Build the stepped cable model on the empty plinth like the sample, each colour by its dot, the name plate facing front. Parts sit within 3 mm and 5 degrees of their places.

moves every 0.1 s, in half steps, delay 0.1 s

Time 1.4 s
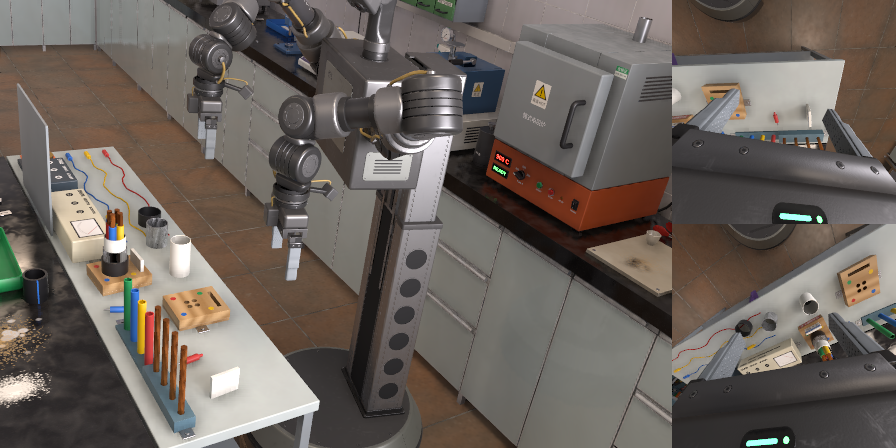C527 R445668646500600500531500405110e462569705 L499687561500600500531500405110e553593544

hold
Re492504503
Re481512506
Re473516507
Re473516507
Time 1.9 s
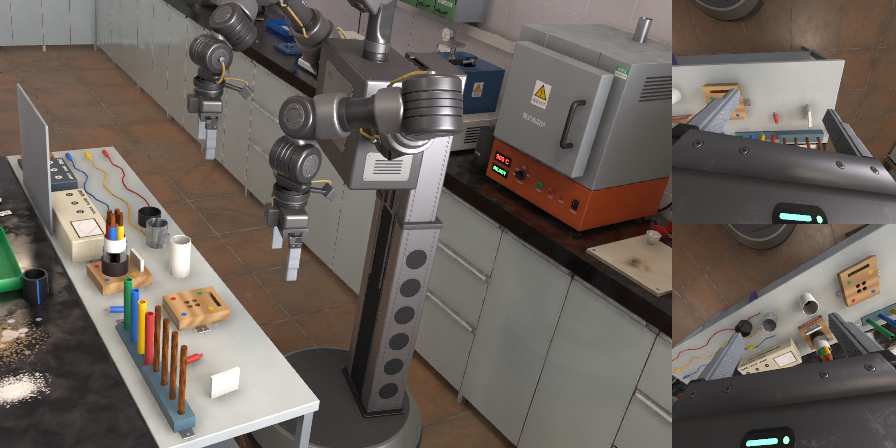C527 R445668646500600500531500405110e459572706 L499687560500600500531500405110e553593544

hold
hold
hold
B500500504
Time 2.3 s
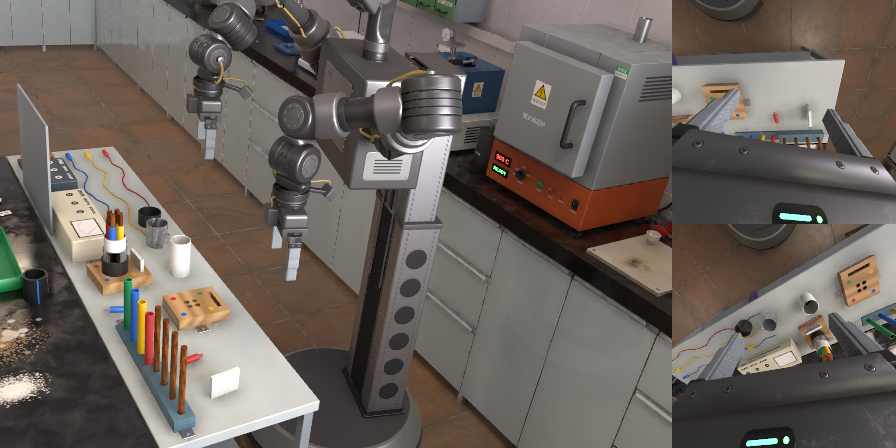C527 R445668646500600500531500405110e457573706 L499687561500600500531500405110e553593543

B500500516
B500500533
L504500500 B500500548
R506498495 B500500559
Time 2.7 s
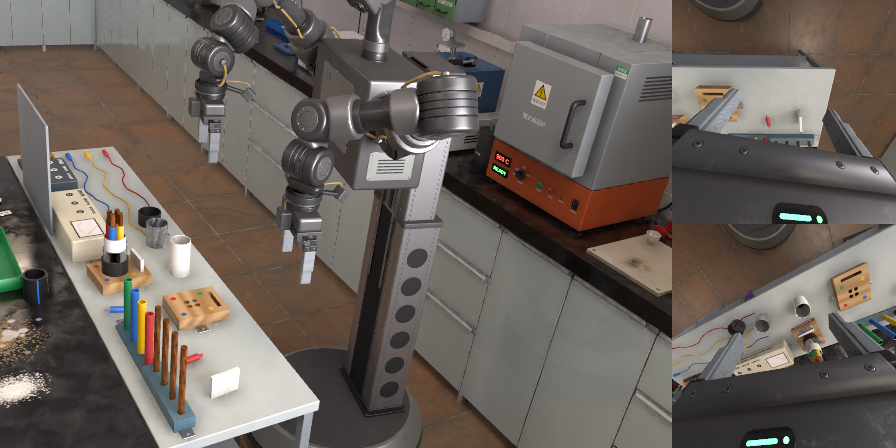C527 R449668637500600500539500408110e456573698 L511687557500600500539500408110e567593545

L506500497 B500500563
B500500560
B500500550
B500500537
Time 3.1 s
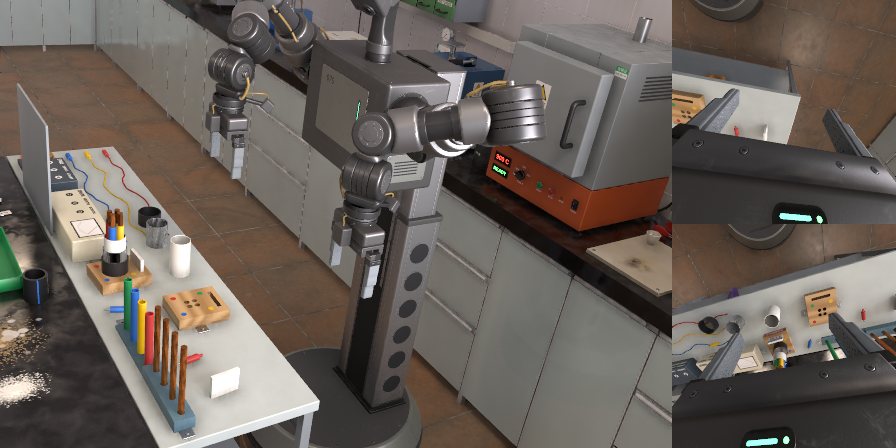C527 R462668620500600500555500417110e457573682 L538687552500600500555500417110e594594550

L496498502 B500500518
R496500502 B505500507
L494500503 B518500507
R494502501 B533500514
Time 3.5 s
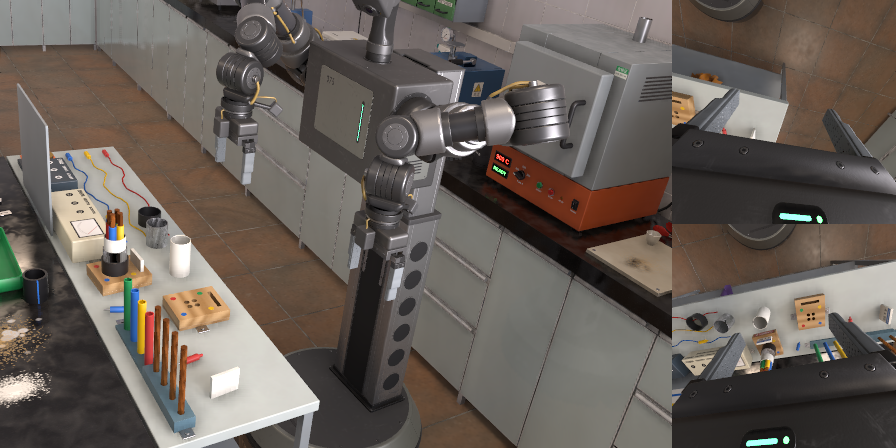C527 R464668616499600500558500419110e457573678 L542686552500600500558500419110e599593552

L491504493 B545501521
R493506491 L495504491 B552501524
B550501522
B542501519
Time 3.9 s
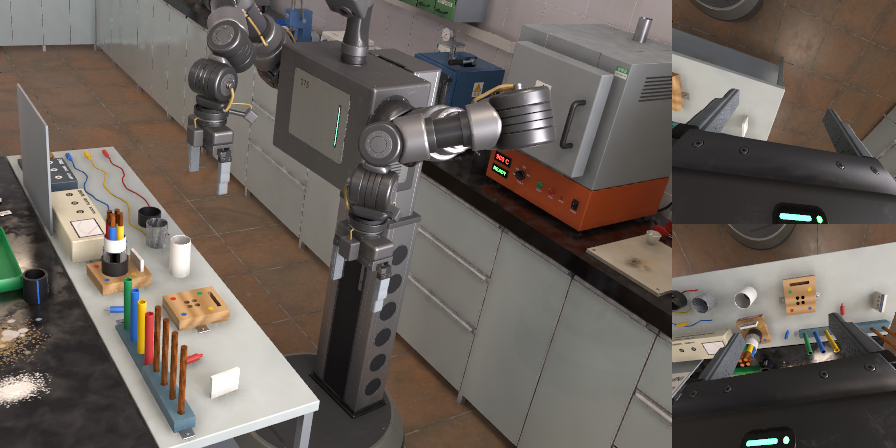C527 R452668599500600500563500422110e444573662 L534687539500600500563500423110e592593544

L503496506 B527500513
B512500504
hold
hold
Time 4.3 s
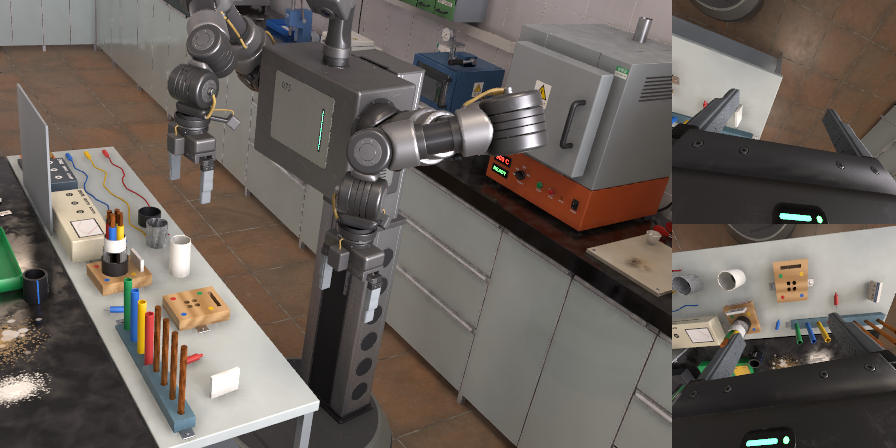C527 R447668590500600500566500424110e435573650 L531687533500600500566500425110e587593538

hold
L498502498
hold
R498500500
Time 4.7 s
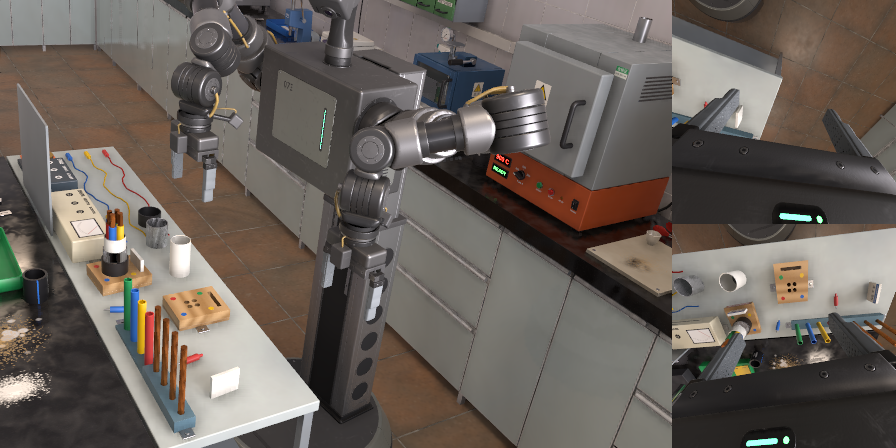C527 R448668590500600500566500424110e435573651 L531687533500600500566500425110e587593538

hold
hold
hold
hold
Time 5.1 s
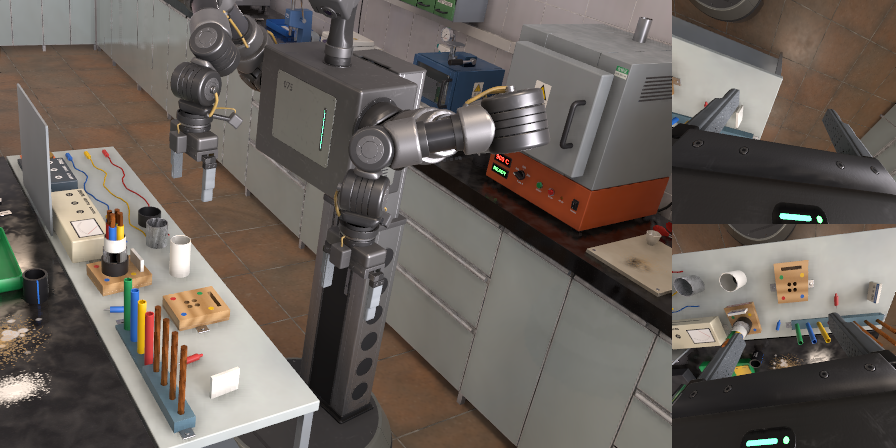C527 R448668590500600500565500424110e435573651 L531687533500600500566500425110e587593538

L500500500
L504500502502498500500
L508498503502496500500
L512498503502494502500
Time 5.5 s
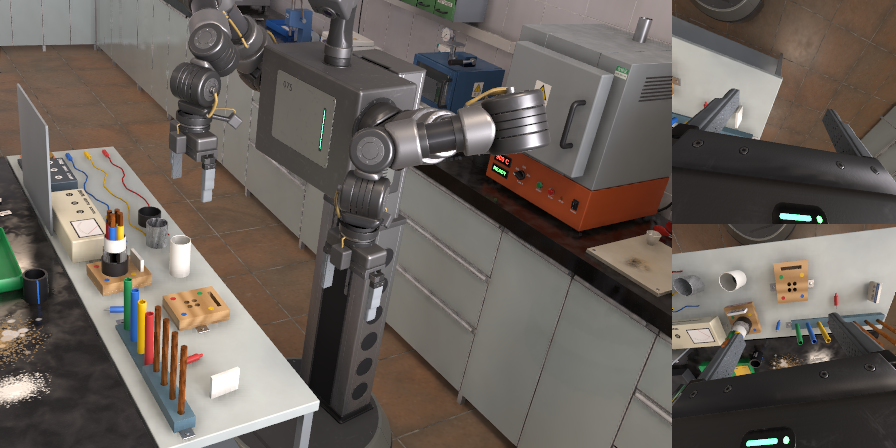C527 R448668590500600500565500424110e435573651 L532687533500600501567501426110e588594538

L517500504504494502500e519502508
L519500506506492501500e519500510
L521500508508490501500e523506509
L523502509510490501500e529514509
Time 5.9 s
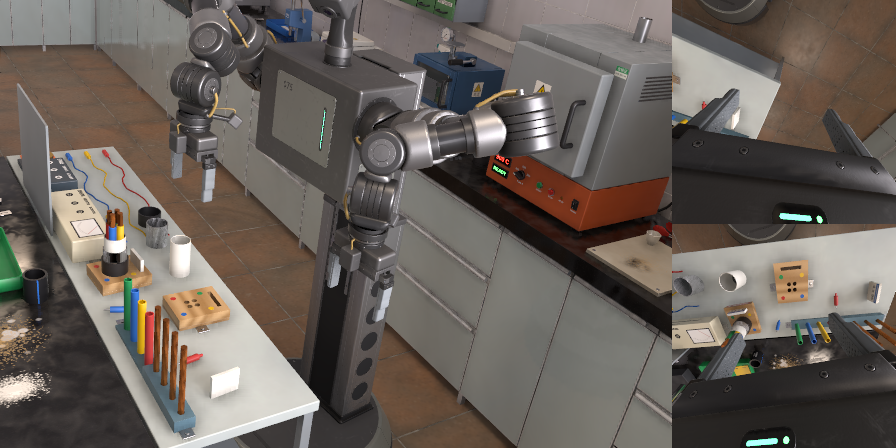C527 R448668590500600500565500424110e435573651 L535687534499600505571504429110e592594540

L525502511510488501500e531514511
L526504517512488503500e536514514
L524506519515488504500e538520514
L523506524517486504500e538526512
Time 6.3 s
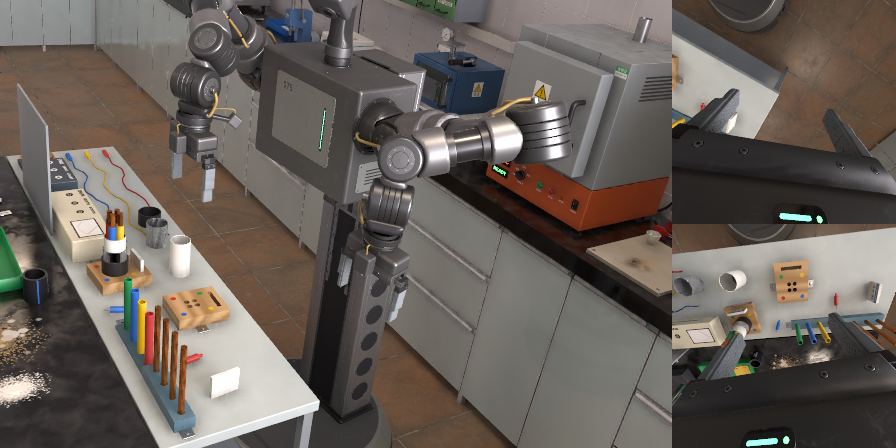C527 R448668590500600500565500424110e435573651 L541688538495599515577513438110e601599543

L521508528519486506500e536530512
L517510530521488506500e535536510
L512512535523490507500
L506512540525490507500
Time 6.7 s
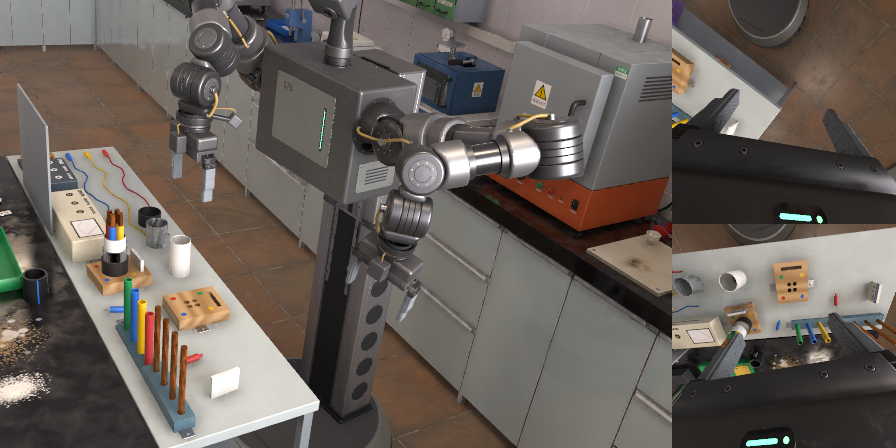C527 R448668590500600500565500424110e435573651 L545690544489595529582526448110e609607545

L501510542527492509500e525546503
L497510543527494509500e522558500
L491510545529496509500e518560496
L485506546529498511500e508558495
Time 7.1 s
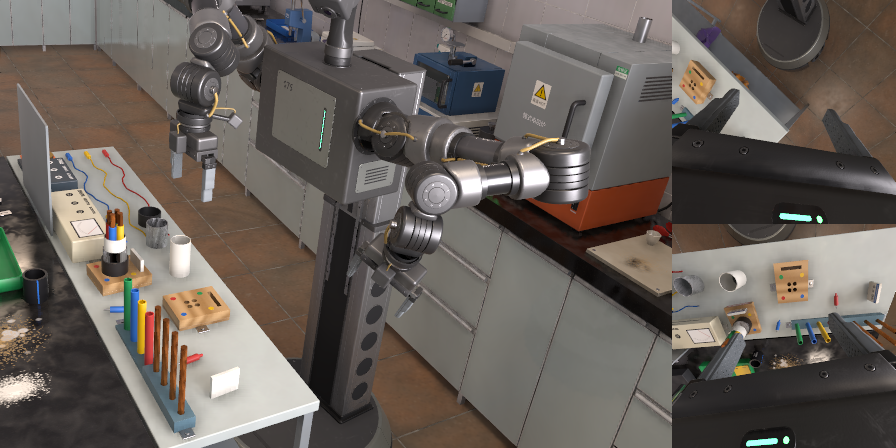C527 R448668590500600500565500424110e435573651 L545692554480586548582541460110e614618546

L481502546529500511500e501554494
L477500547531504509500e496552484
L475496547531506509500e490554483
L472494541529508507500e480548480
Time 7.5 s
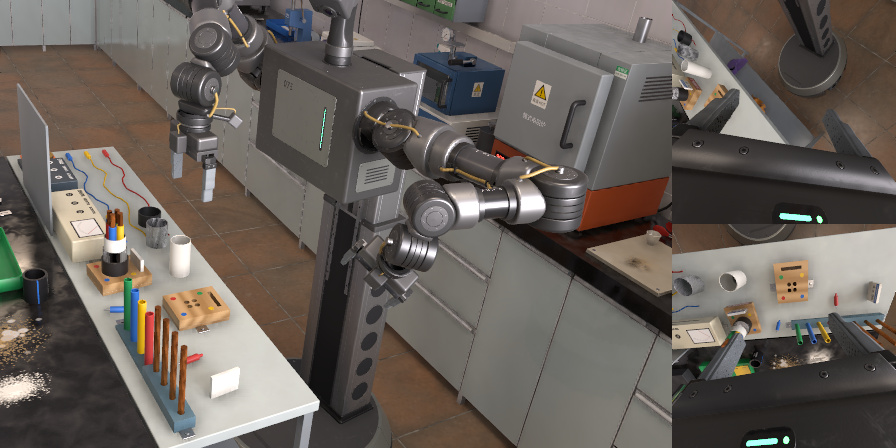C527 R448668590500600500565500424110e435572651 L541692563476573564578554468110e614627544

L470492536525510507500e471544475
L463494528521512506500
L454498517515512506500
L446506506509512505500e443530462
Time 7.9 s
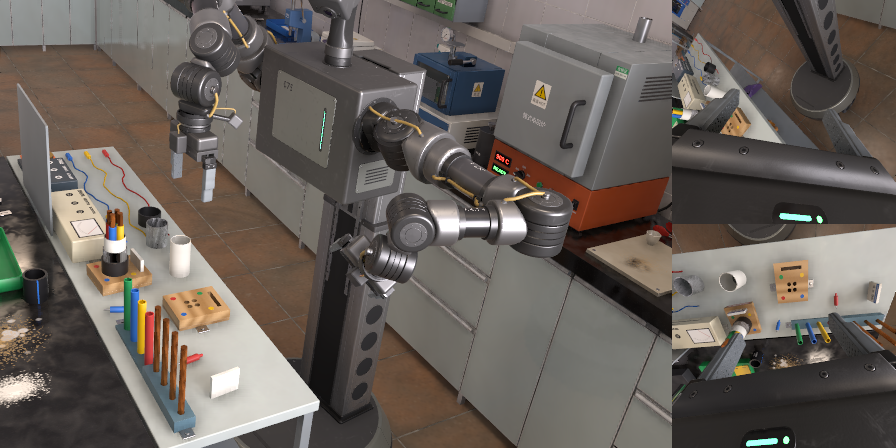C527 R448668590500600500565500424110e435573651 L532691570479558579572563472110e606639537

L437512495500512504500e431514457
L426514484490514503500e414506453
L421518477484512502500e411498458
L420518473480510500500e409484460
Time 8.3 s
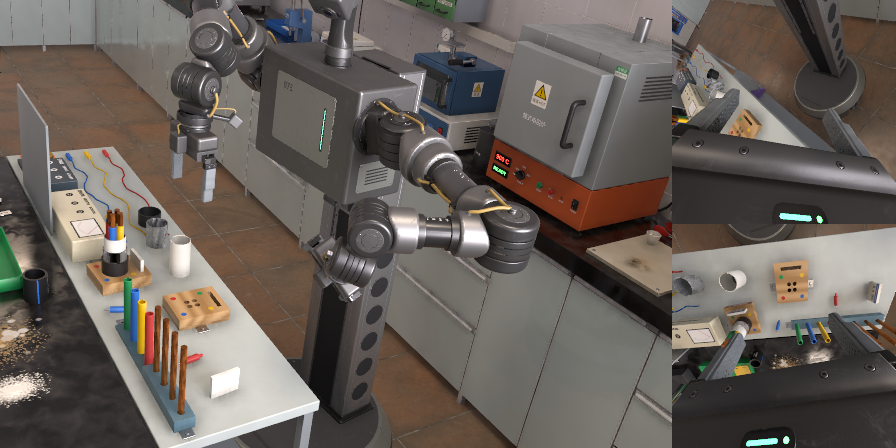C527 R448668590500600500565500424110e435573651 L517695567486561578568563462110e588641527

L424514466474510499500e408470466
L429508462470510497500e409460474
L435504459470508497500e417452481
L439498455468508498500e422438489
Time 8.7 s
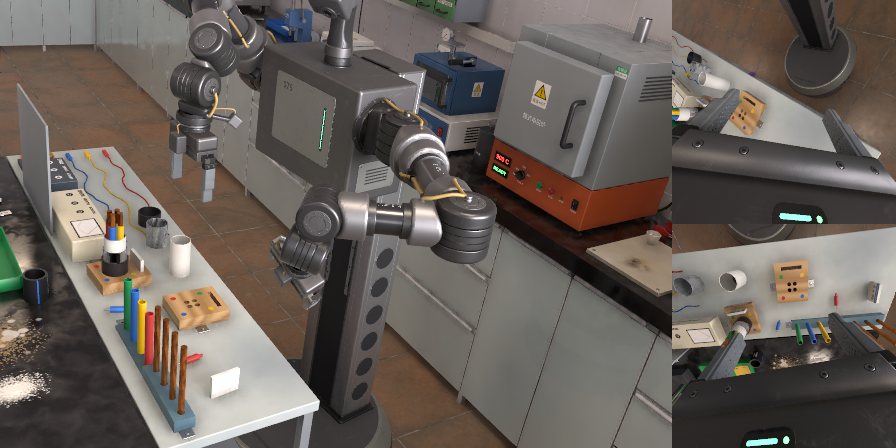C527 R448668590500600500565500424110e435573651 L502697560492574566565554447110e572636523

L444492452465506496500e425436496
L452486447465504496500e432436504
L458482444465504496500e439430509
L462476444466502498500e449430514
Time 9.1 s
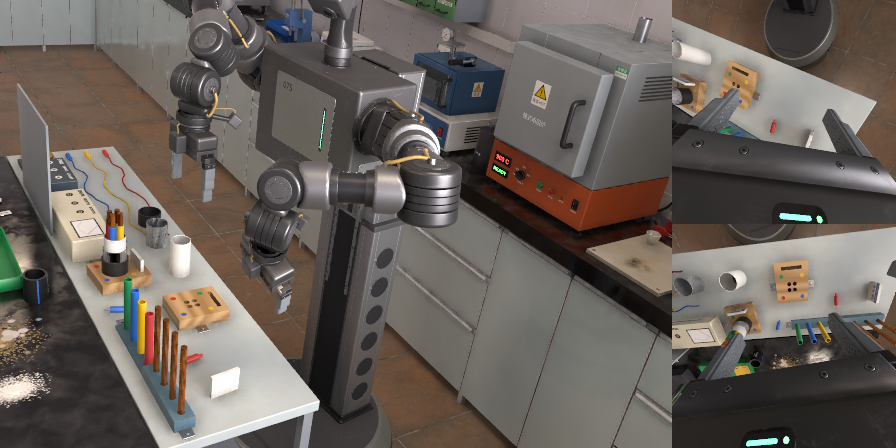C527 R448668590500600500565500424110e435573651 L490694547497590543564535431110e553618522

L466470443466502498500e455436515
L474470447468502498500e462440518
L478468450470500497500e468444520
L481468454473498497500e472448521
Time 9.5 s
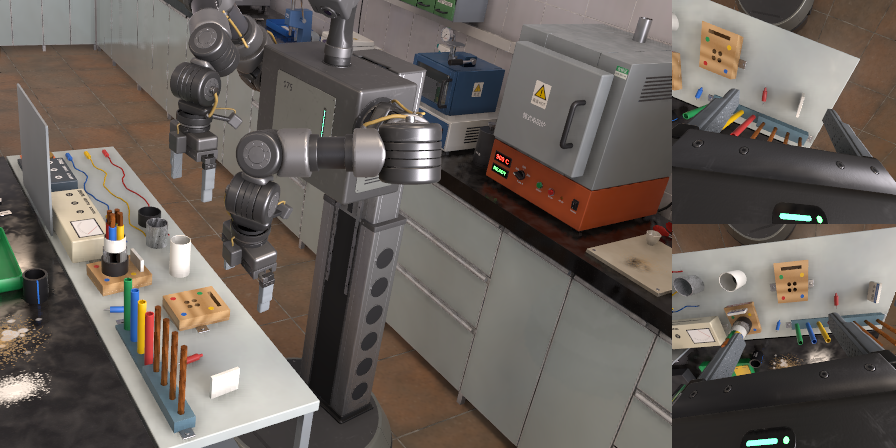C527 R448668590500600500565500424110e435573651 L483688535499598520564516424110e544605526

L485468457476498499500e476454521
L488470463480500498500e484462518
L491474471484500500500e488470515
L493480477486498500500e491476513
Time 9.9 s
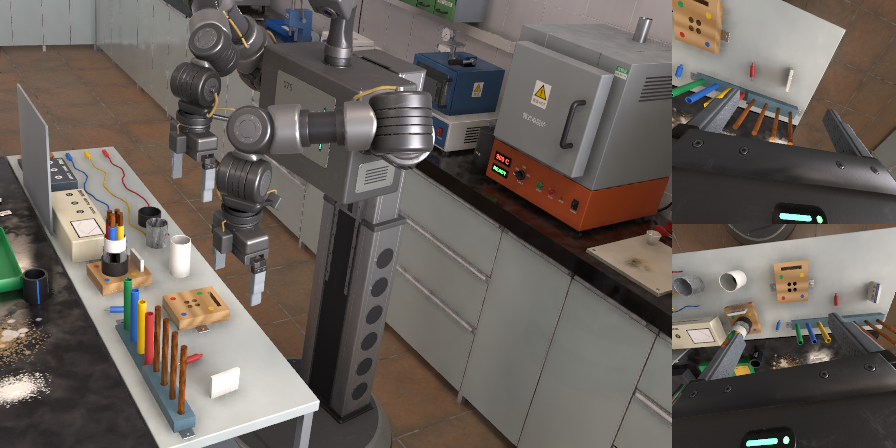C527 R448668590500600500565500424110e435573651 L480681527500600505564504423110e540596530

L496486484490498499500e493484509
L499490492
L500496498
hold
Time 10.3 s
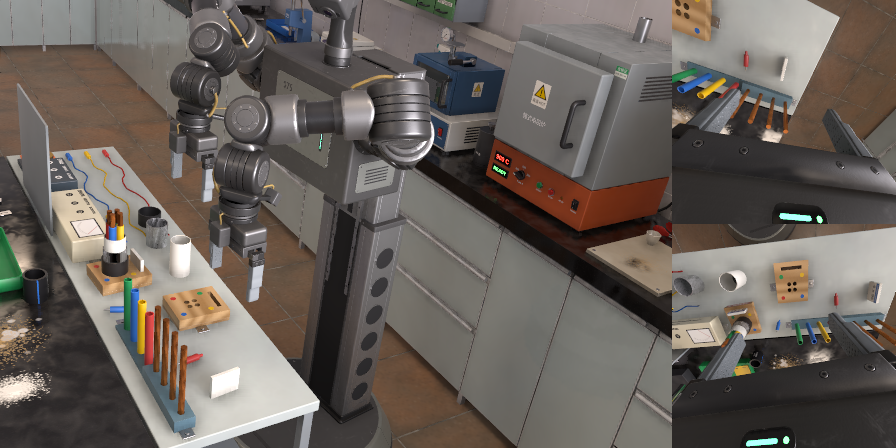C527 R448668590500600500565500424110e435573651 L480679525500600500565500424110e539594532

hold
R497508508500500500460 L500512500500500500460
R494520521500502500500 L500526502500500500460
R488538536500504500500 L500550502500500500460
R483556550500506500500 L498570500500500500460
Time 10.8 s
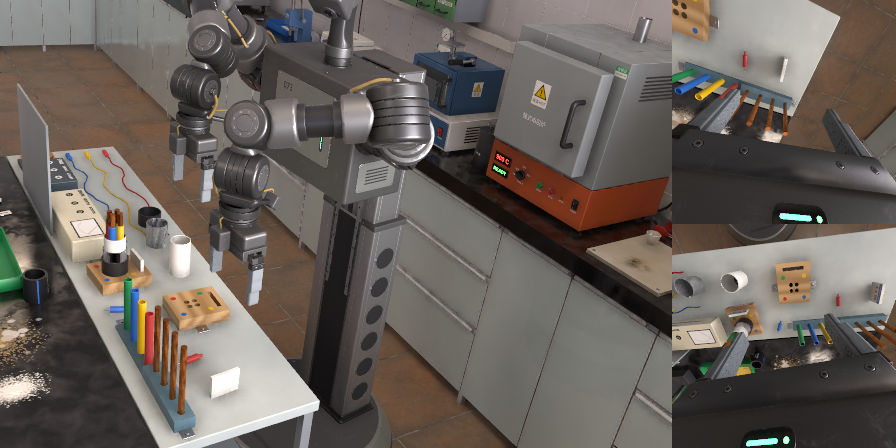C527 R447670592500600500565500424093e433573651 L480682525500600500565500424102e539596531

R481568563500508500500 L498586500500500500460
R479572567500508500500 L498594500500500500461
R478574571500508500500 L500596500e490568479
R478572569500508500500 L500590500
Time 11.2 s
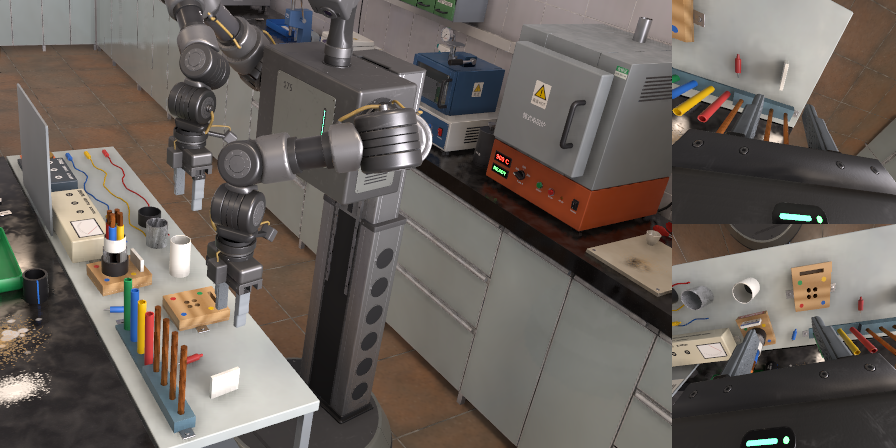C527 R443686607500600500560500420070e420579654 L480702525501600500565500424037e535610526

R479572567500506500500 L502584502e496568484
R481574563500506500500 L500574502e497562488
R484572552500506500500 L500552500
R489564542500504500500 L500530500
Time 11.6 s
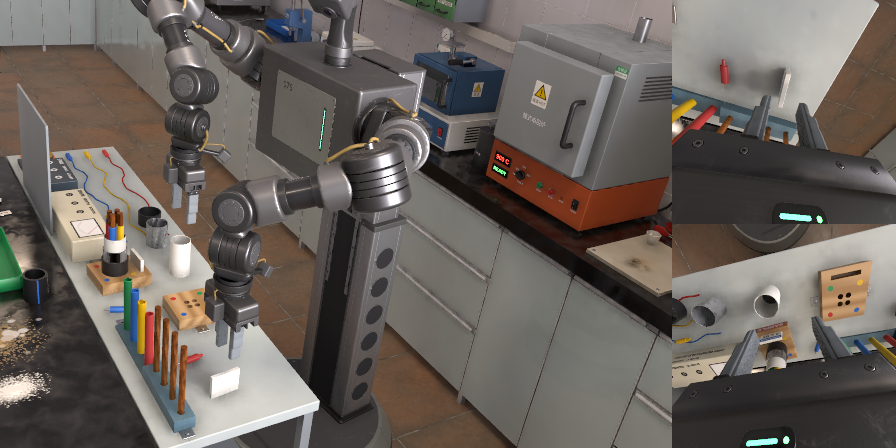C527 R438702621500600500556500417070e410588654 L480720525501600500565500424034e533623523

R493550527e463554496 L502514500
R497532510500502500500 L500504500
R498518504
hold
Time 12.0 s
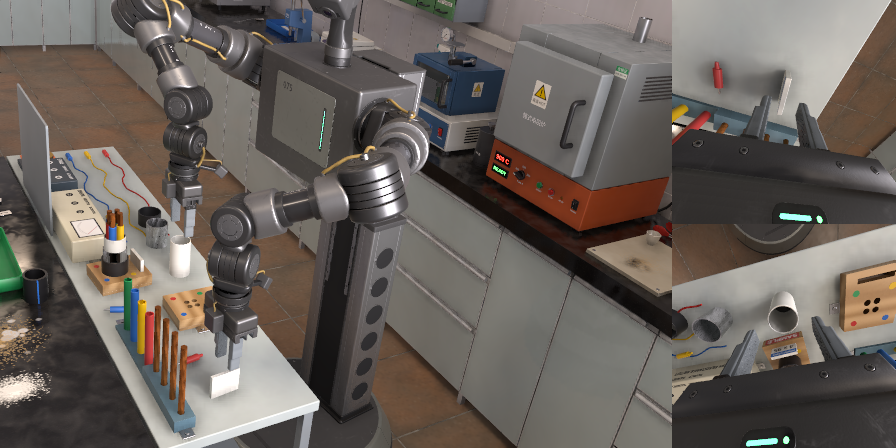C527 R437712626500600500555500416070e405597653 L480723525500600500565500424034e533624523

hold
hold
L500510502
L500522502
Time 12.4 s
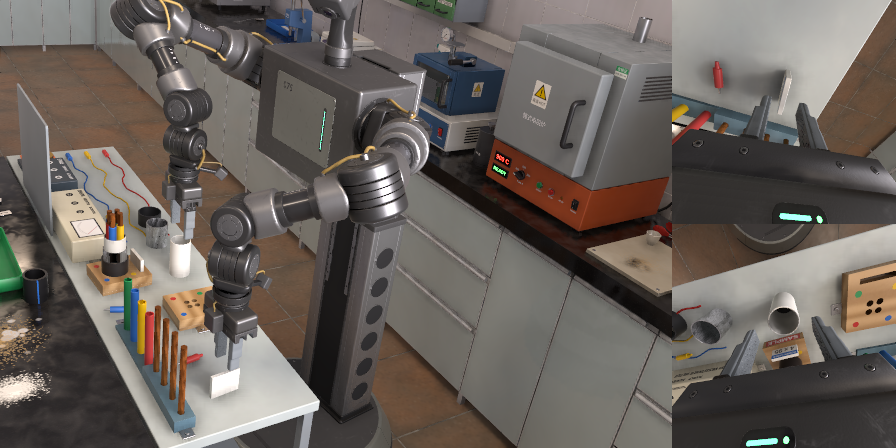C527 R437712626500600500555500416070e405597653 L480723525500600500565500424034e533625523

L502534500
L502542500
L500538500
L500526500
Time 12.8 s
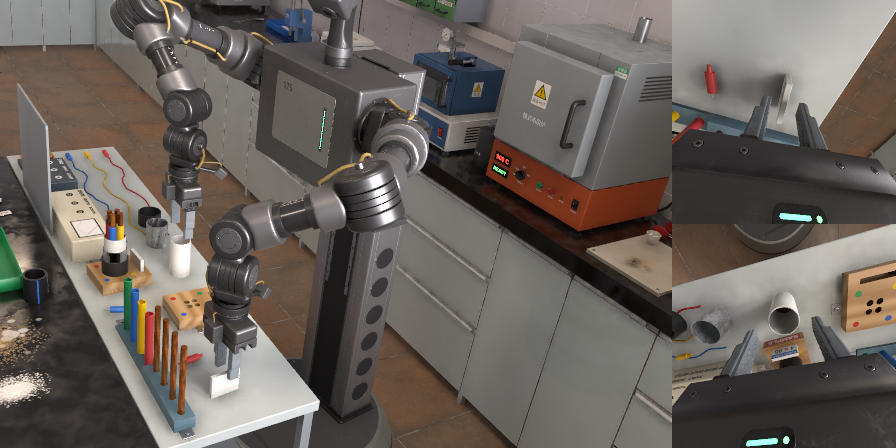C527 R437712626500600500555500416070e405597653 L480730525500600500565500424034e532629523

L500512502
hold
hold
L500498500500502502472
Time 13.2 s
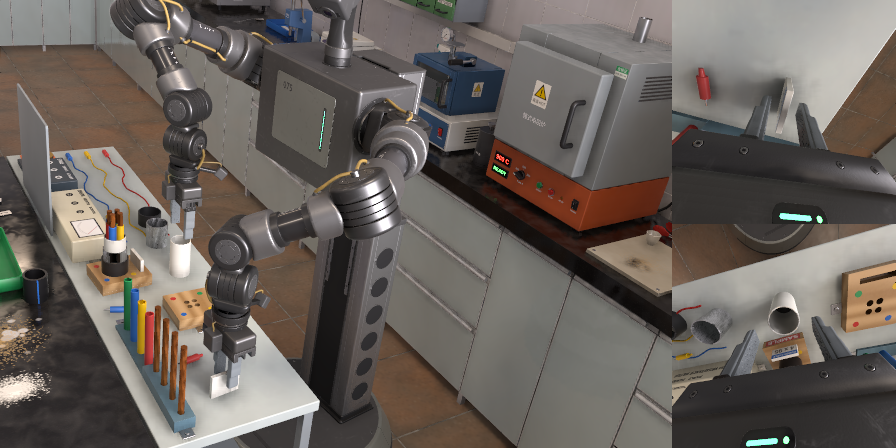C527 R437712626500600500555500416070e405597653 L480733525500600500565500424034e531631523

hold
L500500500500500500500
hold
R500500500
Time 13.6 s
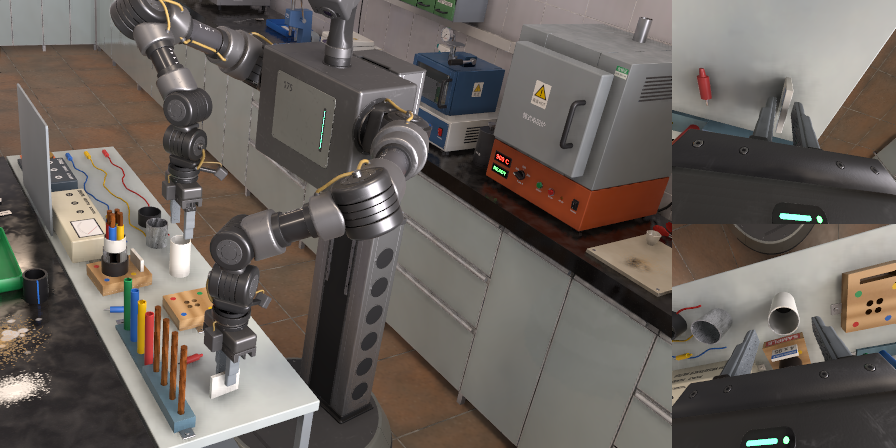C527 R437712626500600500555500416070e405597653 L480733525500600500564500423008e532631523

hold
hold
L500500500500500500497
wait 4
L498486502500502500500
L497472508500506500500
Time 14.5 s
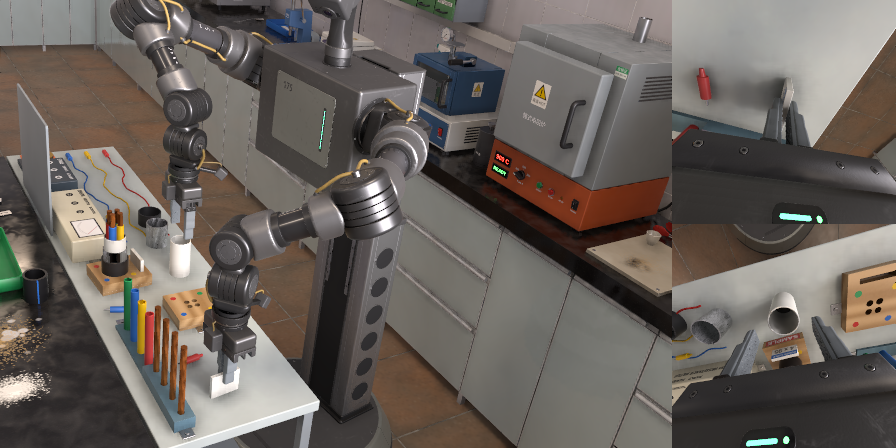C527 R437712626500600500555500416070e405597653 L480733525500600500564500423007e532631523

L493462531500520500500
L488458556500538500500e483462508
L480466577500554500500
L476476589500564500500
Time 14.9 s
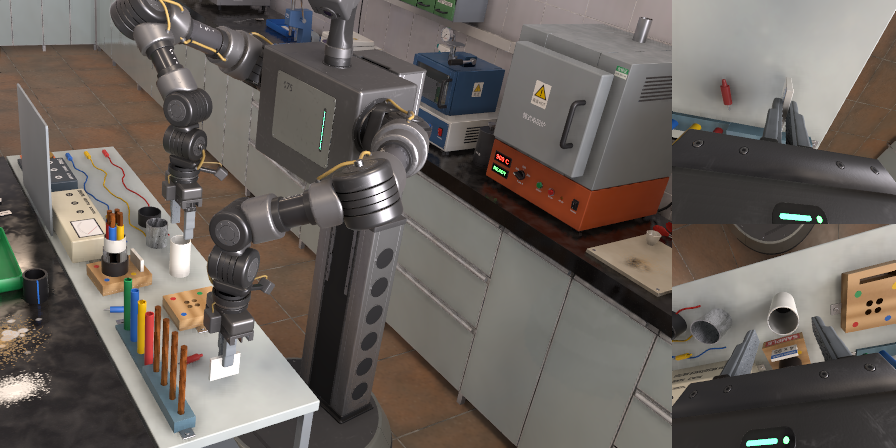C527 R437712626500600500555500416070e405597653 L478725534500600500547500412007e529624524

L474482595500570500500
L476486595500570498500
L477486597500570498500e433480528
L474484595500568500500e433478532
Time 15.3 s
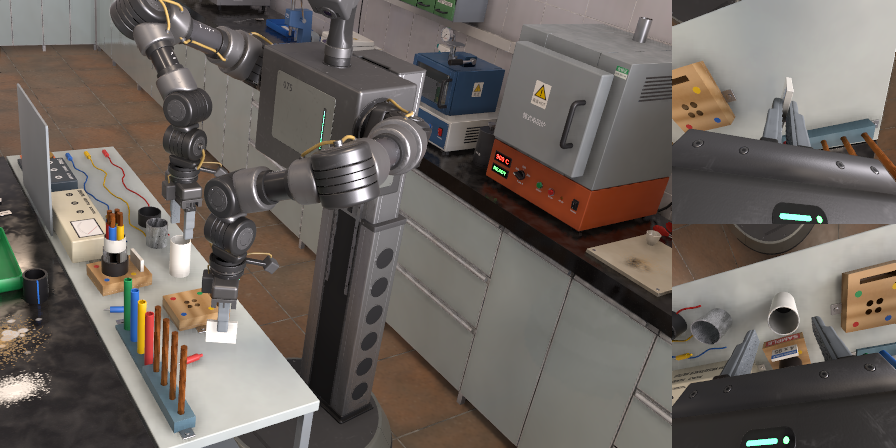C527 R437712626500600500555500416070e405597653 L473721555500600500496500400007e516620529

L474484595500568500500e432482536
L475486597502570500500e428486542
L475486597502568500500e427484548
L476490593500566500500
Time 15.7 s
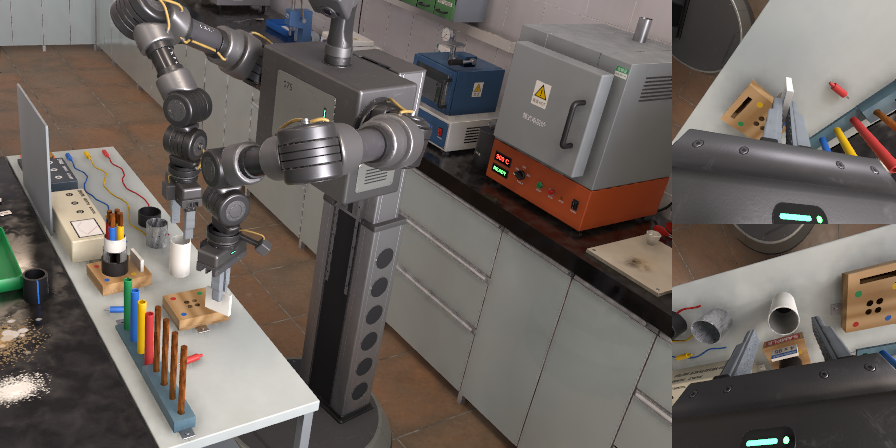C527 R437712626500600500555500416070e405597653 L468718573500600500451500413007e504617536

L481504579500558500500
L485518564500544500500
L490526537502526500500
L496526515502512500500
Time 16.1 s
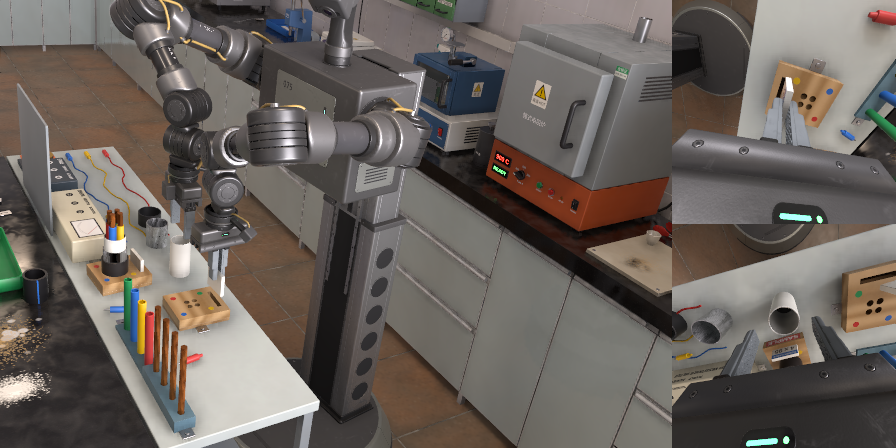C527 R437712626500600500555500416070e405597653 L463720592500600499418500443007e489619547

L500518502
hold
hold
hold
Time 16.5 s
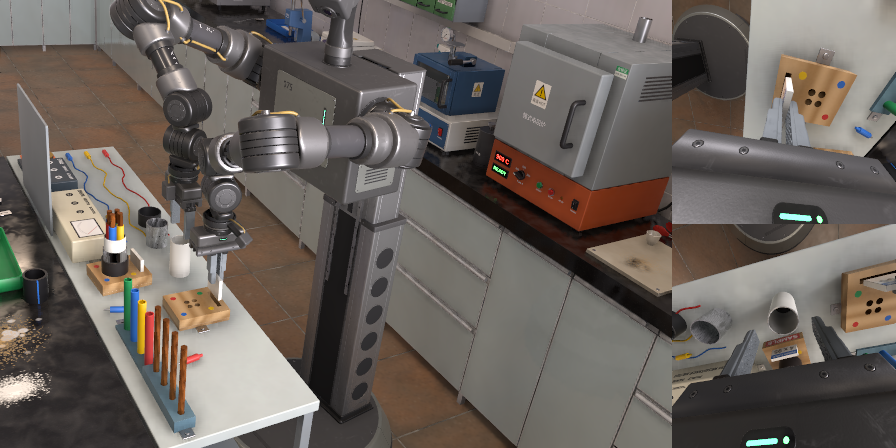C527 R437712626500600500555500416070e405597653 L463723592500600500416500445007e488621548

L500502498508500495500
L498506496515500490500
L497510494517498488500
L498510496515500490500
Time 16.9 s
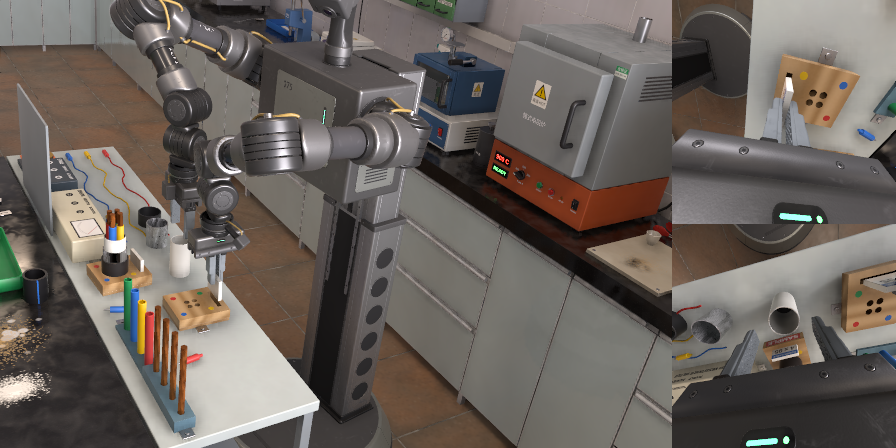C527 R437712626500600500555500416070e405597653 L463724592505600507417508446007e490623545

L498510498509500493500
L500508500504500498500
L500506500
L500504496
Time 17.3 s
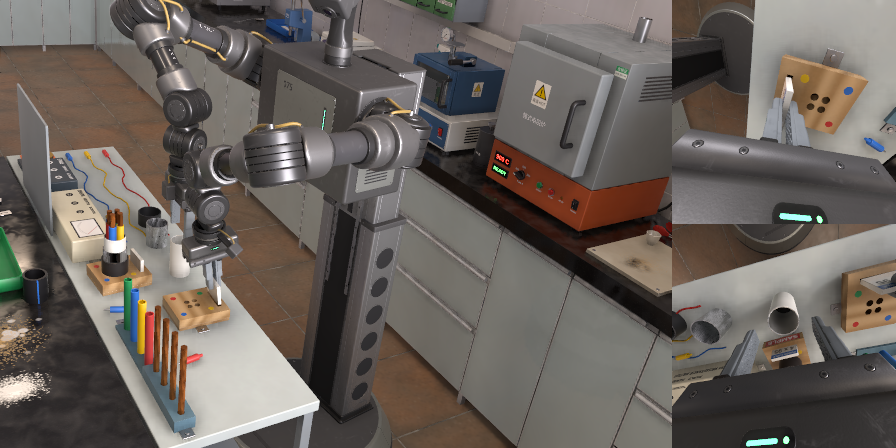C527 R437712626500600500555500416070e405597653 L462726592509599513417515446007e491625544

L499502494
L499502494
L500504498492500505500
L500506502487500510500e487490511
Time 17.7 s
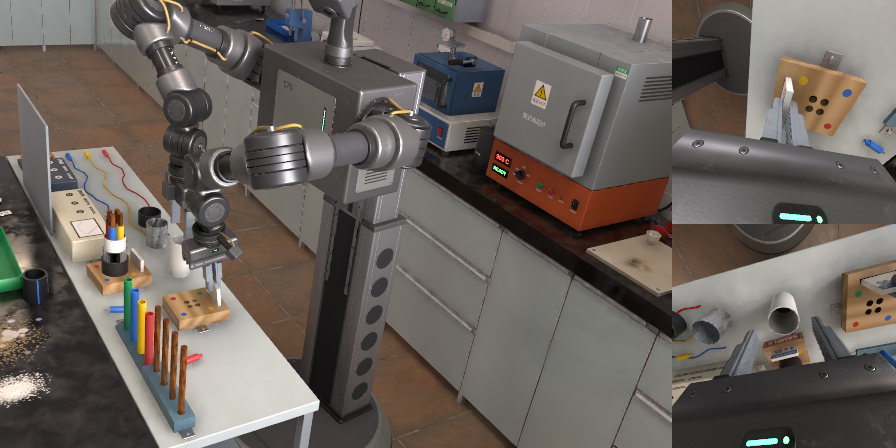C527 R437712626500600500555500416070e405597653 L462726591509599513417515446007e492626543

L502506504483500512500
L500508504483500512500
L500512504489500507500
L500516504
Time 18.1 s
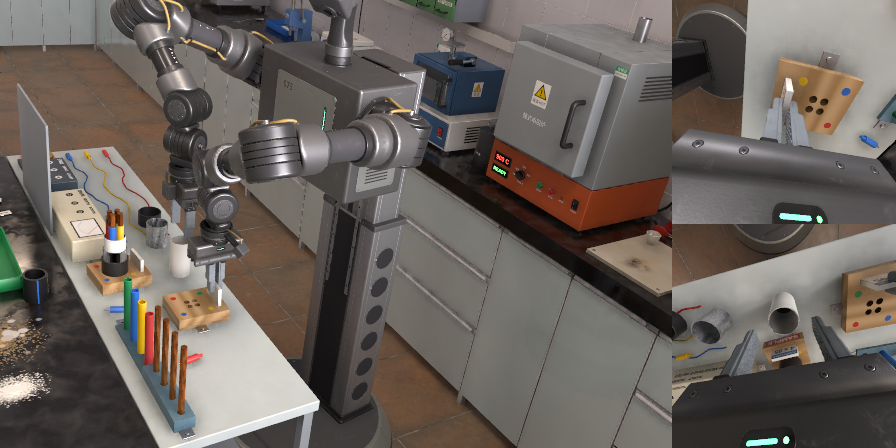C527 R437712626500600500555500416070e405597653 L463728592501600501416501445007e487625547

L500516502498500500500
L500512502
L500506502
hold
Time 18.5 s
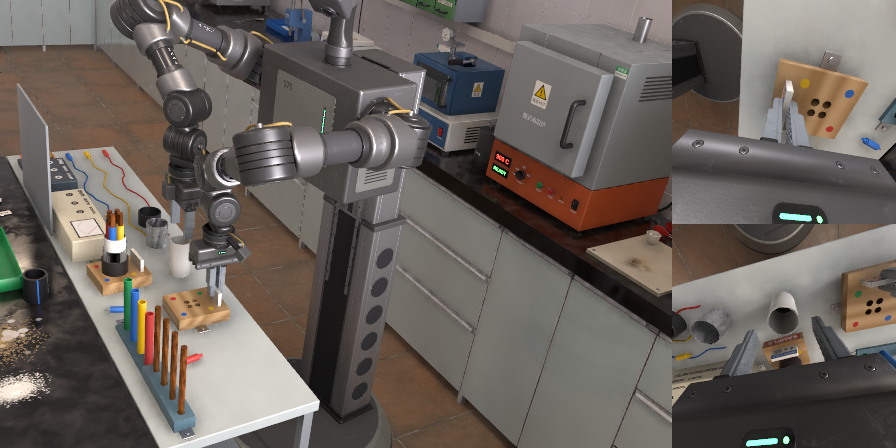C527 R437713626500600500555500416070e405597653 L463731592500600500416500445007e486627548

hold
L500502502500500500509
hold
hold
hold
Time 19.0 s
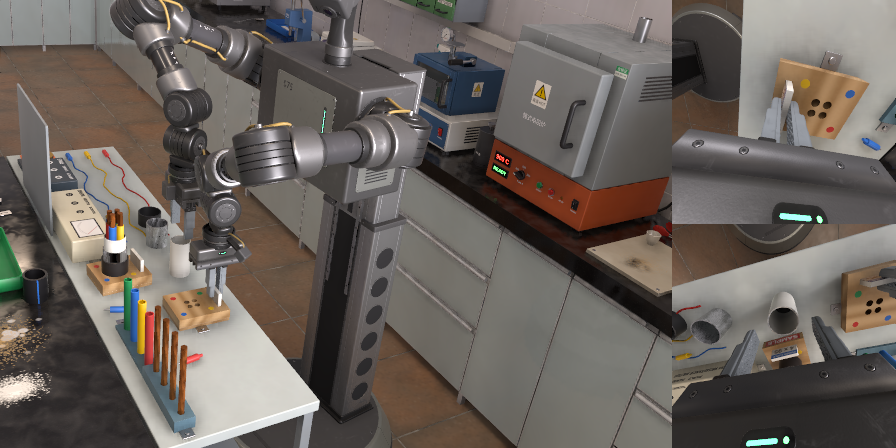C527 R437712626500600500555500416070e405597653 L463731592500600499416500445015e486627548

hold
hold
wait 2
L500484498
L500466496500502500500
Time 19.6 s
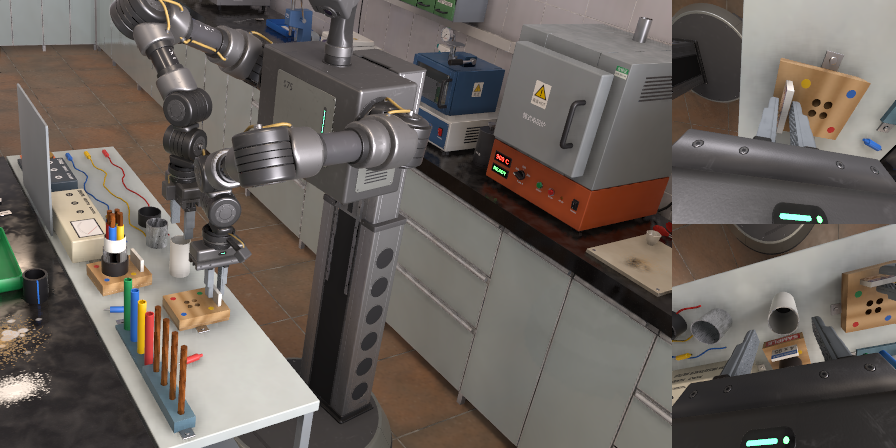C527 R437712626500600500555500416070e405597653 L463731592500600500416500445016e487627548

L496442486500510500500
L493422473500520500512
L488422447500538500500e546430479
L481434424500554500500e554438476
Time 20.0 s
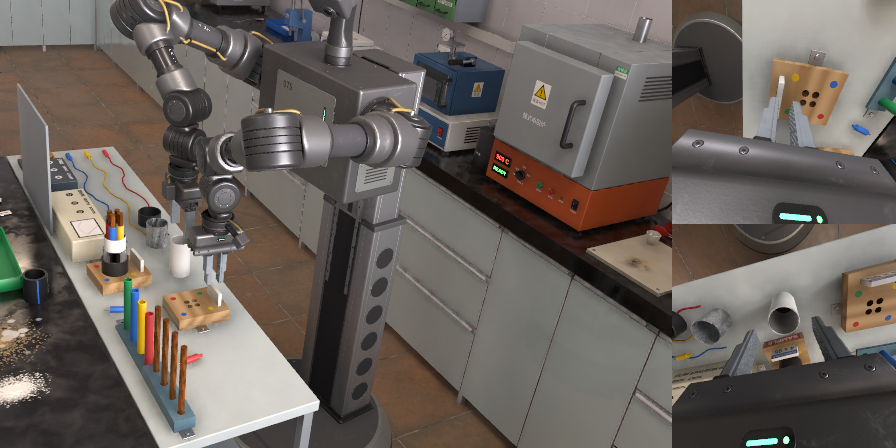C527 R437712626500600500555500416070e405597653 L462719589500600499412500452016e490618546

L478444408500564500500e556450476
L475454402500568500500e548460481
L475456398500570500500e541464487
L475456400500572500500
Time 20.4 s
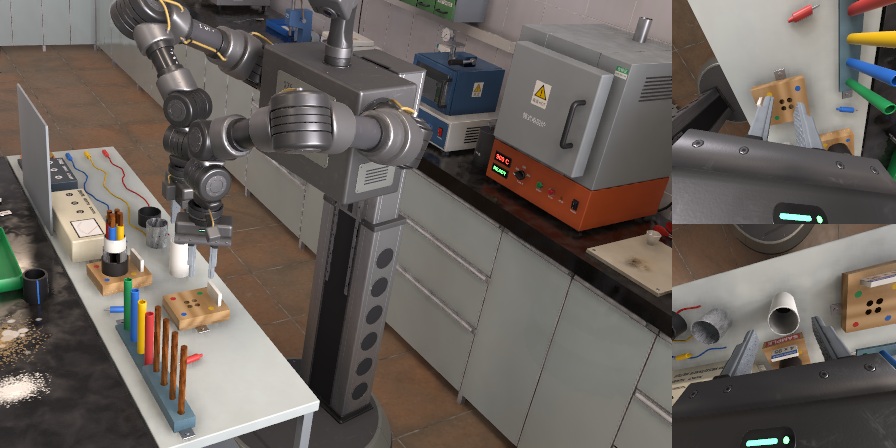C527 R437712626500600500555500416070e405597653 L457707570500600500400500495028e502606541

L475458402500572500500
L475458402498572500500
L475458400498570500500e506492499
L475462406498568500500e500508496
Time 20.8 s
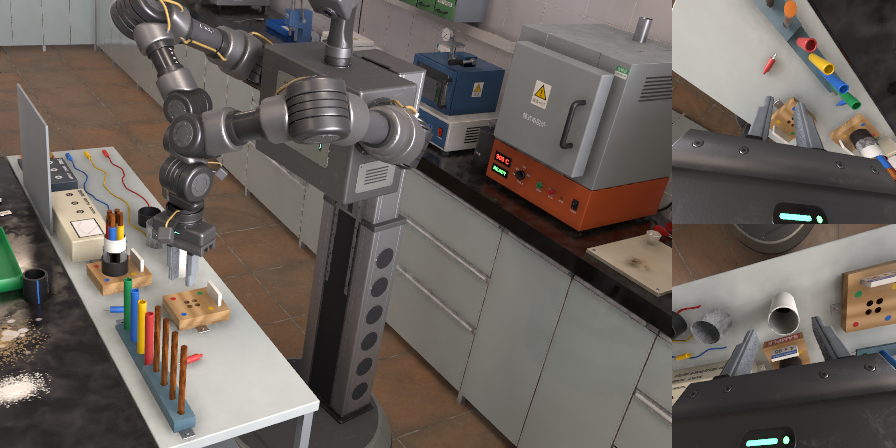C527 R437712626500600500555500416070e405597653 L451696545500600500415500553028e507600540

L479478420500560500500e488512501
L485496437500546500500e486518502
L490510463498528500500e490522497
L496518482498514500500
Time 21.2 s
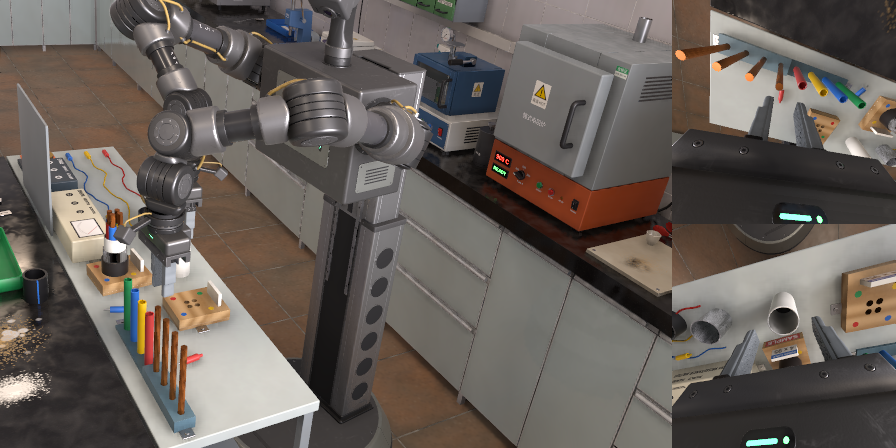C527 R437713626500600500555500416070e405597653 L447692529500600501442499581028e505604540

L498514496
L500506500
hold
hold
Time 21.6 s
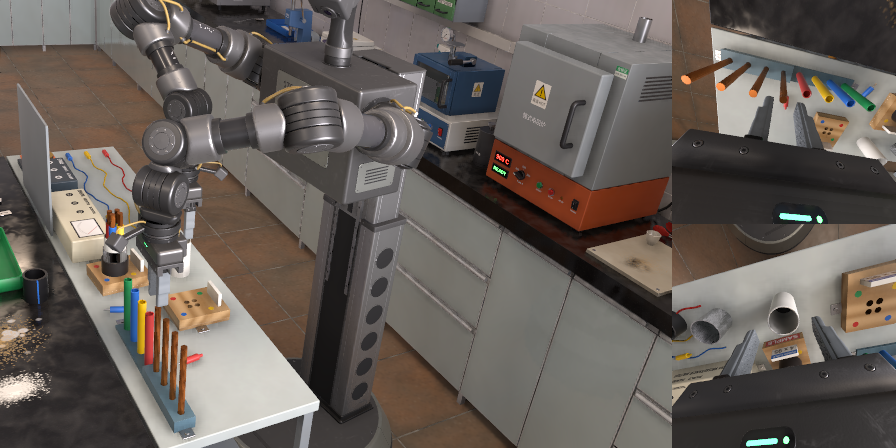C527 R437712626500600500555500416070e405597653 L446695528500600500445500584028e505605540

L500508500
L498518498
L500532498
L500540498
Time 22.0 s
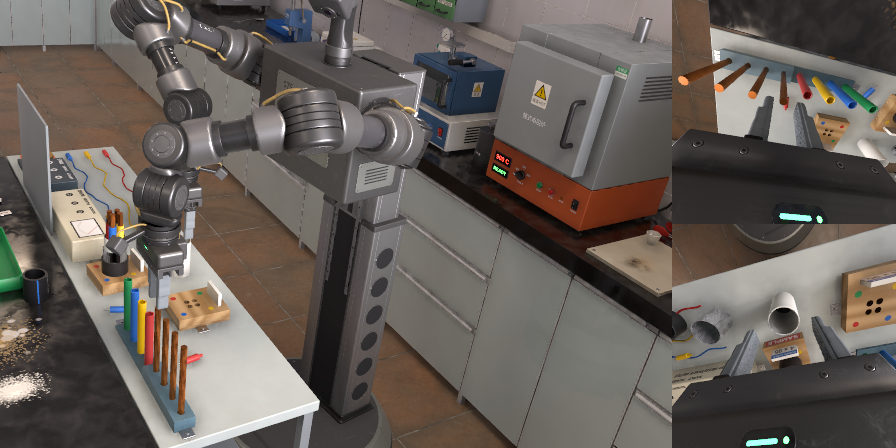C527 R437712626500600500555500416070e405597653 L446698528500600500445500584028e504608539

L500536500
L500524502
L500512500
hold
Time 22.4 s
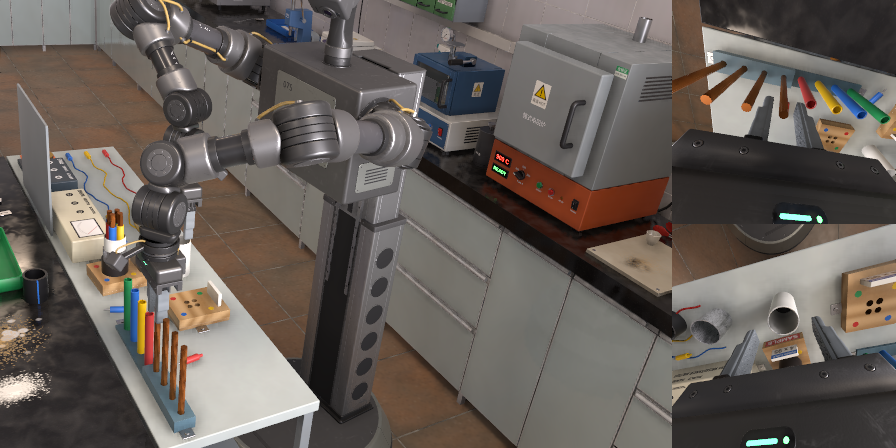C527 R437712626500600500555500416070e405597653 L446704528500600500445500584028e503611538

hold
L500498502500500500479
hold
L500500500
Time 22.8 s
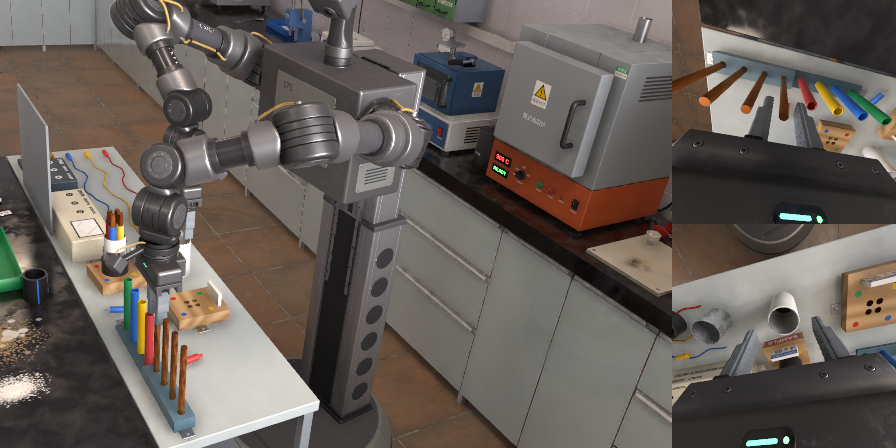C527 R437712626500600500555500416070e405597653 L446705528500600500445500584019e503611538

hold
hold
hold
L500486500
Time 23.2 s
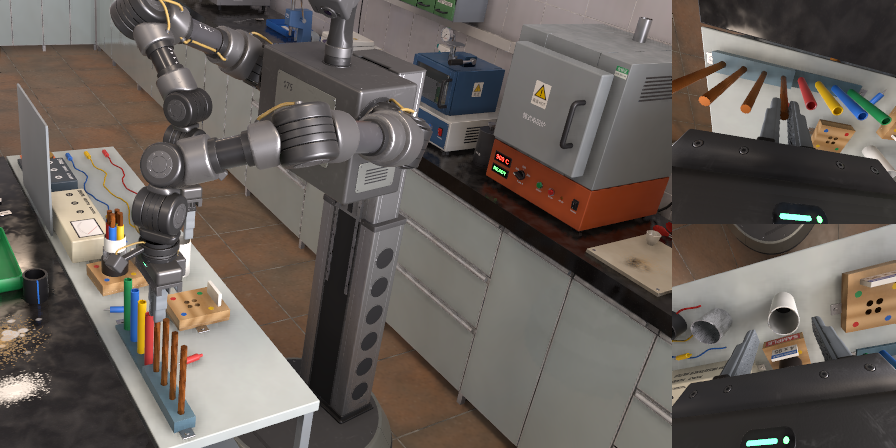C527 R437712626500600500555500416070e405597653 L446704528500600500445500583011e503611538

L500470500
L501444506
L502426516
L505428542
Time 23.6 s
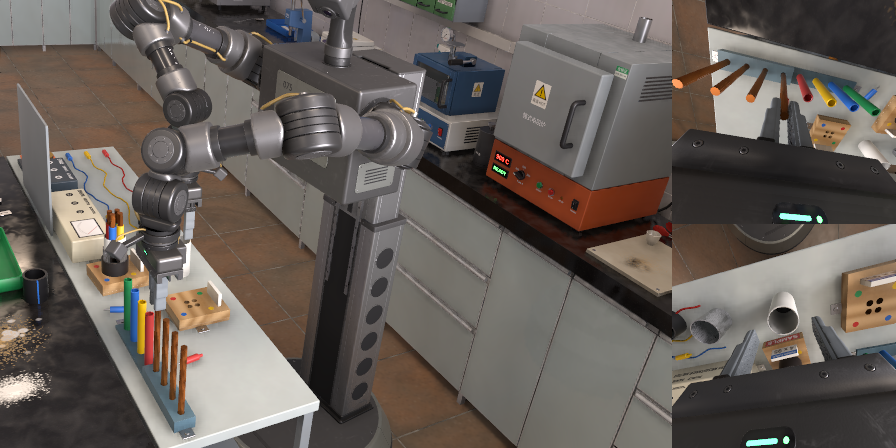C527 R437713625500600500555500416070e405597653 L446696529500600500445500583011e504607539

L508446572
L508466594
L510482606e501476512
L510490610e494480515
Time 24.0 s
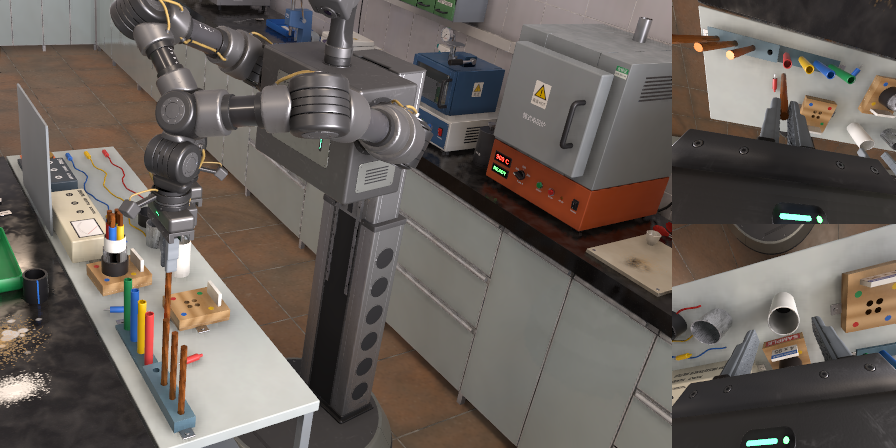C527 R437713626500600500555500416070e405597653 L448686548500600500445500584011e507598541

L510492610e486486516
L510494610e480488518
L510494610
L510498606
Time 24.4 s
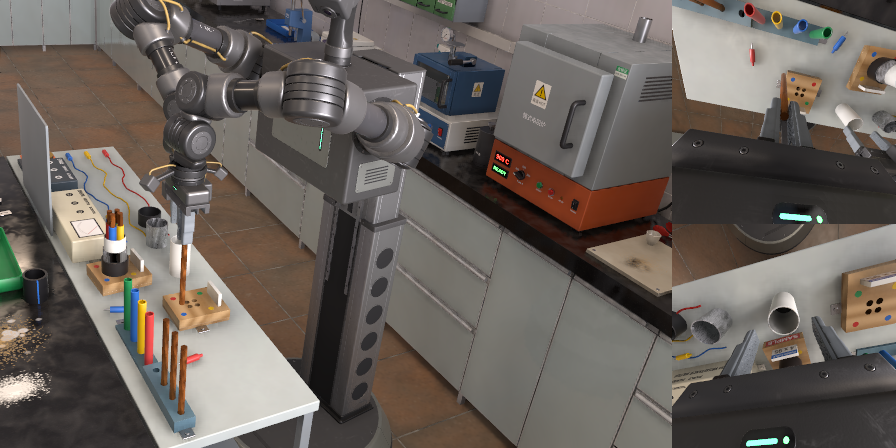C527 R437712626500600500555500416070e405597653 L450684569500600500445500584011e505595544

L509506598
L506522574
L503534546
L502538520
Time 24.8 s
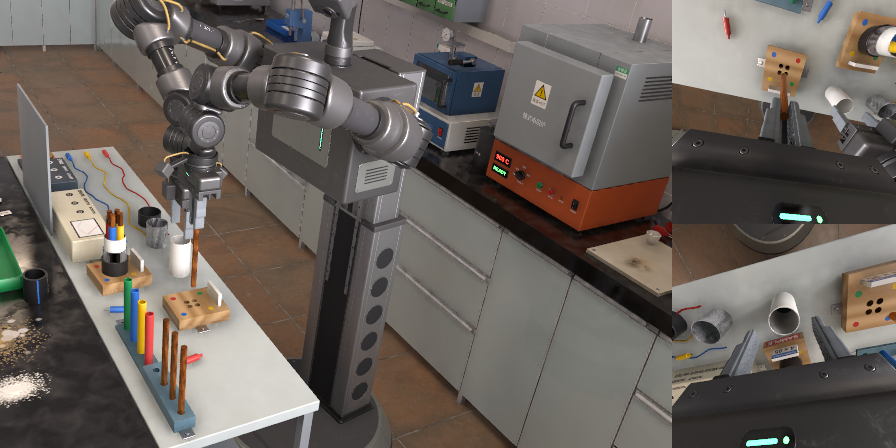C527 R437712626500600500555500416070e405597653 L452688588500600500445500584011e496597550

L500534504
L500520500
L500504500
hold
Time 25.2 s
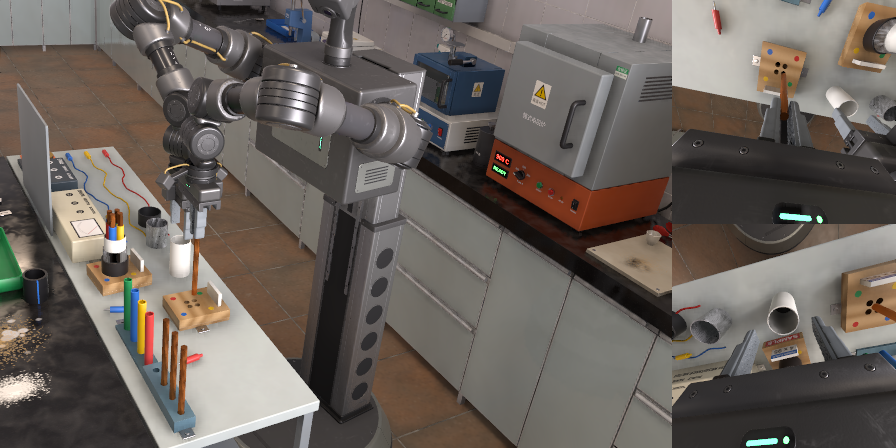C527 R437713625500600500555500416070e405597653 L452693588500600500445500583011e494600550

hold
L502506500
L502512498
L500516498
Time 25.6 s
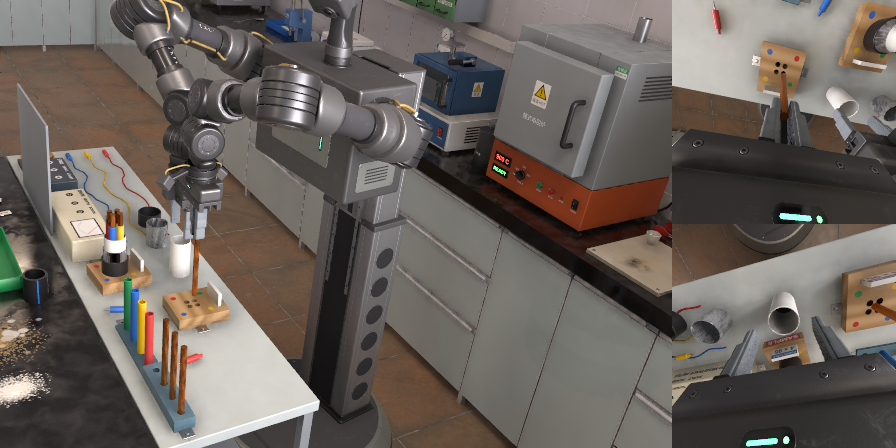C527 R437712626500600500555500416070e405597653 L453695588500600500445500584011e494601549

L500516500
L500516502
L500512502
L500508500
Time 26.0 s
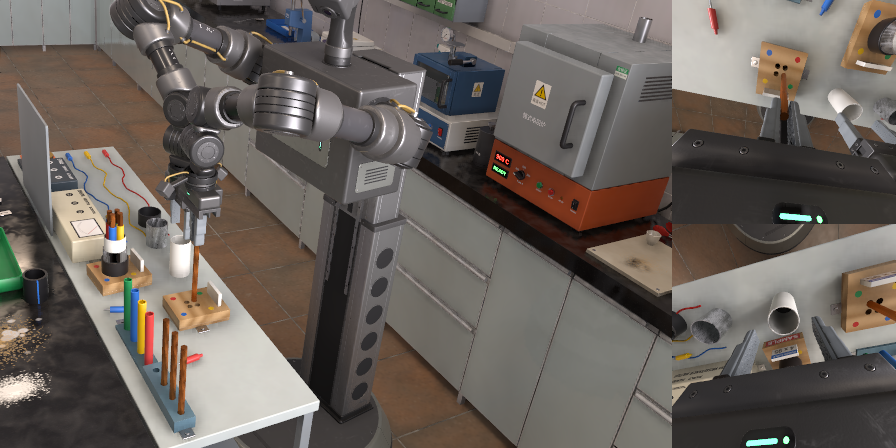C527 R437712626500600500555500416070e405597653 L452698588500600500445500584011e493604549

hold
hold
hold
L500504502
L500512500
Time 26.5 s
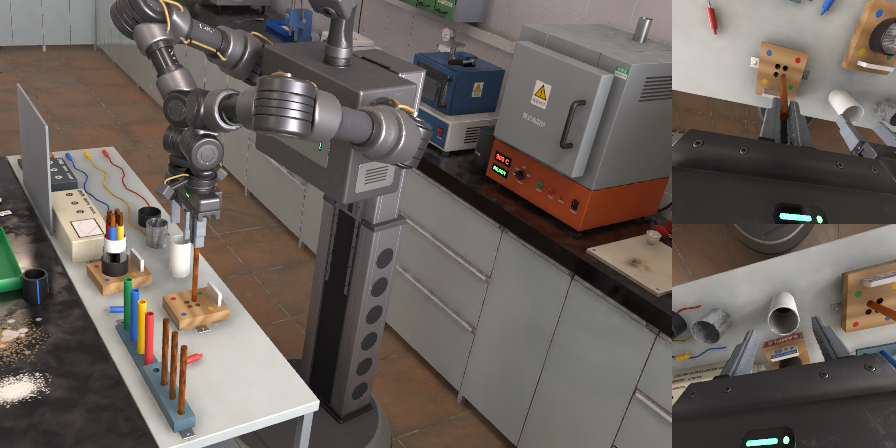C527 R437712626500600500555500416070e405597653 L452699588500600500445500583011e493604549

L500518500
L500516500e494506503
L500510502
hold
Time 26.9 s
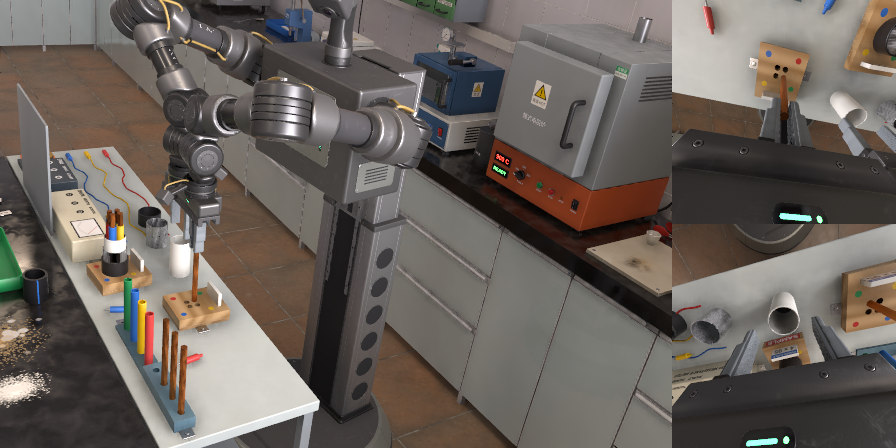C527 R437712626500600500555500416070e405597653 L452702588500600500445500584011e491606549

hold
hold
L500500500502500500510
L500500500502500500507
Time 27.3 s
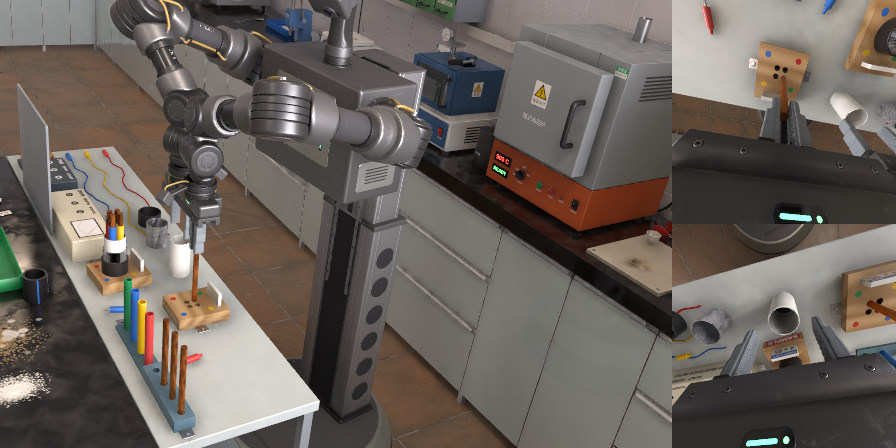C527 R437712626500600500555500416070e405597653 L452703588500600500445500584011e491606549

L502500500500500500500
hold
hold
hold
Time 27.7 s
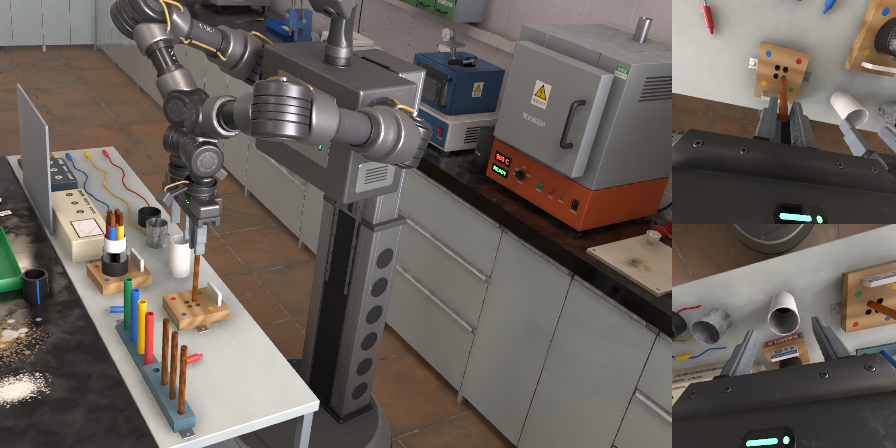C527 R437712626500600500555500416070e405597653 L453703588500600500445500584018e491606549

hold
L500488500
L498472500
L493452495
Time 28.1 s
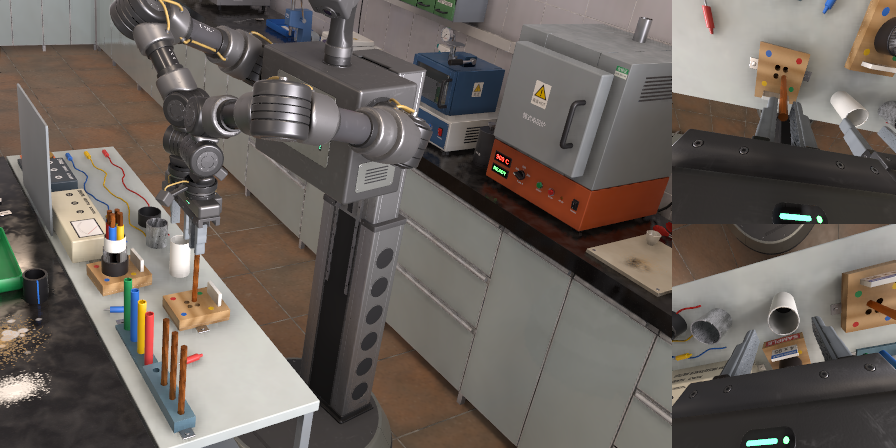C527 R437713626500600500555500416070e405597653 L452701588500600500445500584018e492604549

L485438488500500500514
L471454477
L458478462
L440504448
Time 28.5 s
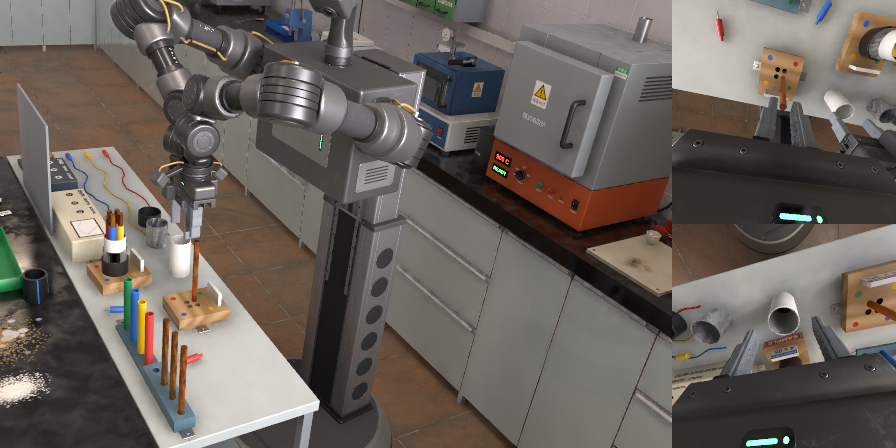C527 R437712626500600500555500416070e405597653 L449691585500600500445500583024e494599550

L429524440
L426532436e466526520
L429532438
L438538447
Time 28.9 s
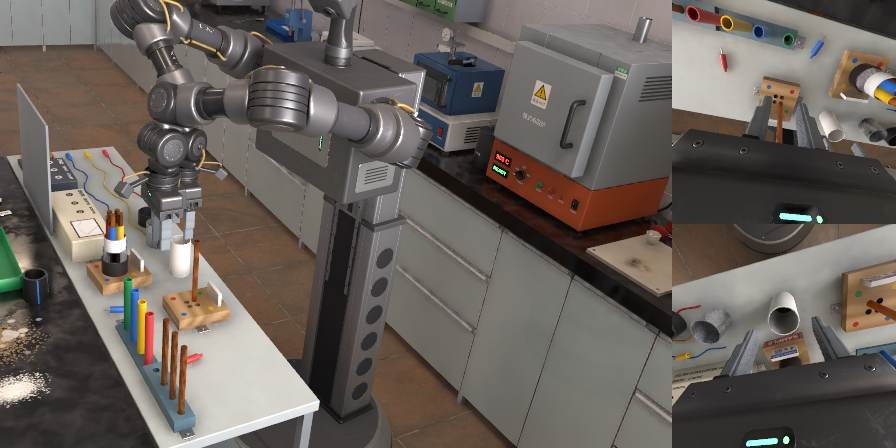C527 R437713626500600500555500416070e405597653 L433695571501600501445500583032e487605555

L449546457
L469542473
L489532489
L498518498
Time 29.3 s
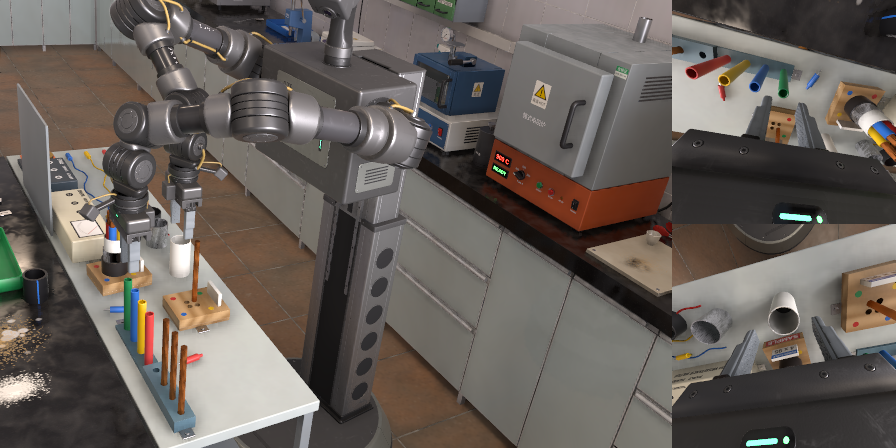C527 R437712626500600500555500416070e405597653 L424703564501600501445500583032e481611558

hold
hold
hold
hold
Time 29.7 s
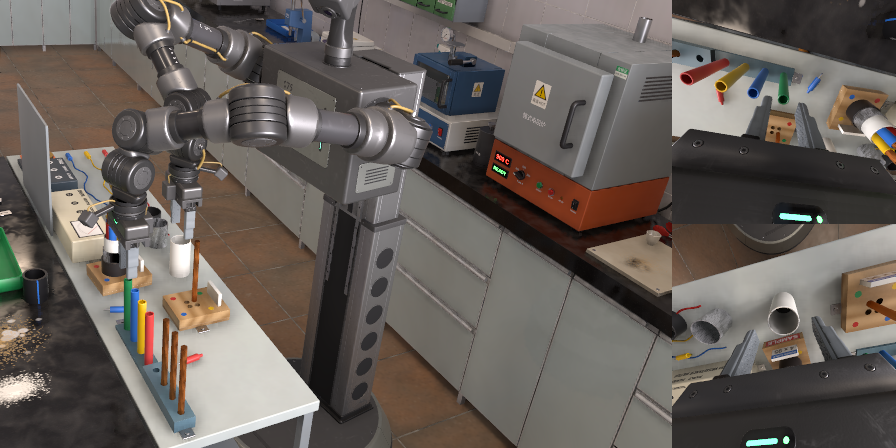C527 R437712626500600500555500416070e405597653 L423705563500600500445500583032e481613558

L500508500
L502516498
L502528498
L500534498
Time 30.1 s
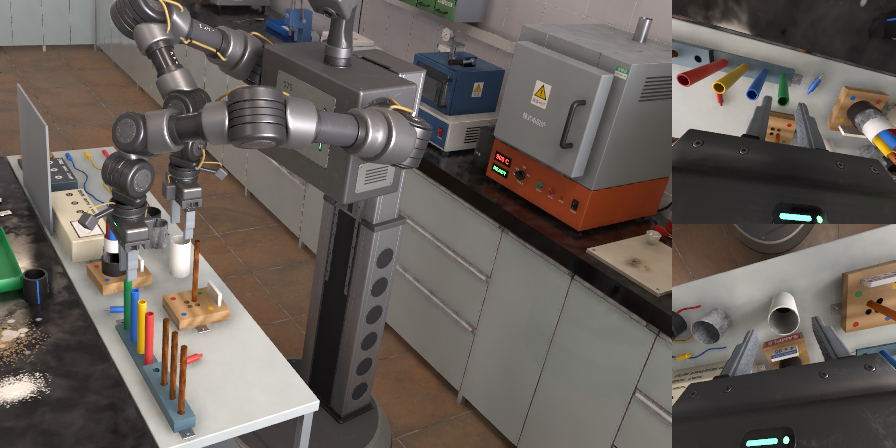C527 R437712626500600500555500416070e405597653 L423707563500600500445500584032e481614557

L500530500
L500520500
L500508500
hold
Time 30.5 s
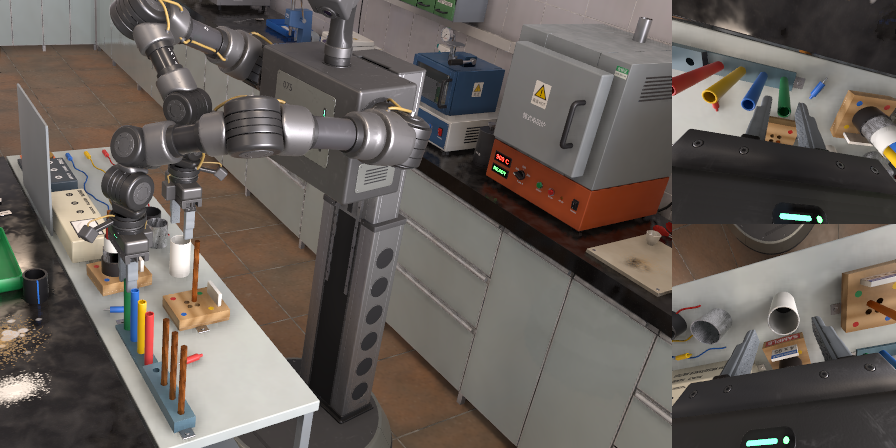C527 R437713626500600500555500416070e405597653 L423713563500600500445500583032e480618557

hold
L500500500500500500481
hold
hold
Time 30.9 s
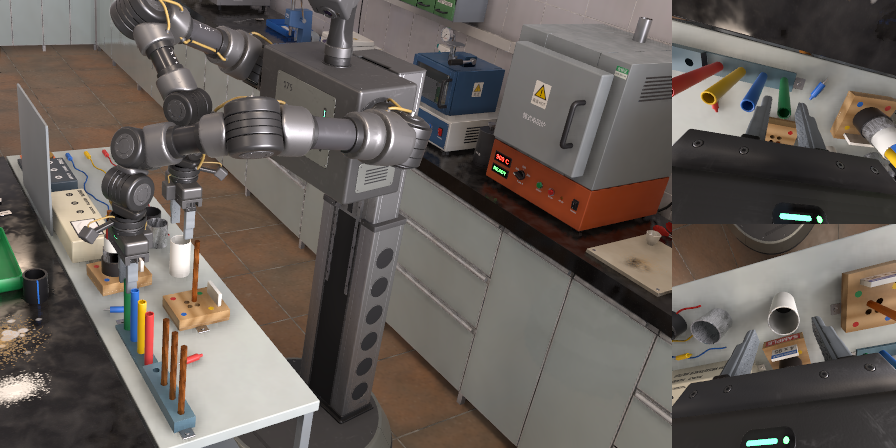C527 R437712626500600500555500416070e405597653 L423714563500600500445500584019e480618557

hold
hold
hold
L500488500500500500496
L500470500
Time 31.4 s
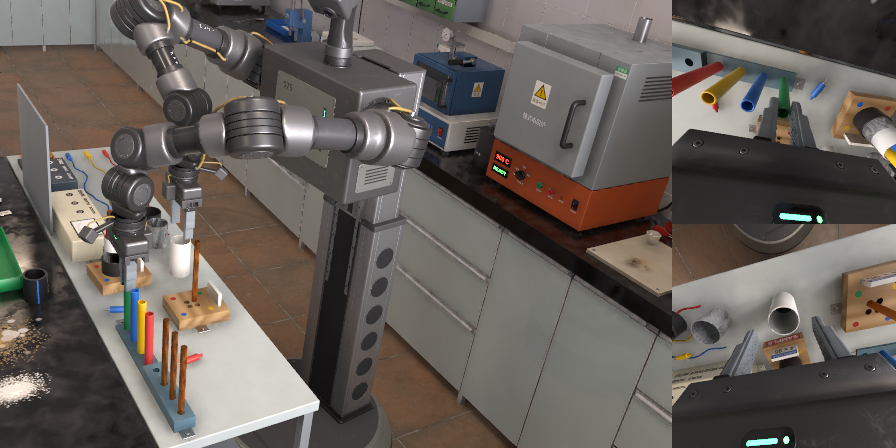C527 R437713626500600500555500416070e405597653 L423713563500600500445500584016e480618557

L502444504
L509422507
L520408516
L531406525e534428498
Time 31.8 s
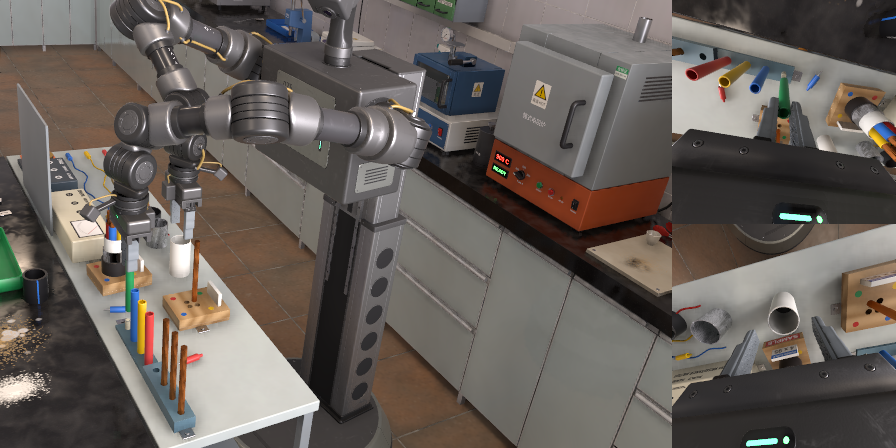C527 R437713626500600500555500416070e405597653 L425697565500600500445500584016e484607557

L542414538e540430496
L553422544
L560430550
L562434553e546440499
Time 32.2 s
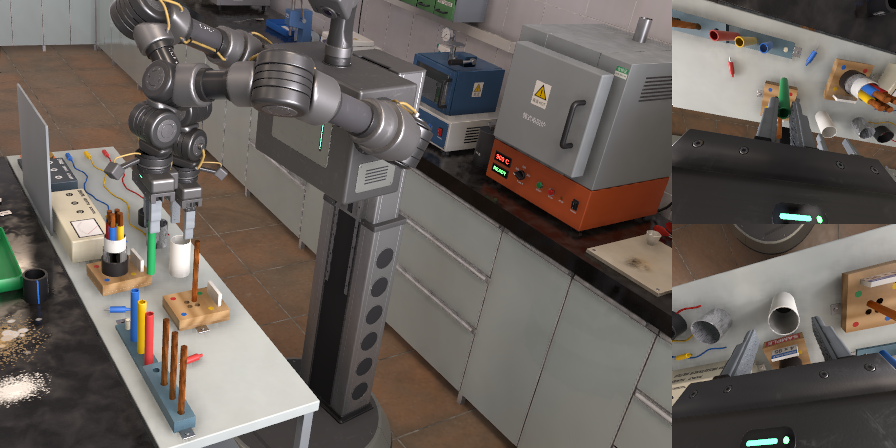C527 R437712626500600500555500416070e405597653 L436680574499600500445500584016e493593555

L563438555e545434509
L563442555e543442509
L558448550
L549462543
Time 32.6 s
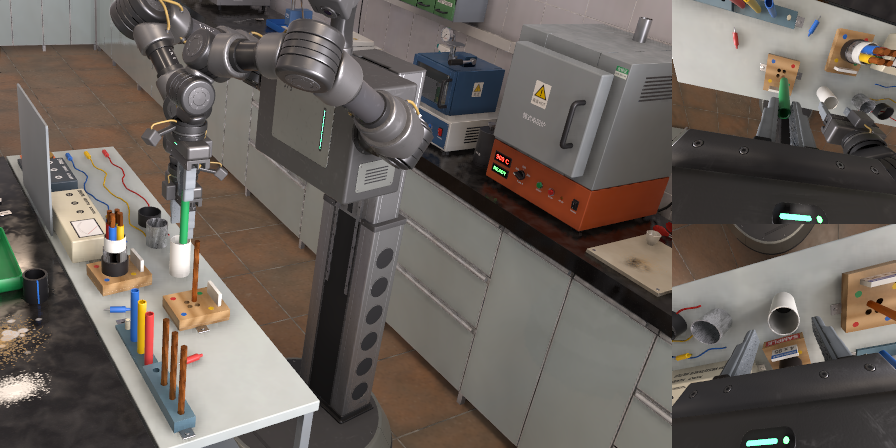C527 R437712626500600500555500416070e405597653 L448668584499600499445500584016e501583556

L533482528
L518498514
hold
L500502504
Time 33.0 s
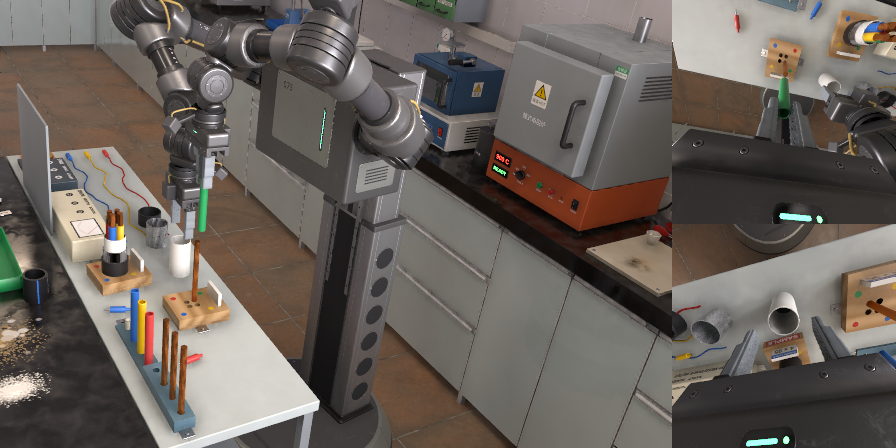C527 R437712626500600500555500416070e405597653 L454665589500600500445500583016e505579556

hold
hold
L494506497
L489514493
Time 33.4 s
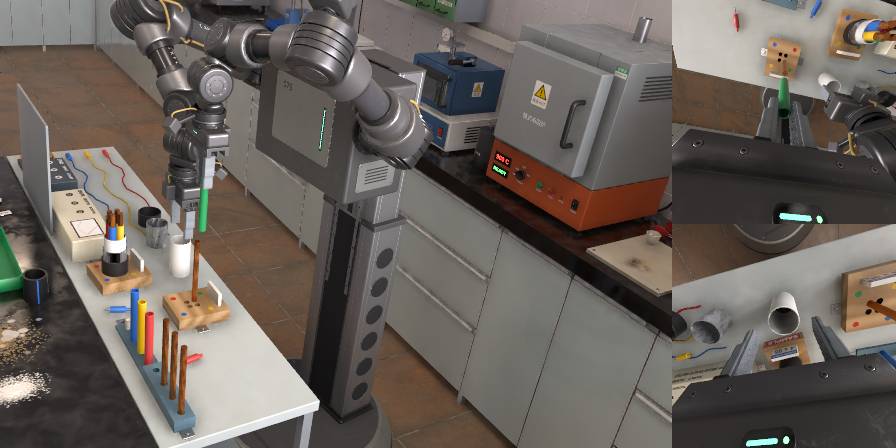C527 R437712626500600500555500416070e405597653 L454665589500600500445500584016e505580556

L491520493
L496522496
L500522500
L500522500
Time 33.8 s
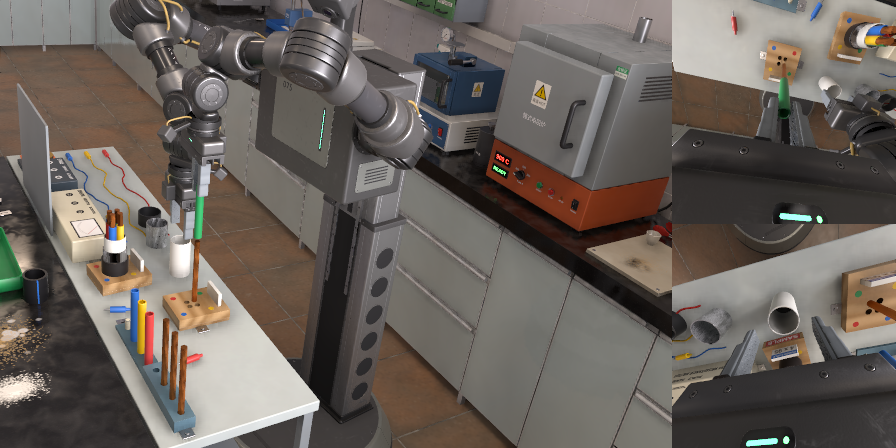C527 R437712626500600500555500416070e405597653 L453670588500600500445500584016e503583555

L500520500
L500518500
hold
L502502502
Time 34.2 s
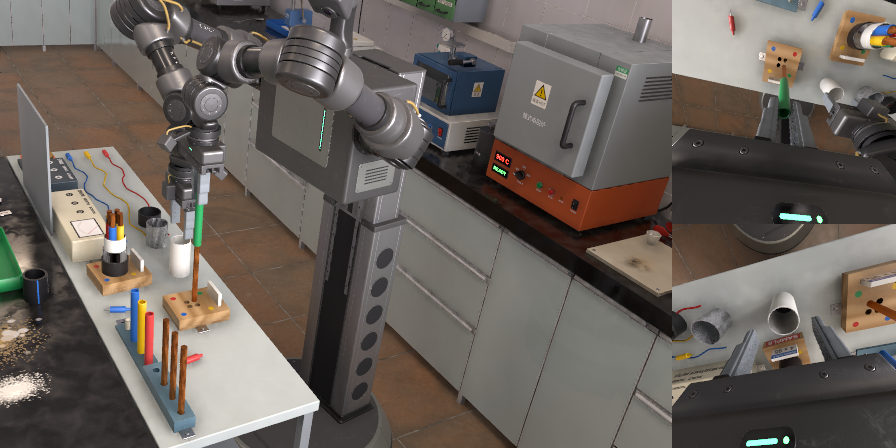C527 R437712626500600500555500416070e405597653 L453674588500600500445500583016e501585554

L502500502
hold
L500502500
L500512500
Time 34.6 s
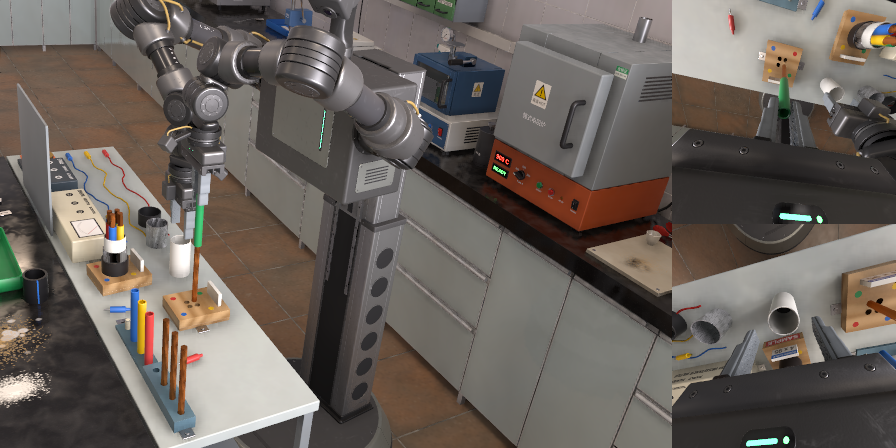C527 R437712626500600500555500416070e405597653 L453674588500600500445500583016e501585554

L500526500
L500552500
L500574500e475542491
L500588498
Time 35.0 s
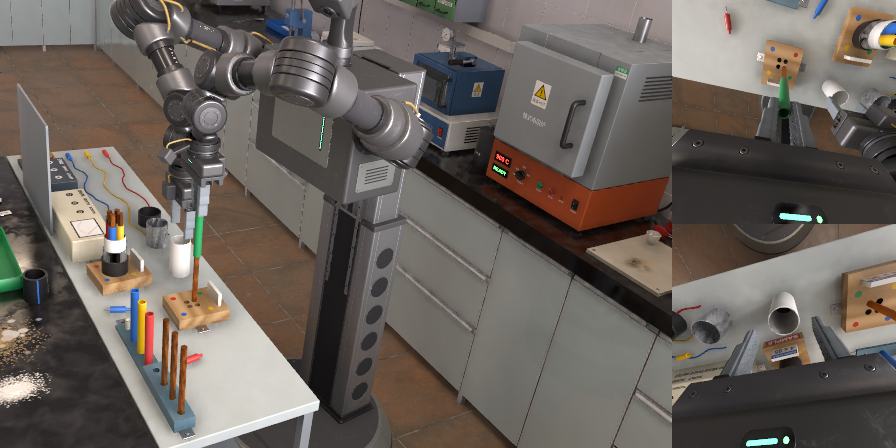C527 R437712626500600500555500416070e405597653 L453682588500600500445500584016e499589553

L500590500
L500590502
L500580500
L500556500
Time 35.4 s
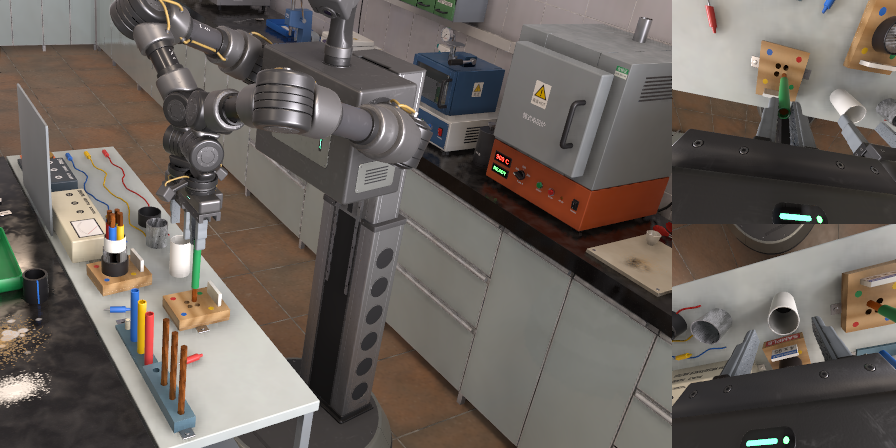C527 R437712626500600500555500416070e405597653 L453702588500600500445500584016e492602550

L500532500
L500516500
hold
hold
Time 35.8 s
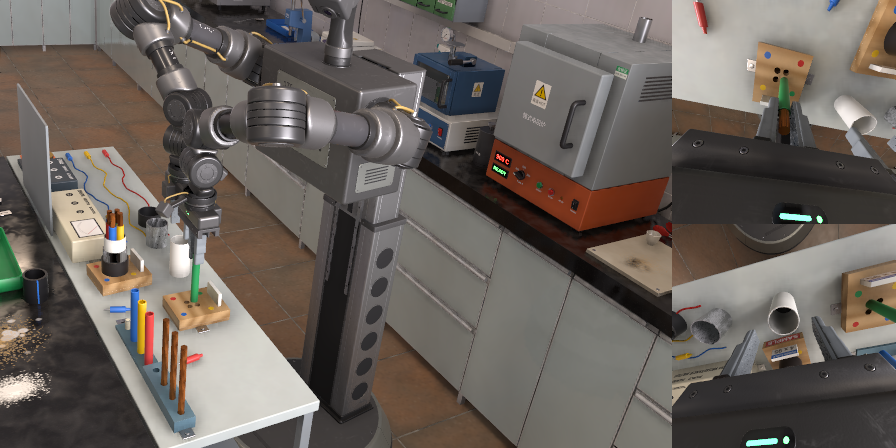C527 R437712626500600500555500416070e405597653 L453709588500600500445500583016e490609550

hold
L500500500500500500510
L500500500500500500508
hold
hold
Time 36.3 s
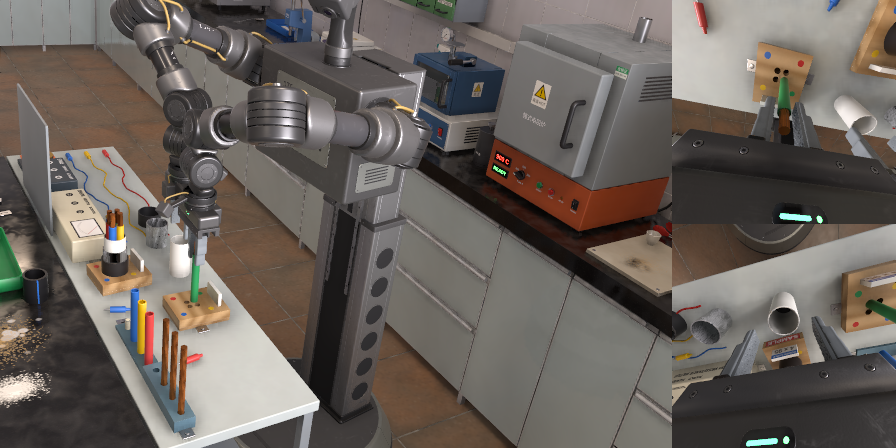C527 R437712626500600500555500416070e405597653 L453709588500600500445500584024e490609550

hold
hold
L500488502
L502470502
L502444500e517452506
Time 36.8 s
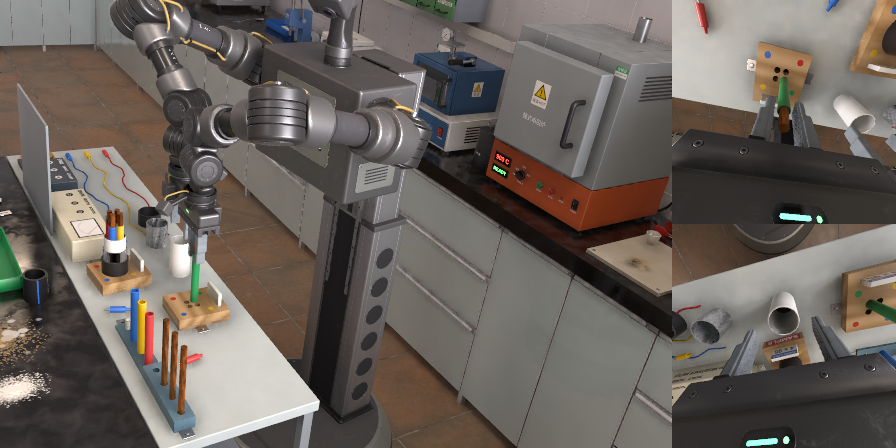C527 R437713626500600500555500416070e405597653 L453706588500600500445500584024e491607550

L500422496500500500504
L500410484
L500414466
L499436440500500500500
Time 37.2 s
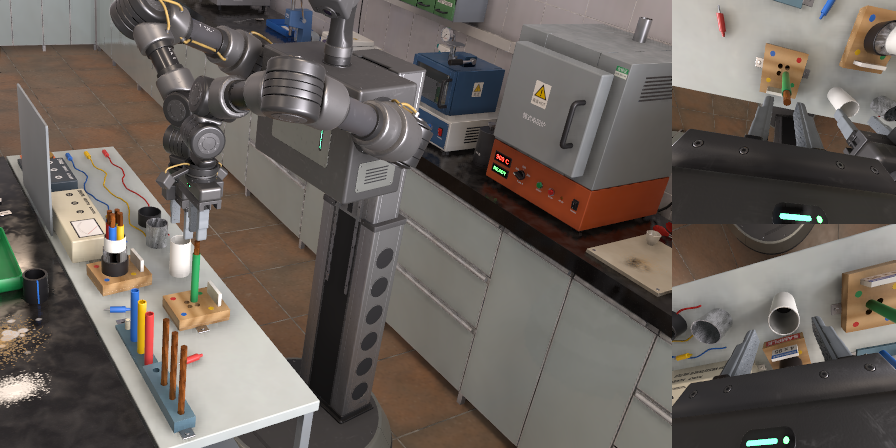C527 R437712626500600500555500416070e405597653 L453690586500600500445500584028e496597550

L501462415
L501488401
L499504398e535506474
L498512396e528510477
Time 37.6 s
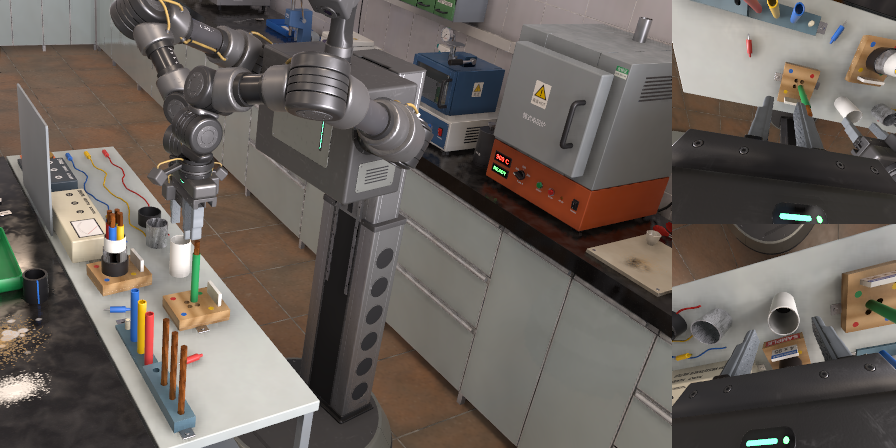C527 R437712626500600500555500416070e405597653 L453684564500600500445500584028e507593544

L500512395e524512479
L500512395
L499512398
L499514400
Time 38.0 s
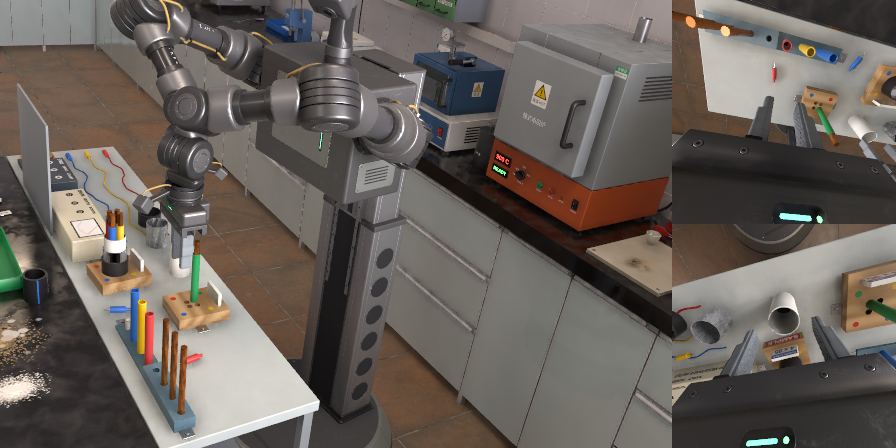C527 R437712626500600500555500416070e405597653 L452686541500600501445500584028e511596540

L499516403
L498522414
L500530426e490540487
L501532454
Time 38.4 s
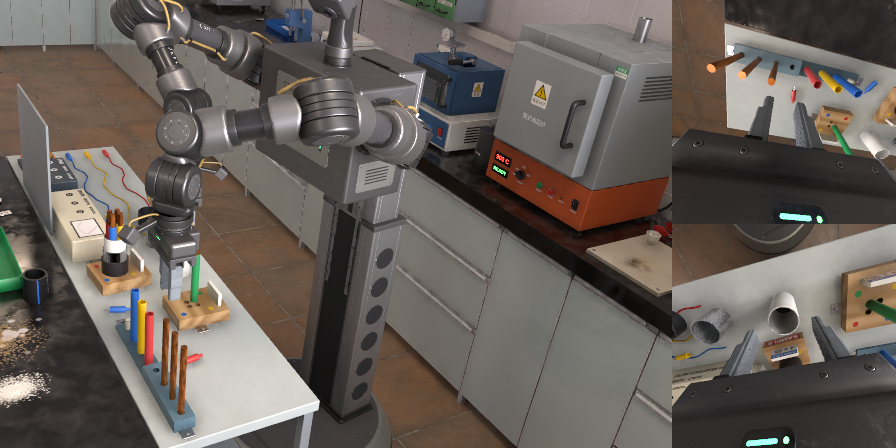C527 R437712626500600500555500416070e405597653 L452691522500600500445500584028e510603538

L500528480
L500516496
hold
hold
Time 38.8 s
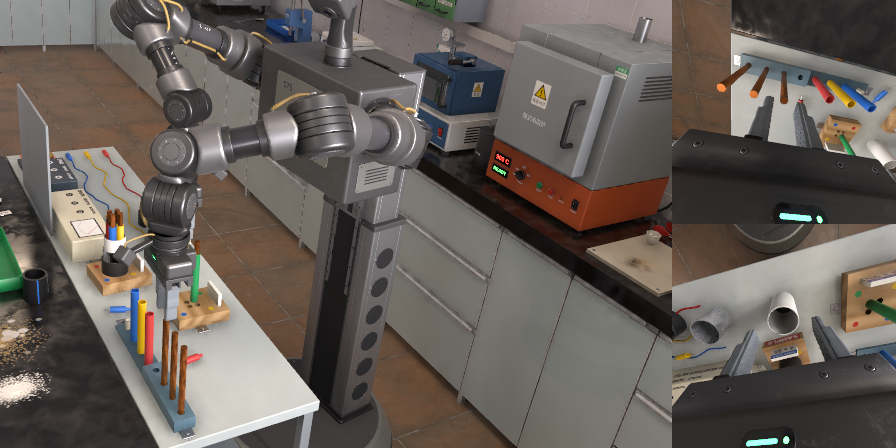C527 R437712626500600500555500416070e405597653 L452695519500600500445500584028e509606537

hold
L500508498
L500520498
L500532500
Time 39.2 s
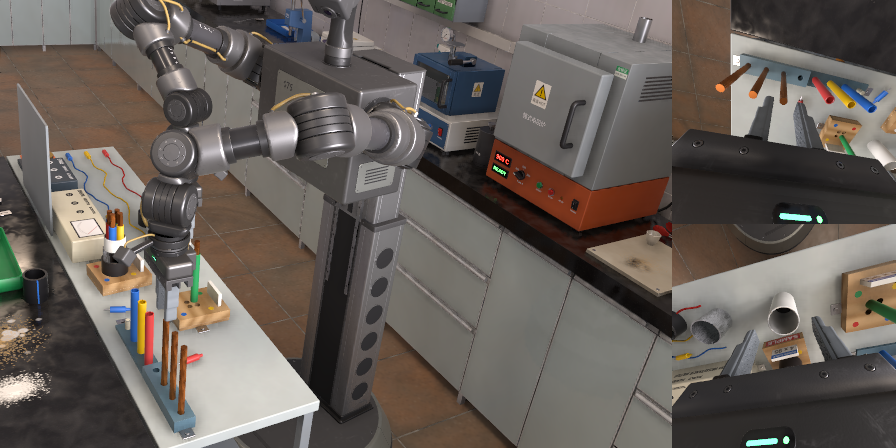C527 R437712626500600500555500416070e405597653 L452697519500600500445500584028e509607536

L500540500
L500534500
L500524500
L500512500e502514496
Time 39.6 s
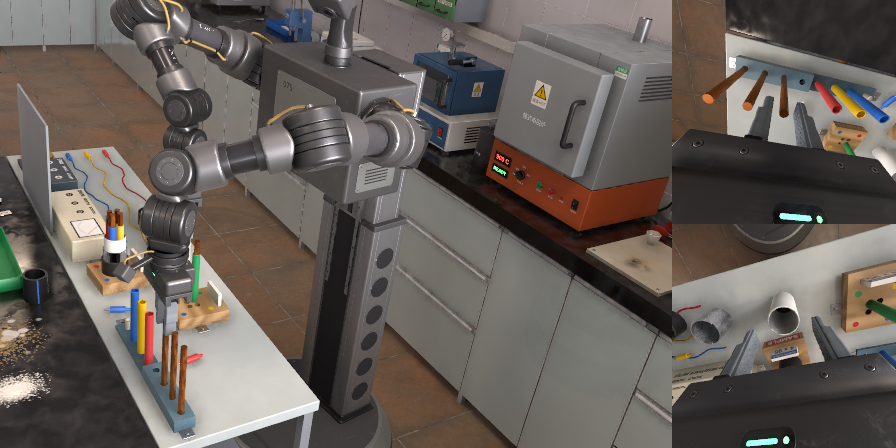C527 R437712626500600500555500416070e405597653 L452704519500600500445500584028e508611535

Le502510496
hold
L500498500500500500479
hold
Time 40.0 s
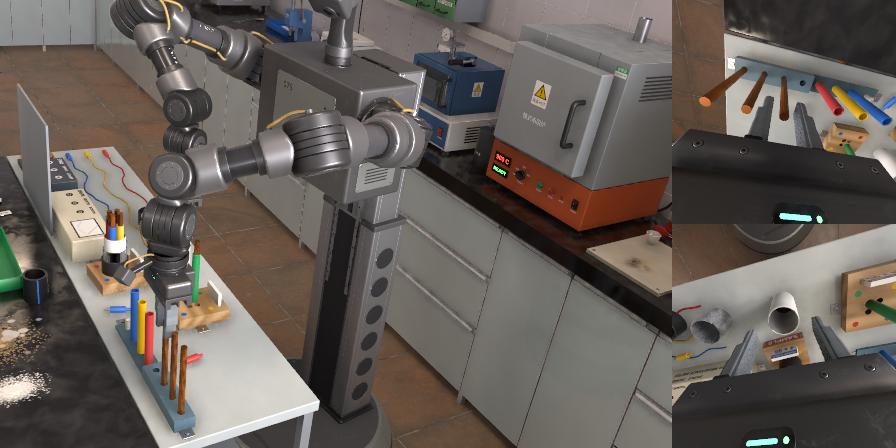C527 R437712626500600500555500416070e405597653 L452705519500600500445500584028e508613535

hold
hold
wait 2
L500488502
L500472502
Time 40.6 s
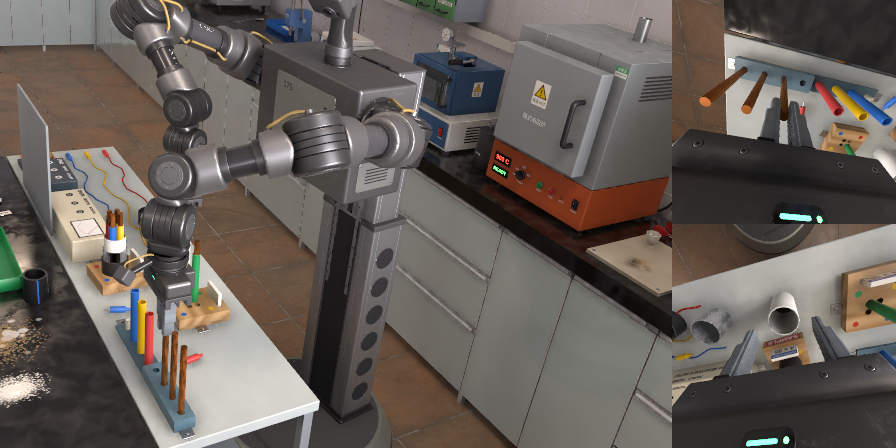C527 R437712626500600500555500416070e405597653 L452705519500600500445500584011e508613535

L500448504
L499432510
L496432533
L493444559
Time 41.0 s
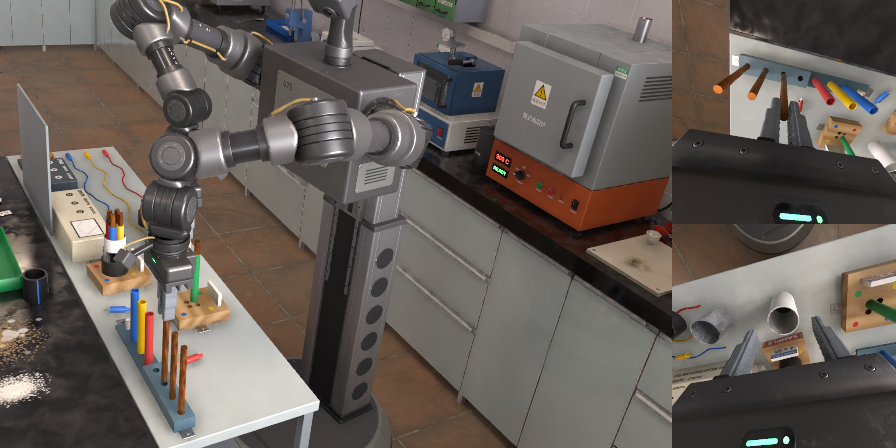C527 R437712626500600500555500416070e405597653 L452693521500600500445500584011e510605537

L491464582
L490480594
L489488602
L487492602
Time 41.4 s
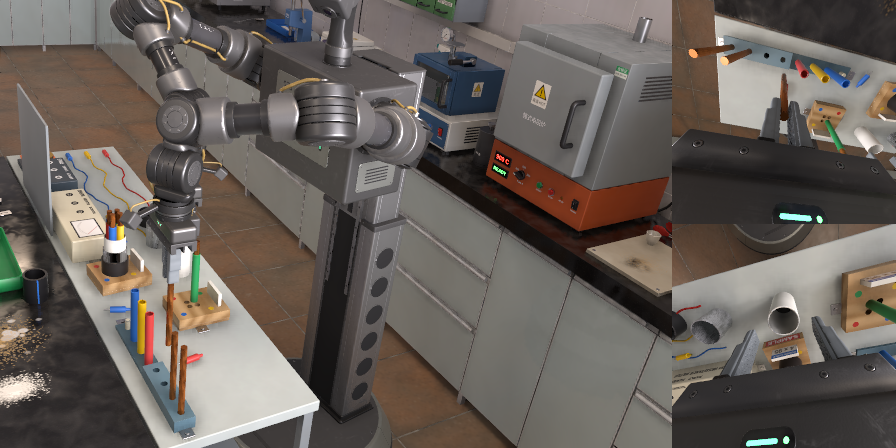C527 R437712626500600500555500416070e405597653 L450686539500600499445500584011e509600539

L487492602e473478527
L489494604e470466538
L489494602
L489494602502500498500
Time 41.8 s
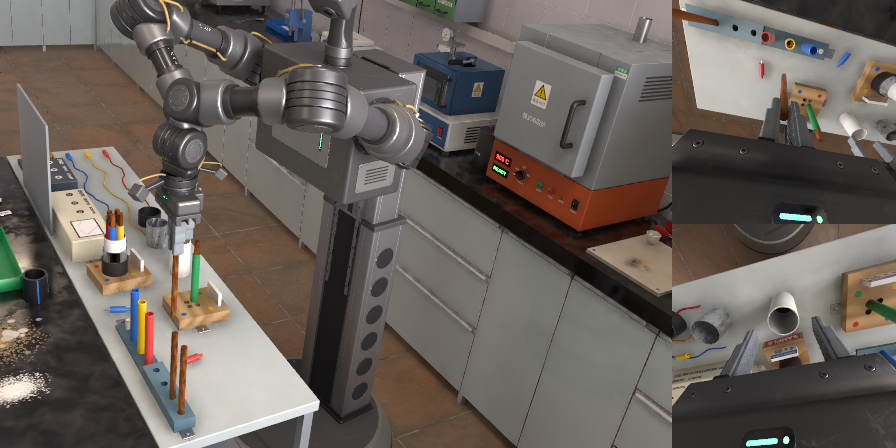C527 R437713626500600500555500416070e405597653 L448685558500600500445500584011e505596544

L493500595
L497512585
L503526562
L509536541
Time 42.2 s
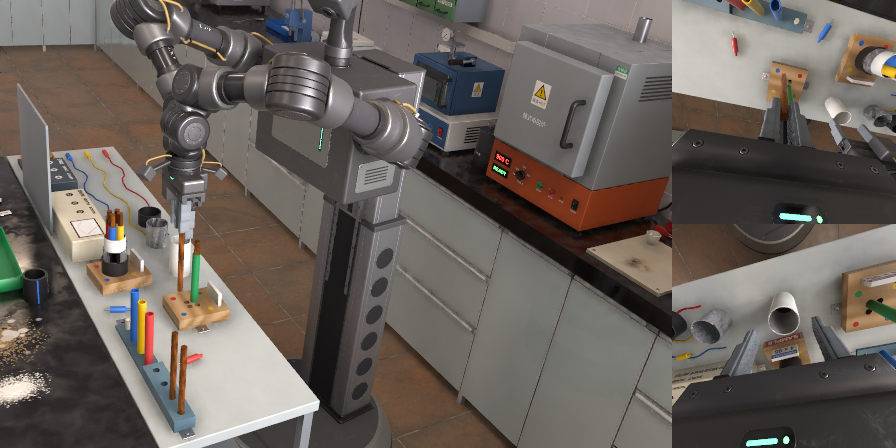C527 R437712626500600500555500416070e405597653 L446686581501600500445500584011e495597551

L511534523
L511528511
L506514503
L502504500
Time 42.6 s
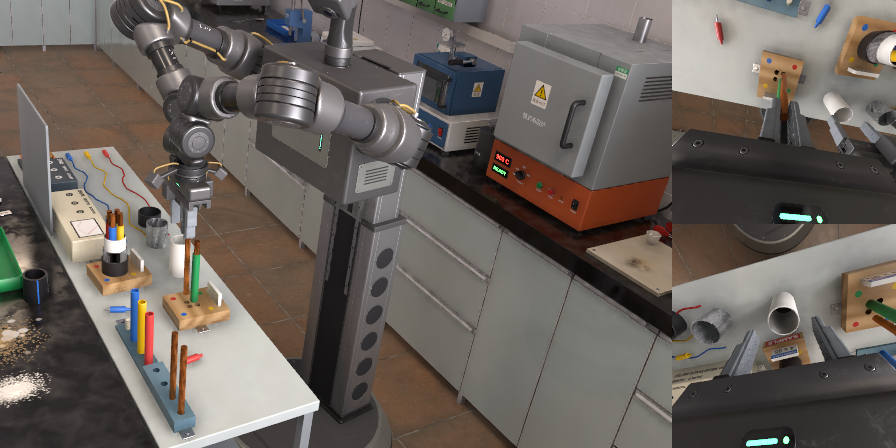C527 R437712626500600500555500416070e405597653 L448693585501600500445500584011e493600551

hold
hold
L500504500
L500512500
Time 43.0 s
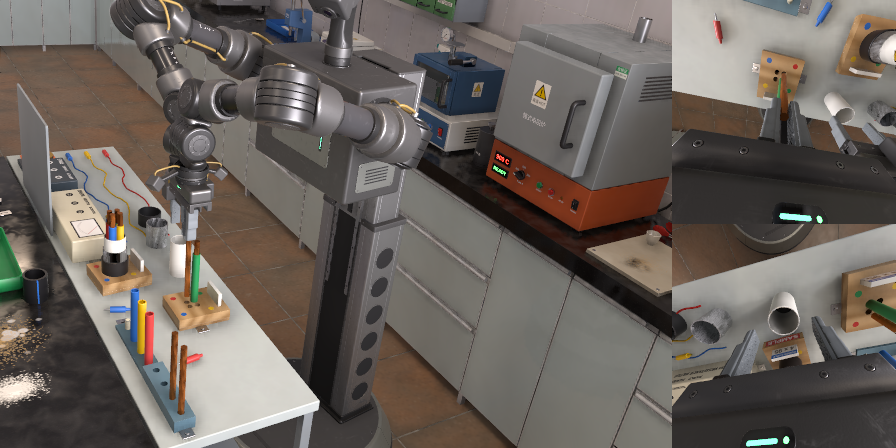C527 R437712626500600500555500416070e405597653 L448694585501600500445500584011e493601550

L500516500
L500516500
L500514500
L500512500e496504500
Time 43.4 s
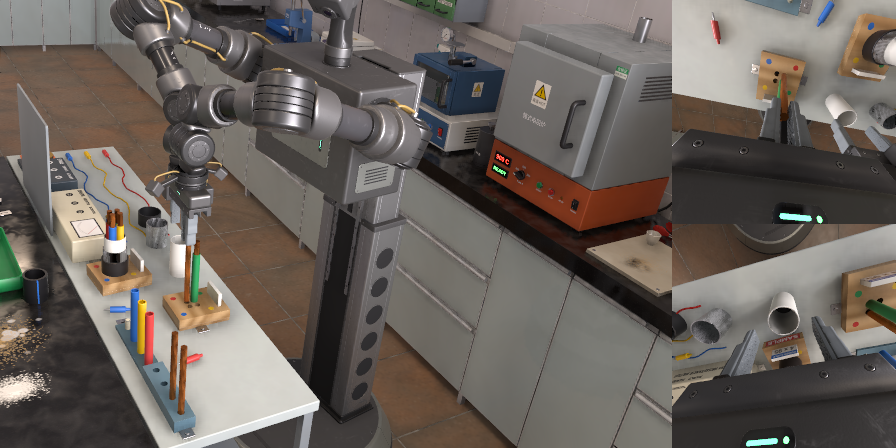C527 R437712626500600500555500416070e405597653 L448697585501600500445500584011e492604550

L500508500e498502500
hold
hold
hold
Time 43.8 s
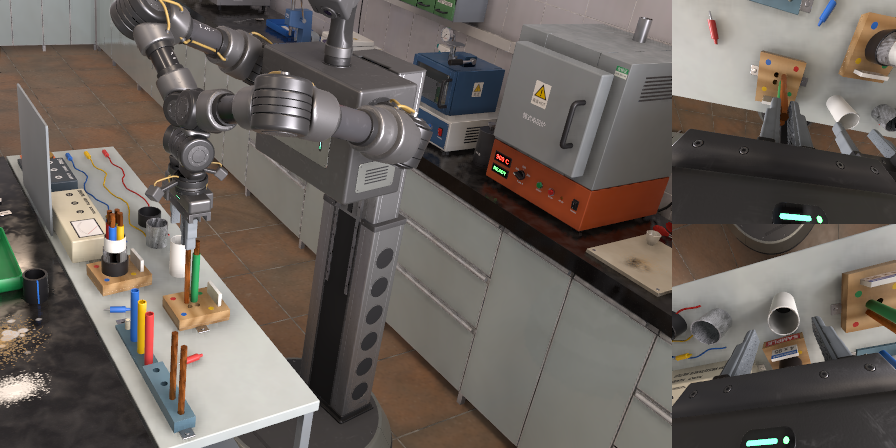C527 R437713626500600500555500416070e405597653 L448699585501600500445500584011e492604550

L500506500
L500514500
L500516500
L500516500
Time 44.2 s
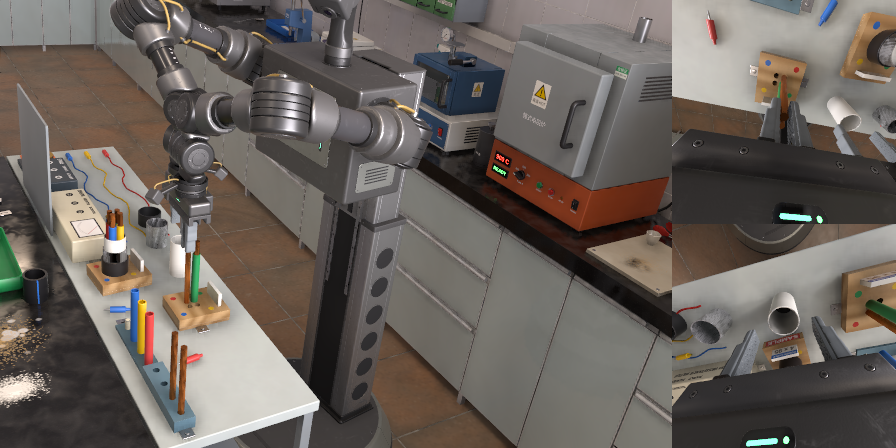C527 R437712626500600500555500416070e405597653 L448701585501600500445500584011e491605550

hold
hold
hold
L500500500502500500510
L500500500502500500507
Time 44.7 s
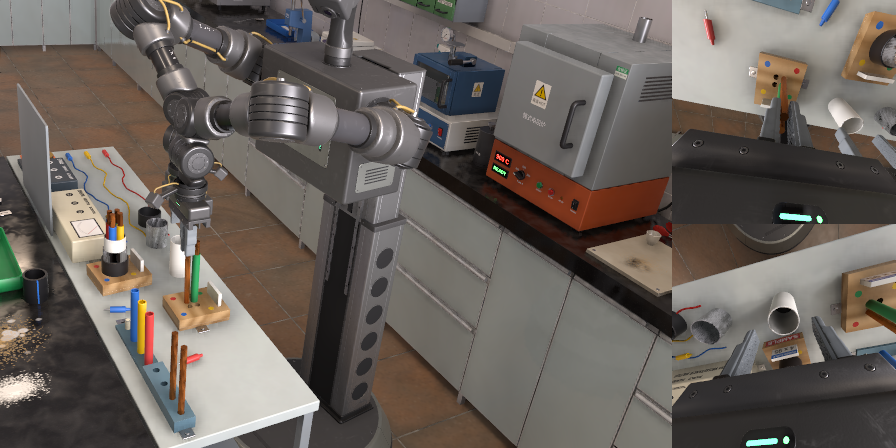C527 R437712626500600500555500416070e405597653 L448703585501600500445500584011e491607549

hold
hold
hold
hold
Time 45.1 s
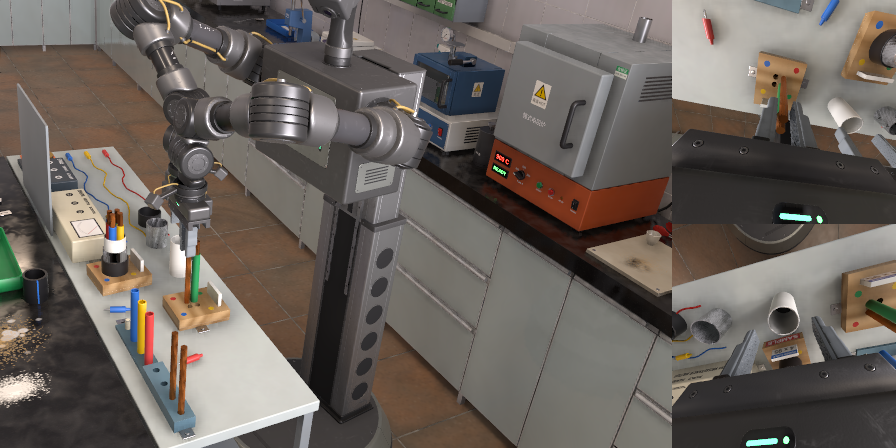C527 R437712626500600500555500416070e405597653 L448703585501600501445499584018e491607549

hold
hold
L500486500
L500470500
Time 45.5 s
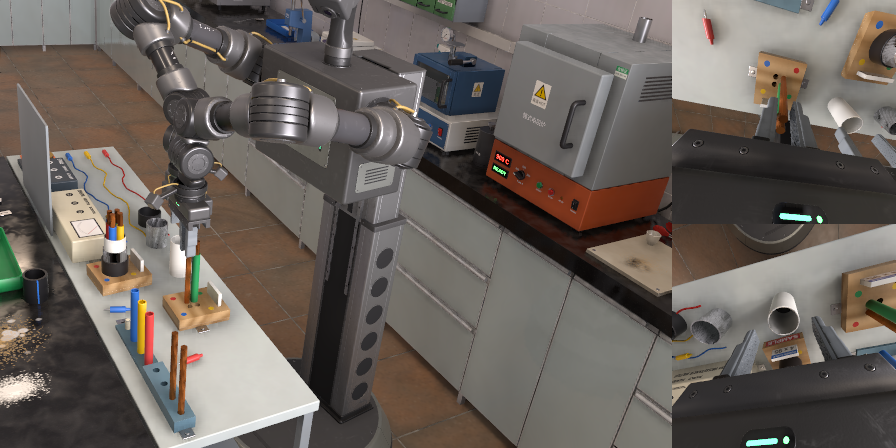C527 R437712626500600500555500416070e405597653 L448702585501600501445500584018e491606549

L500450496
L501440488500500500514
L496452464e524462499
L491474437
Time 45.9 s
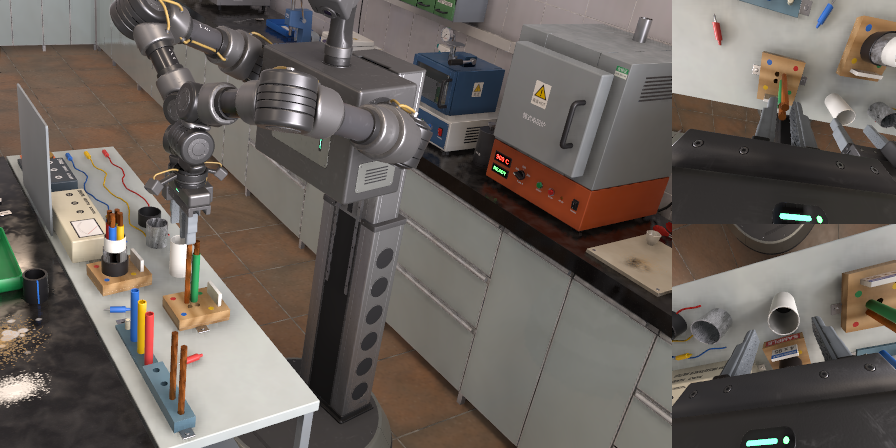C527 R437712626500600500555500416070e405597653 L448692583500600501445499584026e496599549

L486500413
L483518401
L484526395498500500500
L484526397
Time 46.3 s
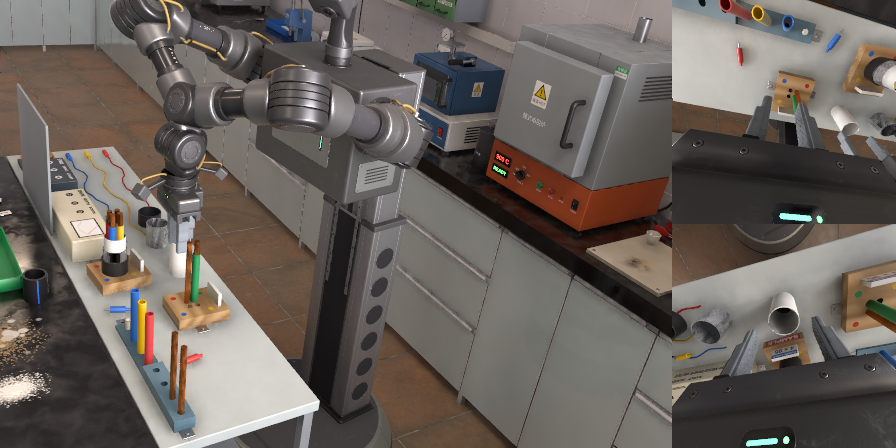C527 R437713626500600500555500416070e405597653 L445692564501600501445499584032e500601545

L485526399
L485528405
L487534421498500502500
L490538443
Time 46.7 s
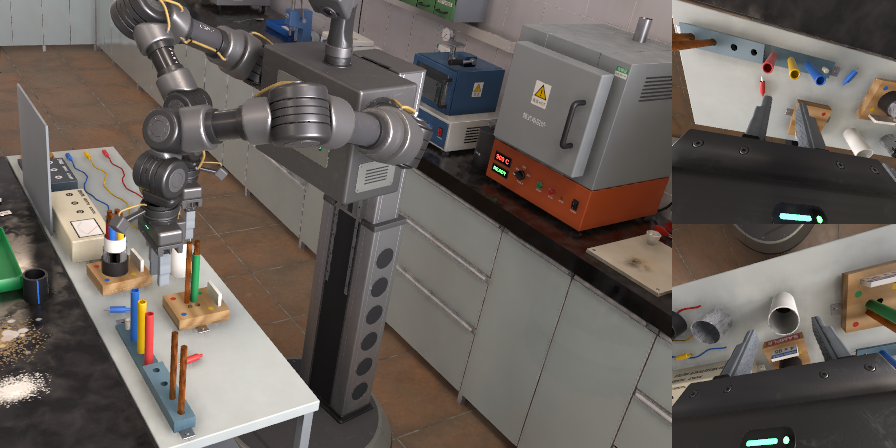C527 R437712626500600500555500416070e405597653 L442698543501600501445500583032e499608542

L494534468
L497526492
L498514502
hold
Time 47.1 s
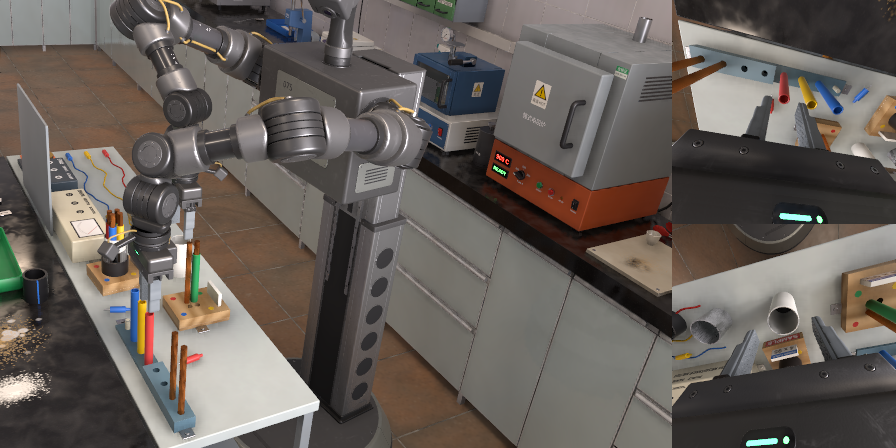C527 R437712626500600500555500416070e405597653 L440705537500600501445500584032e498612542

hold
hold
hold
L500506500
L502516500
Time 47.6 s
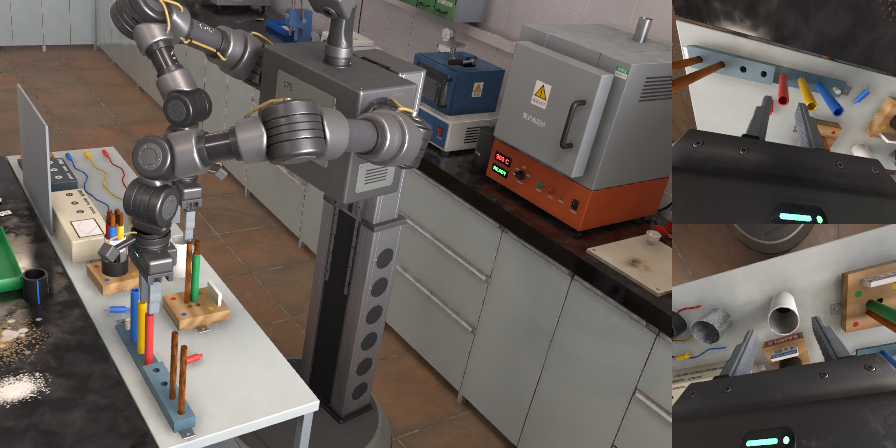C527 R437712626500600500555500416070e405597653 L440705537500600500445500584032e498612542

L502528498
L500534498
L500532500
L500520500
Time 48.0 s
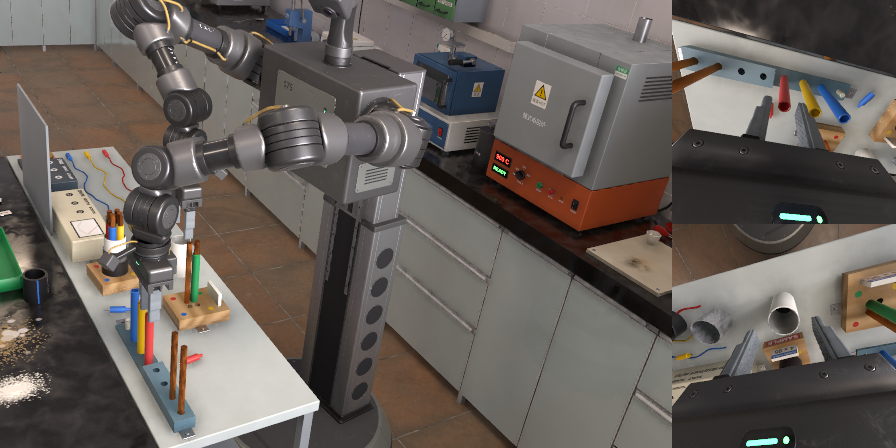C527 R437712626500600500555500416070e405597653 L441712536500600500445500584032e497617541

L500510500
hold
hold
L500500500500500500481
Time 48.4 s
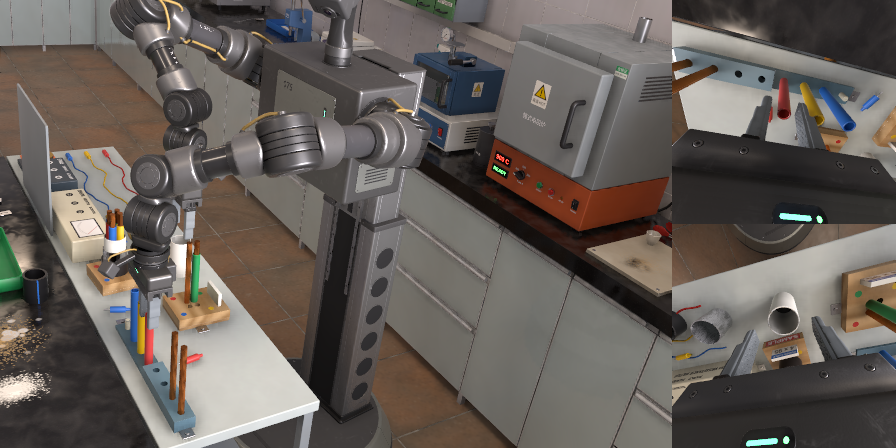C527 R437712626500600500555500416070e405597653 L440714536500600500445500584032e497618541

hold
hold
hold
hold
hold
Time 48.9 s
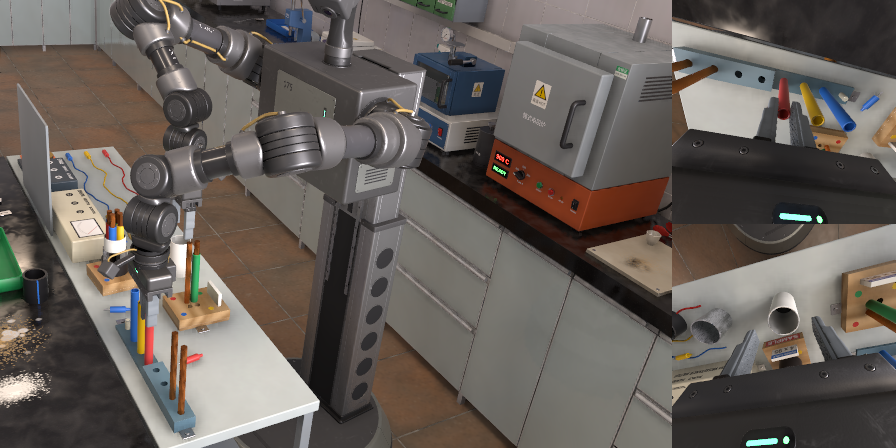C527 R437712626500600500555500416070e405597653 L440714536500600500445500584016e497618541

L500498500500500500496
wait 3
L502488500
L502472502
L501448506e507460507
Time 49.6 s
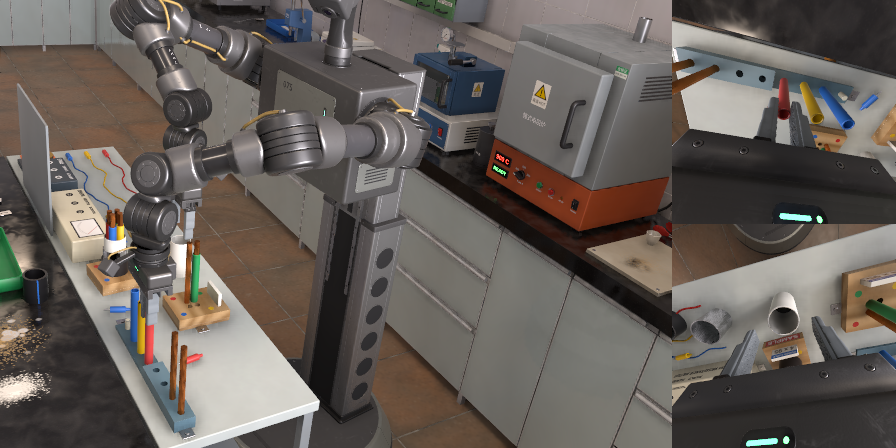C527 R437713626500600500555500416070e405597653 L441711536500600500445500584016e497616541

L501428510
L505414524
L508412539
L510418555
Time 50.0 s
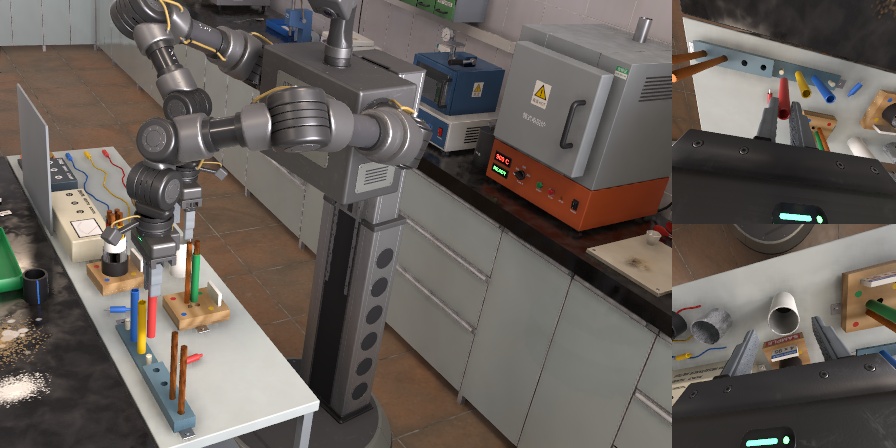C527 R437712626500600500555500416070e405597653 L441696540500600500445500583016e500607542

L514428569
L515438579
L515444583
L516448585502500498500e503458524
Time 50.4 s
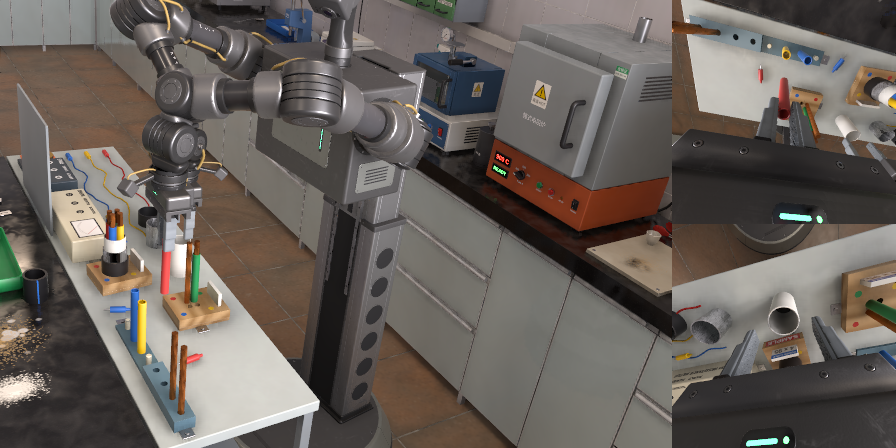C527 R437712626500600500555500416070e405597653 L444681555500600500445500584016e503595545

L516450587e502446534
L516450585e502444540
L516452585e502454536
L515460577
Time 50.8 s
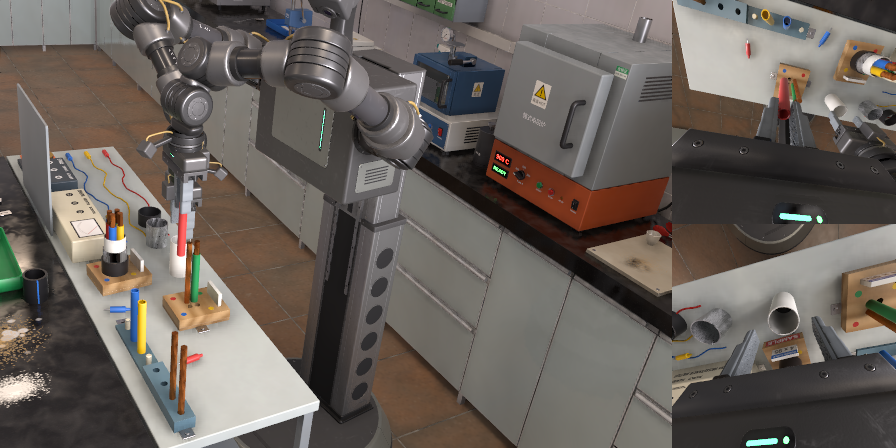C527 R437713626500600500555500416070e405597653 L448668576500600500445500584016e505582554

L511470563
L507486542
L502502522
L501506508
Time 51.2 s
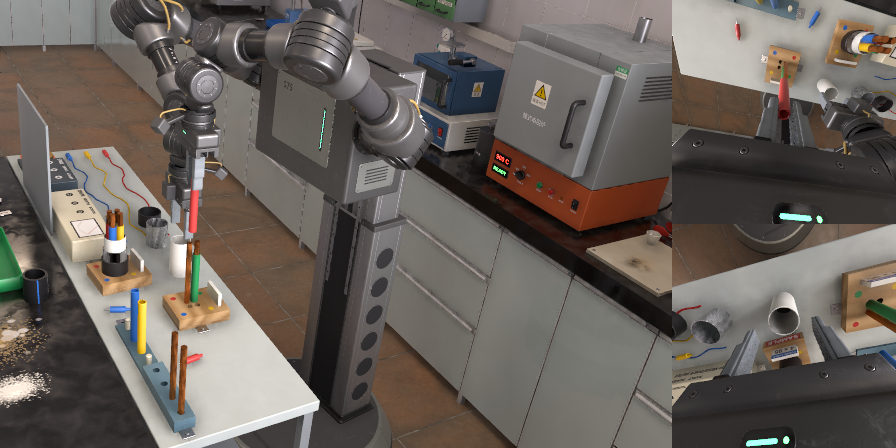C527 R437712626500600500555500416070e405597653 L450664586501600500445500584016e504579557

L500502502
hold
hold
L496508496500500498500
L489518493
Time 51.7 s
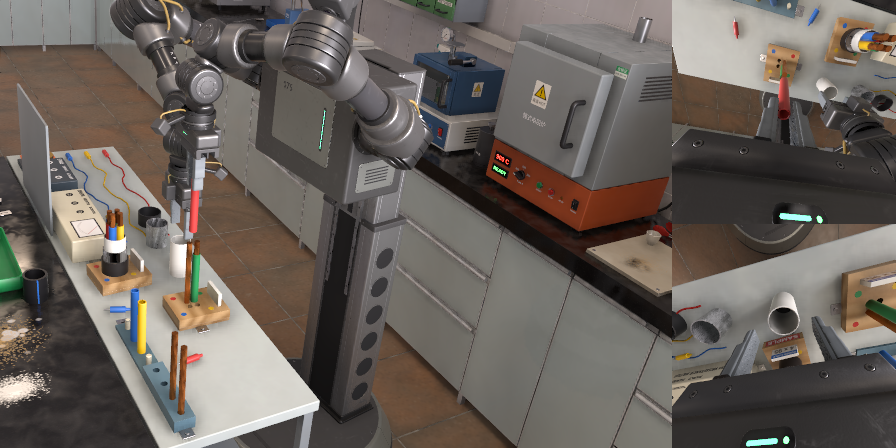C527 R437712626500600500555500416070e405597653 L450665586501600501445500584016e503580557

L491524493
L496524496
L500526500
L500528502
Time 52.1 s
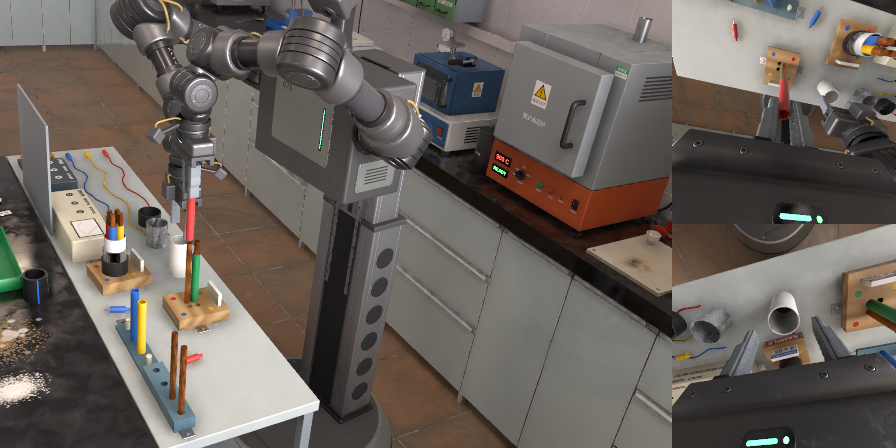C527 R437713626500600500555500416070e405597653 L449670585502600501445500584016e500583556

L500534500
L498540498
L498536500
L500528500
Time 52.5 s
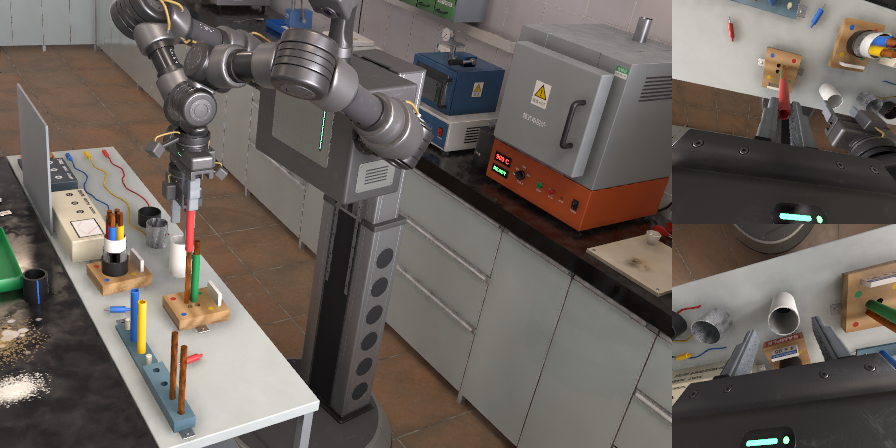C527 R437712626500600500555500416070e405597653 L448677585502600501445500584016e498587555

L502514502
hold
hold
hold
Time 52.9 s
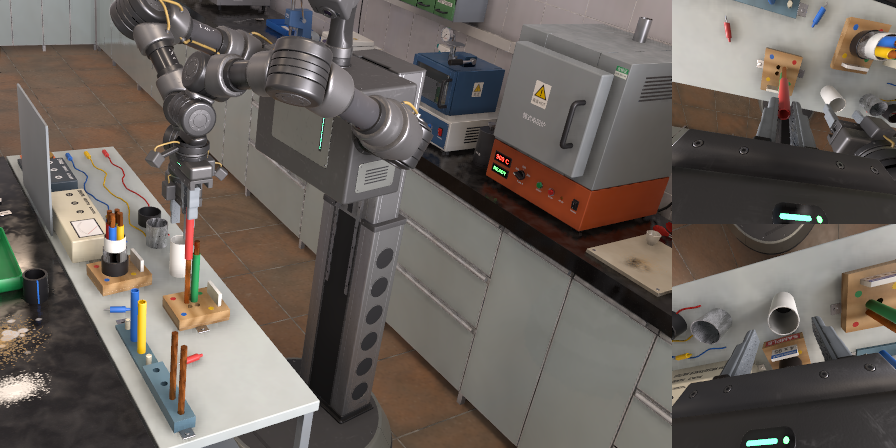C527 R437712626500600500555500416070e405597653 L449681585501600501445500584016e497590554

L498514498
L500534498
L500562500e483534492
L500584502
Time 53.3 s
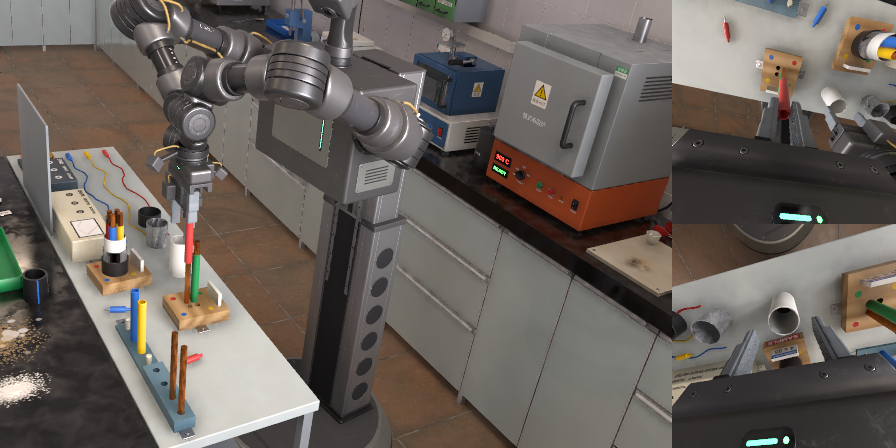C527 R437712626500600500555500416070e405597653 L448686585501600501445500584016e495594553

L500590502
L502588500
L502566500
L502542500
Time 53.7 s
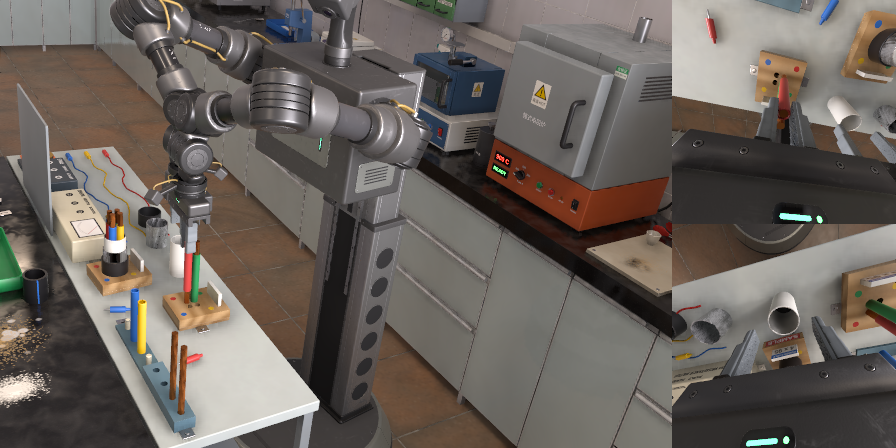C527 R437712626500600500555500416070e405597653 L449705585502600501445500584016e489607551

L500518500
hold
hold
hold
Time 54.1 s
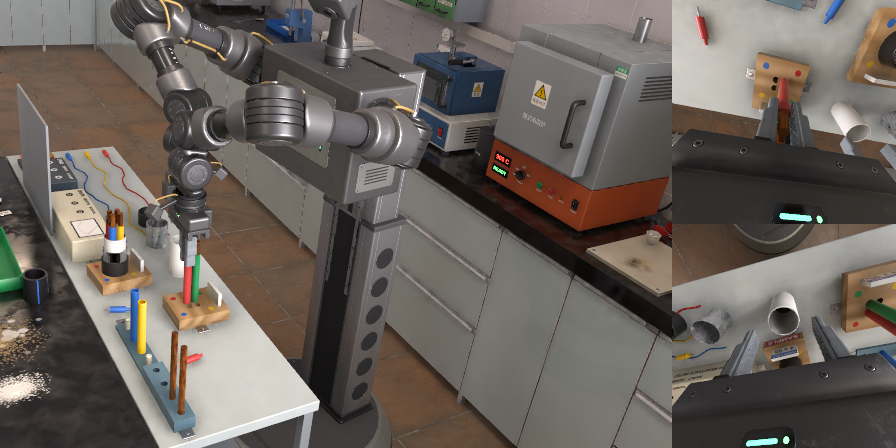C527 R437712626500600500555500416070e405597653 L449709585501600501445500584016e489609551

L502500500500500500510
L502500500500500500508
hold
hold
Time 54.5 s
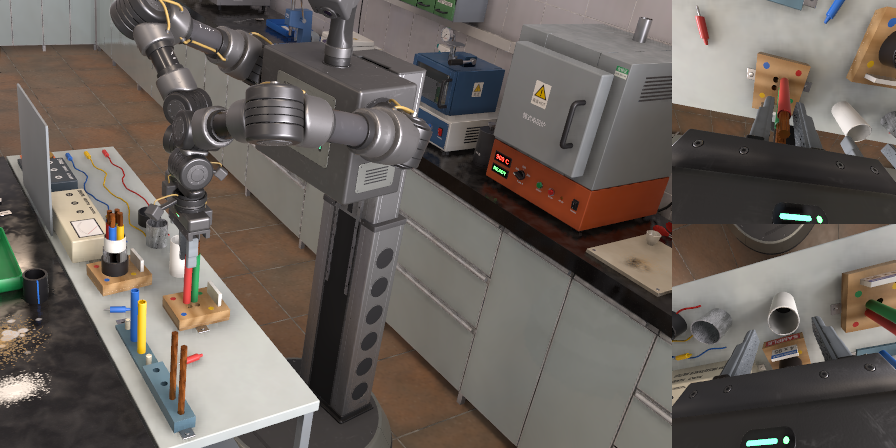C527 R437712626500600500555500416070e405597653 L449709585501600501445500584024e489609551

hold
hold
hold
hold
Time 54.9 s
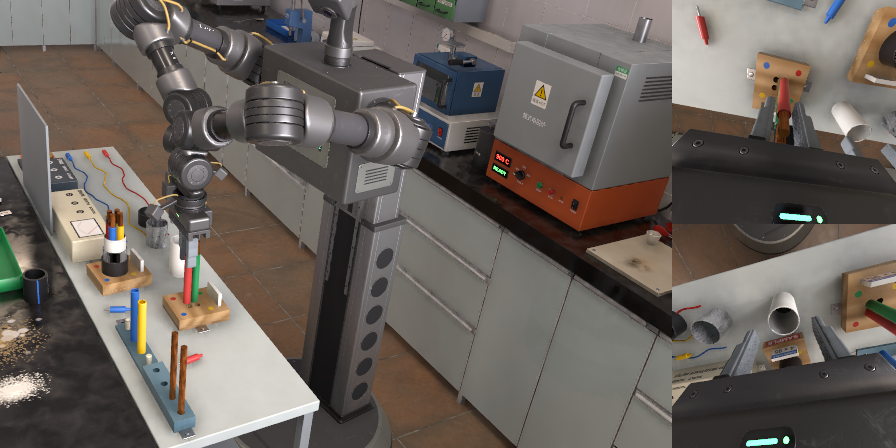C527 R437712626500600500555500416070e405597653 L449709585502600501445500584024e489609551

L500486502
L500470500
L500444498
L500426496502498500504e525444505
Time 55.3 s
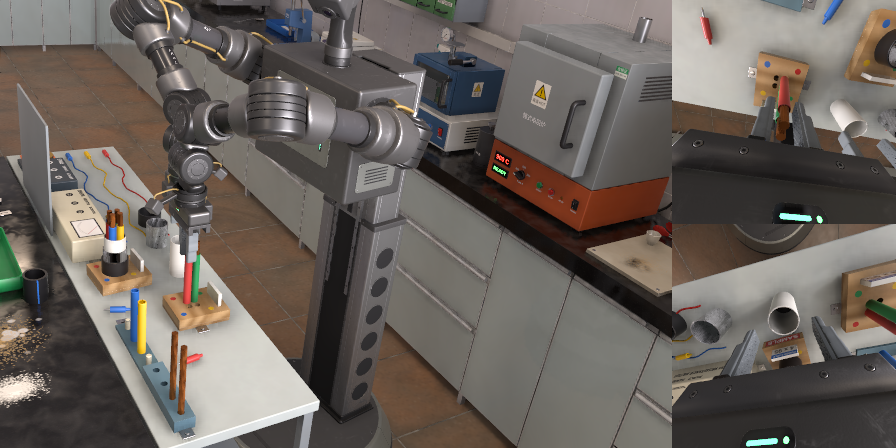C527 R437713626500600500555500416070e405597653 L449702585501600501445500584024e491604551

L502424482500488500500
L506436461500476500500
L509458433500460500500
L512480410500446500500
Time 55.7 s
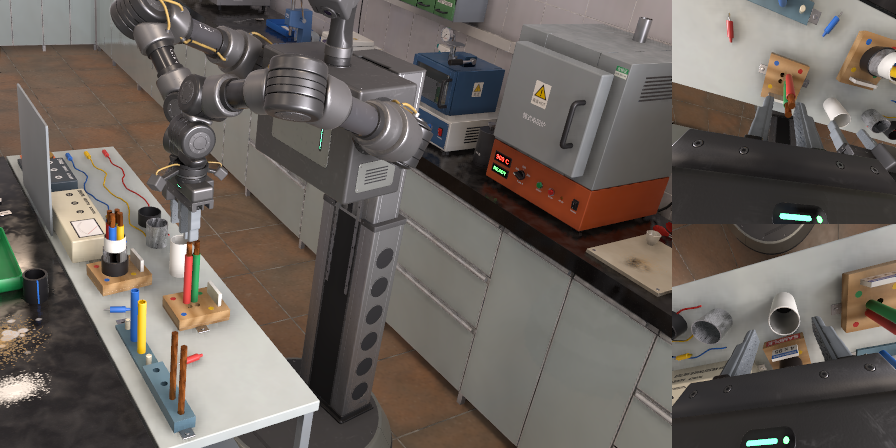C527 R437712626500600500555500416070e405597653 L450688577501600501431500572028e499595548

L515494400500440500500
L515500398500440500500
L515502398498438500500
L513502398498438500500e534510476
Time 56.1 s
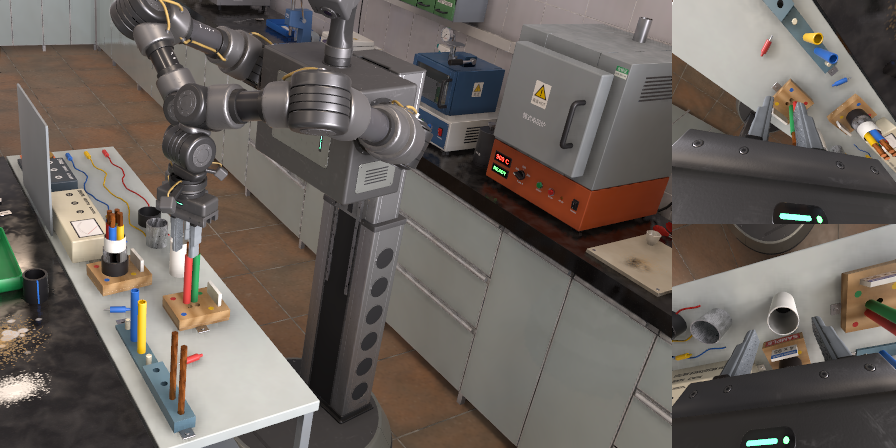C527 R437712626500600500555500416070e405597653 L452688557500600502408500539028e507598541

L513502396498438500500
L513500396498438500500
L515502396498438500500
L515504398498440500500
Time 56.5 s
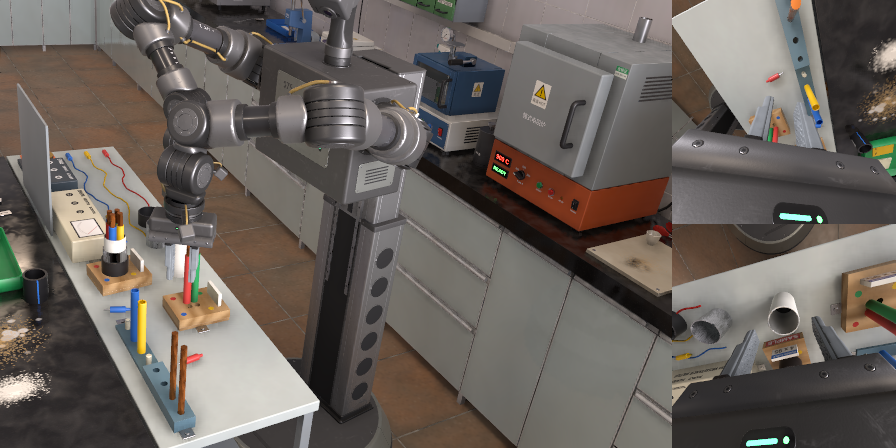C527 R437712626500600500555500416070e405597653 L455688534500600501400500492028e514601536

L513506404498442498500
L511508414498448498500
L507514437498462500500
L505520459498476500500
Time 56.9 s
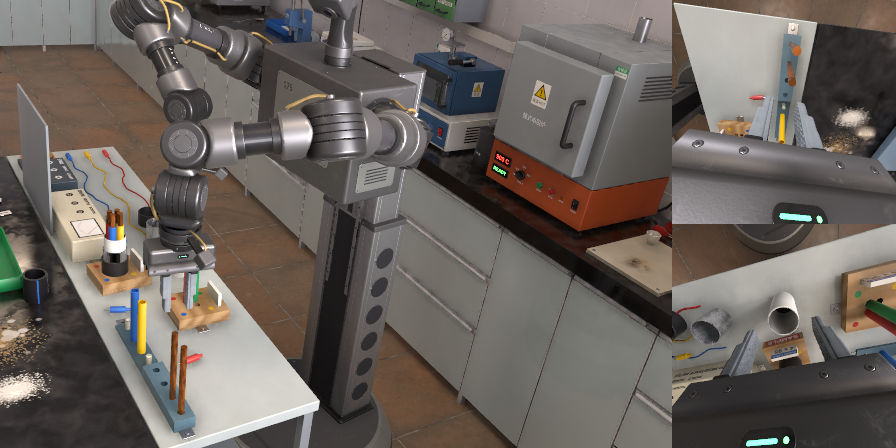C527 R437712626500600500555500416070e405597653 L458690513500600500413500450028e514607534

L504524479498488500500
L499524494
L498514502500500500500
hold
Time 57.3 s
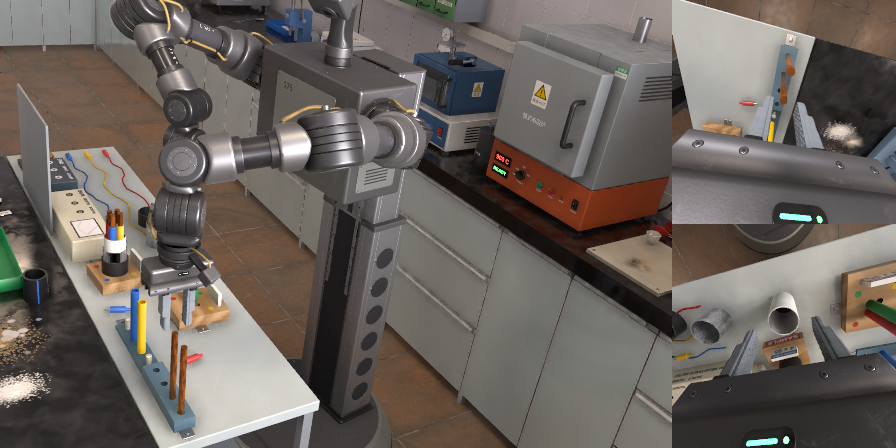C527 R437712626500600500555500416070e405597653 L458695510500600500416500445028e513611533

hold
L500500500
hold
L502508500
L502518500
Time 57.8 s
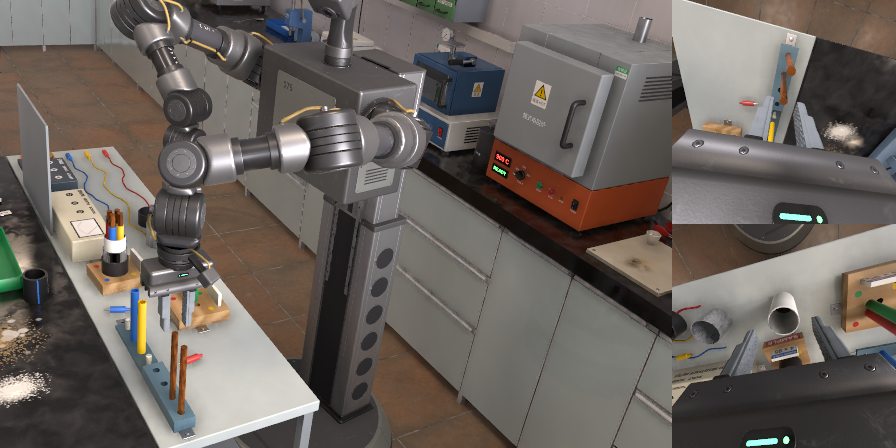C527 R437712626500600500555500416070e405597653 L458695510500600500416500445028e513611533

L500532500
L500540500
L500536500
L500524500
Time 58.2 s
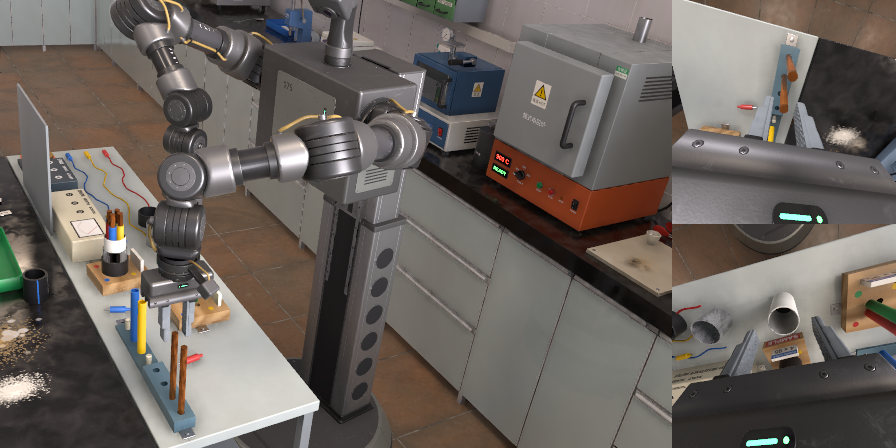C527 R437712626500600500555500416070e405597653 L458702510500600500416500445028e513616532

hold
L500502500
L500500500500500500479
hold
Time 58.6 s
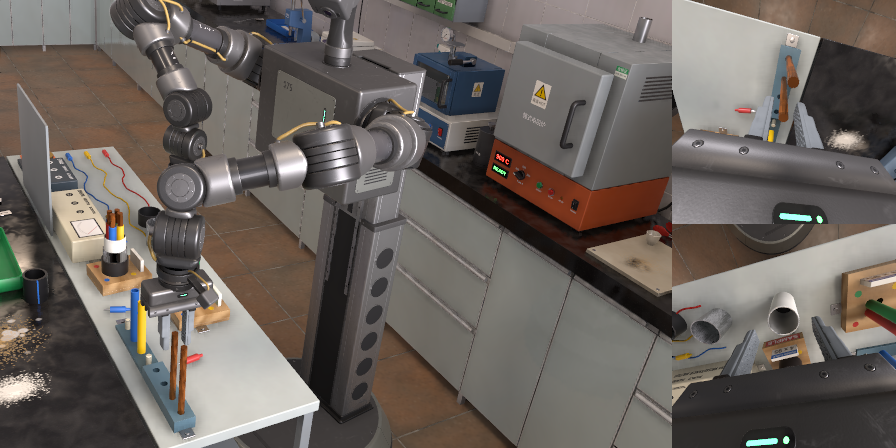C527 R437712626500600500555500416070e405597653 L458705510500600500416500445028e513617531

hold
hold
hold
hold
L500486500e502484504
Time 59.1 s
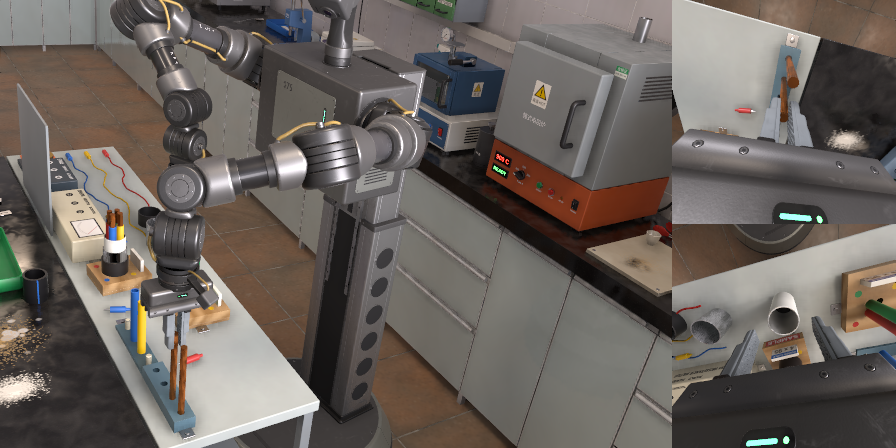C527 R437712626500600500555500416070e405597653 L458705510500600500416500445011e513617531

L500468500
L500440504
L499418512
L500414534
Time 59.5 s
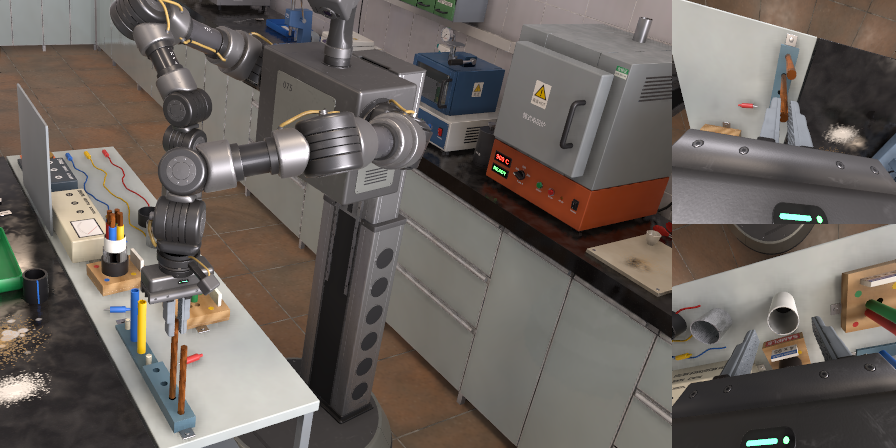C527 R437712626500600500555500416070e405597653 L458693511500600500416500445011e514609533

L500424556e518436516
L501452580500500500500e520444514
L499474601e517464508
L498492605e505472511
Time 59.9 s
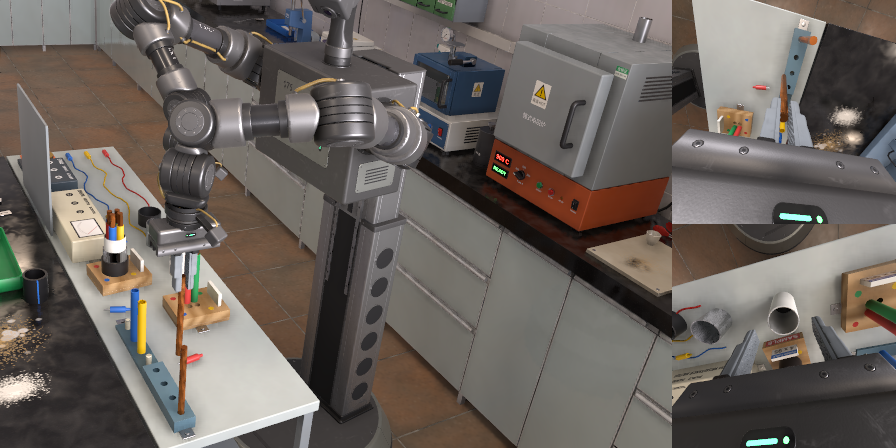C527 R437712626500600500555500416070e405597653 L458682527500600500416500445011e518598536

L498500607e499476512
L500506611e491488511
L498504611e485494510
L498504609502500502500e477496513
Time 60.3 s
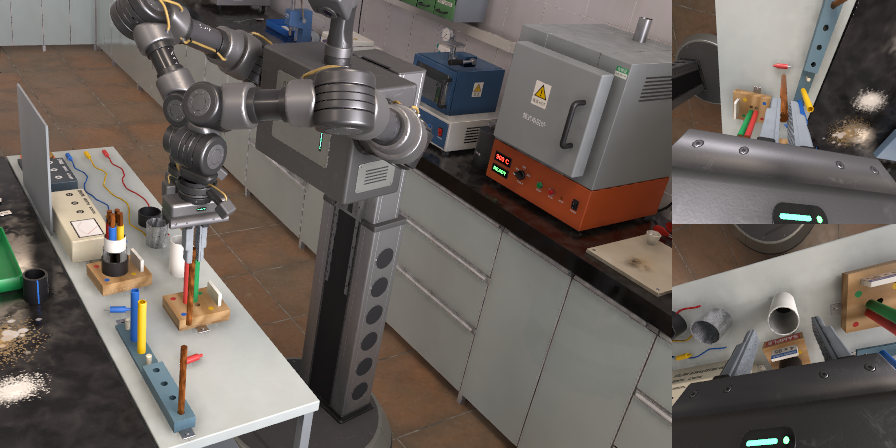C527 R437712626500600500555500416070e405597653 L458682551500600499416500445011e516594538

L498504607e470498515
L495510603e462502518
L495518597504500500500e456506521
L491532585e452516521
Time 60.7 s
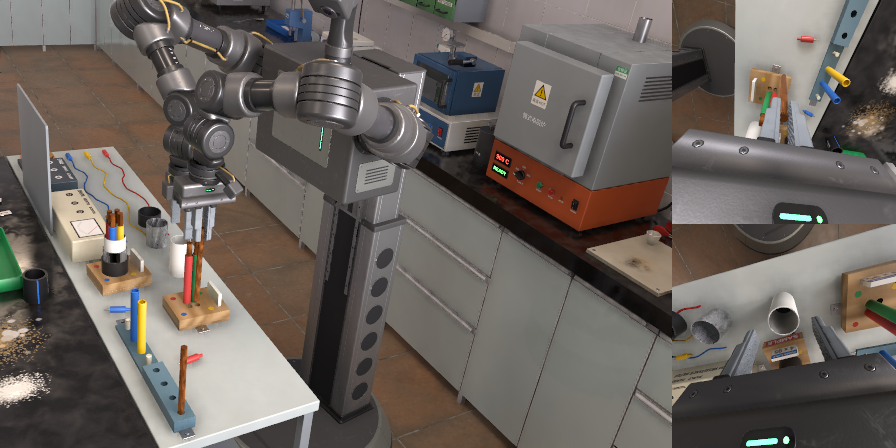C527 R437712626500600500555500416070e405597653 L458685573499600501416500445011e508594543

L489542566e452524517
L491538541
L494528521
L499516508
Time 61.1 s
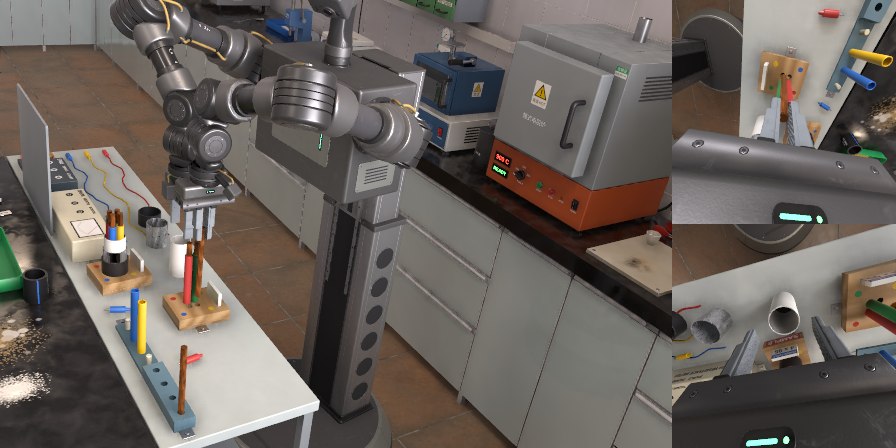C527 R437713626500600500555500416070e405597653 L456693583499600501416500445011e500599546

L500504502
hold
hold
L500506500
L500512500
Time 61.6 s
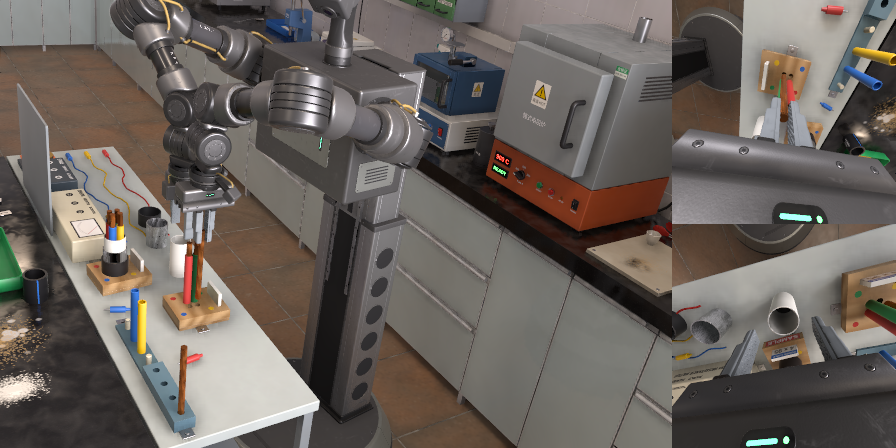C527 R437712626500600500555500416070e405597653 L456694583499600502416500445011e499600545

L500516500
L500518500
L500516502
L500512500
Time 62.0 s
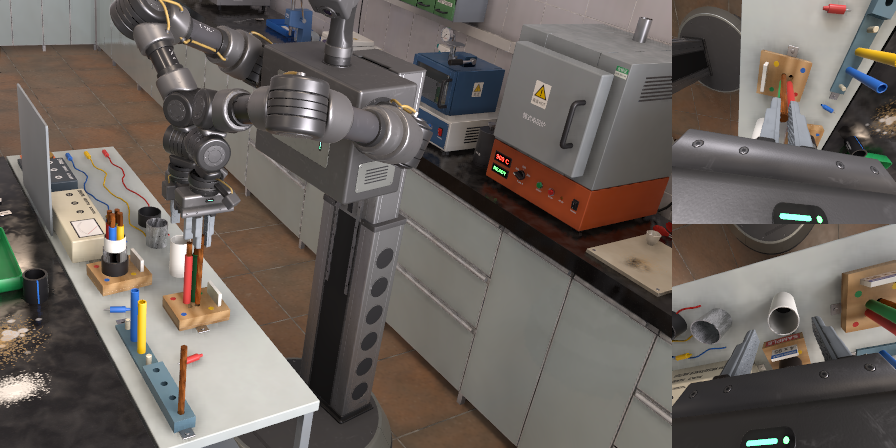C527 R437712626500600500555500416070e405597653 L456697583499600502416500445011e498603545

L502506500
hold
hold
hold
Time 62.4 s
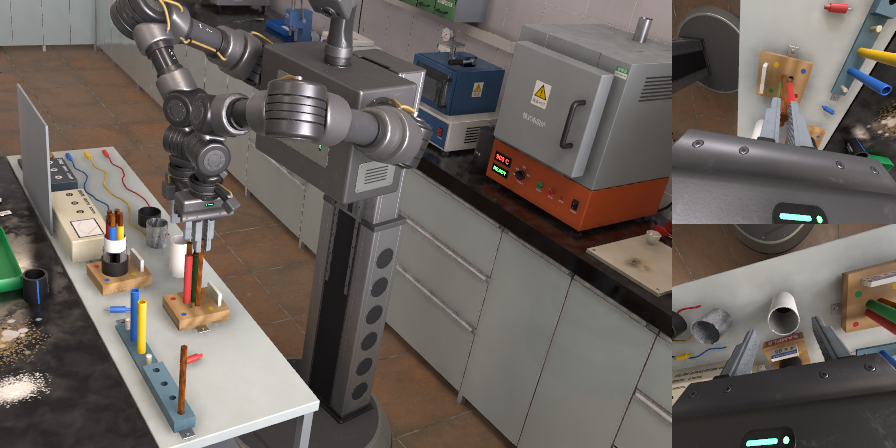C527 R437712626500600500555500416070e405597653 L456699583499600502416500445011e498604545

L500508500
L500516500
L500518500
L500514500
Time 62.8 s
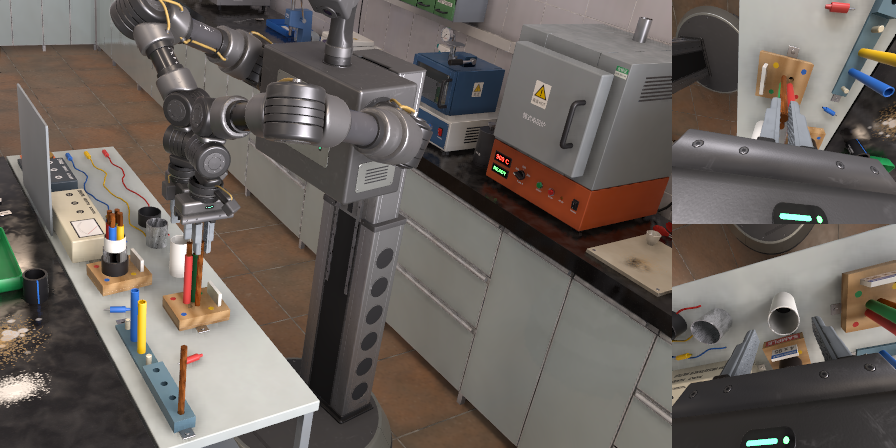C527 R437712626500600500555500416070e405597653 L456701583499600502416500445011e497606545

L500508502
hold
hold
L500500500
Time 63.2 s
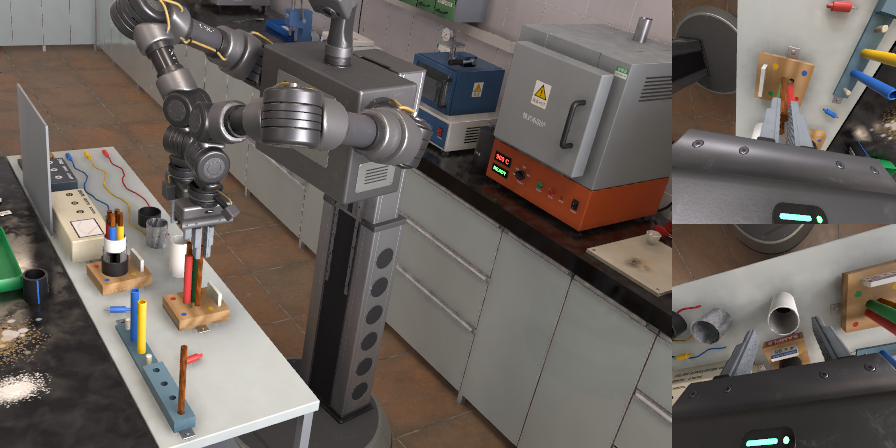C527 R437712626500600500555500416070e405597653 L456703584499600501416500445011e496607545

L500500500500500500510
L500500500500500500507
hold
hold
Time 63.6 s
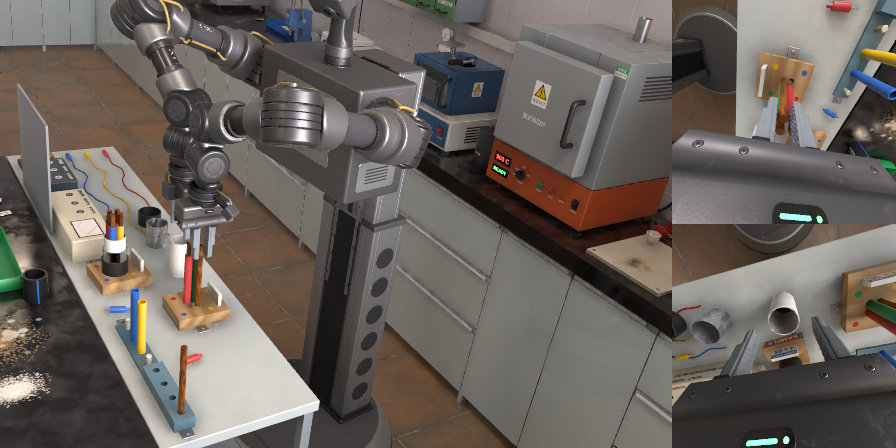C527 R437712626500600500555500416070e405597653 L456703583499600501416500445018e496607545

hold
hold
hold
L500488500
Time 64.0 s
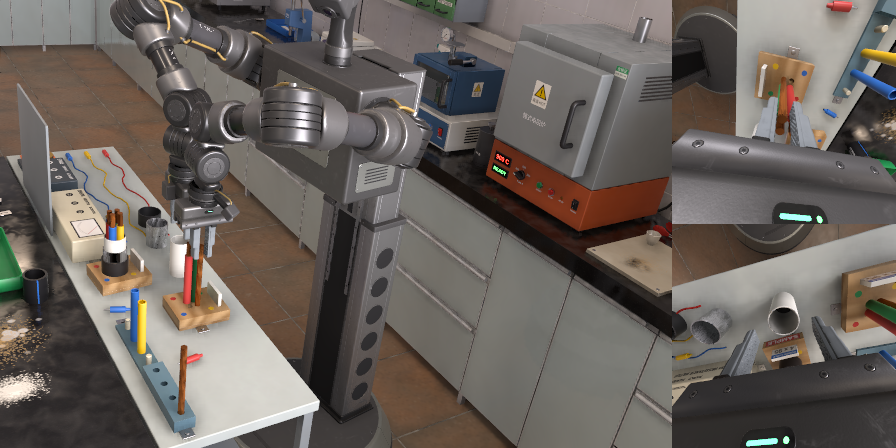C527 R437712626500600500555500416070e405597653 L456703583499600501416500445018e496607545

L500474500
L500456498
L497444492500500500514e521456506
L485452472
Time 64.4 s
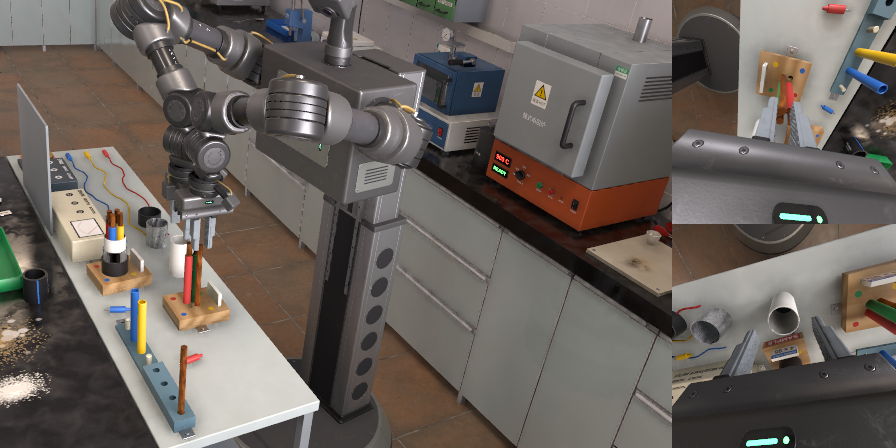C527 R437713626500600500555500416070e405597653 L456696583499600501416500445018e498603545

L472472449
L464496430
L456514416
L454524413498500500500
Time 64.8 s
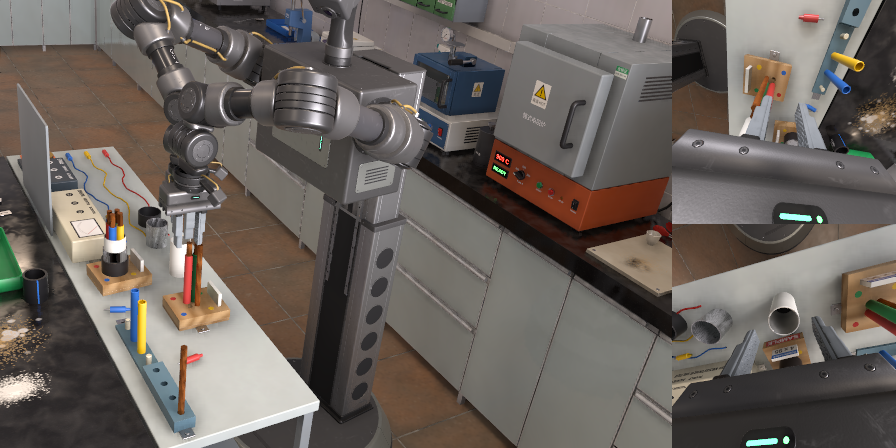C527 R437712626500600500555500416070e405597653 L449691571499600502416500445032e501599544

L456526414e480520504
L457528418e475520509
L459530424498500500500
L469534439
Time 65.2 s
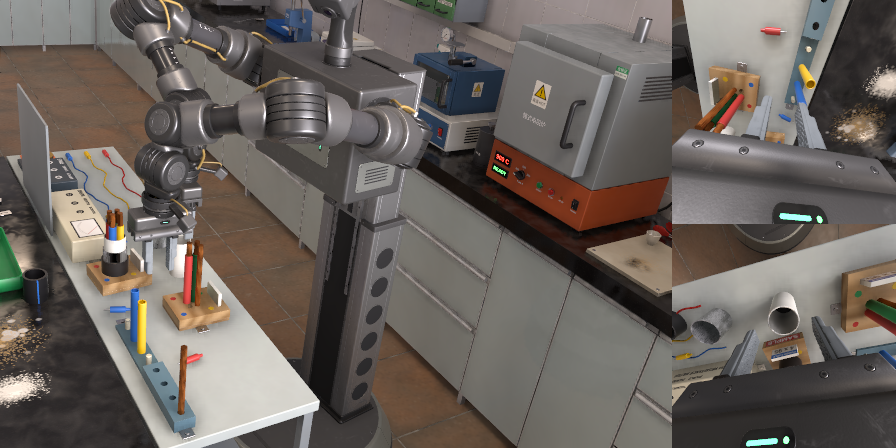C527 R437712626500600500555500416070e405597653 L438698551500600501416501445032e496606545

L477536458498500500500
L487532477
L495524494
L502514502
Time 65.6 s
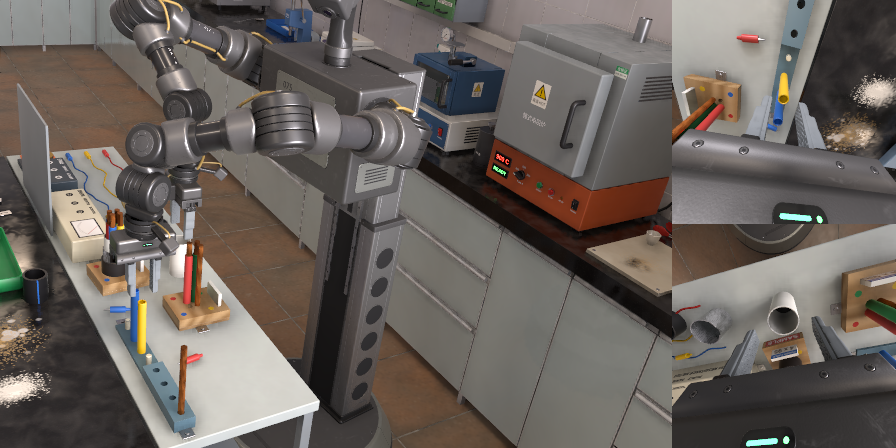C527 R437713626500600500555500416070e405597653 L435705545500600501416500445032e493611546

L502506502
hold
hold
L500506500
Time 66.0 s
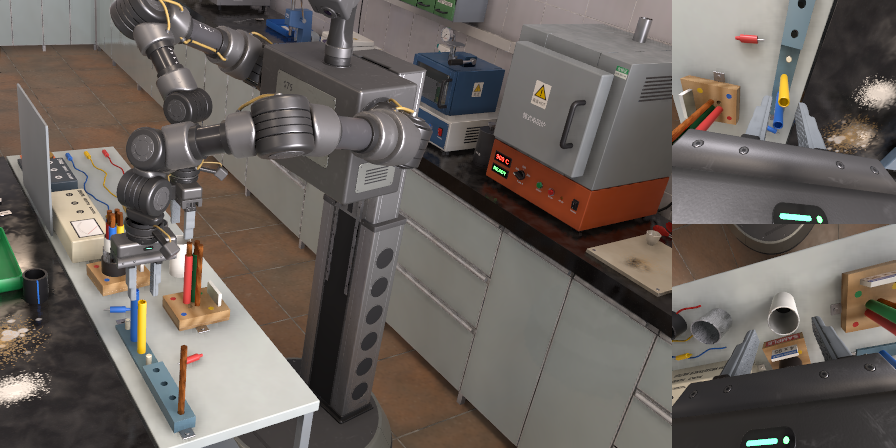C527 R437712626500600500555500416070e405597653 L435706545500600500416500445032e493612546

L500514500
L500526498
L500534498
L502532500
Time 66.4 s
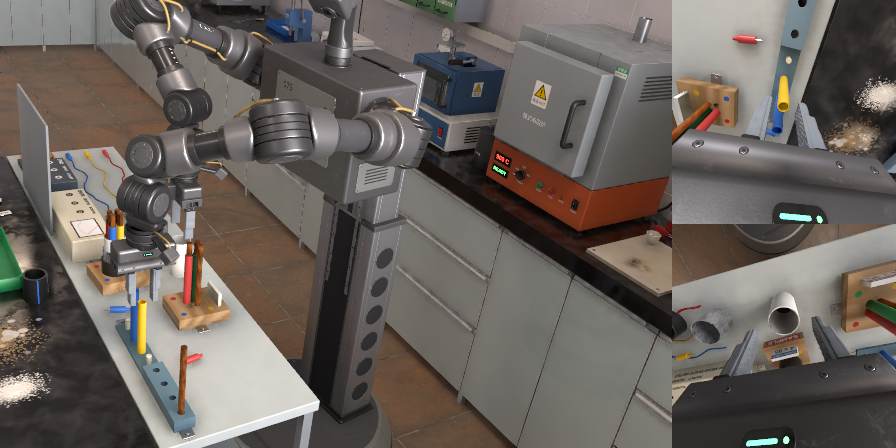C527 R437712626500600500555500416070e405597653 L435710545500600500416500445032e493614545

L500520500
L500510500
hold
hold
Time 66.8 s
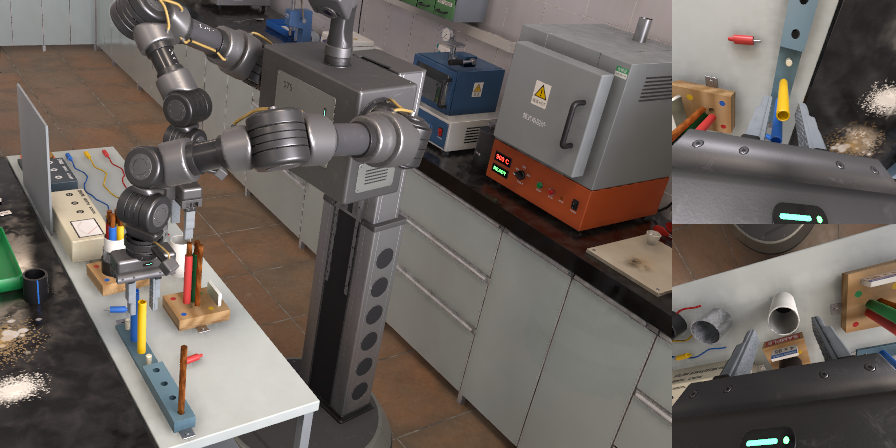C527 R437712626500600500555500416070e405597653 L435714545500600500416500445032e492618545

L500498500500500500481
hold
hold
hold
hold
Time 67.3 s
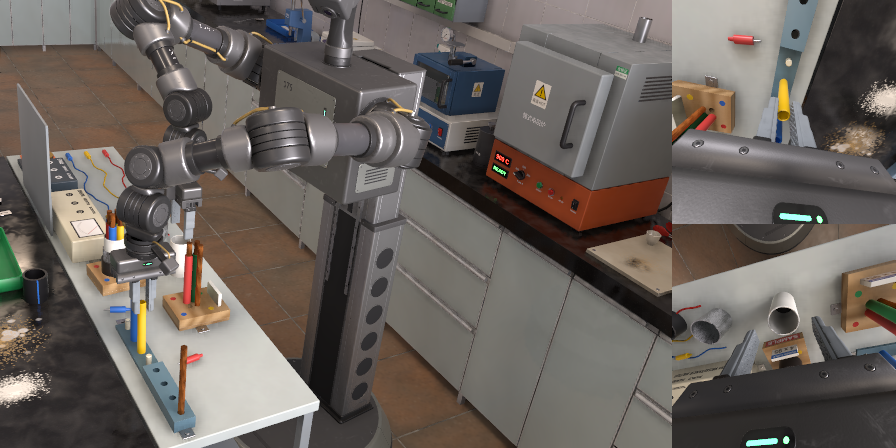C527 R437712626500600500555500416070e405597653 L435714545500600500416500445016e492617545

hold
L500500500500500500496
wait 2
L502486502
L502468502
L502440504
L505420511
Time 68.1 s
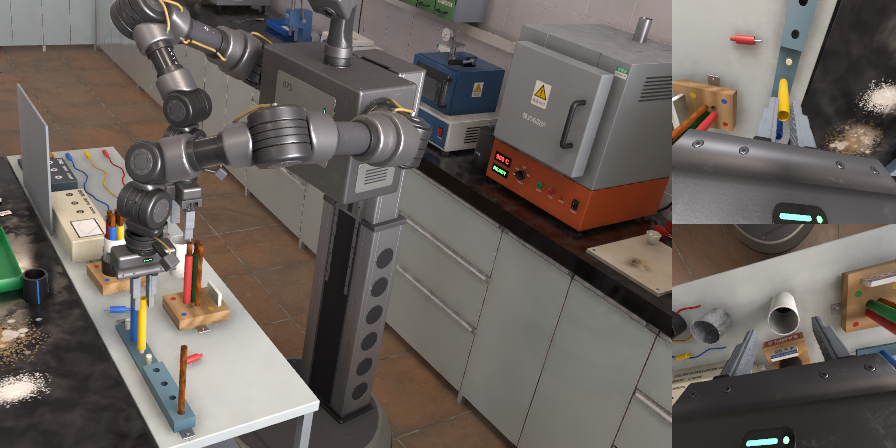C527 R437713626500600500555500416070e405597653 L436709545500600500416500445016e493613545

L513408527e519432510
L519406542e525428511
L527412557e529436509
L534424571e531446507
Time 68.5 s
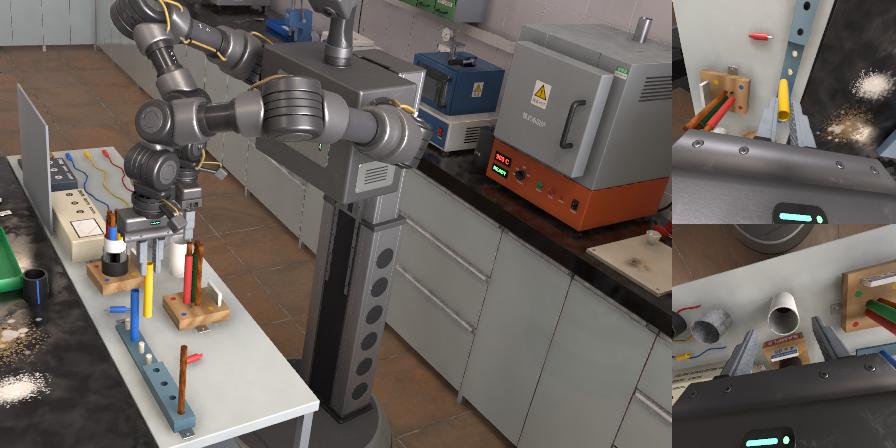C527 R437712626500600500555500416070e405597653 L439689552499600500416499445016e499598547

L537434576502500500500e529452507
L537438580e525456509
L537440582e524446519
L537442580502500500500e523440530
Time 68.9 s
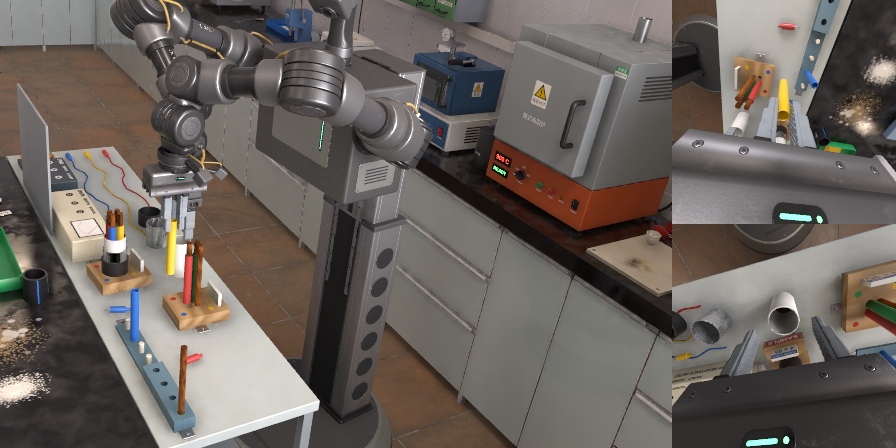C527 R437712626500600500555500416070e405597653 L447674568499600500416499445016e505587549

L535450577e521450526
L531462565
L519480544
L509498523
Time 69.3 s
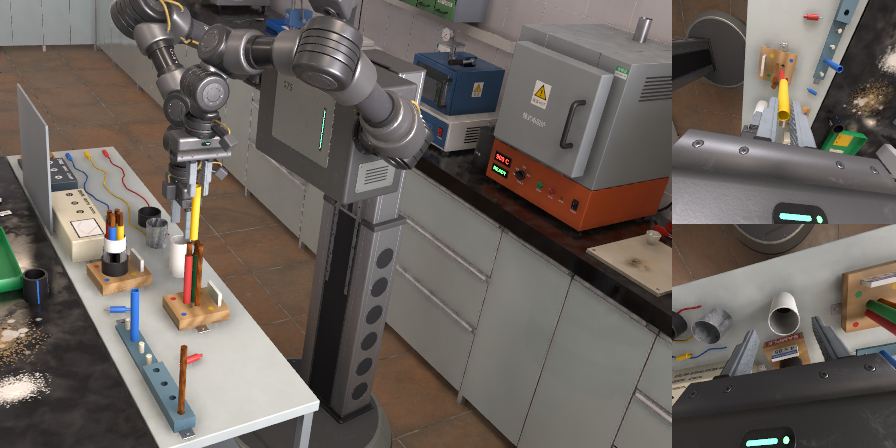C527 R437712626500600500555500416070e405597653 L454665582499600500416499445016e508580553

L503504510
L500502504502500500500
hold
hold
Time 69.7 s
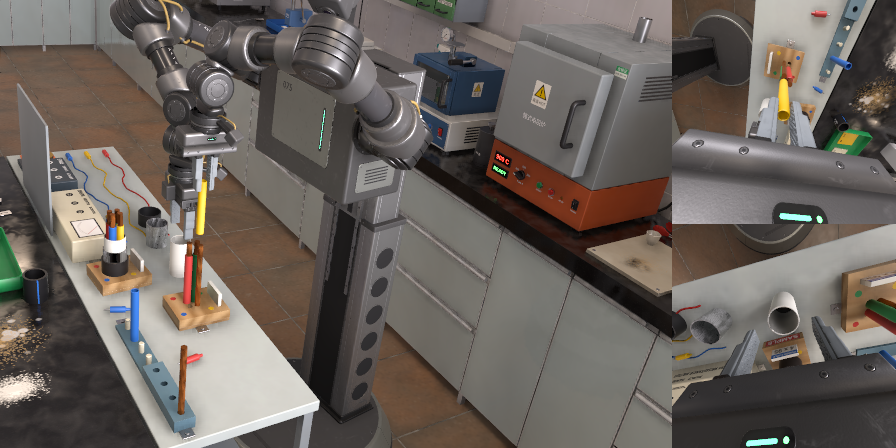C527 R437713626500600500555500416070e405597653 L455665585499600502416500445016e508580553

L503508494
L507518489
L507524491
L504524496
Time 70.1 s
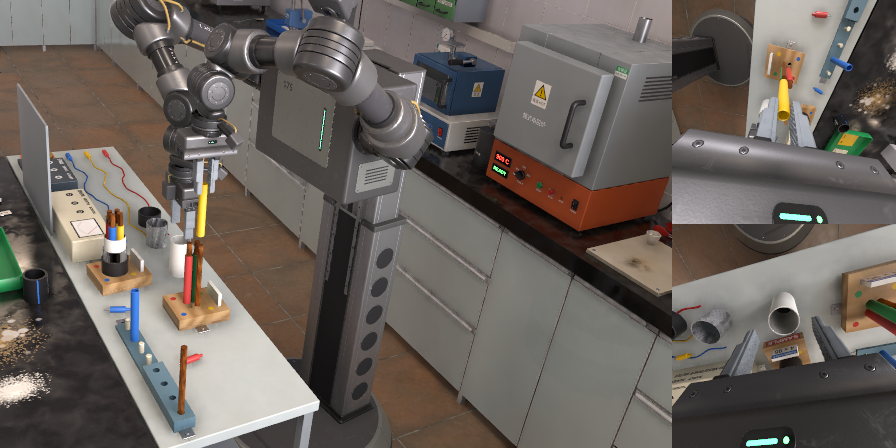C527 R437712626500600500555500416070e405597653 L456667584499600502416500445016e508582551

L500526500
L500530500
L502536498
L502538498
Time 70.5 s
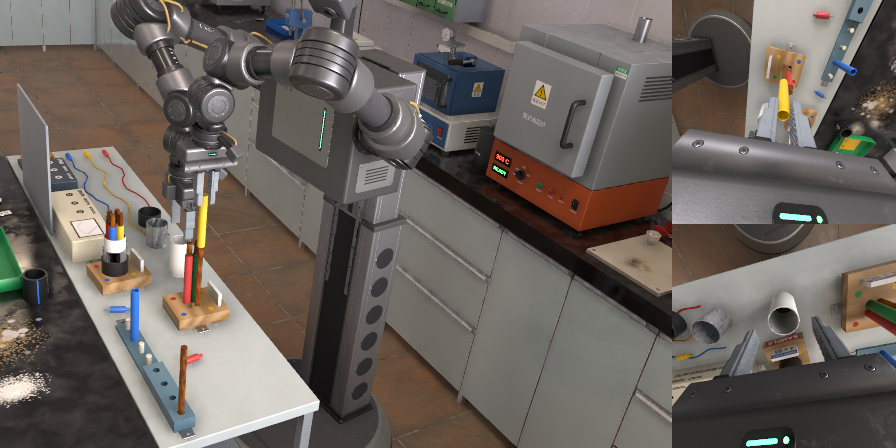C527 R437712626500600500555500416070e405597653 L456673584499600502416500445016e507585550

L502534498
L500526500e490510499
L500514502
L500504502
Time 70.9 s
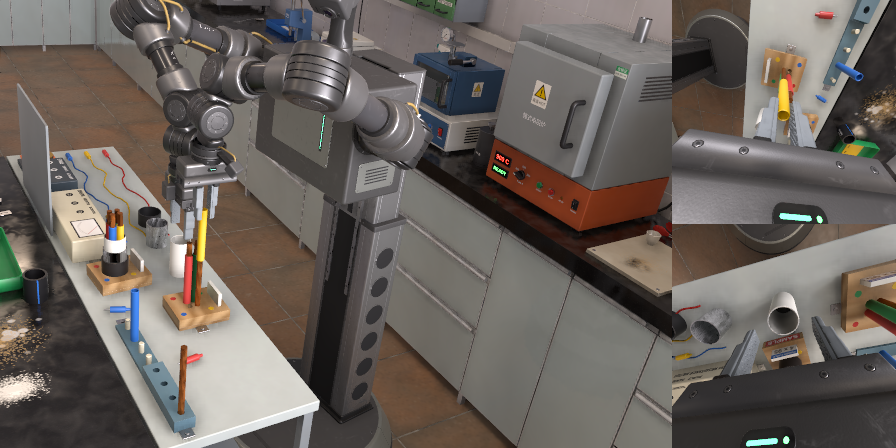C527 R437712626500600500555500416070e405597653 L456680583499600502416500445016e504589549

hold
hold
L500514498
L500532500
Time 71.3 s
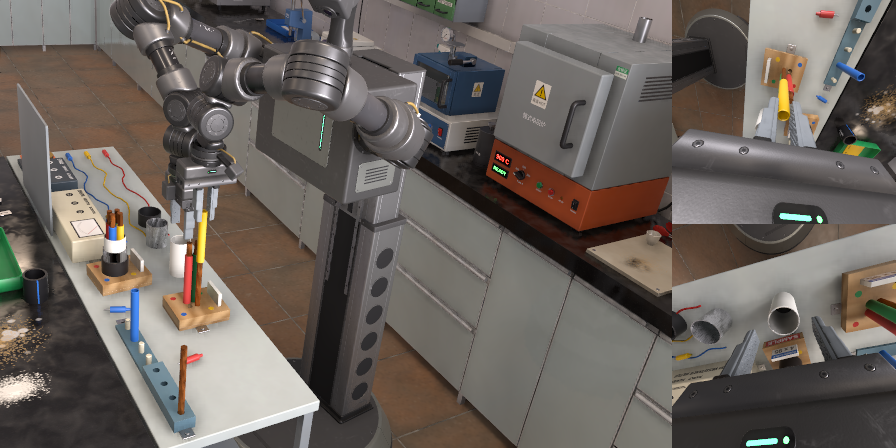C527 R437712626500600500555500416070e405597653 L456681583499600502416500445016e504589549

L498560502
L498584500
L500594500
L500588500e471558495
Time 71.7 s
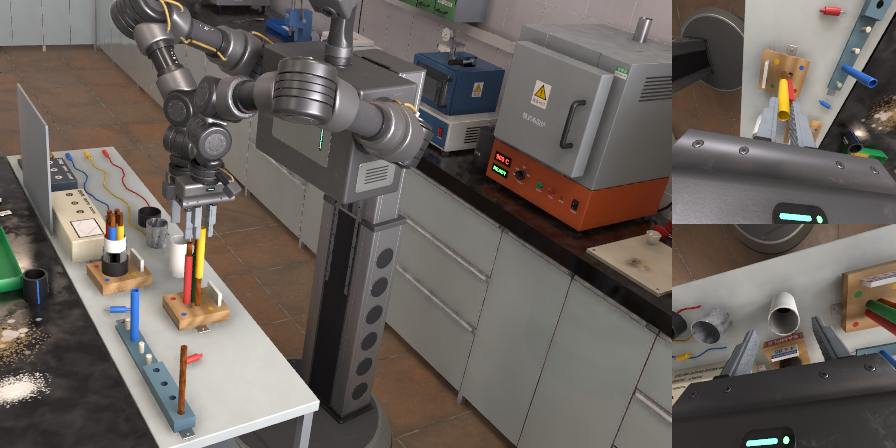C527 R437712626500600500555500416070e405597653 L456696583499600502416500445016e498601546

L500566502
L500540502
L500518502
hold
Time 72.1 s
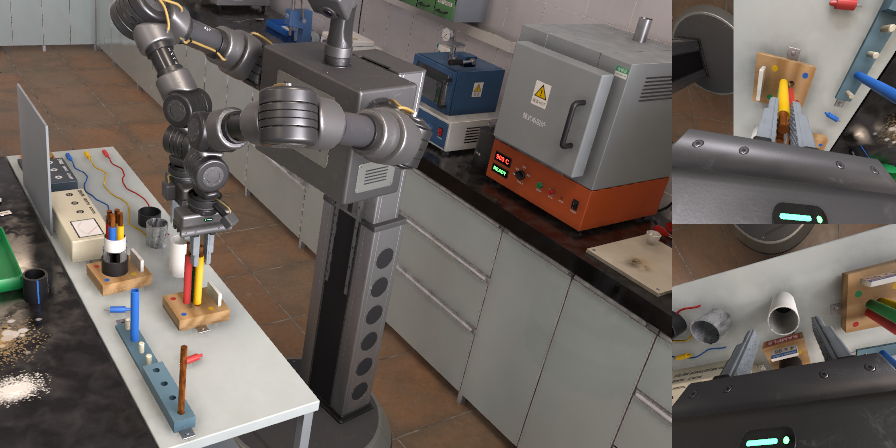C527 R437712626500600500555500416070e405597653 L456708583499600502416500445016e495608546

hold
L500500500500500500510
L500500500500500500508
hold
hold
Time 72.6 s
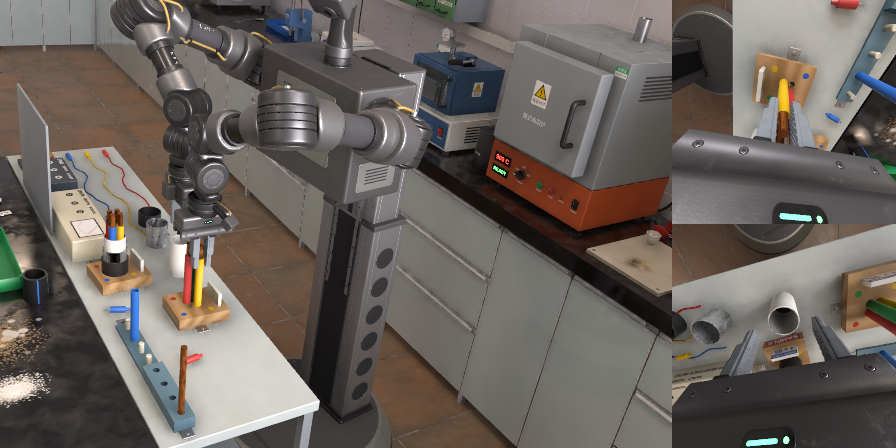C527 R437712626500600500555500416070e405597653 L456709583499600502416500445020e495608545

hold
hold
hold
hold
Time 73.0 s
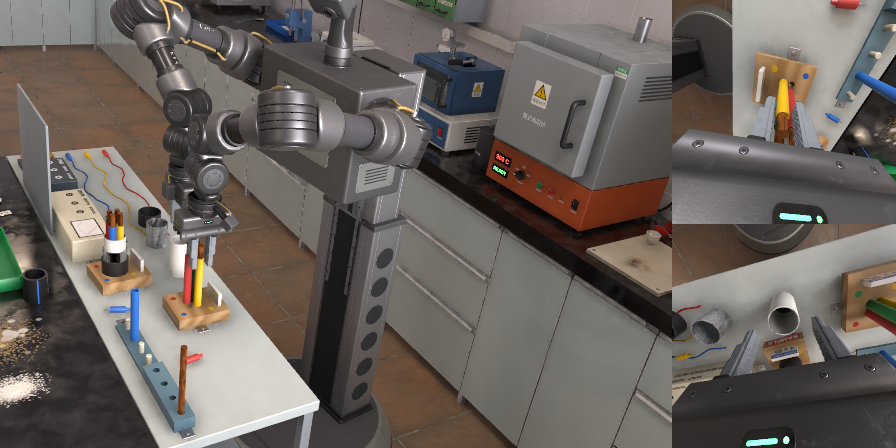C527 R437712626500600500555500416070e405597653 L456709583499600502416500445024e495608545

hold
L500486500
L500466498
L501440492500502500500
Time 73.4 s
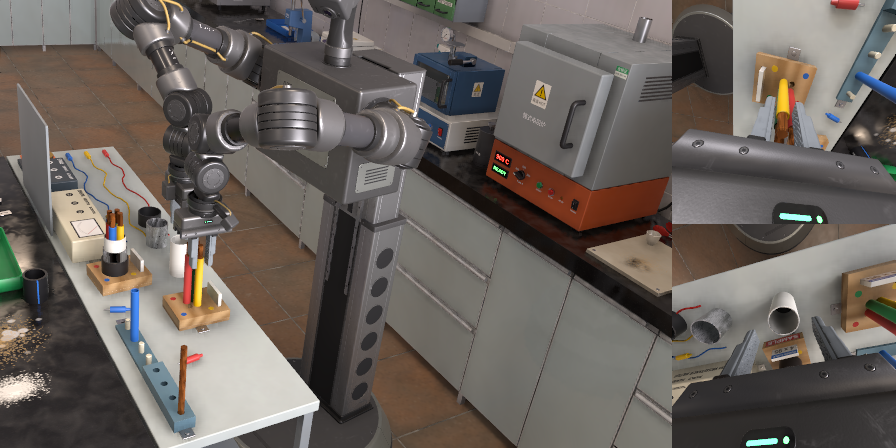C527 R437712626500600500555500416070e405597653 L456707583499600502416500445024e495608546

L504418481500506500504
L507422455498512500500
L508436429500520500500
L510464406500526498500e554474480
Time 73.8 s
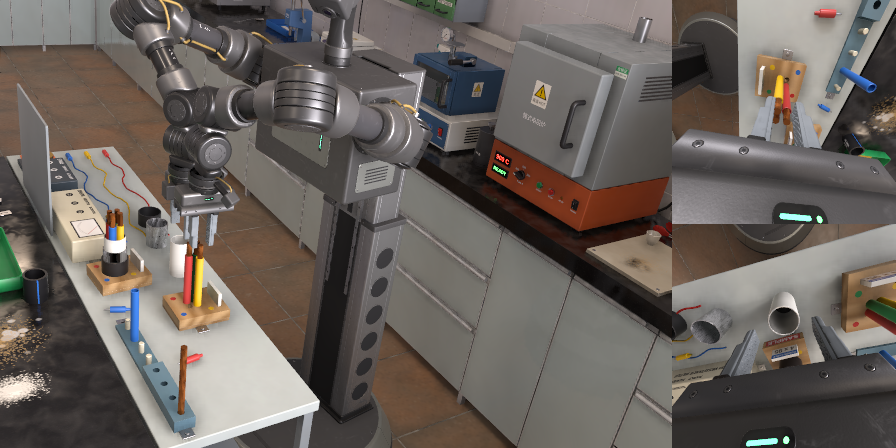C527 R437712626500600500555500416070e405597653 L457691576499600501413499451028e506596543

L510488394500528498500e546490479
L510500388498530500500e542502477
L510502388498530500500e536506480
L512502390498530500500e528504485
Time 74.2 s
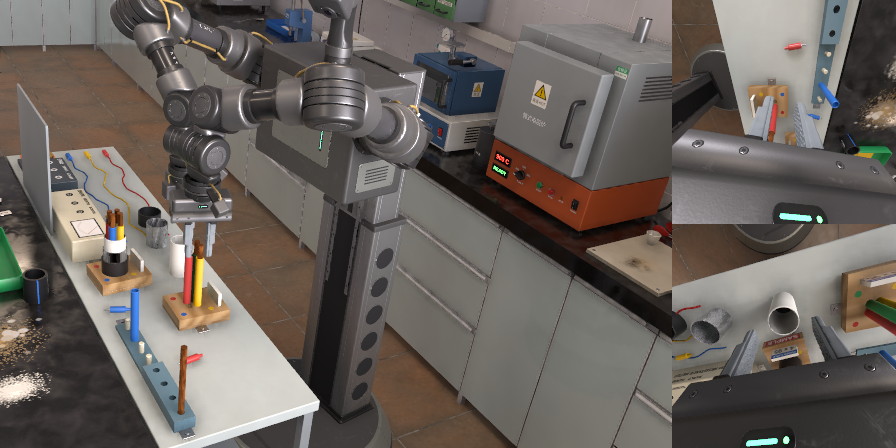C527 R437713626500600500555500416070e405597653 L458688556500600501405500468028e514595539

L512502388498530500500e524514481
L510502390498532500500e516524480
L510504388498532500500e507520487
L510504390498530500500e499520492
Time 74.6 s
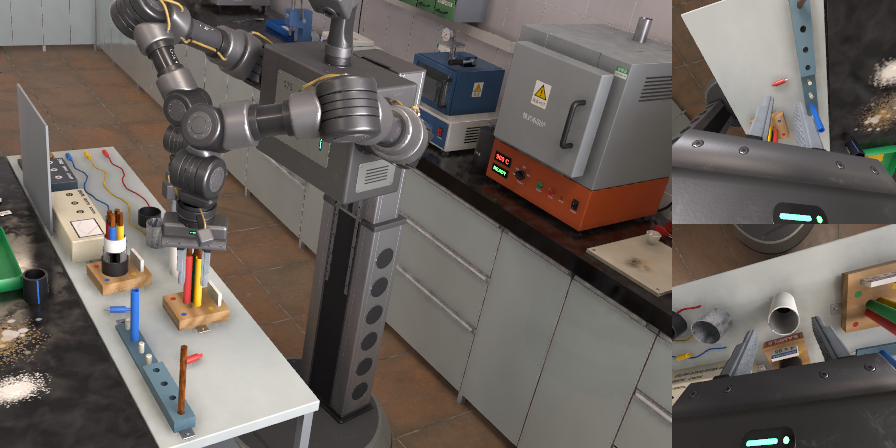C527 R437712626500600500555500416070e405597653 L461688532500600501400500491028e519598535

L510504392498530500500e491526493
L509512402498528500500e481528496
L509522415498524500500e477538494
L504530445498516500500e483538494
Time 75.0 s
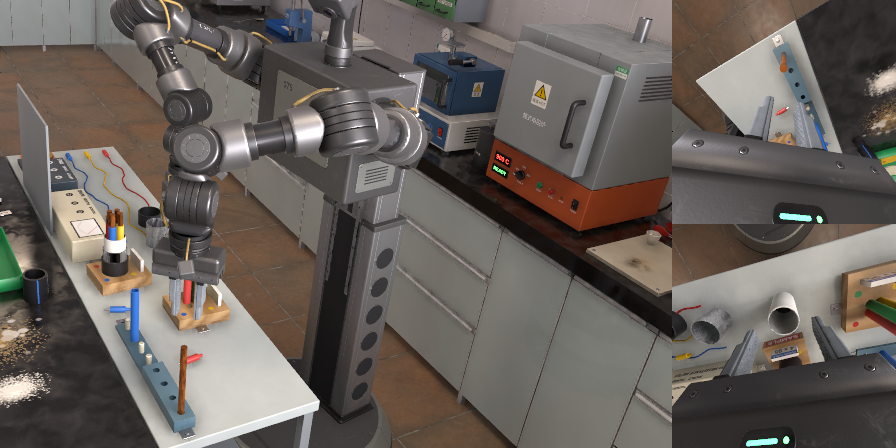C527 R437712626500600500555500416070e405597653 L463690506500600501401500515028e516605533

L501530476
L500518496
hold
hold
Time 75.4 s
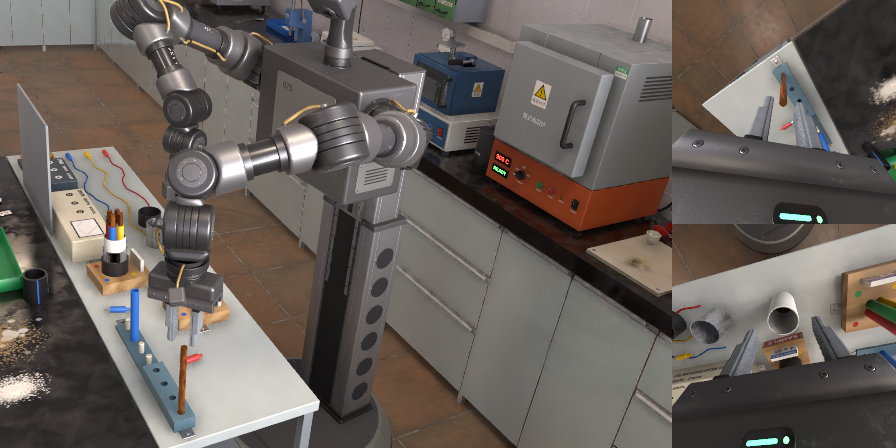C527 R437713625500600500555500416070e405597653 L463695500500600501402500520028e515609533

hold
L500510498
L500520498
L500532498
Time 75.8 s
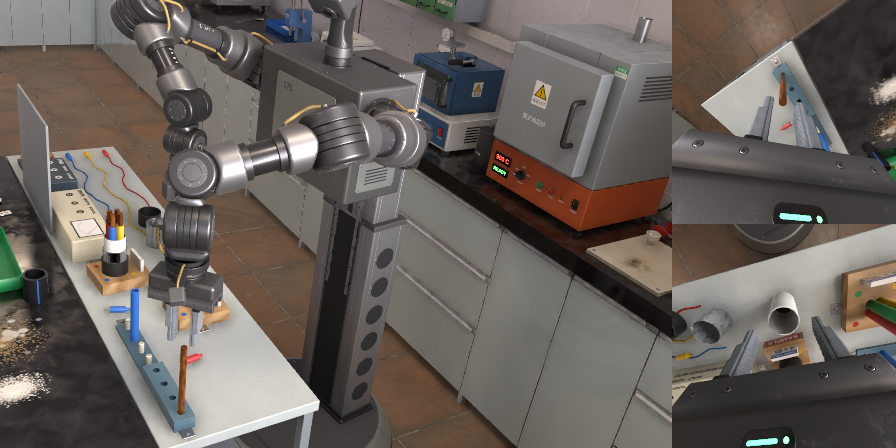C527 R437712626500600500555500416070e405597653 L463696501500600500402500520028e515609533

L500538500e499534490
L500536500e501534490
L502524500
L500512500
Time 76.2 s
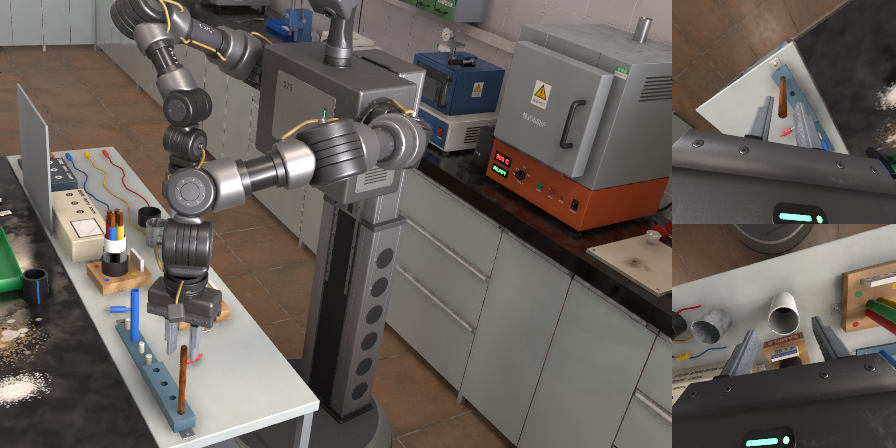C527 R437712626500600500555500416070e405597653 L463704500500600500402500520028e515616531

hold
hold
L500498500500502500479
hold
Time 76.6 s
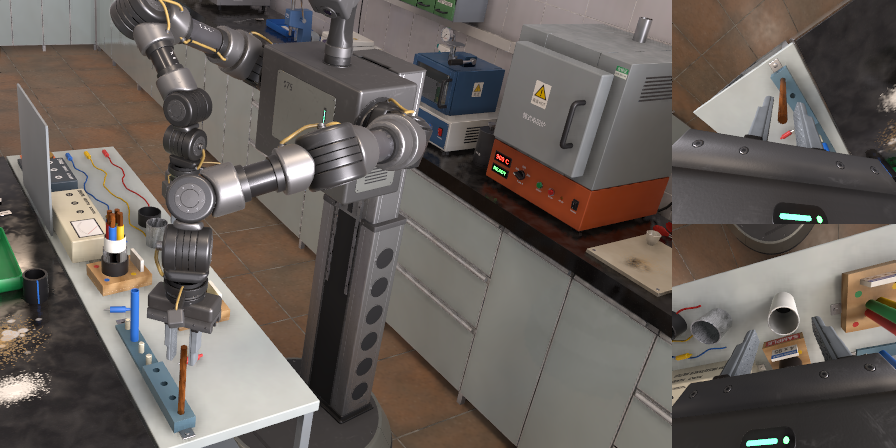C527 R437712626500600500555500416070e405597653 L463705500500600500402500520028e515616531

L500500500500500500500
hold
hold
hold
hold
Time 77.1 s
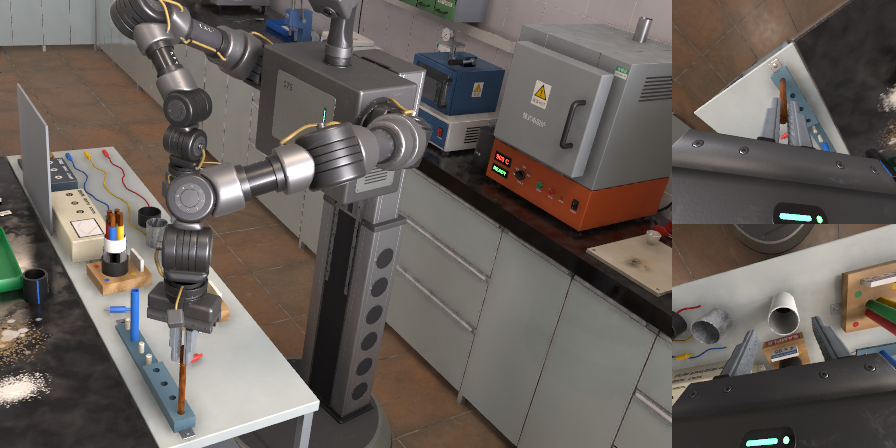C527 R437712626500600500555500416070e405597653 L463705500500600500402500521011e515616531

hold
L500488502
L500472502
L500448504
L499432510
L494432535
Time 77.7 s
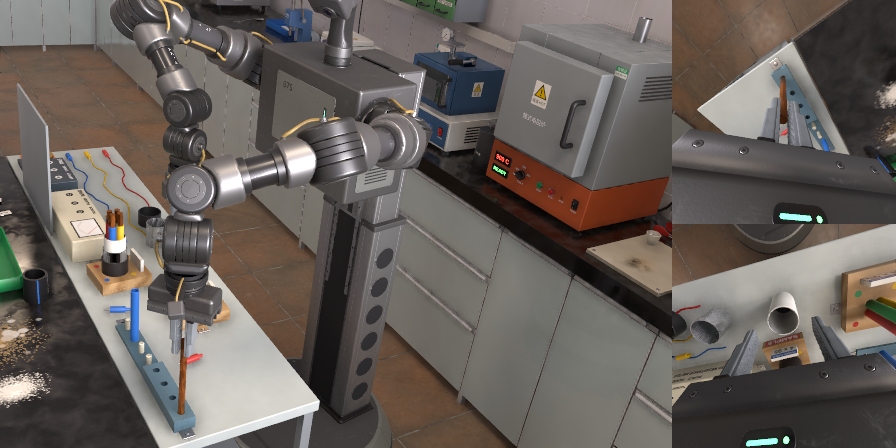C527 R437713625500600500555500416070e405597653 L463697501500600500402500521011e516610532

L489444562
L485462582
L482478595e507470509
L483490599e500468514
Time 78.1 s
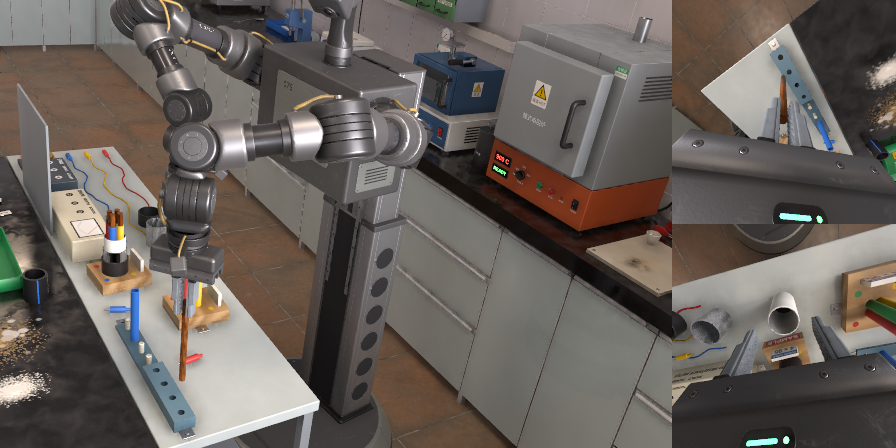C527 R437712626500600500555500416070e405597653 L461687515500600500402500521011e519603533

L481492603e491476513
L482494605e485486512
L481496603502500500500
L481496603
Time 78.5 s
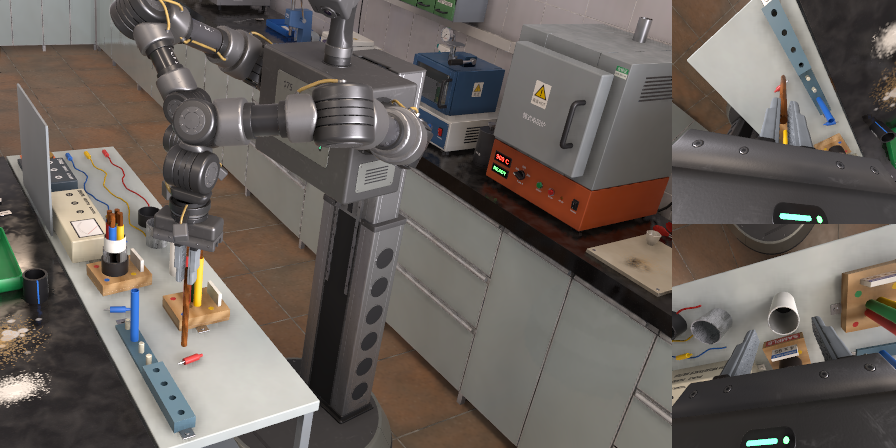C527 R437712626500600500555500416070e405597653 L457685537500600500402500521011e516599536

L481494603e469480526
L481494603502500500500e464472534
L483496601504500500500e459482533
L485502596
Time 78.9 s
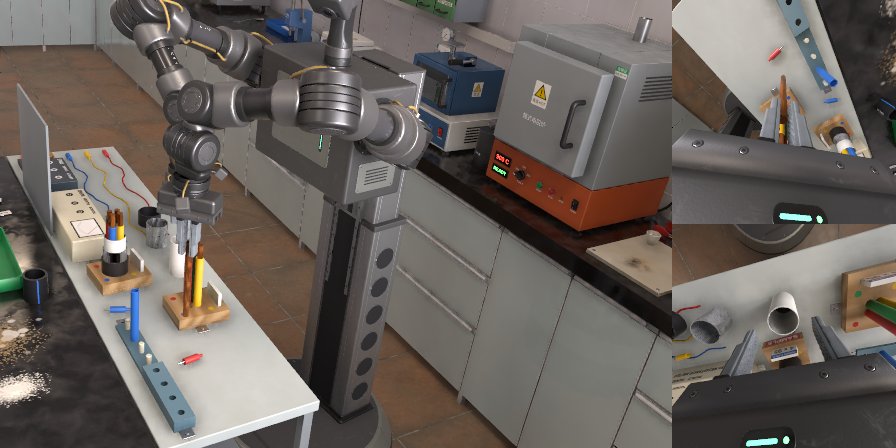C527 R437713626500600500555500416070e405597653 L453684559500600501402500520011e508595542

L488512588
L492526569502500500500
L495536549
L499536530
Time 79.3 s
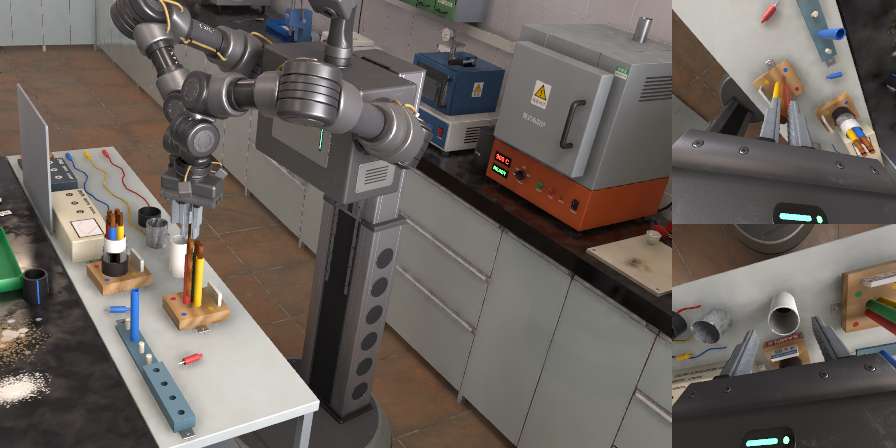C527 R437712626500600500555500416070e405597653 L451687576500600502402500520011e502596546

L502528516
L503514506
L502502502
hold
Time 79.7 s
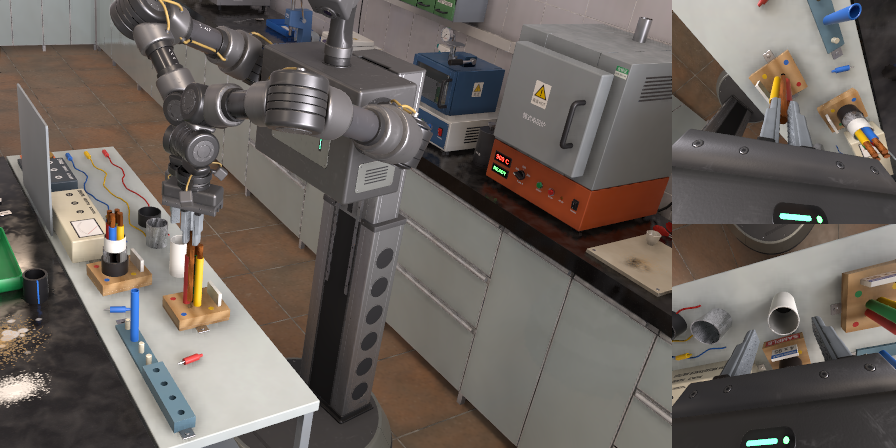C527 R437712626500600500555500416070e405597653 L451693580500600502402500520011e498601546

hold
L500506500
L498514500
L498518500502500500500
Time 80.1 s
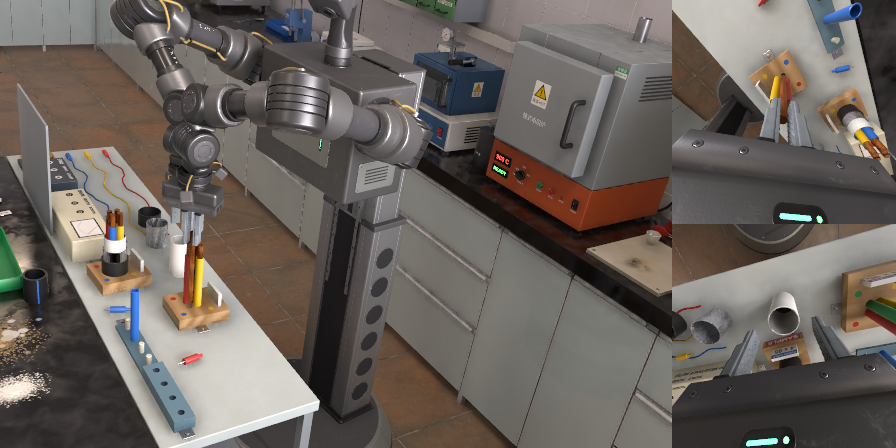C527 R437712626500600500555500416070e405597653 L451694580500600502402500520011e498602546

L500516500
L502514500
L502512500
L500508500
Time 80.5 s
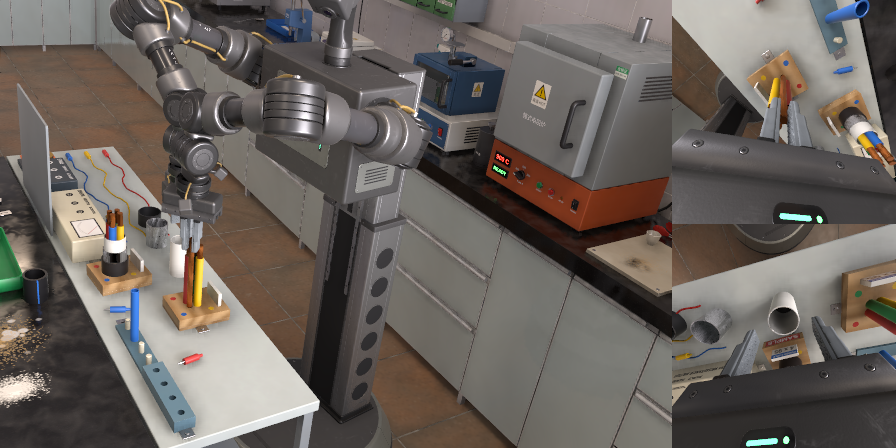C527 R437712626500600500555500416070e405597653 L451698580500600503402500520011e497604545

hold
hold
hold
L500506502
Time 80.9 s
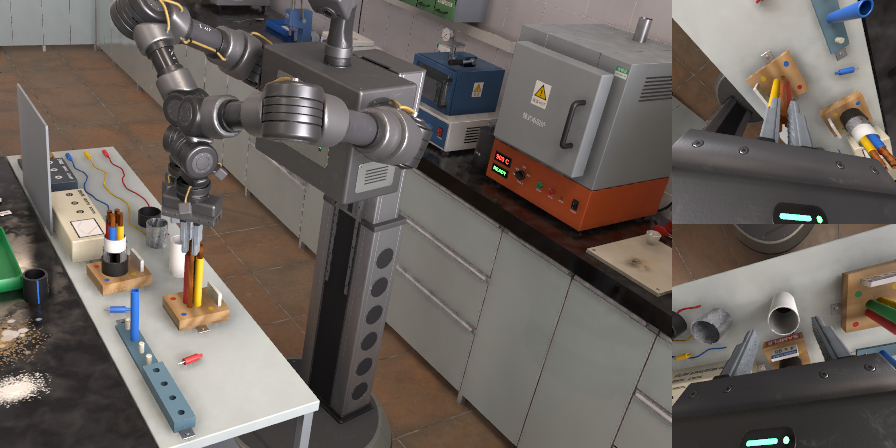C527 R437712626500600500555500416070e405597653 L451699580500600503402500520011e497605545

L500512502
L500516500
L500516500e494506503
L500510500
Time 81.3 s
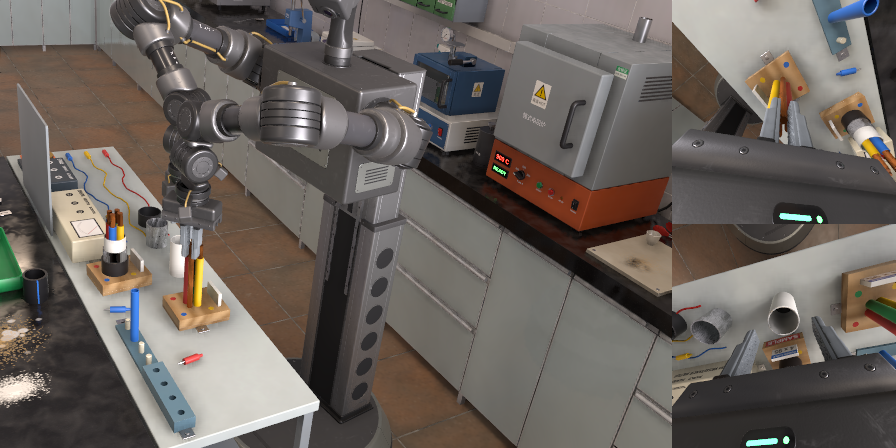C527 R437713626500600500555500416070e405597653 L451702580500600503402500520011e496607545

hold
hold
L500502500500500500510
L500502500500500500507
hold
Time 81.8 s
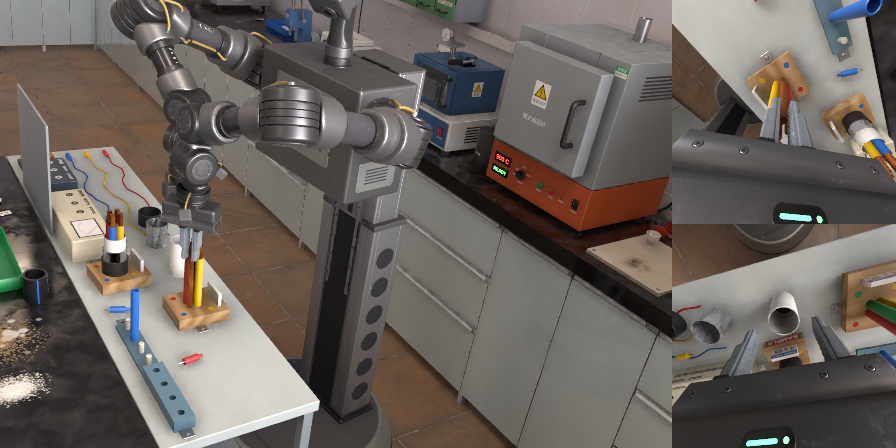C527 R437712626500600500555500416070e405597653 L451703580500600503402500520012e496607545

hold
hold
hold
hold
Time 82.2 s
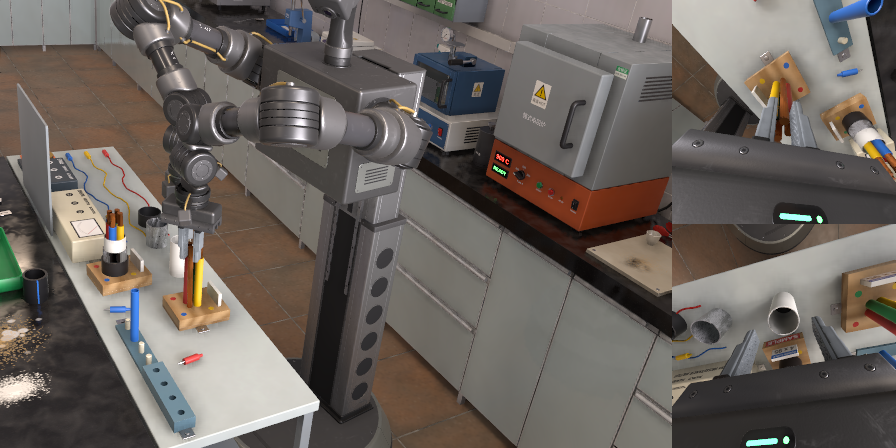C527 R437713626500600500555500416070e405597653 L451703580500600503402500520018e495607545

hold
hold
hold
R500508500 L500488500
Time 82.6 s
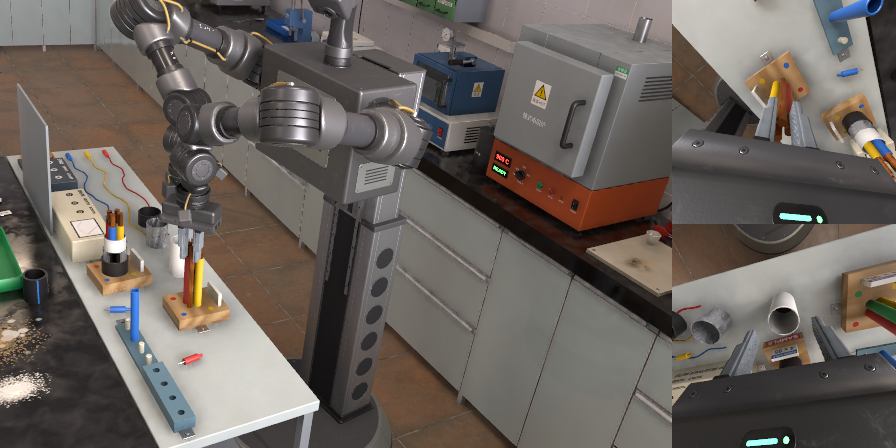C527 R437712626500600500555500416070e405597653 L451703580500600503402500520018e496607545

R500520502 L498476496
R500534502 L486468481
R500542500 L470466465498500500514
R500538500 L454480445
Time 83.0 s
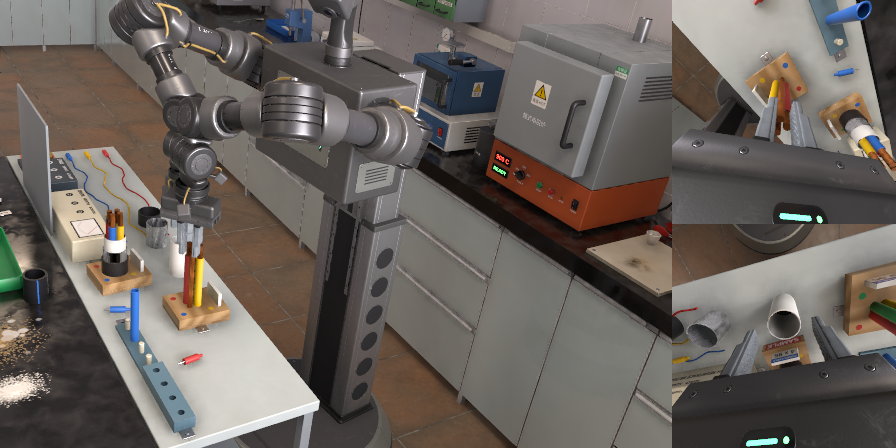C527 R437718626500600500555500416070e404603651 L449698577500600503402500520018e497603546

R500526500500498500473e489532495 L444498430
R500514500 L439510426498500500500
R500504500500500500500 L442518428496500500500
L449528437e466522520
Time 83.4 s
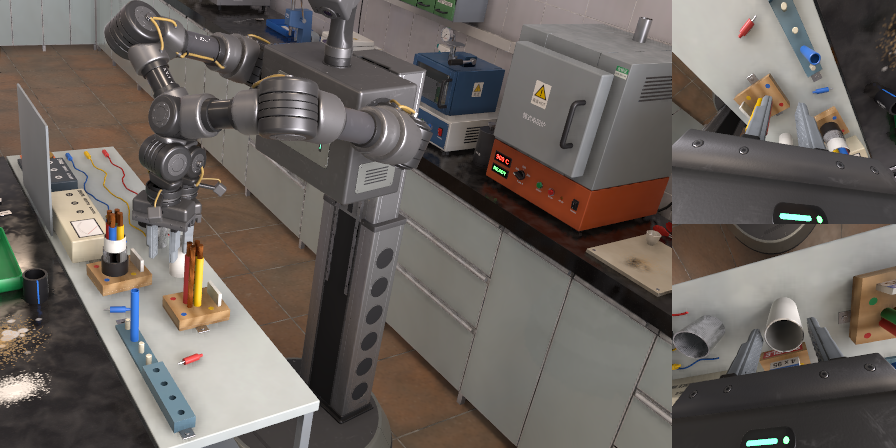C527 R437723626500600500555500417046e403607650 L436697562500600502402500520032e492606549

L458534450
L474534469
R500500500500500500495 L490528487
L498516496
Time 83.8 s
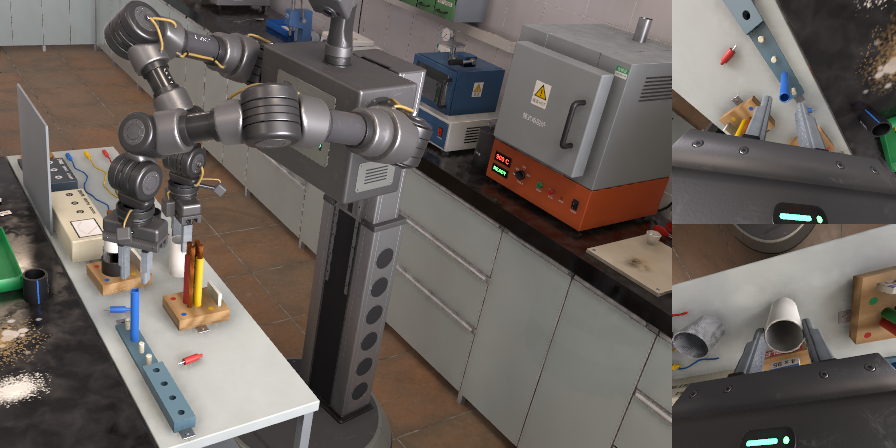C527 R437723626500600500555500417046e403607650 L429704553501600501402500520032e486612552

hold
hold
L500500502498500500500
L500500500
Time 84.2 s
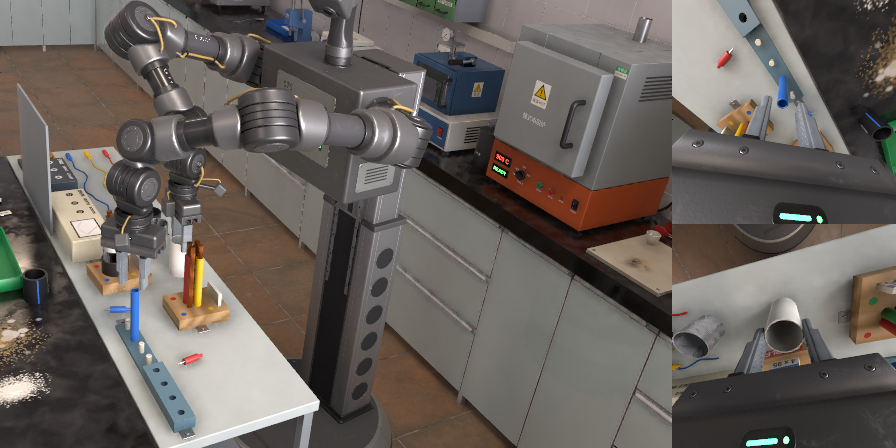C527 R437723626500600500555500416046e403607650 L429705553500600500402500520032e486612552

hold
hold
hold
hold
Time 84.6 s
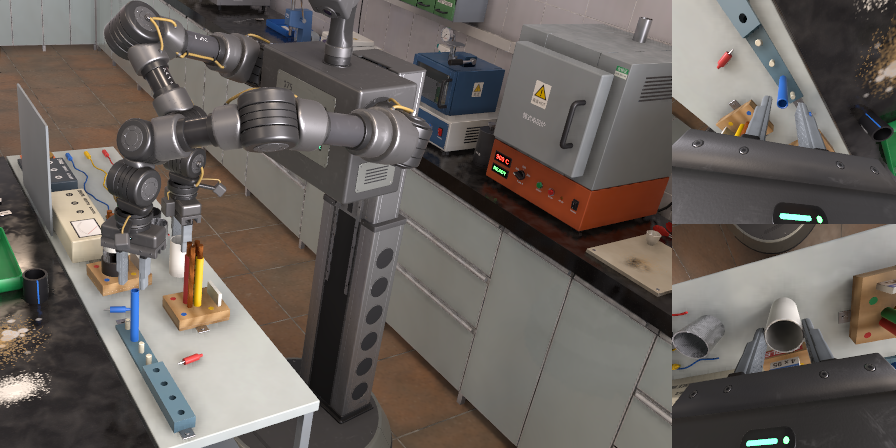C527 R437723626500600500555500416046e403607650 L429705553500600500402500520032e486612552

L500506500
L500516500
L502528498
L502534498
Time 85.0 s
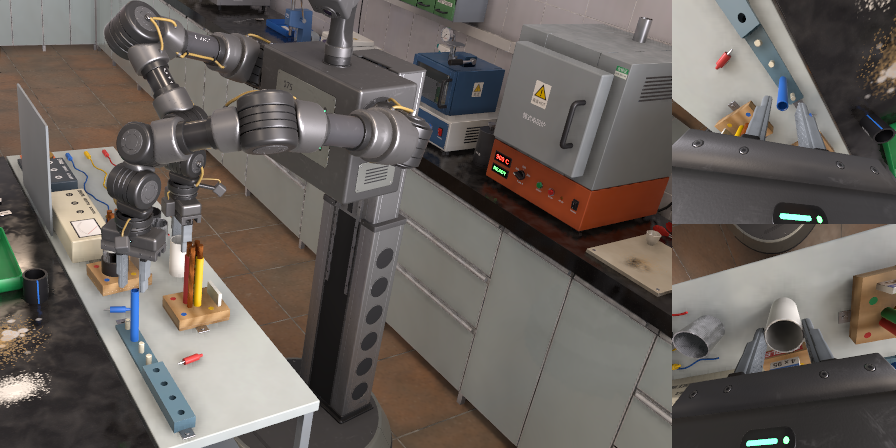C527 R437723626500600500555500416046e403607650 L429709553500600500402500520032e486614551

L500530500
L500520500
hold
hold
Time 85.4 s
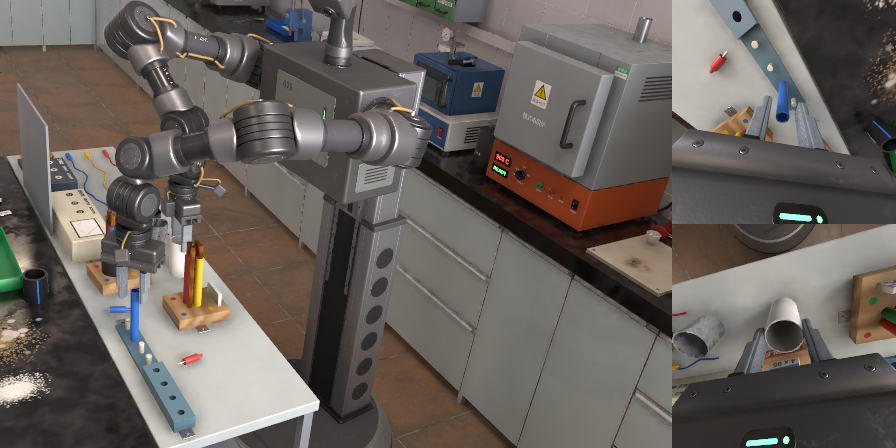C527 R437723626500600500555500416046e403607650 L429714552500600500402500520032e485618551

L500500502500500500481
hold
hold
hold
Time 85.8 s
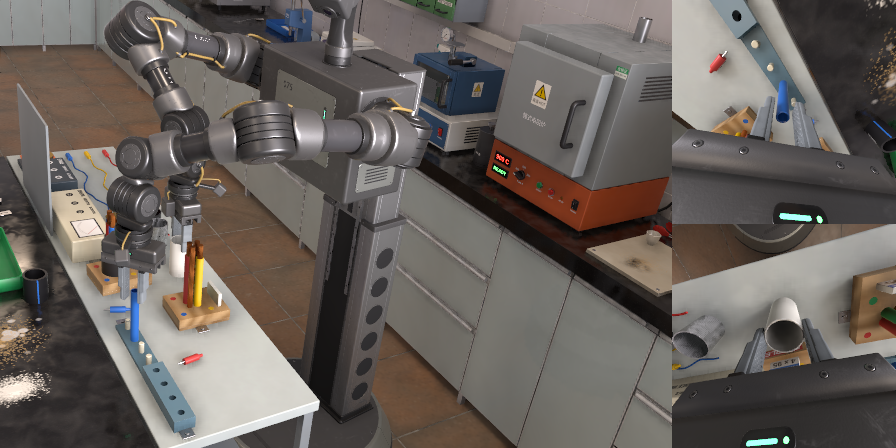C527 R437723626500600500555500416046e403607650 L429714553500600500402500520016e485618551

hold
hold
L500488500500500500496
L502472500
L502446502
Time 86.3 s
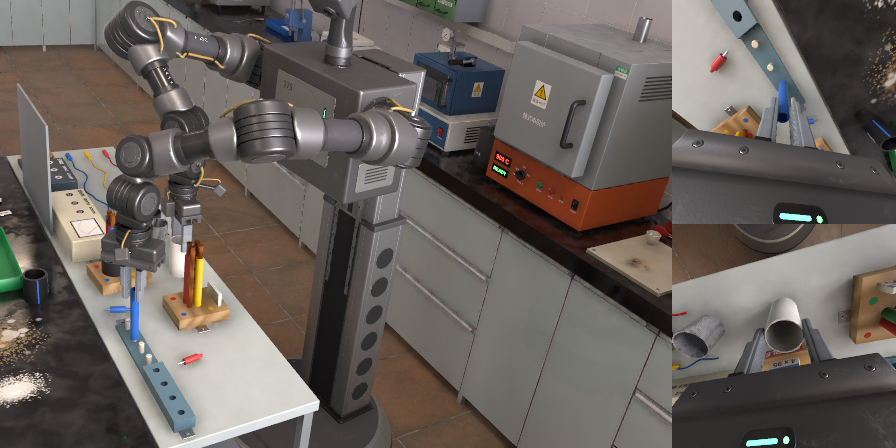C527 R437723626500600500555500416046e403607650 L429712553500600500402500521015e485617551

L507426507
L512410519
L521410528502500500500
L531412539e534434502
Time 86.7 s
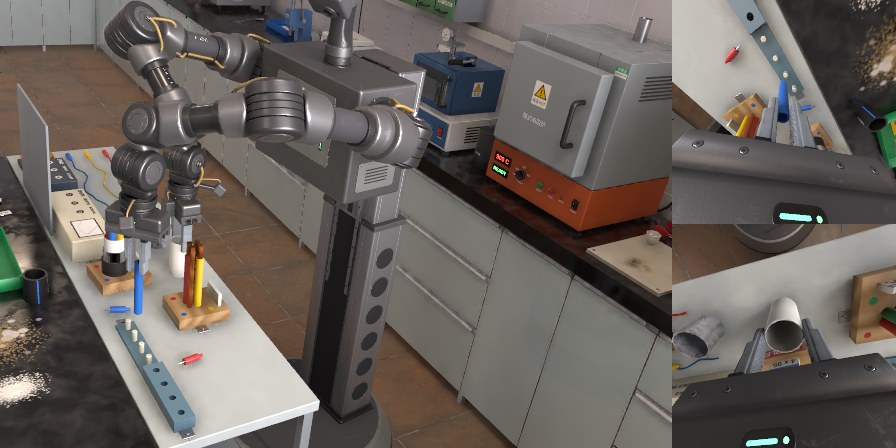C527 R437723626500600500555500417046e403607650 L431695555500600500402500521015e489607551

L538420548e537436504
L545426557e536444502
L547432561e536450502
L547436563502500498500e535450506
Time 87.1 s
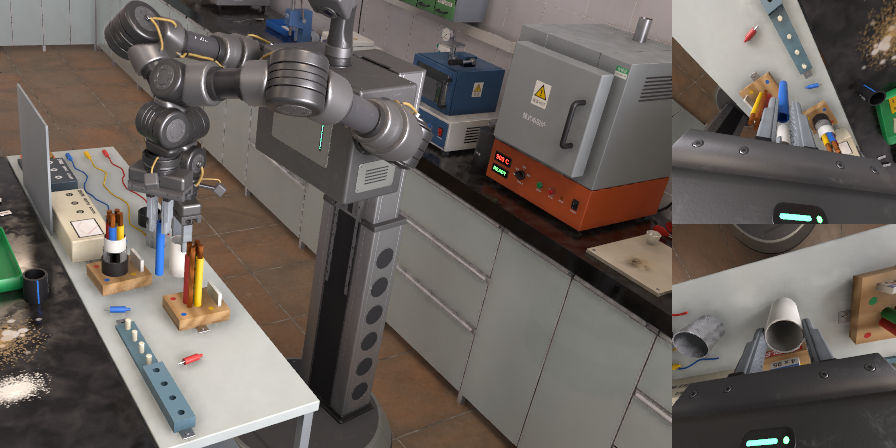C527 R437723626500600500555500416046e403607650 L441676568500600500402500520015e499591552

L545440561e536442516
L543448558e532446519
L536462548504500500500e525466511
L524482532
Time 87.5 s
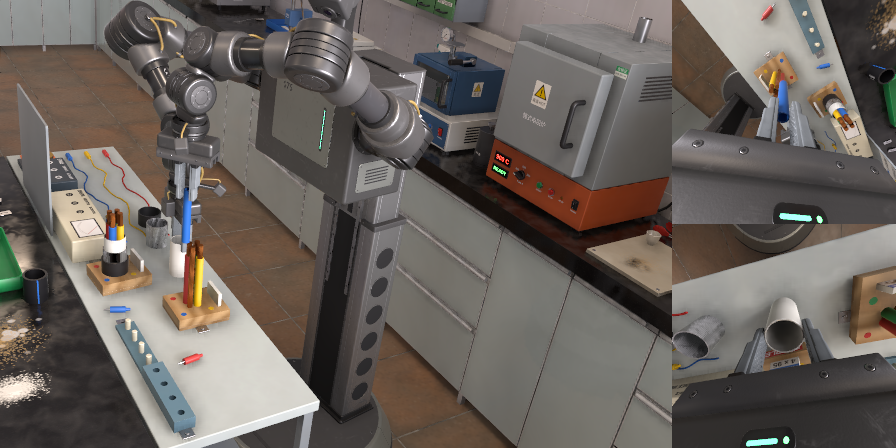C527 R437723626500600500555500416046e403607650 L449666579500600501402500520015e504582554

L512498517
L505504506
hold
hold
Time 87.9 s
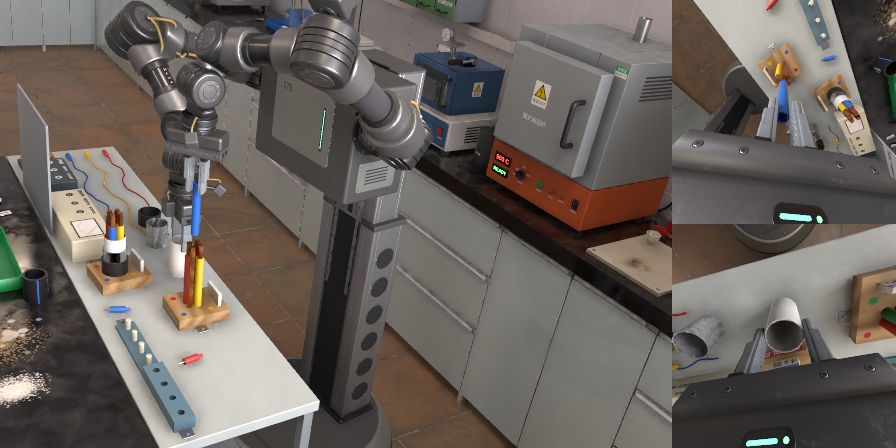C527 R437723626500600500555500416046e403607650 L452665582500600502402500520015e507580554

hold
L499508494
L497518488
L497524490
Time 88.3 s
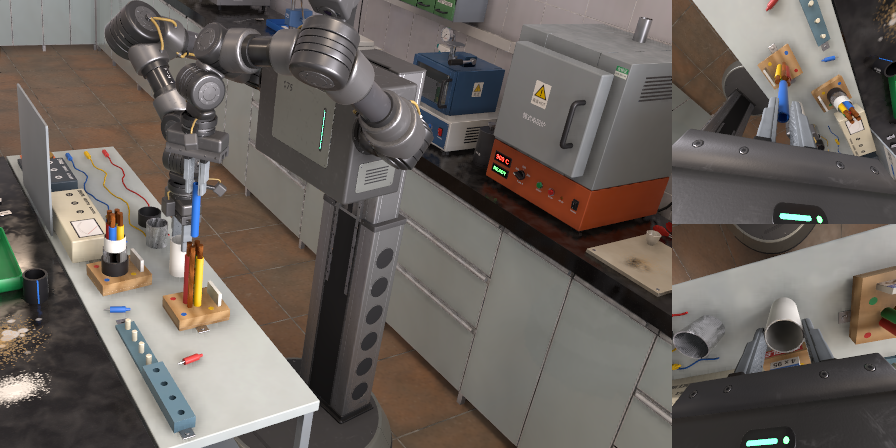C527 R437723626500600500555500416046e403607650 L451666581500600502402500520015e507580554

L500524496
L500526500
L500530500
L500534498
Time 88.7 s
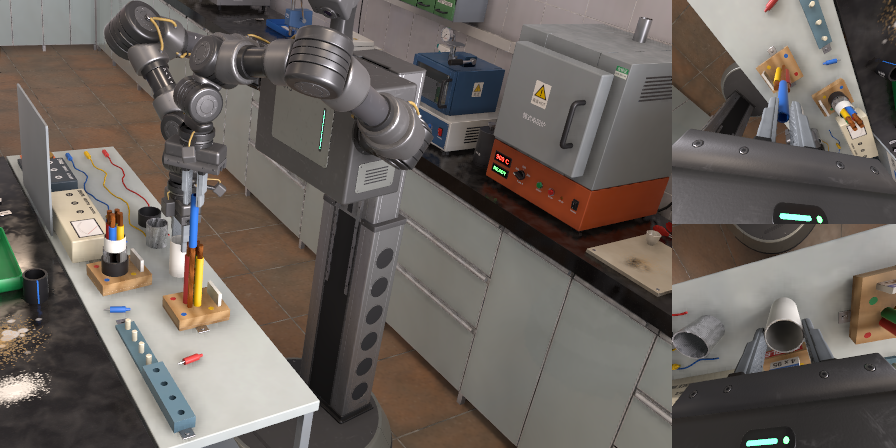C527 R437723626500600500555500417046e403607650 L451672580500600502402500520015e505584552

L500538496
L500536496
L500528500
L500514502
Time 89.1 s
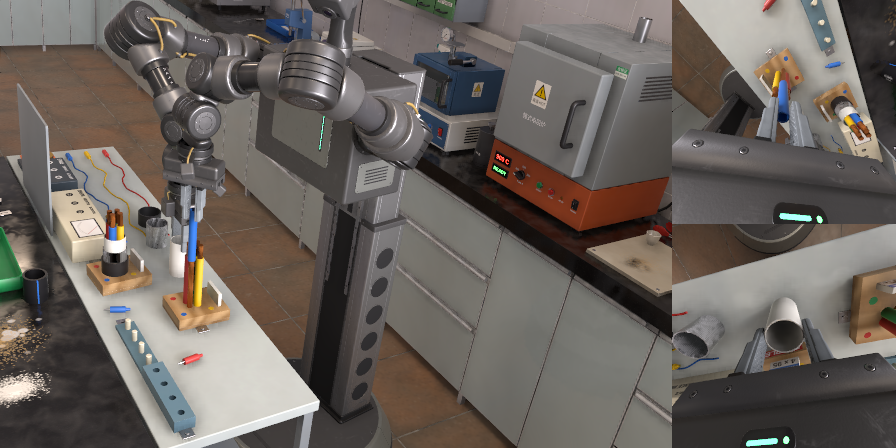C527 R437723626500600500555500417046e403607650 L451680579500600502402500520015e502590549

hold
hold
hold
L500514498
L500532500
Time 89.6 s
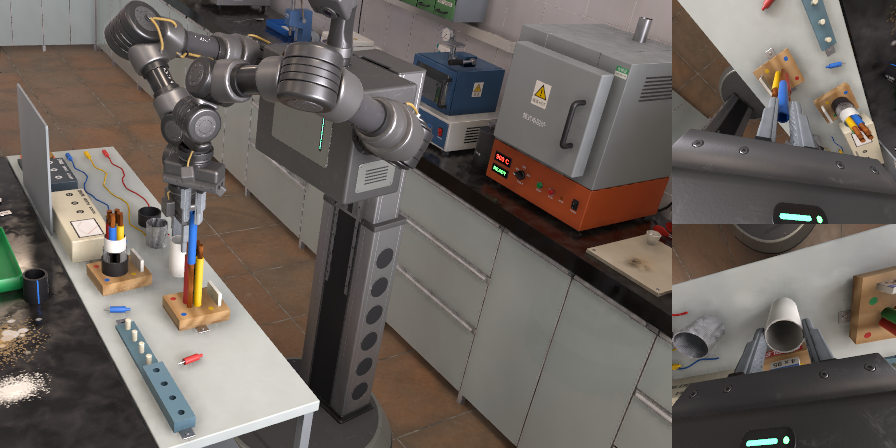C527 R437723626500600500555500416046e403607650 L451681580500600502402499520015e502591549

L500560502e479534494
L500584502e471548493
L500592502
L500586502
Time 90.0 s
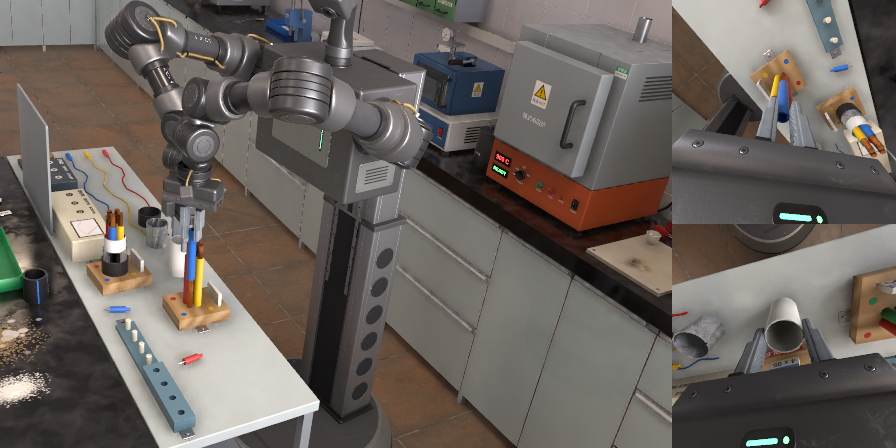C527 R437723626500600500555500416046e403607650 L451693580500600502402500520015e498598548

L502566500
L502542500
L500518502
hold
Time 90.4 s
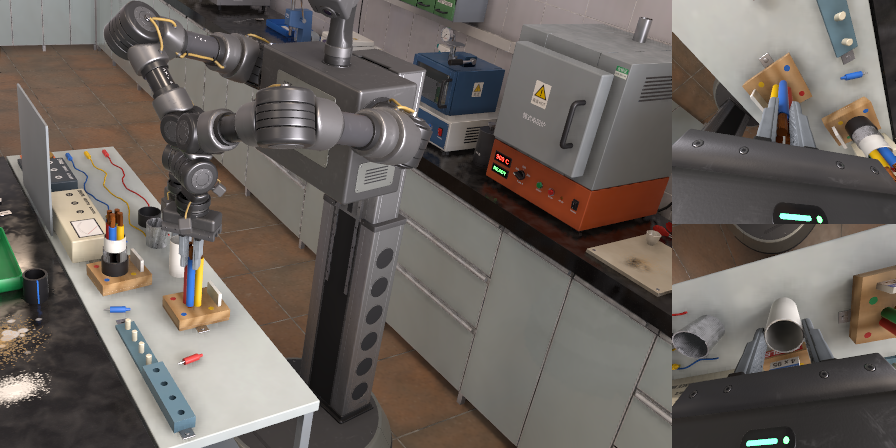C527 R437723626500600500555500416046e403607650 L451709580500600502402500520016e494609546

hold
hold
L500500500500500500510
L500500500500500500508
hold
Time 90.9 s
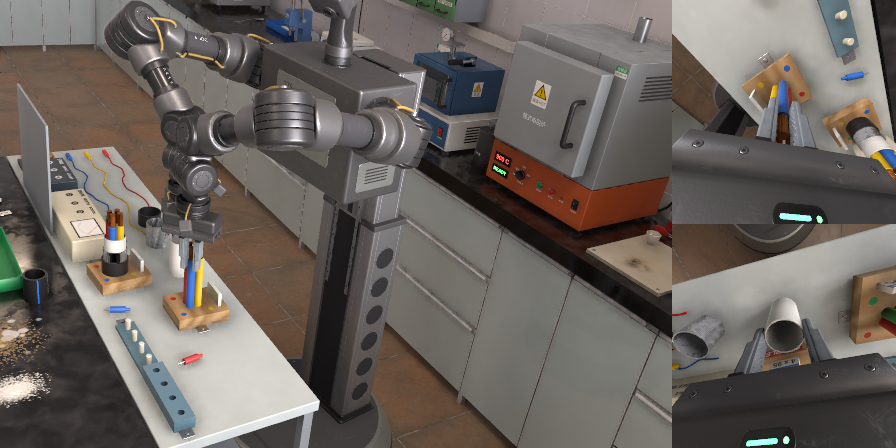C527 R437723626500600500555500417046e403607650 L451709580500600502402500520015e493609546

hold
hold
hold
hold
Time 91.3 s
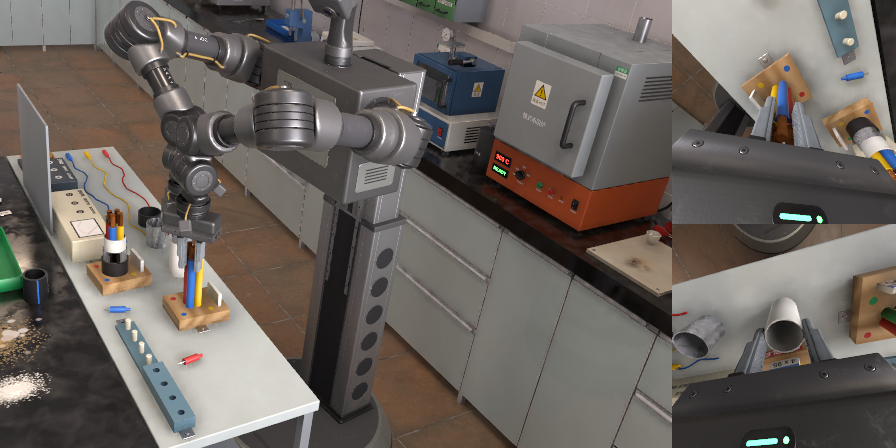C527 R437723626500600500555500417046e403607650 L451709580500600502402500520023e493609546

R500488500 L500488500
R502474498500504500500 L500470500
R503452488500512500500 L502444500
R505434473500522500500 L508424497
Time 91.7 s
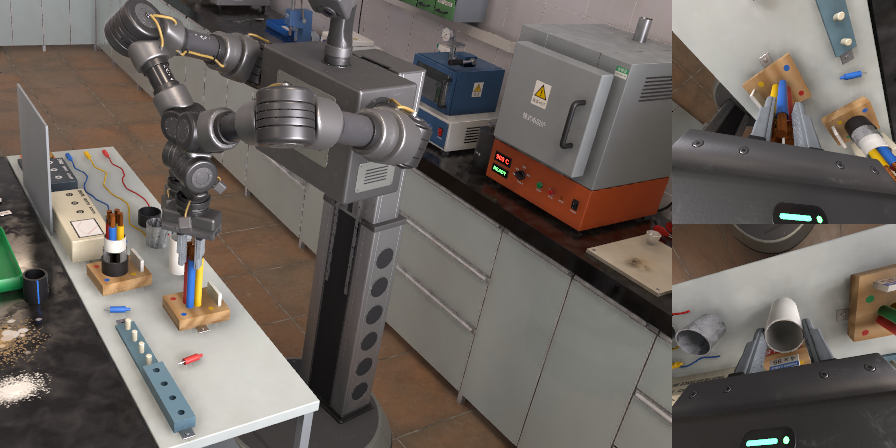C527 R437720625500600500554500416046e403605651 L451706580500600502402500520023e494607546

R509422457500536500500 L522422481e542442497
R512420446500546500500 L538434464e559450485
R511420438500550500500 L556458443e573470470
R511420436500552500500 L571480430e584488458
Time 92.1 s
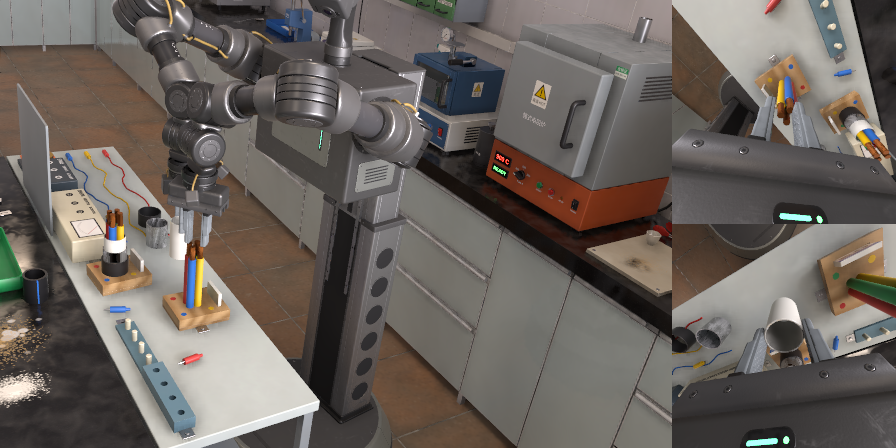C527 R438704617500600500531500405046e408594653 L455690576500600502402500520023e504595545

R511420434500552500500 L576494425e590498456
R513422436500552500500 L576500427e590504460
R511424440500552500500 L576502427e591508466
R510426443500550500500 L576502427
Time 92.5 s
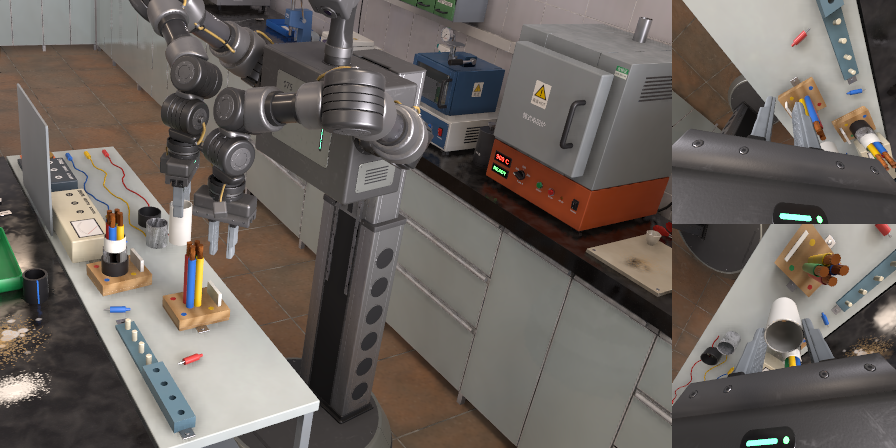C527 R441687603500600500492500400046e415586652 L471688560500600502402499520023e523594535

R509442451500542500500 L571502432
R507458459500534500500 L566502438
R505480473498522500500 L547502454
R501498488498510500500 L527500473
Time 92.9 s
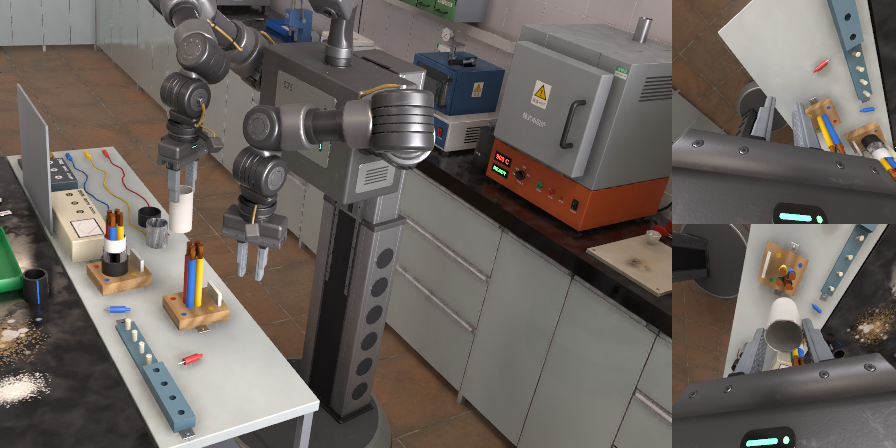C527 R443673591500600500458500409046e424582649 L488688544500600502402499520023e546598529

R498504496500504500500 L511498489
hold
hold
hold
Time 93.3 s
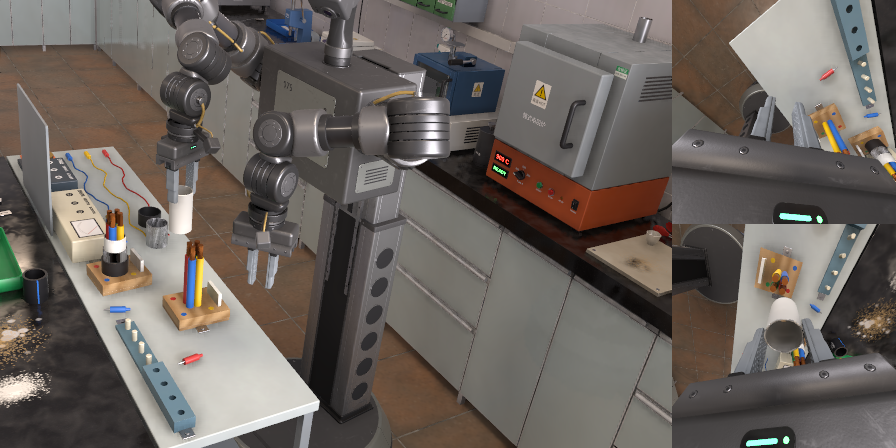C527 R443673590500600500455500411046e424583648 L491688541500600502402500520023e547598528

R510500497
R521502492
R534504484
R542510479498500498500
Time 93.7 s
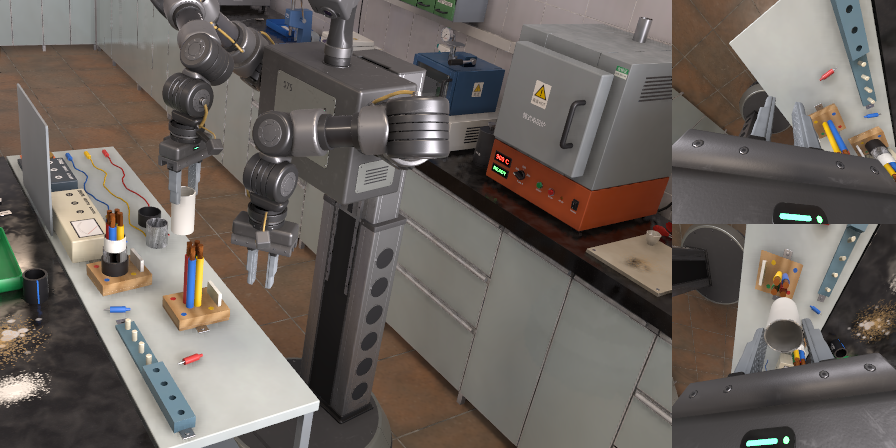C527 R446674588500600500455500411046e427584645 L490688541500600502402500520023e547598529

R532520484
R517530492
R506538497
R500540500
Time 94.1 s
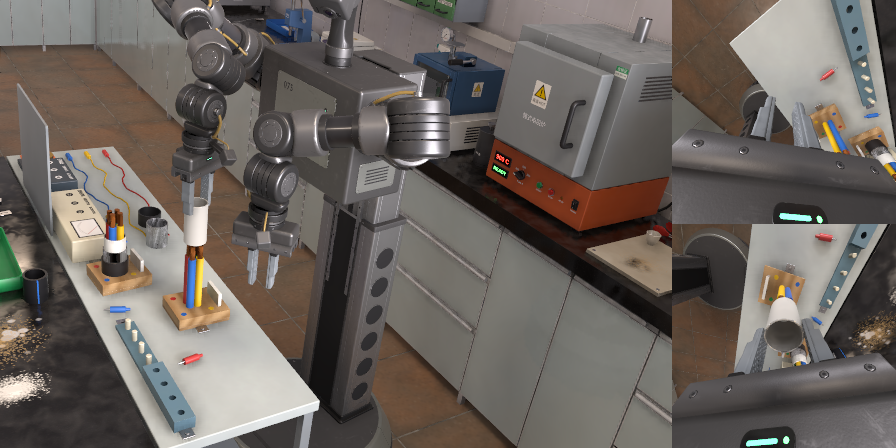C527 R452679585501600499455500411046e429588641 L491688541500600502402500520023e547598529

R500534500
R500522500
R500518500
R500514502
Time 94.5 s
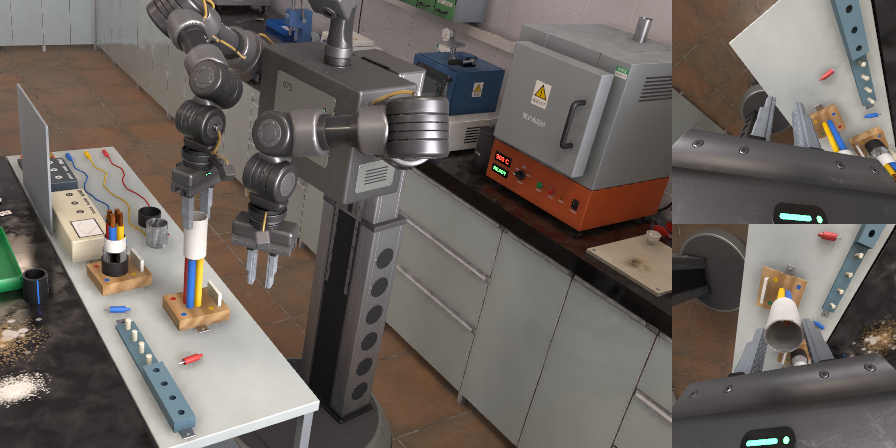C527 R452686585501600499455500411046e428592640 L491688541500600502402500520023e547598529

R500508502
hold
hold
hold
R500508500
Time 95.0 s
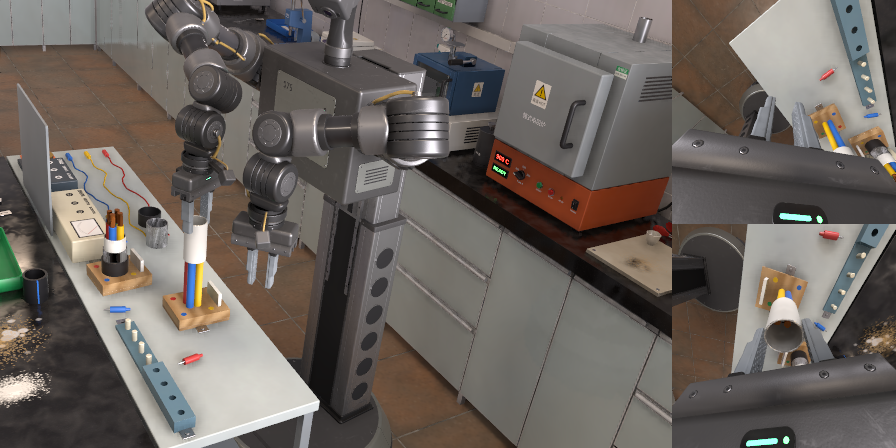C527 R452687585501600499455500411046e427592639 L491688541500600502402500520023e547598529

R498522500
R498544500
R500560500
R502574500
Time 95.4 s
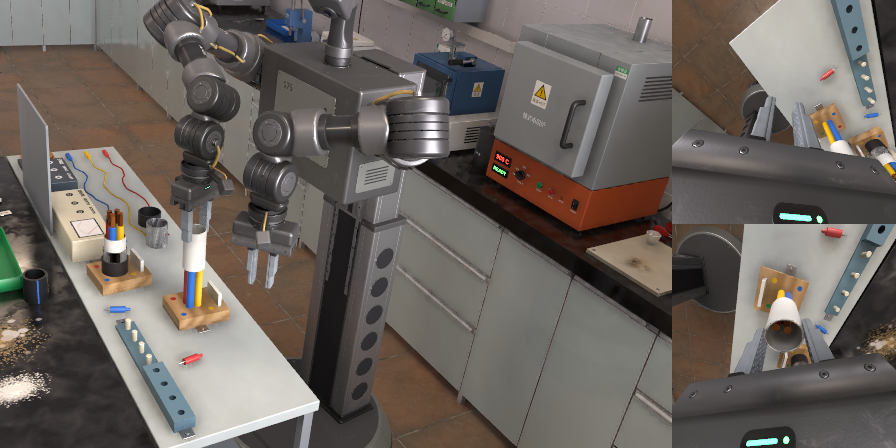C527 R452694585501600499455500411046e427596638 L491688541500600502402500520023e547598529

R500578500
R500574500
R500562500
R500546502e491542491
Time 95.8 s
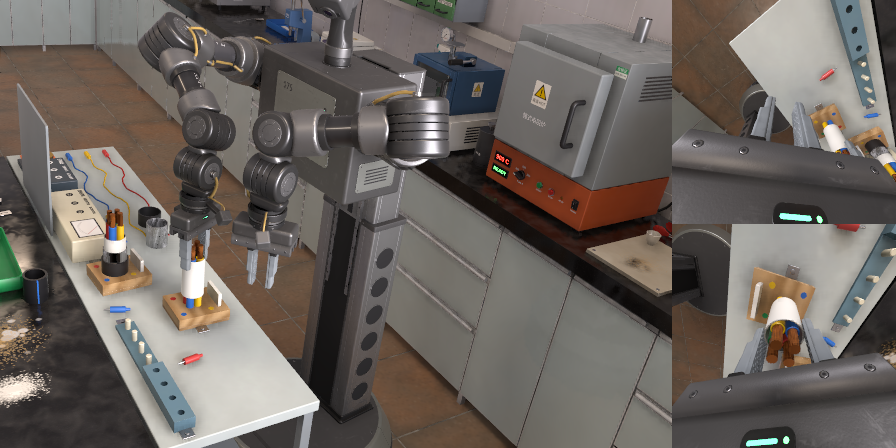C527 R452712585501600500455500411046e426610633 L490688541500600502402500520023e547598529

R500528502e489534495
R500512500
hold
hold
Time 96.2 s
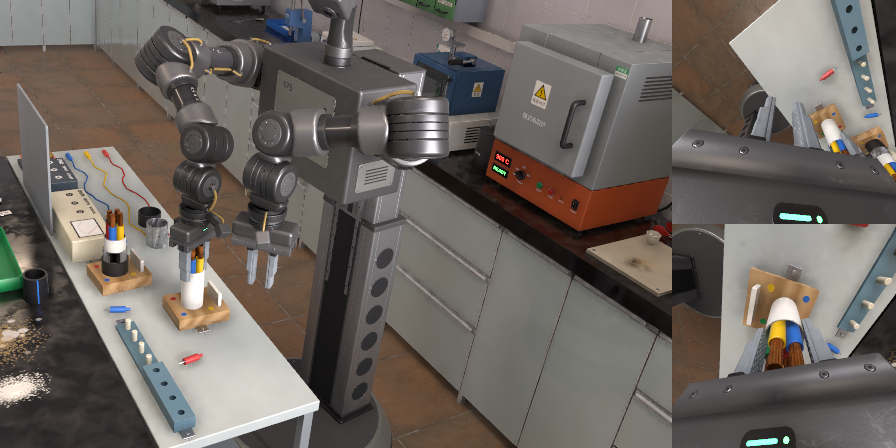C527 R452716585501600499455500411046e424614632 L490688541500600502402500520023e547598529

R500500502500500500510
hold
hold
hold
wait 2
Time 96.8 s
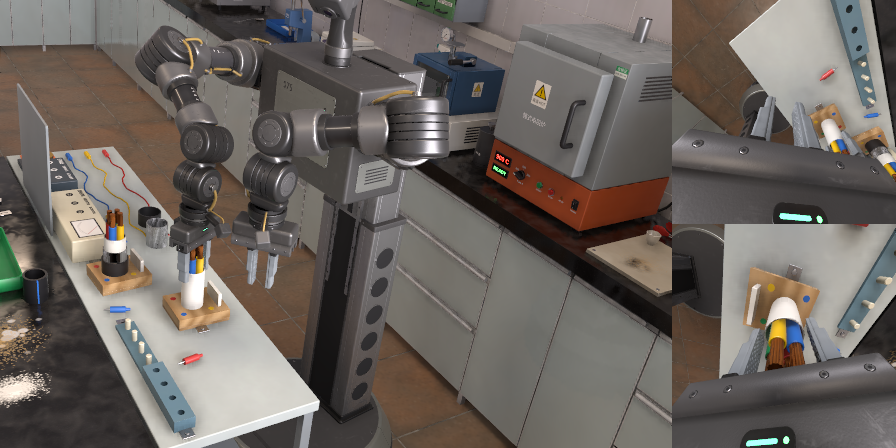C527 R452716585501600499455500411056e424614632 L491688541500600502402500520023e547598529

R500486500
R500468500
R500442500
R500420502500500498520
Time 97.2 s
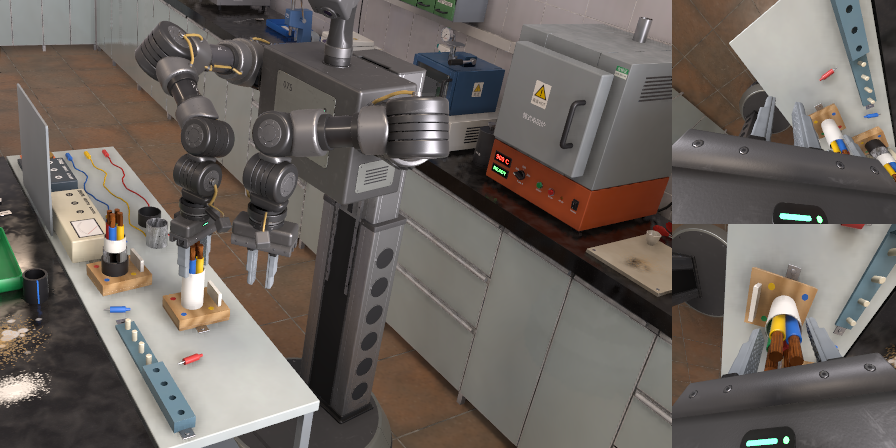C527 R452709585501600499455500411056e424609633 L490688541500600502402500520023e547598529

R493412513500500496500
R485416526497500494500
R475446547495500491500
R463476565494500485500
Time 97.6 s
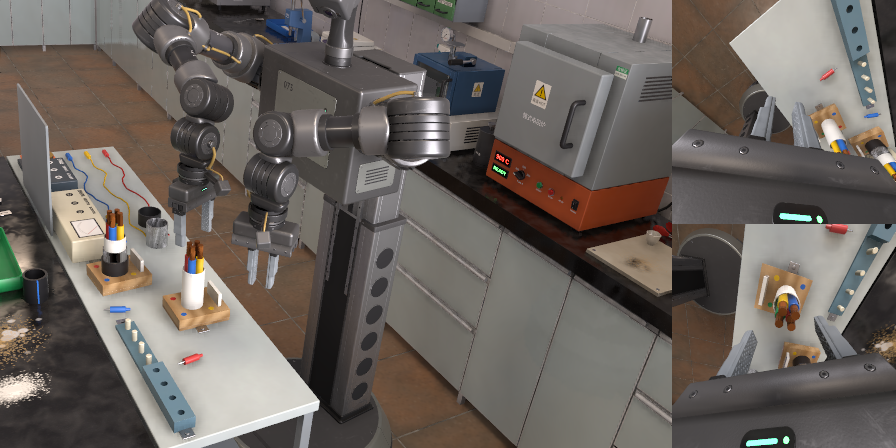C527 R450693589504600497455499411076e420599640 L491688541500600502402500520023e547598529

R454504576492500481500
R453522582490500479500
R453530586490500479500
R453532586492500479500
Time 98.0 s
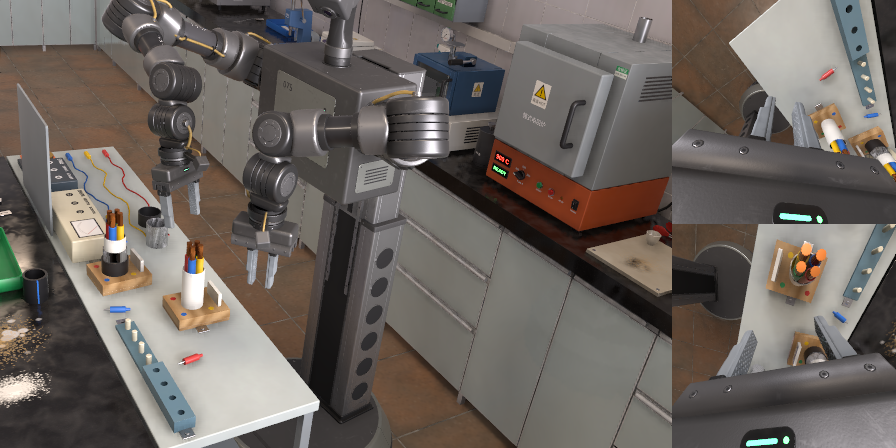C527 R439696608520597489455499411076e394603664 L490688541500600502402500520023e547598528

R453532584492500479500e420542614
R453530584492500479500
R451530584490500479500
R451532584490500479500
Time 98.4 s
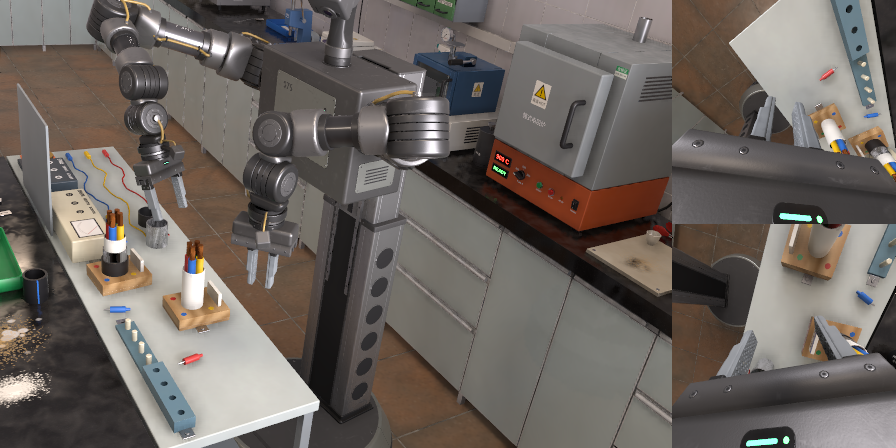C527 R429703627535592482455499411076e378613691 L491688541500600502402500520023e547598529

R453530584492500479500
R453530584492500481500e480542627
R453530584492500481500e491540622
R457532579492500481500e502540606
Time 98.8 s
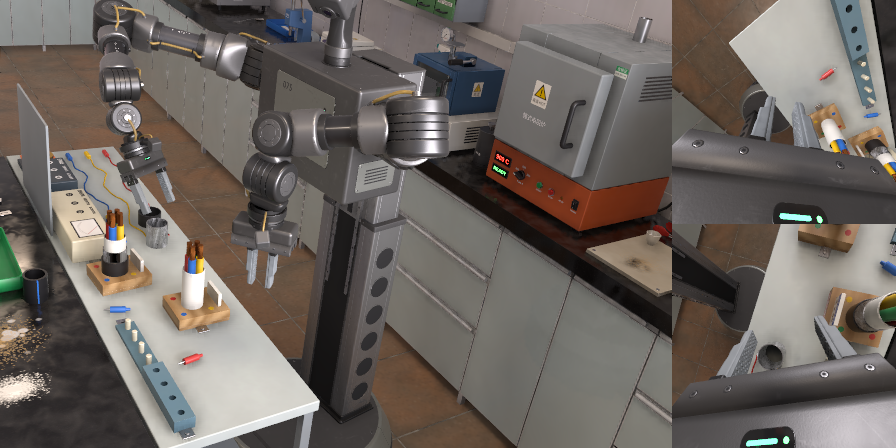C527 R419709646549584475455500411076e373624719 L490688541500600502402500520023e547598528

R460538571492500483500e506536588
R466542558492500487500
R480538534495500492500
R491530513500500496500
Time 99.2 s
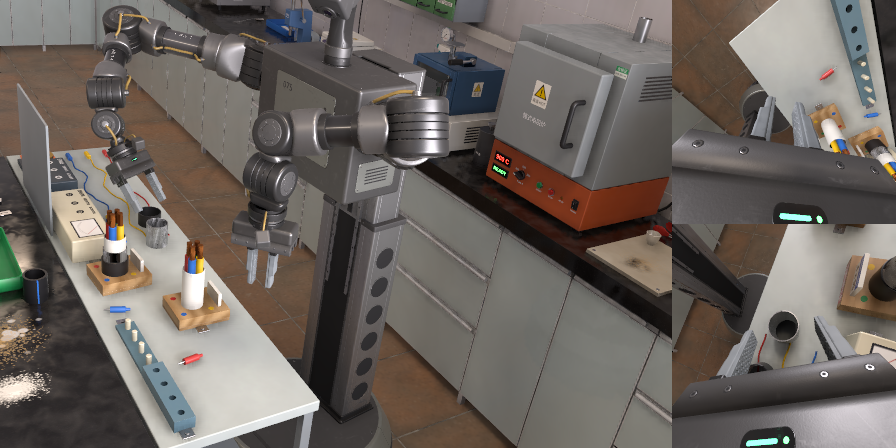C527 R412717658557577471455499411076e374630733 L490688541500600502402500520023e547598529

R498516502
hold
hold
hold
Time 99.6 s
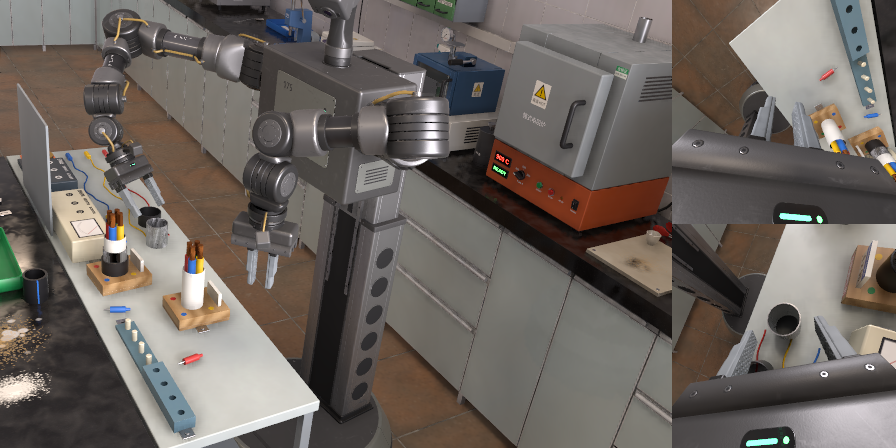C527 R411720659558576471455500411076e375632733 L491688541500600502402500520023e547598529

R508510497
R517522492
R525534487
R526540485
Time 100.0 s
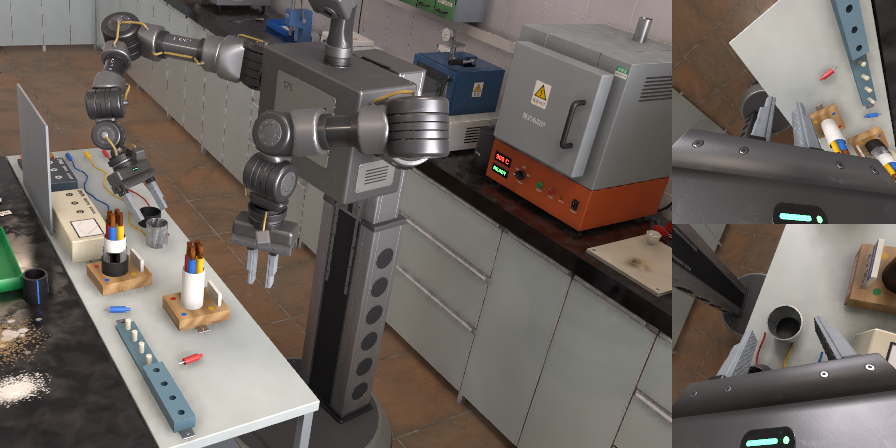C527 R415724657558576471455500411076e374635731 L490688541500600502402500520023e547598529

R523536489
R517526494
R510514497
hold
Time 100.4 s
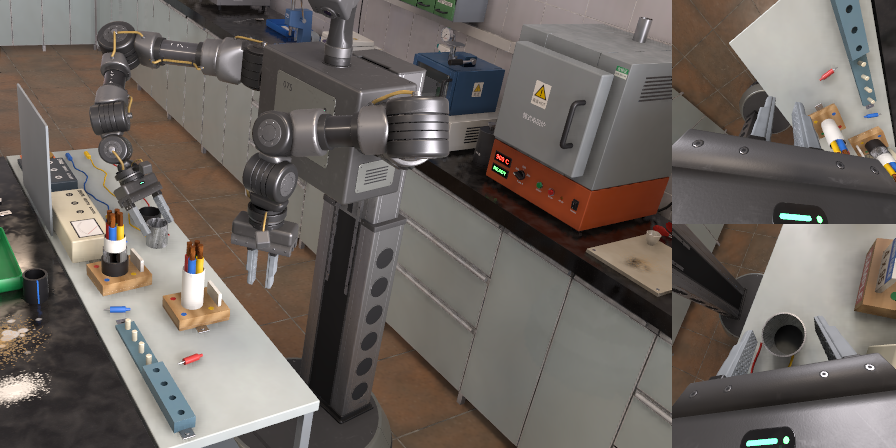C527 R418730655558576471455500411076e373639727 L490688541500600502402500520023e547598529

hold
R500500500500500500470
hold
hold
hold
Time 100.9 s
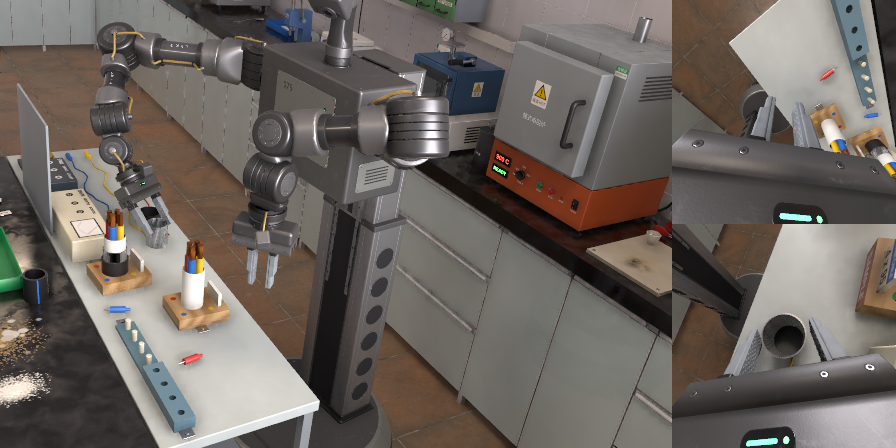C527 R418730655558576471455500411056e373640727 L490688541500600502402500520023e547598529

hold
hold
R500500500500500500491
hold
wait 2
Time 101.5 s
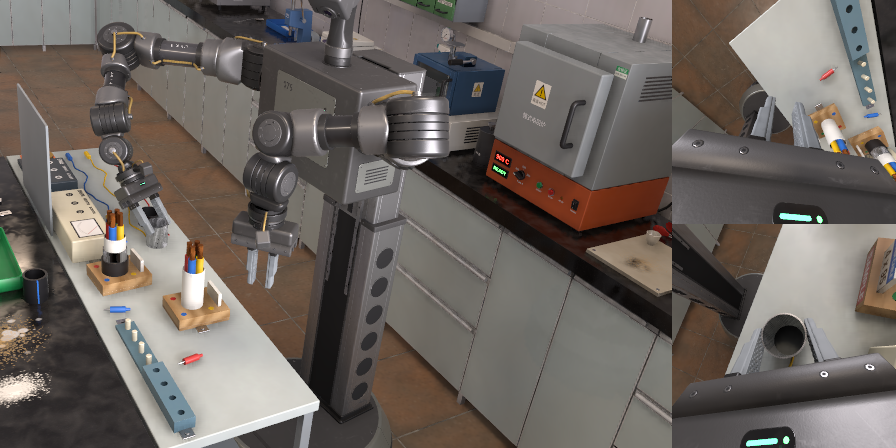C527 R418730655558576471455500411052e373640727 L491688541500600502402500520023e547598529

hold
R502486498
R505470493
R513450476
R523436455e495464470
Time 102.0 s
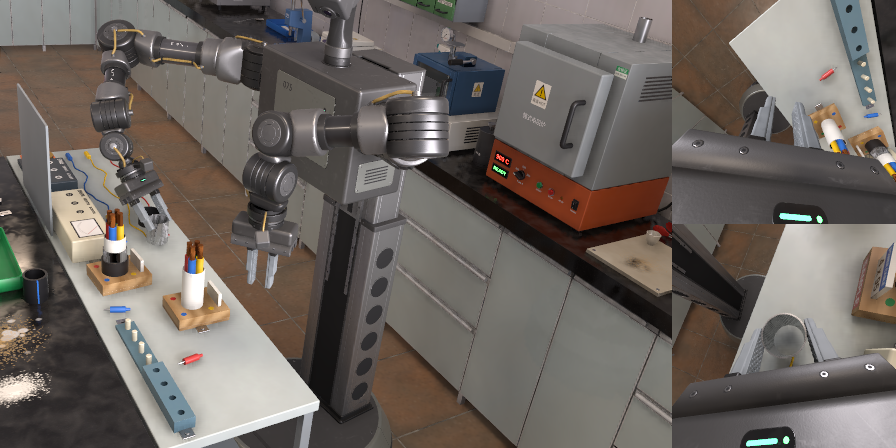C527 R420725653557576471455500411052e373637727 L490688541500600502402500520023e547598529

R531430436e496460448
R538434425e497464436
R541438419
R543442421
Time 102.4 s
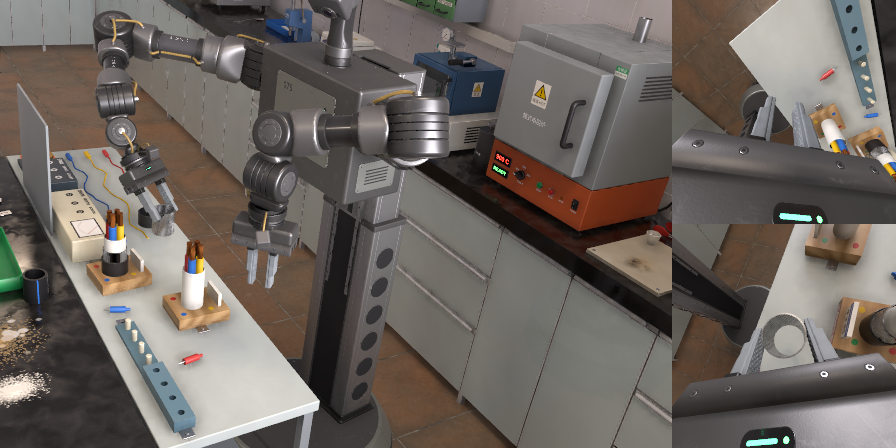C527 R427710637557577471455500411052e373629713 L491688541500600502402500520023e547598529

R541440421
R541440421
R541440421
R541442419e522464423
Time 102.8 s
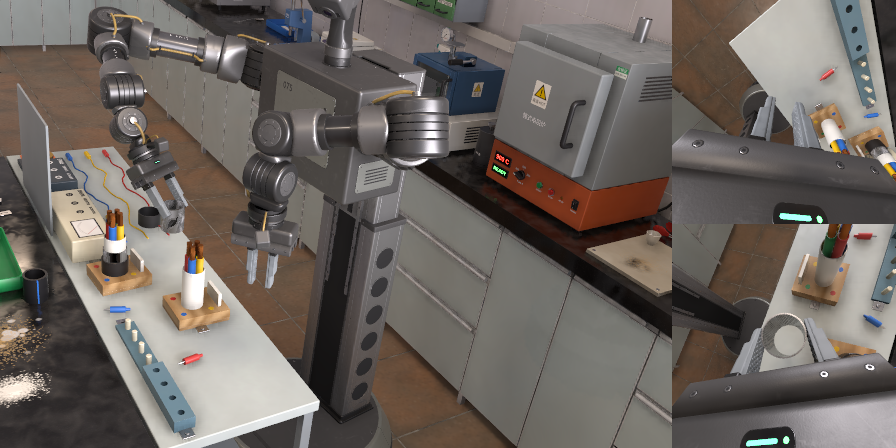C527 R436697620557577471455500411052e375622696 L490688541500600502402500520023e547598529

R541442419e526460425
R541440419
R541440421
R541444421
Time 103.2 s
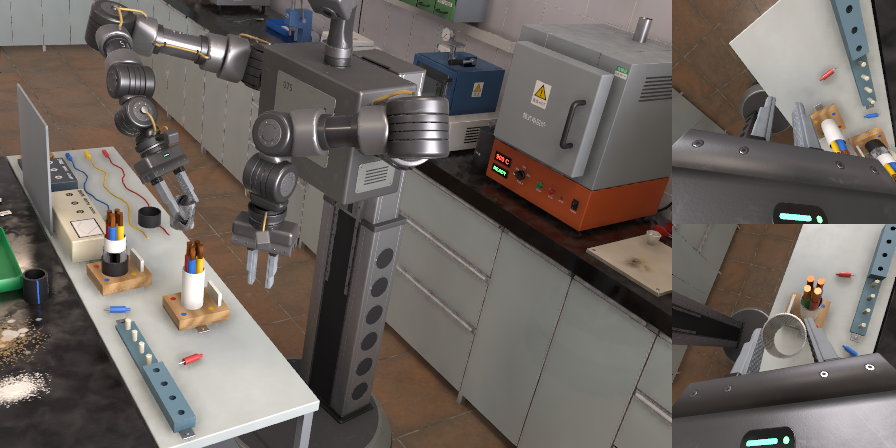C527 R444686604557577471455500411052e380616683 L490688541500600502402500520023e547598529

R540460423
R537484432
R526518449
R516548466
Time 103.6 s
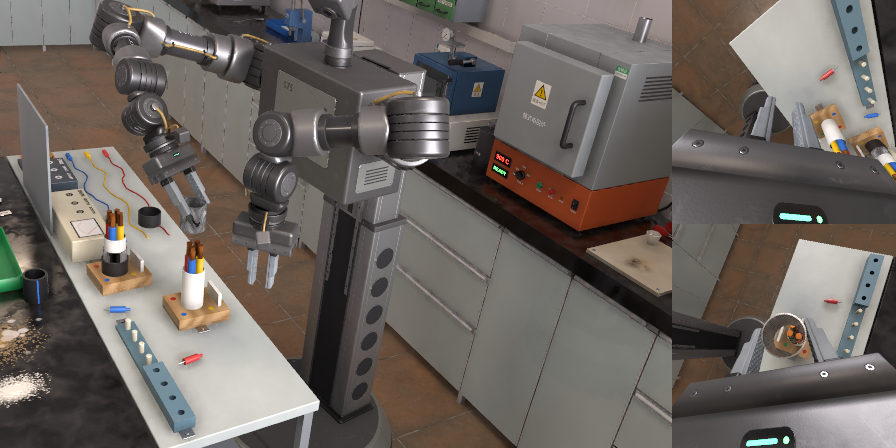C527 R453681587557577472455500411052e389613665 L491688541500600502402500520023e547598529

R506566483
R502570496
R500556500
R500538502
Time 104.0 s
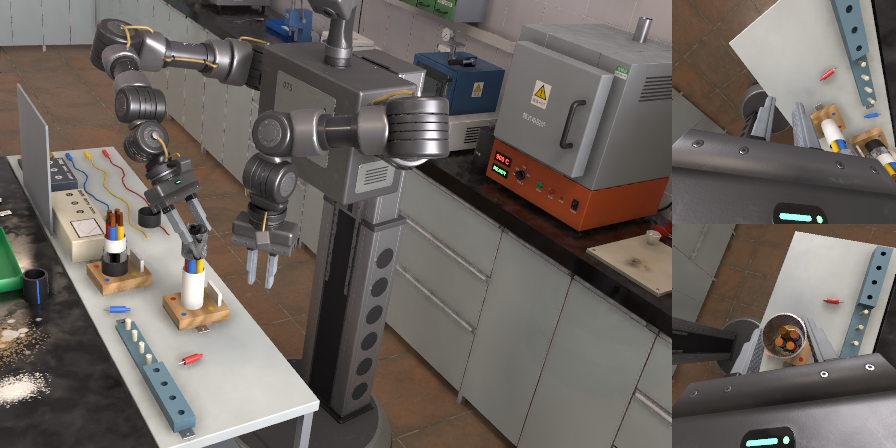C527 R454695584558576471455500411052e389623661 L490688541500600502402500520023e547598529

R500518502
hold
R500498500
hold
R500500500
R500506500
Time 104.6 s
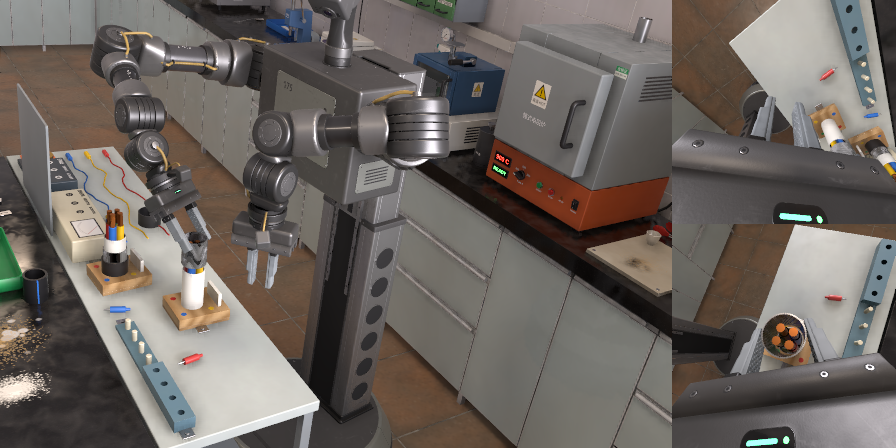C527 R454697584557577471455500411052e389624661 L490688541500600502402500520023e547598529

R502512500
R502514500e500504498
R500514500e500504498
R500514500e500506498
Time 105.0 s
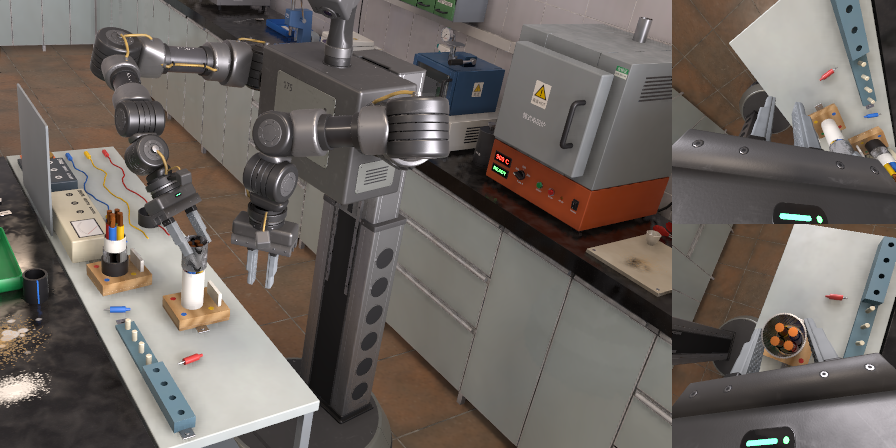C527 R454700584557577471455500411052e390626660 L490688541500600502402500520023e547598529

R500512502
R500506502
hold
R500500500
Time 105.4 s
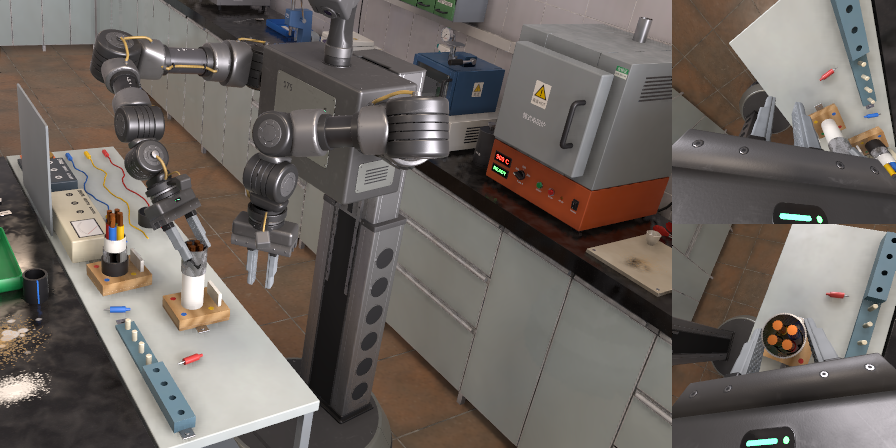C527 R454702584557577471455500411052e390627660 L491688541500600502402500520023e547598529

hold
hold
R500510502
R500524502
R500544500
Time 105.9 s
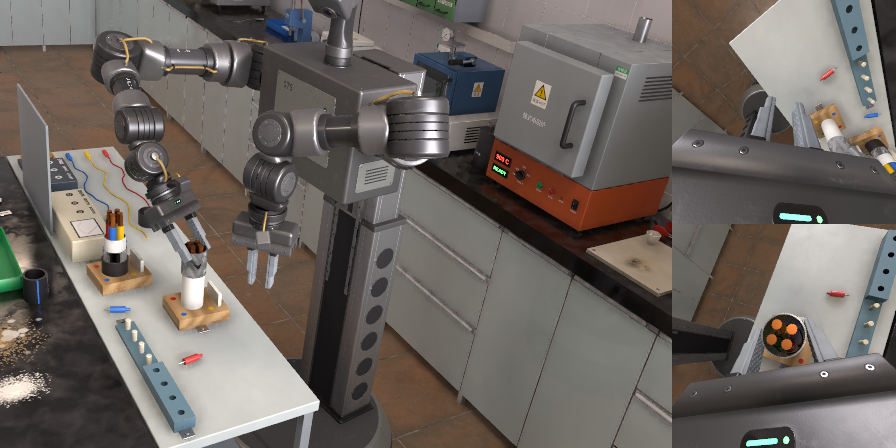C527 R454705584557577471455500411052e390629659 L491688541500600502402500520023e547598529

R500562500
R500572500
R500566500
R500550502
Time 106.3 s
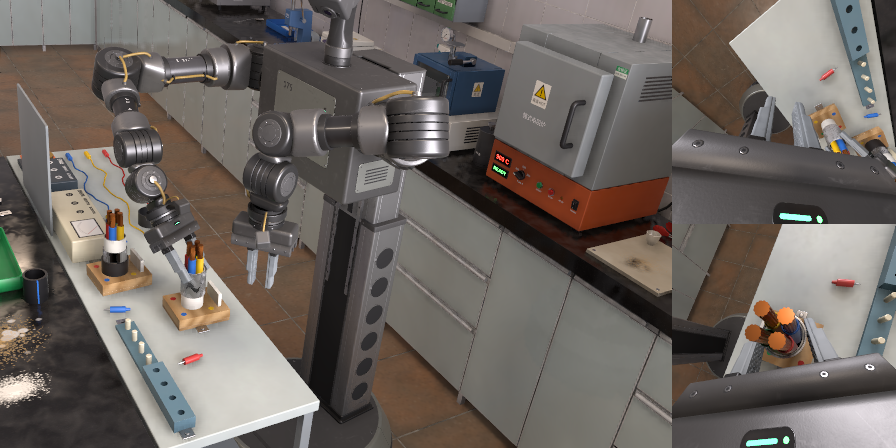C527 R454720584558577471455500411052e391639657 L490688541500600502402500520023e547598529

R500530502
hold
R500504500
R500500500
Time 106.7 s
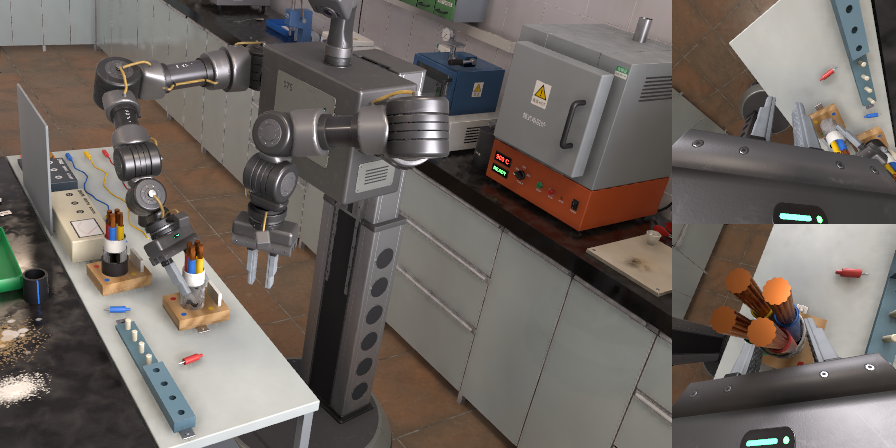C527 R454723584557577471455500411052e391641657 L491688541500600502402500520023e547598529

hold
R500500502500500500510
R500500502500500500509
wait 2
R500500500
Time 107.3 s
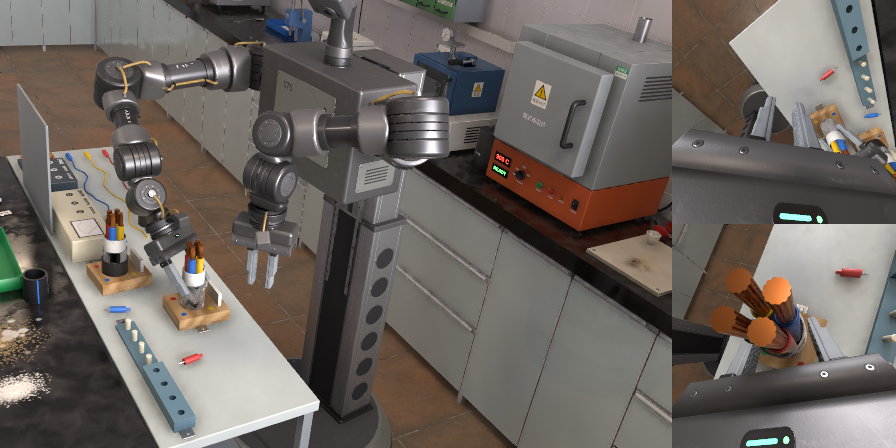C527 R454724584557577471455500411061e391642657 L491688541500600502402500520023e547598529

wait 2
R494488503
R487472508
R475448513
R466428516500500500521
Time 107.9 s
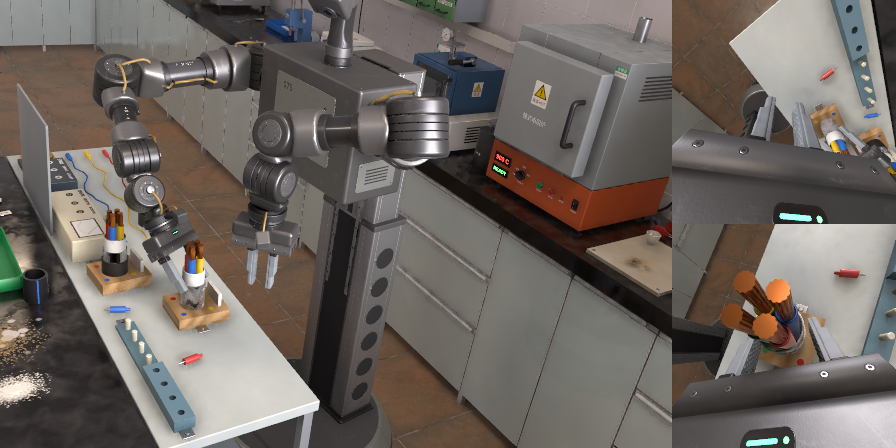C527 R452720586557577471455500411061e389637660 L491688541500600502402500520023e547598529

R460412521
R455410527
R452418542e474436559
R448432558e472444572
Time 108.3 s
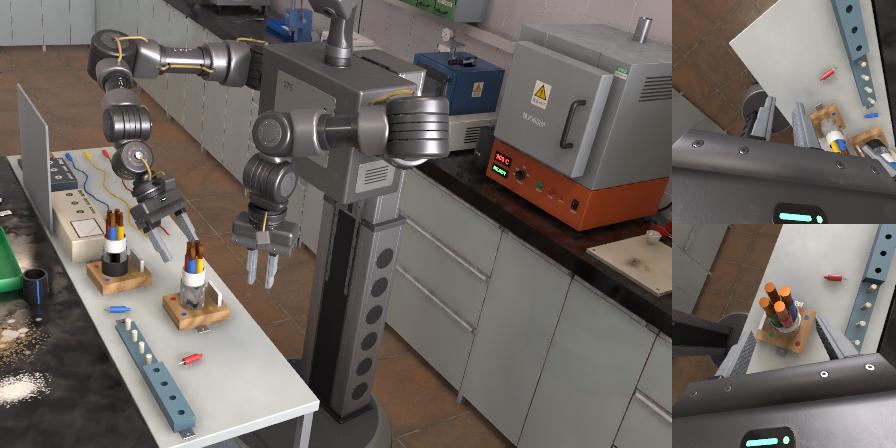C527 R443701591557577471455500411082e384623671 L491688541500600502402500520023e547598529

R448460574e467466584
R451488586e468490588
R454508594500500498500e470502594
R457520597e474506595 L500500500
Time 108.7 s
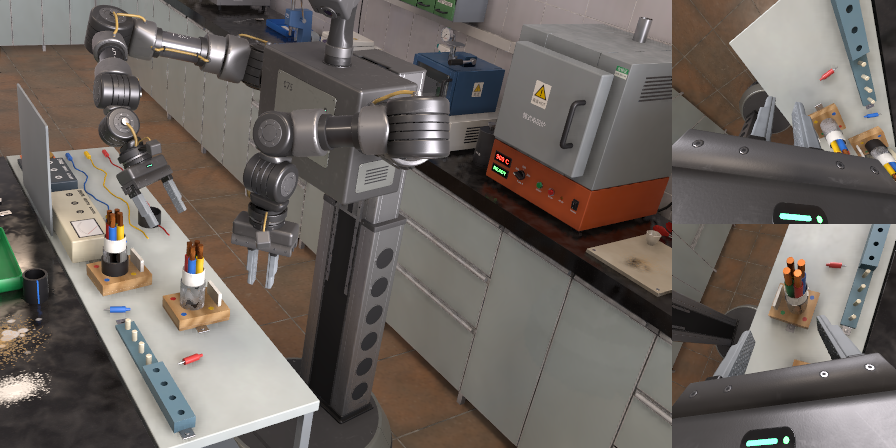C527 R433694605557577471455500411082e378619685 L491688541500600502402500520023e547598529

R459526597
R460524595500498498500
R461524597
R461524597500500498500
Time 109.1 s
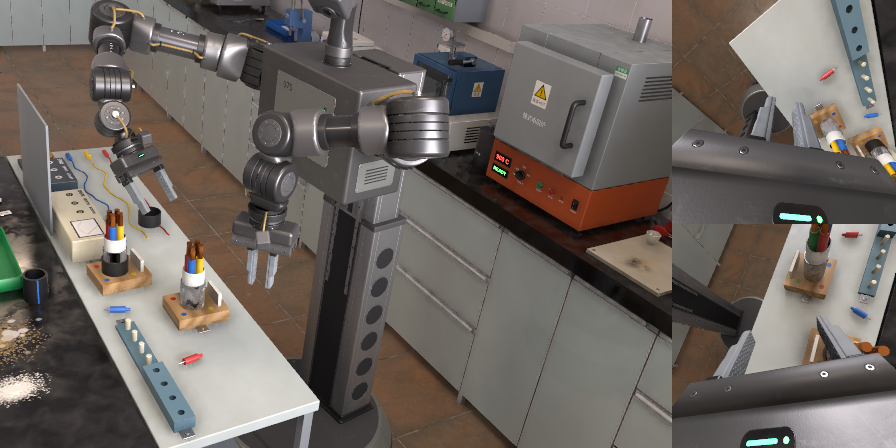C527 R424698626558576470455500411082e374621706 L491688541500600502402500520023e547598528

R460524595498500496500
R461524597e508512594
R460524595500500496500e512508589
R460524593499500494500e516520587
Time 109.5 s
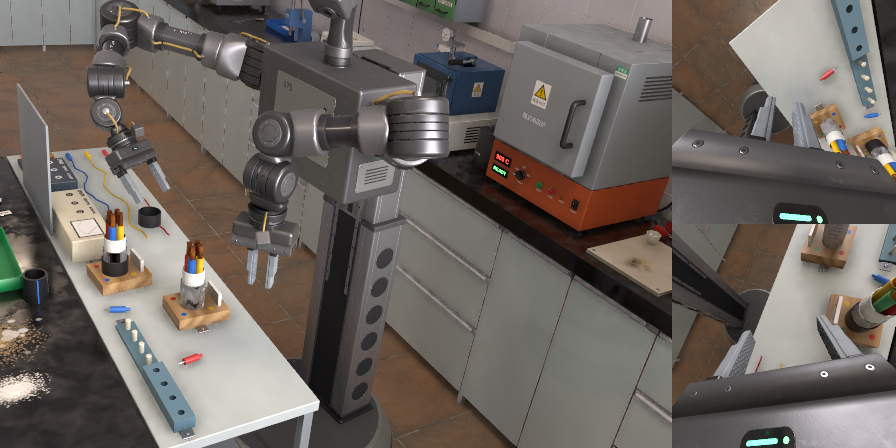C527 R415704648560574469455499411082e374625729 L490688541500600502402500520023e547598528

R460524593499498494500e518528585
R460526595497498494500e523526578
R464532589497500494500
R466540578500500496500
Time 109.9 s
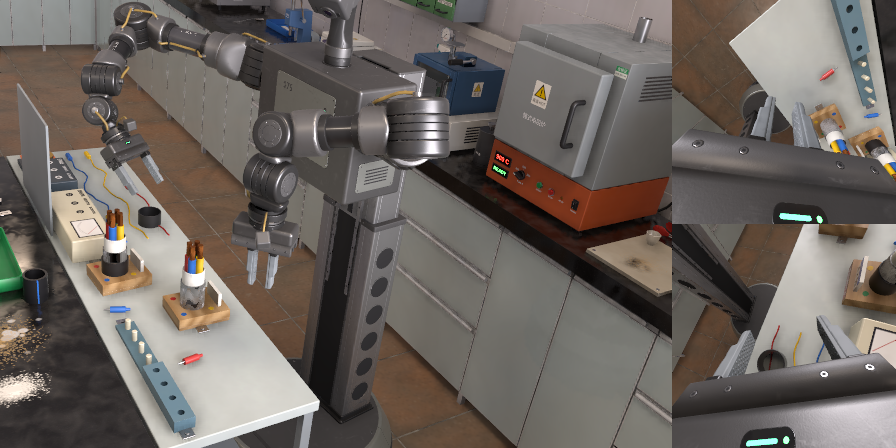C527 R407709669563570468455500411082e379630748 L491688541500600502402500520023e547598529

R475554561500500498500e513528525
R482560540500500498500e503530508
R490552521
R495536507
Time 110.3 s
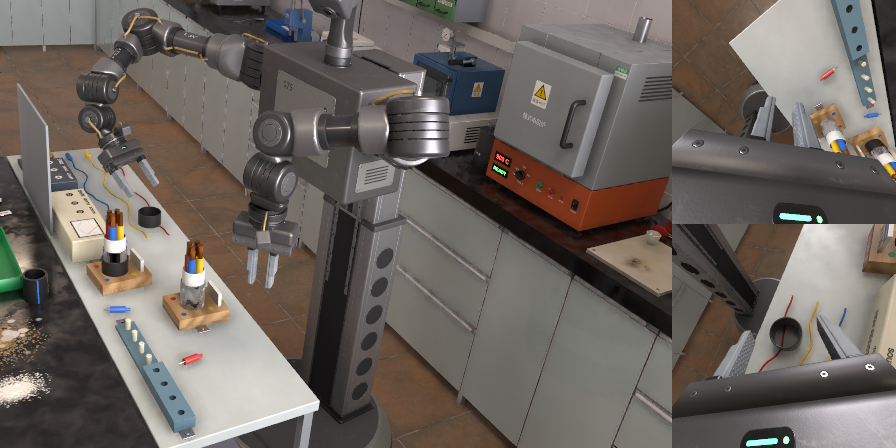C527 R401721683565568467455500411082e381637754 L491688541500600502402500520023e547598529

R500518500
hold
hold
hold
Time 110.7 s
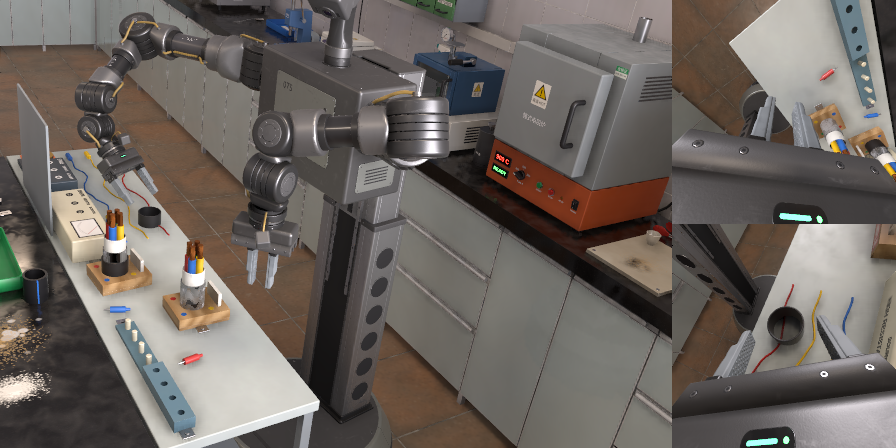C527 R401725684565568467455500411082e381638753 L491688541500600502402500520023e547598529

R506510497
R515522492
R525534487
R527540487
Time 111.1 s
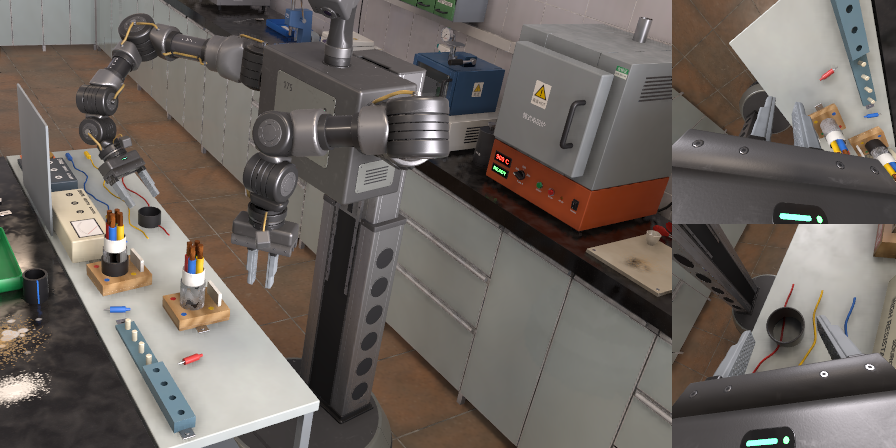C527 R403728683565568467455500411082e380640751 L491688541500600502402500520023e547598529

R525536489
R517526492
R509514495
hold
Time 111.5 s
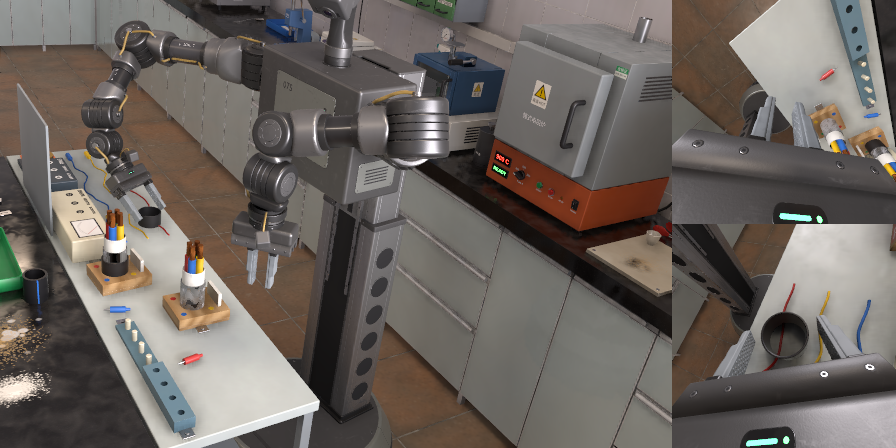C527 R408735680565568467455500411082e379643748 L491688541500600502402500520023e547598529

hold
R500498500500500500472
hold
R500500500
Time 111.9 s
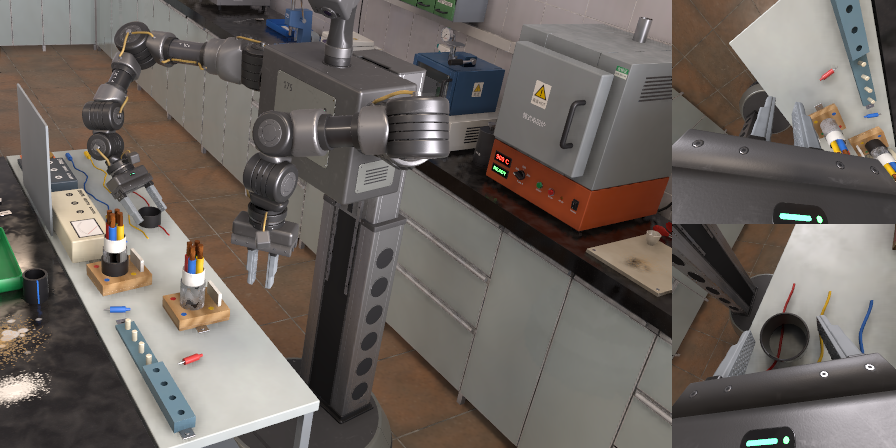C527 R408735680565568467455500411072e379643748 L491688541500600502402500520023e547598529

hold
hold
hold
R500500500500500500494
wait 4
R502488498
R503472494500498500500
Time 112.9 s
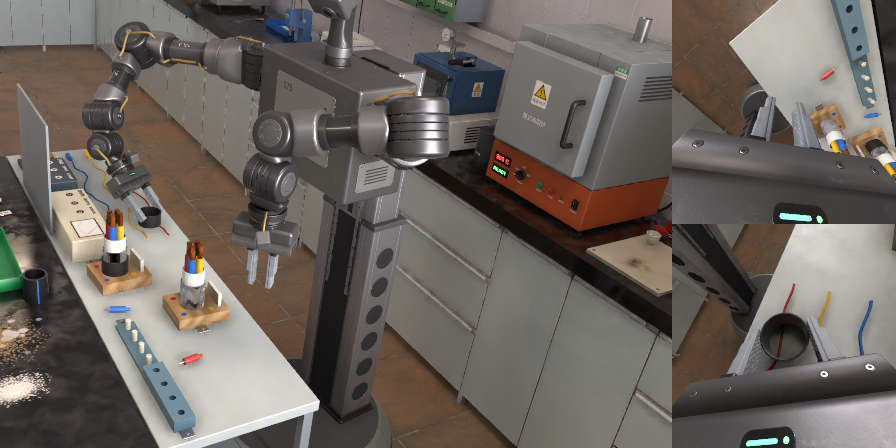C527 R408735680565568467455500411058e379643749 L491688541500600502402500520023e547598529

R513454474500494500500
R527442451500492500500
R535440432500490500500
R539446421500488500500e477478434
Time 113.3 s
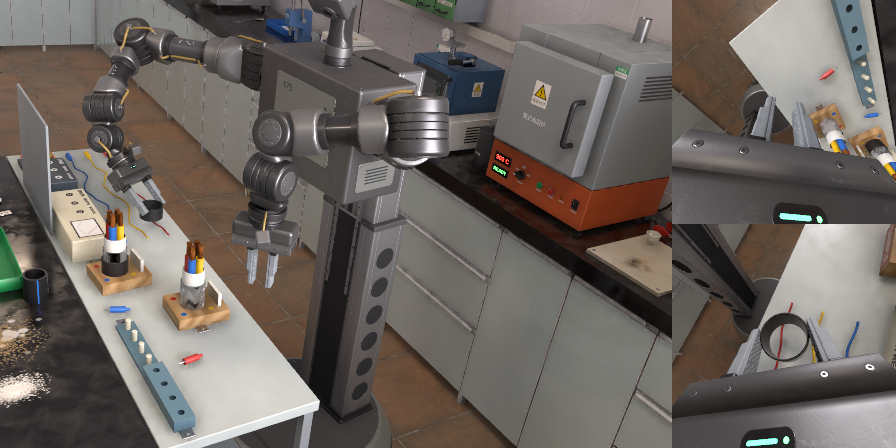C527 R412725673566569470459500409058e377639744 L491688541500600502402500520023e547598529

R543450415500486500500e475478418
R543454415500486498500e480484414
R545452414500486498500e486482409
R545452414500486500500
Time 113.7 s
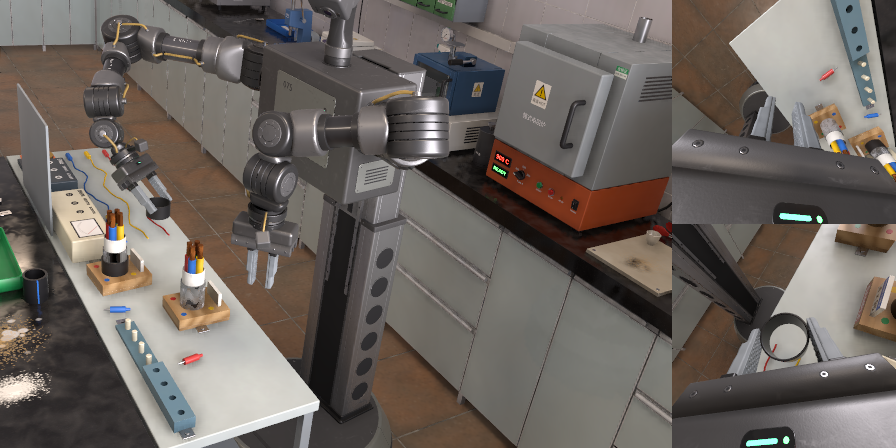C527 R419715656569568476467500405058e374636730 L491688541500600502402500520023e547598529

R543454415498488500500
R545454413498488500500
R543454415500486500500
R543454417500486500500
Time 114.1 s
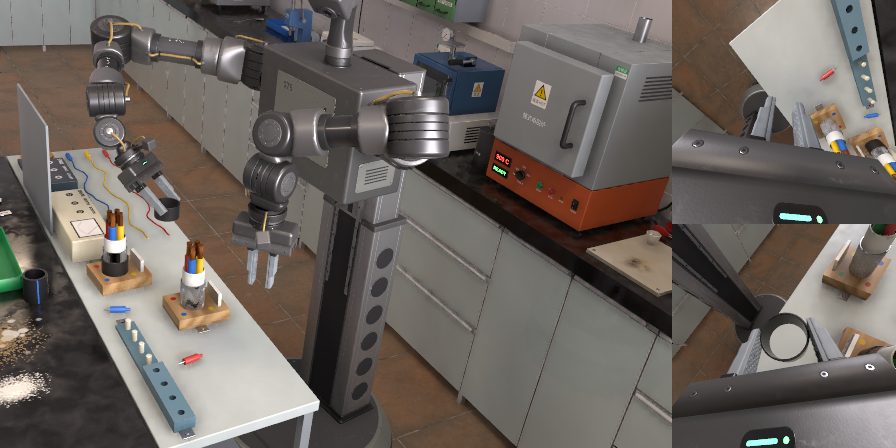C527 R430704635571569485479500402058e373630703 L491688541500600502402500520023e547598529

R543452415500486500500
R543454415498488500500
R543454415498488500500e534470406
R543454417500486498500e540468405
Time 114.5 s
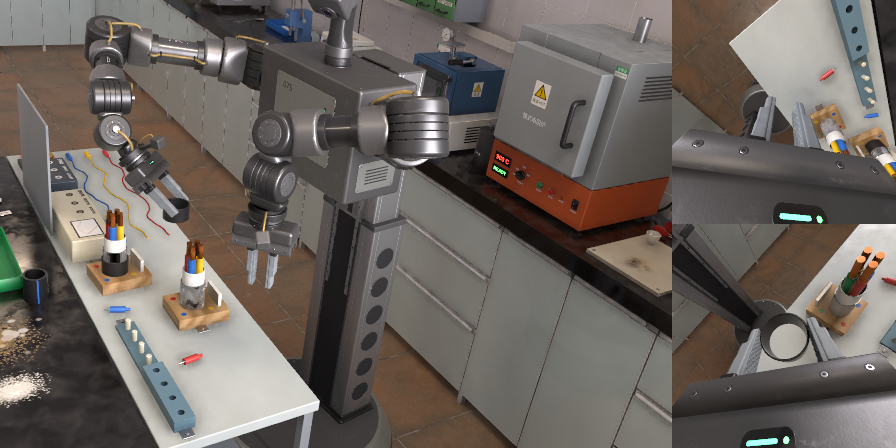C527 R440694616572569492489500401058e379624682 L491688541500600502402500520023e547598529

R543454415500486500500e548468404
R541458415500488500500e554468409
R541470419500488500500e560478411
R538490427498488500500
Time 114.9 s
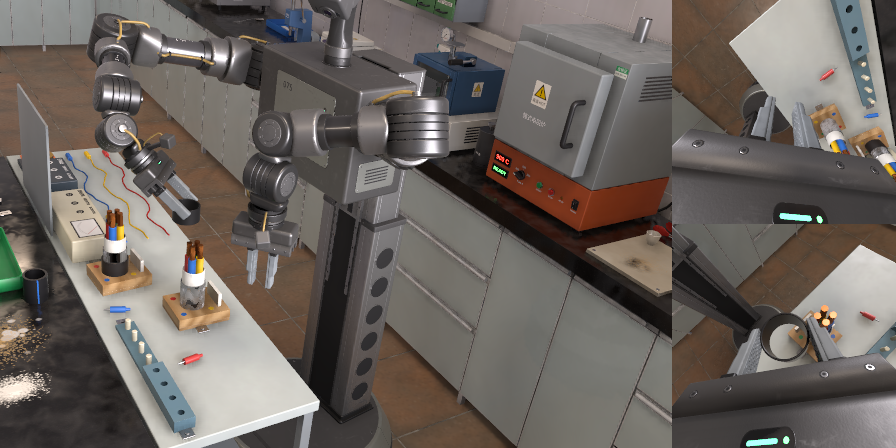C527 R448684597573568500499501400058e391618660 L491688541500600502402500520023e547598529

R530522442498492500500
R518550462500494500500
R508568481
R501574494
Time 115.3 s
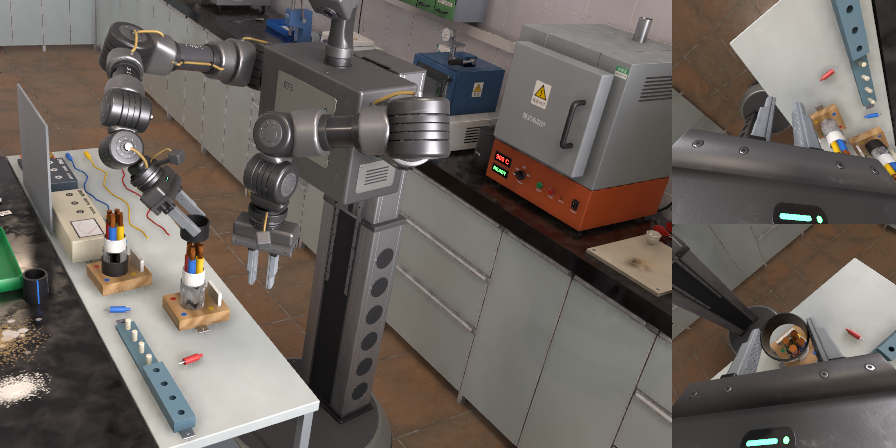C527 R454690586573568505506501400058e400623648 L491688541500600502402500520023e547598529

R500576498
R500572500
R500556500
R502536502
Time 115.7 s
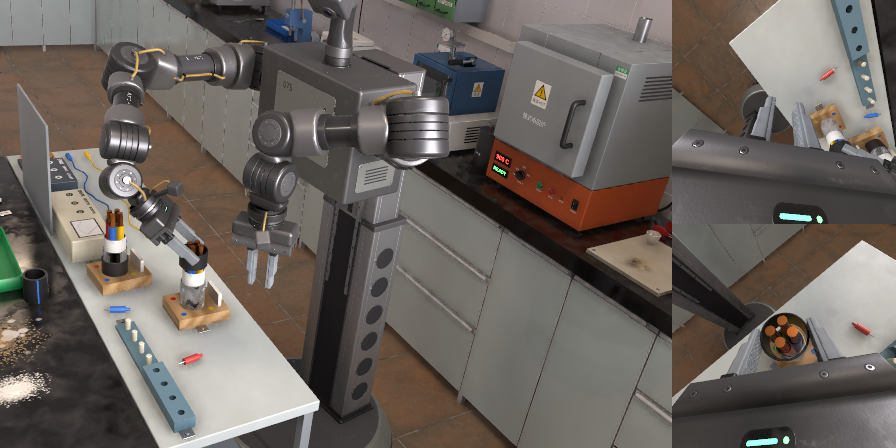C527 R454705585573568505506501400058e401630646 L490688541500600502402500520023e547598529

R500518502
hold
hold
hold
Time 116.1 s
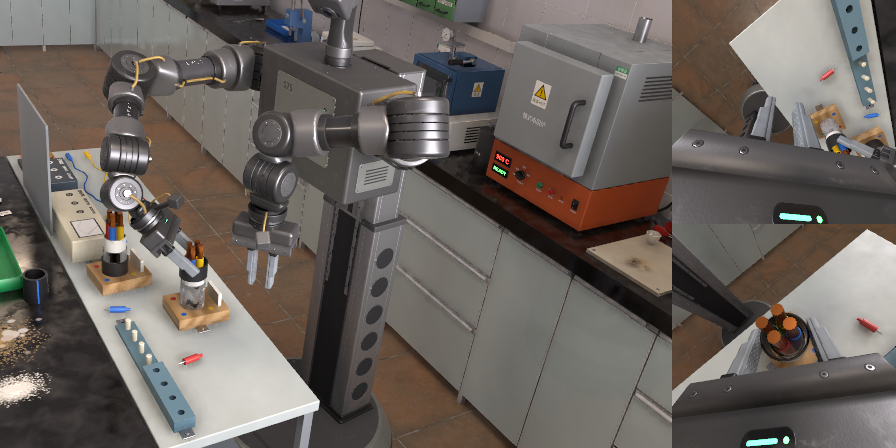C527 R454710586573568504506500400058e401634646 L491688541500600502402500520023e547598529

R500504500
R502512500
R502516500
R500514500
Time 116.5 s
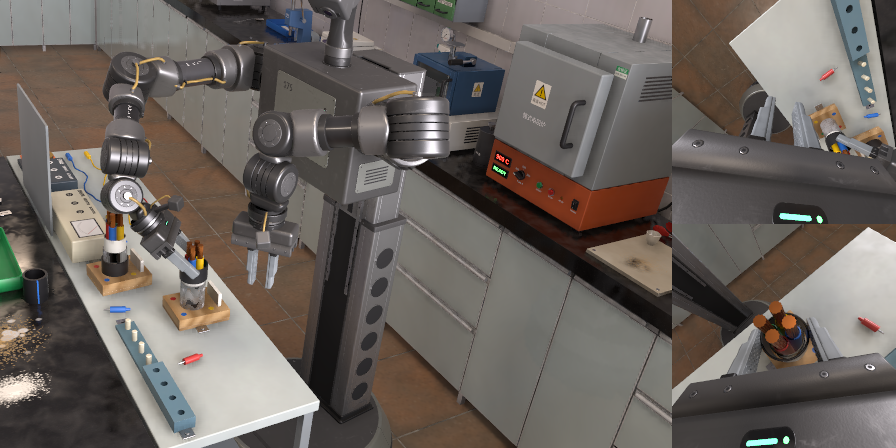C527 R455712586573568505506501400058e402635645 L491688541500600502402500520023e547598529

R500512500
R500512500
R500508500
hold
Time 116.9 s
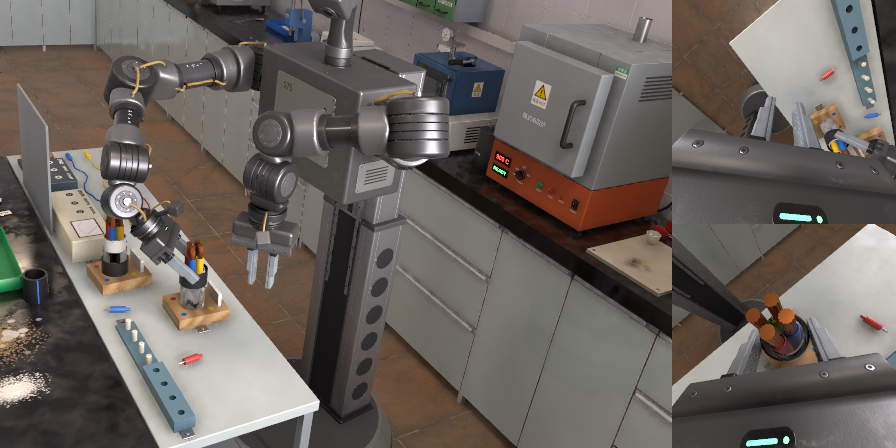C527 R455715585573568505506500400058e402636645 L491688541500600502402500520023e547598529

hold
R500512502
R500526502
R500546500
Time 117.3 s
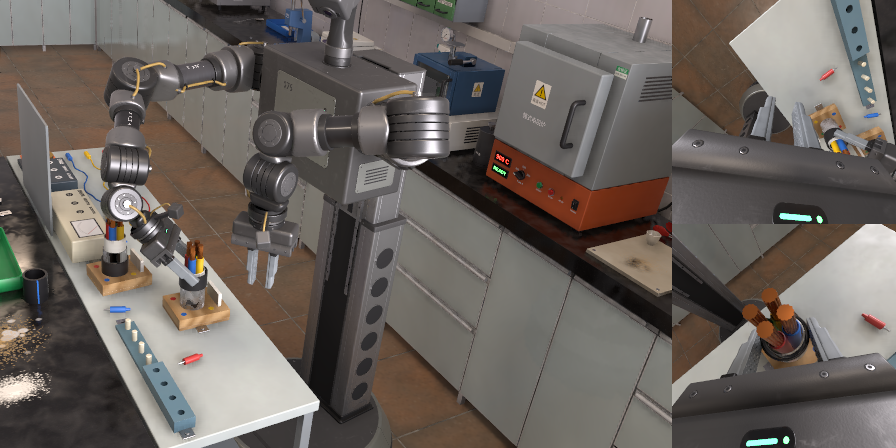C527 R455717586573568505506500400058e402637645 L491688541500600502402500520023e547598529

R500558500
R500550500
R500532500
R500516502498500500500
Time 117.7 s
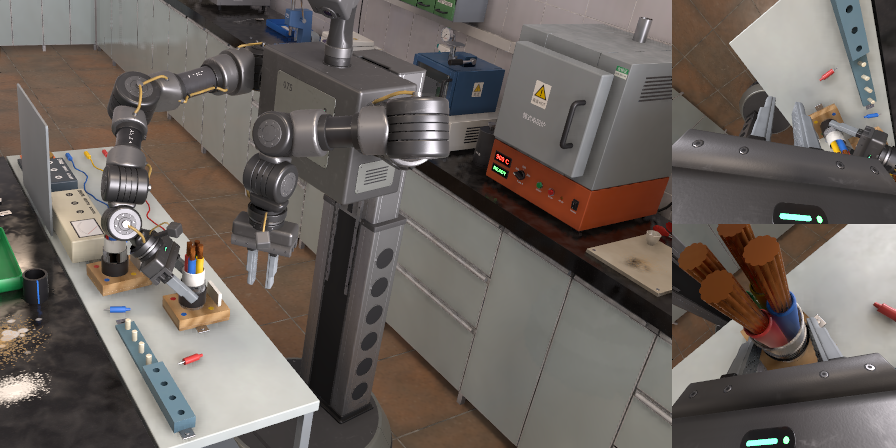C527 R455727585573568505506501400058e405644643 L491688541500600502402500520023e547598529

hold
R500500500
hold
R500500500500500500510
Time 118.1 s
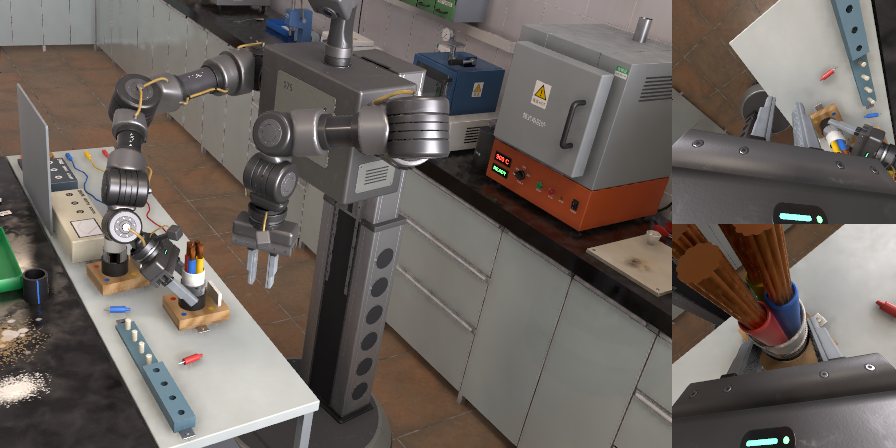C527 R455728586573568504506500400058e405646643 L491688541500600502402500520023e547598529

R500500500500500500508
hold
hold
hold
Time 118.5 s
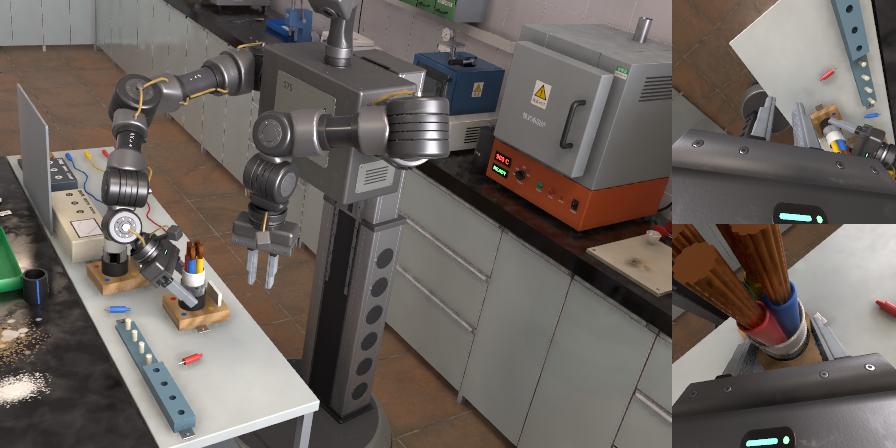C527 R455728586573568504506500400066e405646643 L491688541500600502402500520023e547598529

hold
R490492499
R478482498
R460468498
R443456498
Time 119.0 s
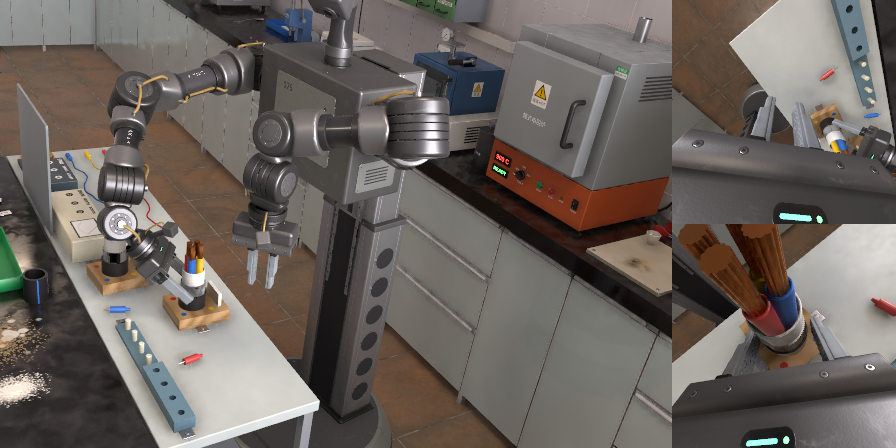C527 R451726585573568504506500400066e404644643 L491688541500600502402500520023e547598529

R435448497
R435448495
R437450495
R441454497
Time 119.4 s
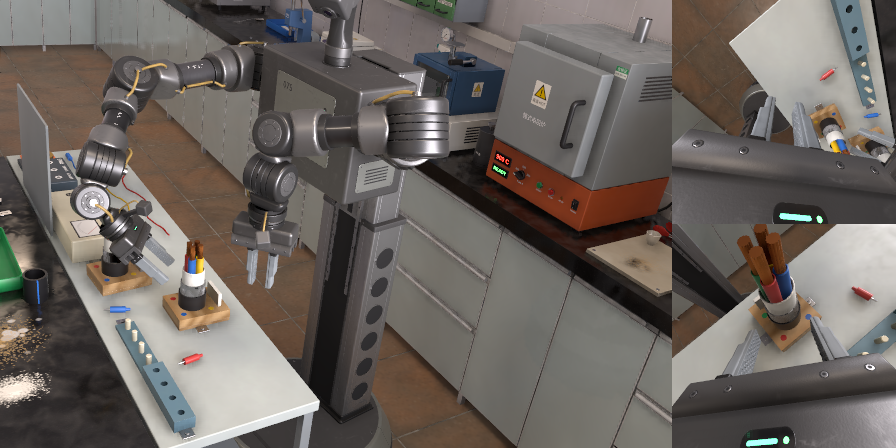C527 R435713584573568504506500400066e402635645 L491688541500600502402500520023e547598529

R455464497
R472476499
R488490501
R496498500
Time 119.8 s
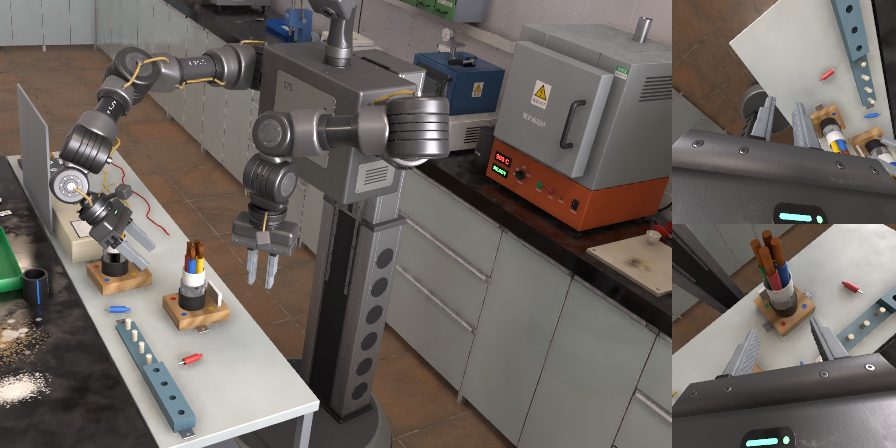C527 R429708584573568504506500400066e402631645 L491688541500600502402500520023e547598529

hold
hold
hold
hold
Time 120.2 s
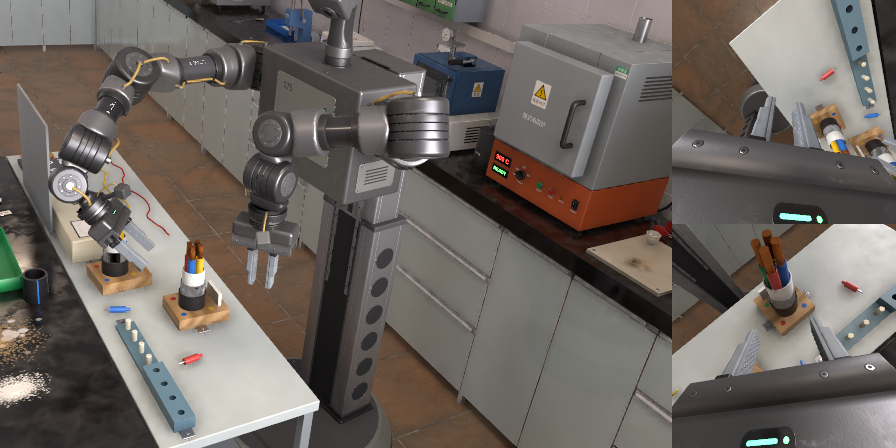C527 R428708584573568504506500400066e402631645 L491688541500600502402500520023e547598529

hold
hold
hold
hold
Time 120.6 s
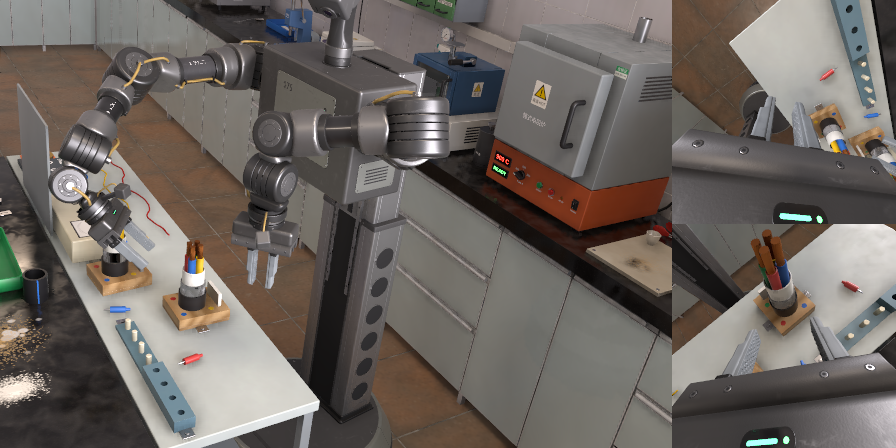C527 R428708584573568504506500400066e402631645 L491688541500600502402500520023e547598529

done
